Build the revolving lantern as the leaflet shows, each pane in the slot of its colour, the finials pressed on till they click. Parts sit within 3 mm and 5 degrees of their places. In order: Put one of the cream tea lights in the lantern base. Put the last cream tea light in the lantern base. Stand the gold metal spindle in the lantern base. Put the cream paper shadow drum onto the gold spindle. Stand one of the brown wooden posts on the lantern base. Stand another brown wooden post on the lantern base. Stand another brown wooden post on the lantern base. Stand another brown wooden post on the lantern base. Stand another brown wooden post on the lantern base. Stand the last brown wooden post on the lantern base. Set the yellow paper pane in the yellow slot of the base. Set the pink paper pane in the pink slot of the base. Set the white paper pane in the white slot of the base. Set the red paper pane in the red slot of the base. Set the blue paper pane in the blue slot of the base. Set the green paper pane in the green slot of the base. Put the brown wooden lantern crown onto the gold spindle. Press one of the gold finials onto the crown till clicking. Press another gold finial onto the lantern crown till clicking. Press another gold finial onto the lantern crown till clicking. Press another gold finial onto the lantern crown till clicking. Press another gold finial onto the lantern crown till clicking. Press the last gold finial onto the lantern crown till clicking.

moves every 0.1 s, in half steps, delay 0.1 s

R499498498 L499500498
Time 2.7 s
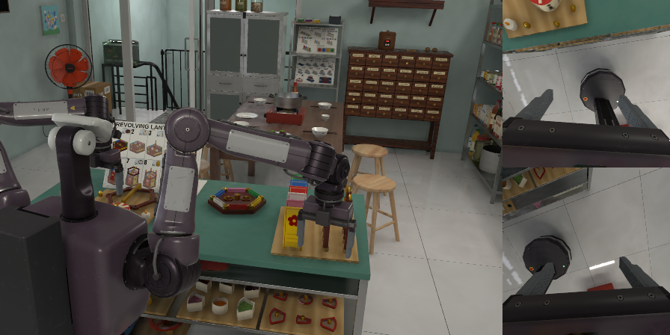C520 R552652516500600500592500460110e471574500 L394649592500600500592500461110e330584552

R499496498 L499496498
R499492498e503492501 L497490499e503492501
R499482498e501484502 L497482499e501482502
R497474499e502474504 L498476496e502474504
R497468499e502468504 L498468496e502468504
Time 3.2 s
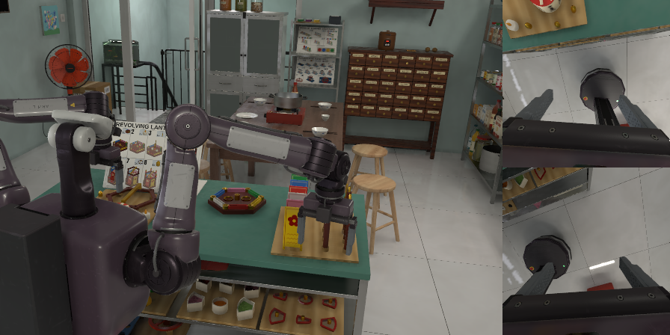C520 R552650516500600500592500460110e471572500 L394647593500600500592500461110e330582552

R498460496e503462501 L497462499e503462503
R498454496e502460499 L497454499e504458500
R499448498e502458495 L499448498e507454497
R499450498e502458495 L499450498e506456500
R499456498e502460499 L499456498e503458503
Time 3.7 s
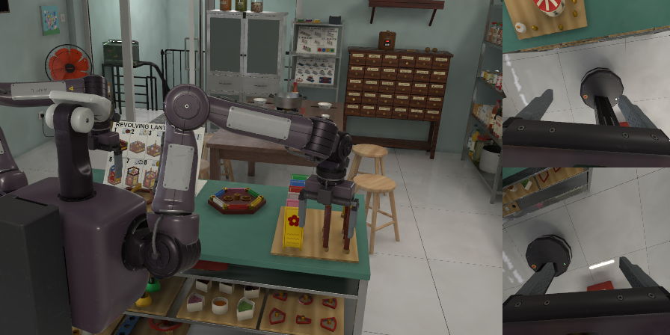C520 R552637516500600500592500460110e471561499 L394635593500600500592500461110e331571551

R497460499e503460503 L499460498e503460503
R497460499e503460503 L499460498e503460503
R497458499e503460501 L497458499e503458501
R498456496e503460501 L497456497e503458501
R498458496e503460501 L498460496e502460504
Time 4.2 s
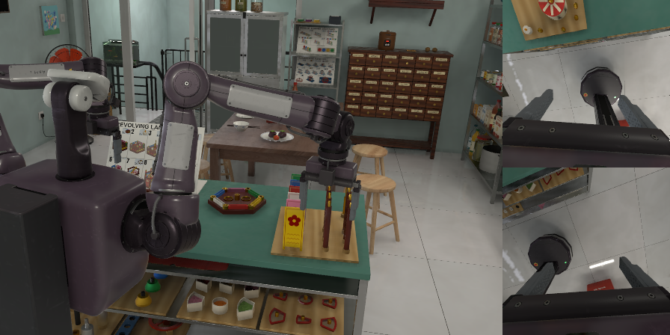C520 R552626516500600500592500460110e471550499 L394623593500600500592500461110e331560551

R499458498e503460501 L499458498e503460503
R497460499e503460501 L499458498e503458503
R497458499e503458501 L499458498e503458501
R499458498e503460501 L497460499e503458503
R499458498e503460503 L497460497e502460504
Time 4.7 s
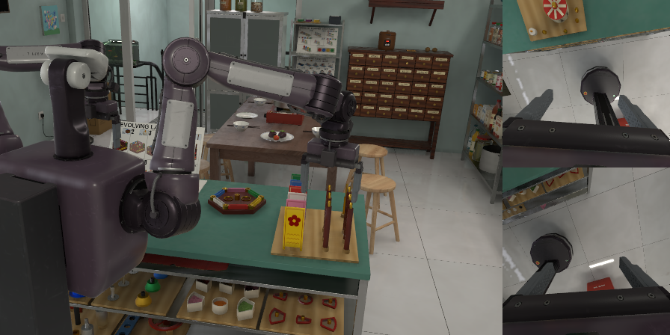C520 R552615516500600500592500460110e471539499 L394612593500600500592500461110e331548551

R498458496e503460501 L498458496e503458503
R498458496e503460501 L499458498e503458503
R497458499e503460501 L499458498e503458503
R497460499e503460503 L499460498e503458503
R499458498e503460501 L497458499e503458501
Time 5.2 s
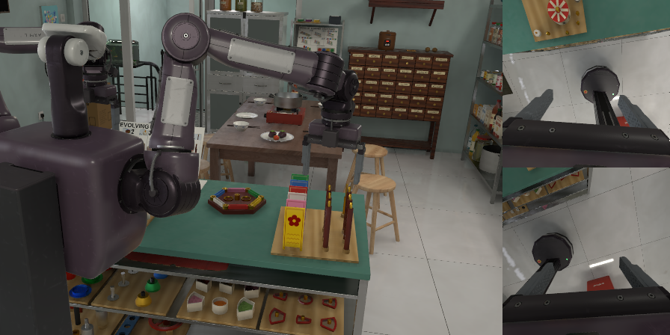C520 R552604516500600500592500460110e471527499 L394601592500600500592500461110e331537551

R498456496e503460501 L497458497e503458501
R498456496e503460501 L498458496e503458503
R497460497e503460501 L498458496e503460503
R497458499e503460501 L497458499e503460503
R499458498e503460501 L497458499e503458503
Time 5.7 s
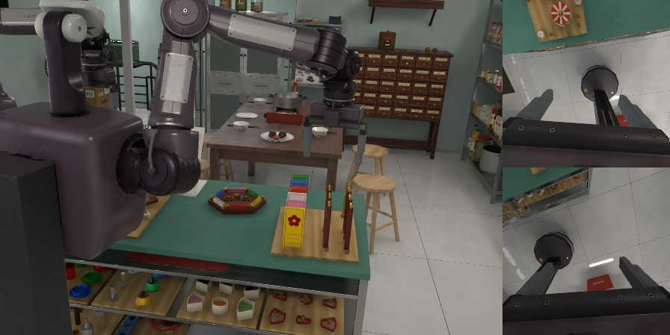C520 R552592516500600500592500460110e471516499 L394589592500600500592500461110e331526551

R499458498e503460503 L499460498e503458503
R497460499e503460503 L499460498e503460503
R499460498e503460501 L498460496e503460503
R498460496e503460501 L498460496e502460504
R497464497e502460506 L497464497e500462506
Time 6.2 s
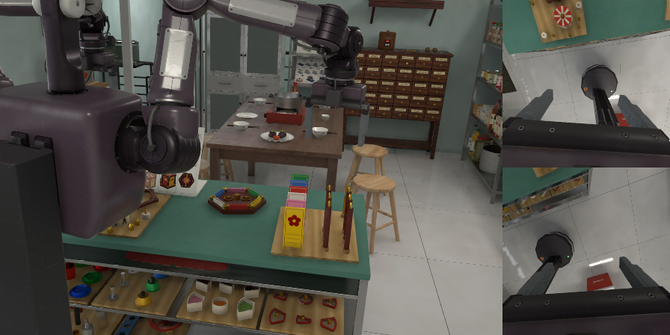C520 R552581516500600500592500460110e471505499 L394578592500600500592500461110e331515551

R497472497e503464507 L497472499e499466507
R497480499e504476505 L497480499e502476506
R499488498e503488503 L497488499e503488503
R499494498 Le504496500
hold
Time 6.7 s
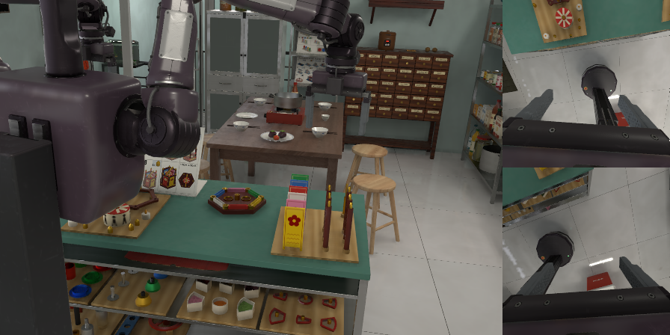C520 R552576516500600500592500460110e471497500 L394573593500600500592500461110e330507552

hold
L498498496
hold
B500501498
B500506492
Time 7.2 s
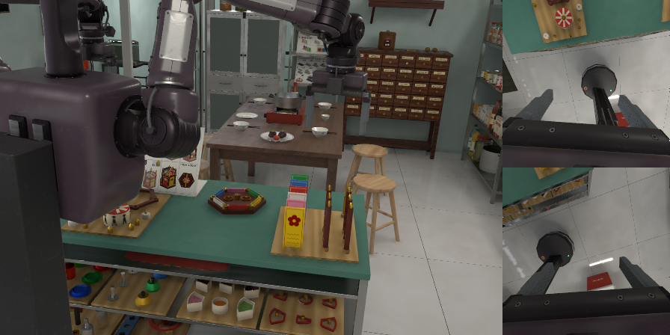C520 R552576516500600500592500460110e471497500 L394573592500600500592500461110e330507552

B501514483
B503523472
B504531462
B504538453
B505544445
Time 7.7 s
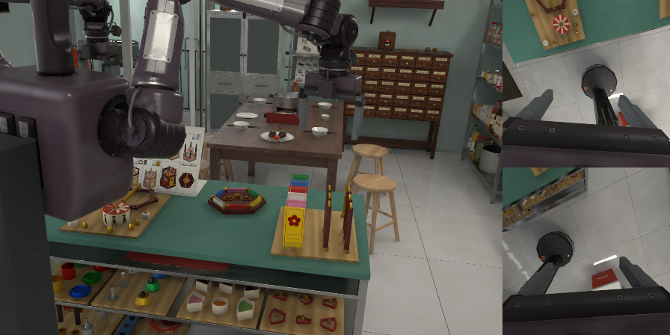C520 R545576507500600500587500451110e464497499 L396573599500600500588500452110e328507562

B507549438
B508554432
B508557427
B509559424
B509561422
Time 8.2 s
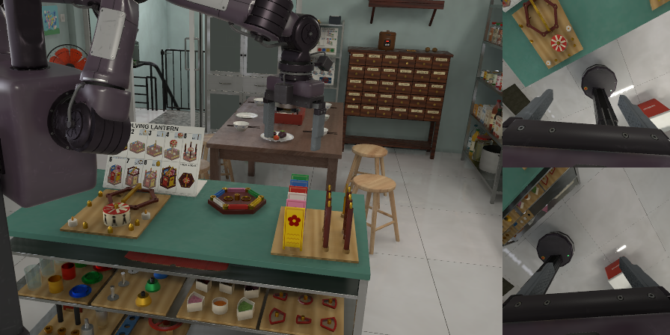C520 R523576488500600500572500431110e444497500 L402573614500600500572500431110e327507595

B509561422
B509561423
B508559426
B507555431
B507550436
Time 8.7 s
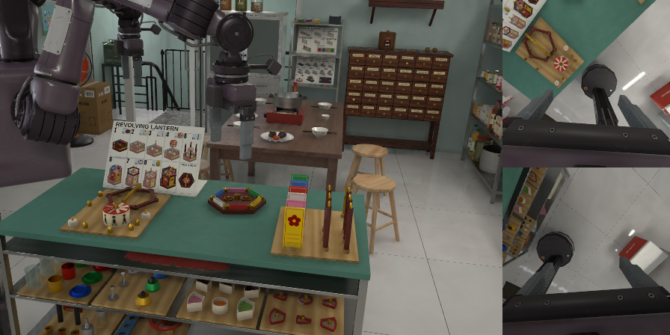C520 R492575474500600500549500413110e420497508 L412573630500600500550500413110e336507632

B507546442
B505540449
B504533458
B503525468
B502517478
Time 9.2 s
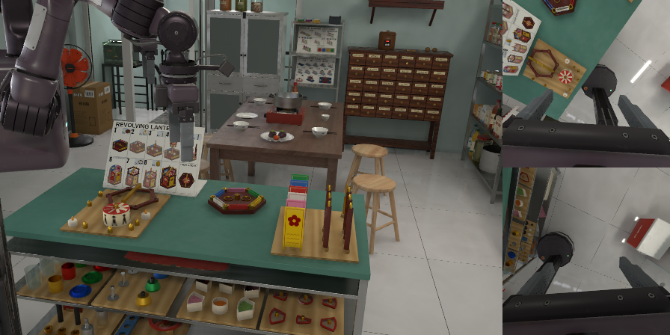C520 R471575470500600500531500405110e405497518 L423573639500600500532500405110e349507657

B500509488
hold
hold
hold
hold
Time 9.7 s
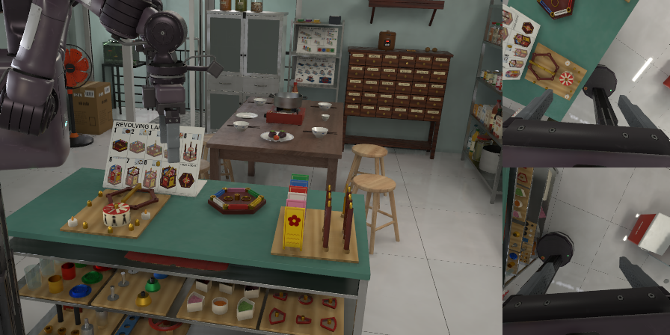C520 R467576469500600500528500404110e403497520 L424573639500600500529500404110e352507662

hold
hold
hold
hold
hold
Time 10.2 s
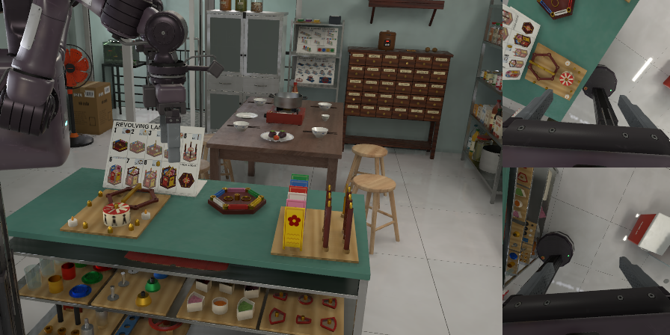C520 R467576469500600500528500404110e402497520 L424573639500600500529500404110e352507662

L488534498500502500460
L481570501500506500460
L476590505500508500460e499538546
L474596506499508498500e505548550
L471600503499508498460e511558554
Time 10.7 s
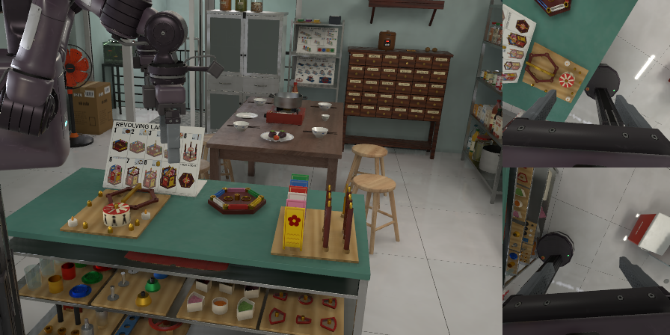C520 R467576469500600500528500404110e402497520 L420591639500600500524500403084e352516672

L473600502500508500468e517564552
L475600502500508500500e518562544
L475600502500508500500e514554535
L472600501500510500500e515554533
L472600501499510498500e516558530
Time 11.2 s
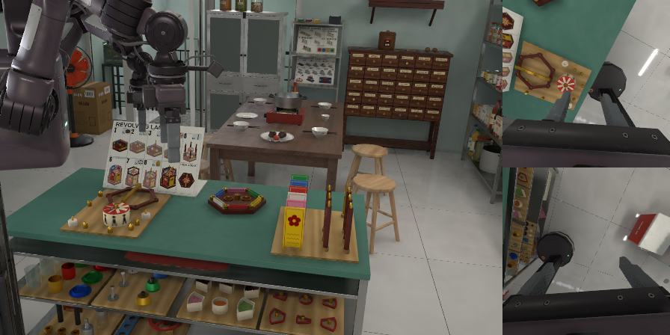C520 R467576469500600500528500404110e402497520 L414617640499600500517500401052e355529682

L471600503499508498500e515562526
L469600504500508500500e514564524
L465596504500508500500e507572523
L460592503501510497500e496580521
L450588505501510497500e476584521
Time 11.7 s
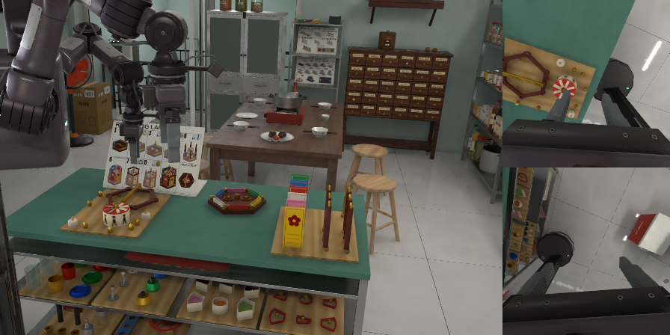C520 R467576469500600500528500404110e402497520 L406644641499600500508500400052e358547689

L438582506500510500500e457580517
L425574507500510500500e437574510
L419568509500510500500e415562502
L415560509499510498500e398544494
L409554509501510497500
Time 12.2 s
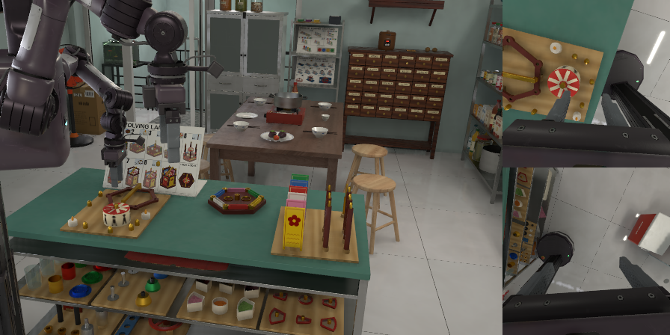C520 R467576469500600500528500404110e402497520 L388666644500600500499500400052e343568693

L408552507502510499500e398508477
L409550509500512500500e406484471
L409552511500512500500e420468468
L408558512500512500500e442462474
L413560509500510500500e480464489
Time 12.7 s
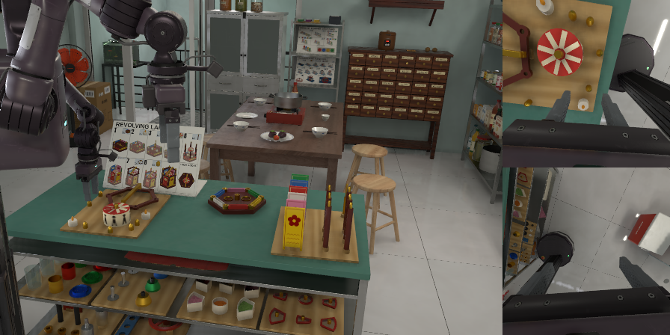C520 R467575469500600500528500404110e403497520 L361683647500600500487500401052e314566685

L419562509500508500500e513476506
L434558507500508500500e529494514
L452548504499506498500e529508514
L474526500e518508508
L490506497
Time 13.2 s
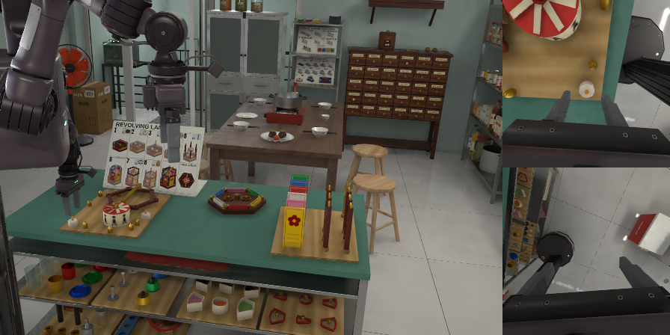C520 R467576469500600500528500404110e403497520 L346696649500600500482500402052e318564687

hold
hold
hold
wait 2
L498498496
hold
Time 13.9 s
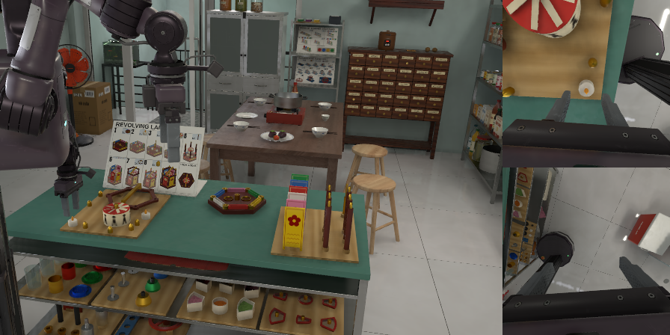C520 R467575469500600500528500404110e403497520 L346696649500600500482500402052e319564687

hold
hold
L500526500
L500550500503502501500
L500550500
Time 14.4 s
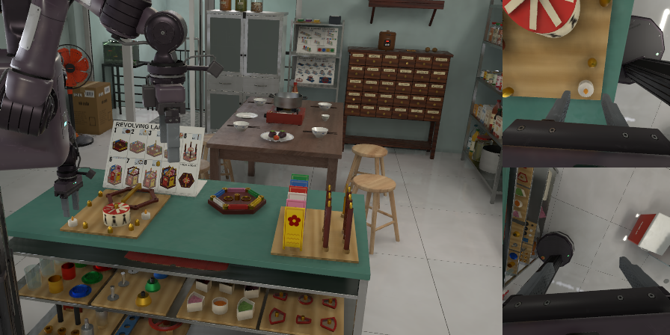C520 R467575469500600500528500404110e403497520 L345698649500600500482500402052e321566688

L498536501500500500500
L497518499
hold
hold
hold
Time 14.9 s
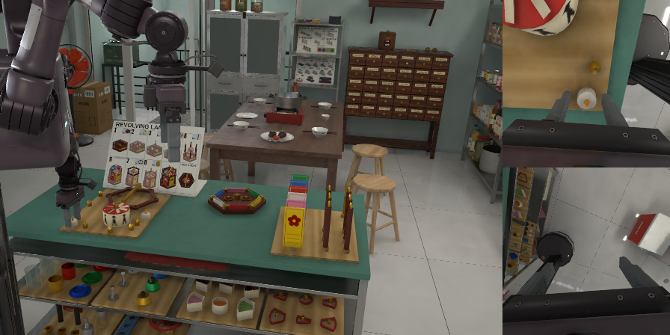C520 R467575469500600500528500404110e403497520 L346707649500600500481500402052e327574690

L499500498500500500460
L499500498500500500460
L499500498500500500460
L499498498500500500460
L499498498500500500469
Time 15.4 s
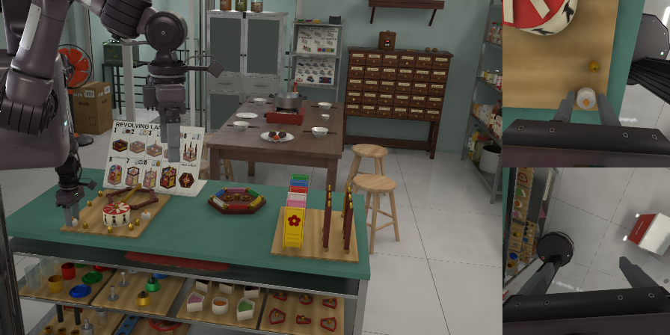C520 R467575469500600500528500404110e403497520 L346707649500600500481500402032e327574690

hold
L500496500
L504476505
L509454511
L525450529
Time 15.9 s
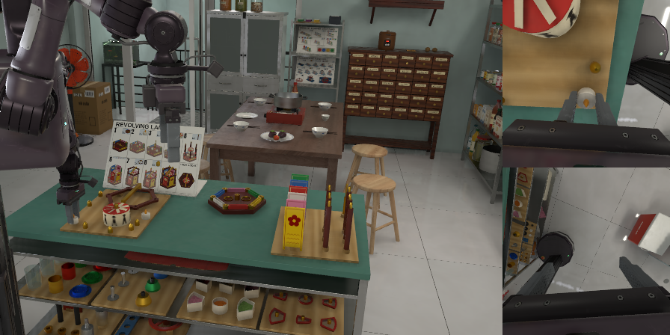C520 R467575469500600500528500404110e403497520 L347701650500600500481500402030e323569689

L543456547
L555458562
L562460568
L566466572
L567474574
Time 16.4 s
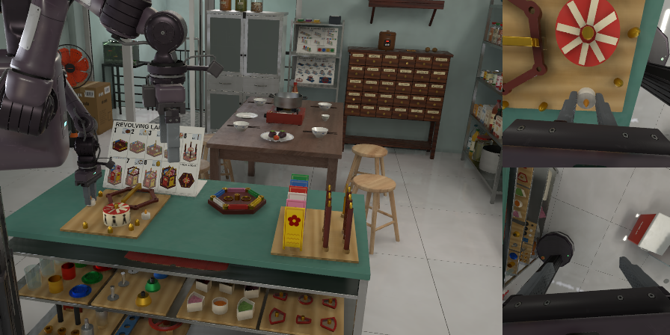C520 R467575469500600500528500404110e403497520 L361691665500600500481500402030e318563687

L567484574
L566490572
L558494563
L546494548
L525496524
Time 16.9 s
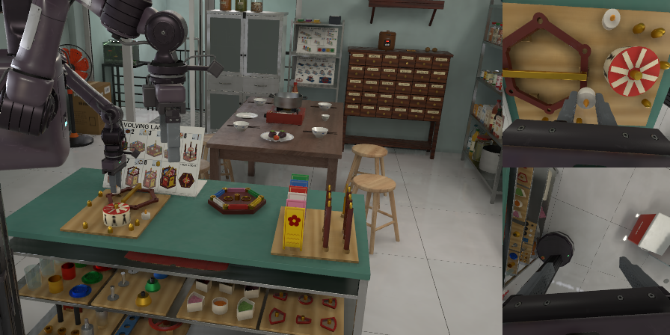C520 R467575469500600500528500404110e403497520 L379688685499600500481500402030e324567689

hold
L497498499
hold
hold
B504498500
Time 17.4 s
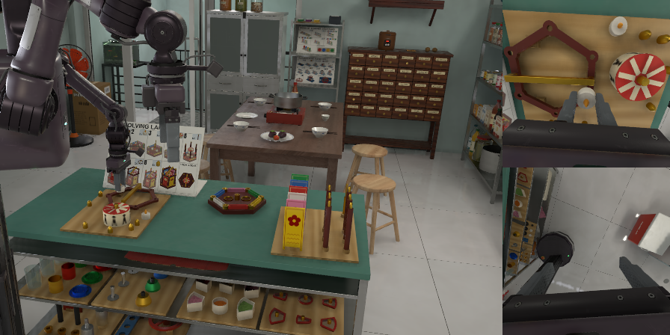C520 R467575469500600500528500404110e402497520 L380687686500600500481500402030e325568689

B511494500
B520490500
L507498495 B527486500
B534483500
B540480500
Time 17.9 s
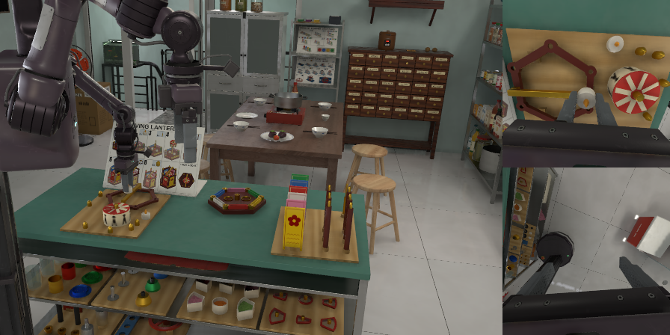C520 R477575467500600500528500404110e411497518 L390688684500600500481500402030e334568688

B545477499
B548475499
B550474500
B552474500
B552474500
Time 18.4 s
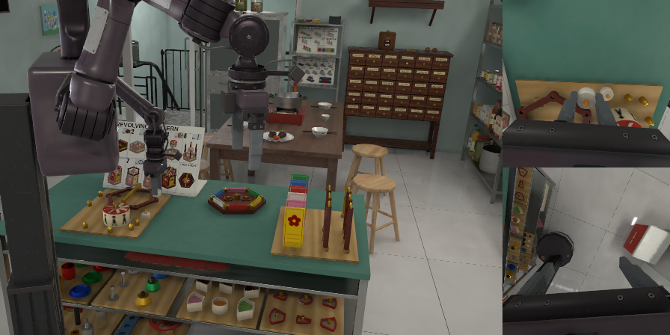C520 R509575461500600500528500404110e445497512 L423688678500600500481500402030e368568682

B551474500
B548475500
B544478499
B539481499
B533483500
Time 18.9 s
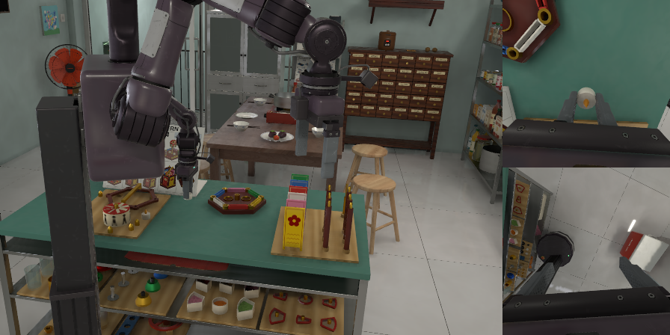C520 R536576456500600500528500404110e468497508 L449688674499600500481500402030e391568677

B526486500
B519490500
B511495500
hold
hold
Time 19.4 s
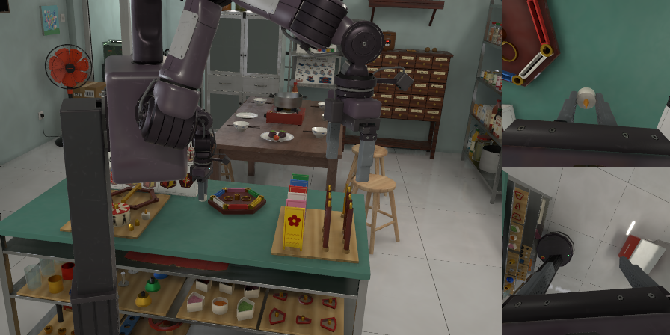C520 R548576454500600500528500404110e482497506 L461687671499600500481500402030e405568675

hold
hold
hold
hold
hold
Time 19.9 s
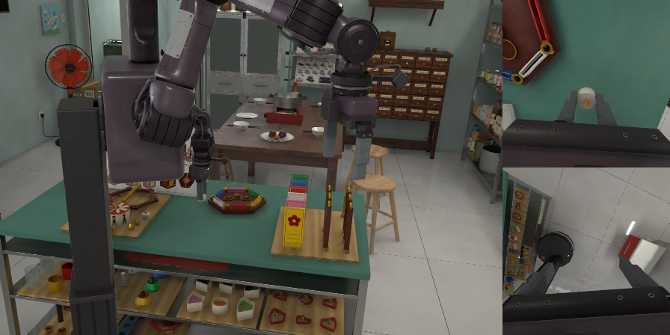C520 R546575454500600500528500404110e482497506 L460688672500600500481500402030e405568675

hold
hold
hold
L522498521
L549498547
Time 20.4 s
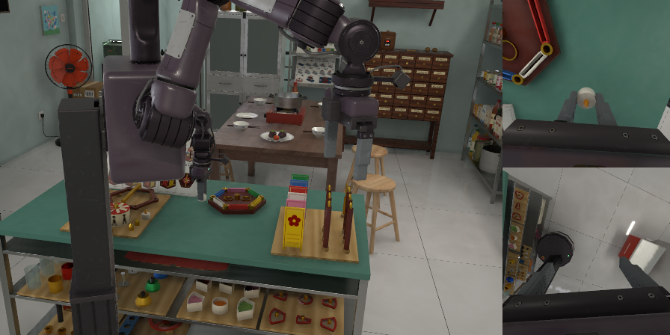C520 R546575454500600500528500404110e482497506 L462688673500600500481500402030e407569675

L565500560
L568502567
L569504569
L567508570
L566512568
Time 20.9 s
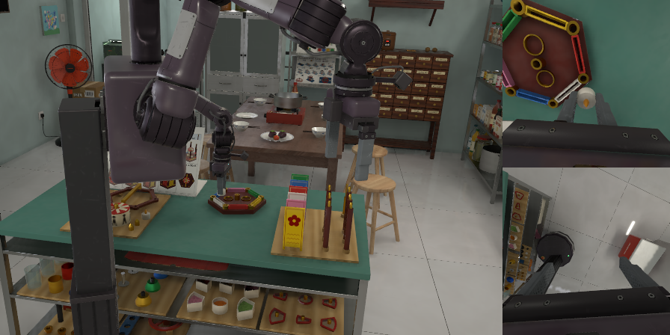C520 R547576454500600500528500404110e483497505 L479689690499600499481499402030e418575677

L568516567
L568520565
L562524563
L551526551
L534526536
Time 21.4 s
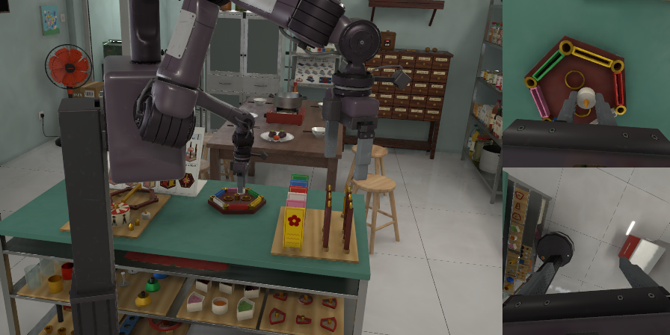C520 R547575454500600500528500404110e482497506 L499696709500600499481499402030e446588674

L514516518
L502502504
hold
hold
hold
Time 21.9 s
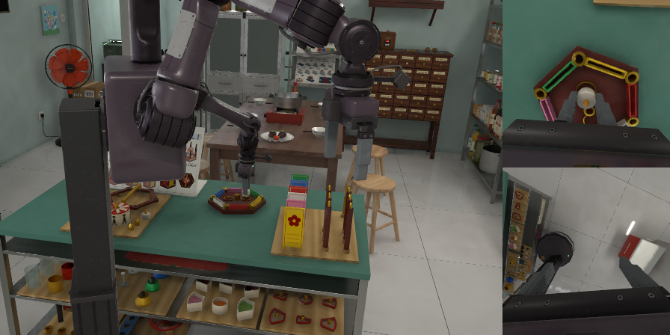C520 R546575454500600500528500404110e482497506 L501698712500600500481500402030e451590671

hold
hold
L498496496
hold
hold
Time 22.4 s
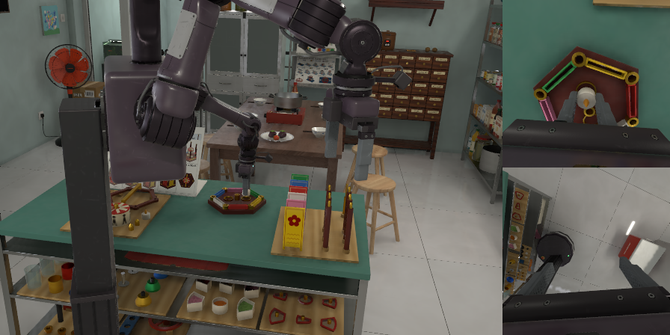C520 R547576454500600500528500404110e482497506 L501698712500600500481500402030e451590671

hold
hold
L498508496
L498518496
L498520496
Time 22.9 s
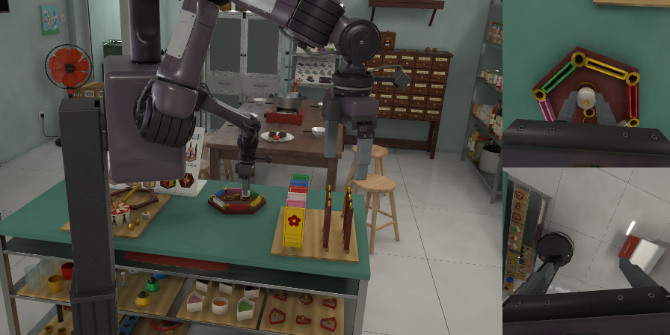C520 R547575454500600500528500404110e482497506 L501700712500600500481500402030e452591671

L498514496
L497510497
L497508497
L498504496
hold
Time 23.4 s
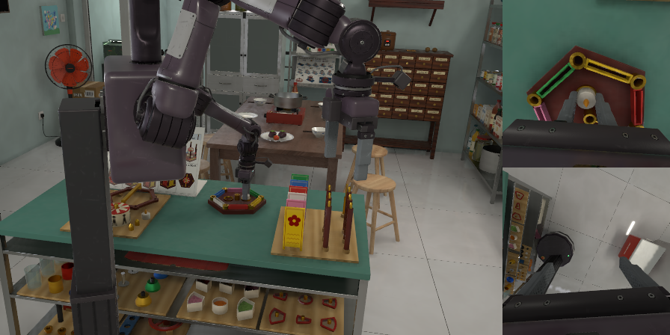C520 R547575454500600500528500404110e482497506 L501704712500600500481500402030e454594669

hold
hold
L498498496500500500522
hold
hold
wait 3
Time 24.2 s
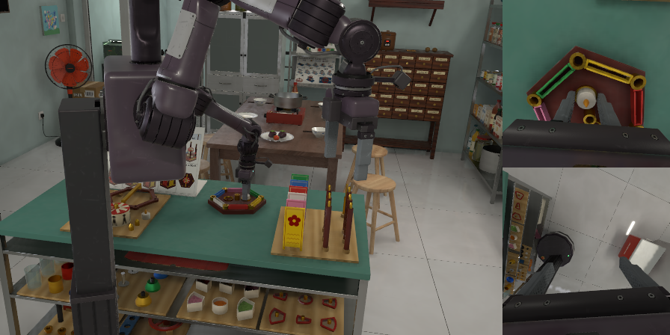C520 R547575454500600500528500404110e482497506 L501704712500600500481500402044e455594669

L497498497
hold
L497478497
L497446497e479462522
L487434494500498500500
L474446485
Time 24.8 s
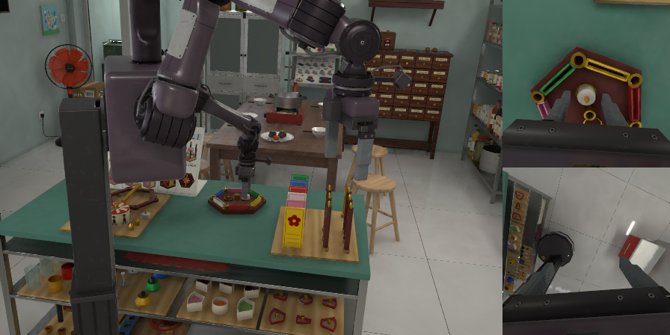C520 R547575454500600500528500404110e482497506 L501699712500600500481500402052e452590671

L451462475
L427474463
L408482455
L400486450
L402486449
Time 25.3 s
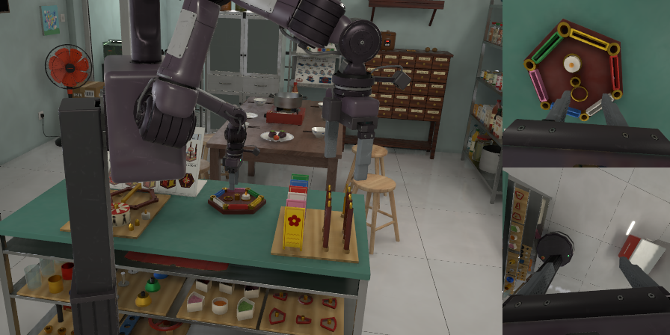C520 R547575454500600500528500404110e482497506 L486689705499600500482500402052e429580677

L402490449
L402492449
L402496451
L401498452e433458480
L400500450
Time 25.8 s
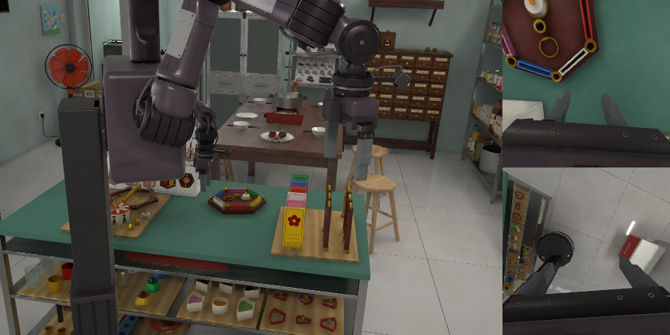C520 R547575454500600500528500404110e483497505 L456687691499600500482500402052e402565674

L402502449
L398506451
L401508452
L402510451e466468475
L403512453
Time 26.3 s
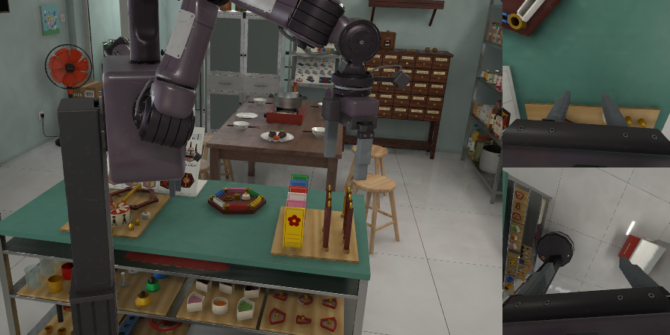C520 R547575454500600500528500404110e483497505 L431689679499600500482500402052e392556668

L406516454
L419520460
L443526471
L467524483
L486510493
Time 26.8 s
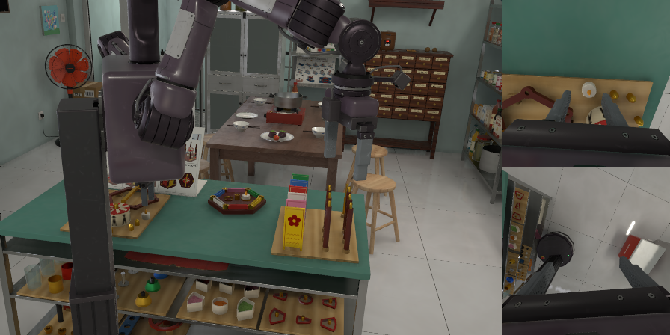C520 R547575454500600500528500404110e483497505 L409694668500600500482500402052e389552665

hold
L499498498
hold
L498514496
L501540497
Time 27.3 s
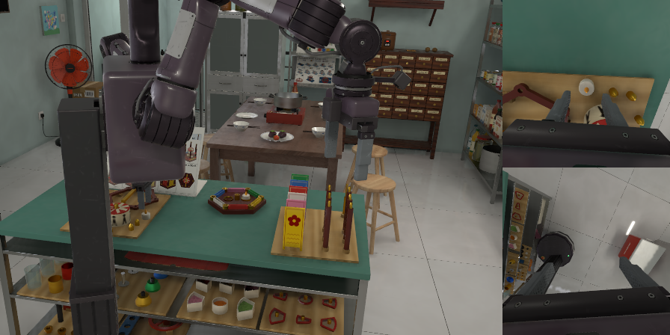C520 R547575454500600500528500404110e483497505 L407696668499600500482500402052e390553666

L504552498
L502544499e541538527
L499528498e531524518
hold
hold
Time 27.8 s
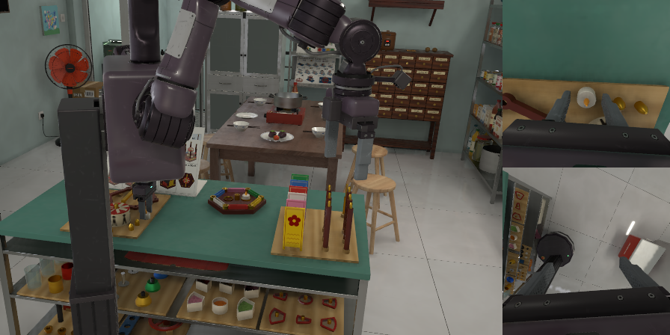C520 R547575455500600500528500404110e483497505 L408707668499600500482499402052e398562672

L498498494
hold
L499500498499500498460
L500498500499500498460
L499498498500500500460
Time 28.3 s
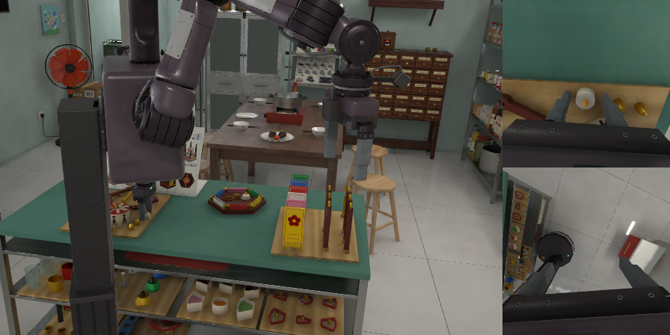C520 R547575454500600500528500404110e483497505 L408707667500600500482500402052e398562672

hold
hold
L499498498502500499460
L499498498502500499469
L497498499500500500500
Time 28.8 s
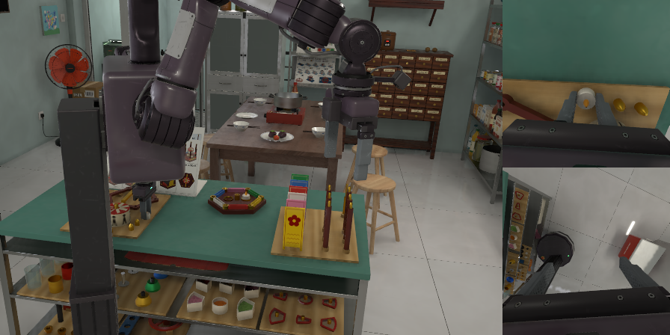C520 R547575454500600500528500404110e483497505 L408707667500600500482500402030e398562672

L500488500
L508466503
L525456514
L547462526
L569472537
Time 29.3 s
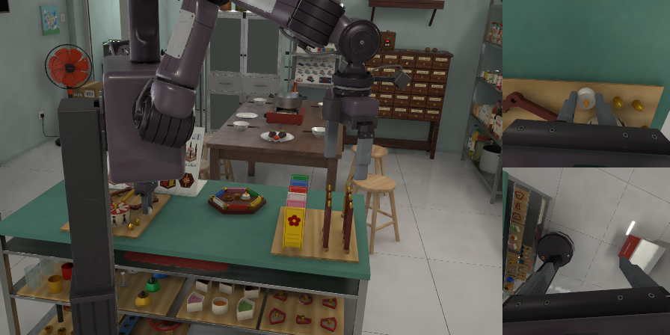C520 R547575454500600500528500404110e483497505 L411701669500600500482500402030e395557670

L583478546
L590482552
L590484552
L591486549
L589490550
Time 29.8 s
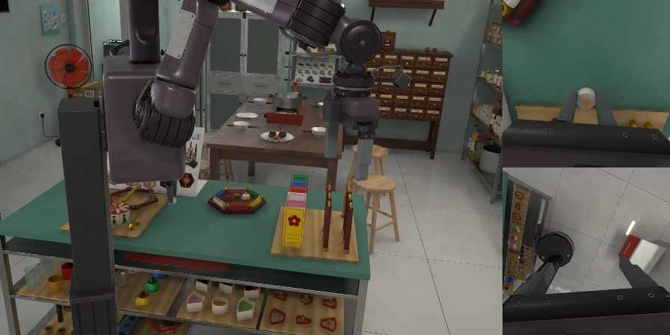C520 R547576454500600500528500404110e483497505 L433695682500600500482500402030e397560671

L592492551
L592494551
L592498551
L592500551
L592502551
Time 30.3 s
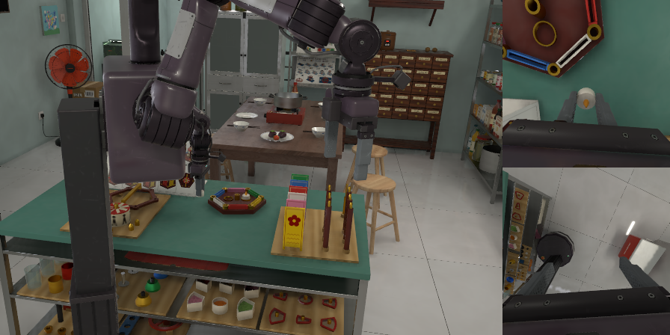C520 R547575454500600500528500404110e483497505 L459694697500600499482499402030e410571676

L589506550503500501500
L578510544e587540501
L560516532
L539514521
hold
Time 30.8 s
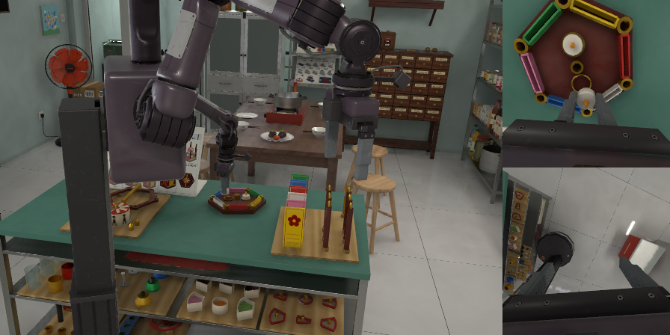C520 R547575454500600500528500404110e482497506 L483697710499600500482500402030e433584677

L498498501
hold
L498498496
L500504496
L501516497
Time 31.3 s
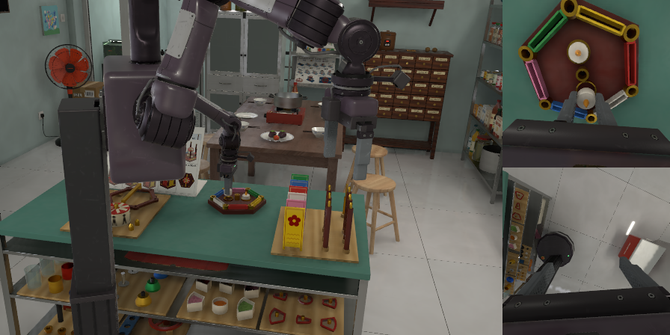C520 R546575454500600500528500404110e482497506 L483698710500600500482500402030e433584677

L499520498
L497518499
L497514497
L497510497
L497504497
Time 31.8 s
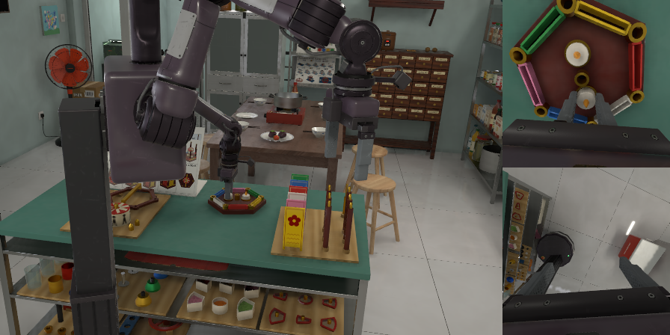C520 R547575454500600500528500404110e482497506 L483703710500600500482500402030e436587676

L499500498
hold
hold
L498500496500500500522
hold
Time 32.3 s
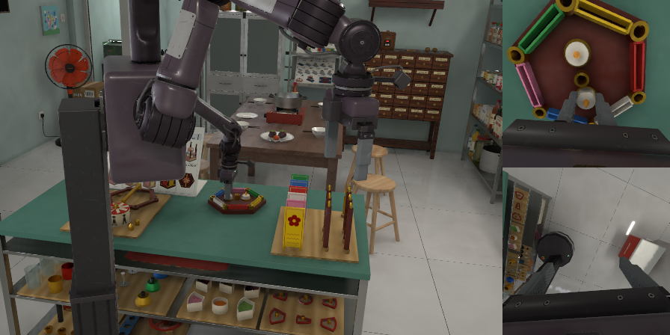C520 R547575454500600500528500404110e482497506 L483704710500600500482500402030e436587675

hold
hold
L499498498
hold
L498478496
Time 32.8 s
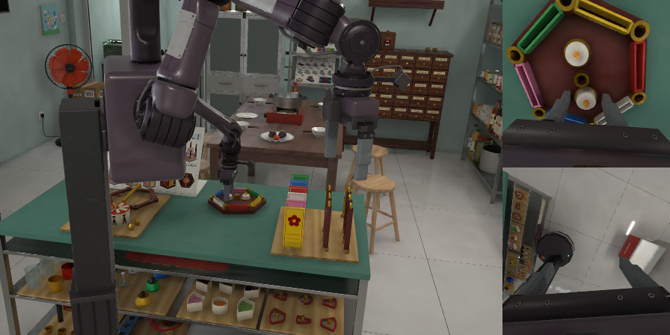C520 R547575454500600500528500404110e482497506 L483704711499600500482500402052e436587675

L498444496
L509424494
L526424489
L549428482
L569432478
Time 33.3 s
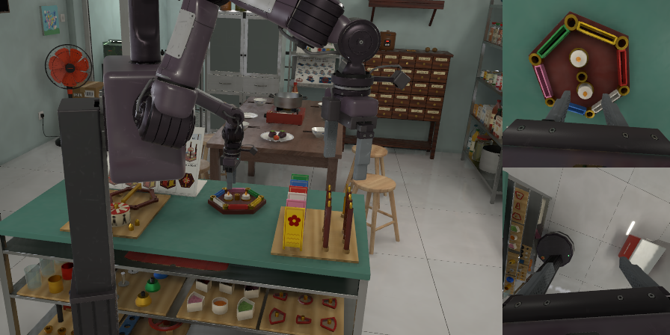C520 R546575454500600500528500404110e482497506 L487688709500600500482500402052e431581677

L583434475
L584434472
L584436472
L585440470e571484484
L579446472e579476481
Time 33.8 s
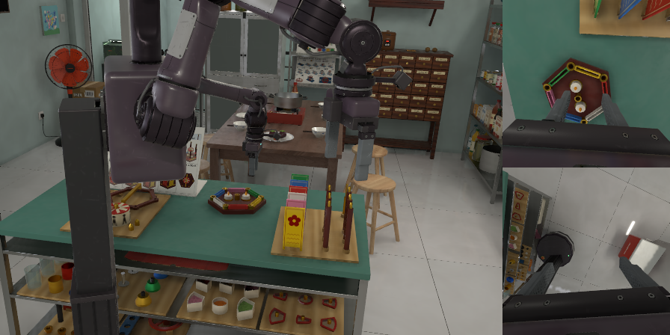C520 R547575454500600500528500404110e482497506 L513669702500600500482500402052e447578675

L568456477e571476478
L545472484e553480481
L519486492
L501494497499500498500
hold
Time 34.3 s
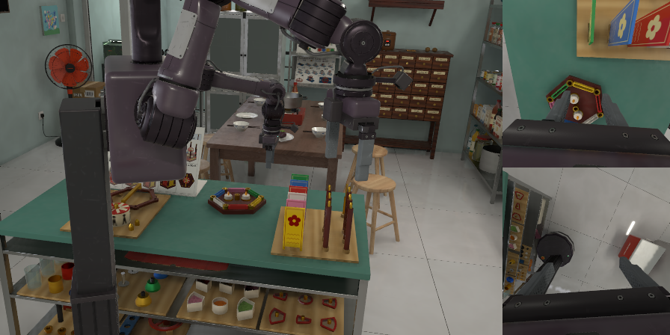C520 R547576454500600500528500404110e482497506 L523663699500600500482500402052e457574672

hold
hold
hold
B504498500
B510495500
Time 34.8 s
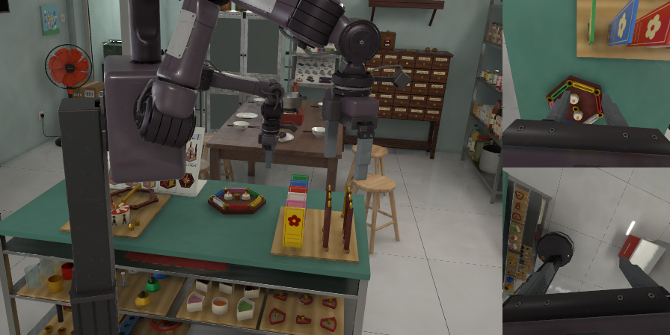C520 R547575454500600500528500404110e482497506 L523663699500600500482500402052e457574673

B518491500
B524488499
B531485499
B536483500
B540480500
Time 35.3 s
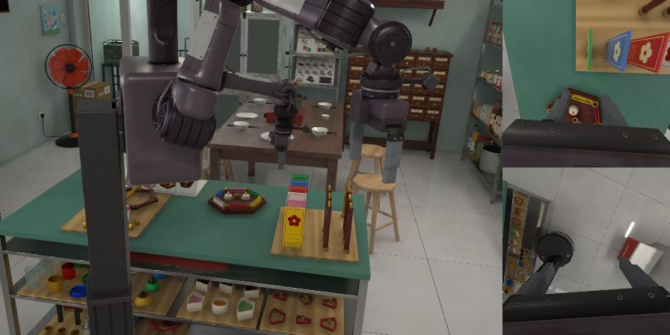C520 R561576452500600500528500404110e494497503 L537663696500600500482500402052e469574670

B543478499
B546478499
B547477499
B547477499
B546477500
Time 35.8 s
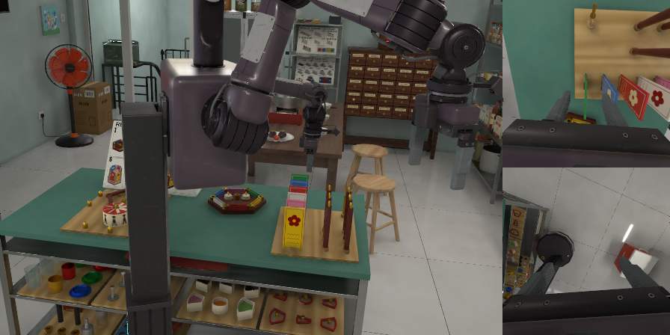C520 R587575447500600500528500404110e520497499 L565663691500600500481500402052e495574666

B544479500
B541480499
B537482499
B531485500
B525488500
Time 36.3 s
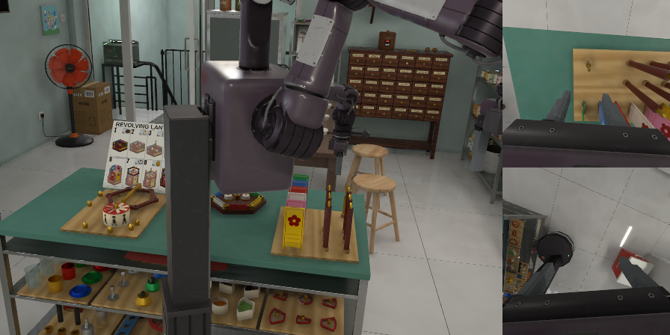C520 R612576442500600500528500404110e546497494 L590663687500600500481500402052e521574661

B519491500
B512494500
hold
hold
hold
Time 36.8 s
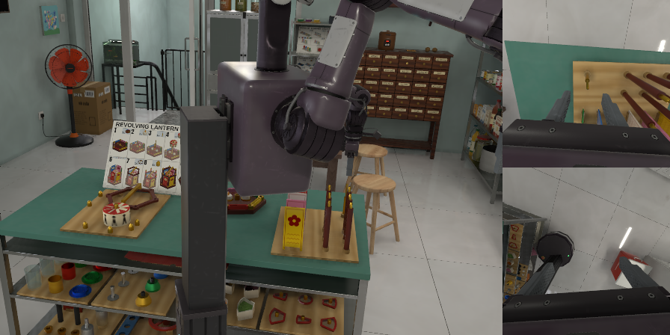C520 R620576440500600500528500404110e555497493 L598663685500600500481500402052e530574660

L494518496 B500500500
L496538491
L496540491
L498530494
L496516495
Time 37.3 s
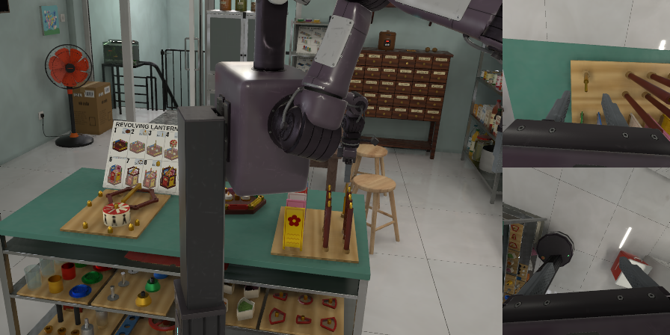C520 R620576441500600500528500404110e556497493 L597670684500600500481500402052e531576659

hold
hold
hold
hold
hold
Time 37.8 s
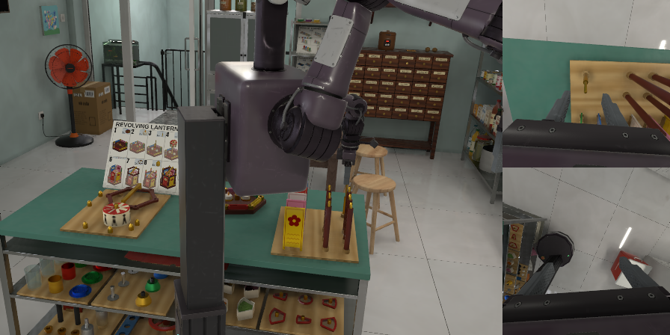C520 R619575441500600500528500404110e555497493 L596671684500600500481500402052e531577659

L503530497500500500488
L504560498
L502574499
L499574498
L499562498
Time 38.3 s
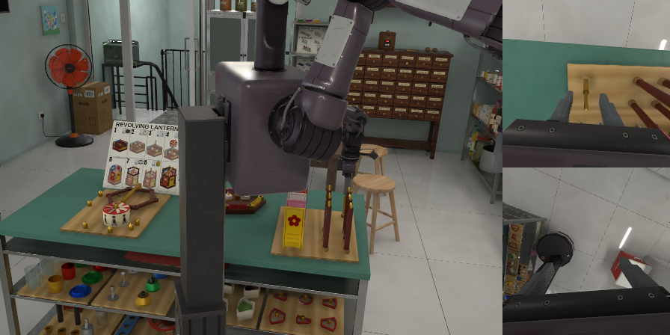C520 R620575441500600500528500404110e555497493 L597685684500600499481499402040e536583656

L499542498
L497520497
hold
hold
hold
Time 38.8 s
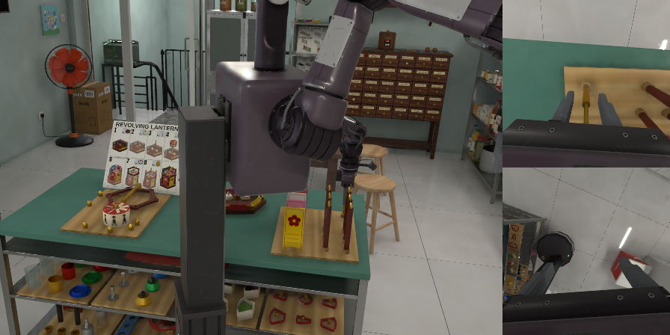C520 R620575441500600500528500404110e555497493 L597693684500600500481500402040e539589652

hold
hold
hold
L497496497
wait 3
L497498497500500500460
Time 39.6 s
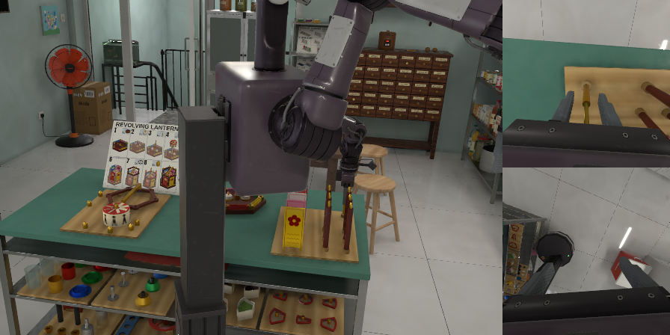C520 R620575441500600500528500404110e555497493 L597693685500600500481500402040e539588653

hold
hold
hold
hold
hold
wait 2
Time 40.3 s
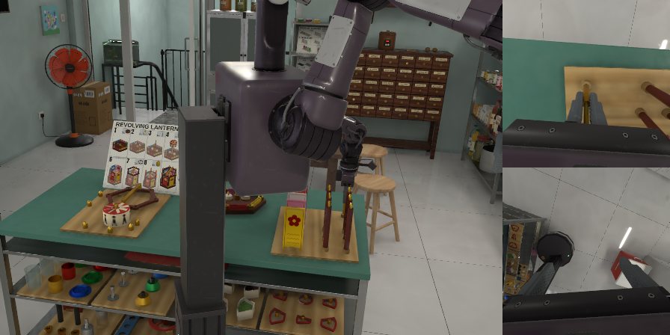C520 R620575441500600500528500404110e555497493 L597693684500600500481500402011e539589653

L497486497
L497468497
L496452500
L490442502
L476446510
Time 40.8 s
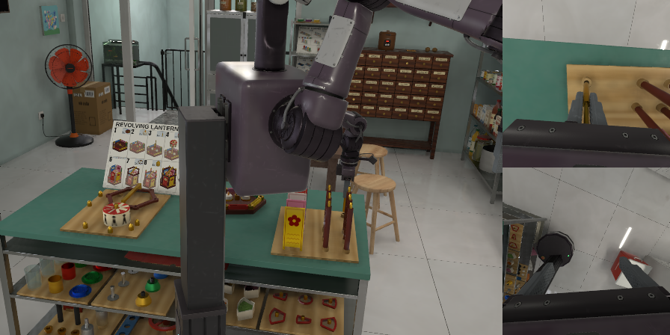C520 R620575441500600500528500404110e555497493 L597686685500600500481500402011e536585655

L453462521
L431474537
L416478547e438480523
L406482551500498500500e435478520
L402484551e432482514
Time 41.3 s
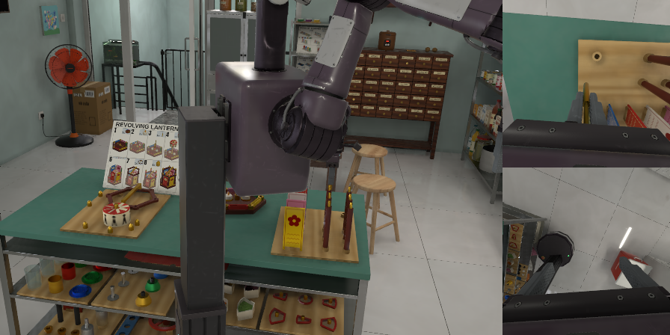C520 R620575441500600500528500404110e555497493 L581677695500600500481500402011e522579662

L401488544e435488511
L400490536e434488507
L395492529e431484504
L392494522
L392496516
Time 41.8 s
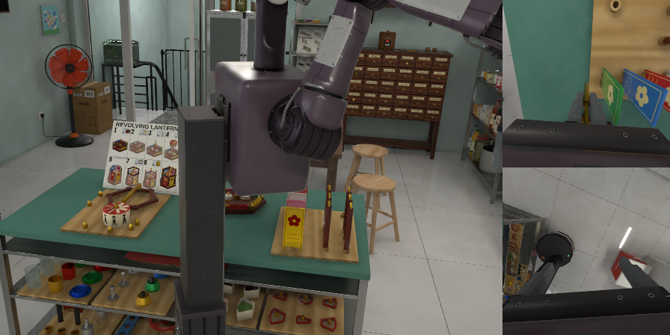C520 R620575441500600500528500404110e556497492 L553675706500600500482500402011e501574665

L392498509
L392500505
L391502503
L389504504
L389506504
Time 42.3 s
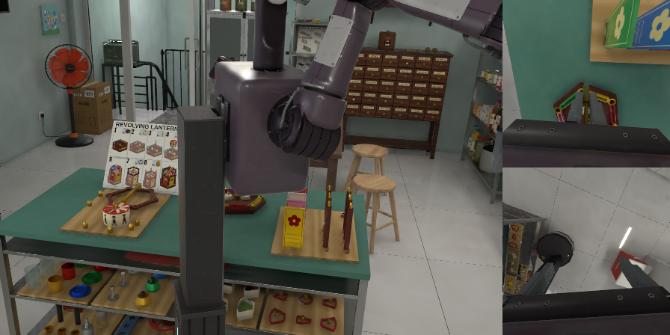C520 R619575441500600500528500404110e556497492 L523675709500600500482500402011e481569663

L390508506
L394512504e458490482
L404518502
L425524502
L453520502
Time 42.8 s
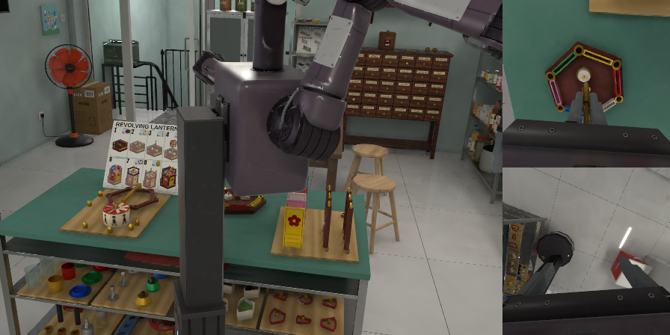C520 R619575441500600500528500404110e556497492 L496680711500600500482500402011e468565658

L482508499
hold
hold
hold
L499504498
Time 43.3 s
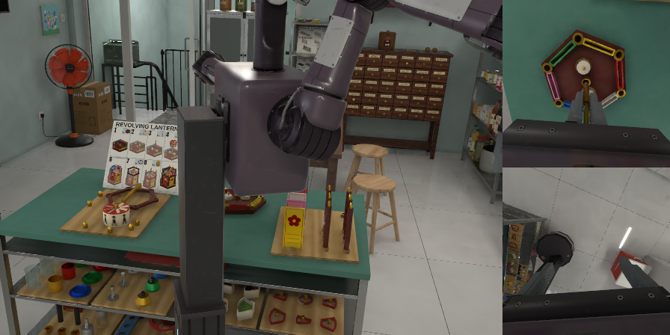C520 R620576441500600500528500404110e556497492 L492682711500600500482500402011e468564657

L501510497
L501516497
L499520498
L499520498
L499518498
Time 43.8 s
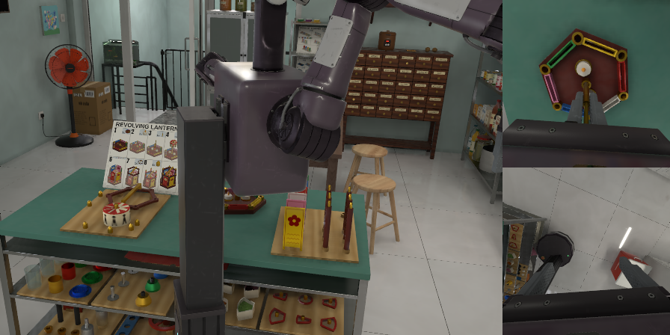C520 R620575441500600500528500404110e556497492 L492687711500600500482500402011e471566659

L497516497
L498512496
L499506498
hold
hold
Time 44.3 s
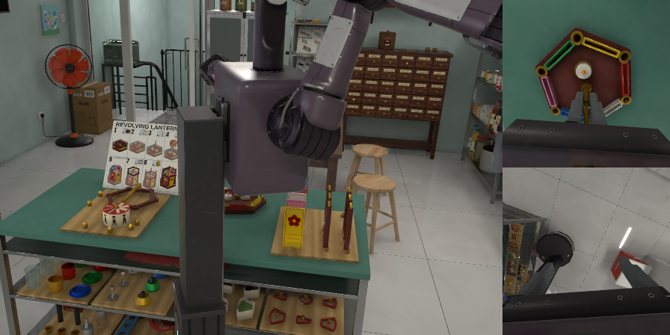C520 R620575441500600500528500404110e556497492 L492690711500600500482500402011e473567660

L498498496
hold
L499498498500500500530
hold
hold
L498498496
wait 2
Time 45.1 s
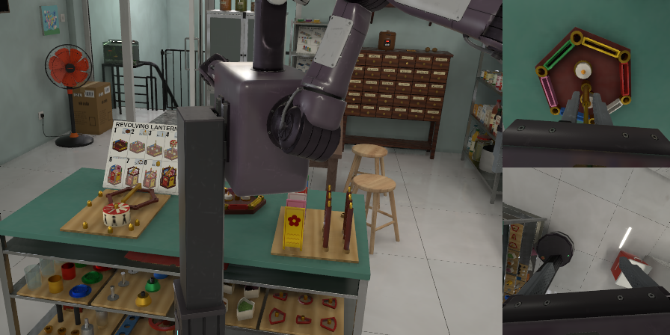C520 R620575441500600500528500404110e556497492 L492690711500600500482500402029e473567660

hold
hold
L499492498
L499464498
L498434496
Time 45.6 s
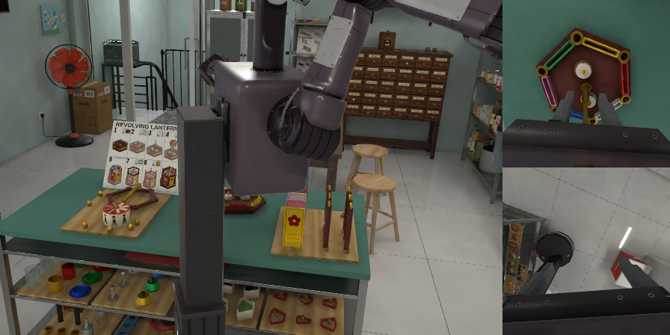C520 R620575441500600500528500404110e556497492 L492689711500600500482500402041e473567660

L498416494
L499412492
L504430483e465482478
L509456468e468492479
L516478444
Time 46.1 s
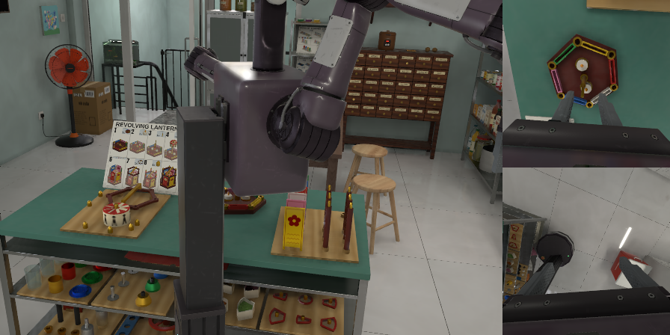C520 R619575441500600500528500404110e556497492 L493669709500600500482500402041e462561654

L520492421
L516500407
L512504402
L508508413
L503510434
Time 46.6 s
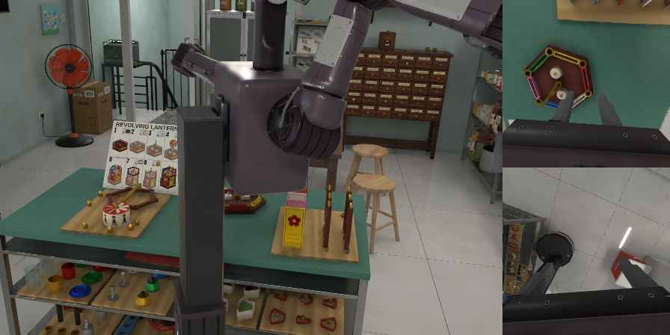C520 R620575441500600500528500404110e556497492 L497668687500600500482500402041e452557646

L501506465e487504488
Le494506496
L499500498
hold
hold
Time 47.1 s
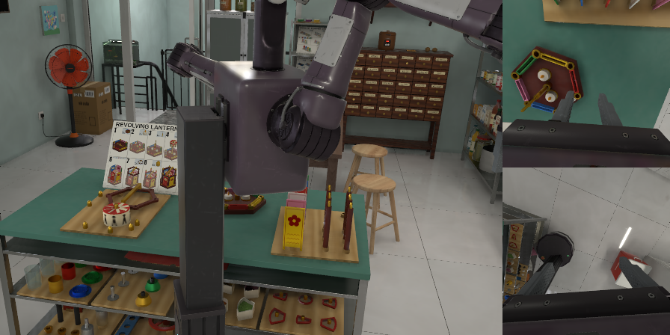C520 R620575441500600500528500404110e556497492 L498670681500600500482500402041e450557643

L498496496
B498501500
B493504500
B484508500
B475512500
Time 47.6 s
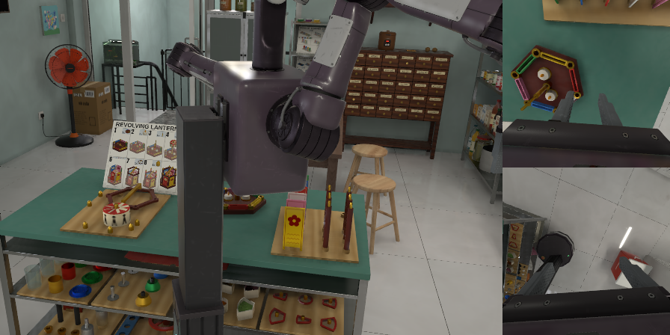C520 R618576441500600500528500404110e555497493 L496669681500600500482500402041e448557643

B467516500
B460519499
B454522499
B448525499
B445527500
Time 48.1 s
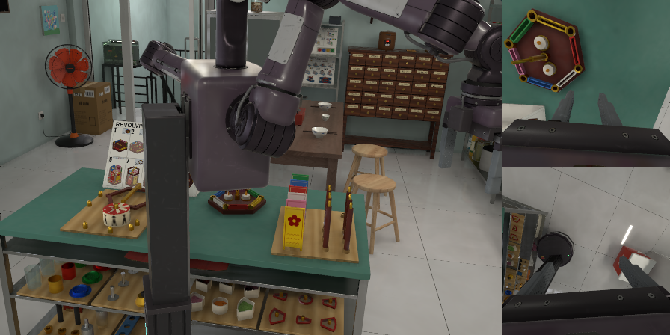C520 R591575445500600500527500404110e527497497 L469669685500600500482500402041e421557648

B442529500
B439530499
B438530499
B439529499
B441529500
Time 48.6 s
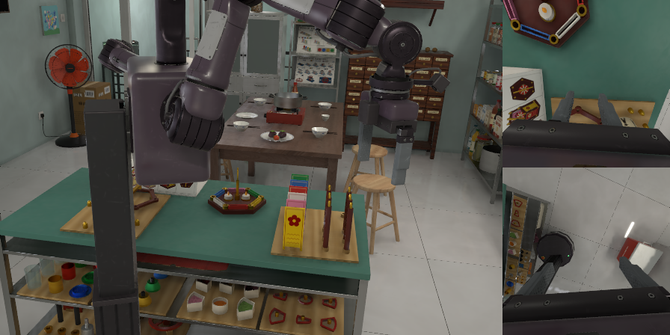C520 R558575451500600500527500404110e498497502 L437669691500600500481500402041e392557653

B444528500
B448526499
B453523499
B459520500
B465516500
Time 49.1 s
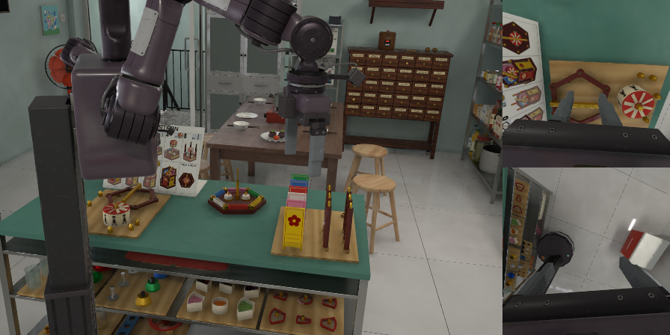C520 R523575457500600500527500404110e461497509 L403669698500600500481500402041e355557660

B473513499
B481509499
B490505500
hold
hold
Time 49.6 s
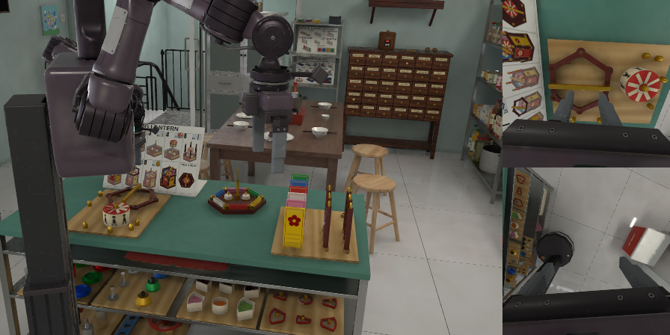C520 R513575458500600500527500404110e451497510 L393669699500600500481500402041e345557662

hold
hold
hold
hold
hold
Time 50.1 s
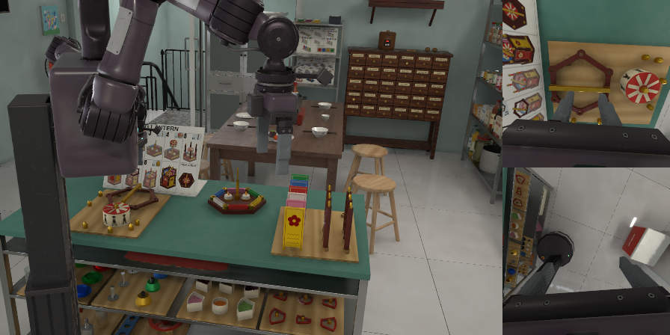C520 R514575459500600500527500404110e451497511 L394669699500600500481500402041e346557662

hold
hold
hold
L491504467
L480512435
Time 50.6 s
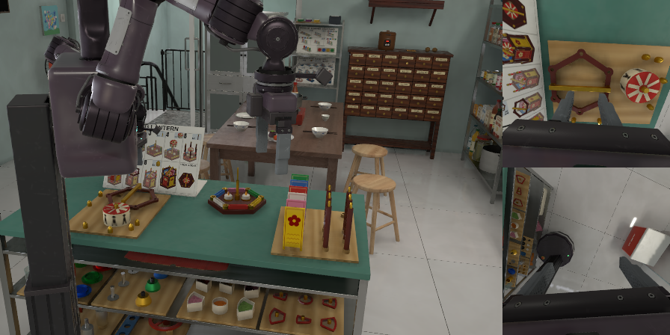C520 R514576459500600500527500404110e451497511 L394669699500600500481500402041e346557662

L474520415
L474524409e477494470
L475530407e478498472
L477534410e482496477
L478538414
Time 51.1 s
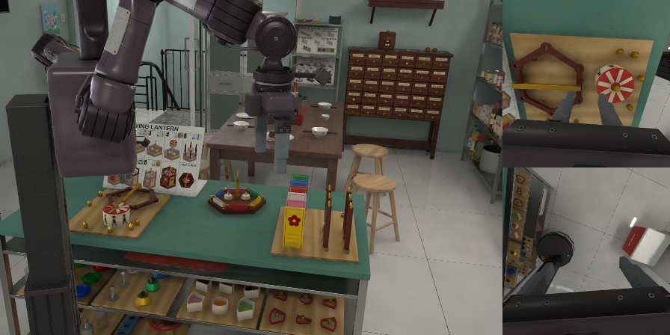C520 R514575458500600500527500404110e451497511 L387676675500600500481500402041e339554654

L479540422e510490509
L483538442e516496519
L487536462
L492522481
L498506494500500500500
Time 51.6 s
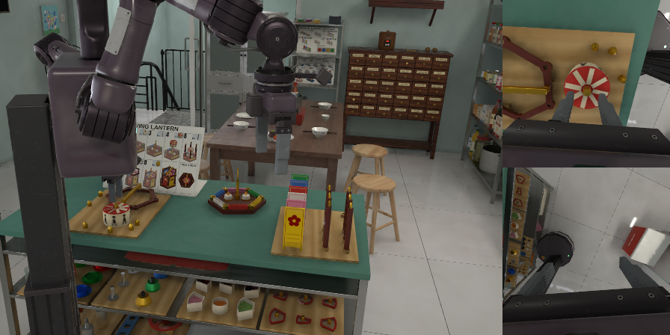C520 R514576459500600500527500404110e451497511 L383687660500600500481500402041e341554656

hold
L499498498
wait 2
L497500499
hold
L500500500
hold
L499500498
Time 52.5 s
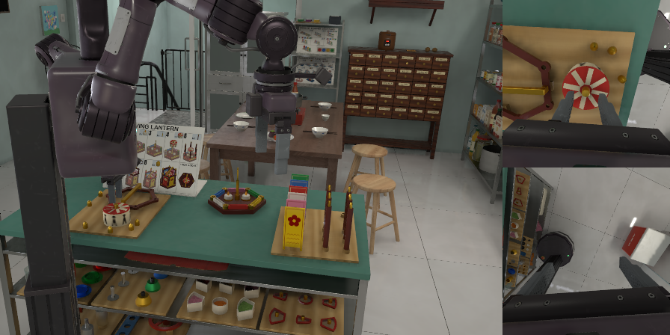C520 R514575459500600500527500404110e451497511 L383687660500600500481500402041e341555657

hold
L497510499
L496528500
L496536500
L497530499
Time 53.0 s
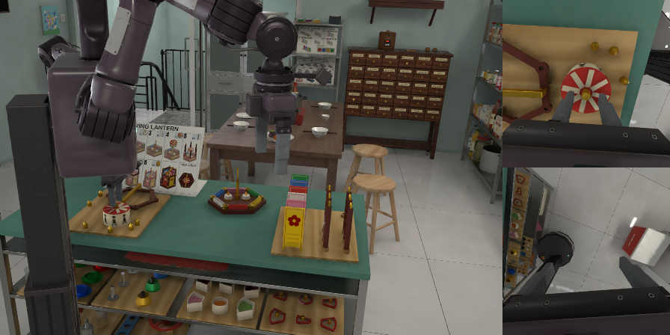C520 R514576458500600500527500404110e451497511 L383692660500600500481500402041e342557659

L497520499e520508522
Le512502513
hold
hold
hold
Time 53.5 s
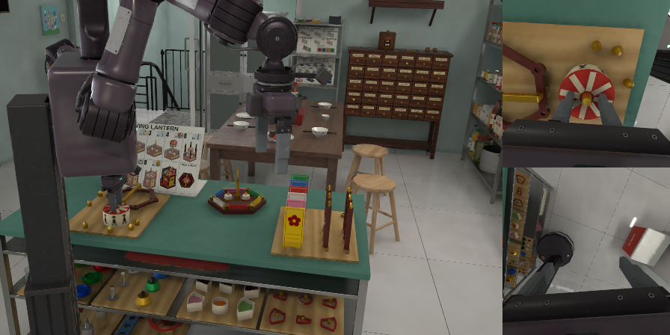C520 R514575459500600500527500404110e451497511 L383695660500600500481500402041e346559663

hold
L499498498500500500460
hold
hold
L497500499
hold
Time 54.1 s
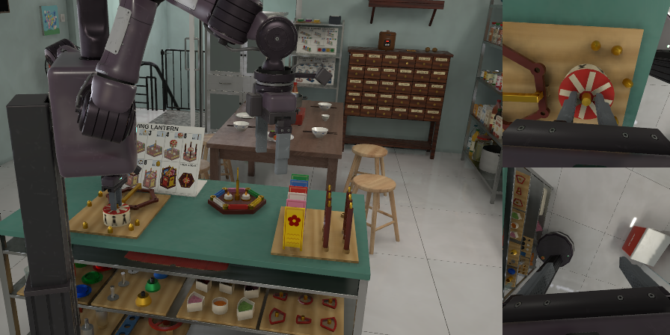C520 R514575459500600500527500404110e451497511 L383695660500600500481500402016e346559663

hold
L499496498
L507474501
L517452506
L539446517
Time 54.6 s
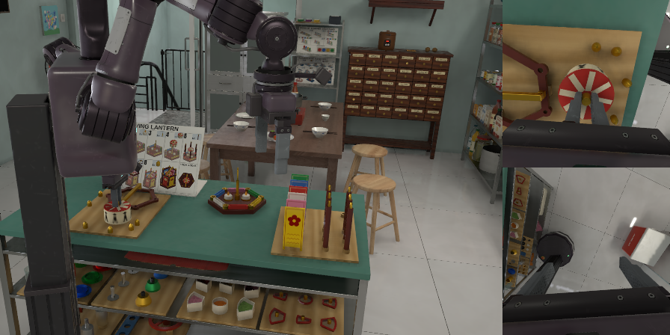C520 R514575459500600500527500404110e451497511 L384691660500600500481500402015e345558662

L563450528
L582456536e521516524
L590458541e528524532
L592458545e537528537
L591458543e544528540
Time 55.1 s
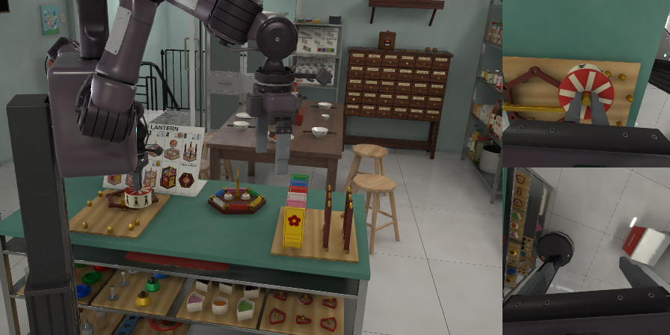C520 R514576459500600500527500404110e451497511 L404679670500600500481500402015e348558664

L590460541e551528542
L590462541
L591464543
L593464542
L595466541
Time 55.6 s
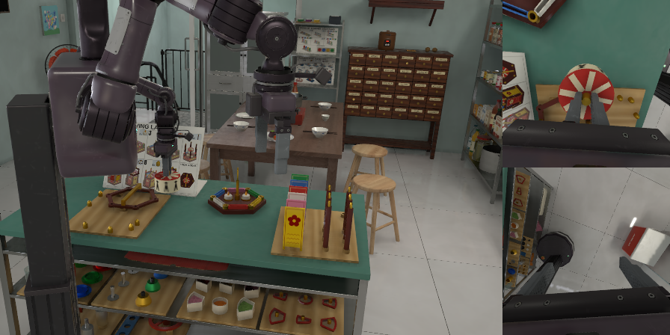C520 R514575459500600500527500404110e451497511 L432667683500600500481500402015e366566677

L595468541
L593468542
L593468542
L593468544
L593470544
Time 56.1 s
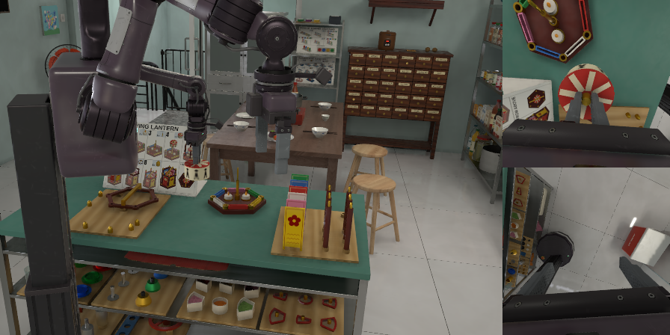C520 R514575459500600500527500404110e451497511 L459659695500600499481499402015e389570684

L595470541e601500504
L595472541502498499500e610488499
Re503500497 L595480543e620478486
L590494541e625476473
Re504500498 L575504536e612484468
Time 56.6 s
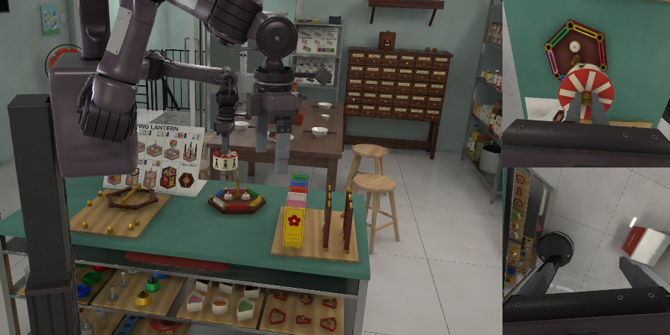C520 R514575459500600500527500404110e450497511 L483654706499600499482499402015e412568683

L554516526e589498468
L525508514
L505500502
hold
hold
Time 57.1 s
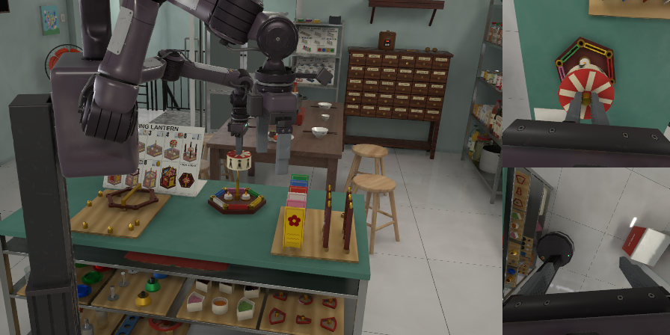C520 R514575459500600500527500404110e450497511 L493656711500600500482500402015e430566677

hold
hold
L496510495
L493524494
L494536496
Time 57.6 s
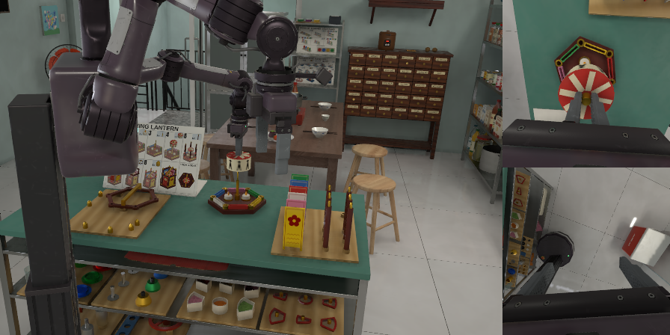C520 R514576459500600500527500404110e450497511 L493658711500600500482500402015e430567677

L495542498
L497540497
L498532496
L498522496
L498514496
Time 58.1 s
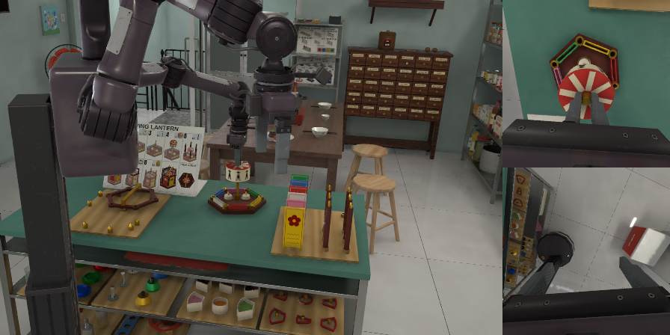C520 R514575459500600500527500404110e450497511 L492669711500600500482500402015e432572676

hold
hold
hold
hold
L497500499500500500526
hold
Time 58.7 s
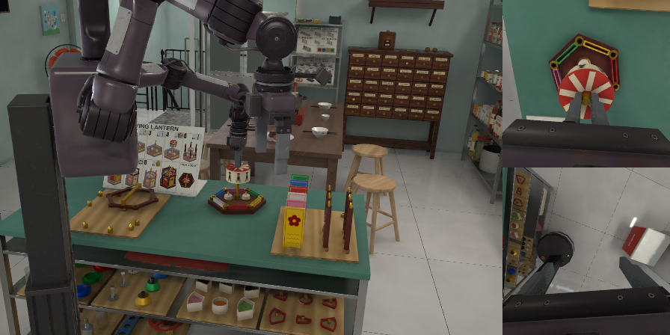C520 R514575458500600500527500404110e450497511 L492670711500600500482500402015e432573676

hold
hold
hold
hold
hold
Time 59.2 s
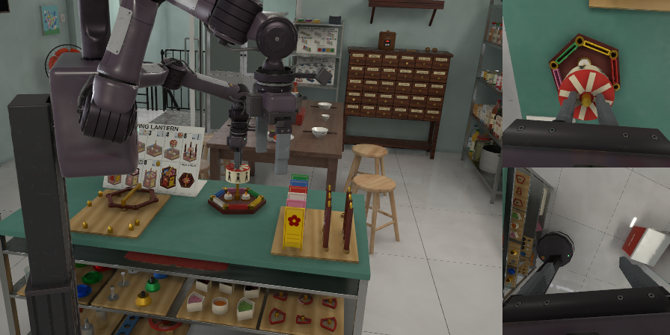C520 R514575459500600500527500404110e450497511 L492670711500600500482500402040e432573676

hold
L496494495
L497472493
L500450483
L501448461
L504456436
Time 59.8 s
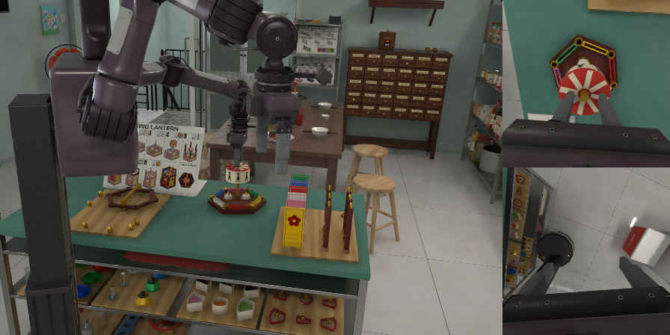C520 R514575459500600500527500404110e450497511 L492665710500600500482500402041e430570677

Re506502498 L506464413e487478505
L509470399e494470500
L510476392
L511480394e509486496
L507488411e518482491
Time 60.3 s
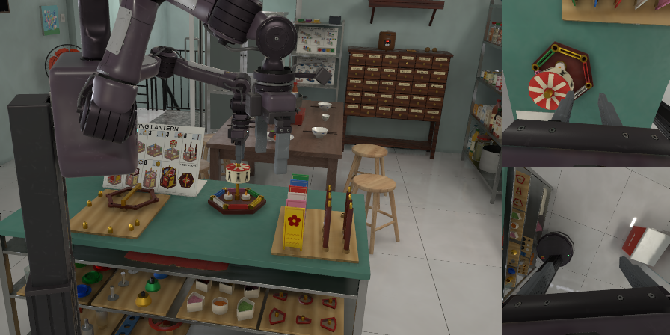C520 R514575458500600500527500404110e451496511 L495655684500600500482500402041e425563679

Re501504497 L506494429
L499496461
L499496487
hold
hold
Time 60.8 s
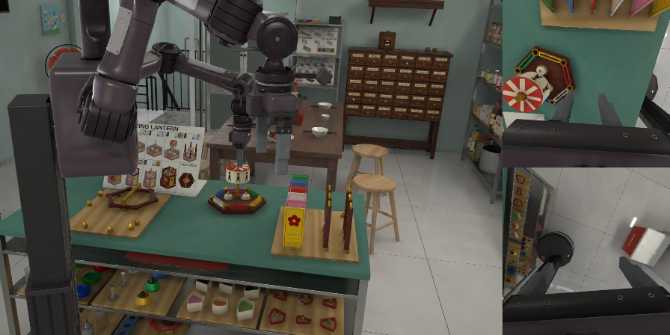C520 R514576458500600500527500404110e451497511 L496654672500600500482500402041e426561678

hold
hold
B502499500
B507497500
B514493500
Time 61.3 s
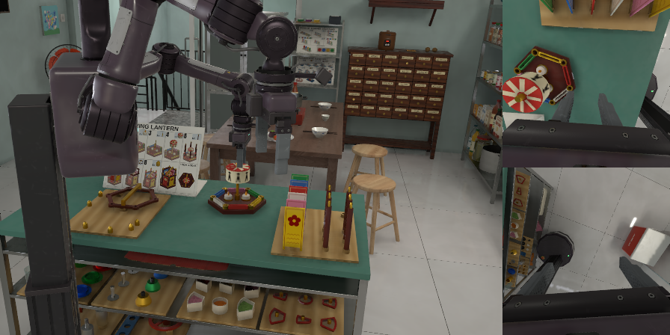C520 R514575458500600500527500404110e451497511 L496654672500600500482500402041e427561678

B522489500
B530486501
B536483501
B540480500
B543479500
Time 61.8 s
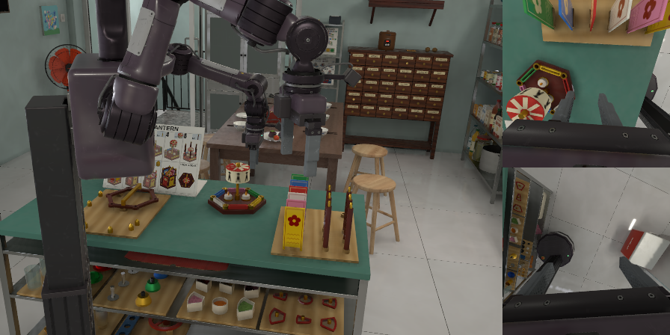C520 R529576456500600500527500404110e466497508 L511654670500600500482500402041e442561675

B546478501
B547477501
B546477501
B545478500
B543480500
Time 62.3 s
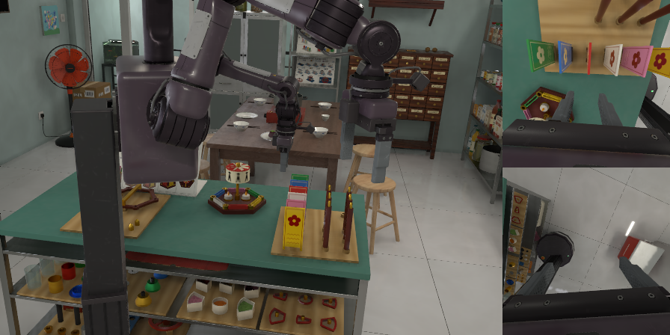C520 R559575451500600500527500404110e498497503 L540654664500600500483500402041e473561670

B539481501
B533483501
B527487500
B521490500
B513494500
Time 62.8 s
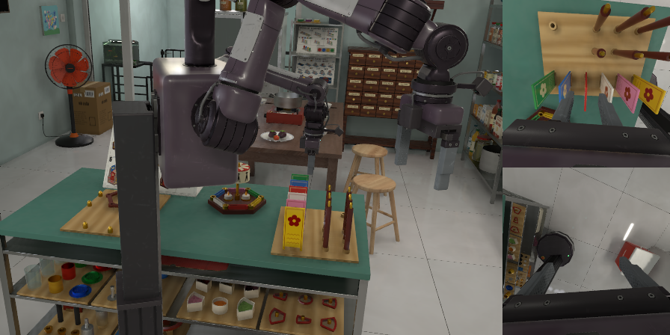C520 R579576447500600500527500404110e514497500 L560654661500600500483500402041e489561667

B505497500
hold
hold
hold
hold
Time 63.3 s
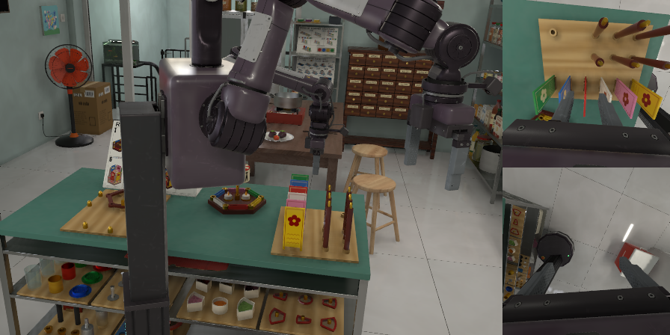C520 R582575447500600500527500404110e518497499 L563654660500600500483500402041e493561666

hold
hold
hold
hold
hold
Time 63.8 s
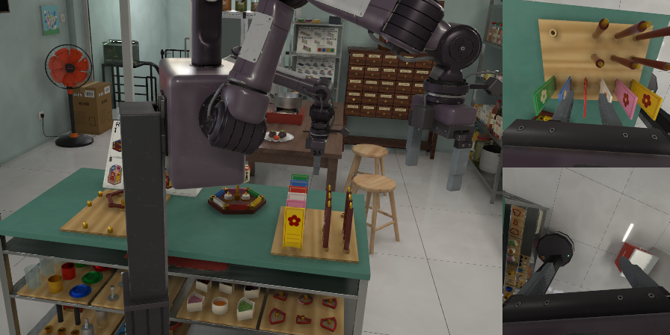C520 R583576447500600500527500404110e518497499 L564654660500600500483500402041e493561666

L502496467
L510494433
L515496410
L516498401
L516502401e550498473
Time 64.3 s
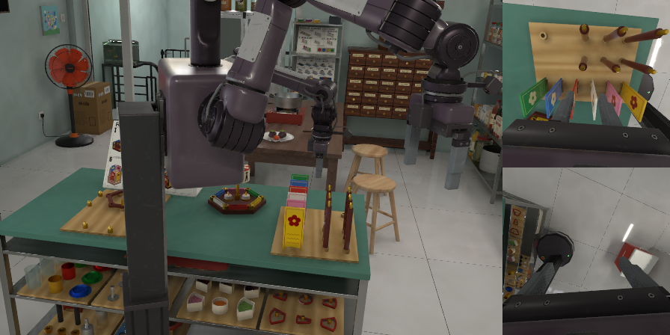C520 R582575447500600500527500404110e518497499 L565654649500600500483500402041e497561665

L514508402e551490471
L512512407e553488466
L510518414500502500500e552498464
L509524436
L505526459
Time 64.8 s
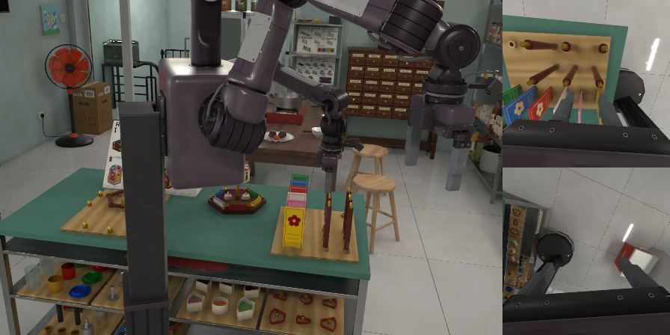C520 R582576447500600500527500404110e518497499 L570657621500600500482500402041e512560655

L501518482
hold
hold
hold
hold
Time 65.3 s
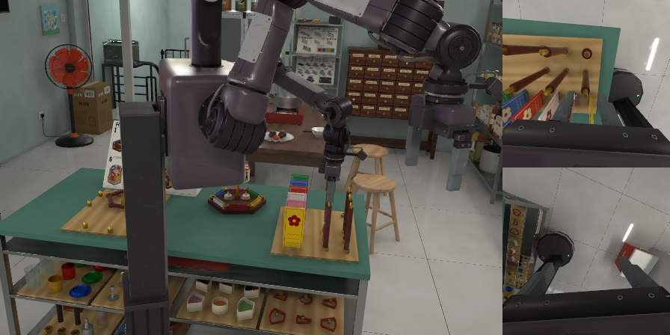C520 R582576447500600500527500404110e518497499 L570661617500600500482500402041e513562654

hold
L498498501
L496498502
hold
hold
hold
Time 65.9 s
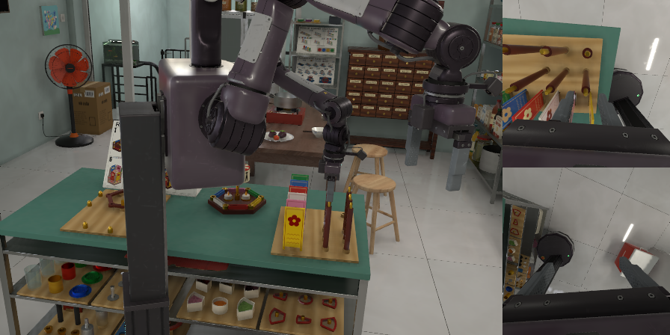C520 R582576447500600500527500404110e518497499 L570660617500600500482500402041e513562654

L498524501
L499550503499500498500
L498564501
L498564501
L497550499
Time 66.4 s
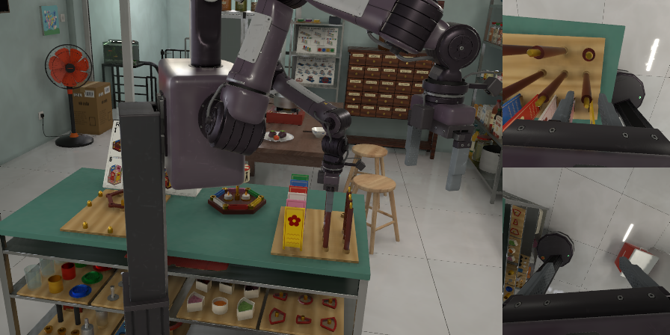C520 R582576447500600500527500404110e518497499 L570672618500600500482500402041e514567654

L498532501e515514490
L498516501
hold
hold
hold
L497500499500500500460
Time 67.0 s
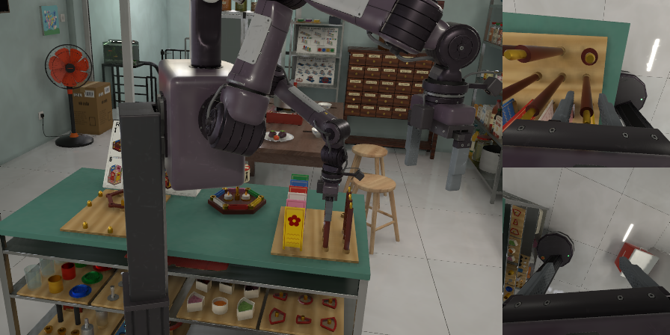C520 R582576447500600500527500404110e518497499 L571678618501600500482500402041e516570652

hold
hold
L496498502
hold
hold
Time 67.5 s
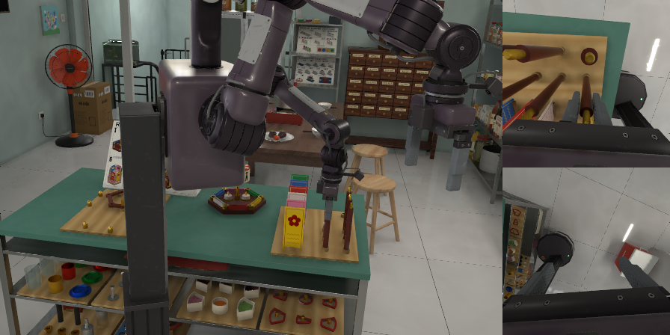C520 R582576447500600500527500404110e518497499 L570678618500600500482500402018e516570652

L497494499
L497478499
L498460501
L497442503
L494434507
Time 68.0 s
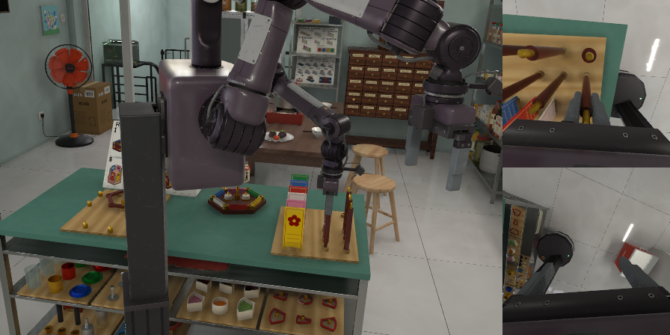C520 R582576447500600500527500404110e518497499 L571672618501600500482500402017e515568653

L486446523
L477466544
L462480567e453484532
L449486581e438484538
L432488571
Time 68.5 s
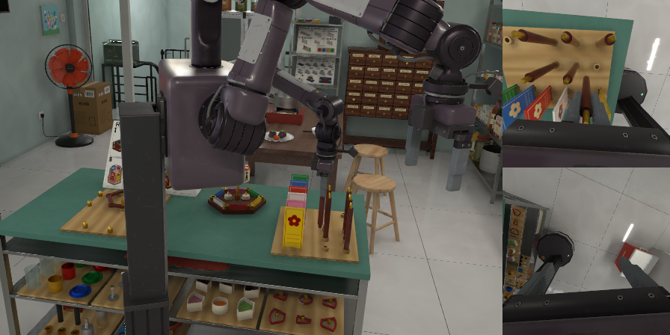C520 R582576447500600500527500404110e518497499 L565661629501600500482500402017e506562660

L415490552
L403490533
L394492519
L394494519
L397494527
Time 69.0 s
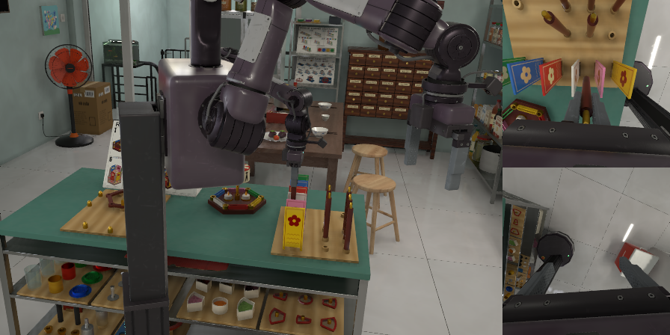C520 R582575447500600500527500404110e518497499 L540659641501600500482500402017e480562670

L403494542
L409498557
L412500566
L418498570
L419500572e408516470
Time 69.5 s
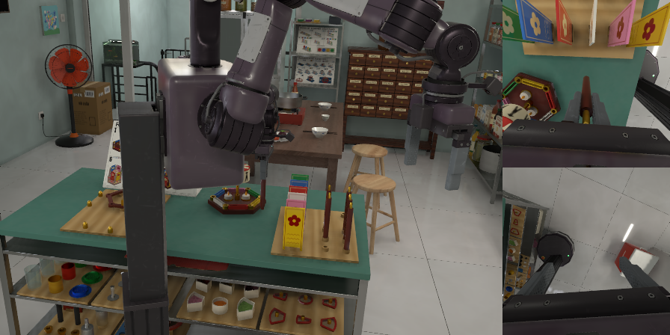C520 R582575447500600500527500404110e518497499 L513658658501600499482500402017e442571668

L416502571e423498469
L416502571e429480468
L419502572e442474469
Re504498500 L420502574e456468472
L422504575e464472476
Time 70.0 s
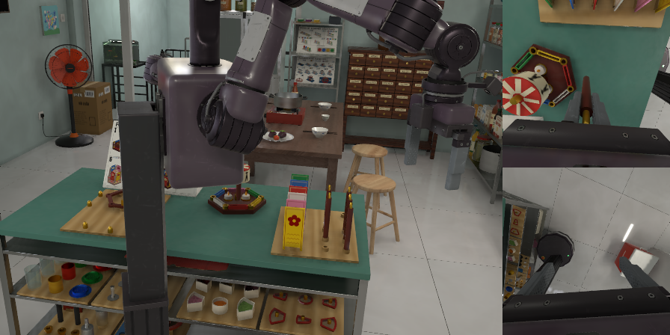C520 R582575447500600500527500404110e519497499 L492659676501600499482500402017e425569661

L425506576
L431506580
L438508586
L449510592
L469512599
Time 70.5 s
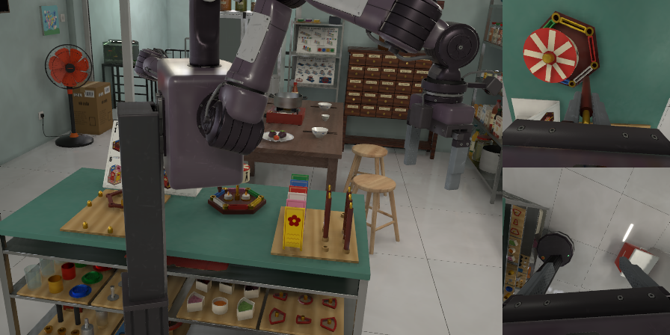C520 R582575447500600500527500404110e519497499 L474662699501600499482499402017e420564657

L488512602
L509512602
L526514595
L531518576
L527520551
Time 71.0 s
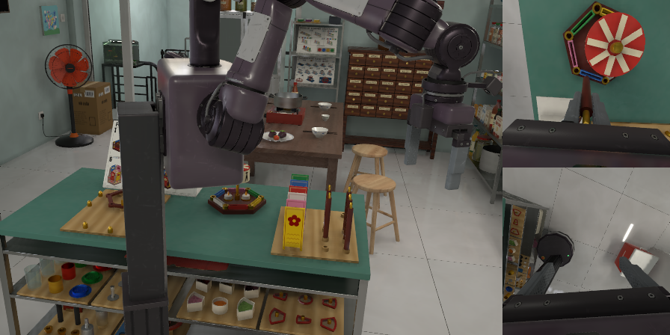C520 R582575447500600500527500404110e519497499 L476667729501600499482499402017e442568669

L514512524
hold
hold
hold
L501498497
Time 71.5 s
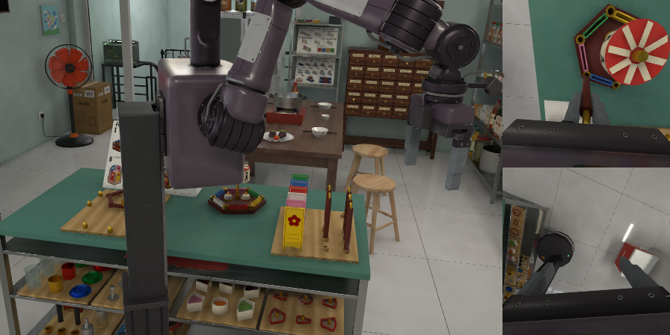C520 R582575447500600500527500404110e519497499 L477669732501600500482500402017e447570670

hold
L503498497
L504498494
L504502494
L500508496
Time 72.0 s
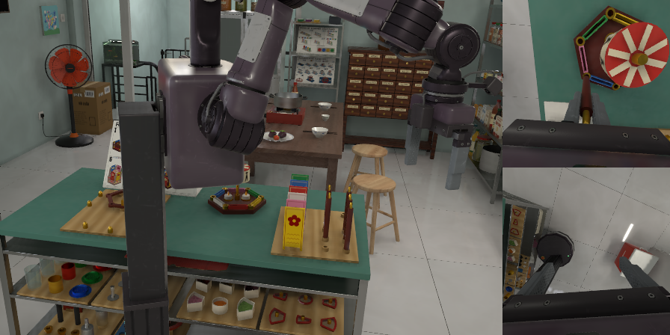C520 R582575447500600500527500404110e519497499 L479669732500600500482500402017e448570670

L498514496
L498516496
L499518498
L499518498
L498514496
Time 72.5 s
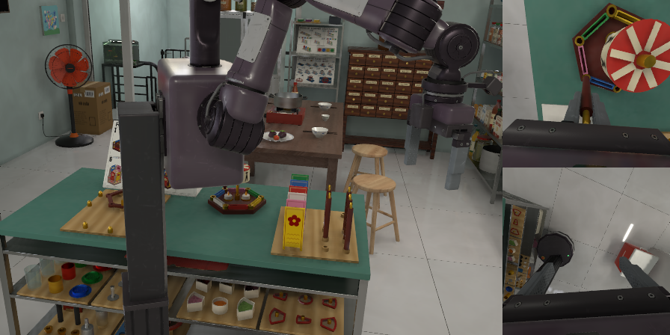C520 R582575447500600500527500404110e519497499 L479674732500600499482500402017e450571670

hold
hold
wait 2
L499498498500500500523
hold
hold
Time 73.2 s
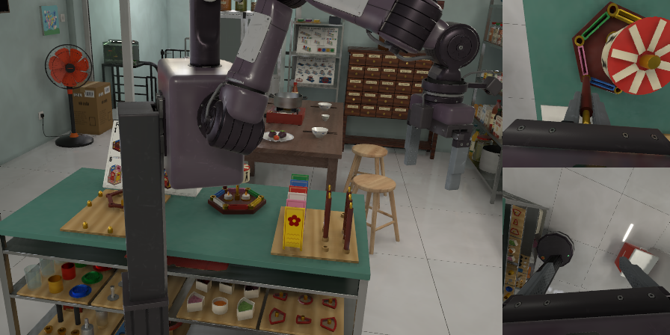C520 R582575447500600500527500404110e519497499 L478675732501600500482500402017e450571671

hold
hold
L498498496
L498478496
L498442496
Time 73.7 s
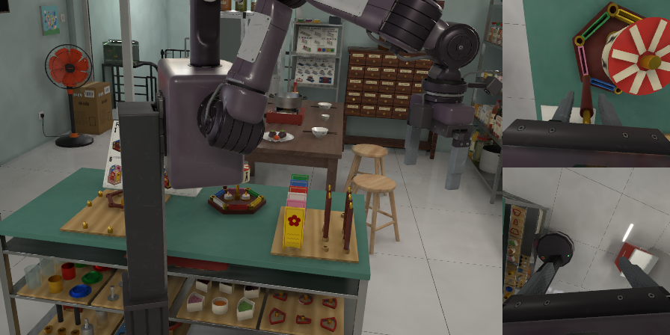C520 R582575447500600500527500404110e519497499 L479675732501600500482500402040e450571671

L500422494
L504424490
L520440475
L540460456
L558474440
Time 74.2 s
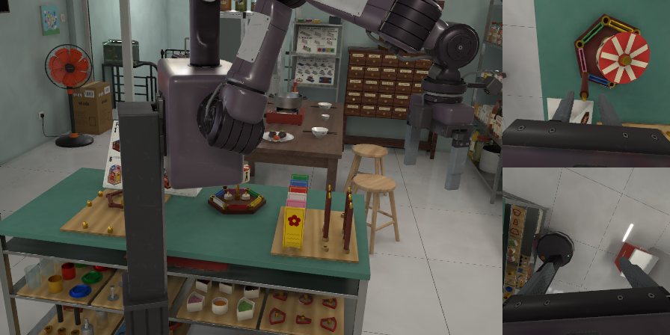C520 R582575447500600500527500404110e519497499 L482657728501600500482500402040e442567669

L569482426
L574484421
L575484418
L575488420
L575494420
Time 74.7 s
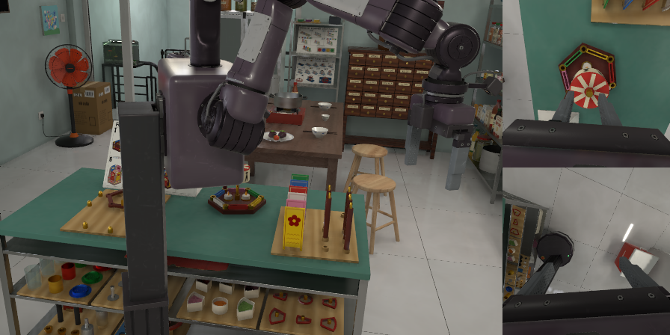C520 R582576447500600500527500404110e519497499 L499653710500600500482500402040e441567668

L575498420
L575498420
L575498420
Re503500501 L575498418e558504511
L575498420
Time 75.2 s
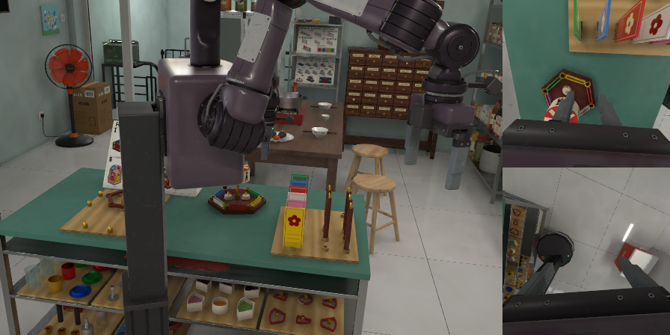C520 R582575447500600500527500404110e519497499 L520653689500600500482500402040e451569671

L576494422
L573500419
L575498418e584502500
Re503500497 L576500417e590488494
Re502500495 L575502420e594476488
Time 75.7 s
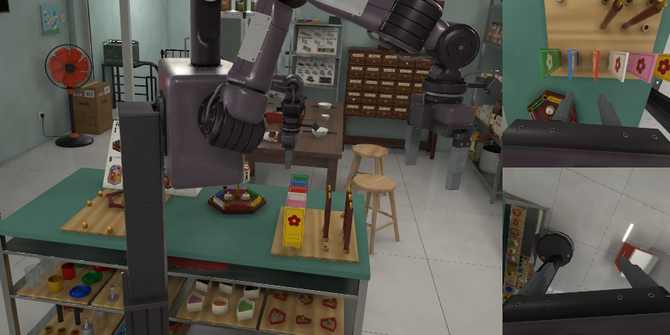C520 R582575447500600500527500404110e519497499 L541653667500600500482500402040e470570672

L574506421e595472479
L574508421e598470471
L574510422e601476461
L571514426e593490458
L559520437e580506457
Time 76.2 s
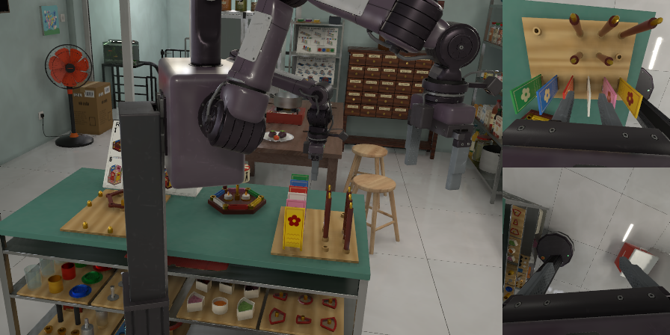C520 R582576447500600500527500404110e518497499 L565656643500600500482500402040e500562663

L542524455
L520522475
L506510489
hold
hold
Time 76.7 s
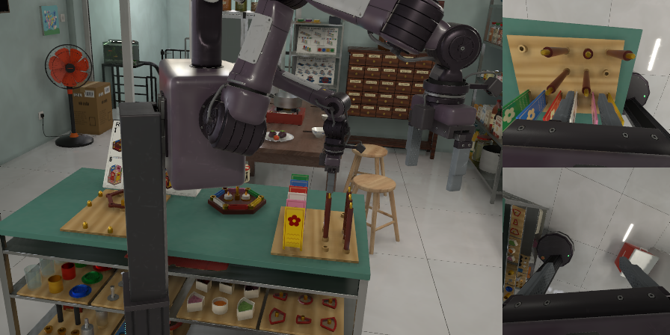C520 R582576447500600500527500404110e518497499 L573661635500600500482500402040e508564659

hold
L498524501
L498550501
L497564499
L497562499
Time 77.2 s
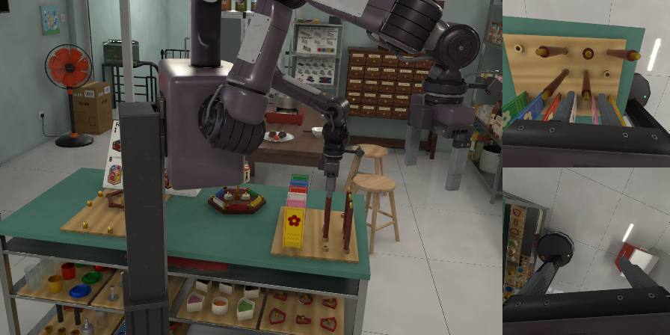C520 R582576447500600500527500404110e518497499 L573668635500600500482500402040e509569658

L496550500
L496534502500500500500
L497516499
hold
L497498499
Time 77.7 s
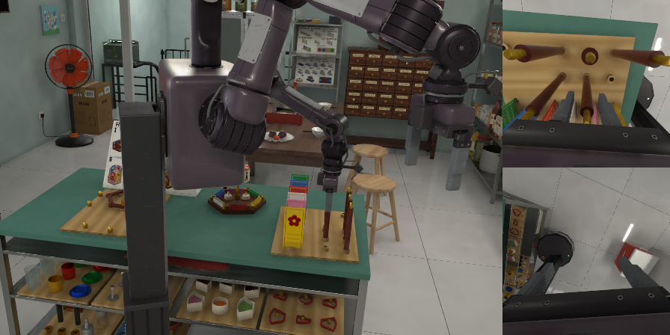C520 R582576447500600500527500404110e518497499 L573678635500600500482500402040e511573656

hold
L498498501500500500460
hold
hold
hold
hold
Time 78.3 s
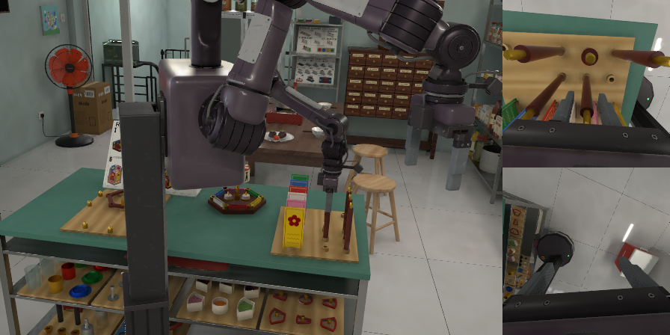C520 R582576447500600500527500404110e518497499 L573678635500600500482500402037e511573656

hold
hold
hold
L497496499
L497480499
L497460499e501478502
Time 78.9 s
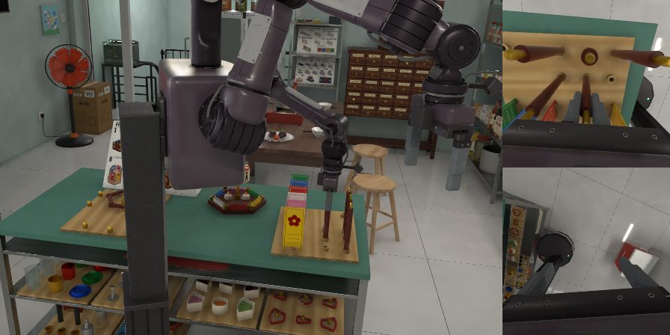C520 R582576447500600500527500404110e518497499 L573678635500600500482500402017e511573656

L496440502e493470505
L490432508e487468510
L483446526e478476515
L473464545e468484522
L457476565e453484528
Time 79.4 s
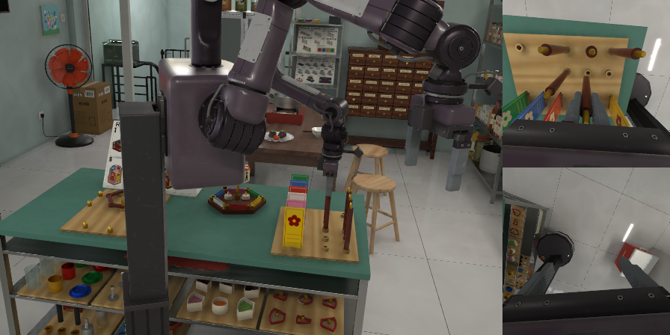C520 R582576447500600500527500404110e518497499 L571664638500600500482500402017e506566660

L439484574
L422488562
L407488542
L397490527
L394492519
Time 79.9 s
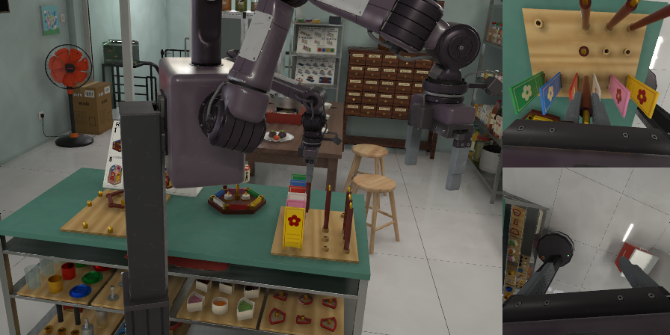C520 R582575447500600500527500404110e519496499 L554660654500600500482500402017e486564669

L403492526
L417496540
L436498565
L449500588
L461500600
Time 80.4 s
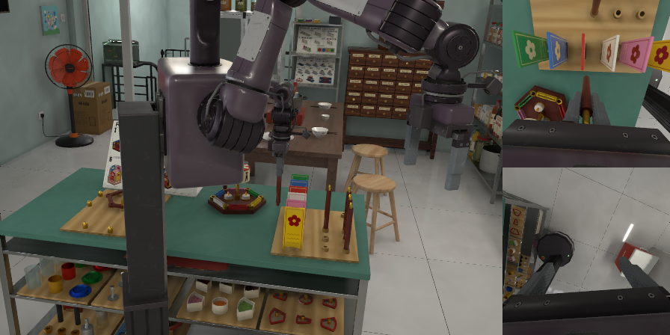C520 R582575447500600500527500404110e519496499 L530658665500600500482500402017e460567672

L467502604
L469504603
L471506605
L470508603
L469508603
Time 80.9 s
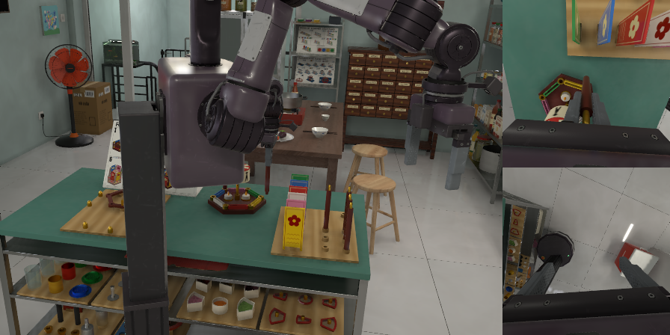C520 R582575447500600500527500404110e519496499 L521660694500600499482499402017e455568671

L463510601
Re504502498 L457512597e536496503
L450516594e541498501
L445514589e546504501
L448520569e544514497
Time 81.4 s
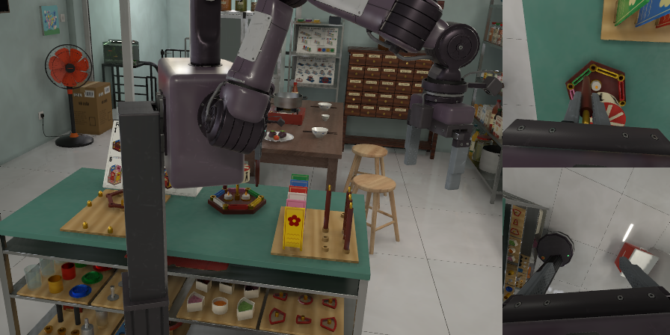C520 R582575447500600500527500404110e519497499 L511664722500600499482499402017e463568672

R498500496 L461520548e542522498
L479514522
L493504503
hold
hold
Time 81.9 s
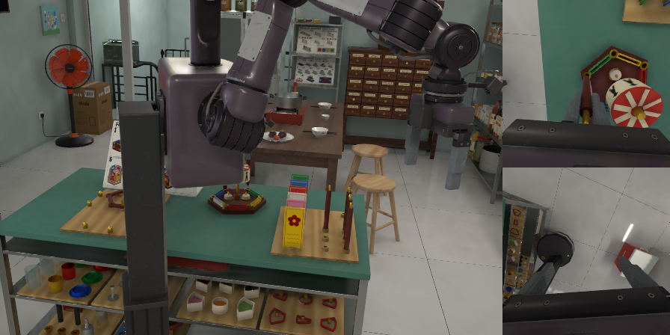C520 R582575447500600500527500404110e519497499 L503669734500600500482500402017e470571672

hold
hold
L498498494
L500498494
hold
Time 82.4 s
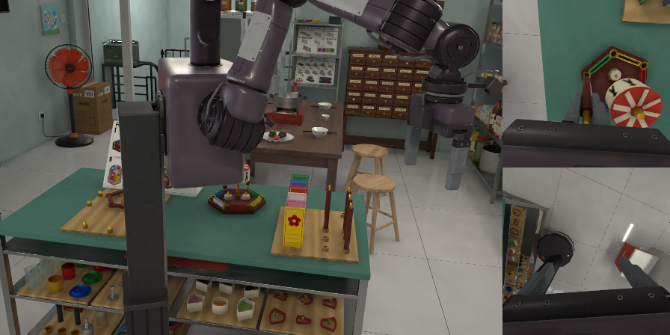C520 R582575447500600500527500404110e519497499 L502668734500600500482500402017e469571672

L498496494
hold
hold
L498506496
L498516496
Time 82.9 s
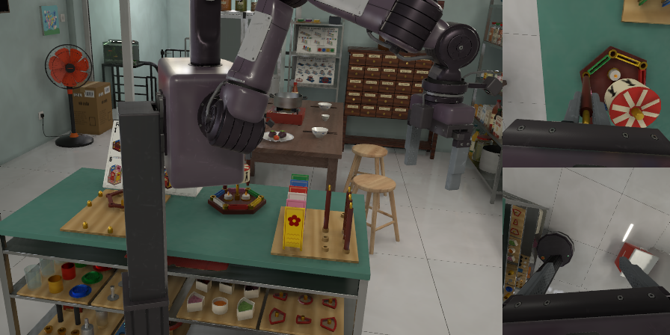C520 R582575447500600500527500404110e519497499 L503668733500600500482500402017e469571672

L498518496
L498516496
L498516496
L498516496
L498508496
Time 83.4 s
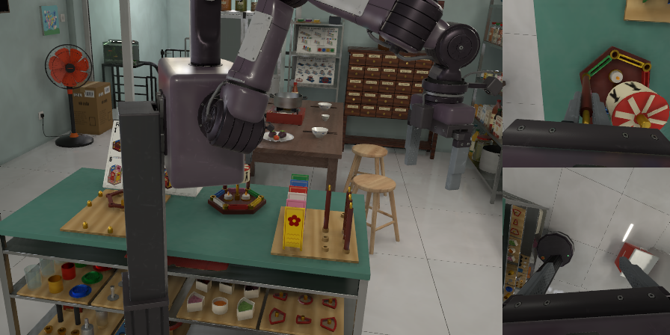C520 R582575447500600500527500404110e519497499 L503674733500600500482500402017e471573672

L498500496
hold
L497498497
L497498497500500500523
hold
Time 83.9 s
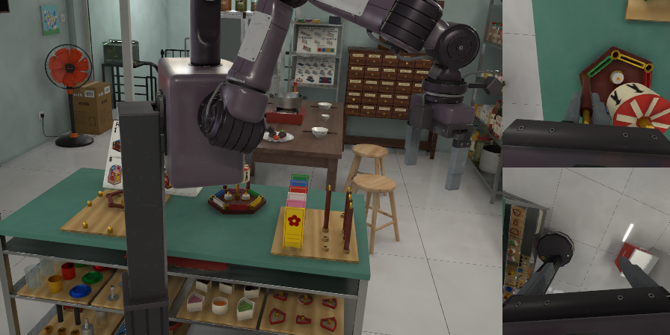C520 R582575447500600500527500404110e519497499 L503675733500600500482500402017e472574672

hold
hold
hold
hold
L498490496
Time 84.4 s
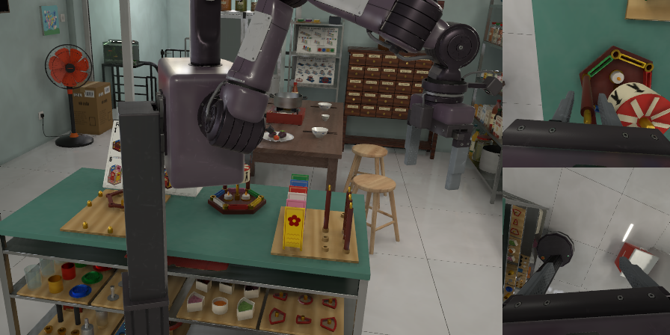C520 R582575447500600500527500404110e519497499 L503675733500600500482500402040e472574672

L498460496
L500428496
L503418490
L508426482
L524446464
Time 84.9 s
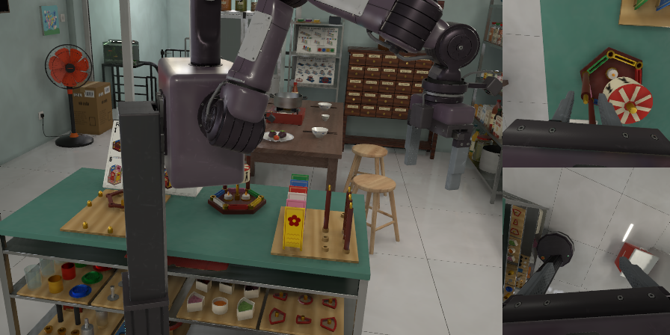C520 R582575447500600500527500404110e519497499 L504659732500600500482500402040e465568672

L544468448
L559480433
L569486420
L571488415
L569488416
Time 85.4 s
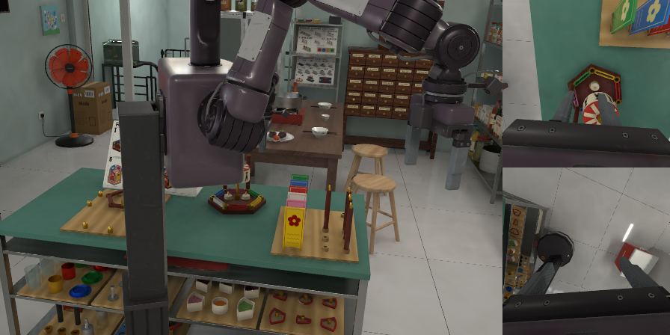C520 R582576447500600500527500404110e519497499 L520654714500600500482500402040e462567672

L570490418
L570492418e538488498
L570494418
L572494417
L571500415
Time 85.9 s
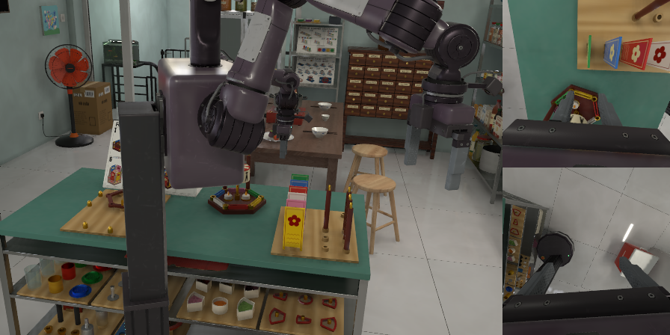C520 R582575447500600500527500404110e519497499 L538652694500600500482500402040e469565672

L571502415
L570504418e566494488
L570506418e572482481
Re503502497 L570508418e577486477
L569508420e577498473
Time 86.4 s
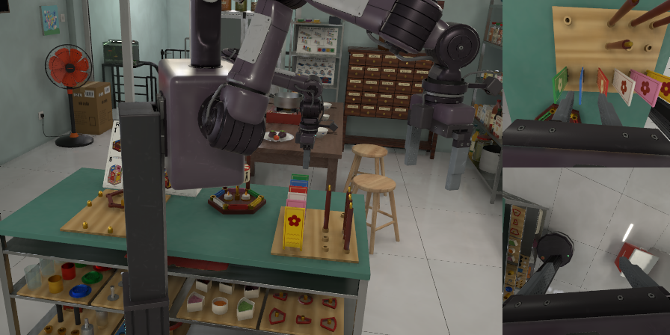C520 R582576447500600500527500404110e518497499 L558654672500600500482500402040e485563669

L569512420e578504468
L562518425e573512466
L548522442e557510470
L529526465e542512476
L513516484
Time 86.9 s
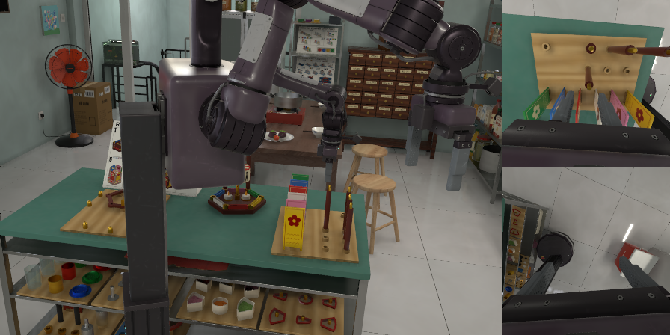C520 R583576447500600500527500404110e518497499 L574659653499600500482500402040e504564661

hold
hold
L496498500
L497502499
L498524501
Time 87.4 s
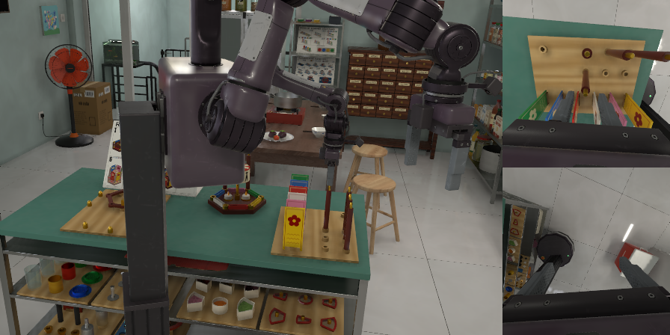C520 R582575447500600500527500404110e519496499 L575661652500600500482500402040e506565660

L498548501
L496562500
L497562499
L497550499
L497534499
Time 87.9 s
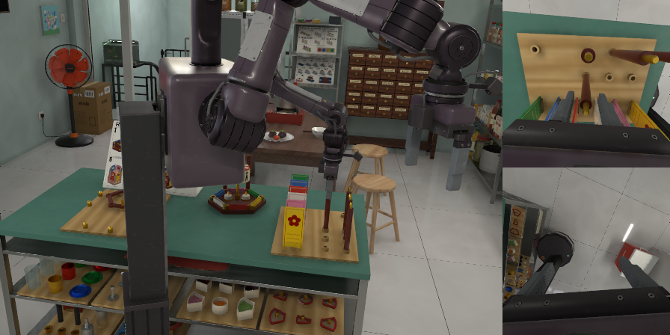C520 R582576447500600500527500404110e519496499 L575675652499600500482500402040e509571658

L497516499
hold
hold
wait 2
L496498502
L497498503
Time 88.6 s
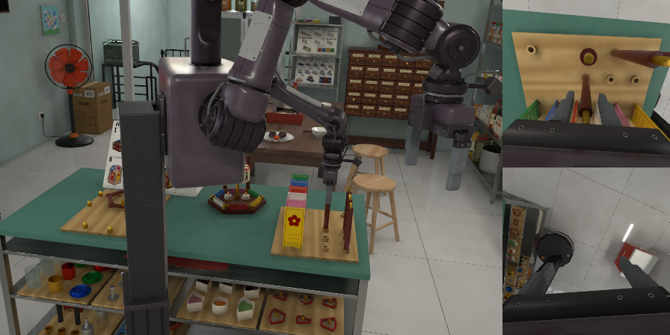C520 R582576447500600500527500404110e519496499 L575678652500600500482500402040e509574657

hold
hold
hold
L497498499502500499460
hold
hold
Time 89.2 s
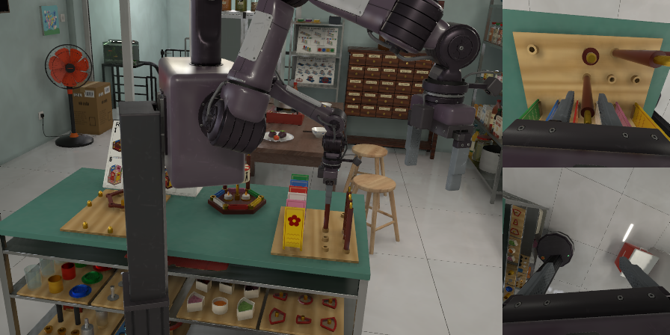C520 R582576447500600500527500404110e519496499 L575678653500600500482500402040e509574657

hold
hold
hold
L497488499
L497470499
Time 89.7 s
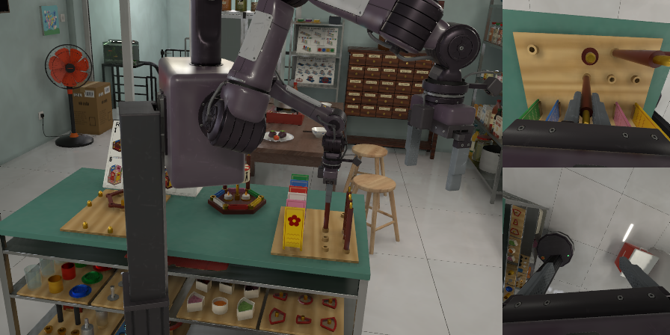C520 R582576447500600500527500404110e519496499 L575678652500600500482500402017e509574657

L496450500
L494436500e495468509
L484438498e486468512
L465454499e470478521
L441470503498500501500e452488526
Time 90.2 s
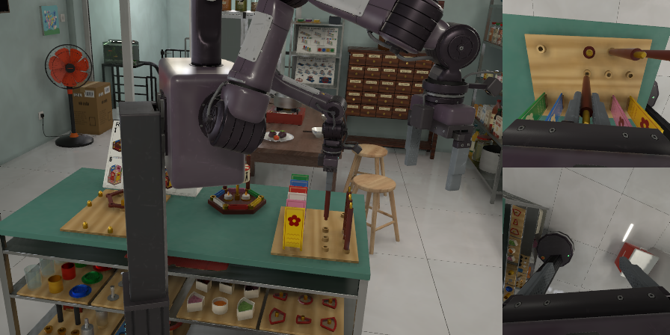C520 R582576447500600500527500404110e519497499 L574665652500600501482501402017e505567660

L415480504e428490536
L397484507e415496535
L392488509e405498532
L395488512
L394492515
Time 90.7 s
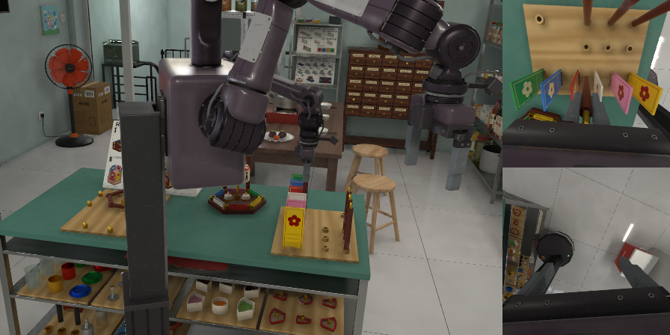C520 R582575447500600500527500404110e518497499 L551660654501600500482500402017e483565670

L397492522
L401494532
L403496542
L407498548
L410502554
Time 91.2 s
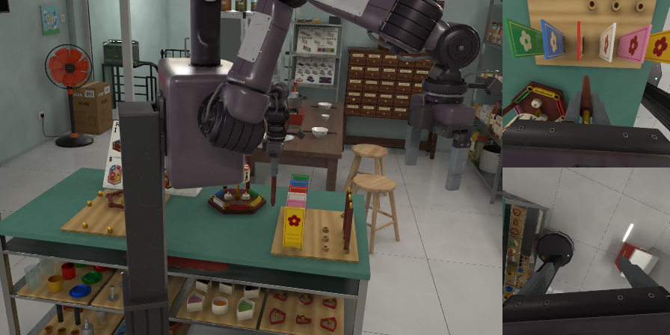C520 R582576447500600500527500404110e519497499 L521658664500600500482500402017e448569670

L408504555
L410504554
L410506554e432498470
L412508555e444480473
Re501500497 L411508558e455468475
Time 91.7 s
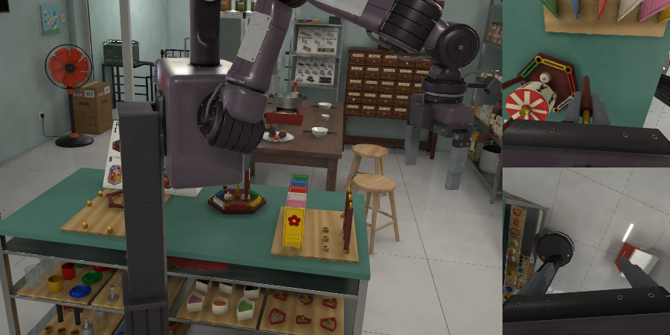C520 R582575447500600500527500404110e519497499 L499660678500600499482500402017e430571663

L415510562e465474478
L421512567
L427514571
L431516575
L442520569
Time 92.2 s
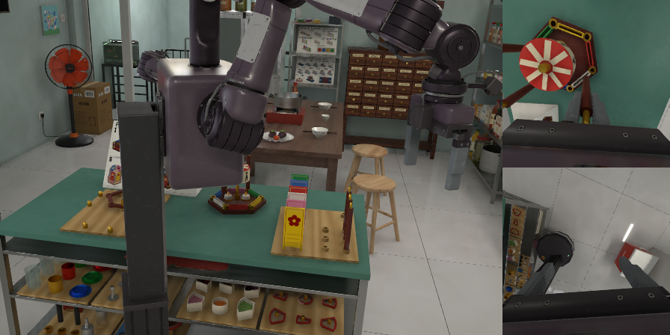C520 R582575447500600500527500404110e519497499 L477663697500600499482499402017e421565658

L459522553
L475518534
L490508513
hold
hold
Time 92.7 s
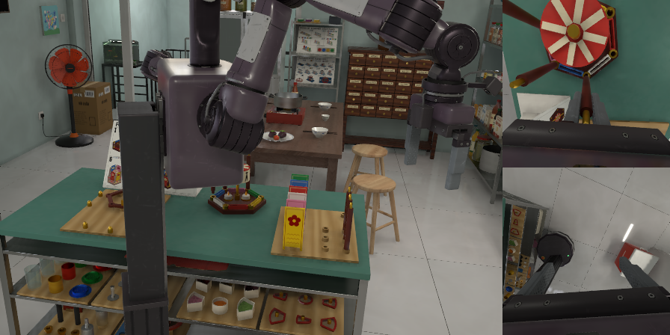C520 R582575447500600500527500404110e519497499 L467669710500600499482499402017e424565660

hold
hold
hold
L501498497
hold
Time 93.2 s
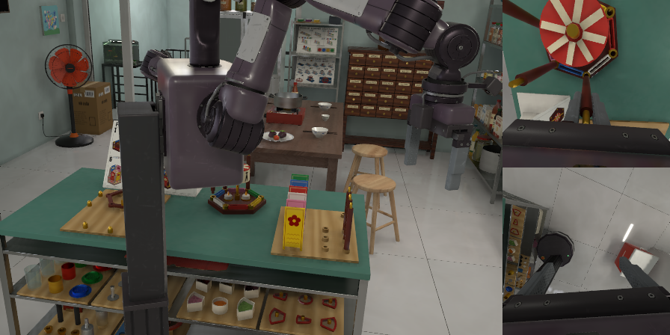C520 R582575447500600500527500404110e519497499 L467669710500600500482500402017e424565660

hold
L498498496
hold
hold
L497506497
L497514497
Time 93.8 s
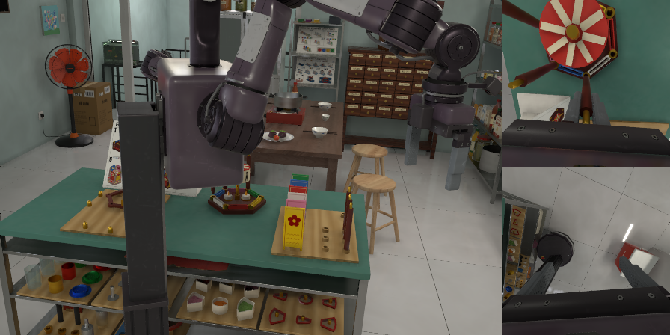C520 R582575447500600500527500404110e519497499 L468669709500600500482500402017e424565660

L498516496e506512504
L498518496e506510504
L499518498
L498516496
L498508496
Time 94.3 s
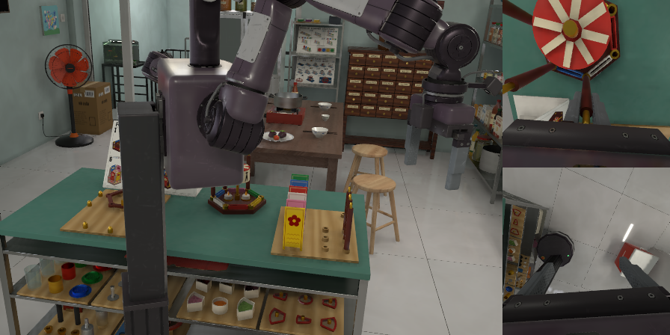C520 R582575447500600500527500404110e519497499 L467674709500600500482500402017e425566661

hold
hold
L497498497
hold
L497498497500500500523
hold
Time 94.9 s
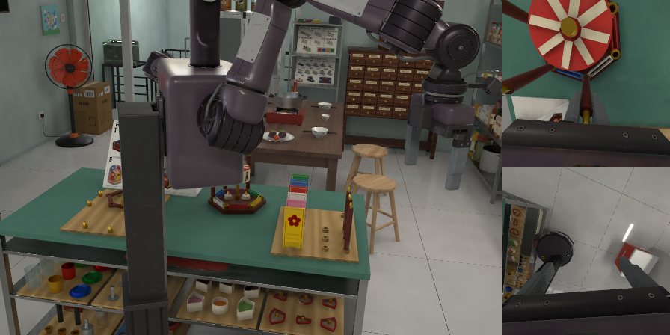C520 R582576447500600500527500404110e519497499 L467675709501600500482500402017e426566661

hold
hold
hold
hold
hold
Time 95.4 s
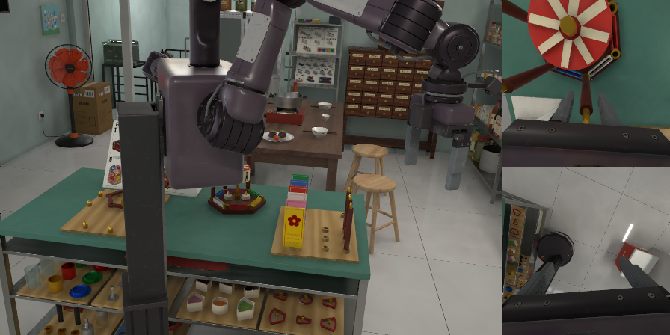C520 R582575447500600500527500404110e519497499 L467675709500600500482500402040e426566661

hold
L499478498
L499444498
L500426496
L504426490
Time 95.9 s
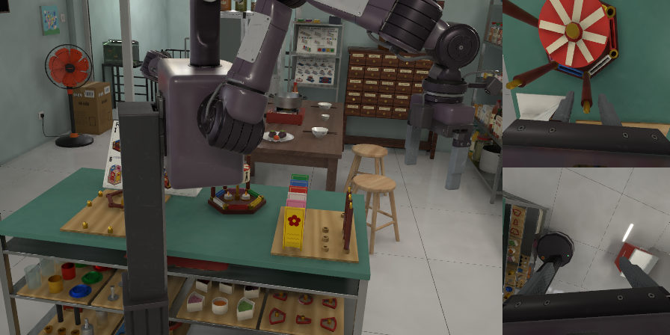C520 R582575447500600500527500404110e519497499 L467667710500600500482500402040e424565660

L520440479
L540460466e505480502
L561476454e520472511
L575484439e526482515
L583486434e531490518
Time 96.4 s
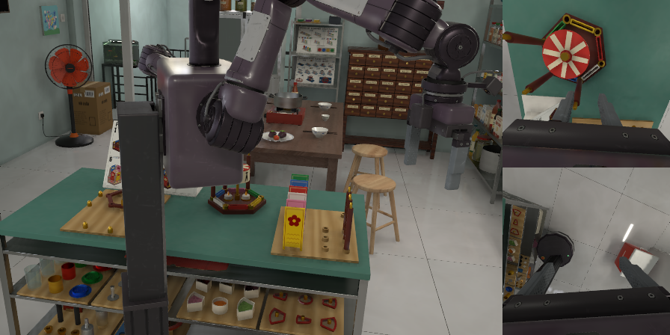C520 R582575447500600500527500404110e519497499 L480655699500600500482500402040e424560659

L582486432e534498521
L580488431
L581490435
L581494433
L583496434
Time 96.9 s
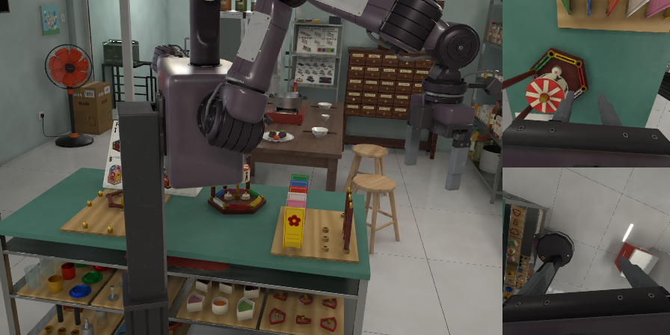C520 R582575447500600500527500404110e519497499 L501653683500600500482500402040e432561664

L583498434
L584498431500500500500
L581498433
L574498438
Re502502499 L573498440e584514511
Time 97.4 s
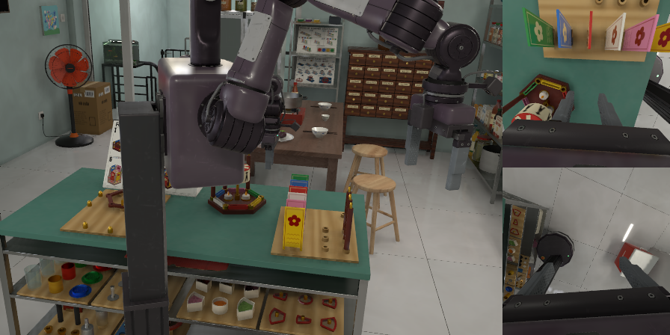C520 R582576447500600500527500404110e519497499 L524653665500600500482500402040e450569671

L576498437e592500508
L583496434e602490502
Re502500499 L582498432e607484493
Re503500497 L582498432e608474484
L582500432e608468473
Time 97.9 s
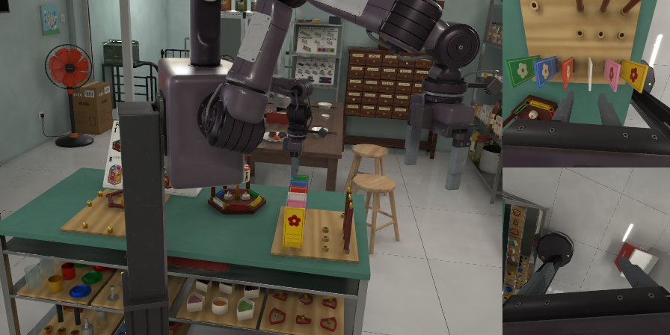C520 R582576447500600500527500404110e518497499 L548653646500600500482500402040e481567670

L581502433e605464466
L580504435e601462457
L580506435e598480449
L581510435e595502442
L581512435e587508439
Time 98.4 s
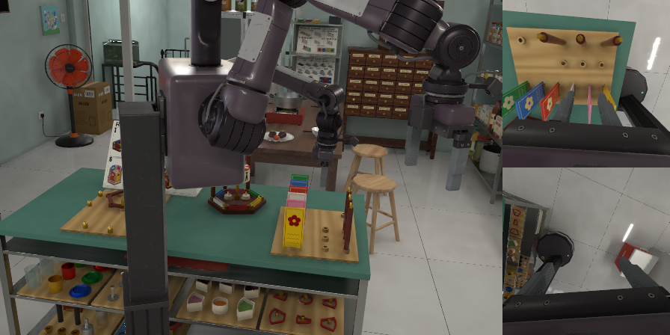C520 R582576447500600500527500404110e518497499 L569654630500600500482500402040e503560661

L578512436
L570514444
L548522459
L529524475
L509514490
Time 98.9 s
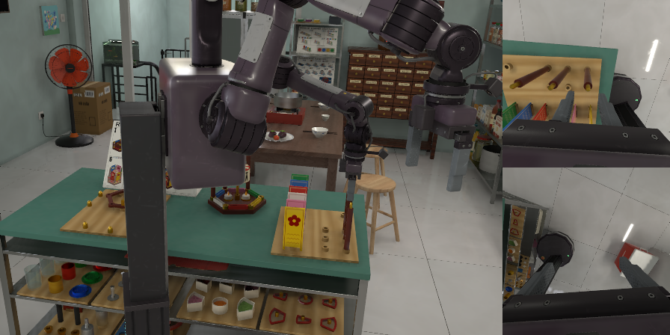C520 R583576446500600500527500404110e518497499 L587660615499600500482500402040e523564645

hold
hold
hold
hold
hold
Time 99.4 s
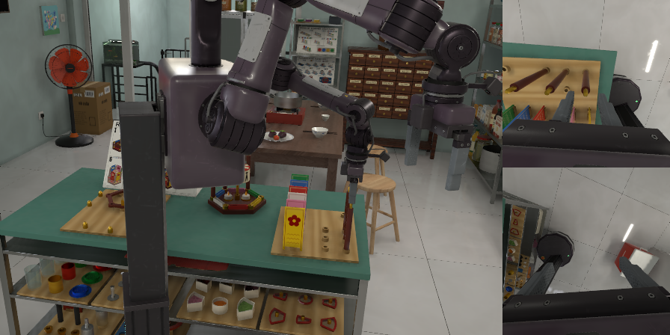C520 R582576447500600500527500404110e518497499 L588661615500600500482500402040e524565643

L499500503
hold
hold
L494524500
L494550500
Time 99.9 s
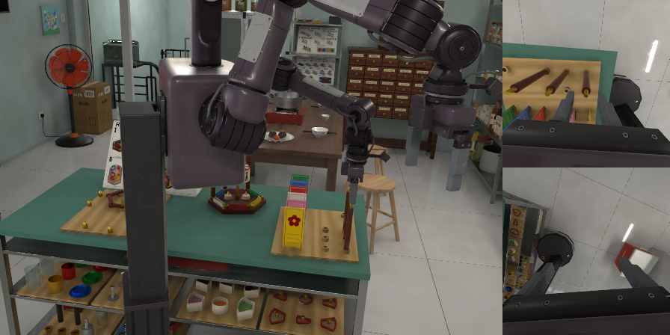C520 R582576447500600500527500404110e518497499 L588661615500600500482500402040e524565643

L496562502
L498560501
L498550501
L496534500
L496516500
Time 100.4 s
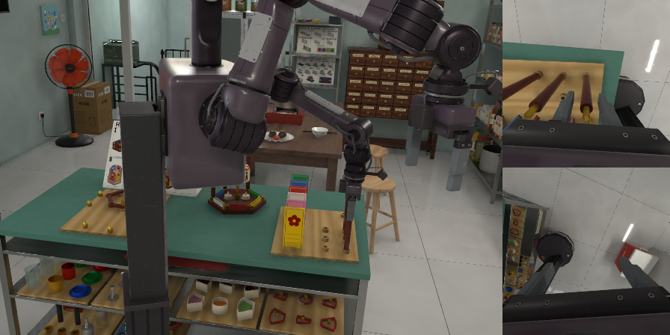C520 R583576447500600500527500404110e518497499 L588677615500600500482500402040e526574641

hold
hold
hold
L498498501500500500460
hold
hold
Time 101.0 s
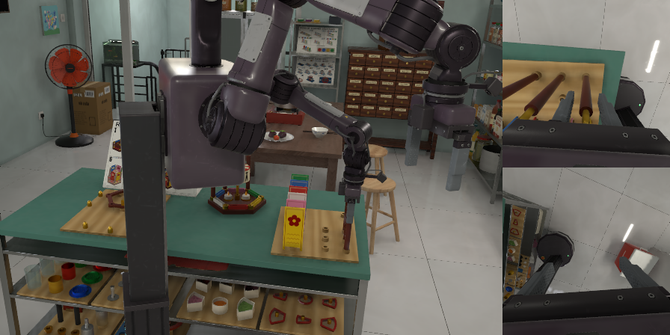C520 R582576447500600500527500404110e518497499 L588678615500600500482500402040e526575640

hold
hold
hold
L496494502
L496478502e502486499
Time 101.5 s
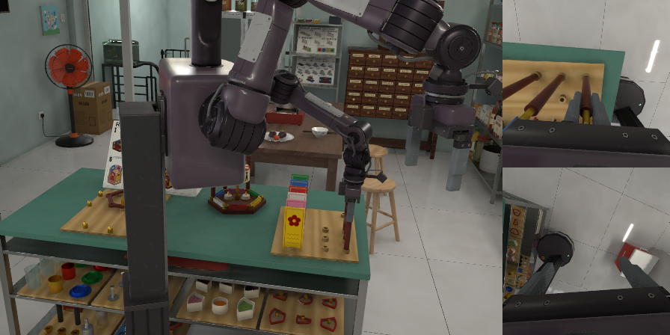C520 R582576447500600500527500404110e518497499 L588678615500600500482500402017e526575640

L498460501e503476501
L494442502e499468507
L492434507
L482444525
L468464543
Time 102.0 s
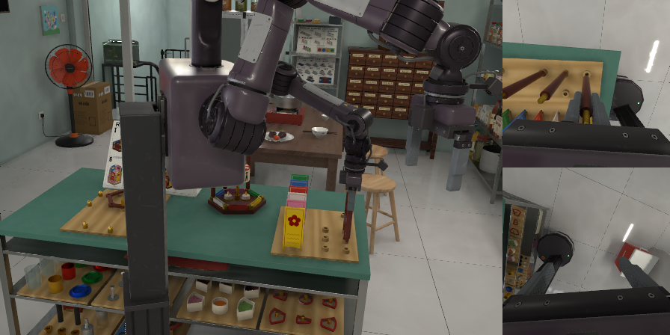C520 R582576447500600500527500404110e518497499 L587665616500600500482500402017e523566645

L454476566
L442484586
L434488594e434486555
L434488594e432488549
L432490588e429492544
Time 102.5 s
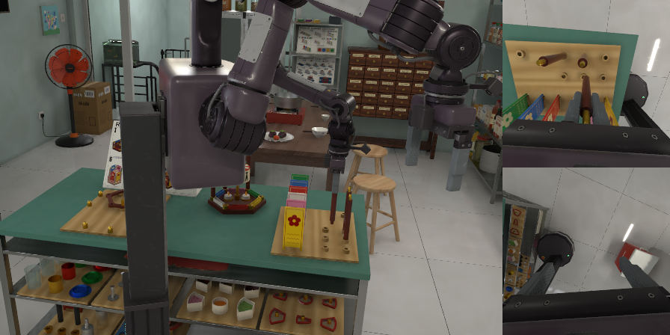C520 R582576447500600500527500404110e518497499 L575660635500600500482500402017e509563657

L428492577e429496537
L416494558e423496533
L404496539
L394498526
L392498520
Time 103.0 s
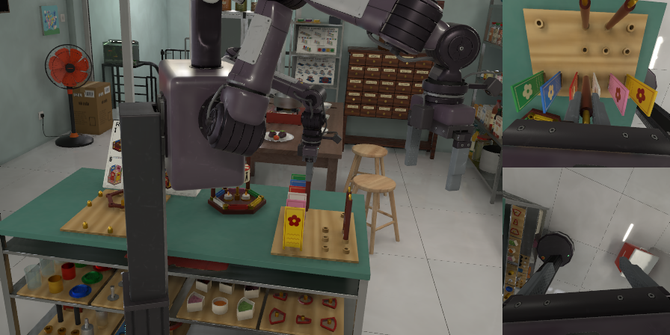C520 R582576447500600500527500404110e518498499 L554659654500600500482500402017e486562669

L404502528
L418504542
L434506566
L449506588e449506497
L461508600
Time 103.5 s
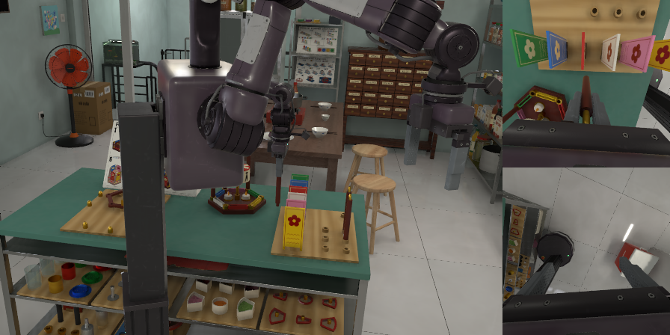C520 R582575447500600500527500404110e518498499 L529659665500600500482500402017e460567672

L466510602
L469514603
L473512604
L475514603
L475516599
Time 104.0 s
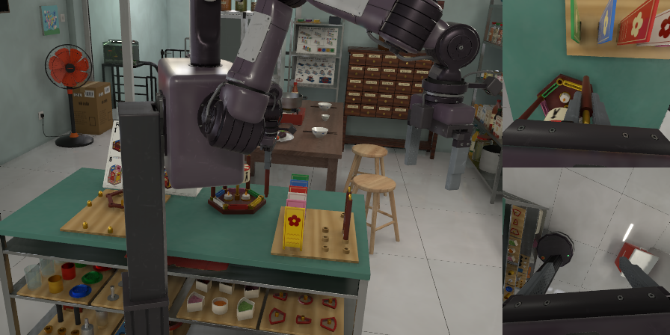C520 R582575447500600500527500404110e519497499 L520663697500600499482499402017e456568672

L481520581
L485522558
L490514530
hold
hold
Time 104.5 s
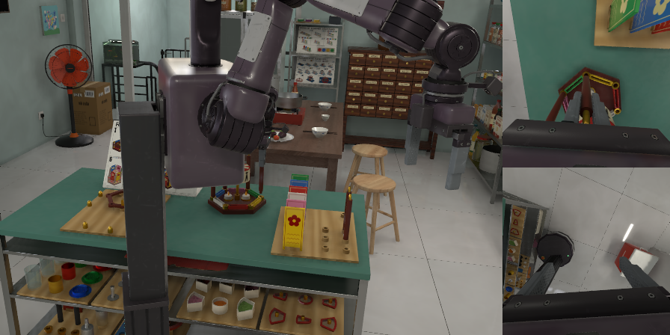C520 R582575447500600500527500404110e519497499 L516669714500600500482500402017e462568672

hold
hold
L499498498
L501502497
L500510496
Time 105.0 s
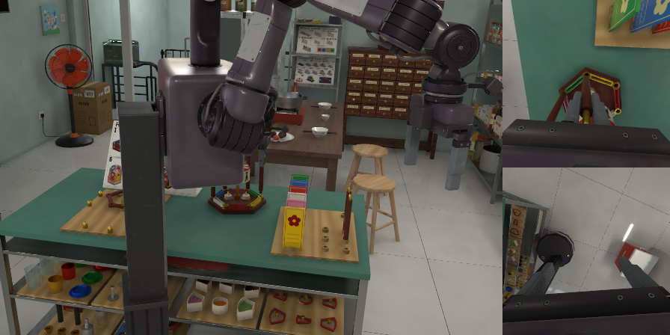C520 R582575447500600500527500404110e519497499 L516669714500600500482500402017e462568672

L500516494
L500518496
L498518496
L497518499
L497512499
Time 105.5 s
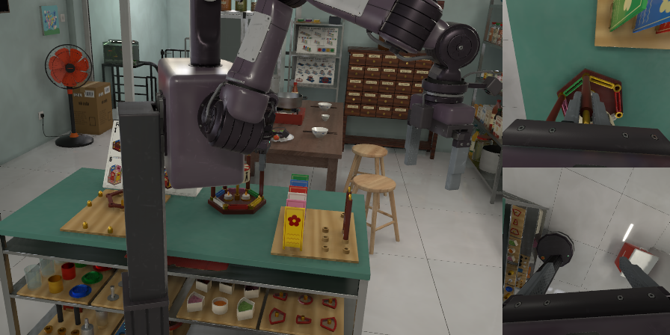C520 R582575447500600500527500404110e519497499 L517673713500600500482500402017e464569672

hold
hold
L498500496500500500523
hold
hold
hold
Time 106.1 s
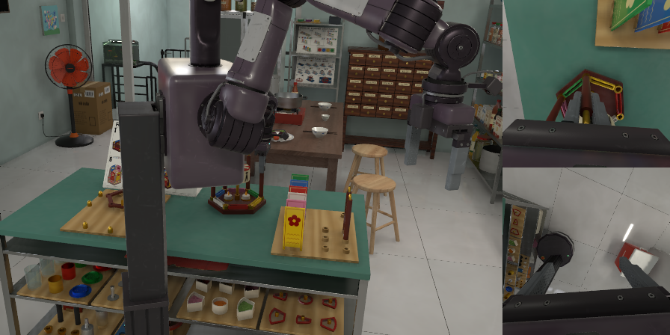C520 R582575447500600500527500404110e519497499 L516675713500600500482500402017e465570672

hold
L499496498
L498490496
L498460496
L498428496
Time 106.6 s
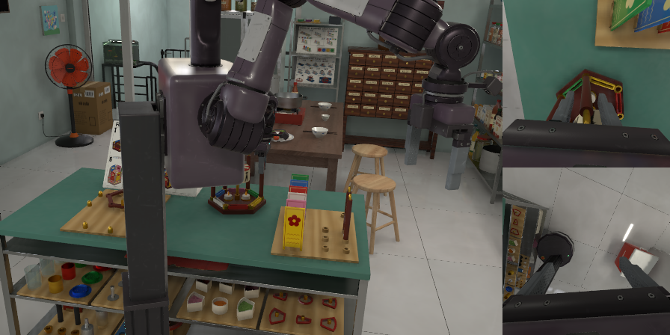C520 R582575447500600500527500404110e519497499 L516674713500600499482499402040e465570672

L501418493
L511428485
L527448465
L545466447
L561478432
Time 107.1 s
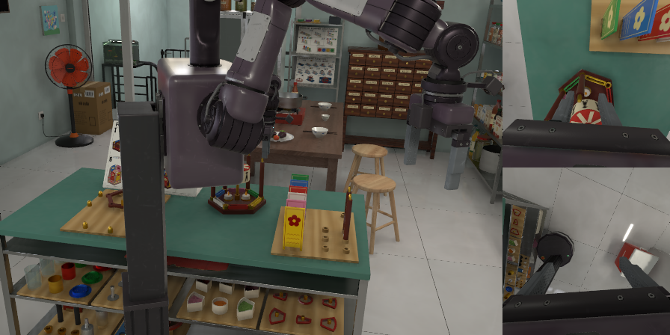C520 R582575447500600500527500404110e519497499 L521656708500600500482500402040e460567672

L570484422
L570488418e547484498
L570488418
L571488419
L570492418
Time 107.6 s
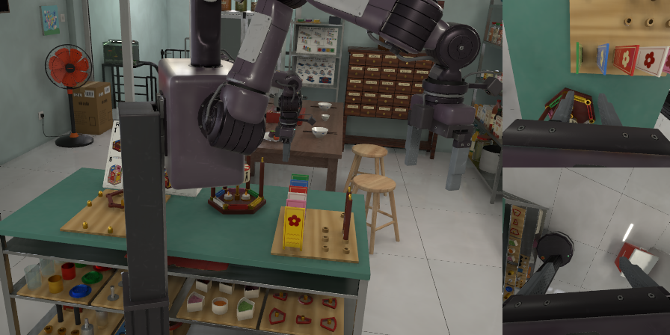C520 R582576447500600500527500404110e518497499 L540653688500600500482500402040e469564672

L572496417
L572498417
L572500417e578484479
L573500419e585476470
L571500419
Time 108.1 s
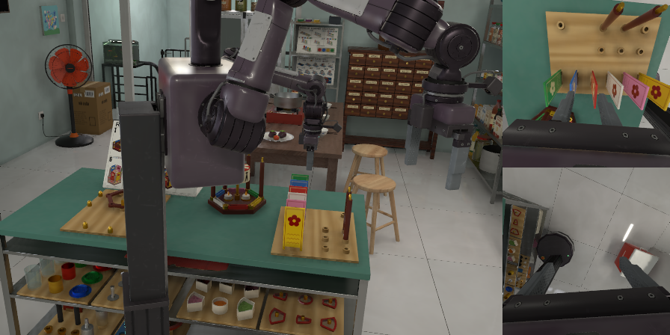C520 R582575447500600500527500404110e519497499 L560653665500600500482500402040e488562668

L569504420
L571506419
L569512420
L568514423
L564516429
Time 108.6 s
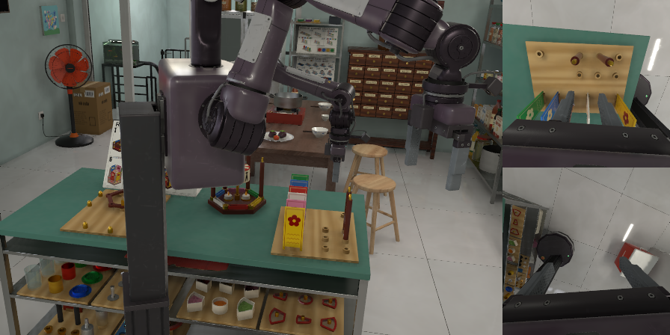C520 R582576447500600500527500404110e518497499 L580655643500600500482500402040e509562657

L548522444
L528526463
L510516483
hold
L497498503
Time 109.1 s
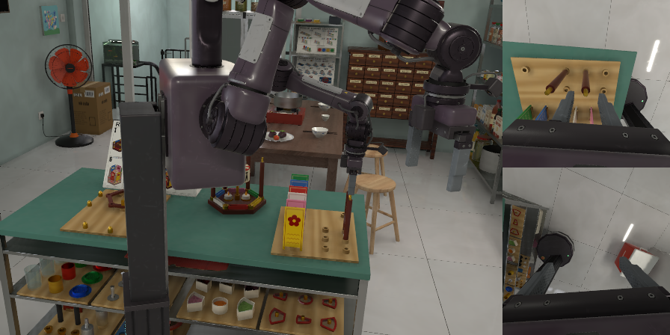C520 R583576447500600500527500404110e518497499 L590660632500600500482500402040e521566647

hold
L498504501
L497526499e511508489
L497548499502500499500
L498560501
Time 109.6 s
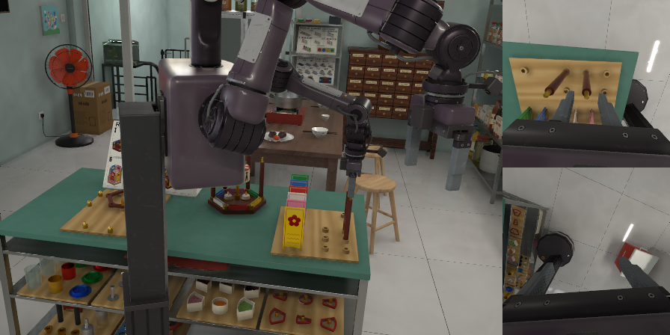C520 R582576447500600500527500404110e518497499 L590666633500600500482500402040e522568645

L498564501
L497552499
L496534500
L496516502
hold
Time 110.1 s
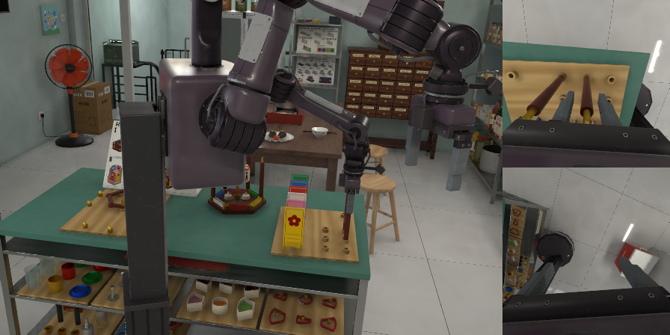C520 R583576447500600500527500404110e518497499 L590678633500600500482500402040e524575643

hold
hold
hold
L497498499500500500460
hold
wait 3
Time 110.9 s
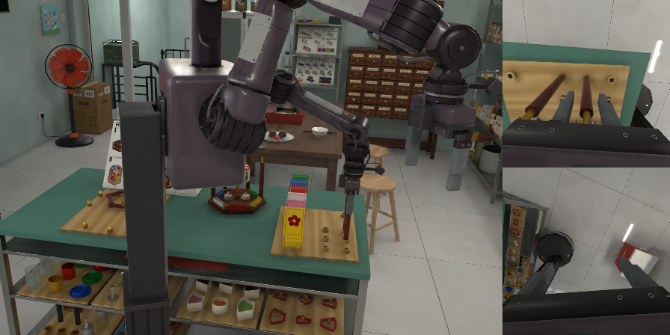C520 R582576447500600500527500404110e518497499 L590678633500600500482500402039e524575643

hold
hold
hold
L496496502
L496480502
L496462502
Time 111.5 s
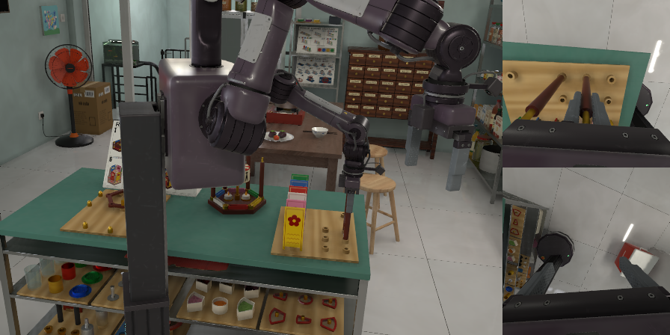C520 R582576447500600500527500404110e518497499 L590678633500600500482500402017e524575643

L494444500
L491436504
L481444512
L466462522e476472527
L443474540
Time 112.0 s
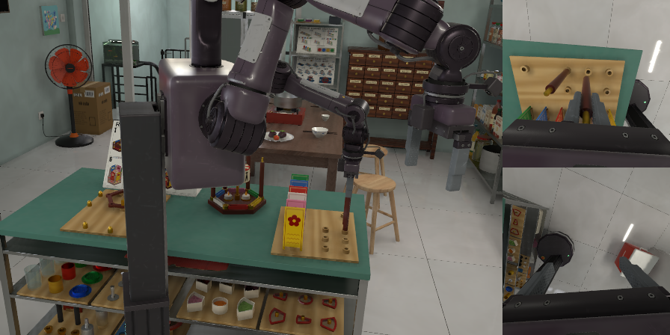C520 R582576447500600500527500404110e518497499 L588664635500600501482501402017e520568648

L425482554
L415486561
L412488559
L406490551
L404492539
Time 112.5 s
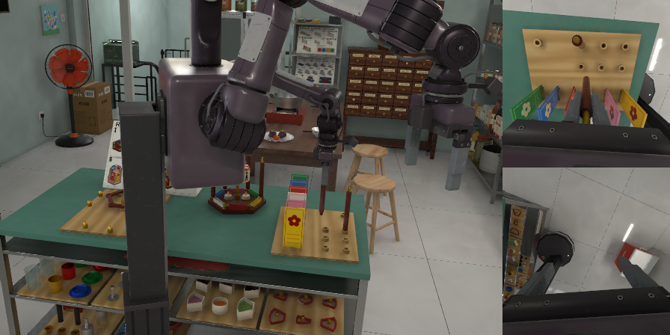C520 R582575447500600500527500404110e518497499 L567660650501600500482500402017e501564663

L400494525
L396496516e407500527
Re504502498 L396496514
L397498518
L399502528
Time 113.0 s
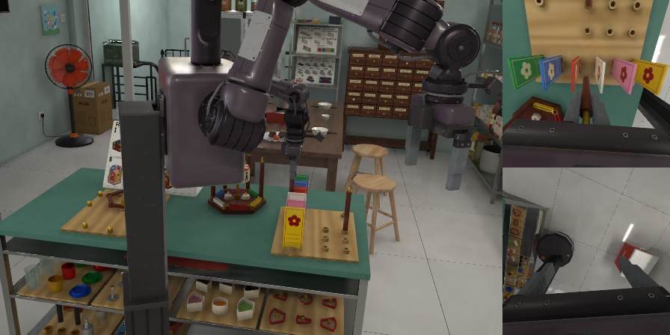C520 R582576447500600500527500404110e519496499 L540659656501600501482501402017e474564672

L403502537
L406506545
L410506549
L411508551
L412512553
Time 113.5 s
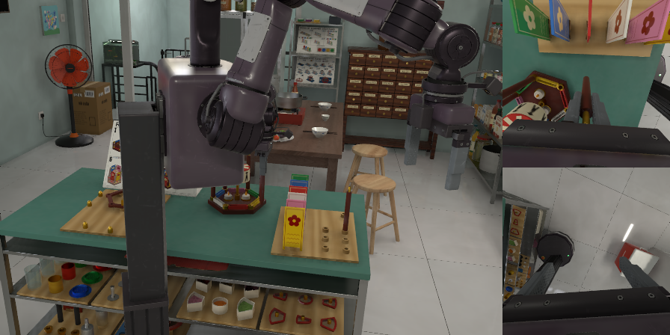C520 R582575447500600500527500404110e518497499 L514660669500600500482500402017e446570670

L412514553500498500500
L413512552
L413514551e451486475
L416518549e461478477
L430522541
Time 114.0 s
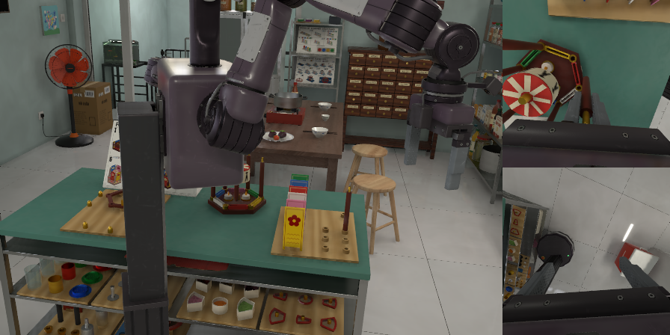C520 R582575447500600500527500404110e519497499 L490665684500600500483500402017e426570661

L451522528
L475514512
L492502501
hold
hold
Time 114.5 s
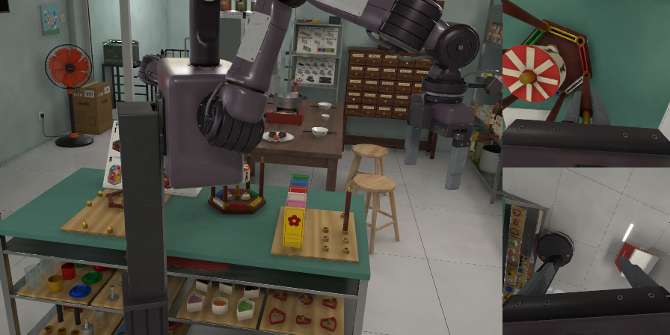C520 R582575447500600500527500404110e519497499 L481669689500600500482500402017e422568658

hold
hold
L498498496
L500498496
hold
hold
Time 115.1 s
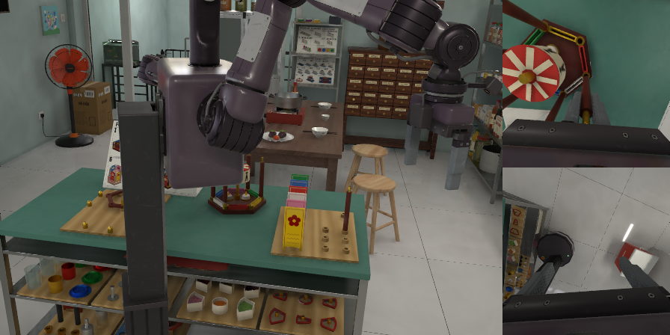C520 R582575447500600500527500404110e519497499 L481669689500600500483500402017e422568658

hold
L498506496
L499514498
L499518498
L499518498
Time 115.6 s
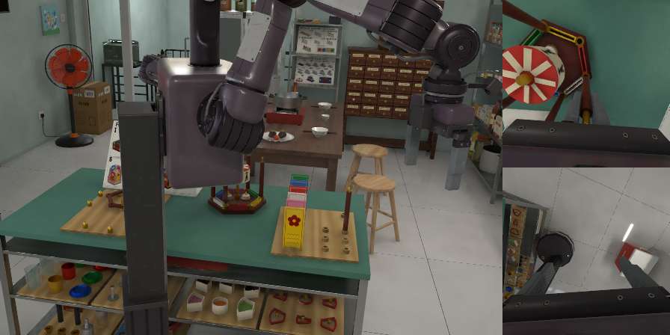C520 R582575447500600500527500404110e519497499 L482671689500600500483500402017e423568659

L498518496
L497516497
L497508497
hold
hold
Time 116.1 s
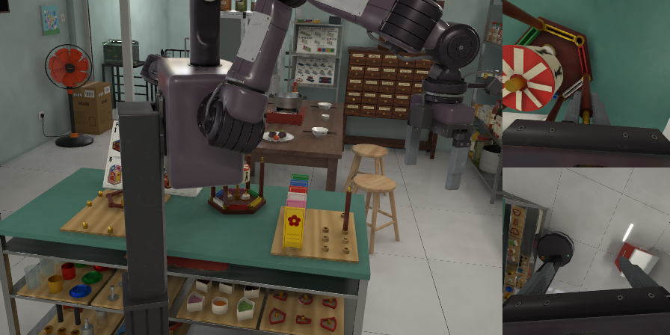C520 R582575447500600500527500404110e519497499 L482675689501600500483500402017e424568660

L499498498500500500523
hold
hold
hold
hold
hold
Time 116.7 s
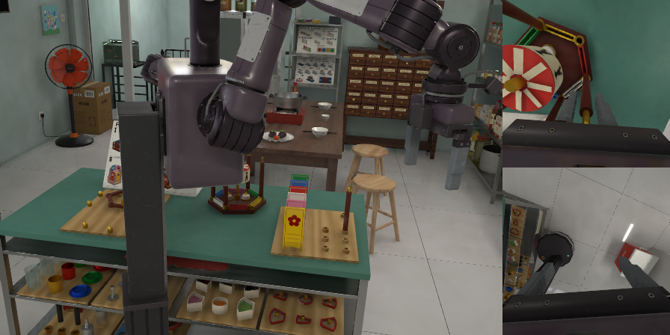C520 R582575447500600500527500404110e519497499 L482675689500600500483500402038e424568660

L498492496
L498462496
L498432496
L502424495
L512430493
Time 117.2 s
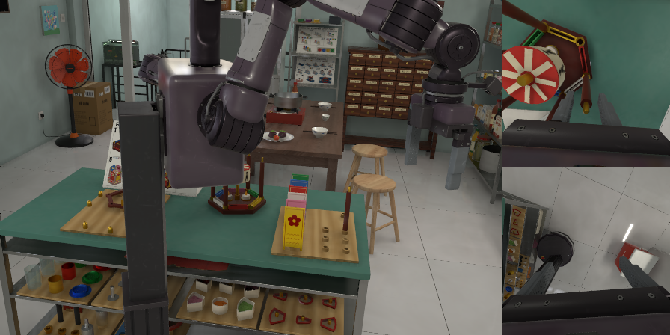C520 R582575447500600500527500404110e519497499 L482667689501600500483500402040e421568658

L537448485e522482513
L560468478e544476528
L580480470e562482535
L593484464e570500539
L598484460
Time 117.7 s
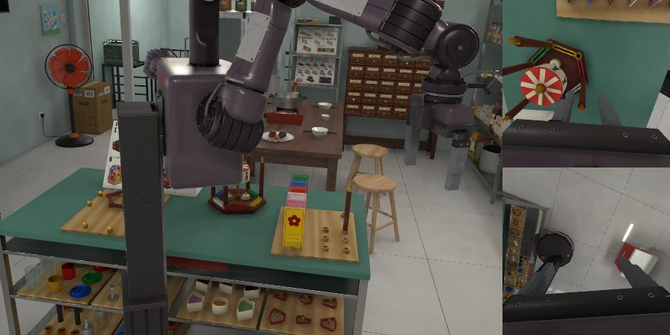C520 R582576447500600500527500404110e519497499 L494655685500600500483500402040e428563662

L599484462
L597490463
L597492463500502500500
L597496463
L599496462e602514512
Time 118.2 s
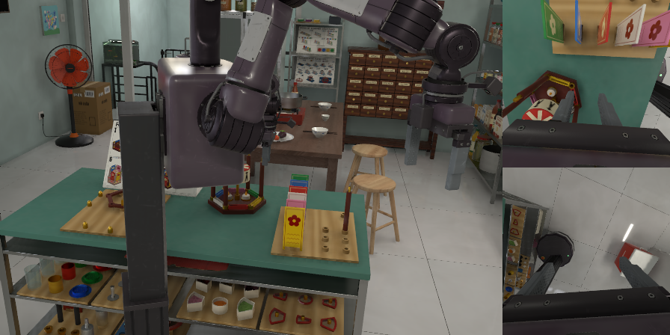C520 R582575447500600500527500404110e519497499 L524652674500600500482500402040e455570672

L599498462e604504505
L599498462e605492498
L597498463e607482491
L597498463e606472481
Re506498498 L597502463e609468471
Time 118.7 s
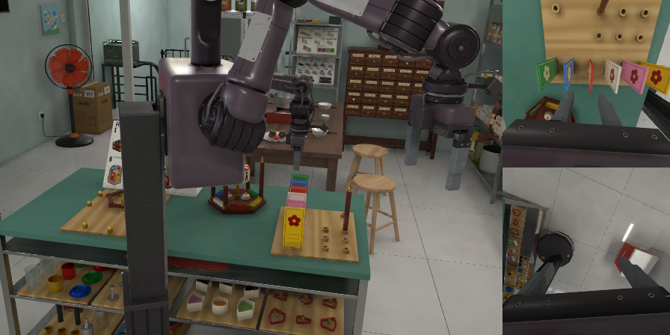C520 R582576447500600500527500404110e519496499 L552652664500600500482500402040e484567670

L597506463e609468460
L596508465e610470447
L596510465e603488441
L594512466e597506435
L585516465
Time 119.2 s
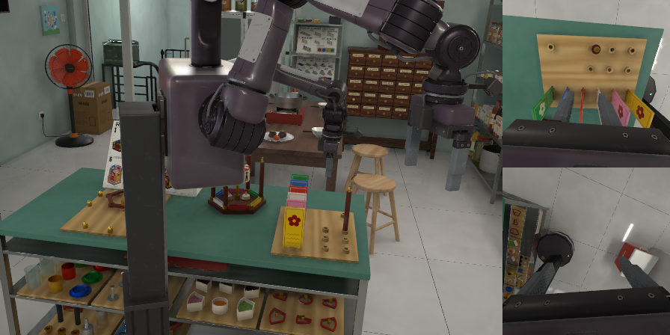C520 R582576447500600500527500404110e518497499 L580655654500600500482500402040e512562656

L565522474
L541526483
L517518493
hold
hold
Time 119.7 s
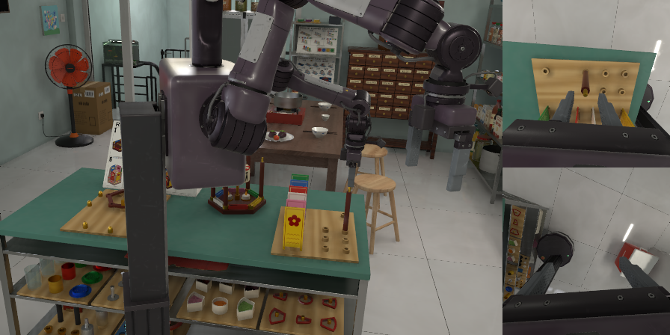C520 R583576447500600500527500404110e518497499 L593660649500600500482500402040e522566646

hold
hold
hold
L496500500
hold
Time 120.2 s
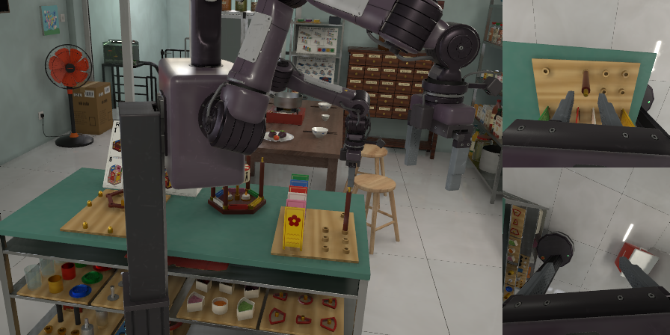C520 R582576447500600500527500404110e518497499 L593660650500600500482500402040e522566646

hold
L496498502
hold
hold
L497524499
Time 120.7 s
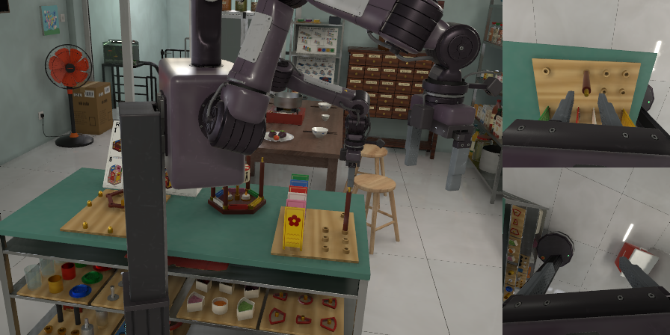C520 R582576447500600500527500404110e518497499 L593661650500600500482500402040e522566646

L497550499
L497564499
L497564499
L496550500
L496532500
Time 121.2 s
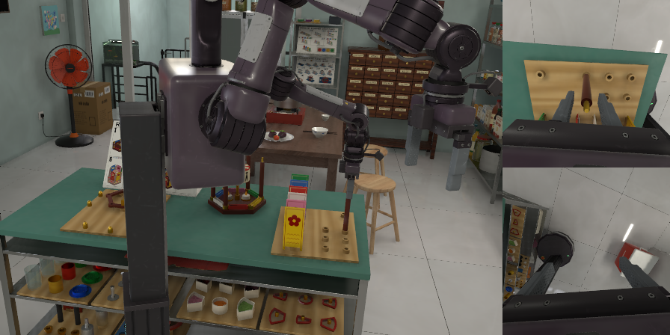C520 R583576447500600500527500404110e518497499 L593673650500600500482500402040e524574643

L496516500
hold
hold
hold
hold
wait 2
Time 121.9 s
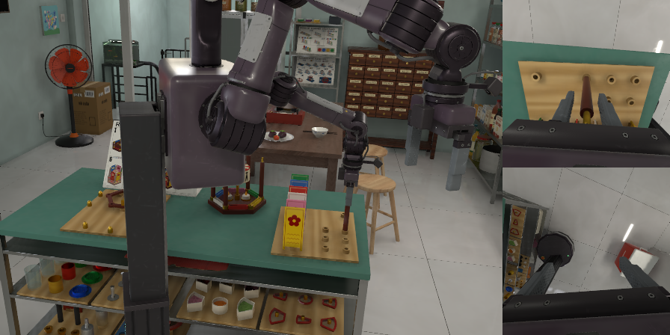C520 R582576447500600500527500404110e518497499 L593678650500600500482500402040e525577642

L495496498
hold
hold
hold
L496498500500500500460
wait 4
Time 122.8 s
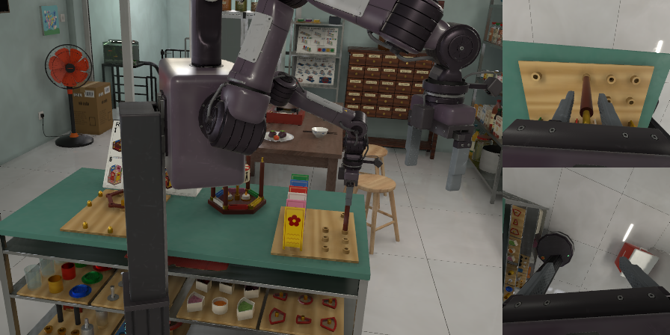C520 R582576447500600500527500404110e518497499 L593678650500600500482500402030e525577642

hold
hold
hold
L496488500
L496470500
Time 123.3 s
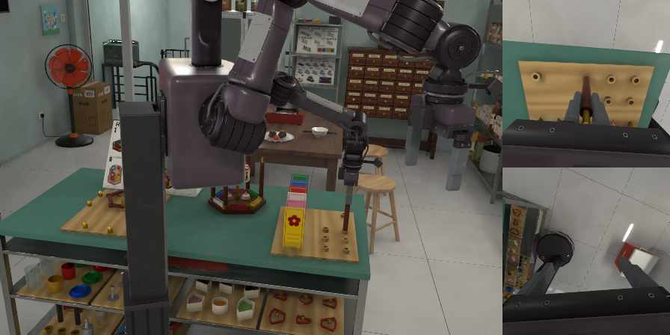C520 R582576447500600500527500404110e518497499 L593678650500600500482500402017e525577642

L496450500
L492434501
L480438508
L463454519e472468531
L443472534e457474543
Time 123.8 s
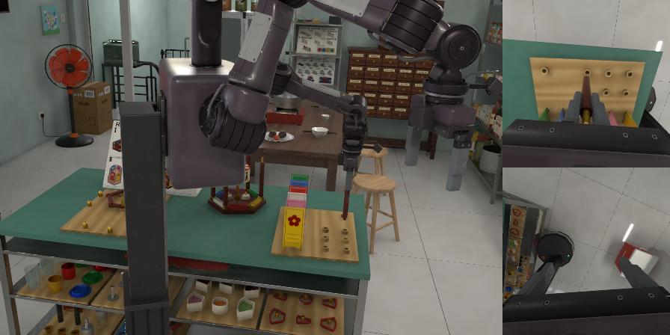C520 R582576447500600500527500404110e518497499 L590664651500600500482500402017e521569647

L421480549e437482552
L407486557e424484557
L402490557
L399492550
L395496534
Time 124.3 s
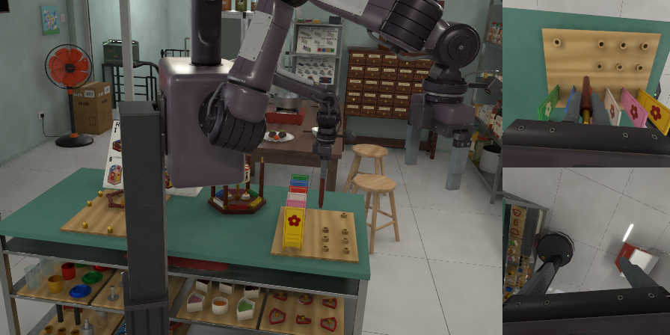C520 R582575447500600500527500404110e519496499 L568660665501600500482500402017e501563663

L392498522
L392500516
L391502518
L391504525
L397508533
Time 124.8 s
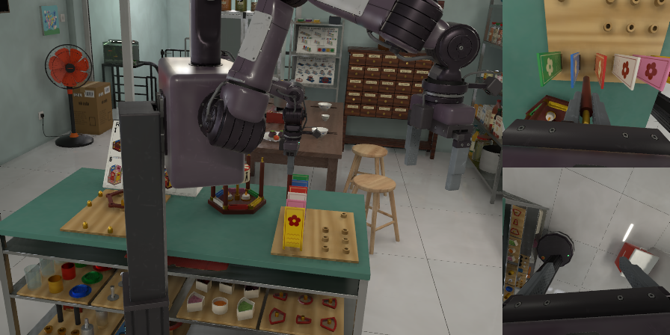C520 R582576447500600500527500404110e519496499 L536660673501600500482500402017e466566672

L401512544
L405514554
L407516557
L419520550e445516486
L438524538e465514488
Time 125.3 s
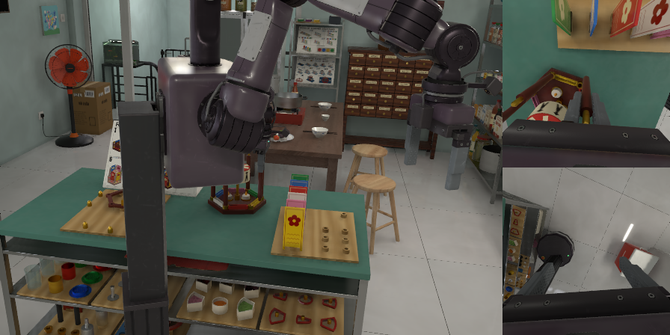C520 R582575447500600500527500404110e519497499 L513664687500600500482500402017e447569670

L460520523e482510492
hold
L498500501
hold
hold
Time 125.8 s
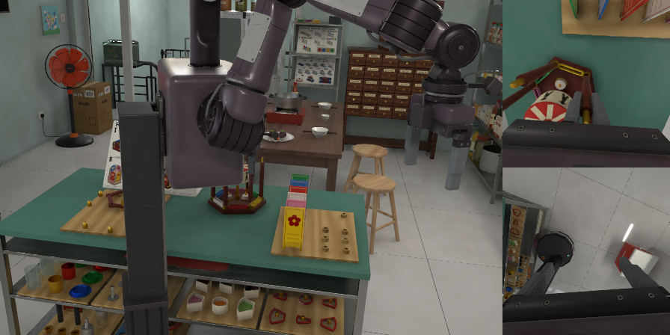C520 R582576447500600500527500404110e519497499 L506668691500600500482500402017e441571668

hold
L497496497
L498496496
L500498496
L500498496
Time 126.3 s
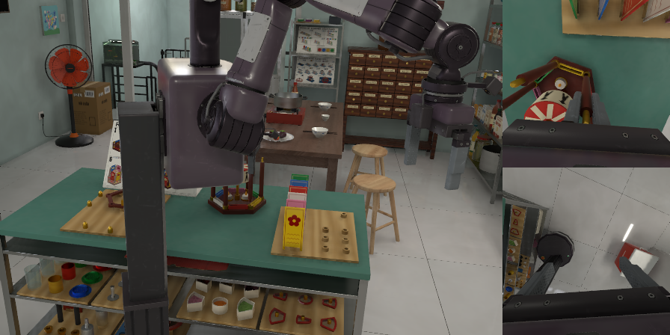C520 R582575447500600500527500404110e519497499 L506668691500600500482500402017e441571668

hold
hold
L499506498
L499514498
L497518499
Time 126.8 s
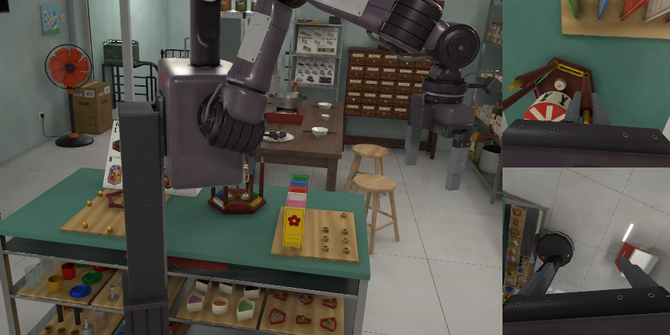C520 R582575447500600500527500404110e519497499 L506670691500600500482500402017e442571668

L499518498
L498518496
L498516496
L497510497
hold
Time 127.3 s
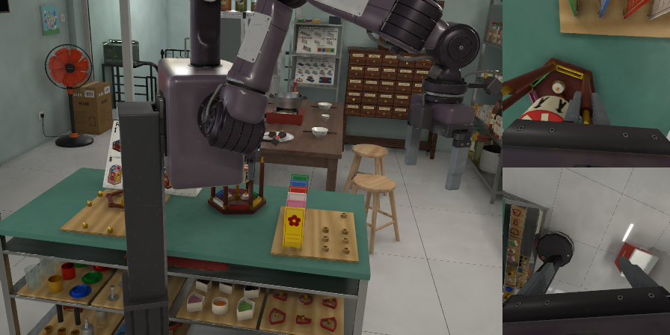C520 R582575447500600500527500404110e519497499 L506675691500600500482500402017e444571669

hold
hold
L498498496500500500523
hold
hold
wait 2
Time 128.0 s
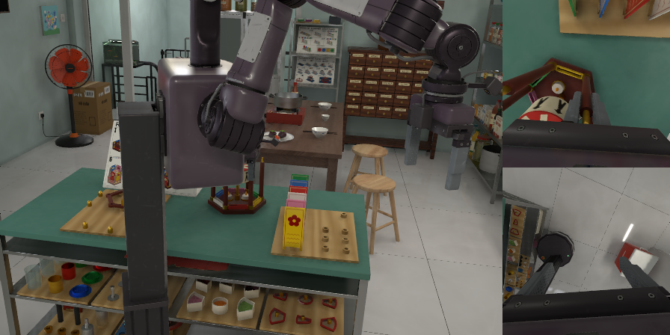C520 R582575447500600500527500404110e519497499 L506675691501600500482500402024e444571669

hold
L499478498
L499442498
L500422494
L502422488
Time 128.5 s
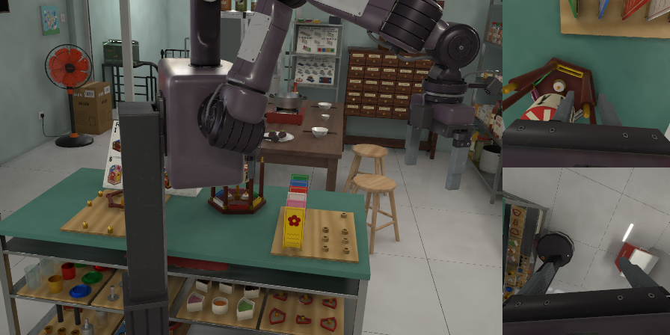C520 R582575447500600500527500404110e519497499 L506669691501600500482500402040e441571668

L509438475
L520460453
L532480431500498500500
L543492414
L547498403500498500500
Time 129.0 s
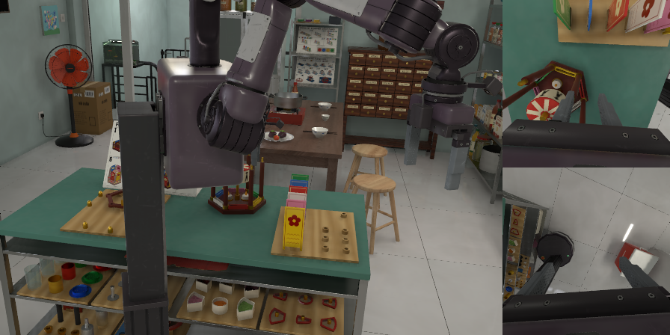C520 R582575447500600500527500404110e519497499 L510656682501600500482500402040e440571668

L546500399
L544500400498498501500
L544502402498498501500
L546506401500498500500
Re504500498 L544510402e593482505
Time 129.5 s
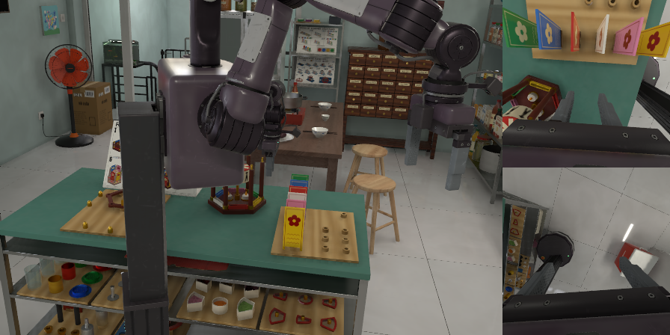C520 R582576447500600500527500404110e519497499 L523656655500600500484500401040e455568671

L544512402
L545512404499498498500
L543518405
L542520407498498501500
L537524420e593502473
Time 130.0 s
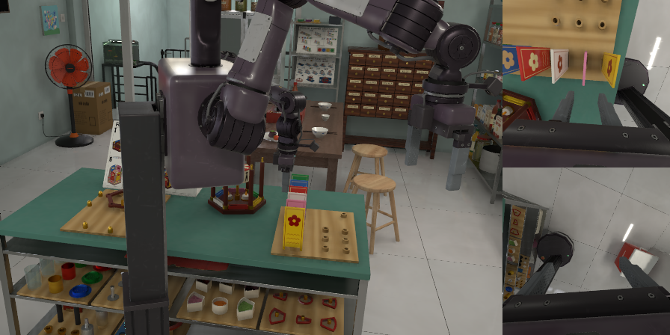C520 R582576447500600500527500404110e519497499 L536660629500600501486501401040e481565670

L525530445
L511524469
L500512489
hold
hold
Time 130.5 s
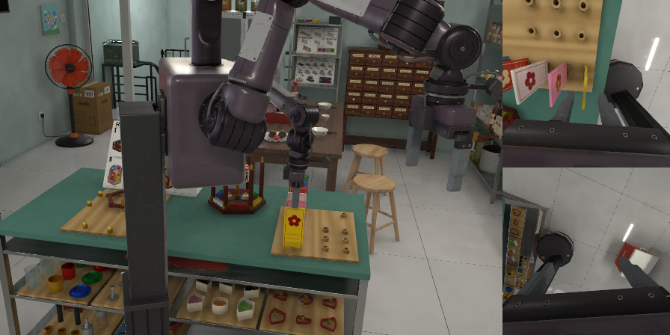C520 R583576447500600500527500404110e519497499 L542666616500600500486500401040e497567665

L498498501
hold
hold
L501500502
hold
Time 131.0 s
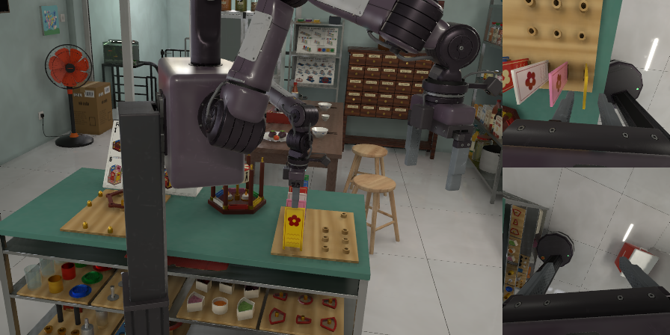C520 R582576447500600500527500404110e519497499 L542666616500600500486500401040e497567665

L498498501
hold
hold
L498530501502498499492
L496560502
L496562502
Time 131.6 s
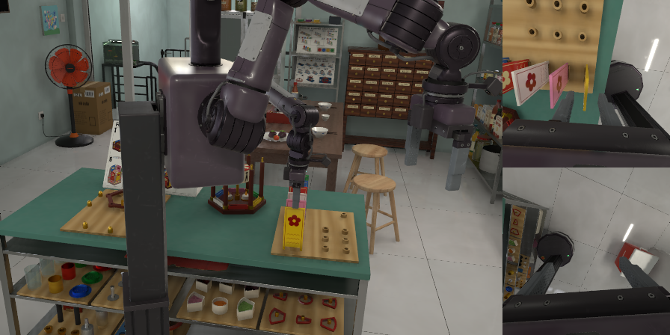C520 R582576447500600500527500404110e519497499 L543669616500600500487500401040e497568665

L498544501
L497524499
hold
hold
hold
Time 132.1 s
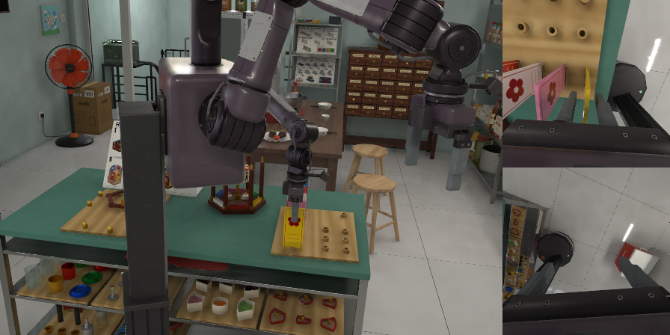C520 R582576447500600500527500404110e519497499 L543679616500600500487500401032e499574664

L498498501
hold
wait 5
L496498500
hold
hold
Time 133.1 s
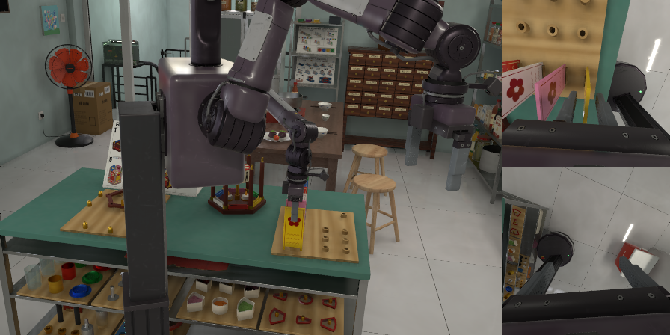C520 R582576447500600500527500404110e519497499 L542679616500600500487500401032e499573664

hold
L499500498500500500468
hold
hold
hold
hold
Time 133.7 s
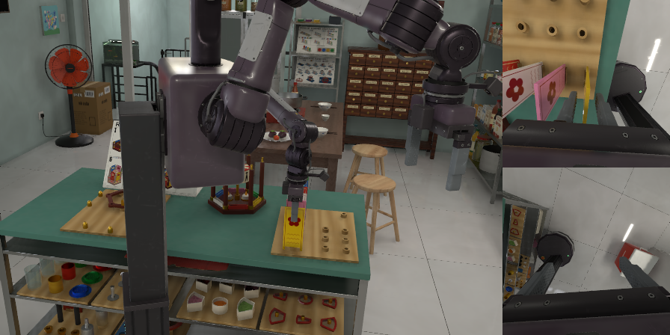C520 R582576447500600500527500404110e519497499 L542679616500600500487500401023e499573664

hold
hold
hold
L498488501
L496470502e497482503
L494452500e490474508
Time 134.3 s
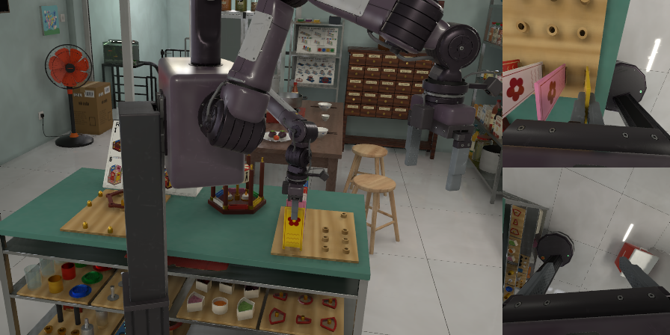C520 R582576447500600500527500404110e519497499 L542678616500600500487500401004e498572664

L487444501500502500500e485472510
L473450502500508500500
L457468507500518500500
L446482515500526500500
L439488525500532500500
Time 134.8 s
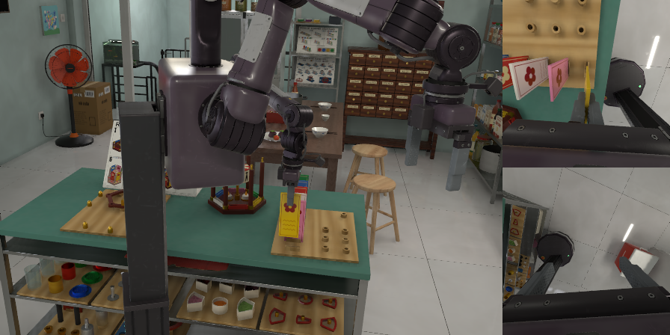C520 R582576447500600500527500404110e519497499 L537666617501600500480500402004e492567667

L440492533500536500500
L447492541500538500500
L458492550501538502500
L467494557501536502500
L475494562500536500500
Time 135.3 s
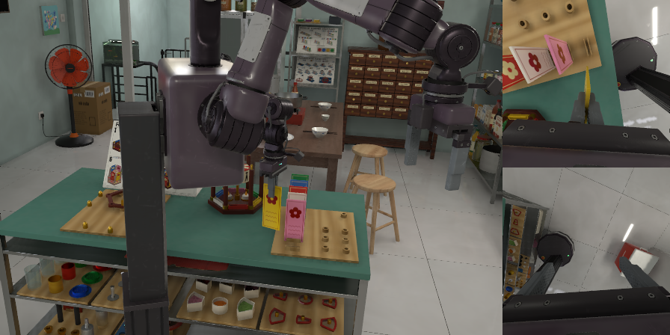C520 R582575447500600500527500404110e519497499 L523664627500600500449500414004e471567672

L483494565500538500500
L490496567502538499500
L497498566502536499500
L501498566502538499500
L503498566500538500500
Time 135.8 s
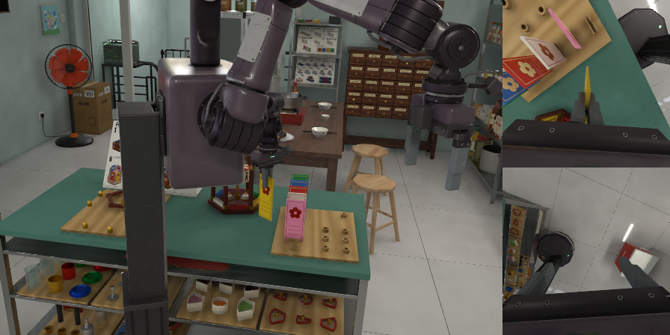C520 R582576447500600500527500404110e519497499 L519663646500600500423500437004e455569672

L505500565500536500500
L507500566502538499500
L507500566502538499500
L507502566502536499500
L507504564500538500500
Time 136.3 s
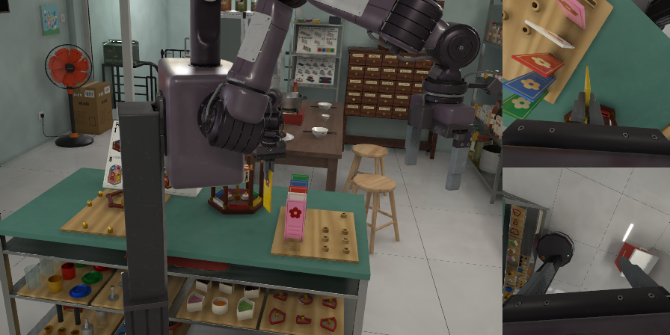C520 R582576447500600500527500404110e519497499 L521663664500600500405500468004e452569671

L505504565500538500500
L501504566502538499500
L497504566502538499500
L489506563502536499500
L480508562502536499500
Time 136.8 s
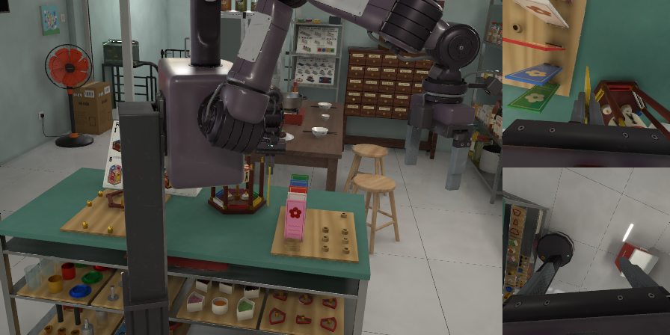C520 R582576447500600500527500404110e519497499 L523665683500600499400500503004e455569671

L471508557502536499500
L466508550500534500500
L468506539500528500500
L474504526502520499500
L478504520503514501500
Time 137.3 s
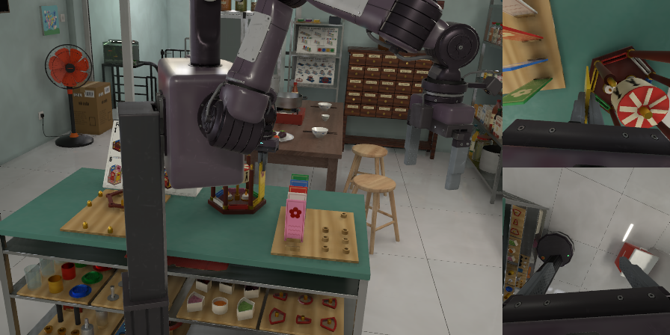C520 R582575447500600500527500404110e519497499 L516668698500600499406501534004e453569671

L479504517501510502500
L484502513500508500500
hold
hold
L498498496
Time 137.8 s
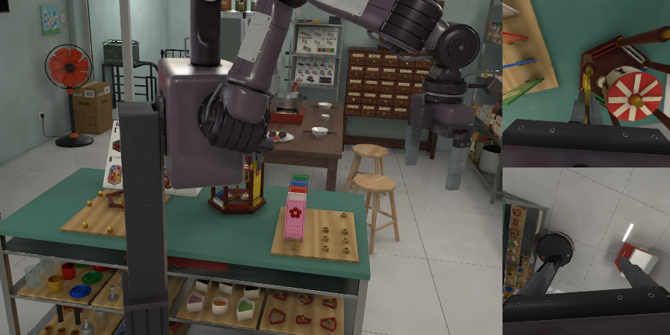C520 R582576447500600500527500404110e519497499 L511669703500600500410500543004e452569671

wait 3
L500496496
hold
hold
L498498496
hold
L497500497
L496510495506500498500
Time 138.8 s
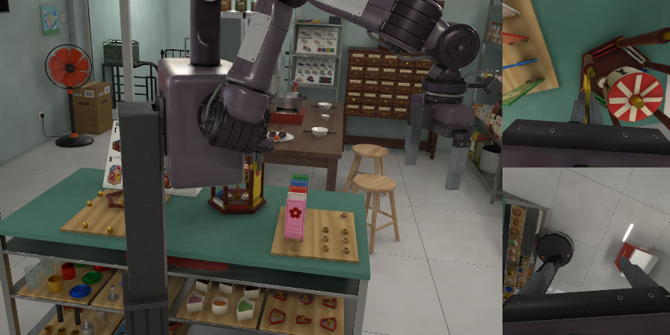C520 R582575447500600500527500404110e519497499 L512669702500600500410500543004e452569671

L494520491509500496500
L494516491507500497500
L498508494
L498502496497500499500
L499498498493500503500
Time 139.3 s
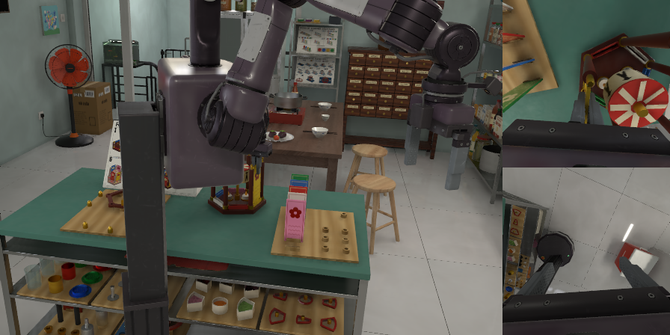C520 R582575447500600500527500404110e519497499 L511673701502600505410500543004e449570671

L502500504488500507500
L504502509486500508500
L503502507493500503500
L502500504504500498500
L499500498507500497500
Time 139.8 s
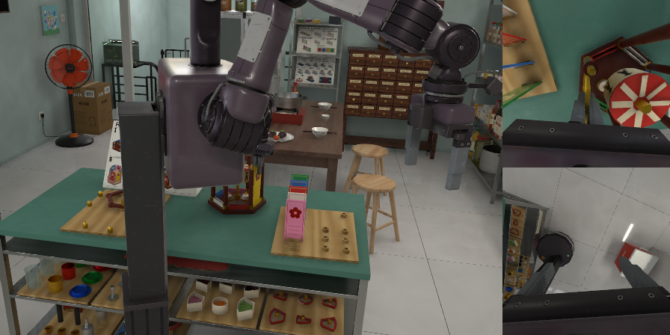C520 R583576447500600500527500404110e519497499 L512674703498600495410500543004e457570672

L497504497509500494500
L496510495
L498514494504500498500
L500510494
hold
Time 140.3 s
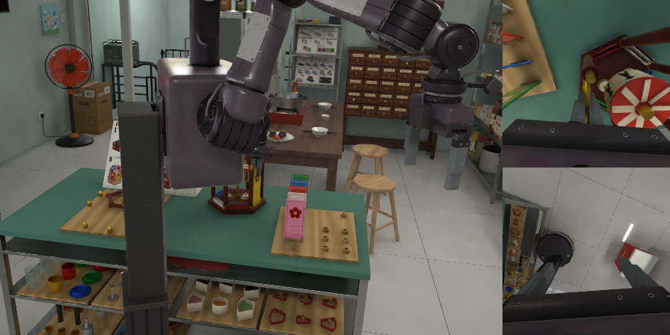C520 R582575447500600500527500404110e519497499 L511676702500600500410500543004e455570671

L498500496
hold
L497498499500500500500
hold
hold
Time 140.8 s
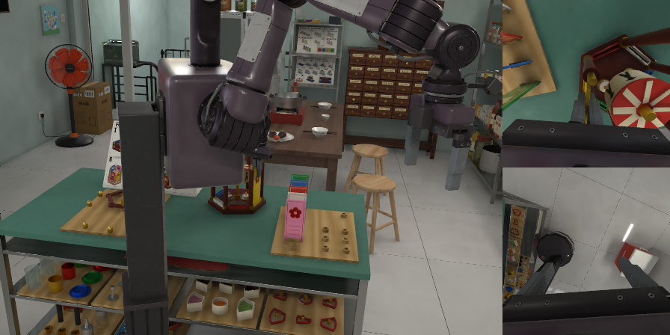C520 R582576447500600500527500404110e519497499 L511676702500600500410500543004e455570671

L498498496
L498498496500500500510
L498498496500500500509
hold
hold
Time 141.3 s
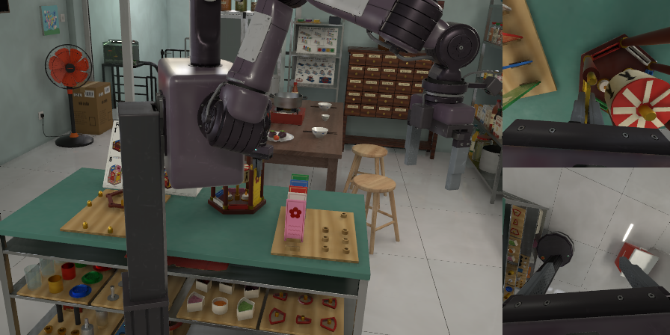C520 R582575447500600500527500404110e519497499 L511676702500600500410500543004e455570671

hold
hold
hold
hold
hold
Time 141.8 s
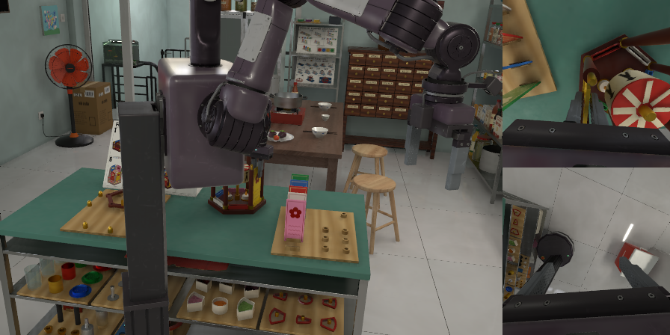C520 R582575447500600500527500404110e519497499 L511676702499600500410499543013e455570671

L499496498
L499492498
L499486498
L497482497
L497478497
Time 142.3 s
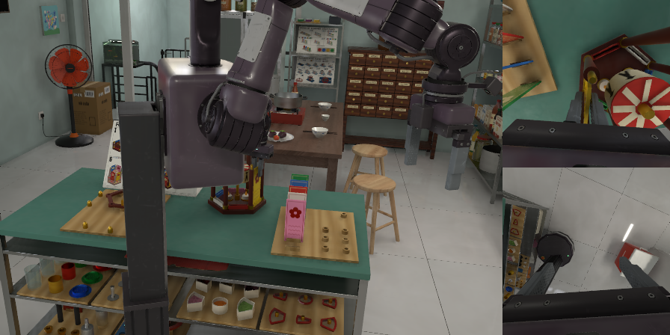C520 R582575447500600500527500404110e519497499 L512675702500600500410500543013e454570671

L499472498
L501468497499500498500
L498468496
L497466497
L499464498
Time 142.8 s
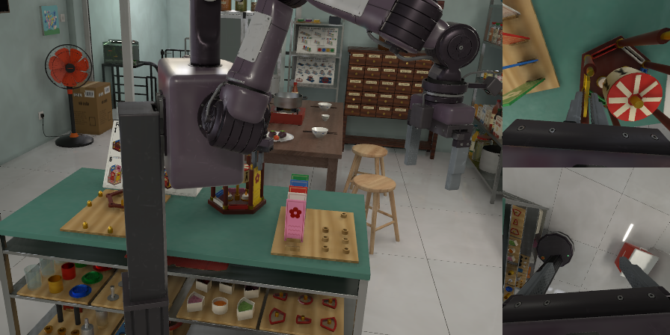C520 R582575447500600500527500404110e519497499 L511668702500600500410500543013e451569671

L498474496
hold
hold
L499498498
L499498498500500500519
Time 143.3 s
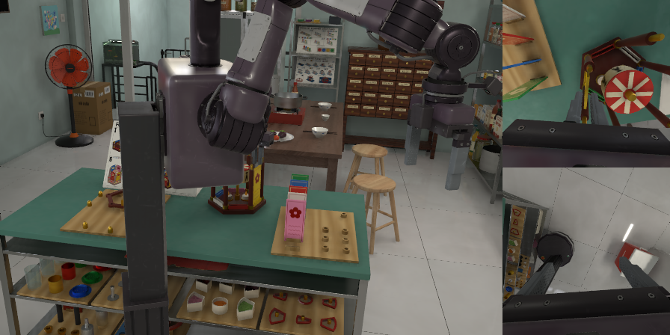C520 R582575447500600500527500404110e519497499 L511663702500600500410500543013e449569671

L507490486500494500500
L519480473500486500500
L527478465502478499500
L529486460500470500500
L530492458500464500500
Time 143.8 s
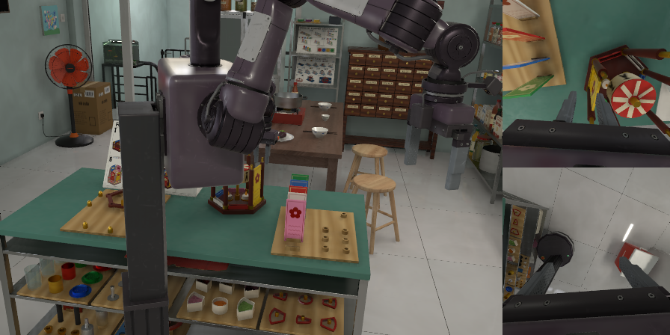C520 R582575447500600500527500404110e519497499 L516660697501600500405500531032e450569671

L530494458500464500500
L528492458500464500500
L527492459500464500500
L526494457500464500500
L525496455500464500500
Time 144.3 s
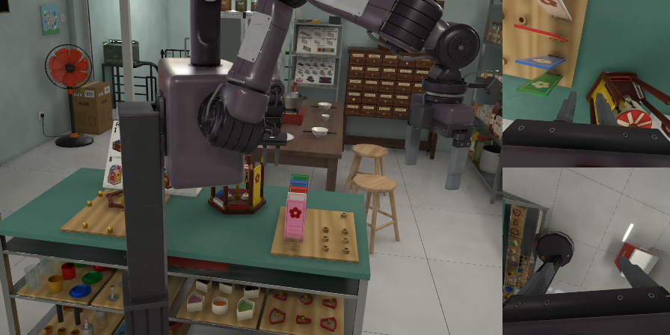C520 R582575447500600500527500404110e519497499 L525658685500600500400500493032e456569672

L524496453500464500500
L524496453500464500500
L522498452500464500500
L519498451500464500500
L519498451500464500500e527494502
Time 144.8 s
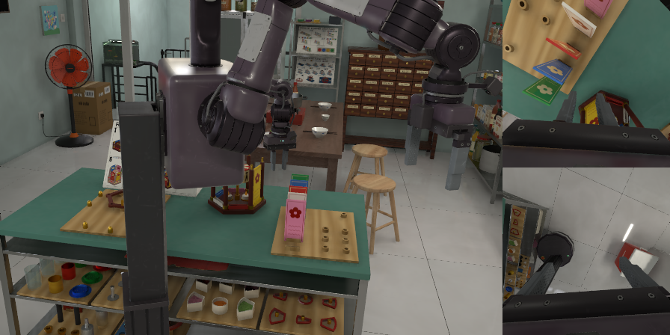C520 R582576447500600500527500404110e519497499 L532658673500600500409500460032e461569672

L519498451499464498500e527494502
L517500452499464498500e524498501
L515502451500464500500e526502500
L515500451500464500500e529500501
L515502451500464500500
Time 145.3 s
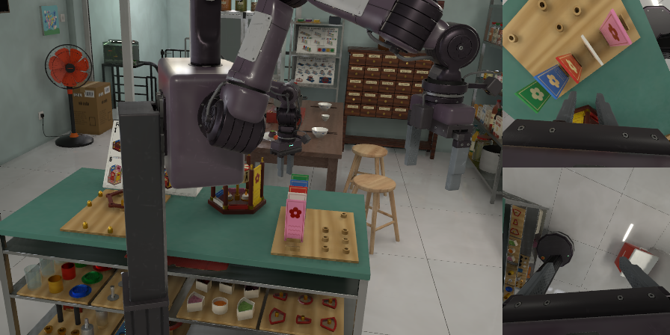C520 R582576447500600500527500404110e519497499 L536659661500600501425501434032e466568672

L512504450498464501500
L512504450498464501500
L512504450500464500500
L512504450500464500500
L512506450500464500500
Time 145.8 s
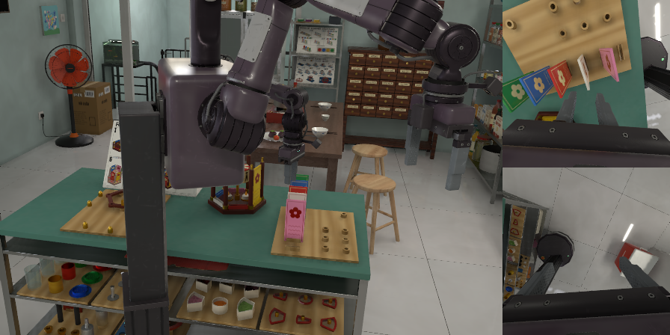C520 R582576447500600500527500404110e519497499 L540660648500600500452500412032e474569672

L512508450500464500500
L510508451499466498500
L509508453499470498500
L510516461500476500500e537502491
L509524468500484500500
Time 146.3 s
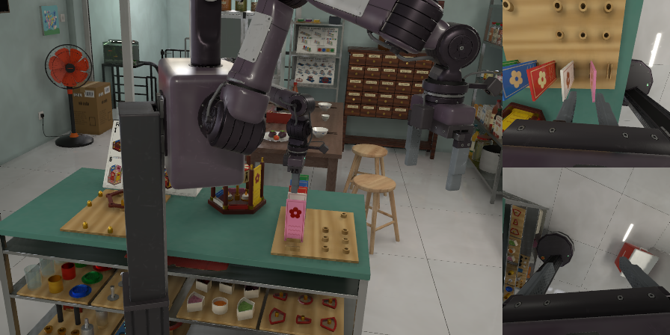C520 R582576447500600500527500404110e519497499 L544664634500600500483500401032e484571670

L505518481
L499508492
hold
hold
hold
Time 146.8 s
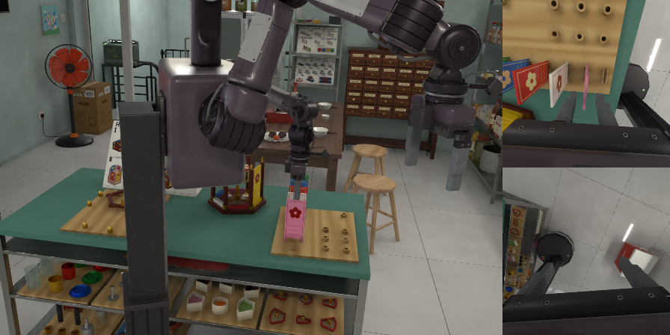C520 R582576447500600500527500404110e519497499 L545666631500600500486500401032e487572669

hold
hold
L498498501
hold
L498498501
hold
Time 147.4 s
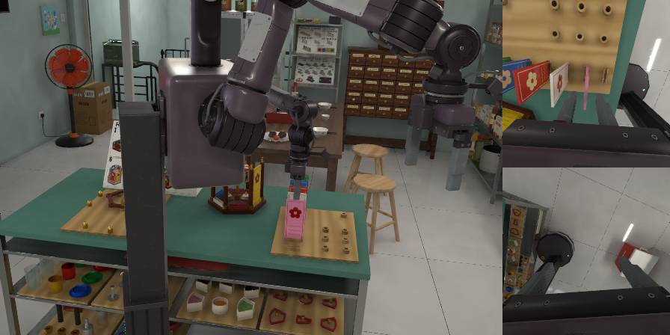C520 R582576447500600500527500404110e519497499 L545666632500600500486500401032e487571669

hold
L497532499
L497562499500498500500
L497562499
L498546501
L497524499
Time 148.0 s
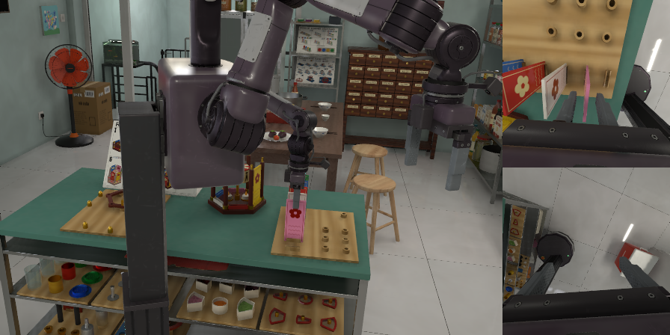C520 R582576447500600500527500404110e519497499 L545676632500600500487500401032e489575668

hold
hold
hold
L498498501500500500468
hold
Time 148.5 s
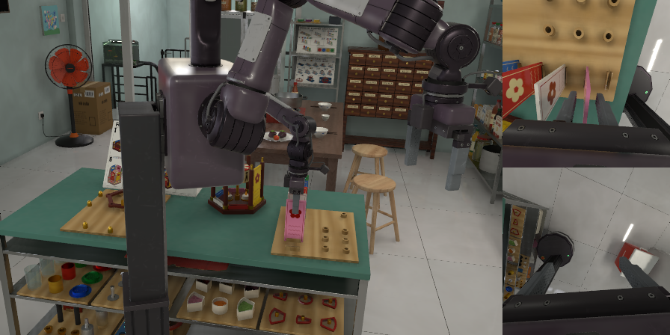C520 R582576447500600500527500404110e519497499 L545679632500600500487500401032e489577668

hold
hold
hold
hold
L497496499
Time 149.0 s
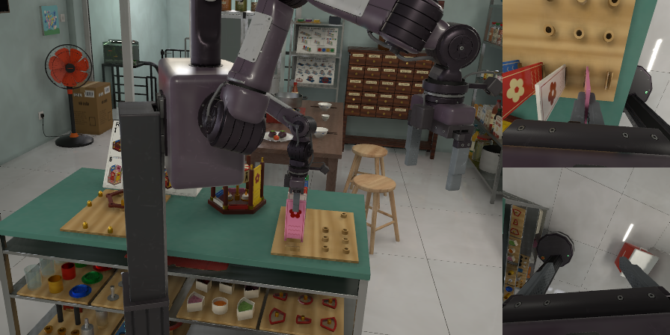C520 R582576447500600500527500404110e519497499 L545679632500600500487500401004e489577668

L497480499
L497460499
L496448500
L488448498500502500500
L473460498
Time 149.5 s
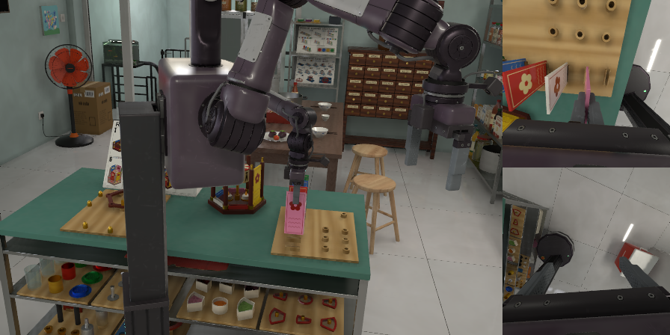C520 R582576447500600500527500404110e519497499 L544671632500600500487500401004e487574669

L455478501500504500500
L429488505500506500500e442488513
L410492506500508500500
L419494513500508500500
L443494523501506502500
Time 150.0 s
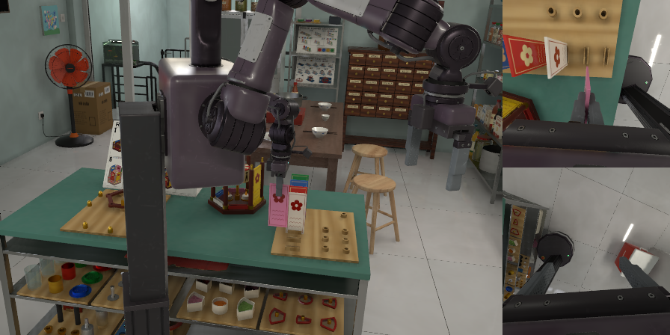C520 R582575447500600500527500404110e519497499 L526666634501600500481500402004e468571672

L466496540501504502500
L486496555500504500500
L502496579500504500500
L512494599
L513494607500502500500
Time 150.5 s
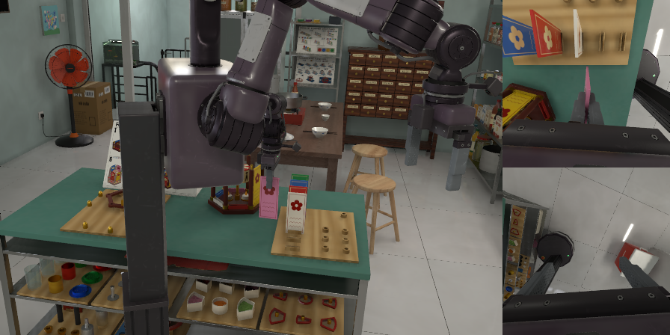C520 R582576447500600500527500404110e519497499 L523665649500600500477500403004e458570672

L514494609500502500500
L516494608502504499500
L518492607
L518494607502502499500
L518494607500502500500e541496505
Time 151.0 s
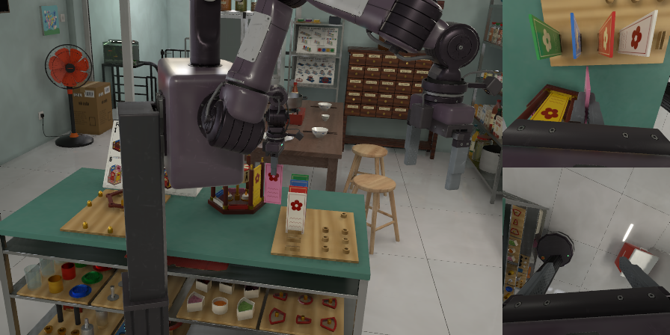C520 R582575447500600500527500404110e519497499 L527663680500600500475500403004e457570672

L516494608502504499500e549496504
L516492608e557498503
L513490607503504501500
L510490604503506501500
L503492594502506499500e589500490
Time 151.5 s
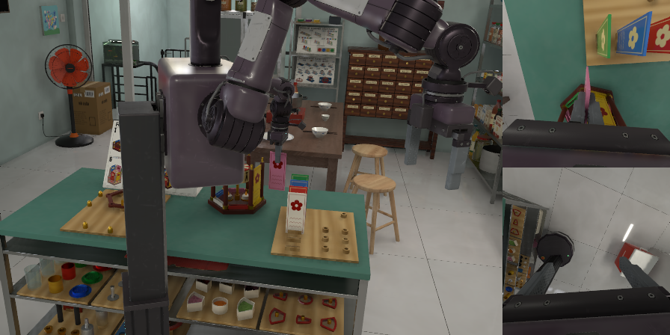C520 R582575447500600500527500404110e519497499 L532662710500600499471500404004e471569672

Re503502497 L497492583500506500500e597500478
L488490572e594510471
L476486564
L456488550504498500500
L433494542504494500500
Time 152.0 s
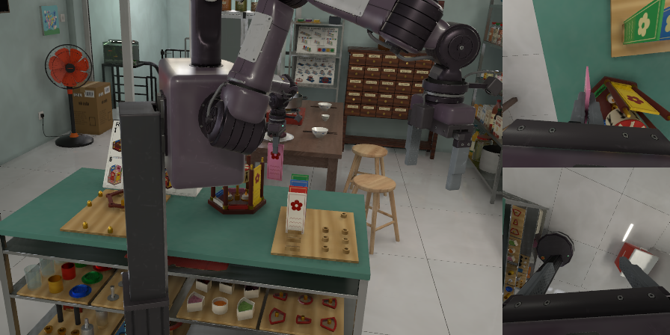C520 R583576447500600500527500404110e519497499 L529660731500600499468499405004e494572666

L408496539500488500500
L396500536500486500500
L394504532502482499500
L394512526500478500500
L408516512500476500500
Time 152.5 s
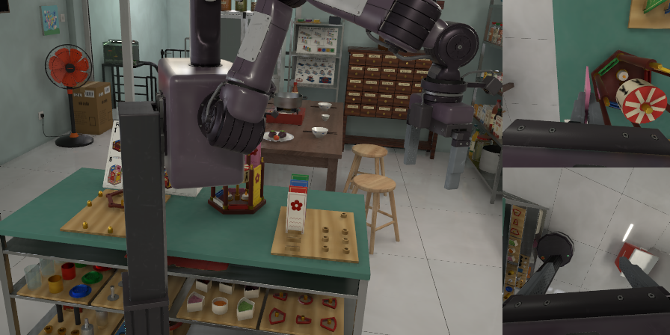C520 R582575447500600500527500404110e519497499 L504661743500600500481500402004e488576668

L430518498500478500500
L449520482500480500500
L469522467500482500500
L486514460500484500500
L497508460500488500500
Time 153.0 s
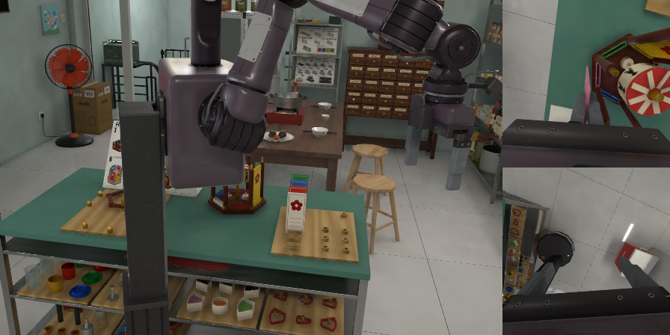C520 R582576447500600500527500404110e519497499 L490667741500600500500500400004e472575671

L502508462500490500500
L505508464500492500500
L506506472500494500500
L503502486
hold
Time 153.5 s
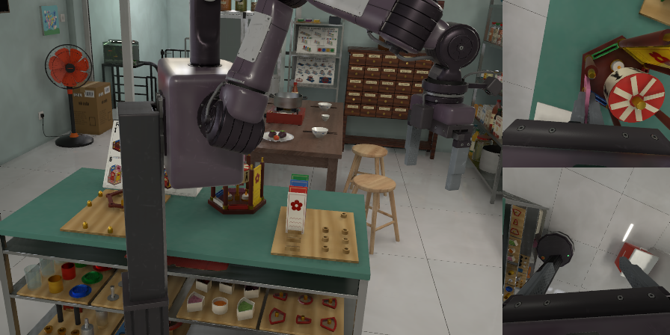C520 R582576447500600500527500404110e519497499 L491670733500600500508500400004e457572672

hold
hold
hold
L498496494
hold
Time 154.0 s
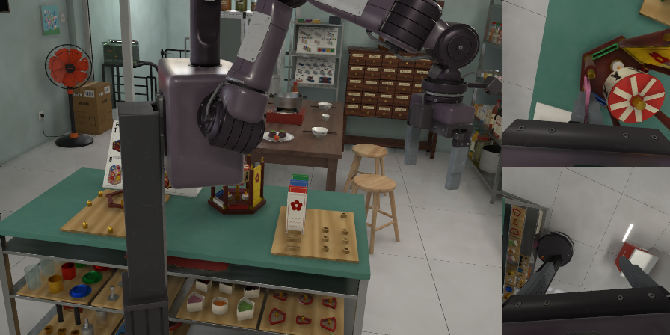C520 R582575447500600500527500404110e519497499 L490670733500600500508500400004e457572672

L498498494
hold
hold
L502508499500500504500
L506516500499500509500
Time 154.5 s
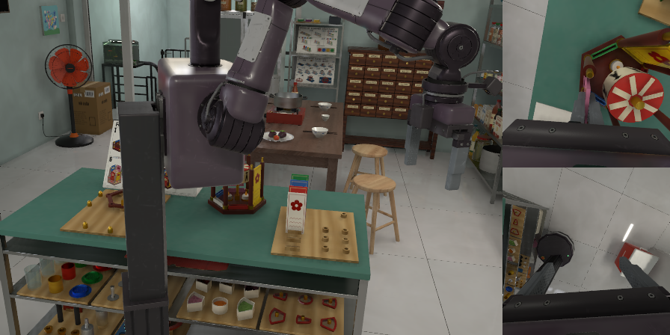C520 R582575447500600500527500404110e519497499 L490670732499600500508500400004e457572672

L507514497499500509500
L503508497
L499500498501500497500
L497496497503500490500
L488498496502500484500
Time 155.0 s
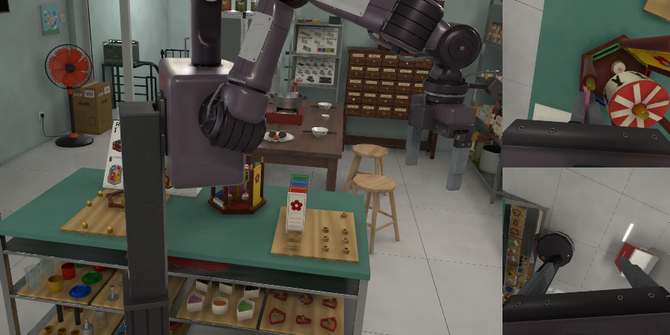C520 R583576447500600500527500404110e519497499 L492673733496600500508500400004e463574672

L483502496501500482500
L490500496501500491500
L497498497502500504500
L501500497500502506500
L501504497500500506500
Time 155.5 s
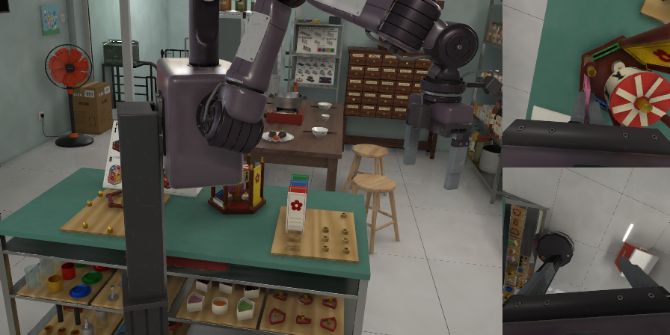C520 R582575447500600500527500404110e519497499 L489674732503600501508500400004e455572671

L501510497500500504500
L503514497
L501510497
hold
L499500498500500500500
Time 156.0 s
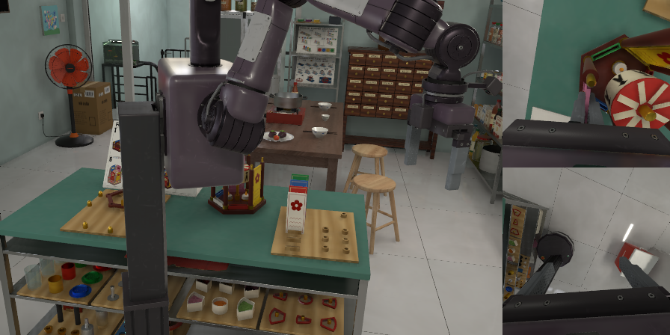C520 R582575447500600500527500404110e519497499 L490676732500600500508500400004e460574672

hold
hold
L499498498
hold
hold
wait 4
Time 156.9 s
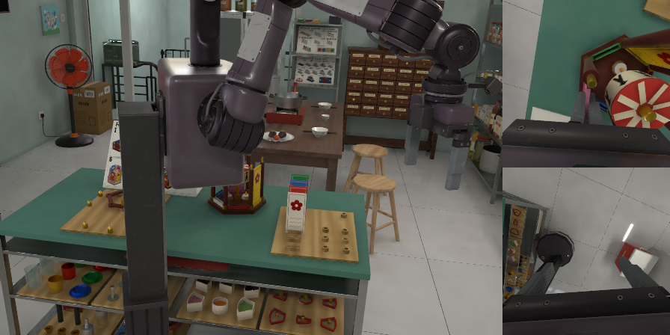C520 R582575447500600500527500404110e519497499 L491676733500600500508500400004e460574672

hold
L498498496500500500510
L498498496500500500509
hold
hold
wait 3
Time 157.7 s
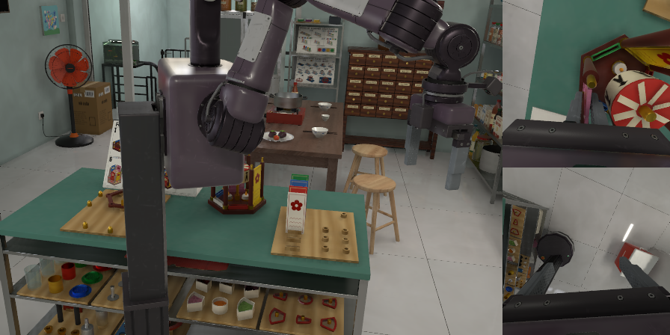C520 R582575447500600500527500404110e519497499 L491676733500600500508500400013e460574672

L498496496
L497494497
L497488499
L498482496
L498478496
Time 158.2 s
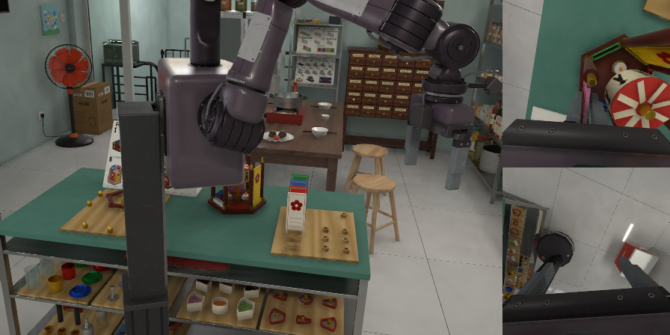C520 R582575447500600500527500404110e519497499 L491675733500600500508500400013e459574672

L498474496
L498470496
L498466496
L498464496
L498464496
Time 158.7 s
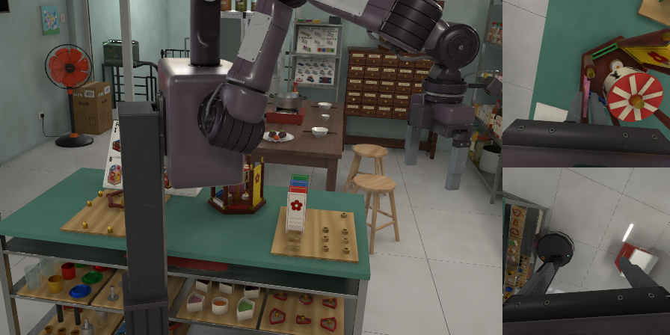C520 R582575447500600500527500404110e519497499 L490668733500600500508500400013e457572672

L498472496
hold
hold
hold
hold
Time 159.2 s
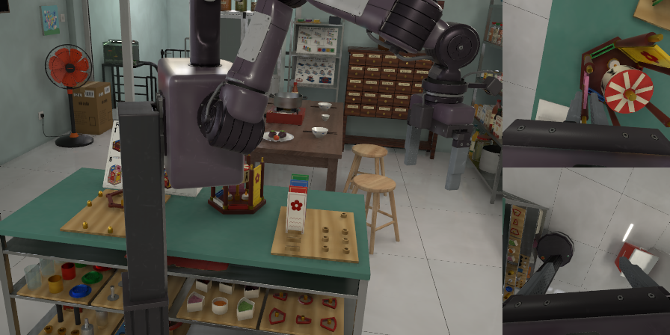C520 R582575447500600500527500404110e519497499 L490663733500600500508500400013e455571671

L514484475502500499519
L531472449502502499500
L542472429500504500500
L552478414500506500500
L556480410500506500500
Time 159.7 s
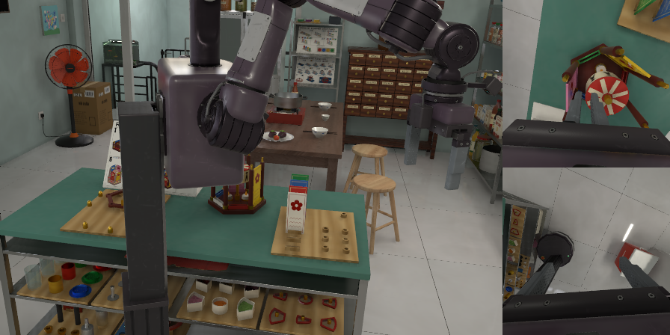C520 R582575447500600500527500404110e519497499 L498659721500600500506500400022e449569670

L556482410498506501500
L557488412498508501500
L556494410499508498500
L556500410499506498500
L556504410500506500500
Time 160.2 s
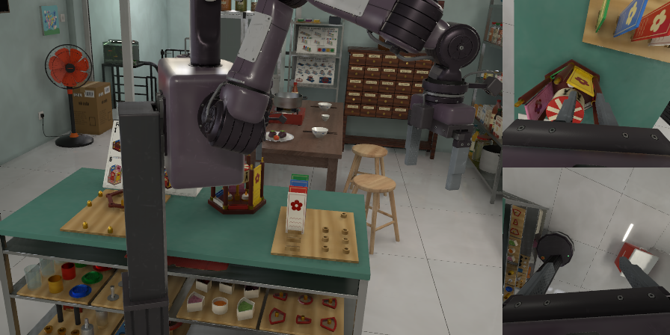C520 R582576447500600500527500404110e519497499 L514656697500600501499501400032e447568670

L556506410498506501500
L556508410498506501500
L556508410500508500500
L556508410499508498500e557504507
L555510411499506498500e564500504
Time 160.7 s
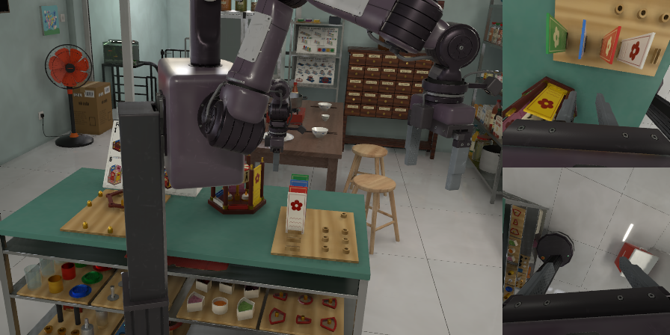C520 R582575447500600500527500404110e519497499 L531659670500600500492500400032e461570672

L555512413500506500500
L552514414500506500500
L549518420500506500500
L538524439
L525526460499502498500
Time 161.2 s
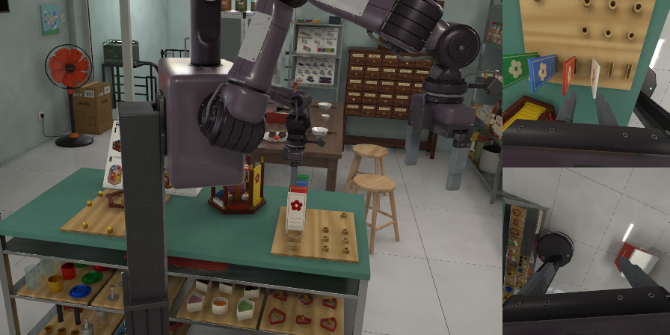C520 R582576447500600500527500404110e519497499 L544663650499600500487500401032e476572671

L510516481
hold
hold
L497498499
hold
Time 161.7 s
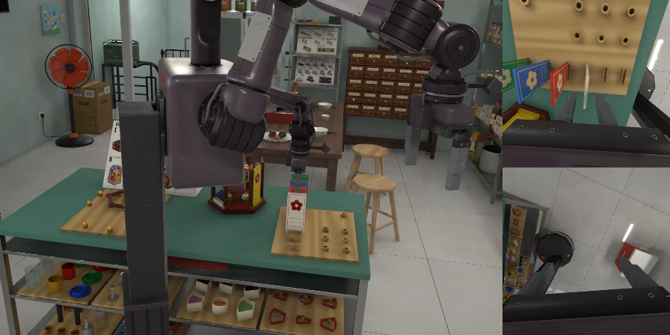C520 R582575447500600500527500404110e519497499 L546666647500600500487500401032e481574670

hold
L500500500
L500500500
hold
hold
L497530499
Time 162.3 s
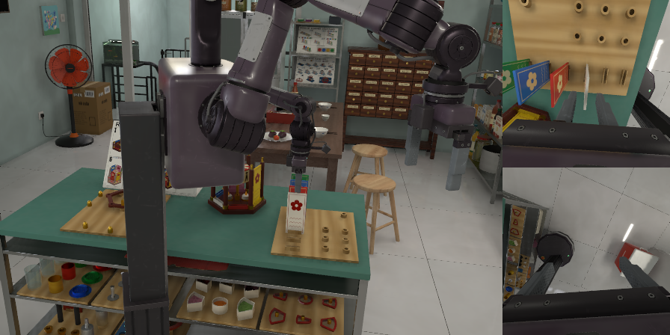C520 R582576447500600500527500404110e519497499 L547666647500600500487500401032e481574670

L497560499
L497562499
L497544499
L497522499
L497506499
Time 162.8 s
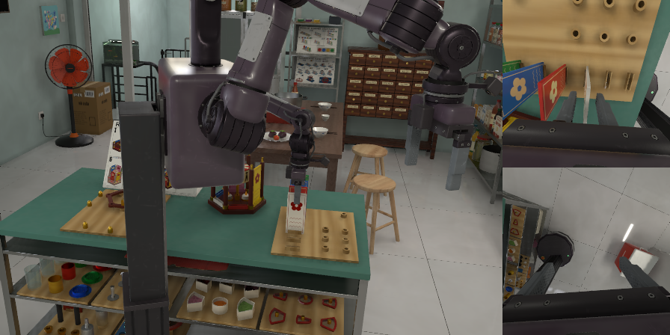C520 R583576447500600500527500404110e519497499 L547679647500600500487500401032e483579669

hold
hold
hold
hold
L499498498500500500468
hold
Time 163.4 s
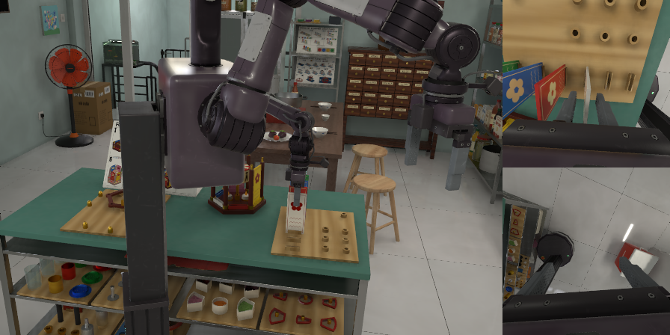C520 R582576447500600500527500404110e519497499 L547679647500600500487500401032e483579669

hold
L497498499
hold
hold
hold
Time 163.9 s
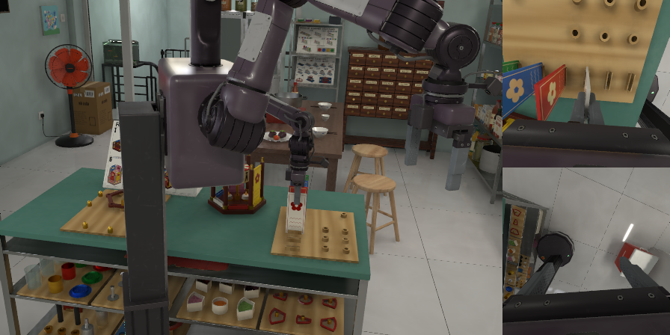C520 R582576447500600500527500404110e519497499 L547679647500600500487500401005e483579669

hold
L497488499
L497470499e501486502
L495454498e497480503
L488446498500502500500
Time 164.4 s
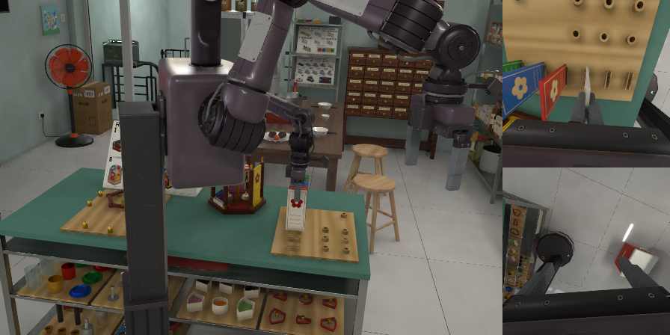C520 R582576447500600500527500404110e519497499 L547675647500600500487500401004e483577669

L472452501500506500500
L448464506500510500500
L423476512500516500500
L405482517500520500500
L397488522501524502500
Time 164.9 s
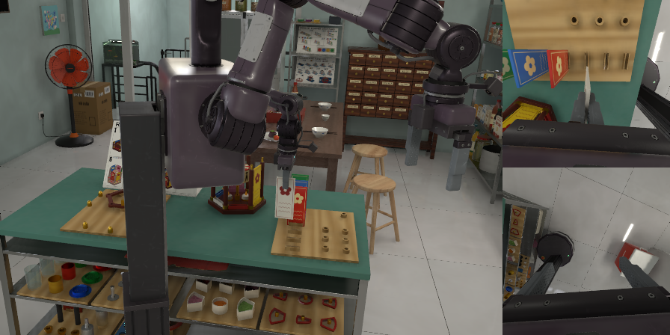C520 R582576447500600500527500404110e519497499 L531665650501600500475500403004e464572672

L395490529501526502500
L397492533498524501500
L400494536498524501500
L400496536500526500500e402484466
L398498537500526500500e402484456
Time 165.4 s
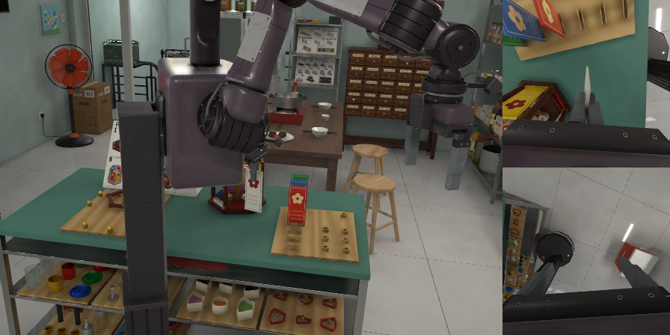C520 R582575447500600500527500404110e519497499 L506663659500600500455500411004e440567668

L402500540500524500500e411480452
L403504542501524502500e427480452
L405506547503526501500
L410508556502526499500
L425508565500524500500
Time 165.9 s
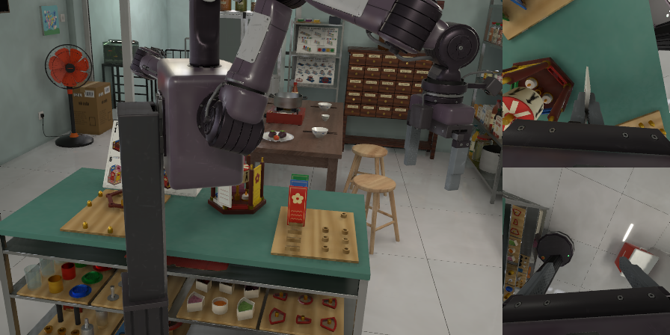C520 R582575447500600500527500404110e519497499 L479664671500600500435500424004e417562655

L446510574500522500500
L474512580500522500500e512504513
L499512578502520499500
L514510566503516501500
L515508543501510502500
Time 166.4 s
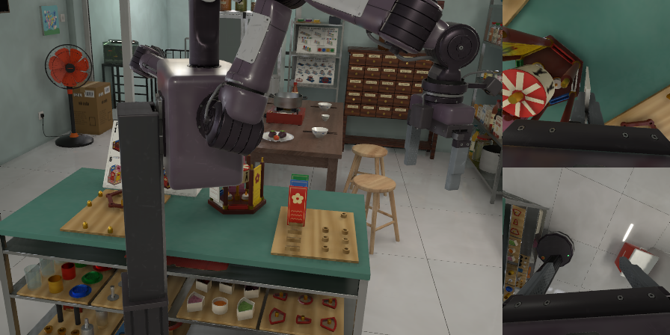C520 R582575447500600500527500404110e519497499 L471668692501600500421500439004e417561654

L516504528500508500500
L513502523502506499500
L509502516
hold
hold
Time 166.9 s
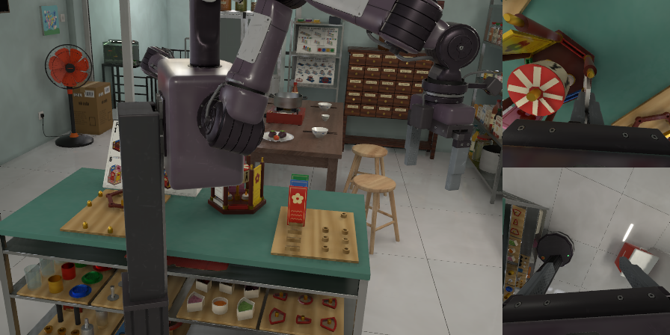C520 R582575447500600500527500404110e519497499 L475669700500600500418500443004e424562660

hold
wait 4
L497498497
hold
hold
hold
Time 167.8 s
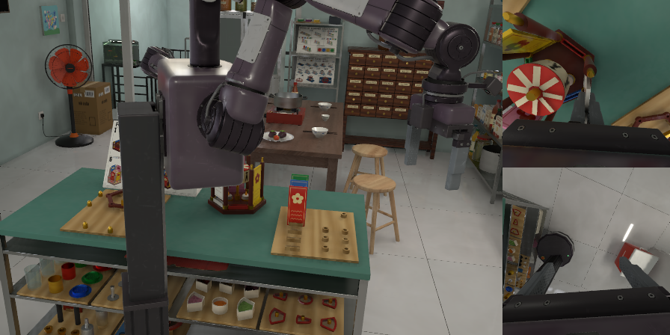C520 R582575447500600500527500404110e519497499 L475670699500600500418500443004e424562660

L501508493503500503500
L503516490509500505500
L501514493
L500508496503500501500
L498502496497500499500
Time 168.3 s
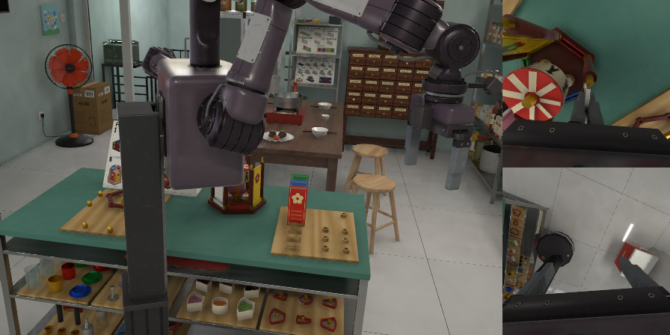C520 R582576447500600500527500404110e519497499 L475673698497600504418500443004e425563661

L497498499494500496500
L495498504490500491500
L491500510487500490500
L492502507
L496502502503500501500
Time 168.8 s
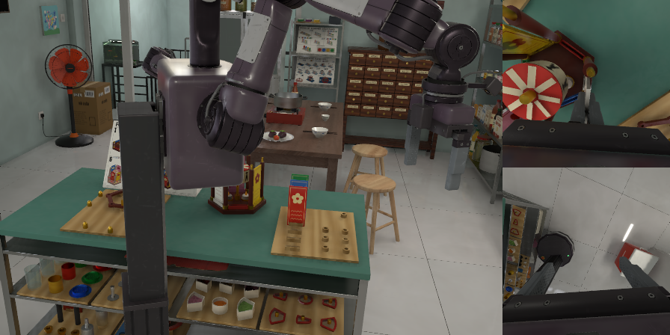C520 R582575447500600500527500404110e519497499 L474673700503600496418500443004e426563661

L498500496506500504500
L500502496506500504500
L500508494
L500514494503500503500
L500512496
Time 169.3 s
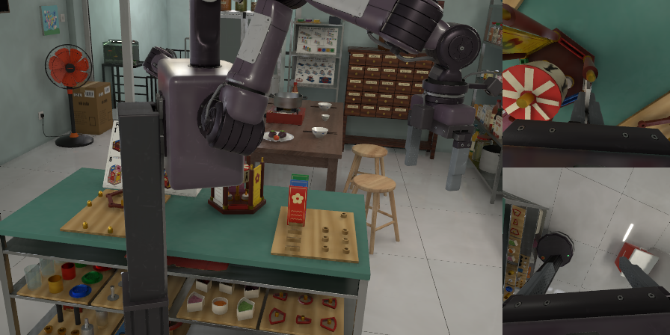C520 R582576447500600500527500404110e519497499 L474675699501600499418500443004e426563661

hold
hold
L498498496
L498498496500500500510
L498498496500500500509
hold
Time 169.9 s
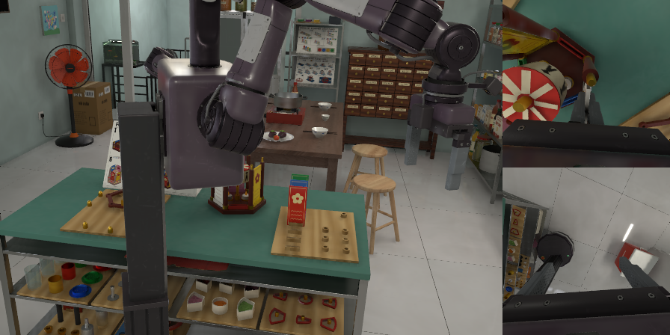C520 R582575447500600500527500404110e519497499 L475676699500600500418500443008e427563662

hold
hold
hold
hold
L499494498
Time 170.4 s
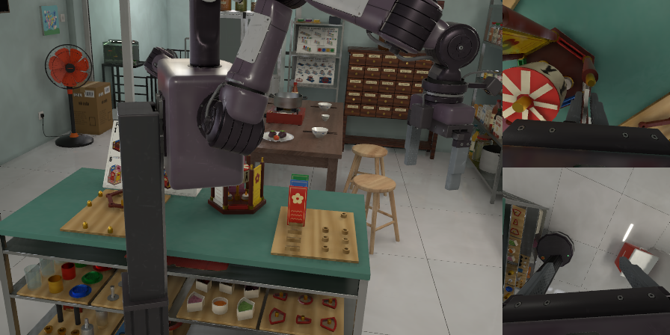C520 R582575447500600500527500404110e519497499 L475676699500600500418500443013e427563662

L499490498
L499484498
L497480497
L497476497
L499472498e489502494
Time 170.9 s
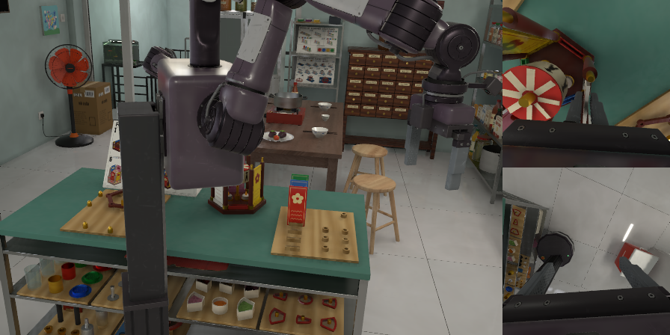C520 R582575447500600500527500404110e519497499 L474673699500600500418500443013e426563661

L501470497
L499468498
L497466497
L498466496
L499478498
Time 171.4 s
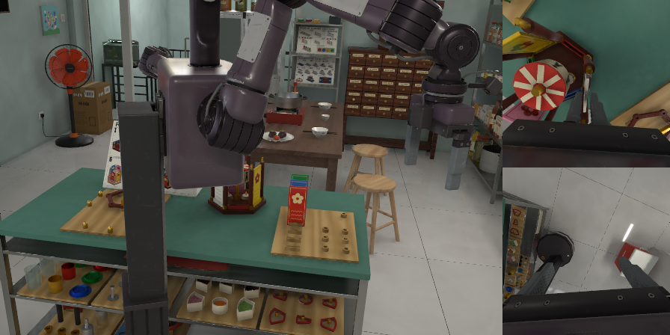C520 R582575447500600500527500404110e519497499 L474664699500600500418500443013e423562659

L499490498
hold
hold
L517478489500496500519
L537460479500492500500
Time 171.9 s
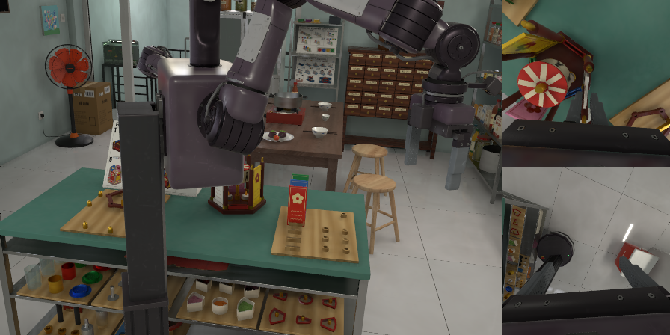C520 R582575447500600500527500404110e519497499 L475662699500600499418499443013e422561658

L556462469502484499500e518498512
L570476461500478500500e532506521
L582490458500474500500e539520527
L588498456500470500500
L588498456500470500500
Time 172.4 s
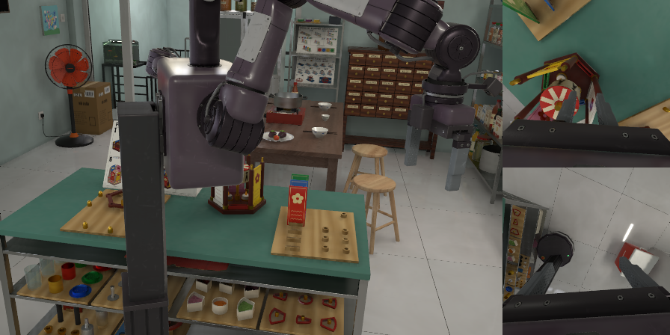C520 R582576447500600500527500404110e519497499 L493656690500600500430500428032e428563662

L587498454500470500500
L586502452500470500500
L588508451500470500500
L587512454500470500500
L588514456499470498500
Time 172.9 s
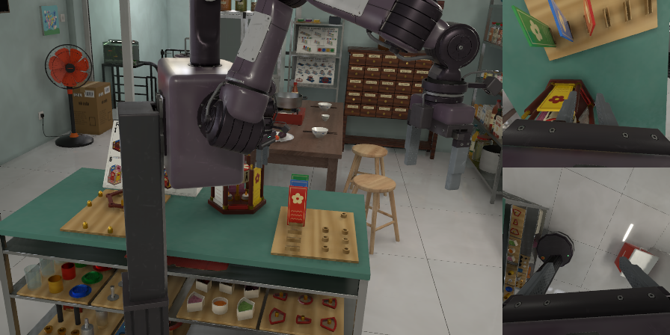C520 R582575447500600500527500404110e519497499 L520658676500600500456500410032e450569671

L588514456501470497500
L585514455502470499500
L581516454500472500500
L576518458500474500500
L556522469500482500500
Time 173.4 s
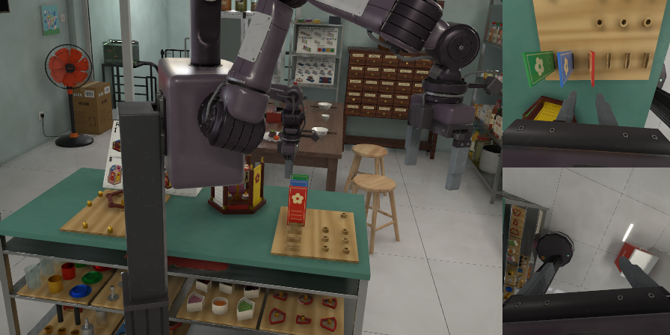C520 R582576447500600500527500404110e519497499 L542662666500600500480500402032e469574672

L535524479499490498500
L515516490
hold
hold
hold
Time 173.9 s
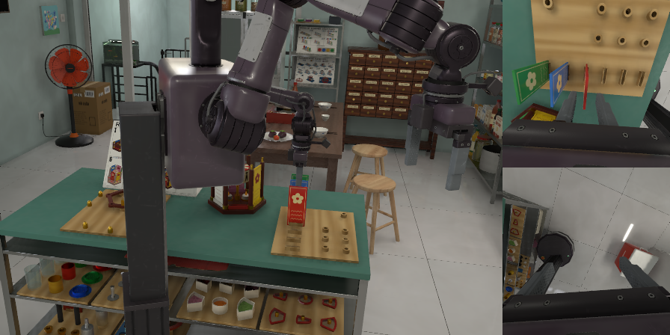C520 R582575447500600500527500404110e519497499 L549666662500600500487500401032e478577670

L500530500
L500560500e519516494
L499562498e521516494
L497544499502500499500
L497524499
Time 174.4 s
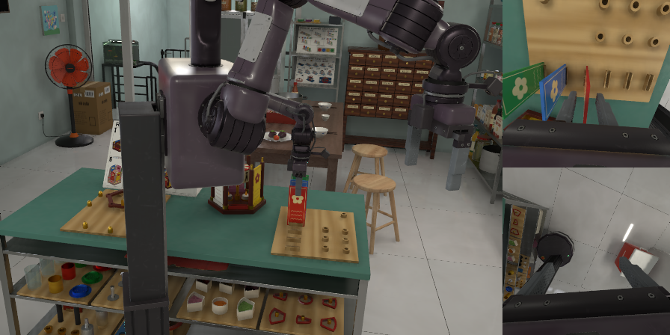C520 R583576447500600500527500404110e519497499 L549677662500600500487500401032e481579670

hold
L497498497
hold
L497498499500500500468
hold
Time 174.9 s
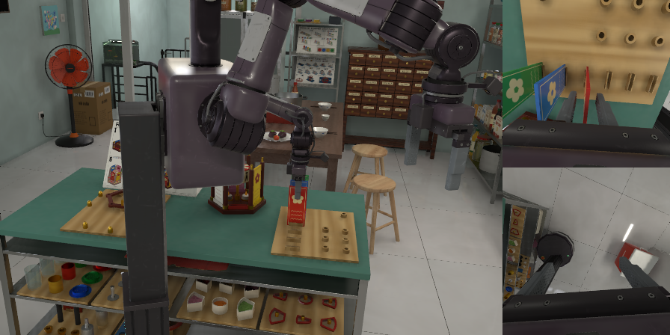C520 R582575447500600500527500404110e519497499 L549679662500600500487500401032e481581669

L499498498
hold
hold
hold
hold
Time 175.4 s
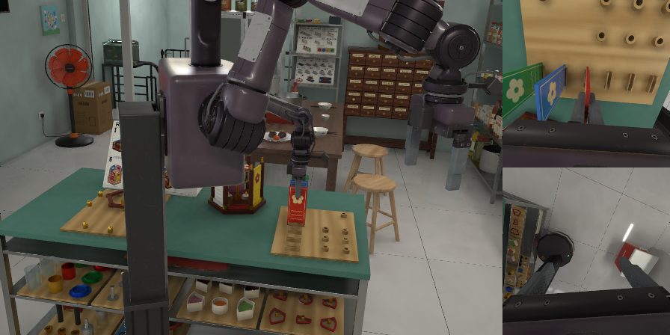C520 R582576447500600500527500404110e519497499 L549679662500600500487500401004e481581669

hold
L497496499
L497478499
L497460499
L491448499
L480444499
L454458504
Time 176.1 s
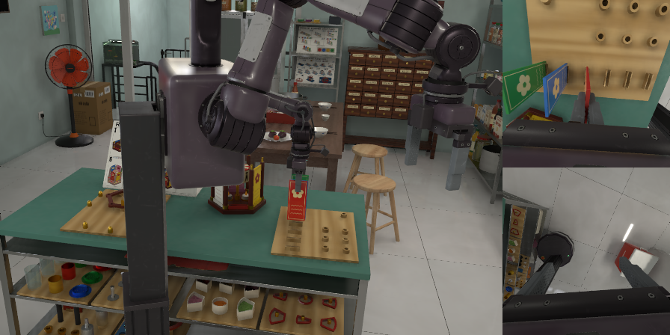C520 R582576447500600500527500404110e519497499 L548672663500600500487500401004e479578670

L428474508
L406484512500496500500
L392490516500494500500
L389496519498490501500
L392498527498486501500
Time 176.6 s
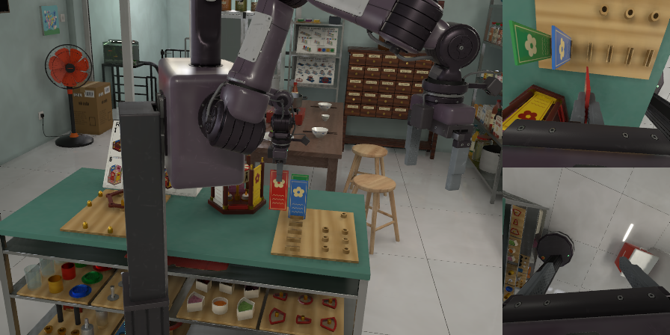C520 R582575447500600500527500404110e519497499 L528665666501600501489501401004e458572672

L398502537500486500500
L406508549500486500500
L419512561500486500500e447482481
L435510568500488500500e466494486
L455508555500490500500
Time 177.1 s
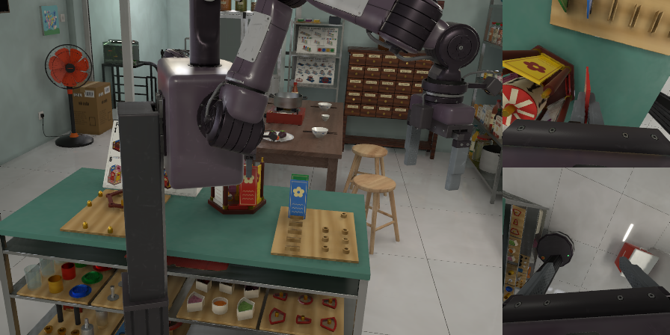C520 R582576447500600500527500404110e519497499 L502667678500600500502500400004e436565666

L474506537
L483506526503496501500
L487504522
L492502512
hold
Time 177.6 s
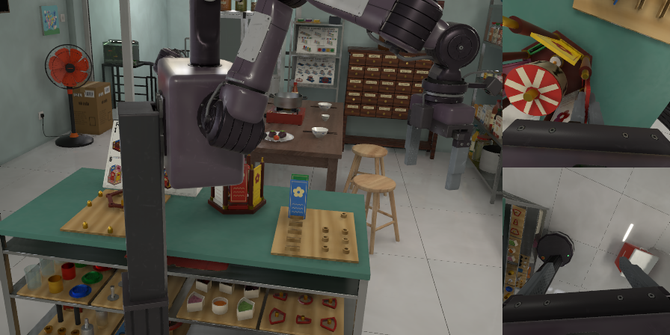C520 R582576447500600500527500404110e519497499 L494669690500600500508500400004e434564665

L497498499
hold
L499500498
L501508497498500505500
L506516498497500510500
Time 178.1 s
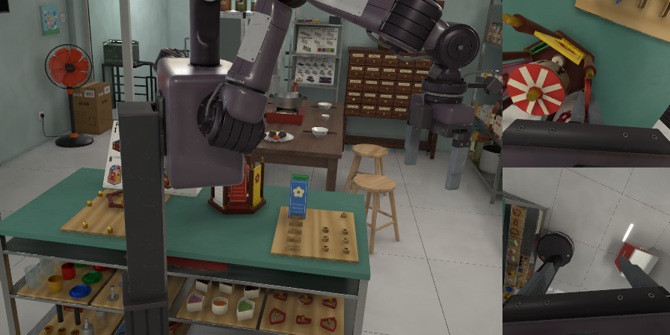C520 R582575447500600500527500404110e519497499 L494670690499600500508500400004e434564665

L506514498
L502508499
L499502498501500497500
L496498495501500493500
L490498496503500486500
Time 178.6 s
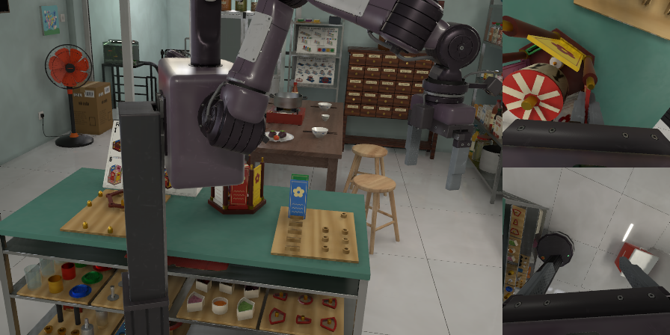C520 R582575447500600500527500404110e519497499 L495673690498600500508500400004e437565667

L483500496501500482500
L488500496501500491500
L494502496499500503500
L501502497499500507500
L502504499
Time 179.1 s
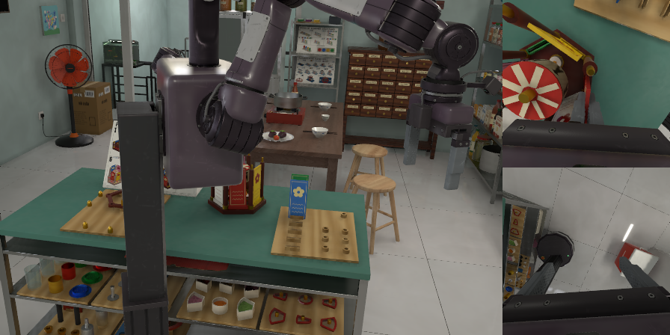C520 R582575447500600500527500404110e519497499 L493674690503600500508500400004e434564665

L502510499500500504500
L503514497
L501510497501500502500
hold
hold
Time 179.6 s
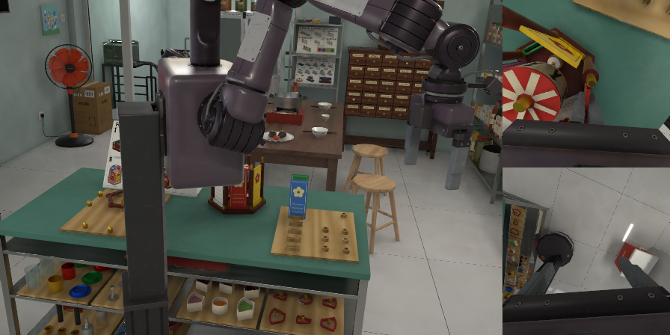C520 R582575447500600500527500404110e519497499 L494676690500600500508500400004e437565667

hold
L499498498500500500510
L499498498500500500509
hold
L498498496
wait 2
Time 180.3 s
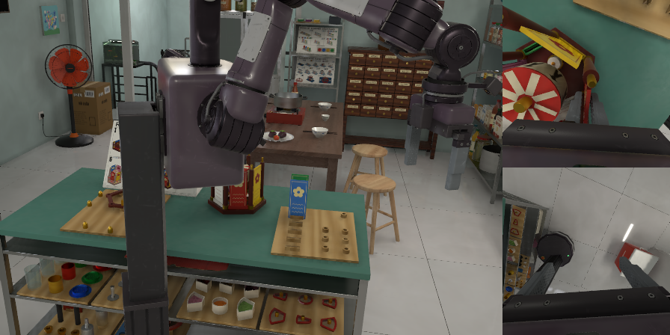C520 R582575447500600500527500404110e519497499 L494676690500600500508500400014e437565667

L499496498
L499492498
L497486499
L497482497
L498478496
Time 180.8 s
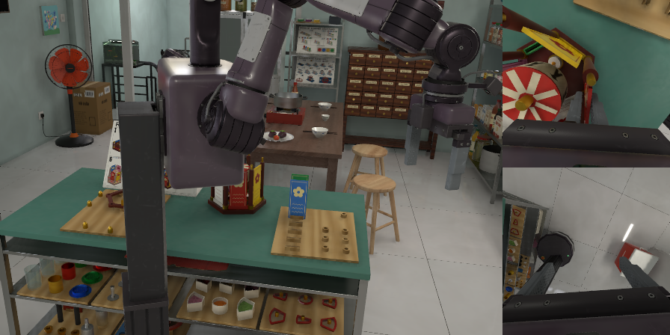C520 R582575447500600500527500404110e519497499 L494675690500600500508500400013e436565666

L501474497
L499472498
L498468496
L498466496
L498464496
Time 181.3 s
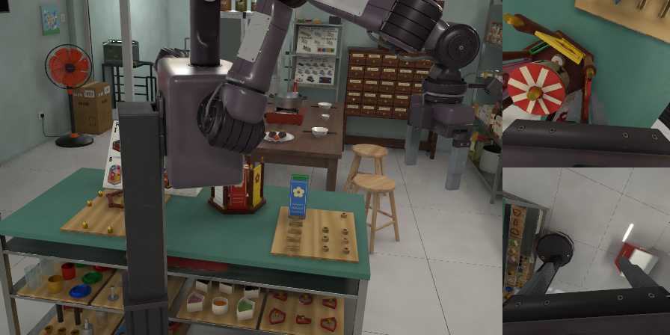C520 R582575447500600500527500404110e519497499 L494667690500600500508500400013e433563665

L497470499
hold
hold
hold
hold
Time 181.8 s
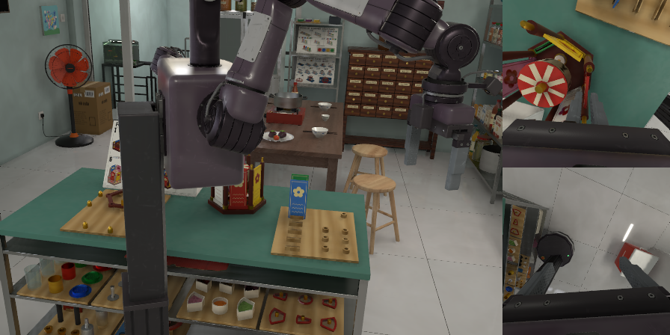C520 R582575447500600500527500404110e519497499 L494663690500600500508500400013e432562664

L519478492500502500519
L542460487
L562462483502506499500
L577476482502510499500
L587490480500510500500
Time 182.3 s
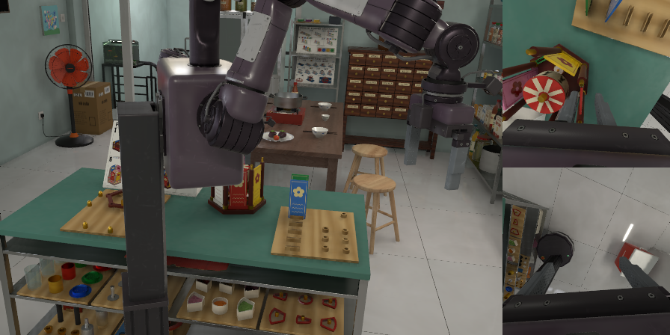C520 R582575447500600500527500404110e519497499 L504656688501600500504500400032e436564666

L591500478500510500500
L592510478500510500500
L591514478500510500500
L590516477500512500500e590524509
L588516477502512499500e590520503
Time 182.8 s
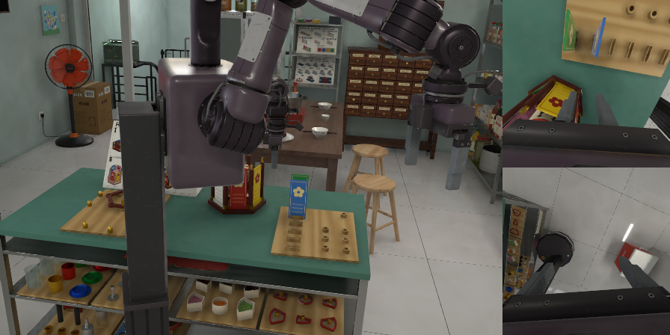C520 R582575447500600500527500404110e519497499 L529659682500600499495499400032e457571672

L585516481502510499500e592518497
L579520481500508500500
L559522485500506500500
L534526488
L513516495
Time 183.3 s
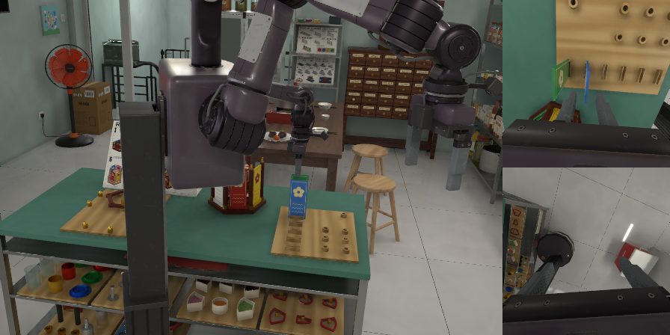C520 R583576447500600500527500404110e519497499 L551666678499600500487499401032e480577670

L501504497
hold
hold
L499530498
L499560498
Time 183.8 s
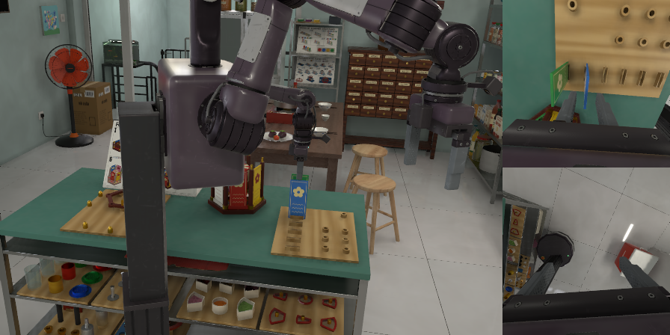C520 R582575447500600500527500404110e518497499 L551667678500600500487500401032e481577670

L497560499502500499500
L499544498
L497522497
L497504497
hold
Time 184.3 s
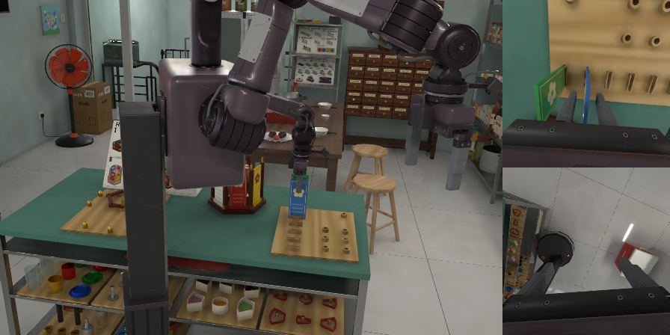C520 R582575447500600500527500404110e518497499 L551679678500600500487500401032e483582669

hold
L499498498500500500468
hold
L497498499
hold
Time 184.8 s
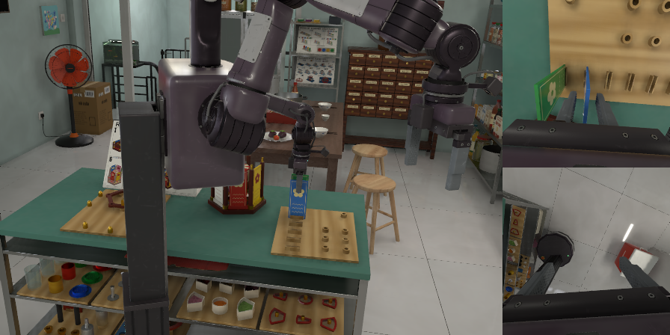C520 R582576447500600500527500404110e519497499 L551679678500600500487500401031e483582669

hold
hold
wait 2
L499496498
L499480498
L497462497
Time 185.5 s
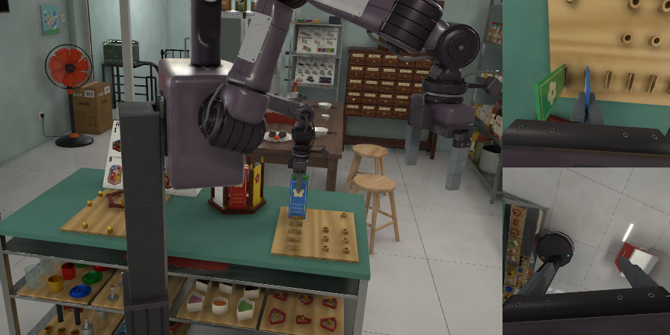C520 R582576447500600500527500404110e519497499 L551679678500600500487500401004e483582669

L492448497
L484446493500498500500
L464456486500492500500
L442470480500488500500
L417482477498482501500
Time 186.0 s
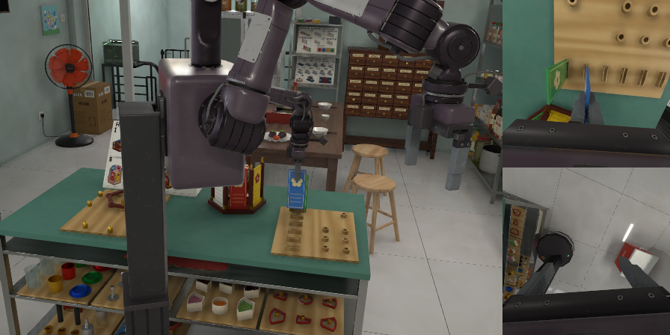C520 R582576447500600500527500404110e518497499 L546667676500600501491501400004e473577671

L402486477498476501500
L396486477500474500500
L395488480500474500500
L394490485498474501500
L395492486498474501500
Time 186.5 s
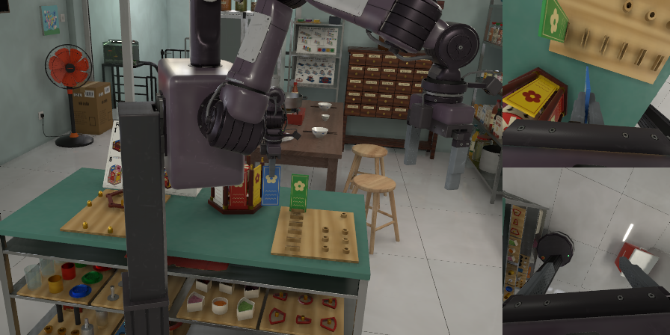C520 R582575447500600500527500404110e519497499 L522664672500600501511501401004e452571671

L395492486500474500500
L394494489500474500500e413464462
L395496495500474500500e419468455
L397496501499474498500e425466448
L395498512498474501500e431466446
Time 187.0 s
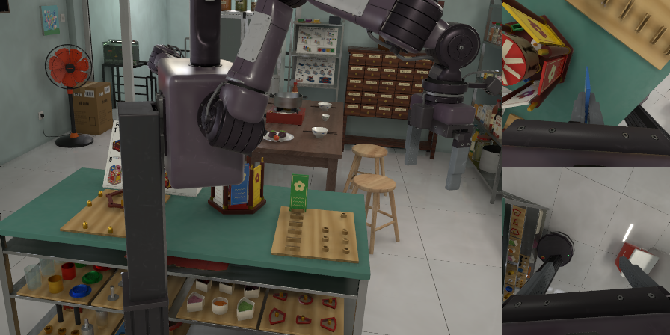C520 R582576447500600500527500404110e519497499 L493662669500600501536501407004e427560661

L398498526500474500500
L404502541500474500500
L412502553500474500500
L421504567500474500500
L432504577501474502500e495506498
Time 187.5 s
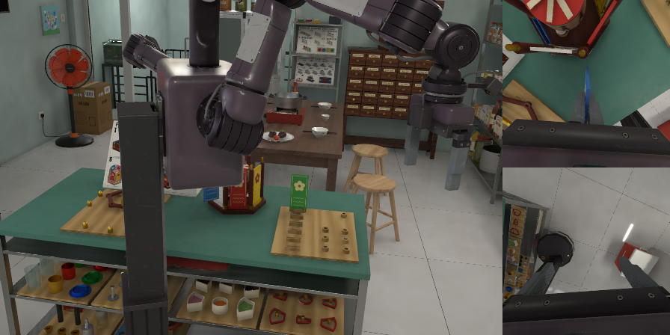C520 R582576447500600500527500404110e519497499 L466662679500600500558500418004e413552648

L445506587501474502500
L458508593500474500500
L474508595500474500500
L495508593502474499500
L520508580503476501500
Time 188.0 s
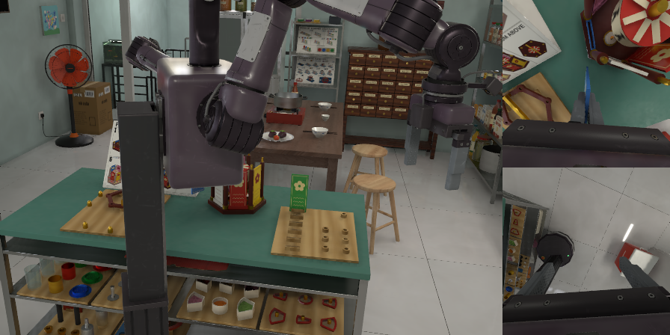C520 R582575447500600500527500404110e519497499 L453665703500600499576499435004e416555653

L540508566503478501500
L557508546503480501500
L563508528500482500500
L552506511500486500500
L538504502502492499500
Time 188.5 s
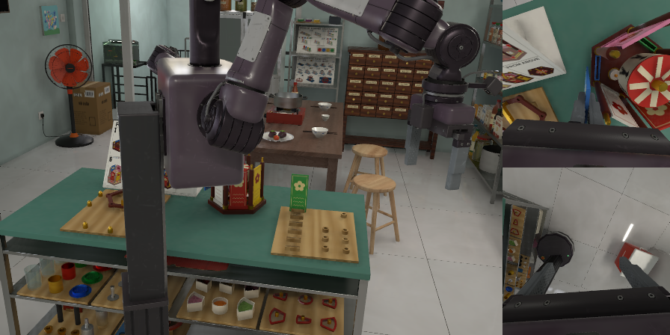C520 R582576447500600500527500404110e519497499 L466668720500600499588500453004e432563665

L527504498502496499500
L524502497500496500500
L516500498
hold
hold
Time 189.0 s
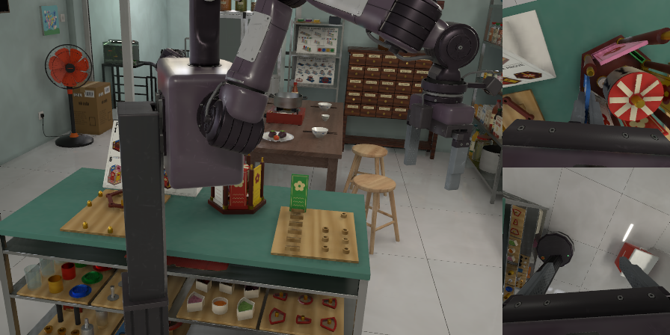C520 R582575447500600500527500404110e519497499 L473669720500600500590500457004e436564666

hold
L500510500496498502500
L501520502491498504500
L501518502
L500508500
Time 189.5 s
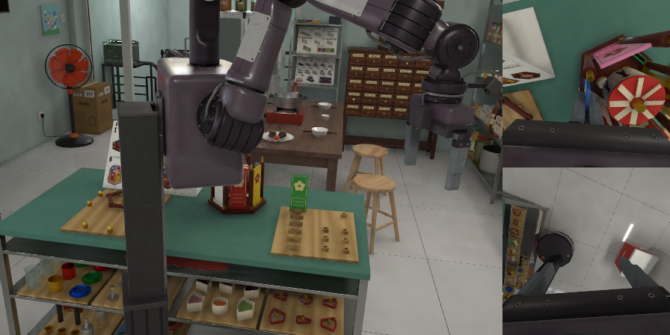C520 R582575447500600500527500404110e519497499 L473672721499600496591500458004e440566668

L497500499504500498500
L496496495507500497500
L494498490513500495500
L491502484516500491500
L495502487507500495500
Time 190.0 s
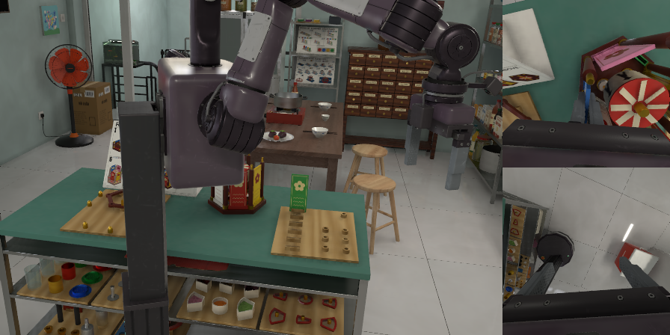C520 R582575447500600500527500404110e519497499 L473673721500600501591500458004e437565667

L497500493496500502500
L501502497
L499504498494500502500
L500510500494500502500
L500514500
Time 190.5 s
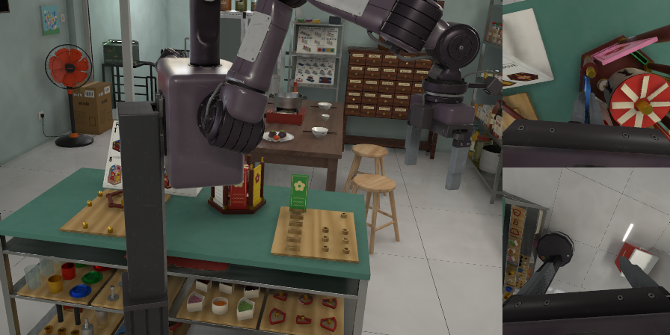C520 R583576448500600500527500404110e519497499 L473674720501600502591500457004e436564666

L499508498
L497500499
hold
hold
L499500498500500500510
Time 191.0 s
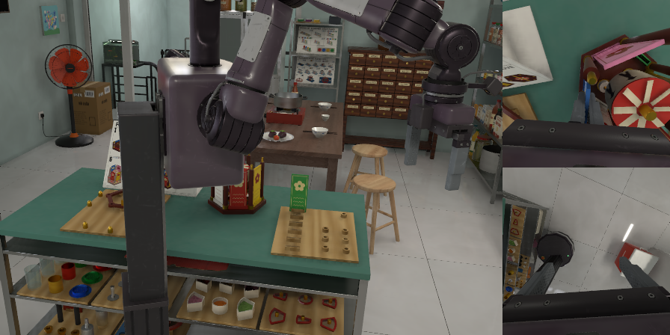C520 R582576447500600500527500404110e519497499 L473676720500600500591500458004e438566667

L499500498500500500509
hold
hold
hold
hold
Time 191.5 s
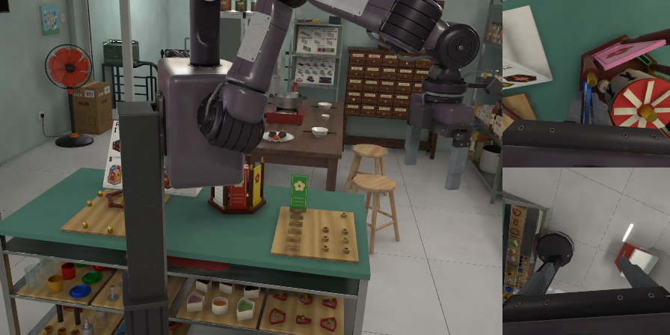C520 R582575447500600500527500404110e519497499 L473677720500600500591500458013e438566667

hold
L499492498
L499488498
L498486496
L498482496
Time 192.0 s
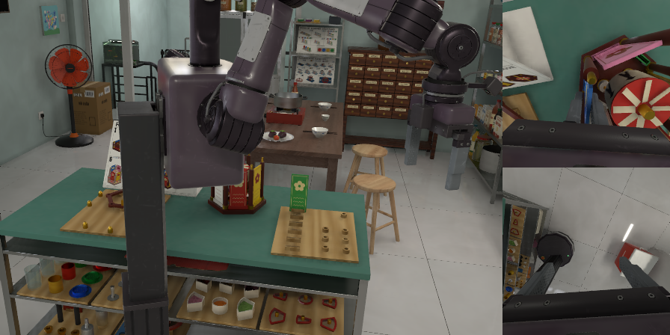C520 R582575447500600500527500404110e519497499 L473675720500600500591500458013e437565667

L498476496
L498472496
L499468498
L499466498
L499464498e492504497
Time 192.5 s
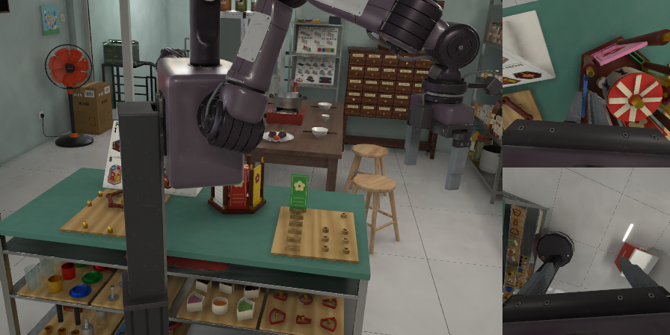C520 R582575447500600500527500404110e519497499 L473668720501600500591500458013e435564666

L497466497
L498478496
hold
hold
L497498499
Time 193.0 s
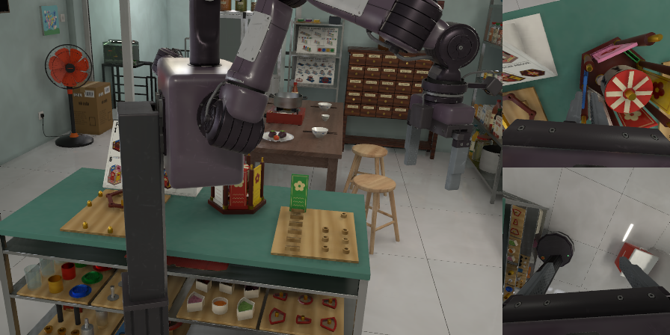C520 R582575447500600500527500404110e519497499 L473663720500600500591500458013e433564665

L501496497500502500519
L520486490500508500500
L543478483500514500500
L558478479500522500500
L567484475500530500500
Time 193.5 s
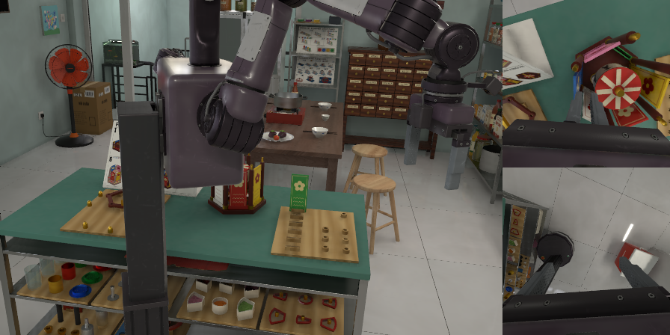C520 R582575447500600500527500404110e519497499 L479660718500600500587500451014e434564665

L571488473500534500500
L573490473500534500500
L571490473500534500500
L569488474500536500500
L569488472500534500500
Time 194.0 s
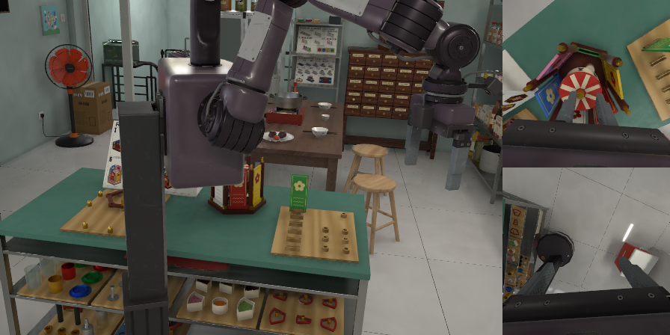C520 R582575447500600500527500404110e519497499 L499657712500600500567500426032e442566668

L570490471500534500500
L571492473500534500500
L571494473500534500500
L571498473500534500500
L571502473502534499500
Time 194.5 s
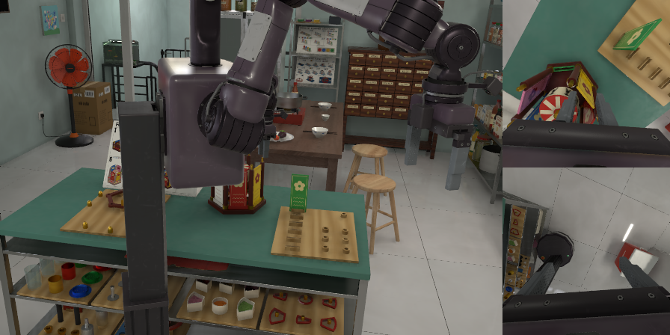C520 R582576447500600500527500404110e519497499 L521656704500600500536500407032e457571672

L569508474502534499500
L569514474500534500500
L571516473500534500500
L571518473500534500500
L569518474502532499500
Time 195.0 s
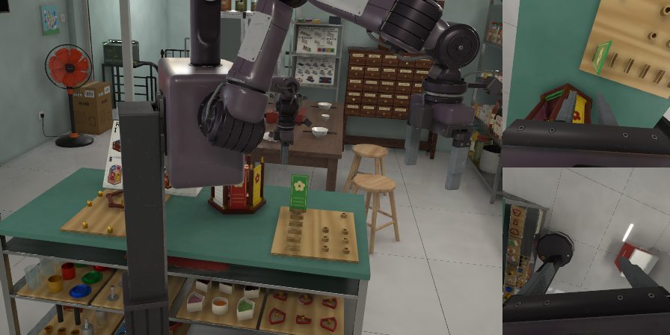C520 R582575447500600500527500404110e519497499 L539659698500600500507500400032e471575672

L563518474502530499500e564506487
L550522480500522500500
L533524486500512500500
L515518490
hold
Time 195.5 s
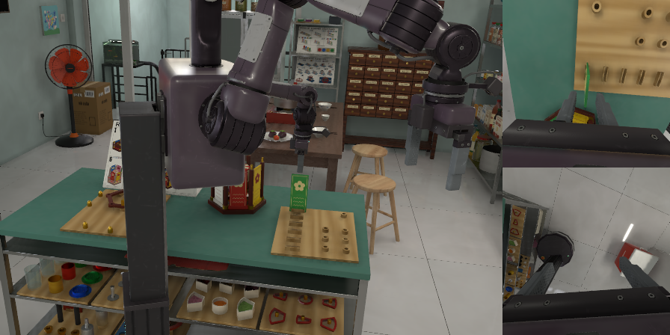C520 R582576447500600500527500404110e519497499 L553666693499600500486500401032e486578668

L497498499501500497500
hold
hold
L498530496
L498560496
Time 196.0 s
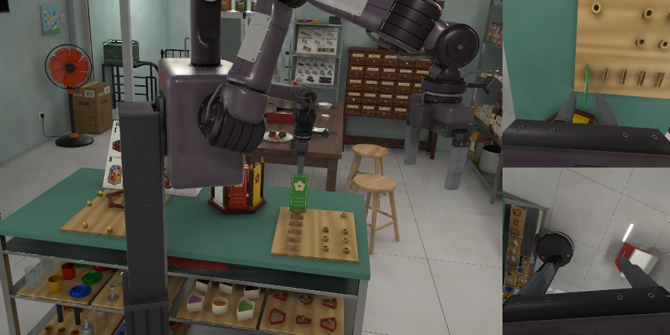C520 R582575447500600500527500404110e518497499 L553667693501600500486500401032e486578668

L497560497
L499544498
L497522499
hold
L497496497
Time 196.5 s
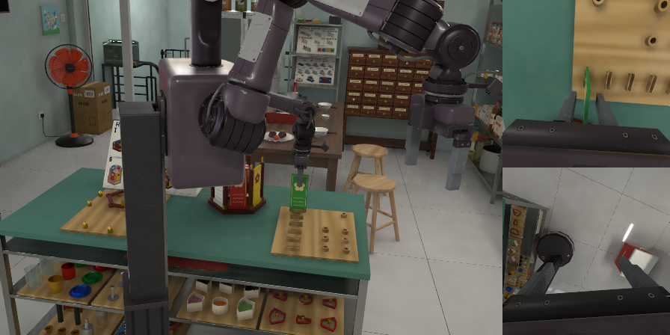C520 R582575447500600500527500404110e519497499 L553679693500600500486500401032e489583667

hold
L498498496500500500468
hold
hold
hold
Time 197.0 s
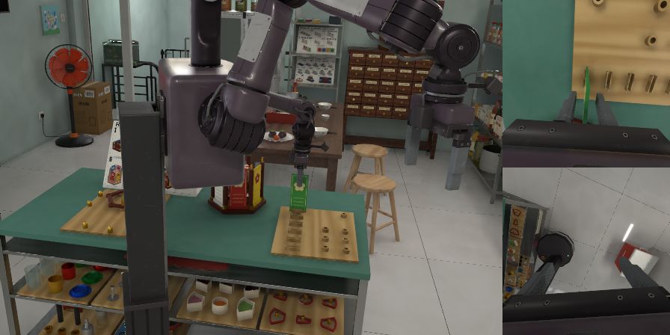C520 R582576447500600500527500404110e519497499 L553679693500600500486500401018e489583667

hold
hold
L497494499
L499478498
L497460499
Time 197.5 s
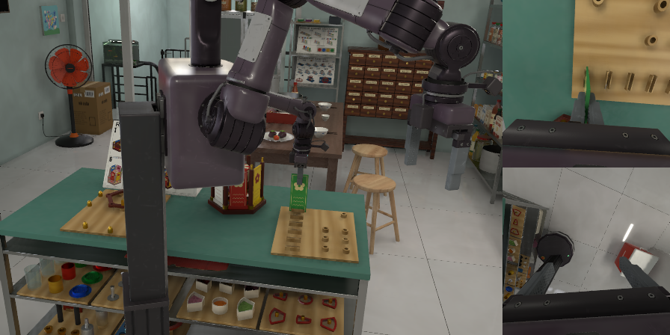C520 R582575447500600500527500404110e519497499 L553679693500600500486500401004e489583667

L494448502
L490446508500502500500
L480458525500510500500
L470474542500520500500e497480503
L461486557500528500500e502478504
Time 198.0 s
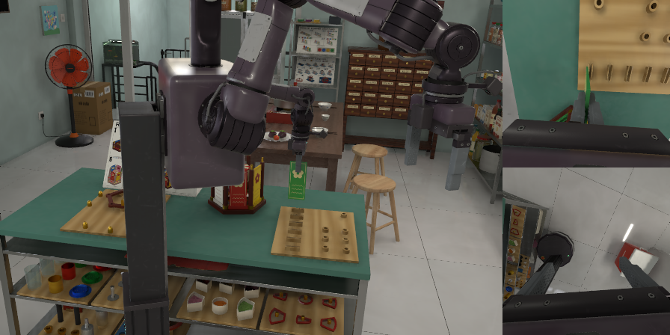C520 R582576447500600500527500404110e519497499 L550667698500600500481500402004e485579669

L457490565500534500500
L452492567500536500500
L448496564503536501500
L444498559503536501500
L439500553502536499500
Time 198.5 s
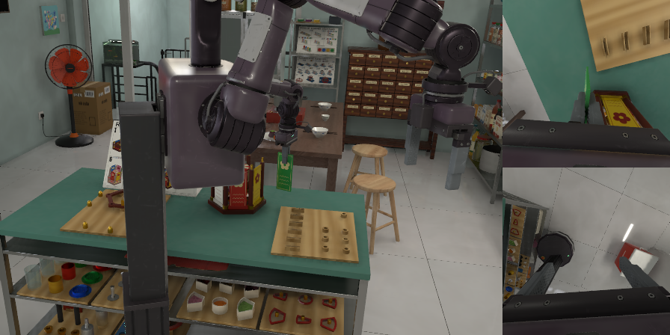C520 R582575447500600500527500404110e519497499 L536666718500600500448500415004e484575669

L430502541500534500500
L425506528500534500500
L425508513500534500500
L429508501500530500500
L446506494502522499500
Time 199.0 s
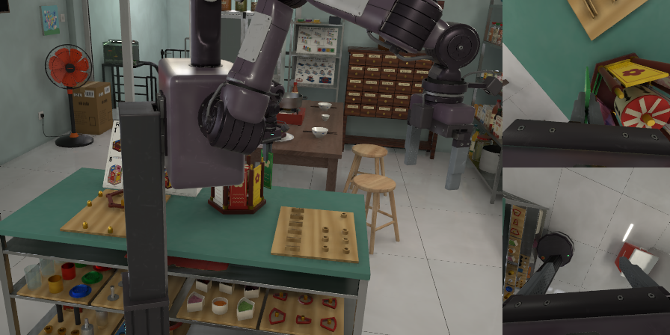C520 R582575447500600500527500404110e519497499 L519668725500600500425500434004e476574671

L461504490500514500500
L470504490500510500500
L475504491500508500500
L482502492
hold
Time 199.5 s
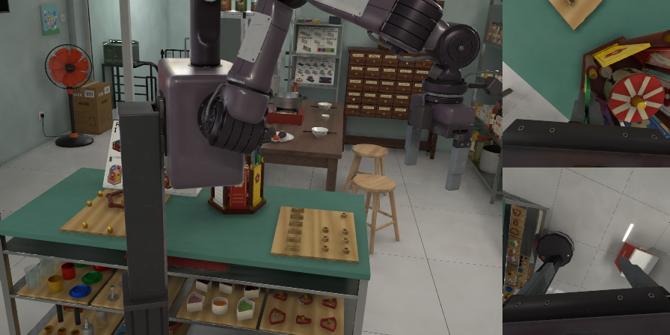C520 R582576447500600500527500404110e519497499 L510669724500600500418500443004e464573672

hold
L499496498
L500498496
L501508493505500502500
L503518490509500505500
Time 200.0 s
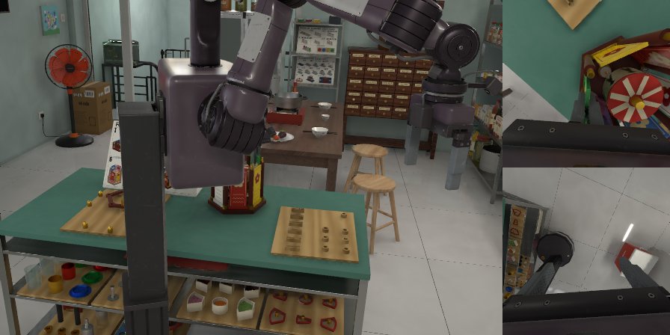C520 R582575447500600500527500404110e519497499 L510670723500600500418500443004e463573672

L501516491506500504500
L500508496
L498500496497500499500
L497498497494500496500
L494500502490500491500
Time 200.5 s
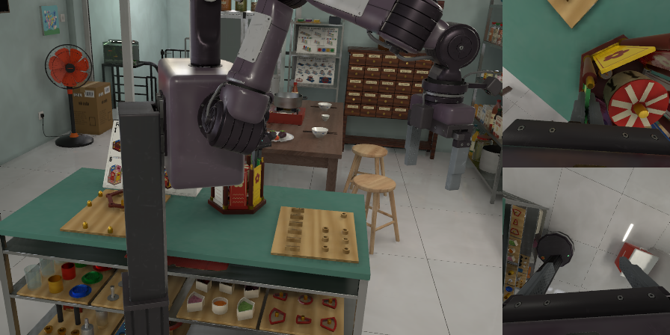C520 R582575447500600500527500404110e519497499 L510673723498600502418500443004e464574672

L490502508487500490500
L492500507494500496500
L496498502503500501500
L498500496506500504500
L498502496
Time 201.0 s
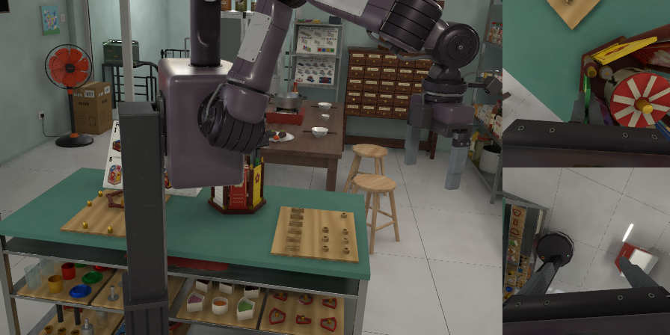C520 R582575447500600500527500404110e519497499 L509674724502600498418500443004e466575672

L500510494505500502500
L500516494
L500510496503500501500
hold
hold
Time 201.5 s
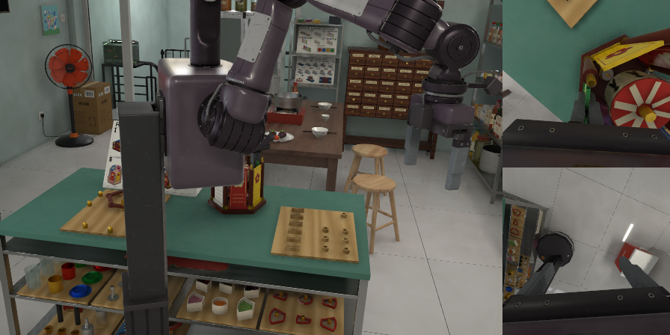C520 R582575447500600500527500404110e519497499 L510676723500600500418500443004e466575672

L498500496500500500510
L498500496500500500509
hold
hold
hold
hold
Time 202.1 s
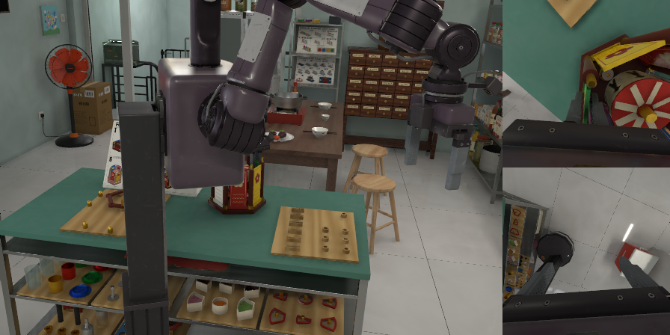C520 R582575447500600500527500404110e519497499 L510677723500600500418500443013e466575672

hold
L498492496
L499488498
L499484498
L499480498
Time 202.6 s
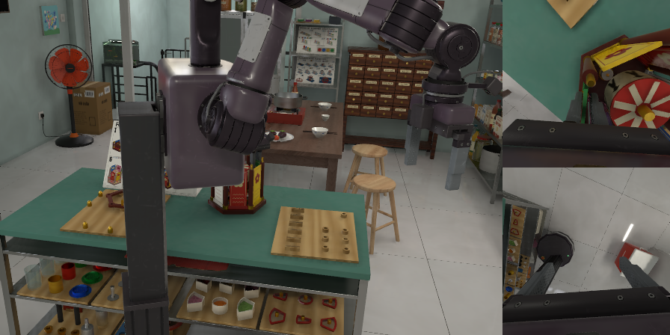C520 R582575447500600500527500404110e519497499 L510676723500600500418500443013e465575672

L497476497
L497472497
L498468496
L498466496
L498464496
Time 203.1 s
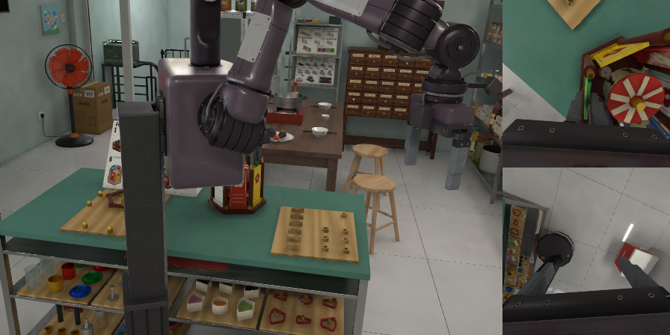C520 R582575447500600500527500404110e519497499 L510669723500600500418500443013e463573672

L498466496
L498478496
hold
hold
hold
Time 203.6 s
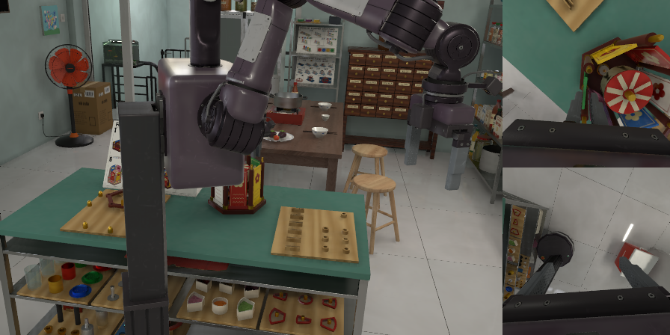C520 R582575447500600500527500404110e519497499 L510663723500600500418500443013e461572672

L476480488500506500523
L449462480500512500500
L424456473500520500500
L413464466500528500500
L421474470500524500500
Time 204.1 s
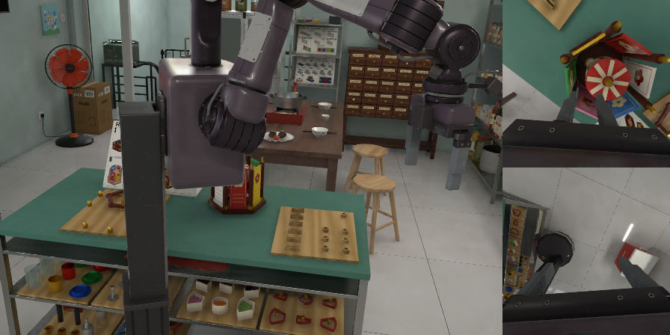C520 R582575447500600500527500404110e519497499 L498656719500600500412500453036e449569670

L438486475500516500500
L468494485500510500500
L491496495
hold
hold
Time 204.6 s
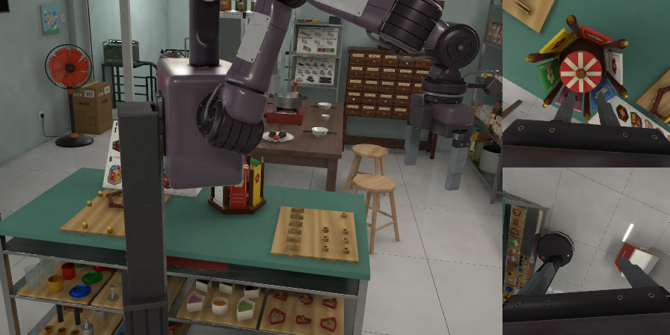C520 R582576447500600500527500404110e519497499 L487653716500600500407500464036e435567666

B499500500
B492504500
B478510500
B464516500
B455520501
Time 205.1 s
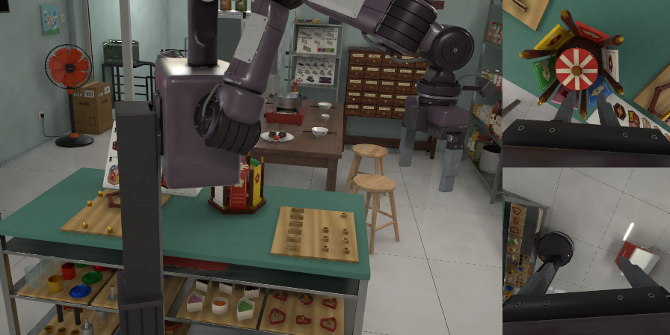C520 R578577448499600500527500404110e514497500 L482653716499600500407499464036e431567667

B452521501
B456519501
B466515500
L517500495 B481509500
hold
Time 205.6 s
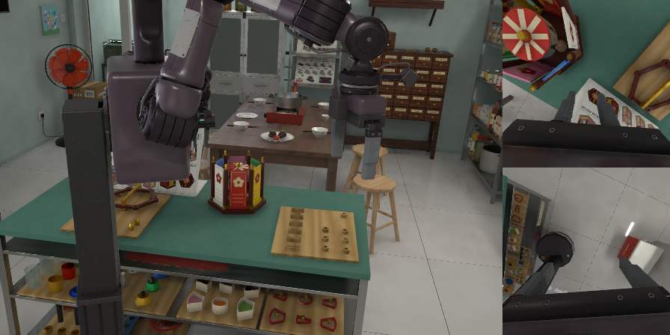C520 R548574452501600500528500404110e489497503 L453654720501600500407501463036e405567670

hold
hold
hold
hold
hold
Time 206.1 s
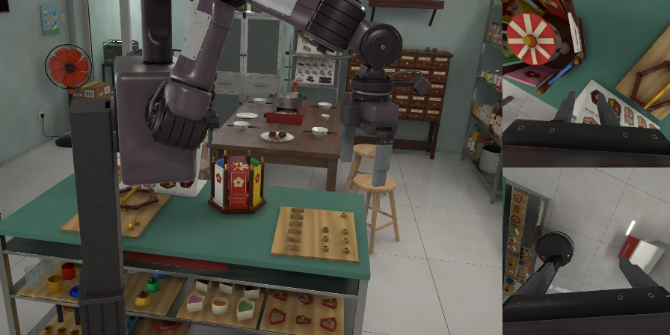C520 R553576451499600500527500404110e488497503 L457654720499600500407500463036e405567670

hold
hold
hold
L505496496500500500500
L483502494500502500500
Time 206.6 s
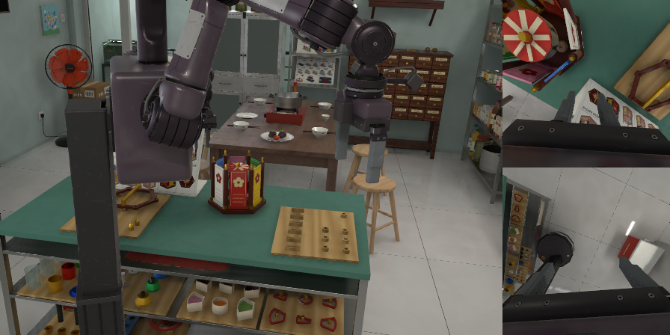C520 R552576452500600500528500404110e488497503 L456654720500600500407500463036e404567670

L448514489500508500500e472484485
L422524482500514500500e459470478
L411528478502518499500e457470474
L410532476502520499500
L410536476500522500500
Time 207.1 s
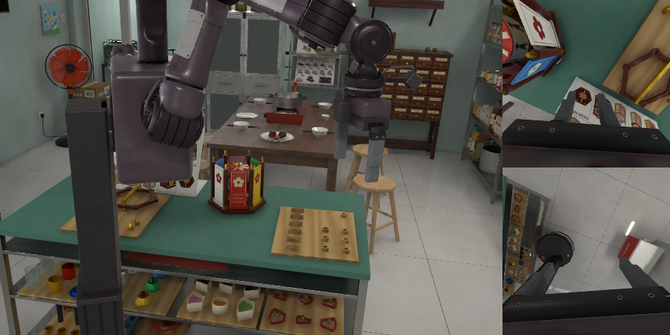C520 R551575452500600500528500404110e488497504 L439660717500600500403500474036e396562666

L411538478500522500500
R499500498 L412542480500520500500
L411544478500520500500e474494478
L411544478500520500500e477500481
L412546480502520499500
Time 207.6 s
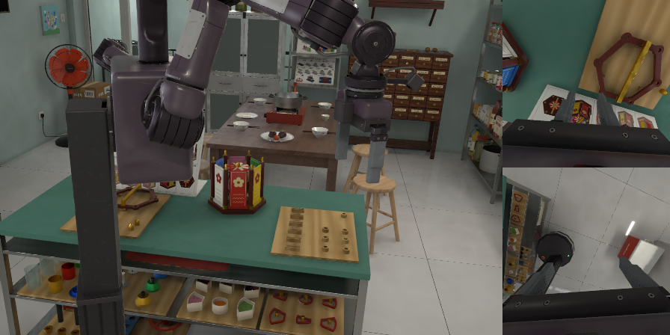C520 R551575452500600500528500404110e488497504 L415672711499600500400499494036e387557659

L414548479502520499500
L416550478500520500500
L421552480500518500500
L430550483500516500500e499522503
L450546488502510499500
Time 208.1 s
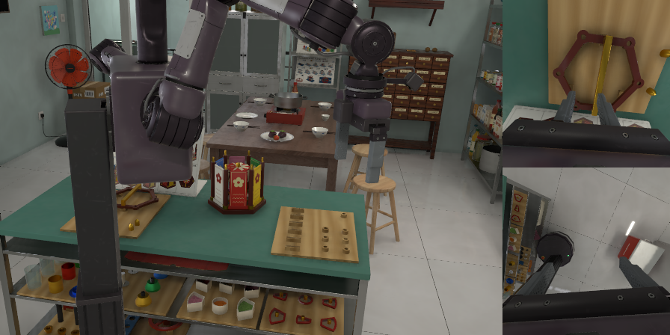C520 R551576452500600500528500404110e488497503 L390687706500600500401500514036e384559657

L471534492502504499500
L488514496
hold
hold
L498498496
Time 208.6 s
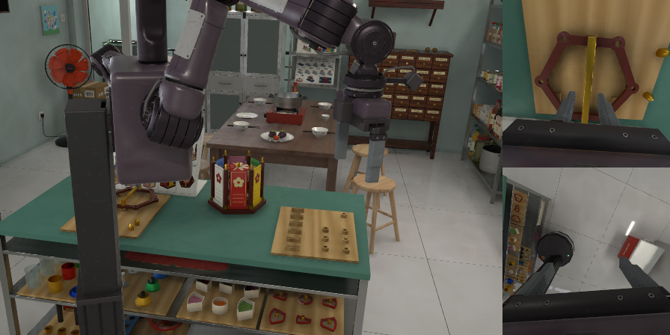C520 R551575452500600500528500404110e488497503 L387692706500600501401500516036e385562658

L496512495
L494538491500498500500
L494544502503498501500e499546503
L493526516505498502500e467566466
L496518495500500500500e450584445
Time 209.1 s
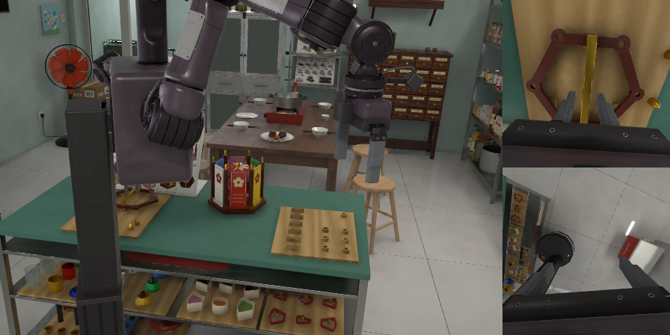C520 R551575452500600500528500404110e488497503 L386699706499600502401499515036e385568659

L501522476495500498500e471568460
L502518484e494538485
L501510497e504516498
Le503510501
hold
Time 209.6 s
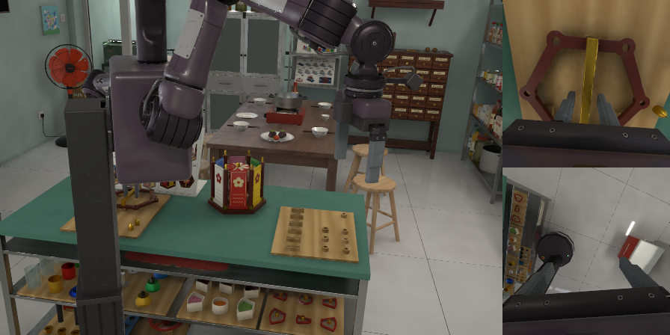C520 R551575452500600500528500404110e488497503 L386704704500600500401500514036e379582651

hold
hold
L498498496500500500464
hold
hold
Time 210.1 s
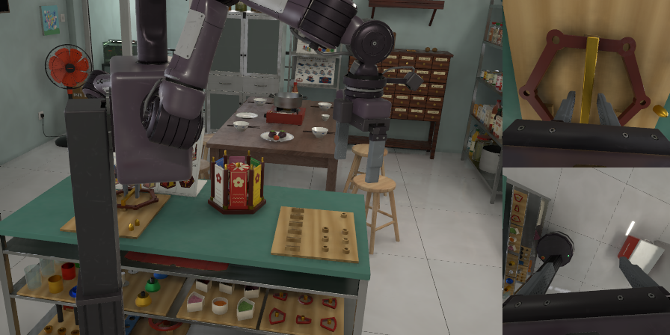C520 R551575452500600500528500404110e488497503 L386704704500600500401500514036e379582651

hold
hold
hold
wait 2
L503482497
L510456498
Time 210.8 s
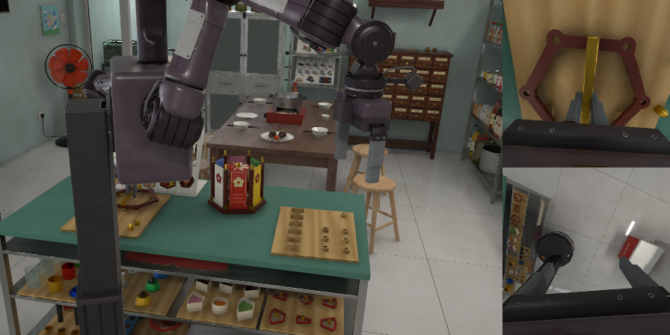C520 R551575452500600500528500404110e488497503 L386704704500600500401500514014e379582651

L525436498
L551428499500498500500e489468494
L570428502500496500500e495478498
L577428503500496500500
L577428503500496500500
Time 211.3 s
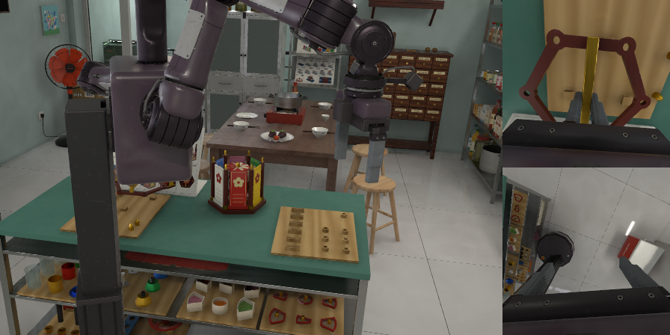C520 R551575452500600500528500404110e488497503 L399686705500600501401500512014e376572649

L580428504500494500500
L579430503500494500500e514492518
L579428503499494498500e515494522
Re497504499 L577428503499496498500e524476527
L576428501500496500500e535458533
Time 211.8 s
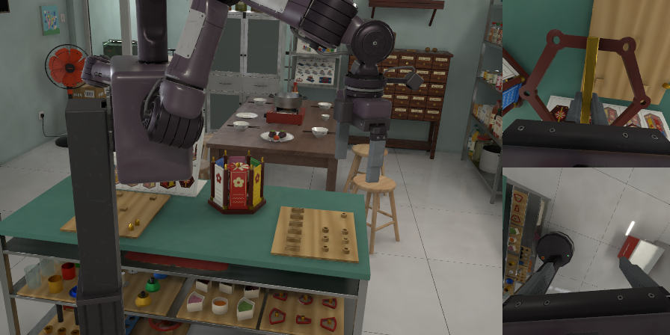C520 R551575452500600500528500404110e488497504 L419668706500600501400500508014e378569652

L579436503500496500500e544454538
L581454502500494500500e545472538
L587472501500494500500
L595486505500494500500
L602496506500494500500
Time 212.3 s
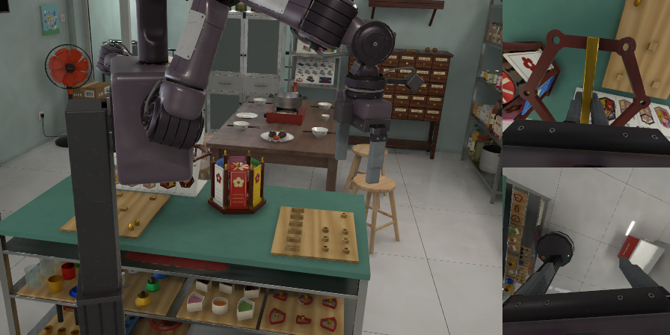C520 R551576452500600500528500404110e488497503 L441654707500600501400500503014e389562661

L605498505500494500500
L605498505500494500500
L605498505502494499500
L603498504502494499500
L603498504502494499500
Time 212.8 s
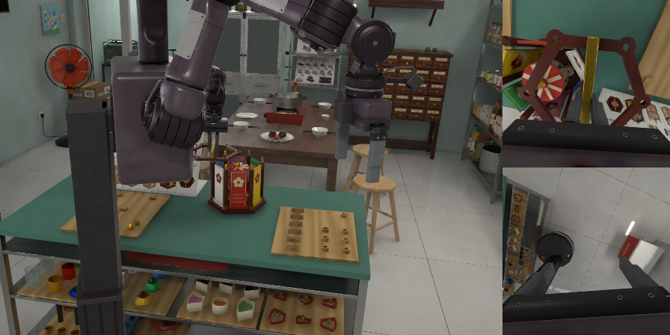C520 R551575452500600500528500404110e488497504 L471654710499600500400499497014e410567673

L590502504502494499500
L570510502
L543512500499498498500
L516506498e522500502
hold
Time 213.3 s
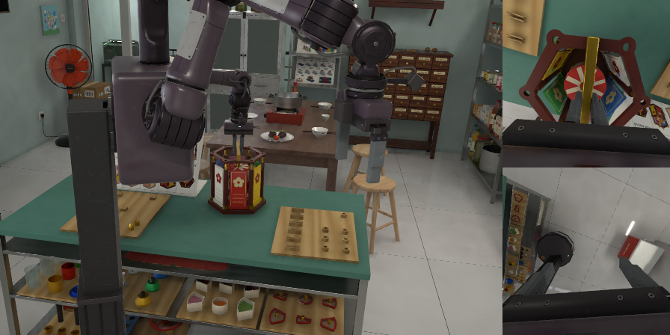C520 R552576452500600500528500404110e487497504 L493656711499600500400499492014e429572676

hold
hold
L499498498
hold
L497498499
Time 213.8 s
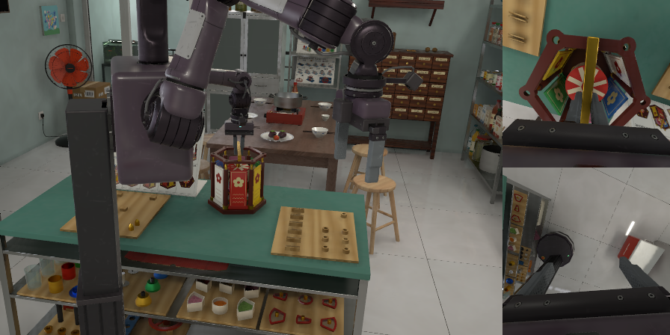C520 R551575452500600500528500404110e487497504 L493657711500600500400500492014e430571676

R498500496 L494498500
L494500500
L497502499
L498506496
L498512496
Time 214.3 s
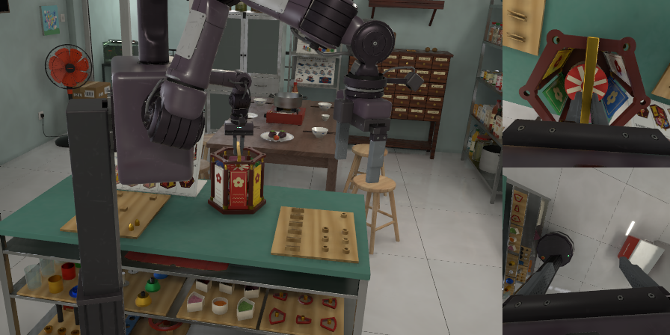C520 R551575452500600500528500404110e487497504 L492657711500600500400500492014e430572676

L498516496
L499516498
L499514498
L498512496
hold
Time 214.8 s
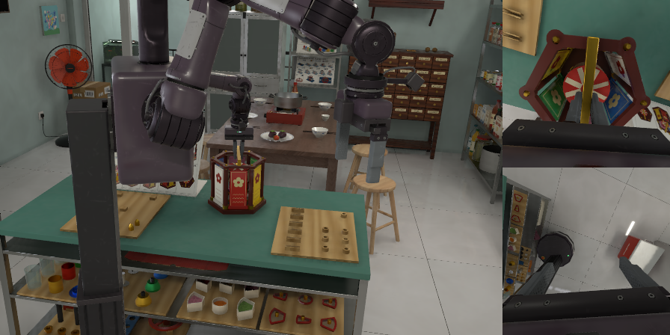C520 R551575452500600500528500404110e488497504 L492662711500600500400500492014e431573676

hold
hold
hold
L499500498500500500523
hold
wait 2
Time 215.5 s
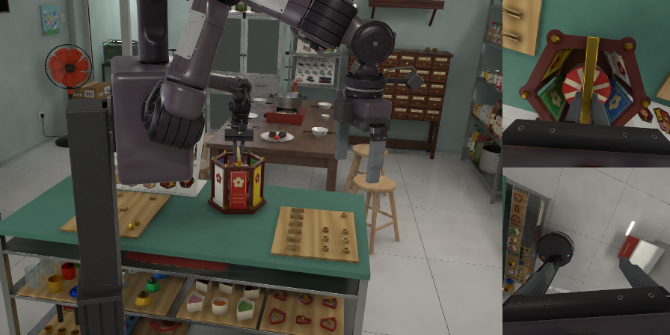C520 R551575452500600500528500404110e488497504 L492663711500600500400500492014e431573676

hold
hold
L496482495
L496456495
L492446497
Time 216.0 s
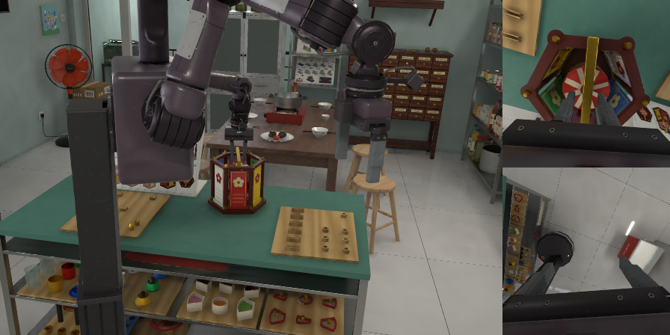C520 R551575452500600500528500404110e488497504 L492661711500600500400500492037e431573676

L481458497500498500500
L465474493500496500500
L442486489500494500500
L419494486500492500500
L403498483500490500500
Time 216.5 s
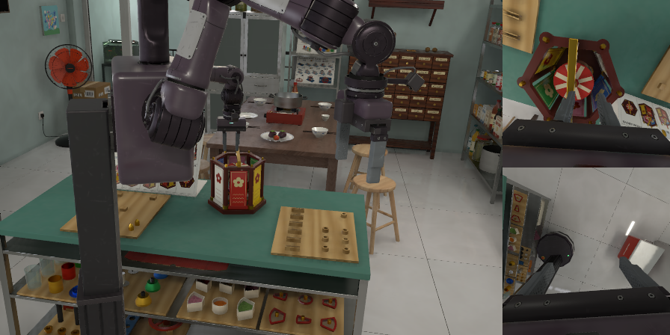C520 R551575452500600500528500404110e487497504 L483653710500600500401500489037e422570676

L393504481500490500500
L393512481500490500500
L395518480500490500500
L400524482500488500500
L400528482500488500500
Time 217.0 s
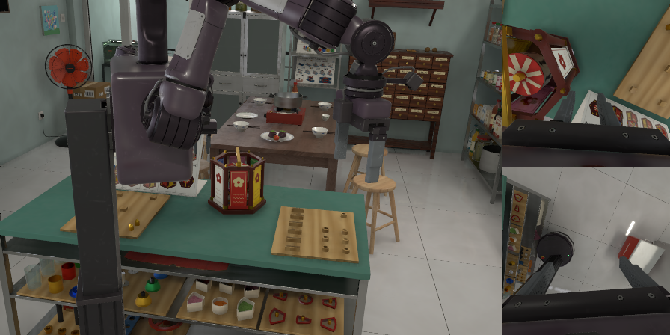C520 R551575452500600500528500404110e488497503 L451657706500600501403500478037e395561666

L398530483500490500500e445482460
L396532484500490500500e452486461
L398532483500490500500e456486462
L398532483500490500500e464488465
L398532483500488500500e466490464
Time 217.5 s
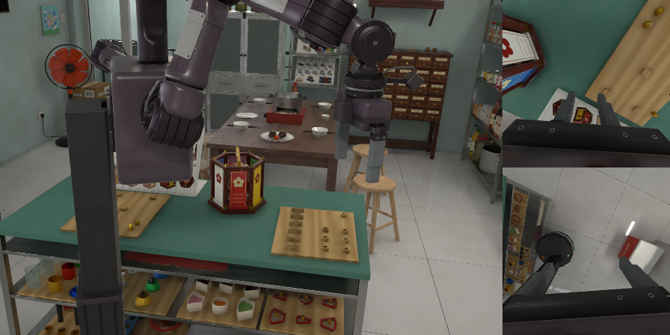C520 R551575452500600500528500404110e488497503 L426665702500600500405500469037e384557657

L398532483500488500500e469492465
L400532482500490500500e471492466
L400532482500490500500e475498469
L398532483500490500500
L398532483500490500500
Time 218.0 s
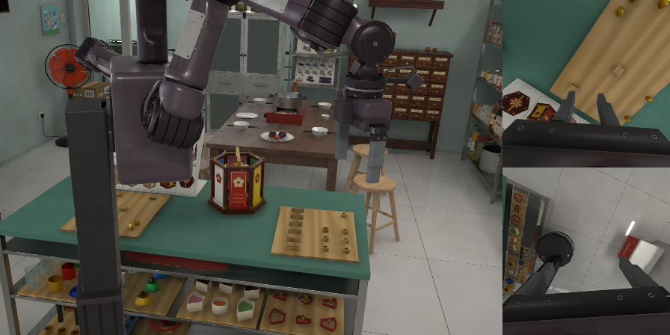C520 R551575452500600500528500404110e488497503 L399675698500600500409500459037e376556648

L401534484502490499500
L401536484502490499500e484520483
L400536482500488500500e485526484
L400538482500488500500e489528489
L401538484501490502500e489536489
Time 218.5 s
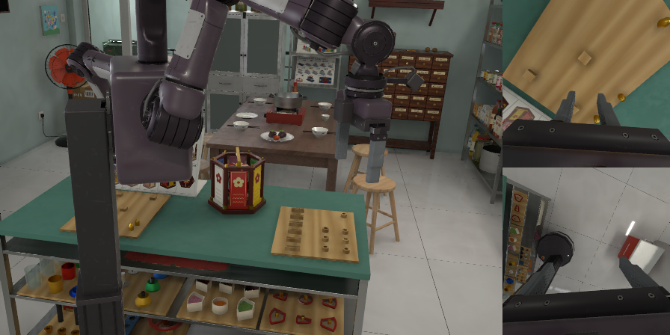C520 R551575452500600500528500404110e488497503 L371685694500600500413500450037e372560643

L407538484501492502500e488546487
L414538485500492500500e496548495
L430536487500492500500e501546502
L454534493e501550493
L476526495e500542489
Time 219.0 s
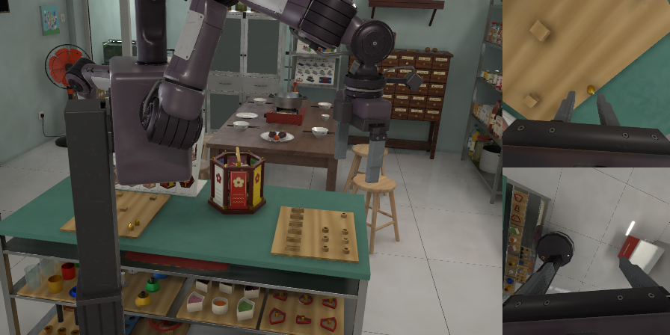C520 R551575452500600500528500404110e488497503 L349696691500600500417500444037e370572641

L491512495
hold
L499498498
hold
L500510500e502518495
L500532500e507548495
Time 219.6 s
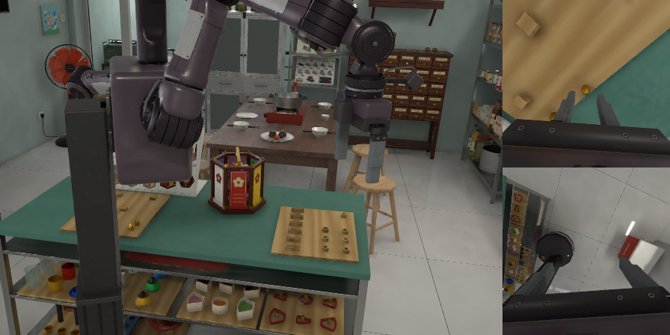C520 R551575452500600500528500404110e488497503 L347699691500600500417500444037e370577640

L500544500502498499500e510558494
L499538498e511550495
L498522496e509532494
L500508496
hold
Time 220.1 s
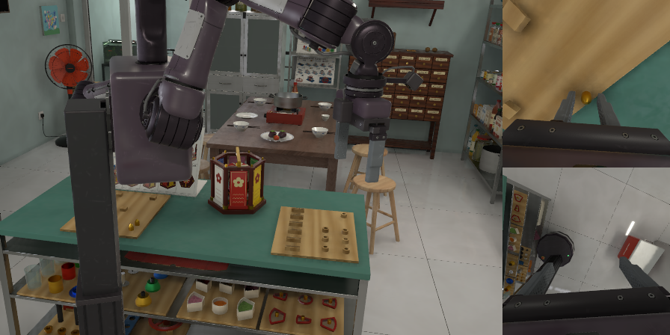C520 R551575452500600500528500404110e488497503 L347708691500600500418500443037e372589639

hold
hold
L500498500500500500464
hold
hold
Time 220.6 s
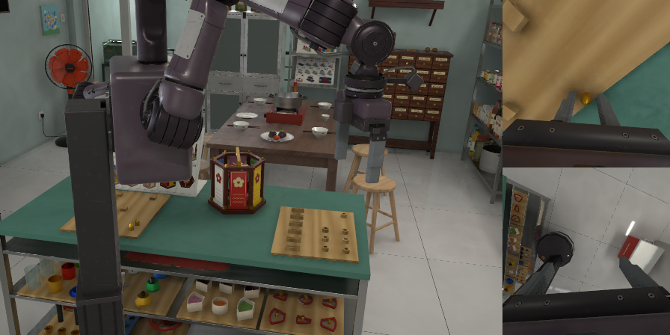C520 R551575452500600500528500404110e488497503 L347708691500600500418500443037e372590639

hold
hold
hold
hold
hold
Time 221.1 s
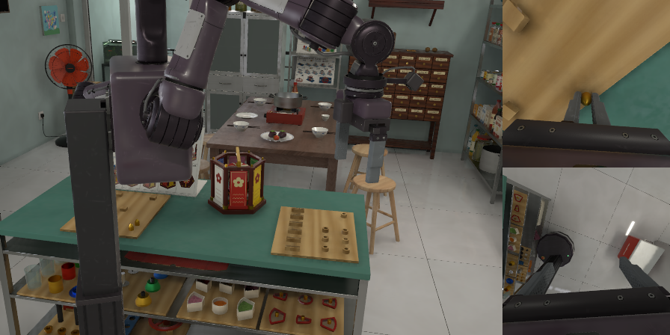C520 R551575452500600500528500404110e488497503 L347708691500600500418500443017e372590639

L504486500
L512462502
L530446505
L555444512500498500500
L575446519500496500500
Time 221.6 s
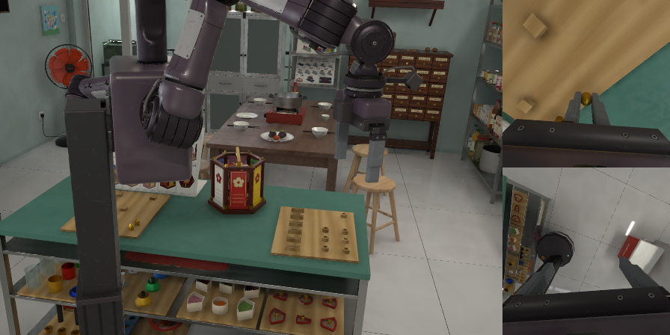C520 R551575452500600500528500404110e488497503 L352700692500600501418500443017e369583637

L585448524500496500500
L590452526500494500500e500480506
L591454528499494498500e505490511
L590456526499496498500
L592456525500496500500
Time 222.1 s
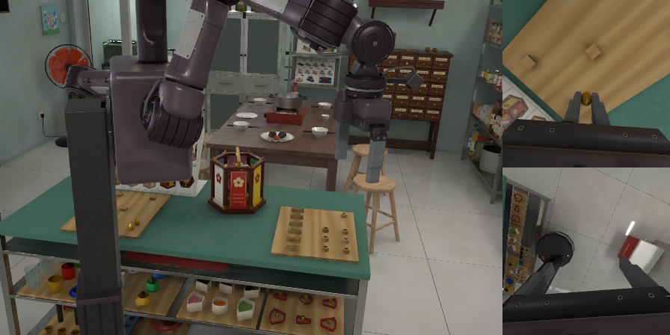C520 R551575452500600500528500404110e488497504 L379685700500600501421500439017e369575639

L592458525500494500500
L594462524499494498500e522502532
L595466526500496500500e526508537
L596468528500496500500
L585472524500496500500
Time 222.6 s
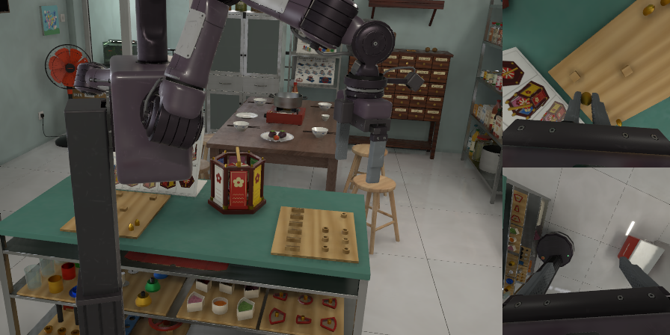C520 R551576452500600500528500404110e488497503 L405675708499600501424500435017e375575648

L570476519500496500500
L548486511
L521492504
hold
hold
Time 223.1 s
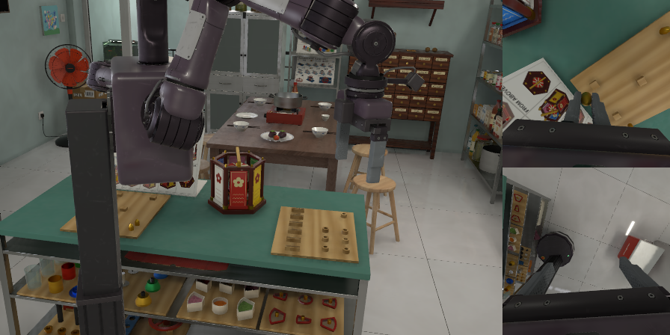C520 R551575452500600500528500404110e488497503 L416672711499600500425500434017e380574654

hold
hold
hold
B508498500
B520494501
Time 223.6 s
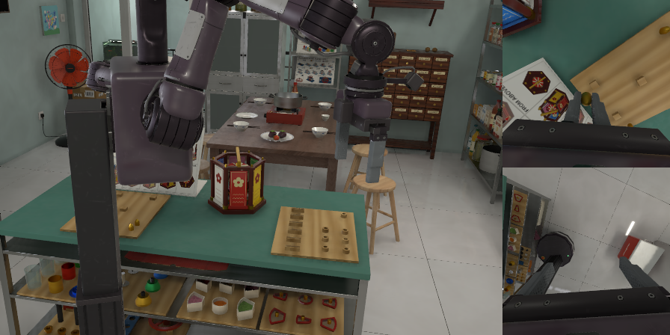C520 R551575452500600500528500404110e488497503 L416672711499600500425500434017e380574654

B528492501
B528492500
B520494500
hold
hold
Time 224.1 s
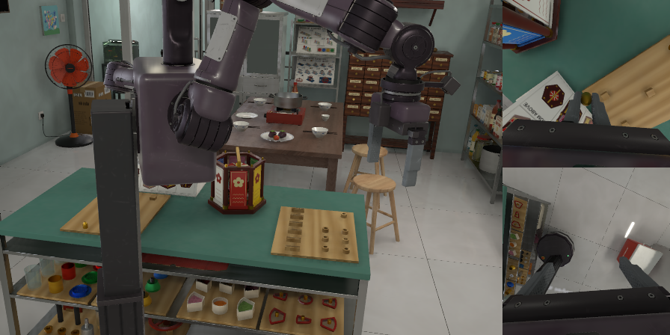C520 R568577452499600500528500404110e501497503 L431672711498600500425499434017e393574654

hold
hold
hold
hold
hold
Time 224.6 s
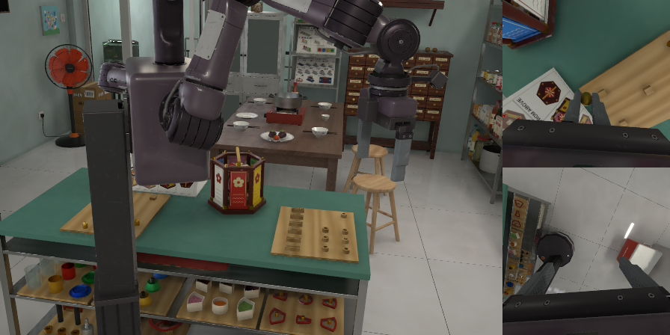C520 R562575452500600500528500404110e500497504 L427672711500600500425500433017e392574653

hold
hold
hold
R493498499 L525484507
R501502497 L562470516500498500500
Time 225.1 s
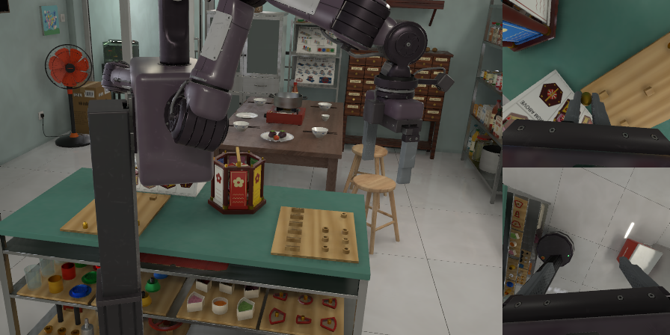C520 R563575452500600500528500404110e500497504 L428672711499600500425500433017e392574653

L584462520500496500500
L590458524500496500500
L590456524500496500500
L585458524500494500500
L583460524500494500500
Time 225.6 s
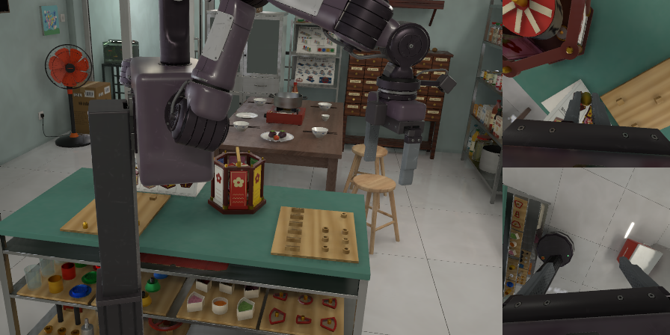C520 R565576452500600500528500404110e501497503 L452661718499600500428500431017e404572664

L587462523500496500500
L591468523502496499500
L594474524502494499500
L595482526500494500500
L595490526500496500500
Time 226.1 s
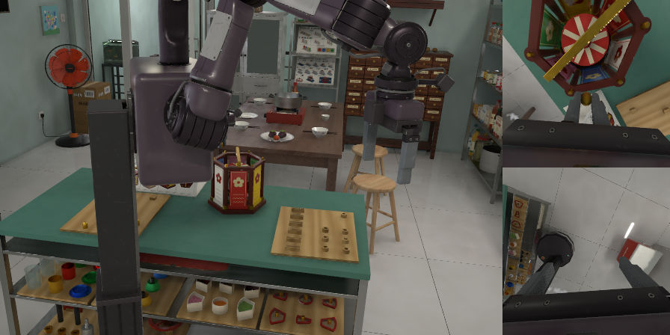C520 R564576452500600500528500404110e500497503 L477653726500600500432500427017e424569673

L592500525502496499500
L588506525502494499500e615496507
L568516520
L549518515
L521514504
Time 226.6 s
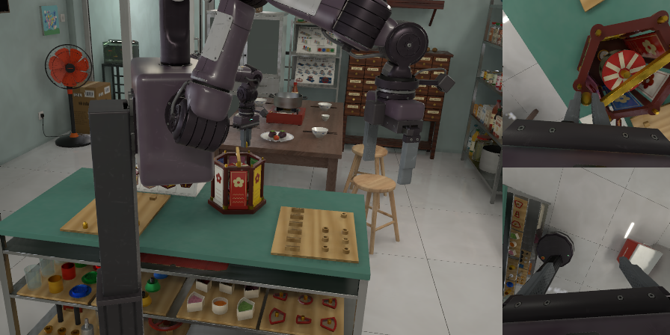C520 R564576452500600500528500404110e500498503 L500656732500600500435500424017e454569676

L504502498
hold
hold
L498504496
L503510497500498500500
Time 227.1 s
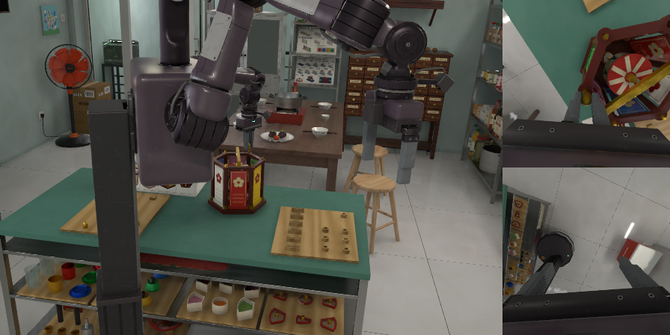C520 R564575452500600500528500404110e500497504 L502657733500600500434500424017e458570675

L503512497
L499512498
L497512497
L496514495
L498512496
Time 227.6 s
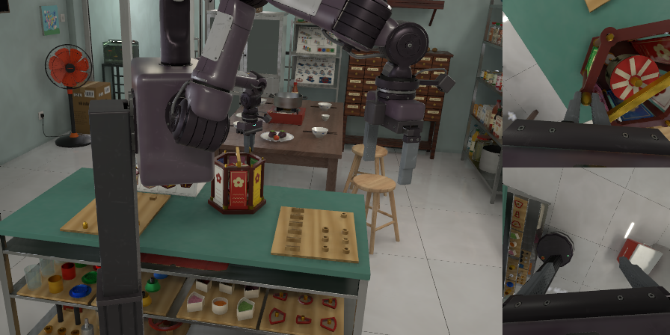C520 R564576452500600500528500404110e500498503 L503661733500600500435500424017e461572675

L497516497
L497520497
hold
L497520499
L496518500
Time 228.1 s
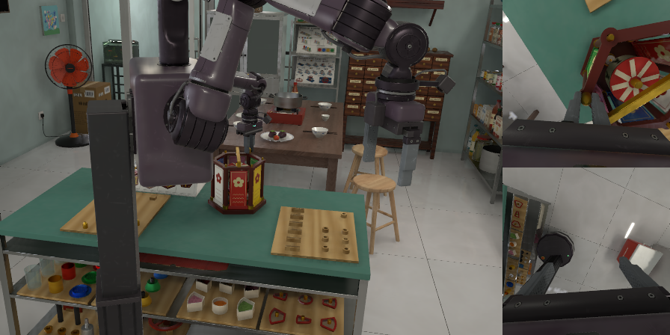C520 R564576451500600500528500404110e500497504 L503661733500600501435501424017e462572675

L494510500
L494504500
L496502500
hold
hold
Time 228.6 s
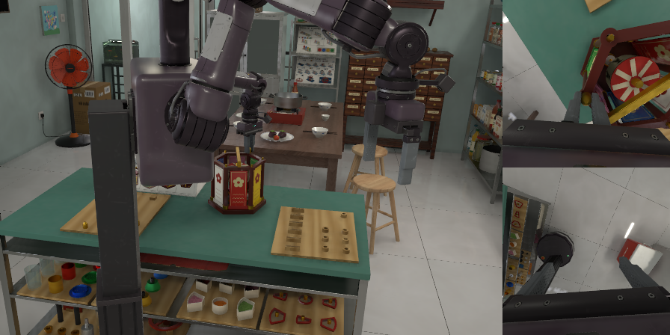C520 R564576452500600500528500404110e500498503 L503662733500600500435500424017e461572675

hold
hold
L498498496500500500500
hold
hold
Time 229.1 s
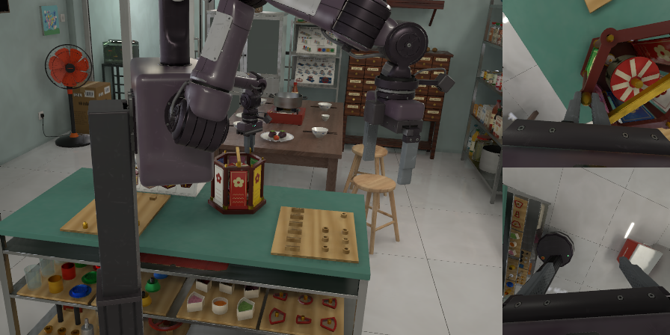C520 R564576452500600500528500404110e500498504 L503662733500600500435500424017e461572675

L497498497
L498496496
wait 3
L498496494500500500519
hold
hold
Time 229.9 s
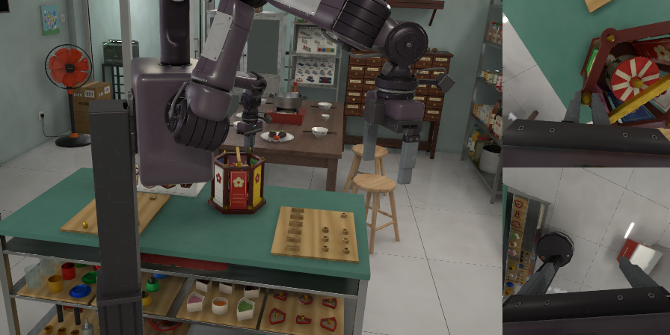C520 R564576452500600500528500404110e500498503 L503661733500600500435500424017e461572675

hold
hold
hold
hold
L496486495
L494466496503500501500
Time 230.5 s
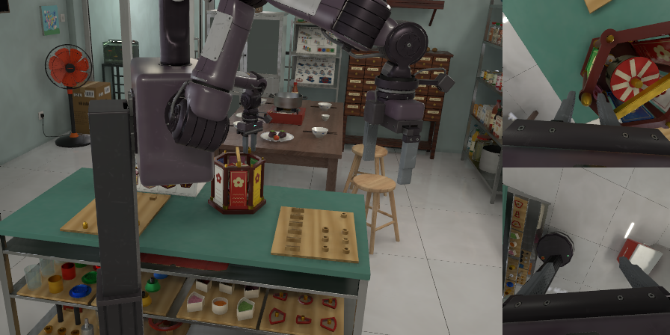C520 R564576452500600500528500404110e500498503 L503661733500600500435500424036e461572675

L492458490
L491466484500502500500
L487480473
L483488459500504500500
L475492439500508500500
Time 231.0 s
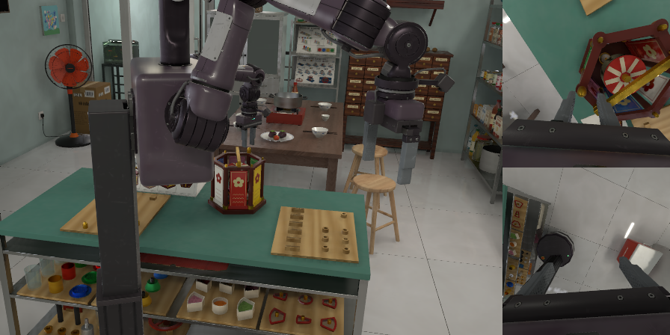C520 R564576452500600500528500404110e500498503 L501654730500600501434500425036e453568676

L464496417500514500500
L458498403500516500500
L458498396497516499500
L458498396497516499500
L458502396498516501500
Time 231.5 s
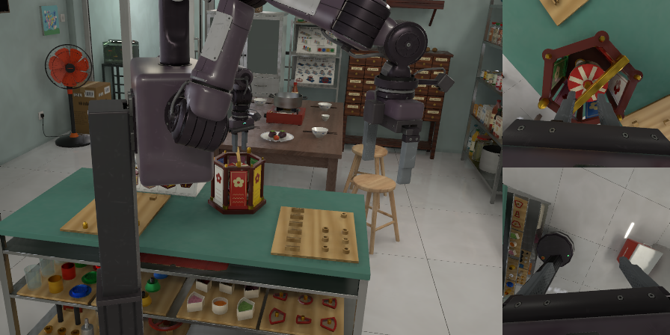C520 R564576452500600500528500404110e500498503 L492653709500600501426501433036e429569674

L458506396498516501500
L459508400498516501500e446494479
Re504500500 L463510414498514501500e459482480
L471514434498510501500e475478486
L478522451498508501500e486482493
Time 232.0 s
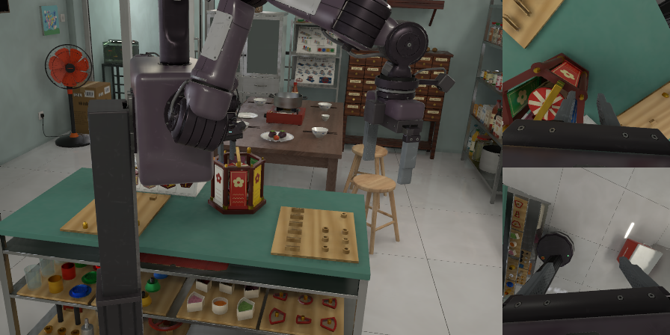C520 R564576452500600500528500404110e501497504 L481655683500600501417500445036e412568668

L483534459499506498500e496486495
L482552456500506500500e500492500
L476572447500508500500e503500503
L476576445499508498500
L479566453499506498500
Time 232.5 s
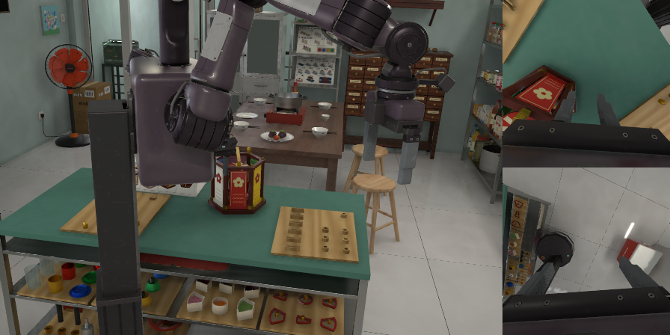C520 R564576452500600500528500404110e501497504 L475670668500600501413500451036e410565667

L485544467500504500500
L491518484
L498502494
hold
hold
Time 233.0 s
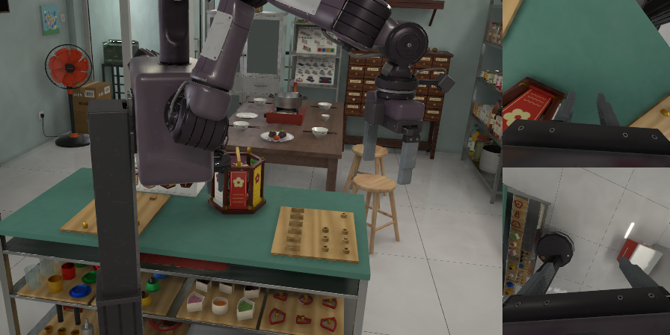C520 R564576452500600500528500404110e501497504 L473678663500600500412500453036e412565668

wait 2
B499500500
hold
B499501500
B498501500
B497501500
B497501500
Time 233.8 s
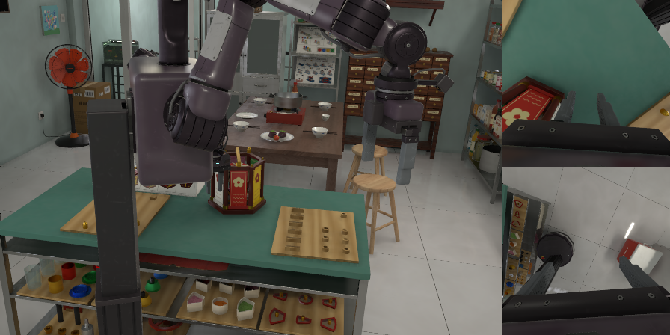C520 R564576452500600500528500404110e500497504 L472678663500600500412500453036e411565668

B498502500
B497502500
B497502500
B496501500
B496502500
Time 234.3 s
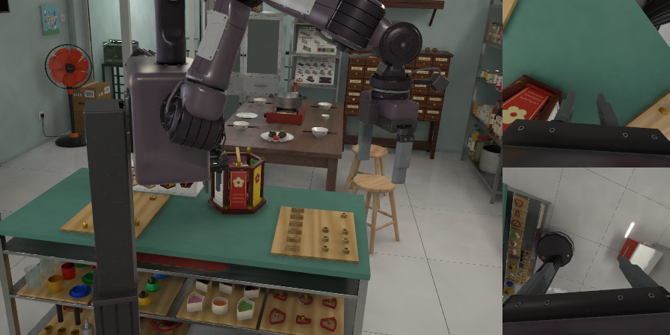C520 R562576453500600500528500404110e498497504 L470678663500600500412500453036e410565669

B496502500
B496502500
B496502500
B495502500
B495502500
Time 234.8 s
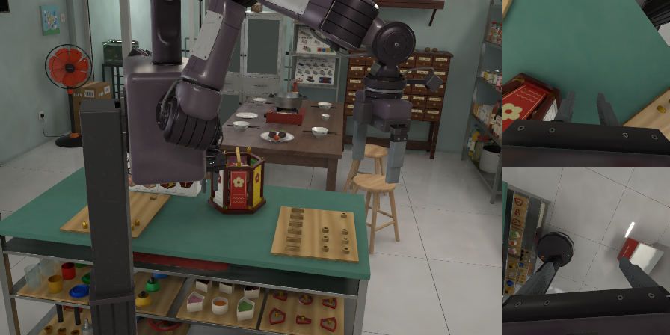C520 R559576453500600500528500404110e496497505 L468678664500600500412500453036e407565669

B495502500
B496503500
B495503500
B495502500
B495502500
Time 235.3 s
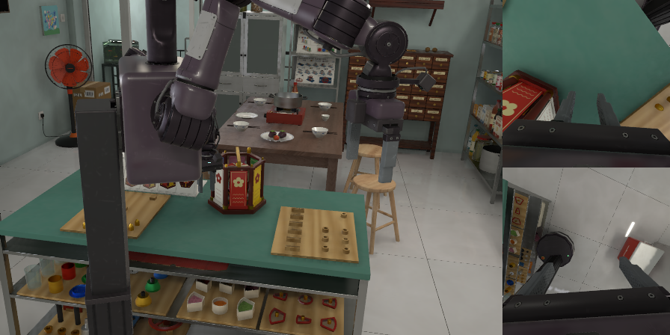C520 R556576453500600500528500404110e492497505 L465678664500600500412500453036e404565670

B496502500
B495502500
B495502500
B495502500
B496502500
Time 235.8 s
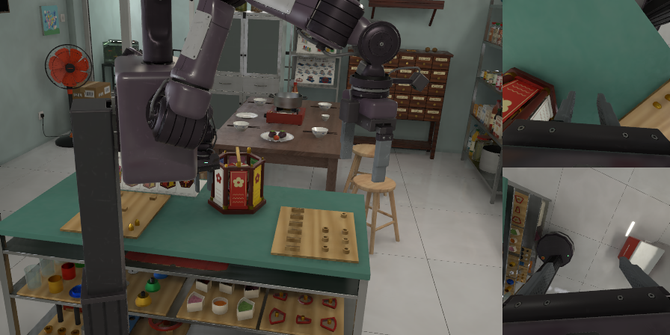C520 R553576454500600500528500404110e489497505 L462678665500600500412500453036e401565670

B496502500
B496502500
B496502500
B497502500
B497502500
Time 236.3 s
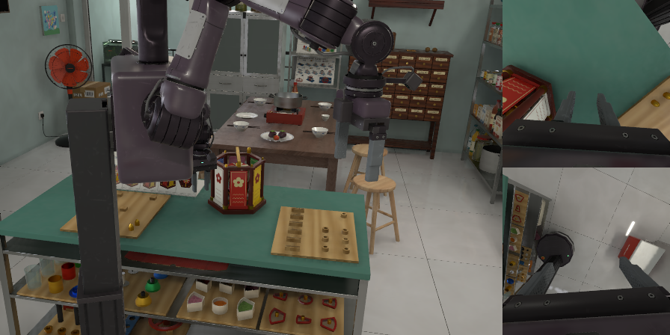C520 R551576454500600500528500404110e488497506 L460678665500600500412500453036e399565670

B497502501
B497501501
B498501500
B498501499
hold
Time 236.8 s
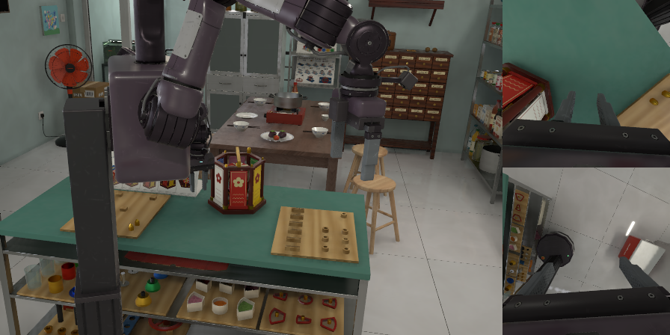C520 R549576455500600500528500404110e486497506 L458678666500600500412500453036e397565671

B498500500
hold
hold
hold
B496503500
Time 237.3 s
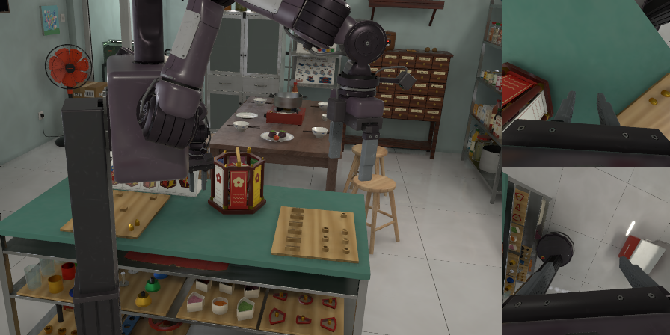C520 R549576454500600500528500404110e485497506 L457678665500600500412500453036e396565671

B487507500
B475512500
B465517501
B456521501
B449524501
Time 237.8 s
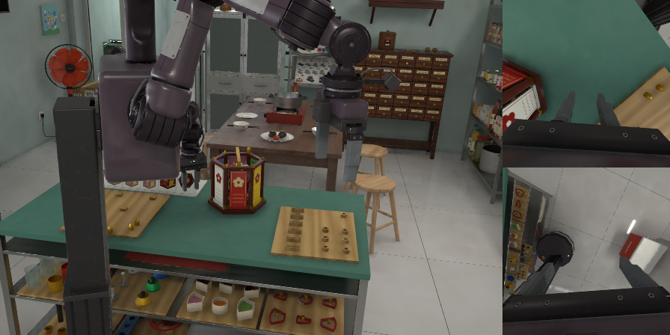C520 R537576456500600500528500404110e468497509 L444677667500600501412500453036e379565673

B445526500
B443527500
B443527501
B446526501
B450525500
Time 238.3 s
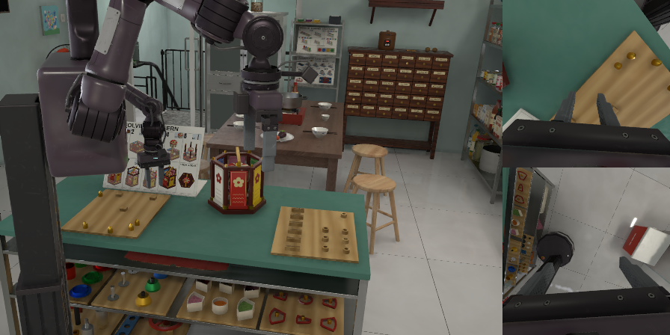C520 R502576463500600500528500404110e436497515 L410678673500600500412500453036e346565679

B456522500
B463517501
B473512501
B485508500
hold
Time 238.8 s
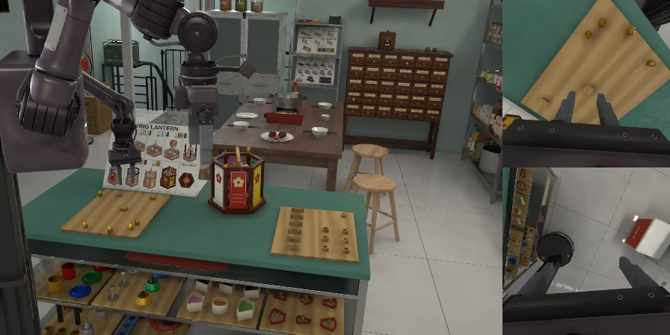C520 R480575467500600500528500404110e418497517 L387678677500600500412500453036e328565682

hold
hold
hold
hold
hold
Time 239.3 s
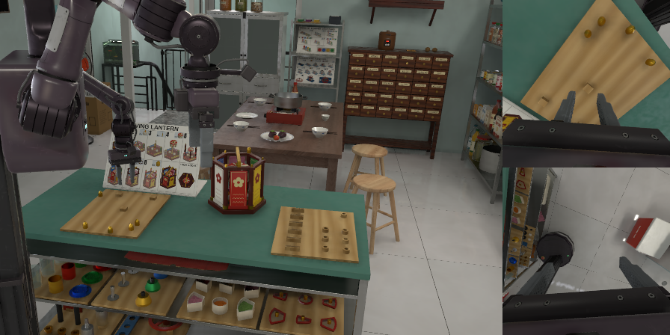C520 R482576467499600500528500404110e417497518 L389678677500600500412500453036e327565682

hold
hold
hold
hold
R498500496 L508508471500502500500
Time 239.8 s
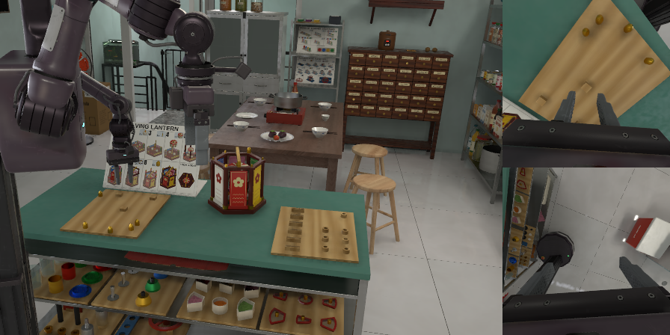C520 R480576467500600500528500404110e416497518 L387678677500600500412500453036e327565682

L516520444500506500500
L523528428500510500500
L529534421500510500500
L528538420500512500500
L529542423502512499500
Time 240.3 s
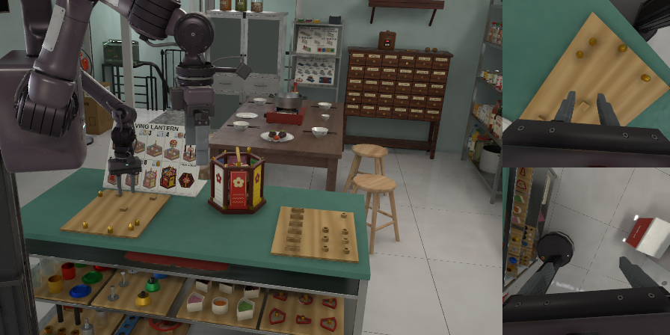C520 R480575467500600500528500404110e416497518 L392684663499600500409500458036e338569687

L526544427500510500500
L522546433499508498500
L516542450499506498500
L507536469500504500500e552528496
L502522484e532514498
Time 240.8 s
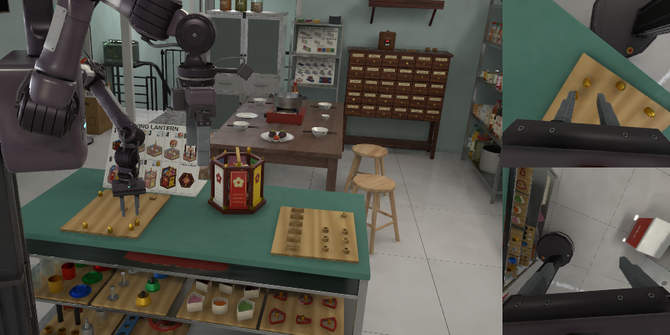C520 R480576467500600500528500404110e416497518 L399696645500600500406500466036e359580689

Le513504499
hold
hold
hold
hold
L498500501
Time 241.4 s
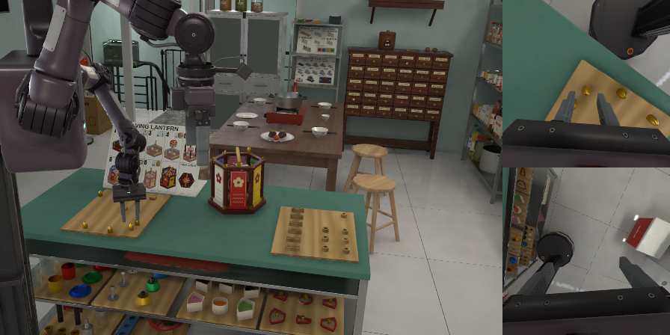C520 R480576467500600500528500404110e416497518 L400699643500600500406500467036e363582689

hold
L498500501
hold
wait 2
L497520499
L496542500
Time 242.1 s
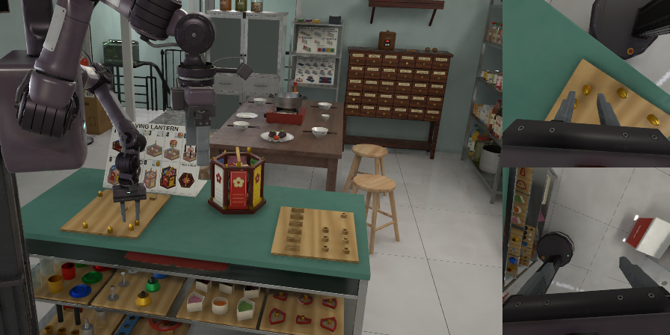C520 R480576466500600500528500404110e416497518 L400701643500600500406500467036e363583689

L497542499
L497530499
L497514499
hold
L499498498499500498500
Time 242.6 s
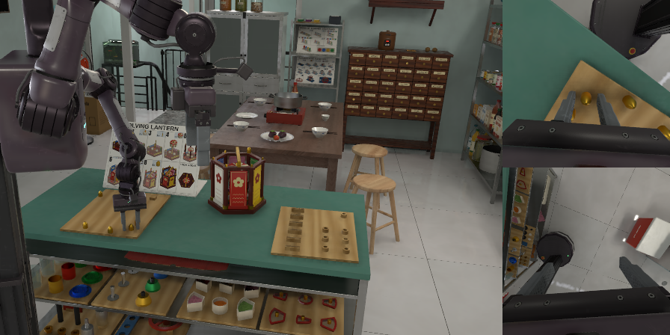C520 R480576467500600500528500404110e416497518 L400708644500600500406500467036e366586688

hold
hold
L499500498500500500464
hold
hold
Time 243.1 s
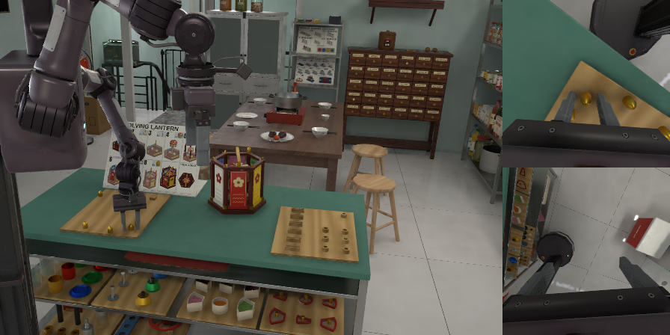C520 R480576467500600500528500404110e416497518 L400708643500600500406500467035e366586688

hold
L497498499
hold
L500494500
L509472505
L520448511500498500500
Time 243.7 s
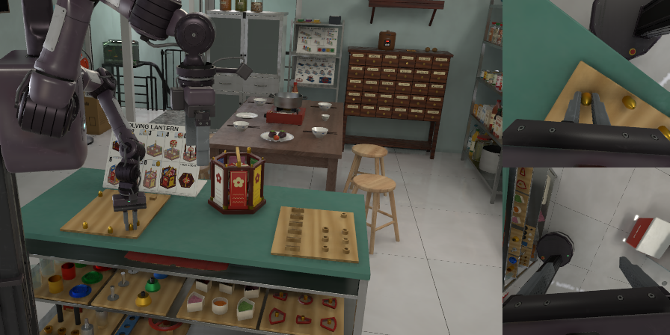C520 R480576467500600500528500404110e416497518 L400708643500600500406500467017e366586688

L539438523500496500500
L562438535500494500500
L576440543501494502500
L581440545501492502500e529480503
L583442544500492500500e535478501
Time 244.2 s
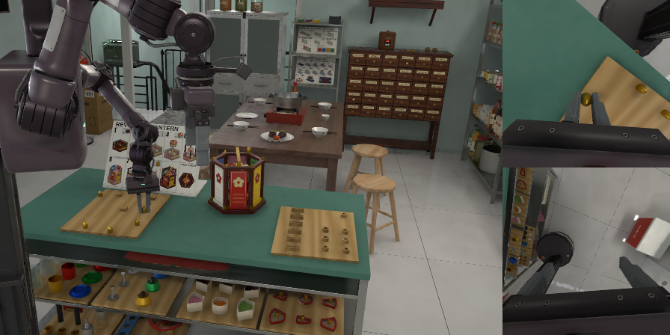C520 R480576466500600500528500404110e416497518 L413692651500600500407500464017e365580689

L582442547502492499500
L582444547502492499500
L582446547500492500500
L583448546500492500500
L586448547500492500500
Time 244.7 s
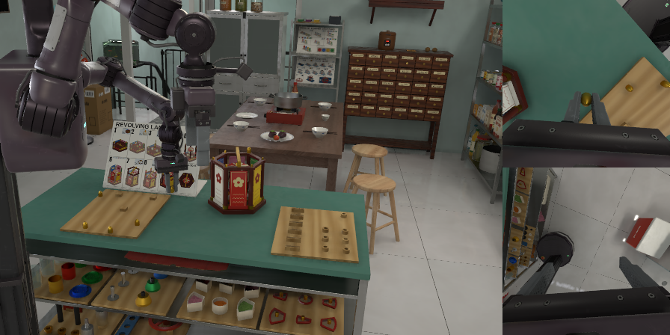C520 R480576467500600500528500404110e416497518 L436677664500600500410500456017e374576689

L586450547502492499500
L586450547502492499500e570480480
L583450546500492500500e578464475
Re506500498 L583450546500492500500e583456464
L584454548502492499500e588458451
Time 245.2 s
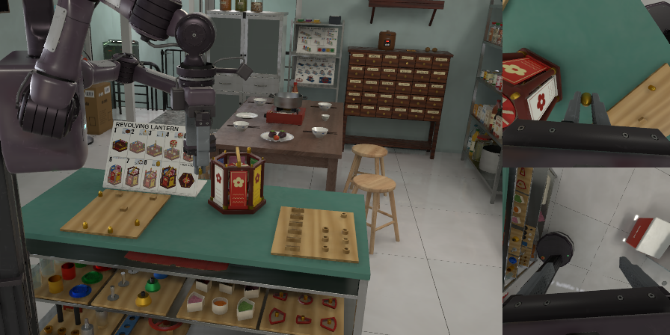C520 R480576467500600500528500404110e416497518 L460663677500600499414499449017e391570684

L584462548502492499500e591474443
L570480541502494499500
L550502527502496499500
L523508514
hold
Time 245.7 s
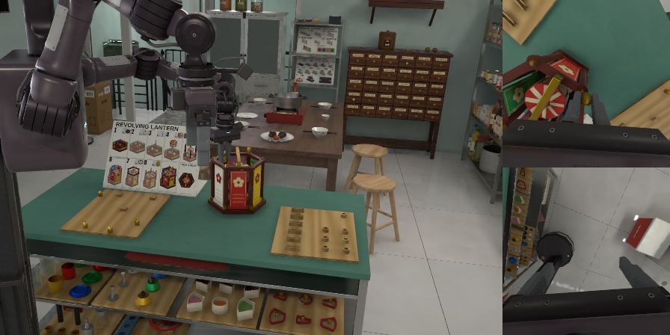C520 R480576466500600500528500404110e416497518 L481657688499600500417499444017e412565671

hold
hold
hold
hold
hold
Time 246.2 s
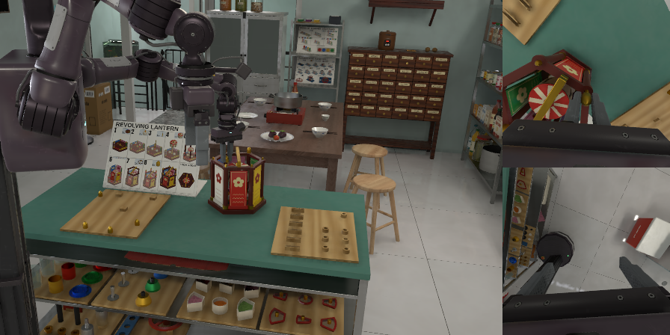C520 R480575467500600500528500404110e416497518 L482657689500600500417500444017e413566670

L497500497
hold
hold
L495498498
hold
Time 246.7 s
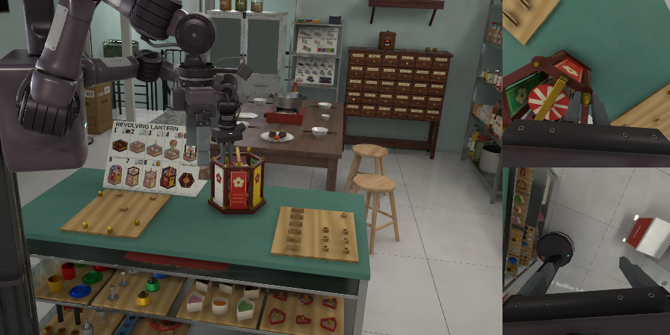C520 R480576466500600500528500404110e416497518 L482657689500600500417500444017e413566670

L495500498
L493504499
L494508500500498500500
L496512500
L497514497
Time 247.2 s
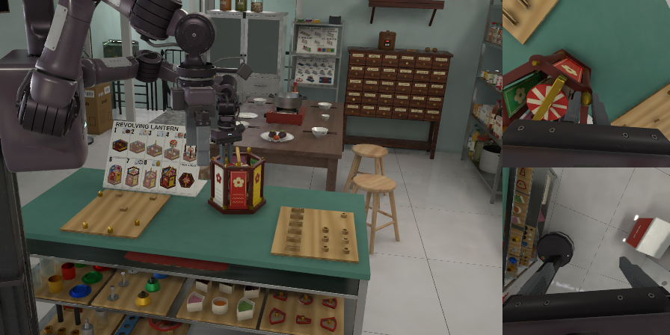C520 R480576466500600500528500404110e416497518 L481658689500600500417500444017e412567670

L495514498
L495514498
L497514499
L496516500
L495518498
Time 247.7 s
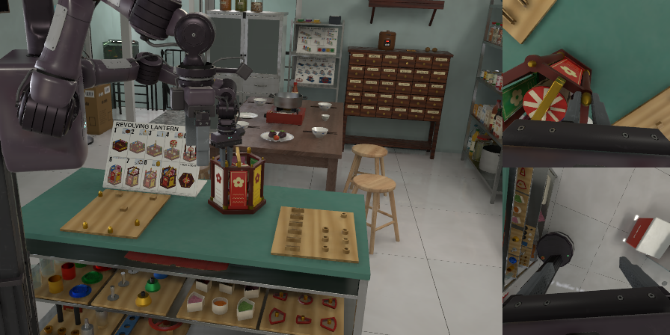C520 R480576466500600500528500404110e416497518 L482661689500600500418500443017e413569669

hold
hold
L494512500
L494504500
L494500500
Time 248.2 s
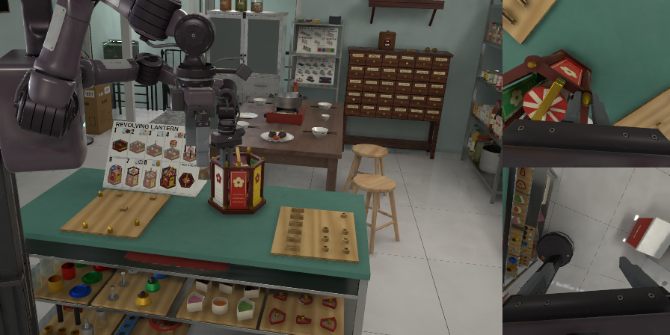C520 R480576466500600500528500404110e416497518 L482662689500600500418500443017e414569669

hold
hold
hold
hold
L495498498500500500519
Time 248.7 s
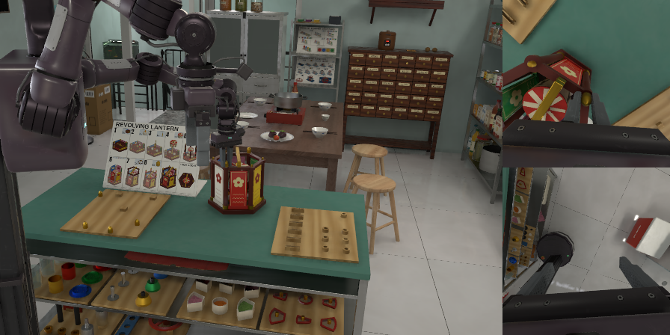C520 R480576466500600500528500404110e416497518 L481662689500600500418500443017e413569670

hold
hold
hold
hold
L497498499
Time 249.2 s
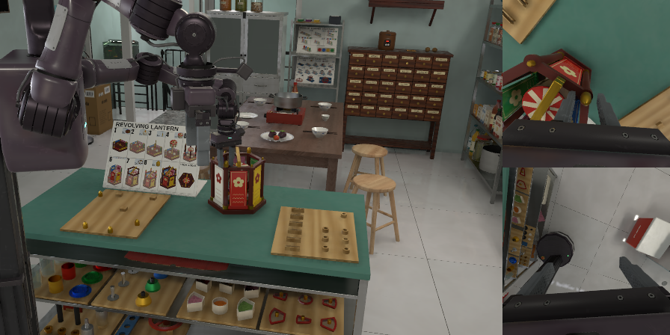C520 R480576467500600500528500404110e416497518 L481662689500600500418500443036e413569670

L497486499
L494466496
L491456495
L484466493
L476480488500498500500
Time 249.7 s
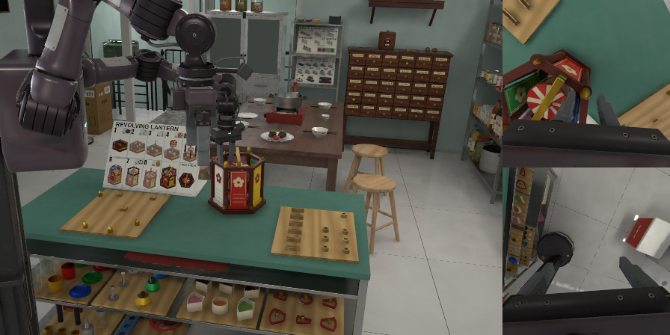C520 R480576466500600500528500404110e416497518 L481656689500600500418500443036e411565672

L466490481500496500500
L448498474500494500500
L426504461500490500500e438482538
L415510455500486500500e434484535
L417516456500486500500
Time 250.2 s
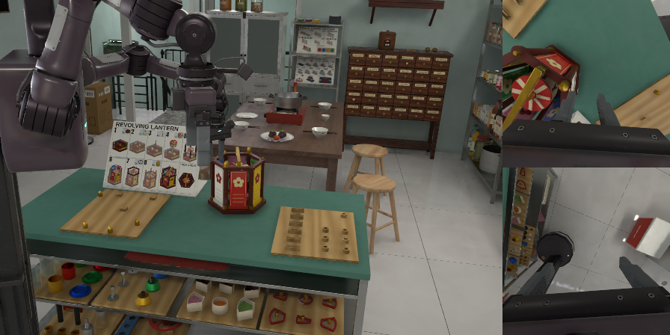C520 R480576467500600500528500404110e416497518 L470654683500600500420500439036e398562680

L418524458500488500500
L417534454498488501500
L414540453498486501500
L411542452498486501500
L410540453500486500500
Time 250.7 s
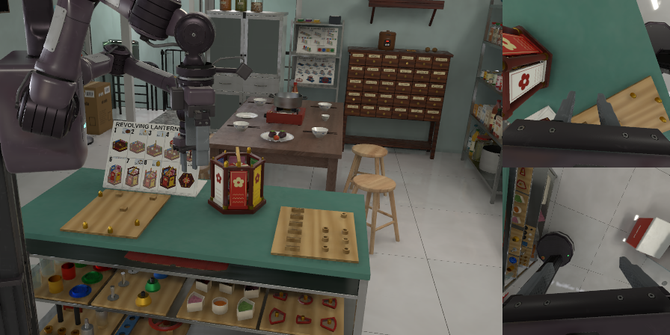C520 R480576467500600500528500404110e416498518 L444663670501600500430501429036e376566689

L410540453500486500500
L409540451498486501500
L410540453498488501500
L412542454500488500500
L413544451500486500500
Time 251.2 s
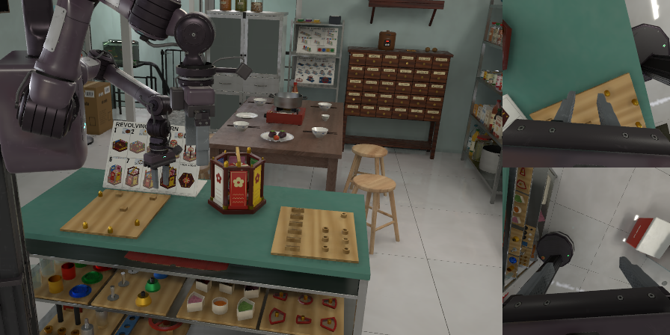C520 R480576467500600500528500404110e416498518 L420675657500600500440500420036e362571690

L413546451500486500500
L414546453500486500500
L413546455500486500500
L413548455500486500500
L421546459500488500500
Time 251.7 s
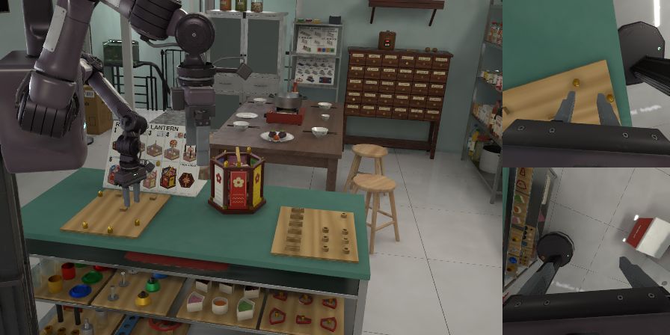C520 R480576467500600500528500404110e416498518 L399686646500600501450501413036e355575690

L436540465500492500500
L455536473498494501500e496516500
L469536482
L481526490
L494510496
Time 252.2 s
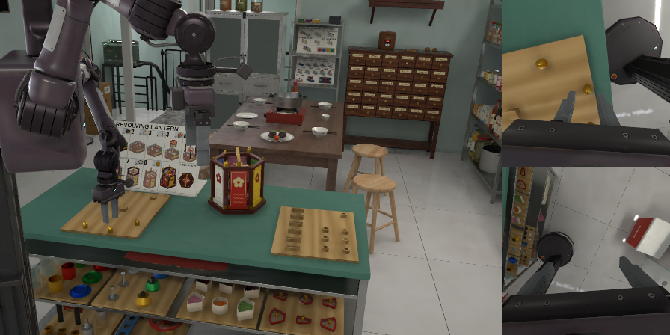C520 R480576466500600500528500404110e416497518 L383698638499600500457500410036e353579689

L497502499
hold
hold
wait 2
L500498500
hold
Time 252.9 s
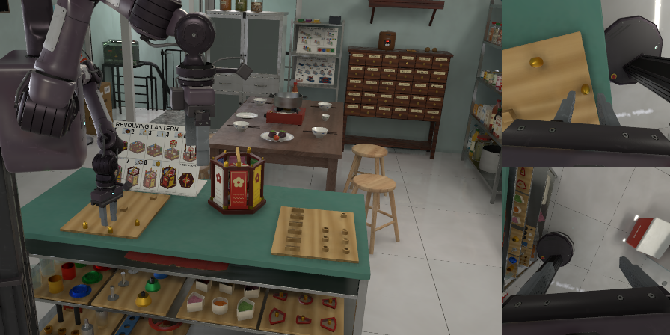C520 R480576467500600500528500404110e416497518 L382699637500600500457500410036e354580689

hold
hold
L500522500501500497500
L502542499
L501542497500500500500e522530495
L499530498
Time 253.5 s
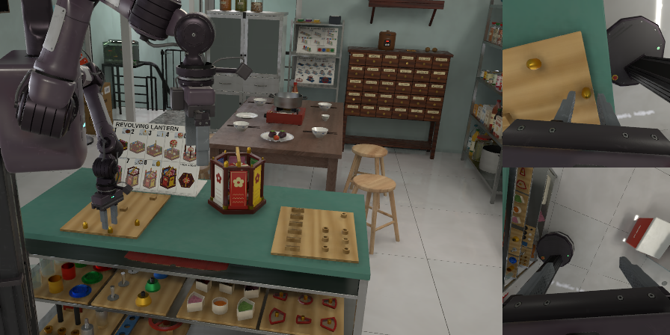C520 R480576466500600500528500404110e416497518 L383705637500600500457500410036e357584689

L497516499
hold
hold
hold
L499500498500500500464
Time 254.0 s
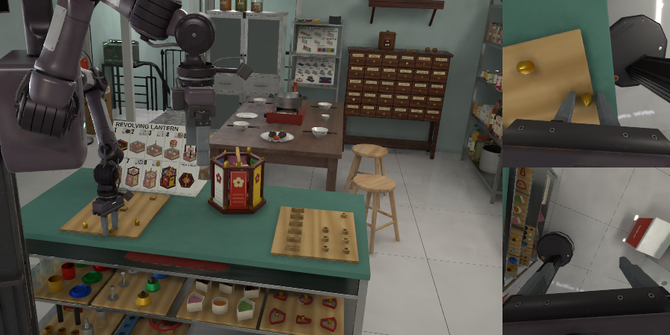C520 R480576466500600500528500404110e416497518 L383708638500600500457500410036e358585688

hold
hold
hold
L497498499
hold
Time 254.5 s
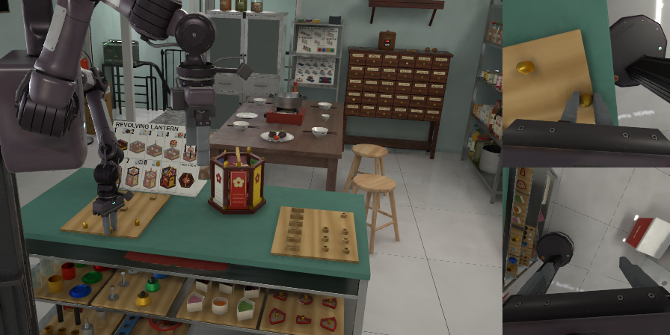C520 R480576467500600500528500404110e416497518 L383709637500600500457500410018e358585688

hold
hold
L500496500
L506474504
L513452512
L531444528500496500500
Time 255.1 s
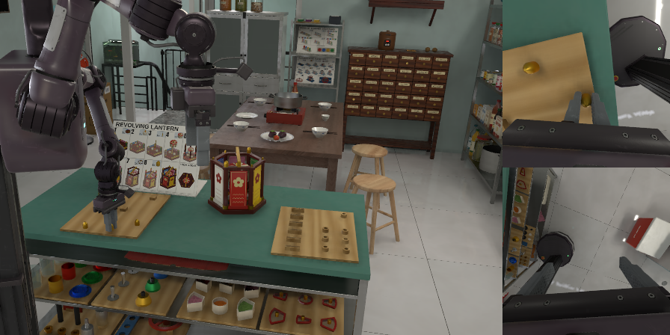C520 R480576467500600500528500404110e416497518 L384705638500600500457500410017e357584689

L550446544500494500500
L560448553500494500500
L566448557500494500500
L567450559501494502500
L567450559501494502500
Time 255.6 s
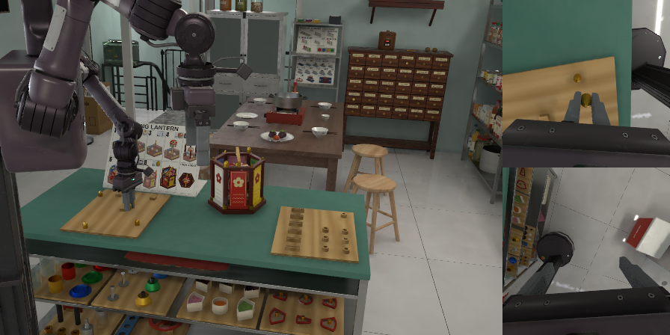C520 R480576467500600500528500404110e416497518 L399690651500600500461500408017e351576689

L569450558502494499500
L569452558502494499500
L569454558500494500500
L570456560500492500500
L572458559500492500500e545492503
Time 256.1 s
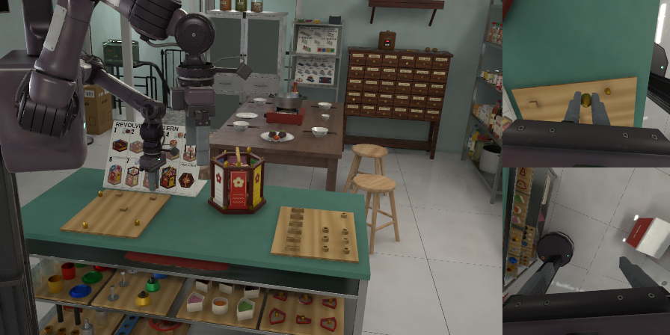C520 R480576467500600500528500404110e416497518 L421676670500600500468500405017e357574690

L572458561500494500500
L573458563502494499500
L570460560502492499500
L572460561502492499500
L571462562500494500500
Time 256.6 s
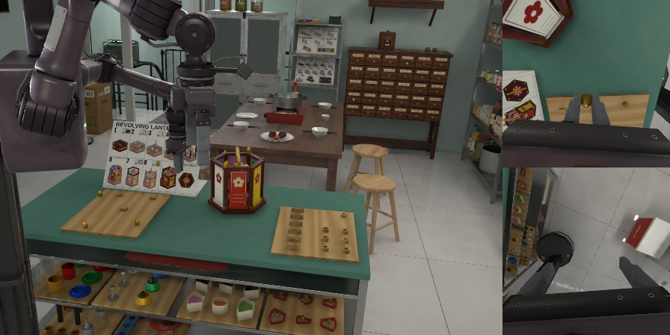C520 R480576467500600500528500404110e416497518 L439666685500600500474500403017e368573690

L572462559500494500500e576482486
L572464559503494501500e589466479
L575464562502492499500e595462468
L570472560502492499500e597476463
L555488551
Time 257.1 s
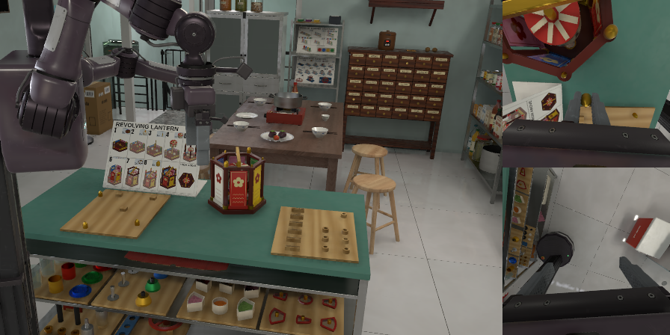C520 R480576467500600500528500404110e416497518 L462656704500600499481499402017e394566683

L540504535502498499500
L518508518502498499500
hold
hold
hold
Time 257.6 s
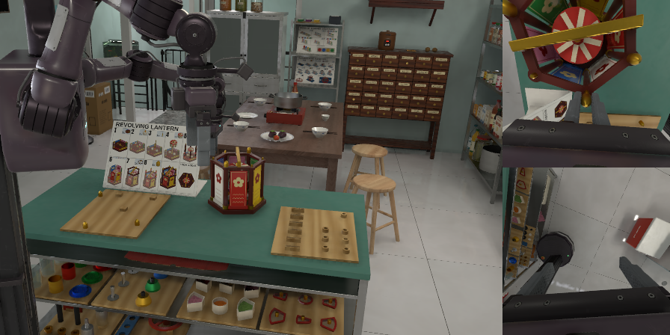C520 R480576467500600500528500404110e416497518 L468657710500600500482500402017e403567678

hold
L498498496
L498502496
L498506494
L498510494
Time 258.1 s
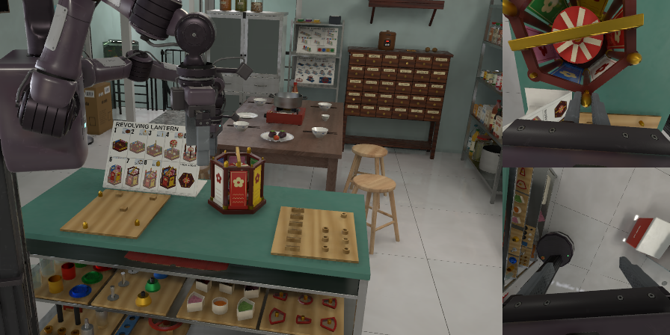C520 R480576467500600500528500404110e416497518 L468658709500600500482500402017e403568678

L497512497
L497512497
L497514497
L497514497
L497514497
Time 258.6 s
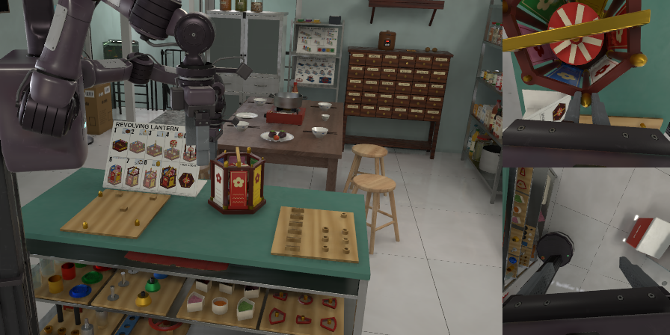C520 R480576467500600500528500404110e416497518 L468662709500600500482500402017e404570677

L495514498
L495516498
hold
hold
L496510500
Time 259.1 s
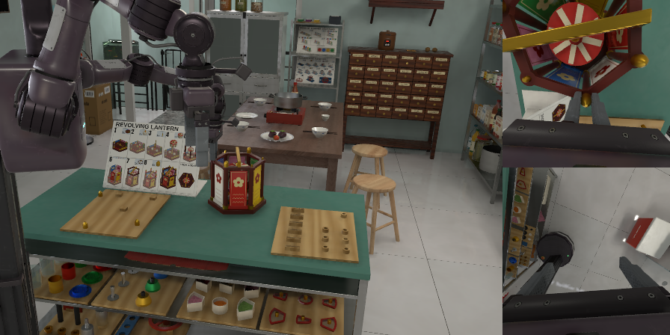C520 R480576466500600500528500404110e416497518 L468662709500600500482501402017e405571677

L496502500
L495498498
hold
hold
hold
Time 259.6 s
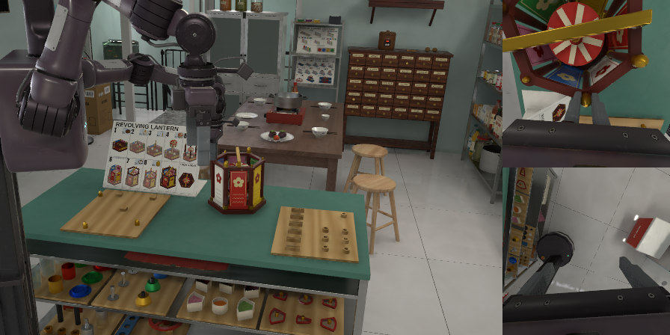C520 R480576467500600500528500404110e416497518 L468662709500600500482500402017e404570677

hold
hold
hold
L494496496
hold
hold
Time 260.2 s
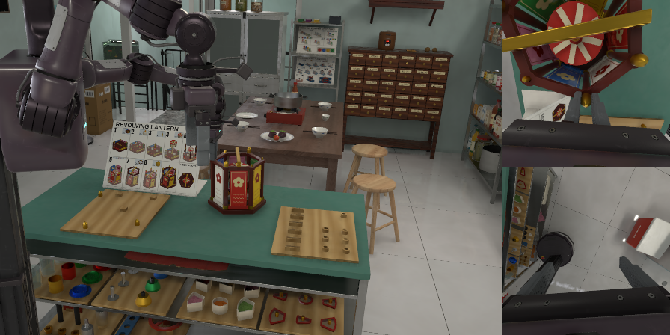C520 R480576467500600500528500404110e416497518 L468662709500600500482500402017e403570677

hold
L497498497500500500519
hold
hold
L496496495
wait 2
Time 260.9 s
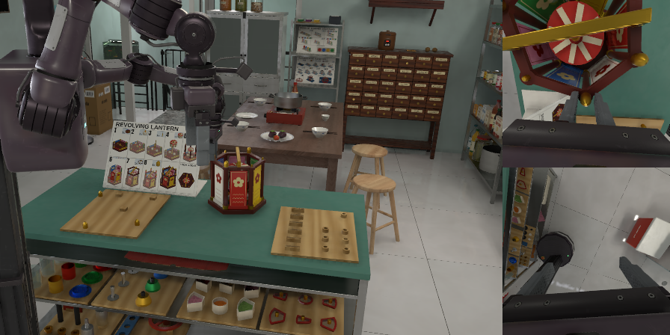C520 R480576467500600500528500404110e416497518 L468662709500600500482500402034e403570678

L495484498
L492458497
L481448495
L464462491
L441484487e442478528
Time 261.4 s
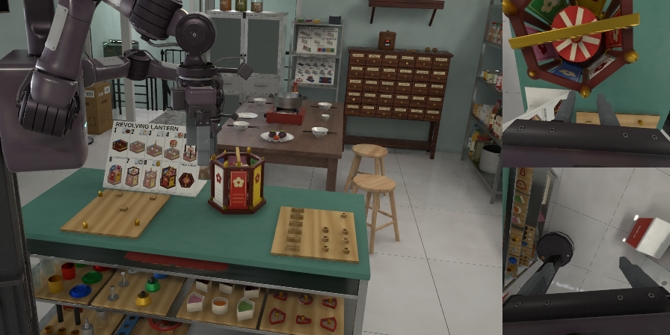C520 R480576467500600500528500404110e416497518 L465654709501600500482500402036e396565682

L417504482e419484535
Re503502497 L401518475e408498533
L399526474
L397528470
L402522466
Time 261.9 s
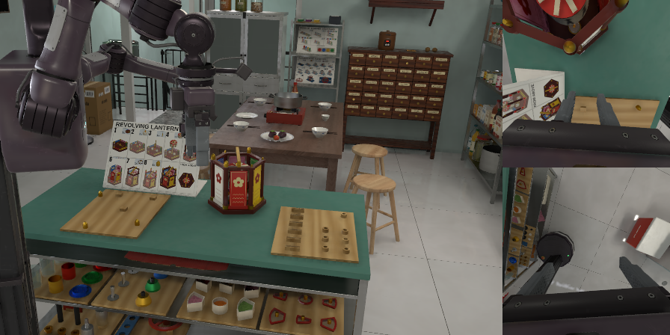C520 R480576467500600500528500404110e416497518 L444657704500600500482501402036e375564689

L403526462
L405526459
L406528454
L409528451
L411530445
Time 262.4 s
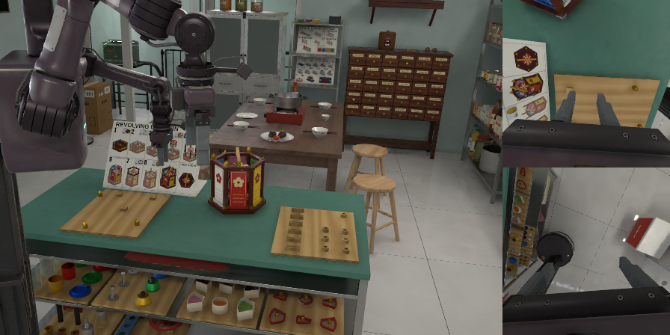C520 R480576467500600500528500404110e416497518 L418664694501600500482501402036e349569689

L416532441
L417534439
L421534437e439506473
L424536436e447506472
L427538432
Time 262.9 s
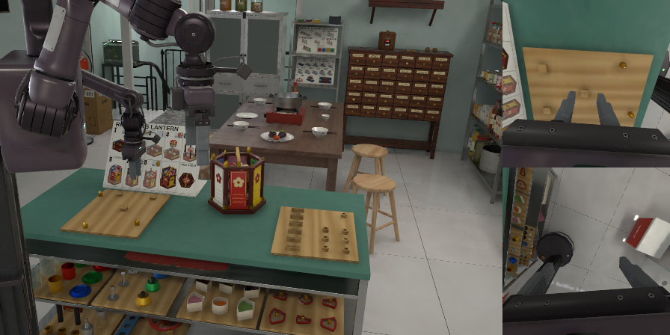C520 R480576467500600500528500404110e416497518 L395674679500600500482500402036e329571683

L425540431
L427540432e478474487
L429540432e500462500
L429542432e520464511
L432544433e534476519
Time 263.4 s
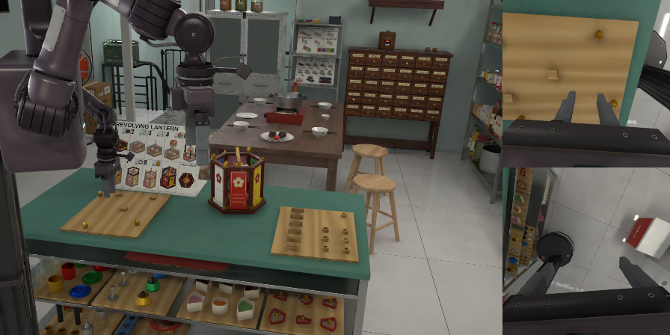C520 R480576467500600500528500404110e416497518 L375685661500600500482500402036e320566678

L434544434e547490526
L445544445e554514528
L458544461e553528524
L476532477e537526517
L489512489
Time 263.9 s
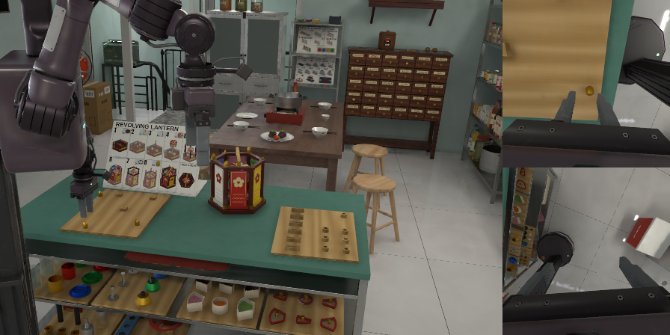C520 R480576467500600500528500404110e416497518 L359698646500600500482500402036e333566685

L497502497
L499500498500502500500
hold
L500510500
L502532499
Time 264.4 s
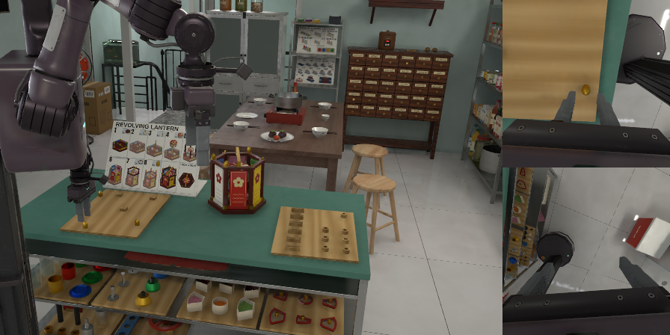C520 R480576467500600500528500404110e416497518 L358700644500600500481500402036e336569686

L501542497
L500536500
L497522499
L497508497
hold
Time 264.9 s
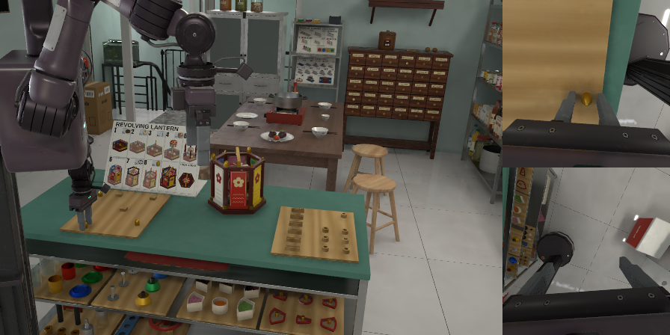C520 R480576467500600500528500404110e416497518 L359708645500600500481500402036e343576688

hold
hold
hold
L502500499
L503500501
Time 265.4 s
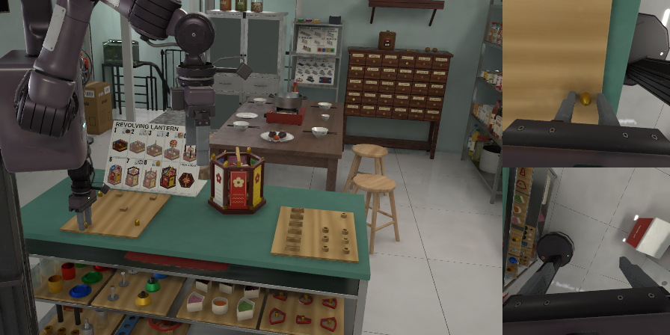C520 R480576467500600500528500404110e416497518 L359708644500600500481500402036e343576688

hold
hold
hold
L499500498500500500464
hold
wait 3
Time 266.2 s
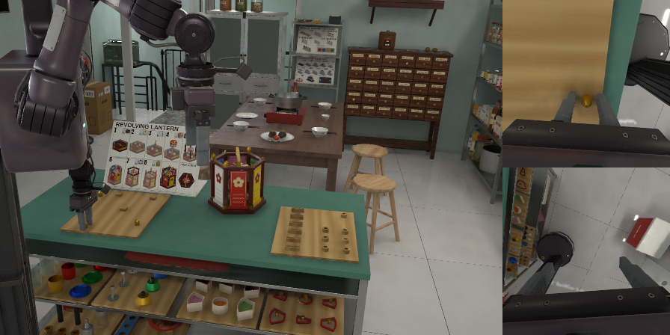C520 R480576467500600500528500404110e416497518 L359709645500600500481500402029e343576688

hold
hold
hold
L501486502
L507460508
L520440522
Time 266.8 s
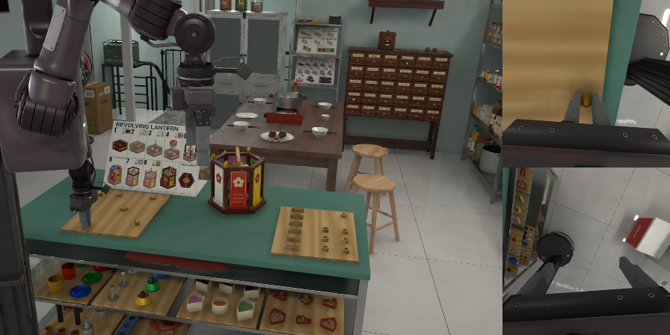C520 R480576467500600500528500404110e416497518 L359707645500600500481500402017e342575688

L535432544
L545434562
L547436574e461458479
L543444575
L536454567
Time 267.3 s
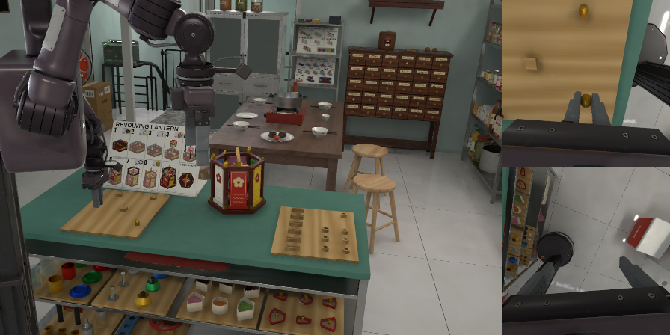C520 R480576466500600500528500404110e416497518 L370689660500600500481500402017e327559682

L524470549
L509486522
hold
hold
hold
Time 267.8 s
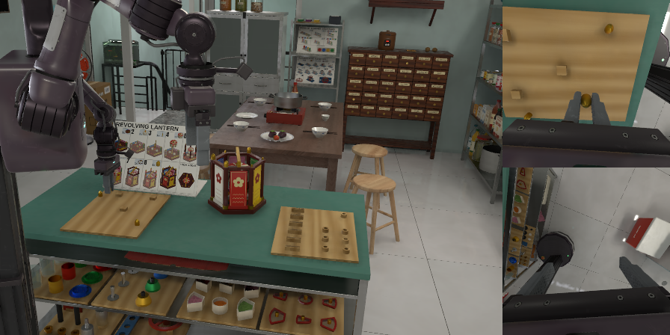C520 R480576467500600500528500404110e416497518 L375683669500600500481500402017e325558681

hold
hold
B505498500
B513493500
B524488500
B533483500
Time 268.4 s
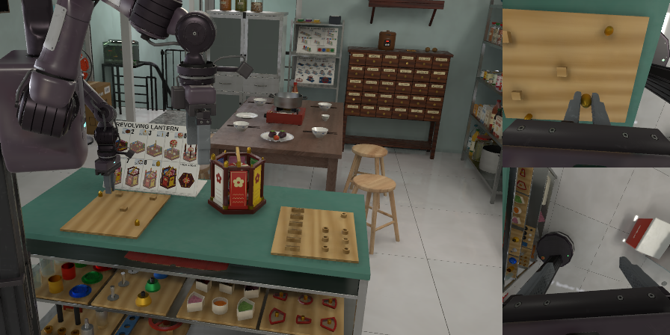C520 R481575467500600500528500404110e419497518 L376684669500600500481500402017e328558680

B541479500
B546477500
B549476500
B550475500
B548476500
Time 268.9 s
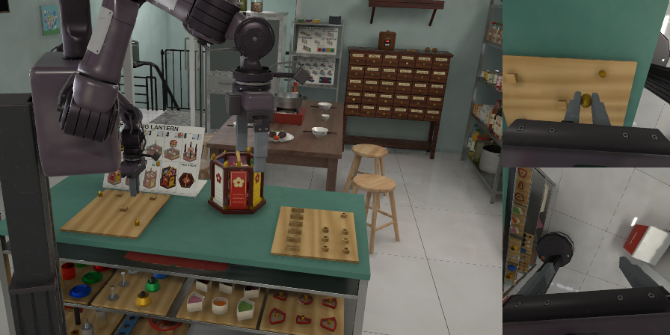C520 R508576461500600500528500404110e444497513 L403683664500600500481500402017e353558676

B543478500
B537481500
B530485500
B521490500
B511495500
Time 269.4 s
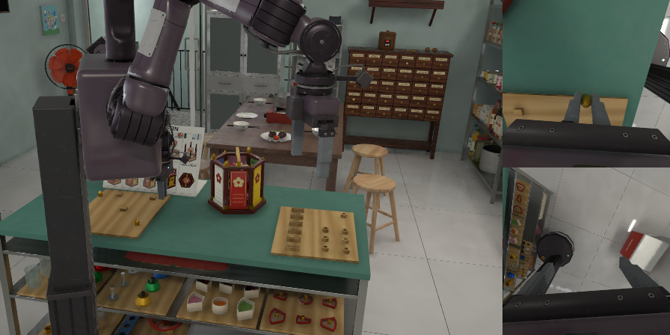C520 R533576457500600500528500404110e468497509 L427683659500600500481500402017e377558671

hold
hold
hold
hold
hold
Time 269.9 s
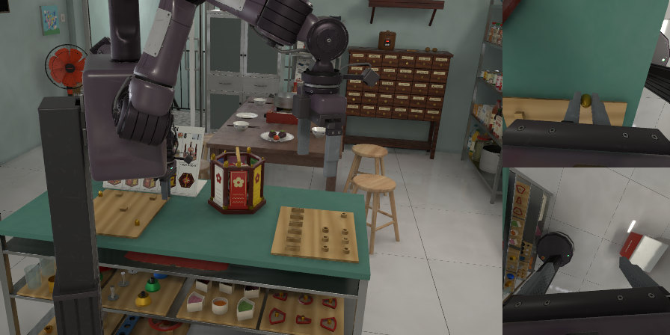C520 R534575457500600500528500404110e471497509 L429683659500600500481500402017e380558671

hold
hold
hold
hold
L501496502
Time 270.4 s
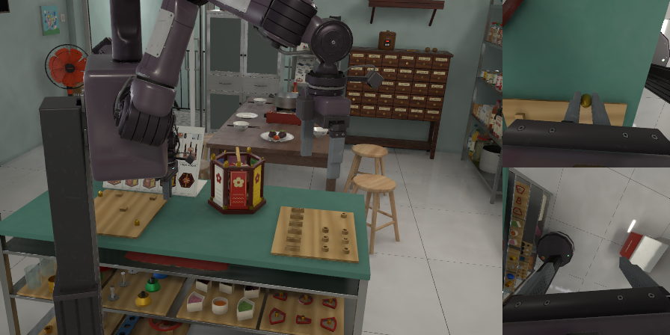C520 R536576457500600500528500404110e471497508 L430683659500600500481500402017e380558671

L526478515
L551460531
L568448539
L574440543
L575438545
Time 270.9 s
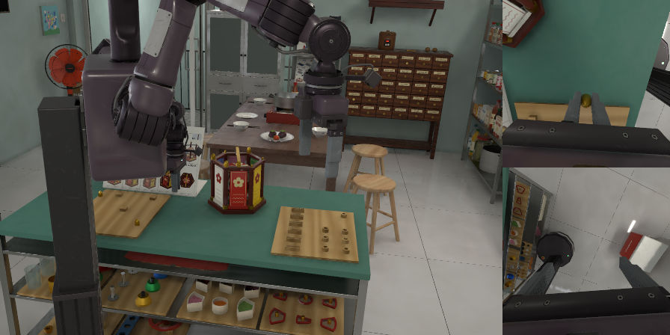C520 R535576457500600500528500404110e472497508 L440676665500600500481500402017e382560672

L573440548
L573440548
L575440545
L576444545
L577452546
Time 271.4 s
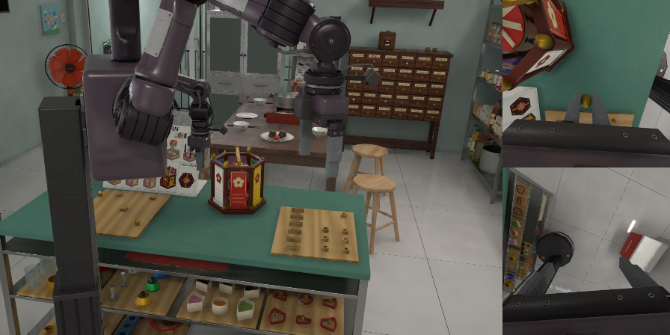C520 R535576457500600500528500404110e471497508 L463658680500600500481500402017e395567678

L578470548
Re501500497 L583486550e586520515
L586494553e595506511
L590494556e601498504
L589500555e605500494
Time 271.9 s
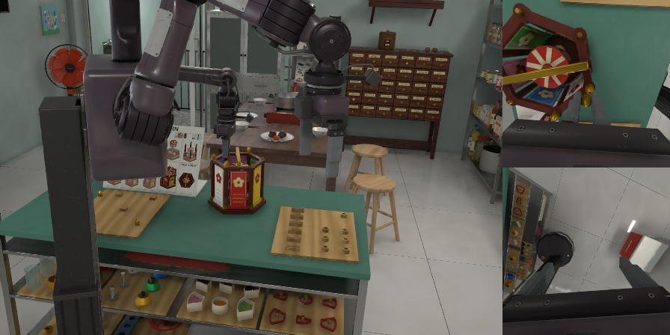C520 R535576457500600500528500404110e471497508 L484652693500600499481499402017e413571681

L589500555e613490486
L583504550e618482478
L579506552e626484464
L567514544e620494449
L556522536e618514439
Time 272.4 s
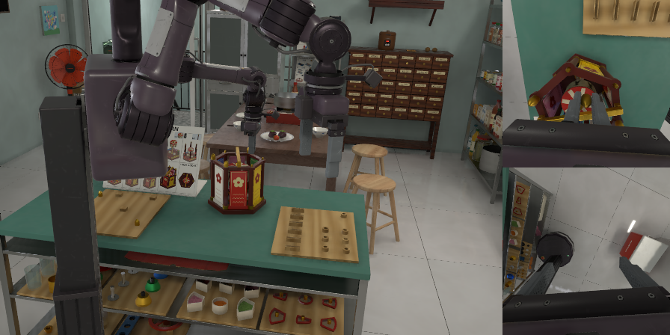C520 R535576457500600500528500404110e471497509 L508653707500600499481499402017e444568676

L535518522
hold
L496502500
hold
hold
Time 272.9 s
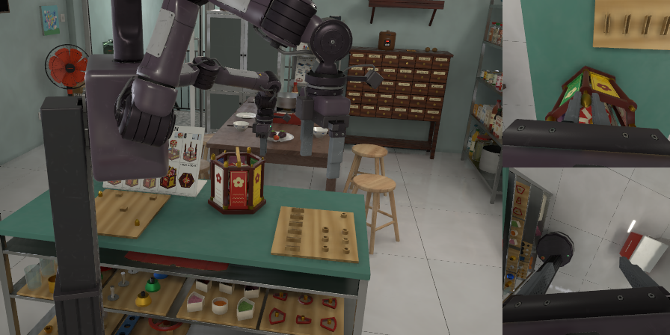C520 R535576457500600500528500404110e471497508 L517657713500600500481500402017e461570666

hold
hold
L497498493
L494498490
hold
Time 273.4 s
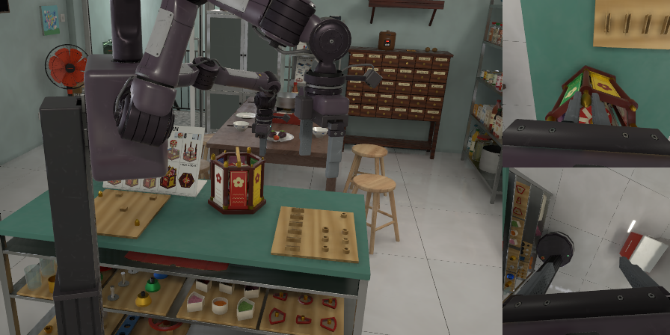C520 R535576457500600500528500404110e471497508 L517657713500600500481500402017e460570667

L493496494
hold
hold
L499502498
L502506499500498500500
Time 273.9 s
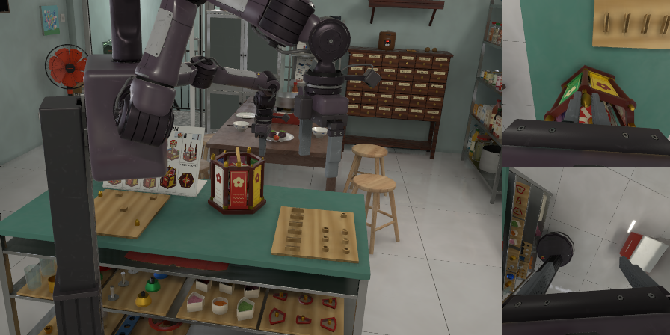C520 R535576457500600500528500404110e471497508 L516657713500600500481500402017e460570667

L501506497
L497506497
L494508496
L494512496
L494512496
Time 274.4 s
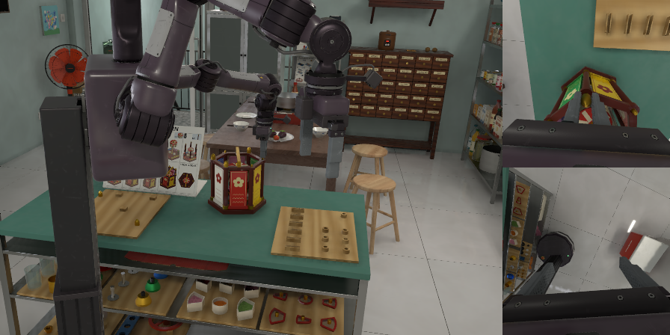C520 R535576457500600500528500404110e471497508 L517659713500600500482500402017e462572665

L495512493
L495514493
L495514493
L495518493
L495520498
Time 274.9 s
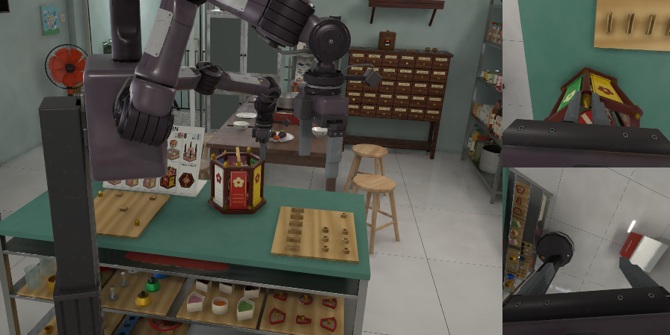C520 R535576456500600500528500404110e471497508 L517662713500600500482500402017e464574663

L495518498
hold
R500498504 L495510498
L495502498
L495500498
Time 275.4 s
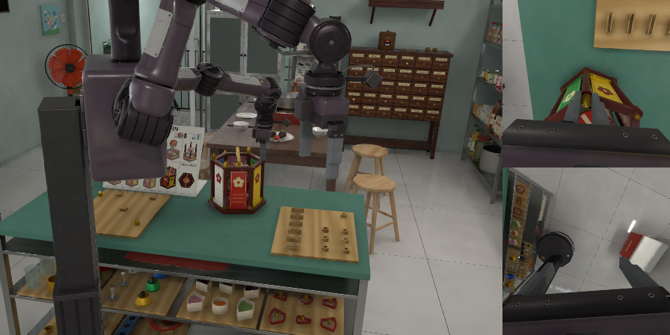C520 R535576456500600500528500404110e471497508 L517662713500600500482500402017e464575663

L494500496
hold
hold
L494500496500500500519
hold
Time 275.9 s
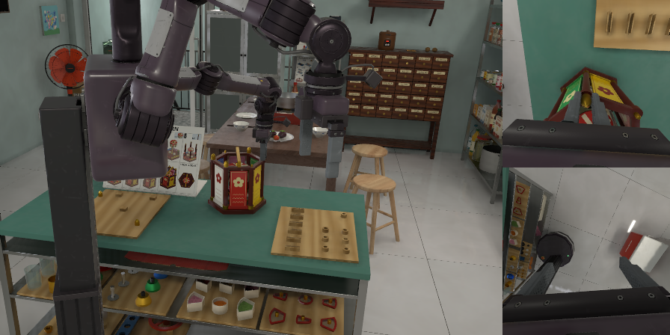C520 R535576457500600500528500404110e471497508 L517662713500600500482500402017e464574664

hold
hold
hold
hold
L493492494
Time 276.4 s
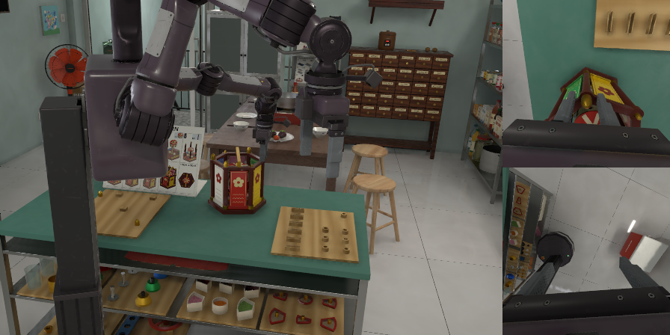C520 R535576457500600500528500404110e471497508 L517662713500600500482500402036e464575663

L493472492
L490452491
L482456488
L469470482
L453482474e427476543
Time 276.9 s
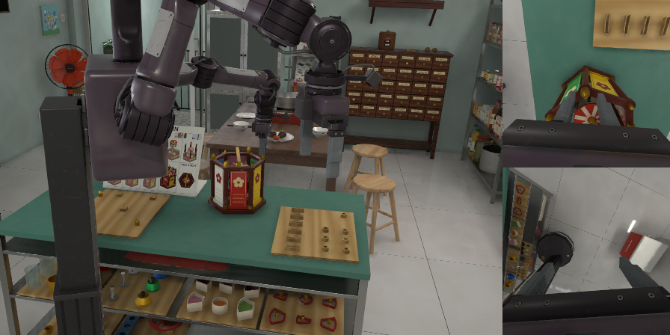C520 R535576457500600500528500404110e471497508 L515654712500600500482500402036e454568671

L436490465e408474544
L419498455e397484538
L410500448e389496530
L407500445
L404504444
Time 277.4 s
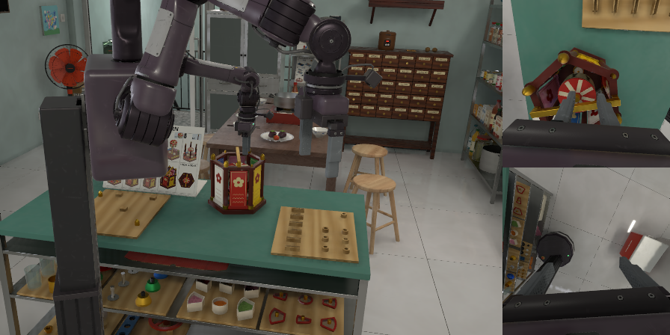C520 R535576457500600500528500404110e471497508 L498653703500600500482501402036e430564679

L407506445
L407508447
L413510451
L417514454
L419528455
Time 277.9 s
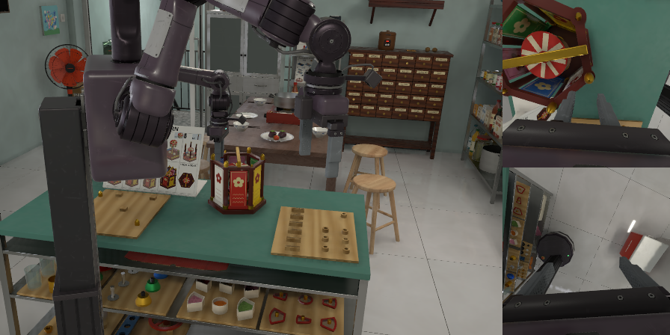C520 R535576457500600500528500404110e471497508 L473655690500600500482500402036e402569679

L419540455
L419548455
L417550454
L417550454
L417550454e435502462
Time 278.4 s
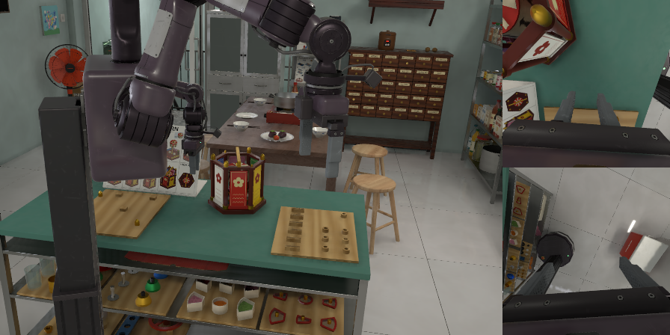C520 R535576457500600500528500404110e471497508 L450666678500600500482500402036e382571672

L417548454e441506457
L418548453
L417550454
L417550456e456490455
L417550456e458492455
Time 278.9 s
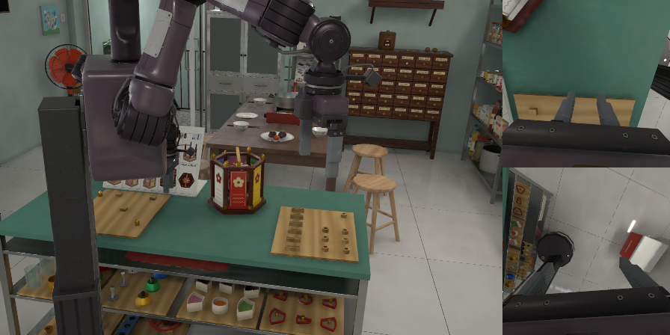C520 R535576457500600500528500404110e471497508 L428680666500600500482500402036e365570661

L419550455e463488461
L422546456e469488465
L430544461e475494471
L451534475
L474522489
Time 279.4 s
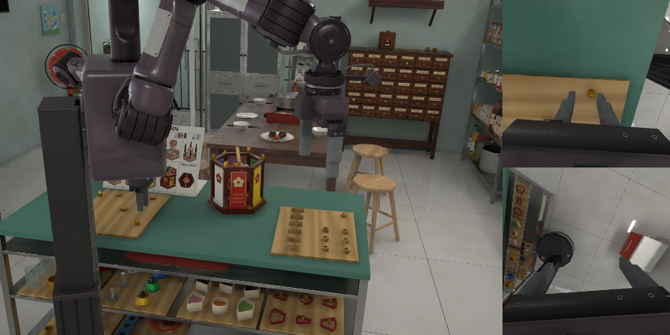C520 R535576457500600500528500404110e471497508 L405695654500600500482500402036e356568650

L483514505503502501500e538474547
L487514501e595446602
L497514486497500499500e591464586
L503508486e542492535
hold
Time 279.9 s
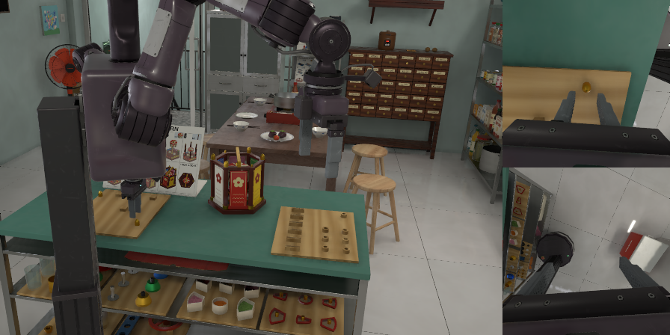C520 R535576457500600500528500404110e472497508 L402699653500600500481500402036e370561664

L496498495
hold
L500516500e523510519
L505538502e559524543
L505542502e573526548
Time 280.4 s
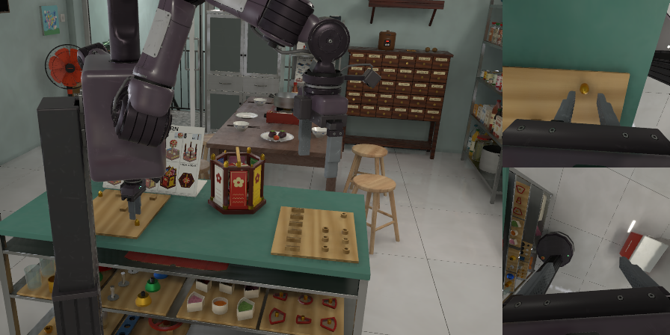C520 R535576456500600500528500404110e471497508 L402701653500600500482500402036e372562666

L502534499e564524536
L497520497
L497506497
hold
hold
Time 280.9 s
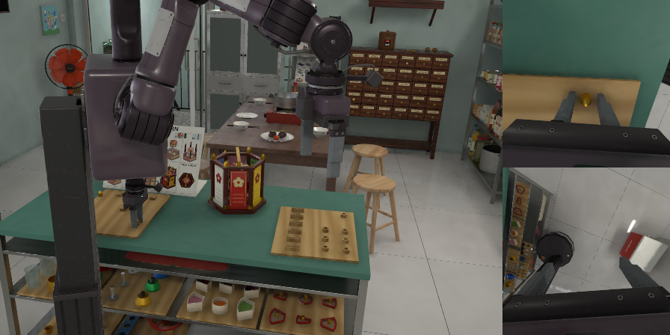C520 R535576457500600500528500404110e471497508 L403709653500600500482500402036e386568674

hold
hold
hold
L501500502
hold
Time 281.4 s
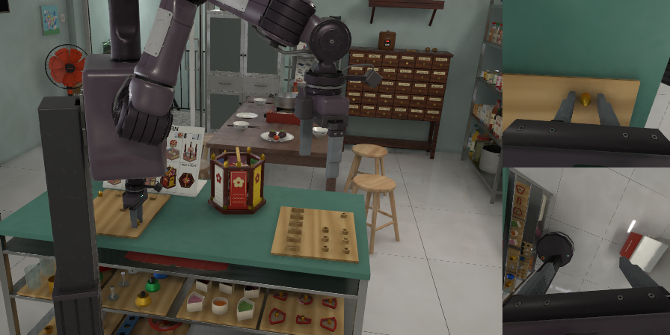C520 R535576457500600500528500404110e472497508 L403709653500600500482500402036e386568674

L500498500
L499498498
hold
L499500498500500500464
hold
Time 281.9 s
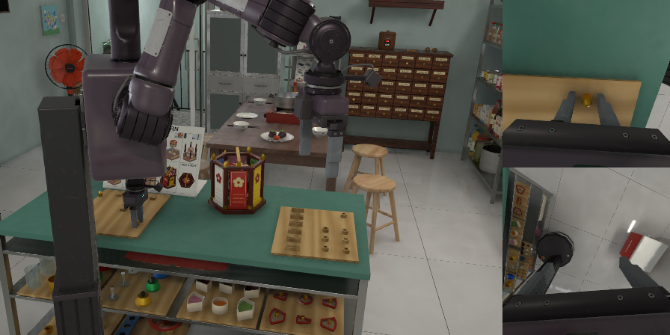C520 R535576457500600500528500404110e471497508 L403709654500600500482500402036e386568674

hold
hold
hold
hold
L499496498
L504480500e484484492
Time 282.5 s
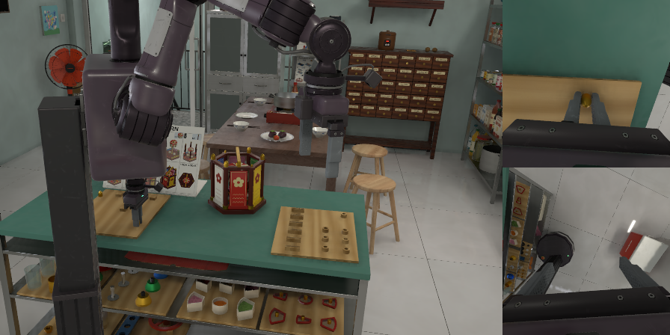C520 R535576457500600500528500404110e472497508 L403709654500600500482500402017e386568674

L514456503e469464482
L534442510e474460483
L558440520e487468488
L576440527e490480491
L583438529
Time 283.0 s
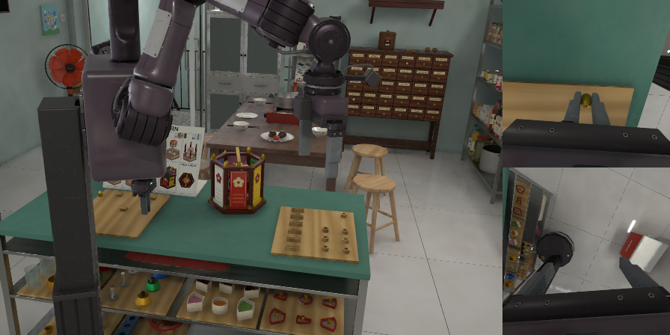C520 R535576457500600500528500404110e471497508 L413696657500600500482500402017e380560671

L584440531
L584440531
L583440529
L581438530
L583438529
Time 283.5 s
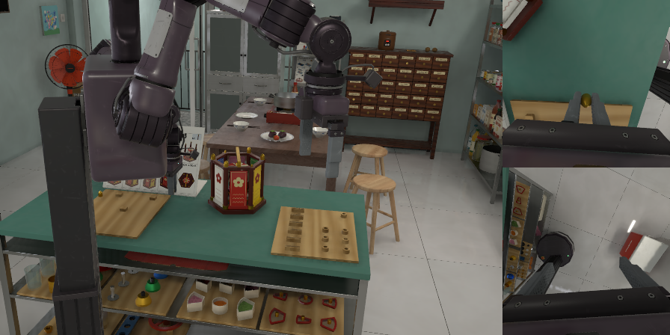C520 R535576457500600500528500404110e471498508 L436679666500600500482500402017e380560671

L583440529
L583440529
L583440529
L583440529
L581440530
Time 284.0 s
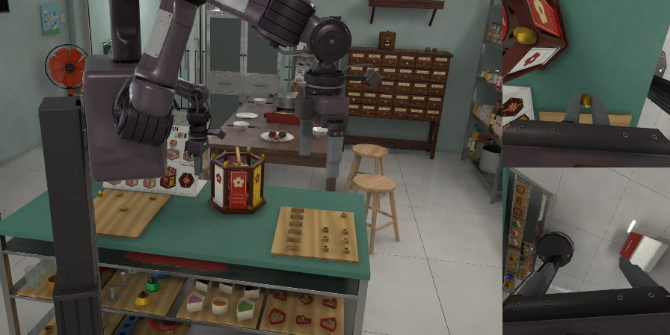C520 R535576457500600500528500404110e471497508 L459663674500600500482500402017e389565676

L581448530
L583460529
Re502498499 L590476530e591510513
L598490534e599496510
L599500536e605492503
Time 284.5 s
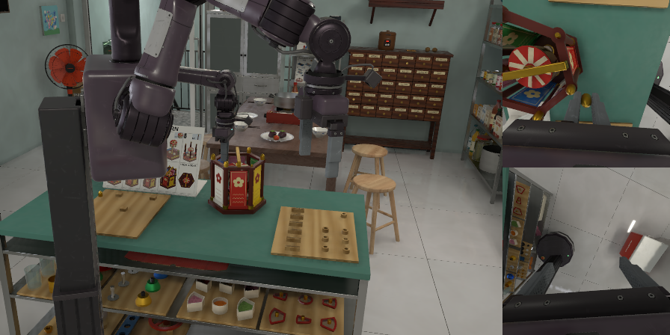C520 R535576457500600500528500404110e471497508 L483652683500600499482499402017e409571680

L595510533e608492495
L583516529e597488489
L560522521e576486486
L533518512e548492491
hold
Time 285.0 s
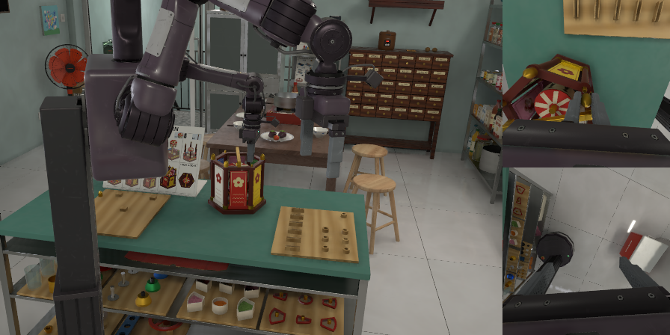C520 R536576457500600500528500404110e471497508 L506656691499600499482499402017e435568678

hold
hold
hold
L499500498
L499502498
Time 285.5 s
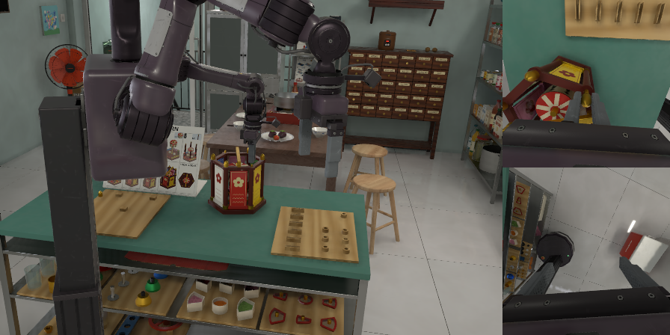C520 R535576457500600500528500404110e471497508 L506657691500600500482500402017e436567678

L498506496
L497510497
L497512497
L497512497
L499514498
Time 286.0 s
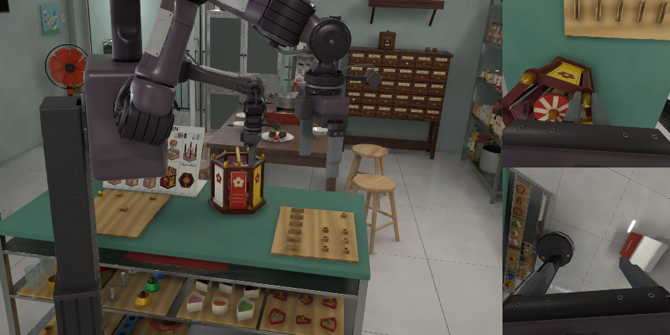C520 R535576457500600500528500404110e471497508 L506660691500600500482500402017e437568678

L499514498
L497514499
L497514497
L495516498
L496516500
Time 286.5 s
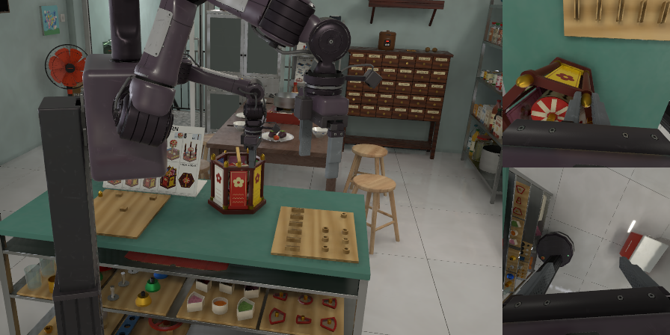C520 R535576456500600500528500404110e471497508 L506662691500600500482500402017e438569678

L496516502
L496514502
L496506500
L496500500
L496498502
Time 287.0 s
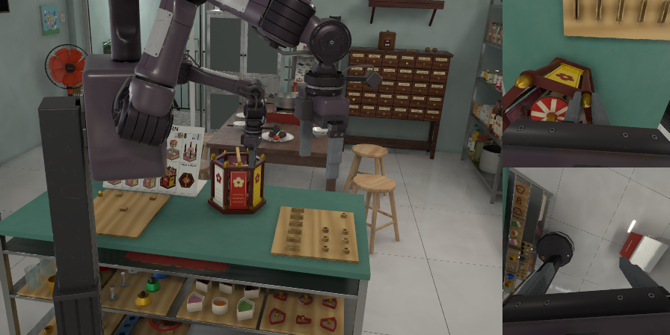C520 R535576457500600500528500404110e471497508 L506662691500600500482500402017e438569677

L496498500
hold
hold
hold
hold
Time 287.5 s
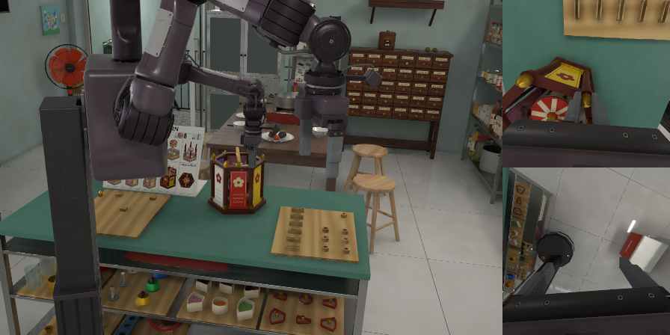C520 R535576457500600500528500404110e471497508 L506662691500600500482500402017e437569678

L495496498
hold
hold
L497498497501500502519
hold
hold
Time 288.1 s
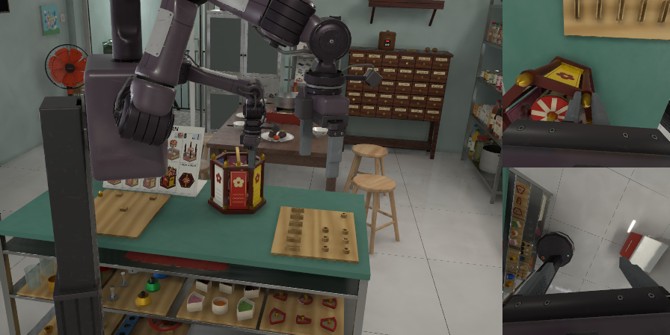C520 R535576457500600500528500404110e471497508 L506662691500600500482500402017e437569678

hold
hold
hold
hold
L497478497
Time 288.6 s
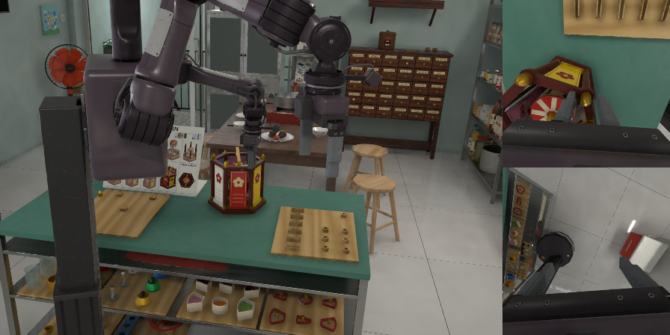C520 R535576457500600500528500404110e471497508 L506662691499600500482500402036e437569678

L493452499e494472502
L477448501e478460505
L456462503e460472508
L429480507e440494511
L406492512500500500500e416506510
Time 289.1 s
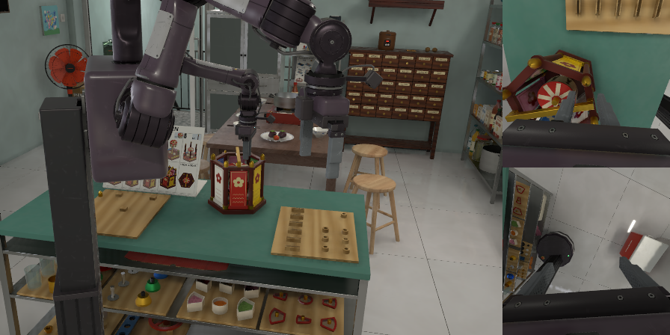C520 R535576457500600500528500404110e471497508 L497652692500600500482500402036e427563680

L392500516
L389500515
L393500513
L393504513
L395512512
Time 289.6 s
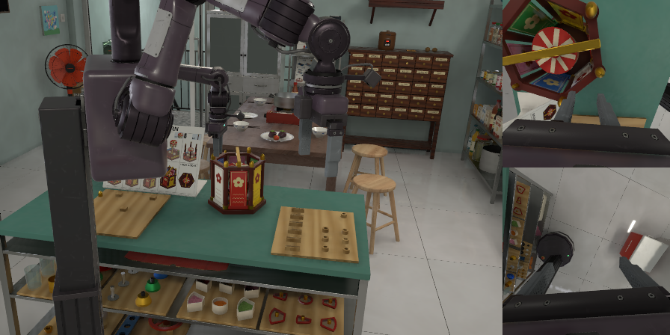C520 R535575457500600500528500404110e471497508 L467653697500600500482500402036e398569678

L397522512
L399530513e426500472
L399534513e434482471
L398536514e440474470
L399536513e445482471
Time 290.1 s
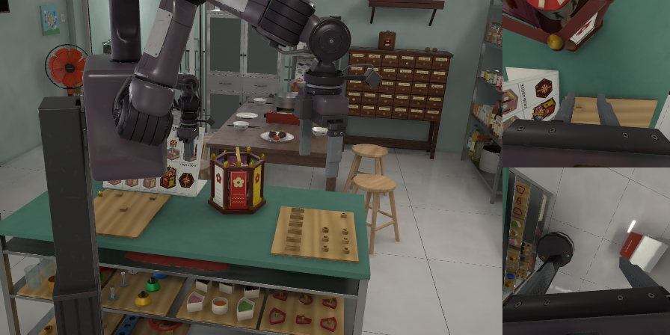C520 R535576457500600500528500404110e471497508 L442660701500600500482500402036e381570672

L399536513e448488467
L399536513e457494468
L399536513e459494469
L399536513e467490472
L399536513e470492473
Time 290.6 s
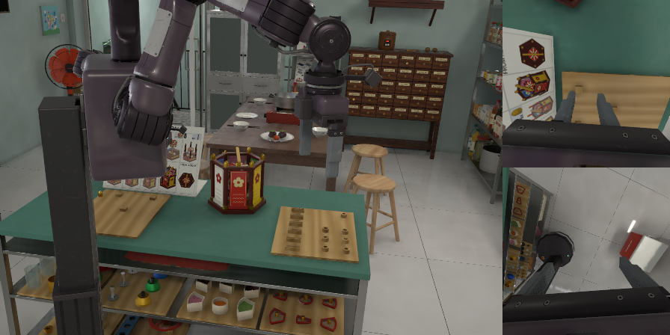C520 R535576457500600500528500404110e471497508 L415671705500600500482500402036e367567663

L399536513e476498477
L399536513
L399536513
L399536513
L399534513
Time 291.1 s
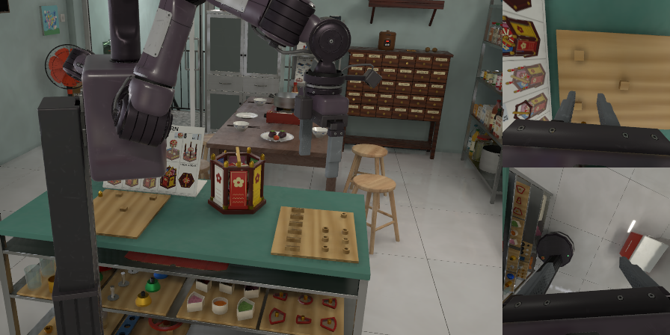C520 R535576457500600500528500404110e471497508 L387682710500600500482500402036e362566657

L399536513e497518499
L399536513e497532499
L401538512e503536503
L405540511e512538513
L423538512e512552504
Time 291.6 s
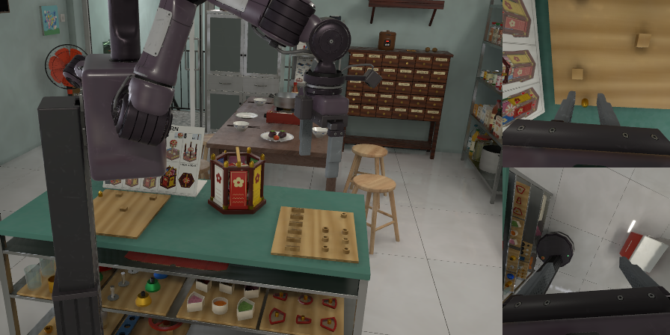C520 R535576457500600500528500404110e471497508 L358694714500600500482500402036e363574658

L446534511503500501500e504576490
L472526501e500566485
L491512493
hold
L501498497500500500500
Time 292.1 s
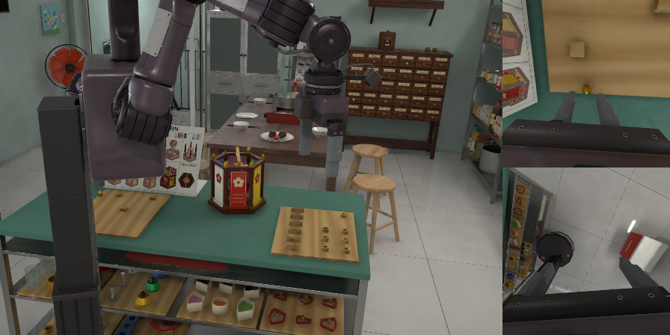C520 R535576457500600500528500404110e472497508 L350700716500600501482501402036e363585656

hold
L499498498
L497512499
L500534500
L502540499
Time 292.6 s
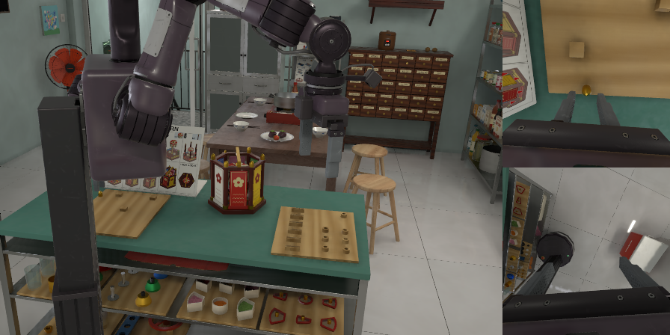C520 R535576457500600500528500404110e472497508 L350702716500600500482500402036e364587656

L502534495
L500520494
hold
L499498498500500500500
hold
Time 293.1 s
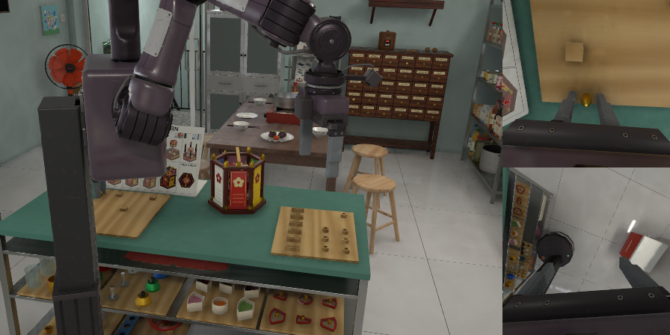C520 R535576457500600500528500404110e472497508 L351708715500600500482500402036e369597656

L499498498
hold
hold
hold
L501498497
hold
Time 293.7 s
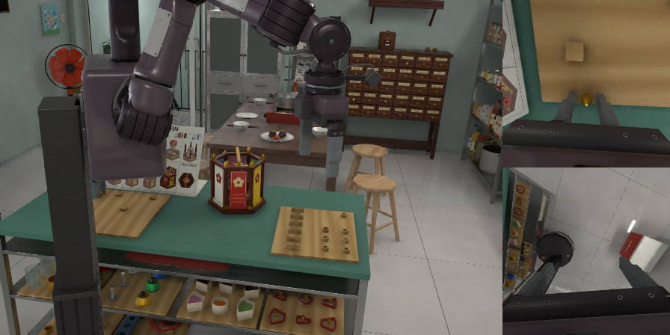C520 R535576457500600500528500404110e472497508 L351708716500600500482500402036e370598656

hold
L499498498500500500464
hold
L499498498
hold
hold
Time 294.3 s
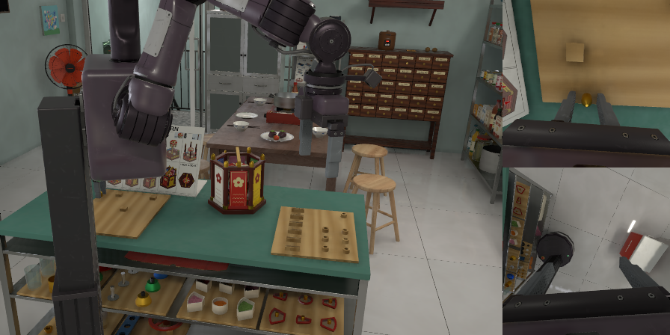C520 R535576457500600500528500404110e472497508 L351708716500600500482500402022e370598656

hold
hold
L506482498e487496490
L516458498e467490477
L537444500e463486472
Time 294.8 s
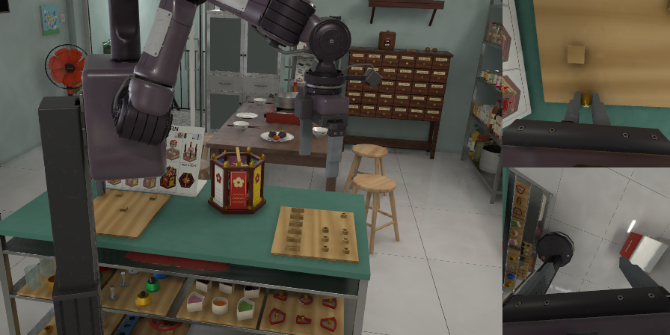C520 R535576457500600500528500404110e472497508 L352706716500600500482500402017e369598655

L563444507e475488480
L584446509e489490494
L593448510e496482506
L595450511e503484514
L597454510
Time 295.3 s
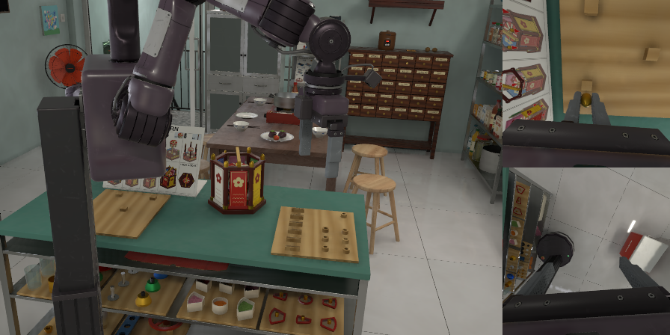C520 R535576457500600500528500404110e472497508 L372691718500600500482500402017e362593651

L597452510e516478528
L595452511e519458537
L594454509e528448547
L597456510e538446551
L599458510e544444549
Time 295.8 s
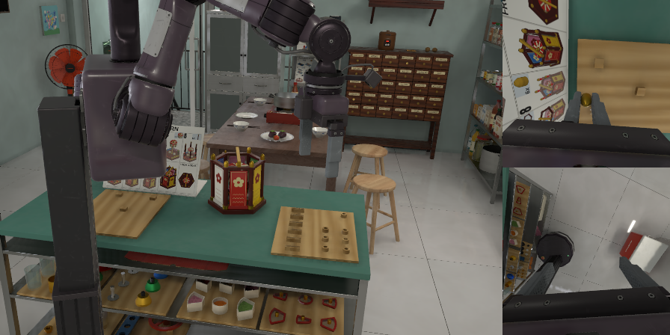C520 R535576457500600500528500404110e471497508 L399679722500600500482500402017e366585659

L599460510e553450550
L599462510e557458544
L600460511e561464540
L599464510
L599464510
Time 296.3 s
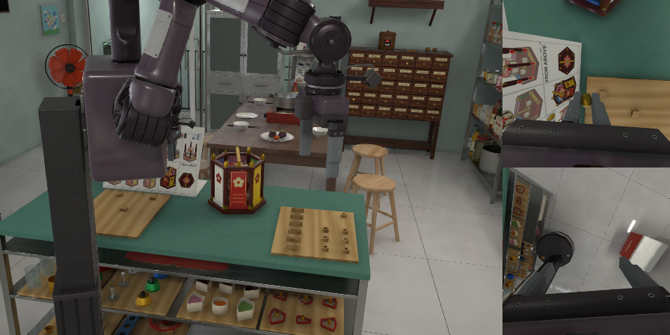C520 R535576457500600500528500404110e471498508 L427668725500600500482500402017e381572672

L601466511
L601468511
L601470511
L601470511e596486519
L600470511e601480511
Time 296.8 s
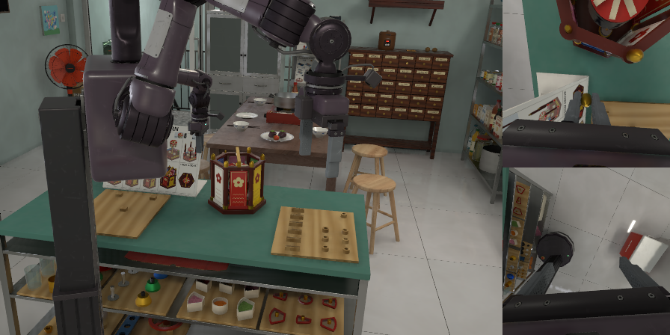C520 R535576457500600500528500404110e471498508 L455660728500600500482500402017e402570679

L600472511e609484503
L585484508e601494498
L562498505
L533504502
L511502500
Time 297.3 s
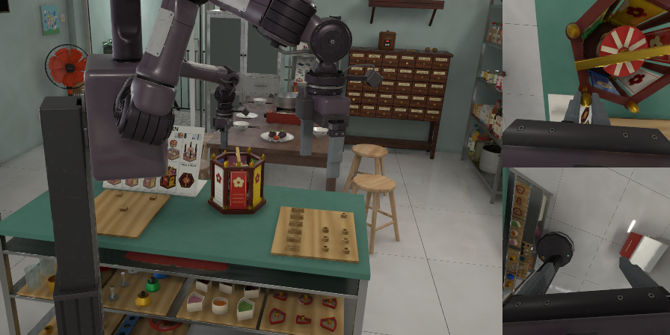C520 R536576457500600500528500404110e471497508 L478657731500600500482500402017e427567680

hold
hold
hold
hold
hold
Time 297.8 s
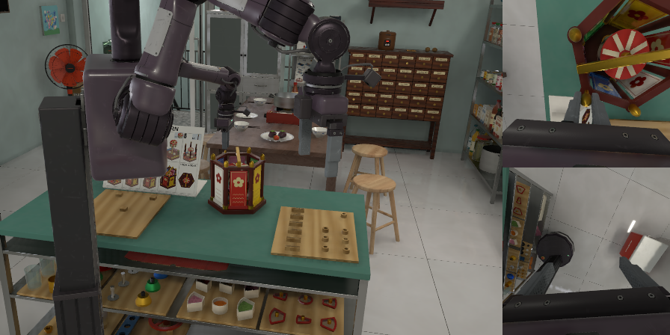C520 R535576457500600500528500404110e471497508 L479657732500600500482500402017e429567680

L498496494
hold
hold
hold
hold
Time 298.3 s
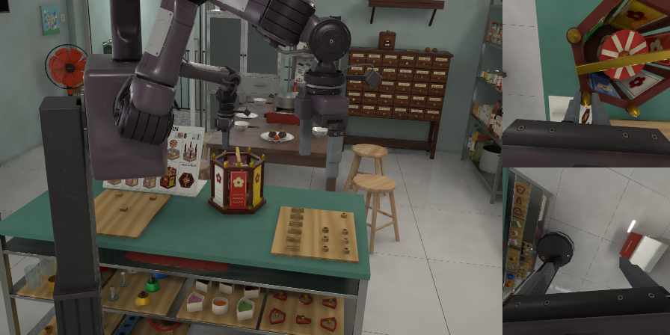C520 R535576457500600500528500404110e471497508 L478657731500600500482500402017e429567680

L498502496
L499508498
L499512498
L498514496
L498512496
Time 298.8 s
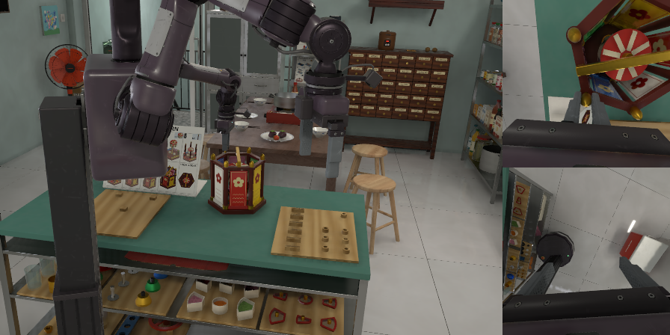C520 R535576457500600500528500404110e471497508 L479660732500600500482500402017e430568679

L498512496
L496514495
L497512497
L497514497
L497516499
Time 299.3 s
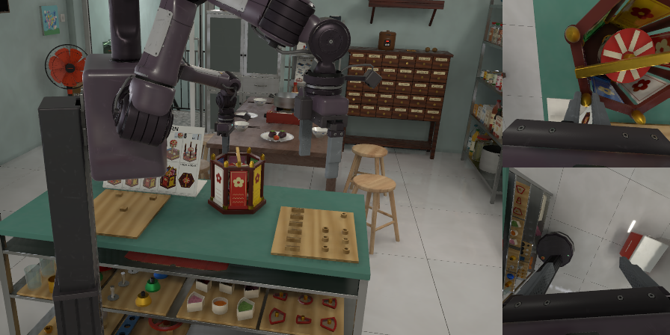C520 R535576456500600500528500404110e471497508 L479662731501600500482500402017e431569679

hold
hold
L496506500
L495498498
hold
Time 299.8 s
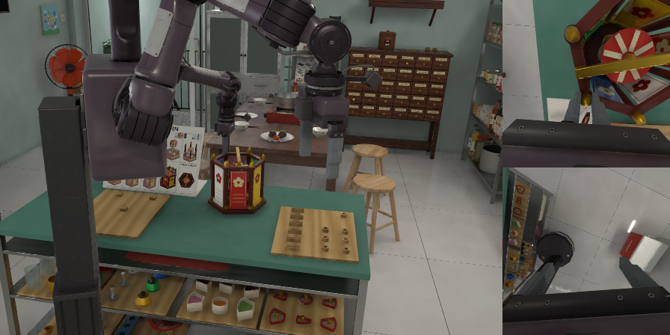C520 R535576457500600500528500404110e471497508 L479662731500600500482500402017e431569679

L497496497
hold
hold
hold
hold
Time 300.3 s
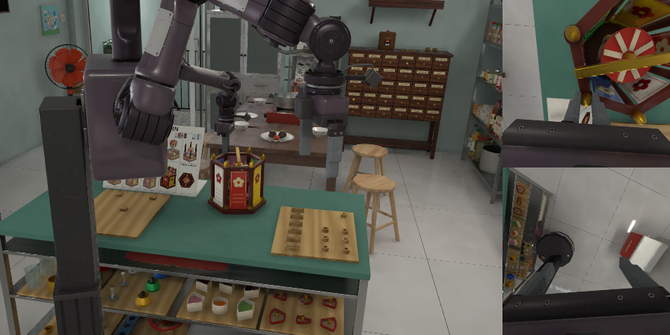C520 R535576457500600500528500404110e471497508 L479662731500600500482500402017e430569679

hold
L497496497
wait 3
L498498496500500500519
hold
hold
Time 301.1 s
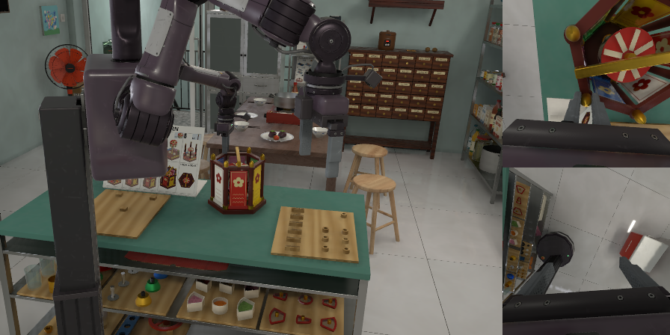C520 R535576457500600500528500404110e471497508 L478662731500600500482500402017e430569679

hold
hold
hold
L497482497
L494456496
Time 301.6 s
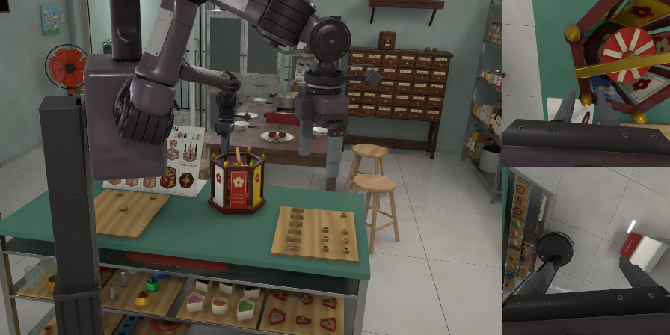C520 R535576457500600500528500404110e471497508 L478662731500600500482500402036e430569679

L484448492
L469460487
L446476483
L421488480
L404496476
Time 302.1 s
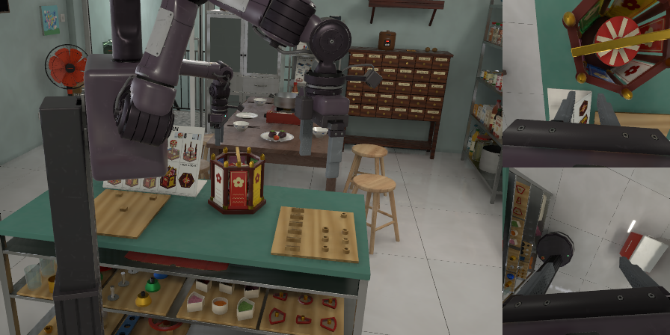C520 R535576457500600500528500404110e471497508 L470652729500600500482500402036e419566681

L400498472
L404500472
L407500473
L414498474
L426500478e441498477
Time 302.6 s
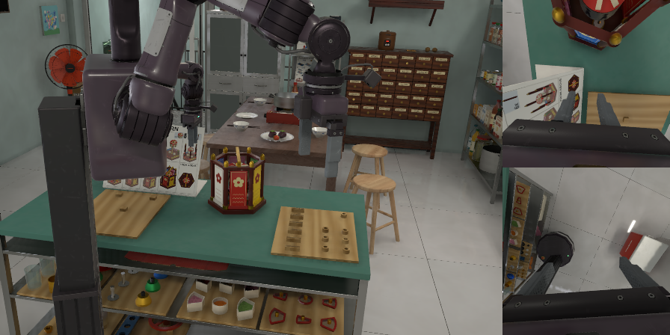C520 R535576457500600500528500404110e471497508 L443652723500600500482500402036e391570676

L445502486e461486483
L471500492e484490493
Le498494501
hold
hold
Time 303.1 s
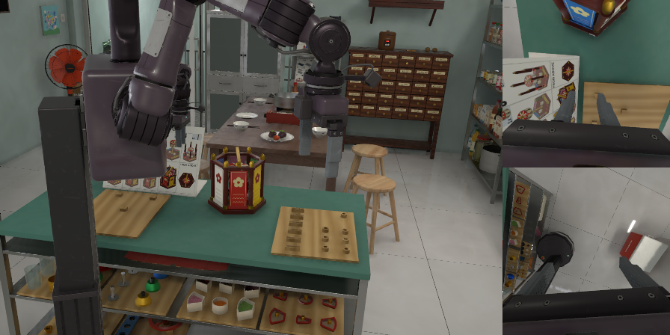C520 R535576457500600500528500404110e471497508 L434653721500600500481500402036e382569672

hold
hold
hold
hold
hold
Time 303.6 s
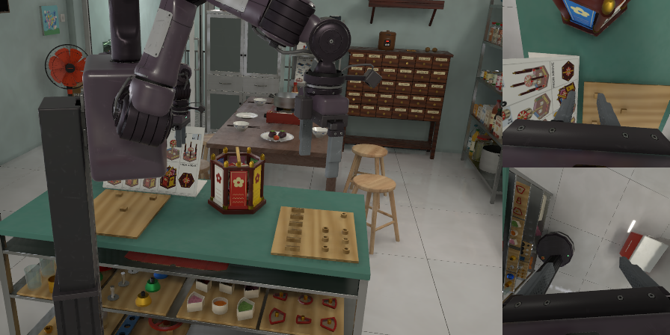C520 R535576457500600500528500404110e471497508 L434653721500600500482500402036e382569672

hold
hold
hold
hold
hold
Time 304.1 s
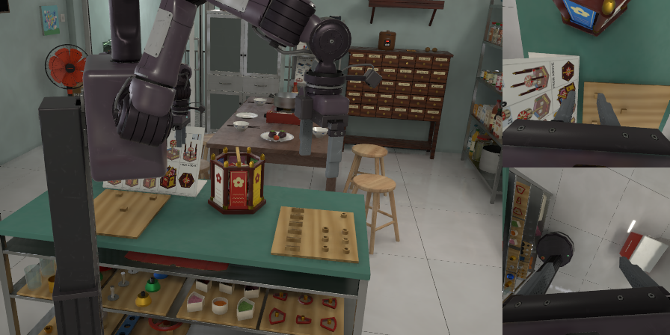C520 R535576457500600500528500404110e471497508 L434653721500600500482500402036e382569672

hold
hold
hold
hold
hold
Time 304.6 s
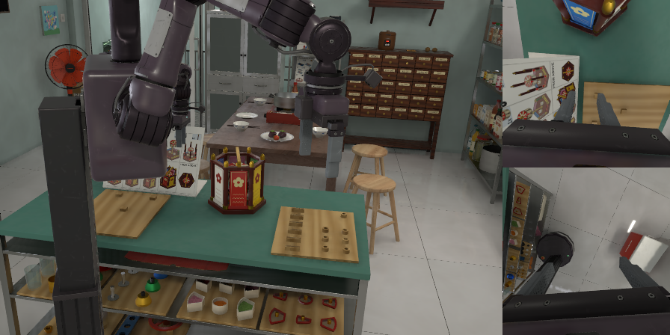C520 R535576457500600500528500404110e471497508 L434653721500600500482500402036e382569672

done
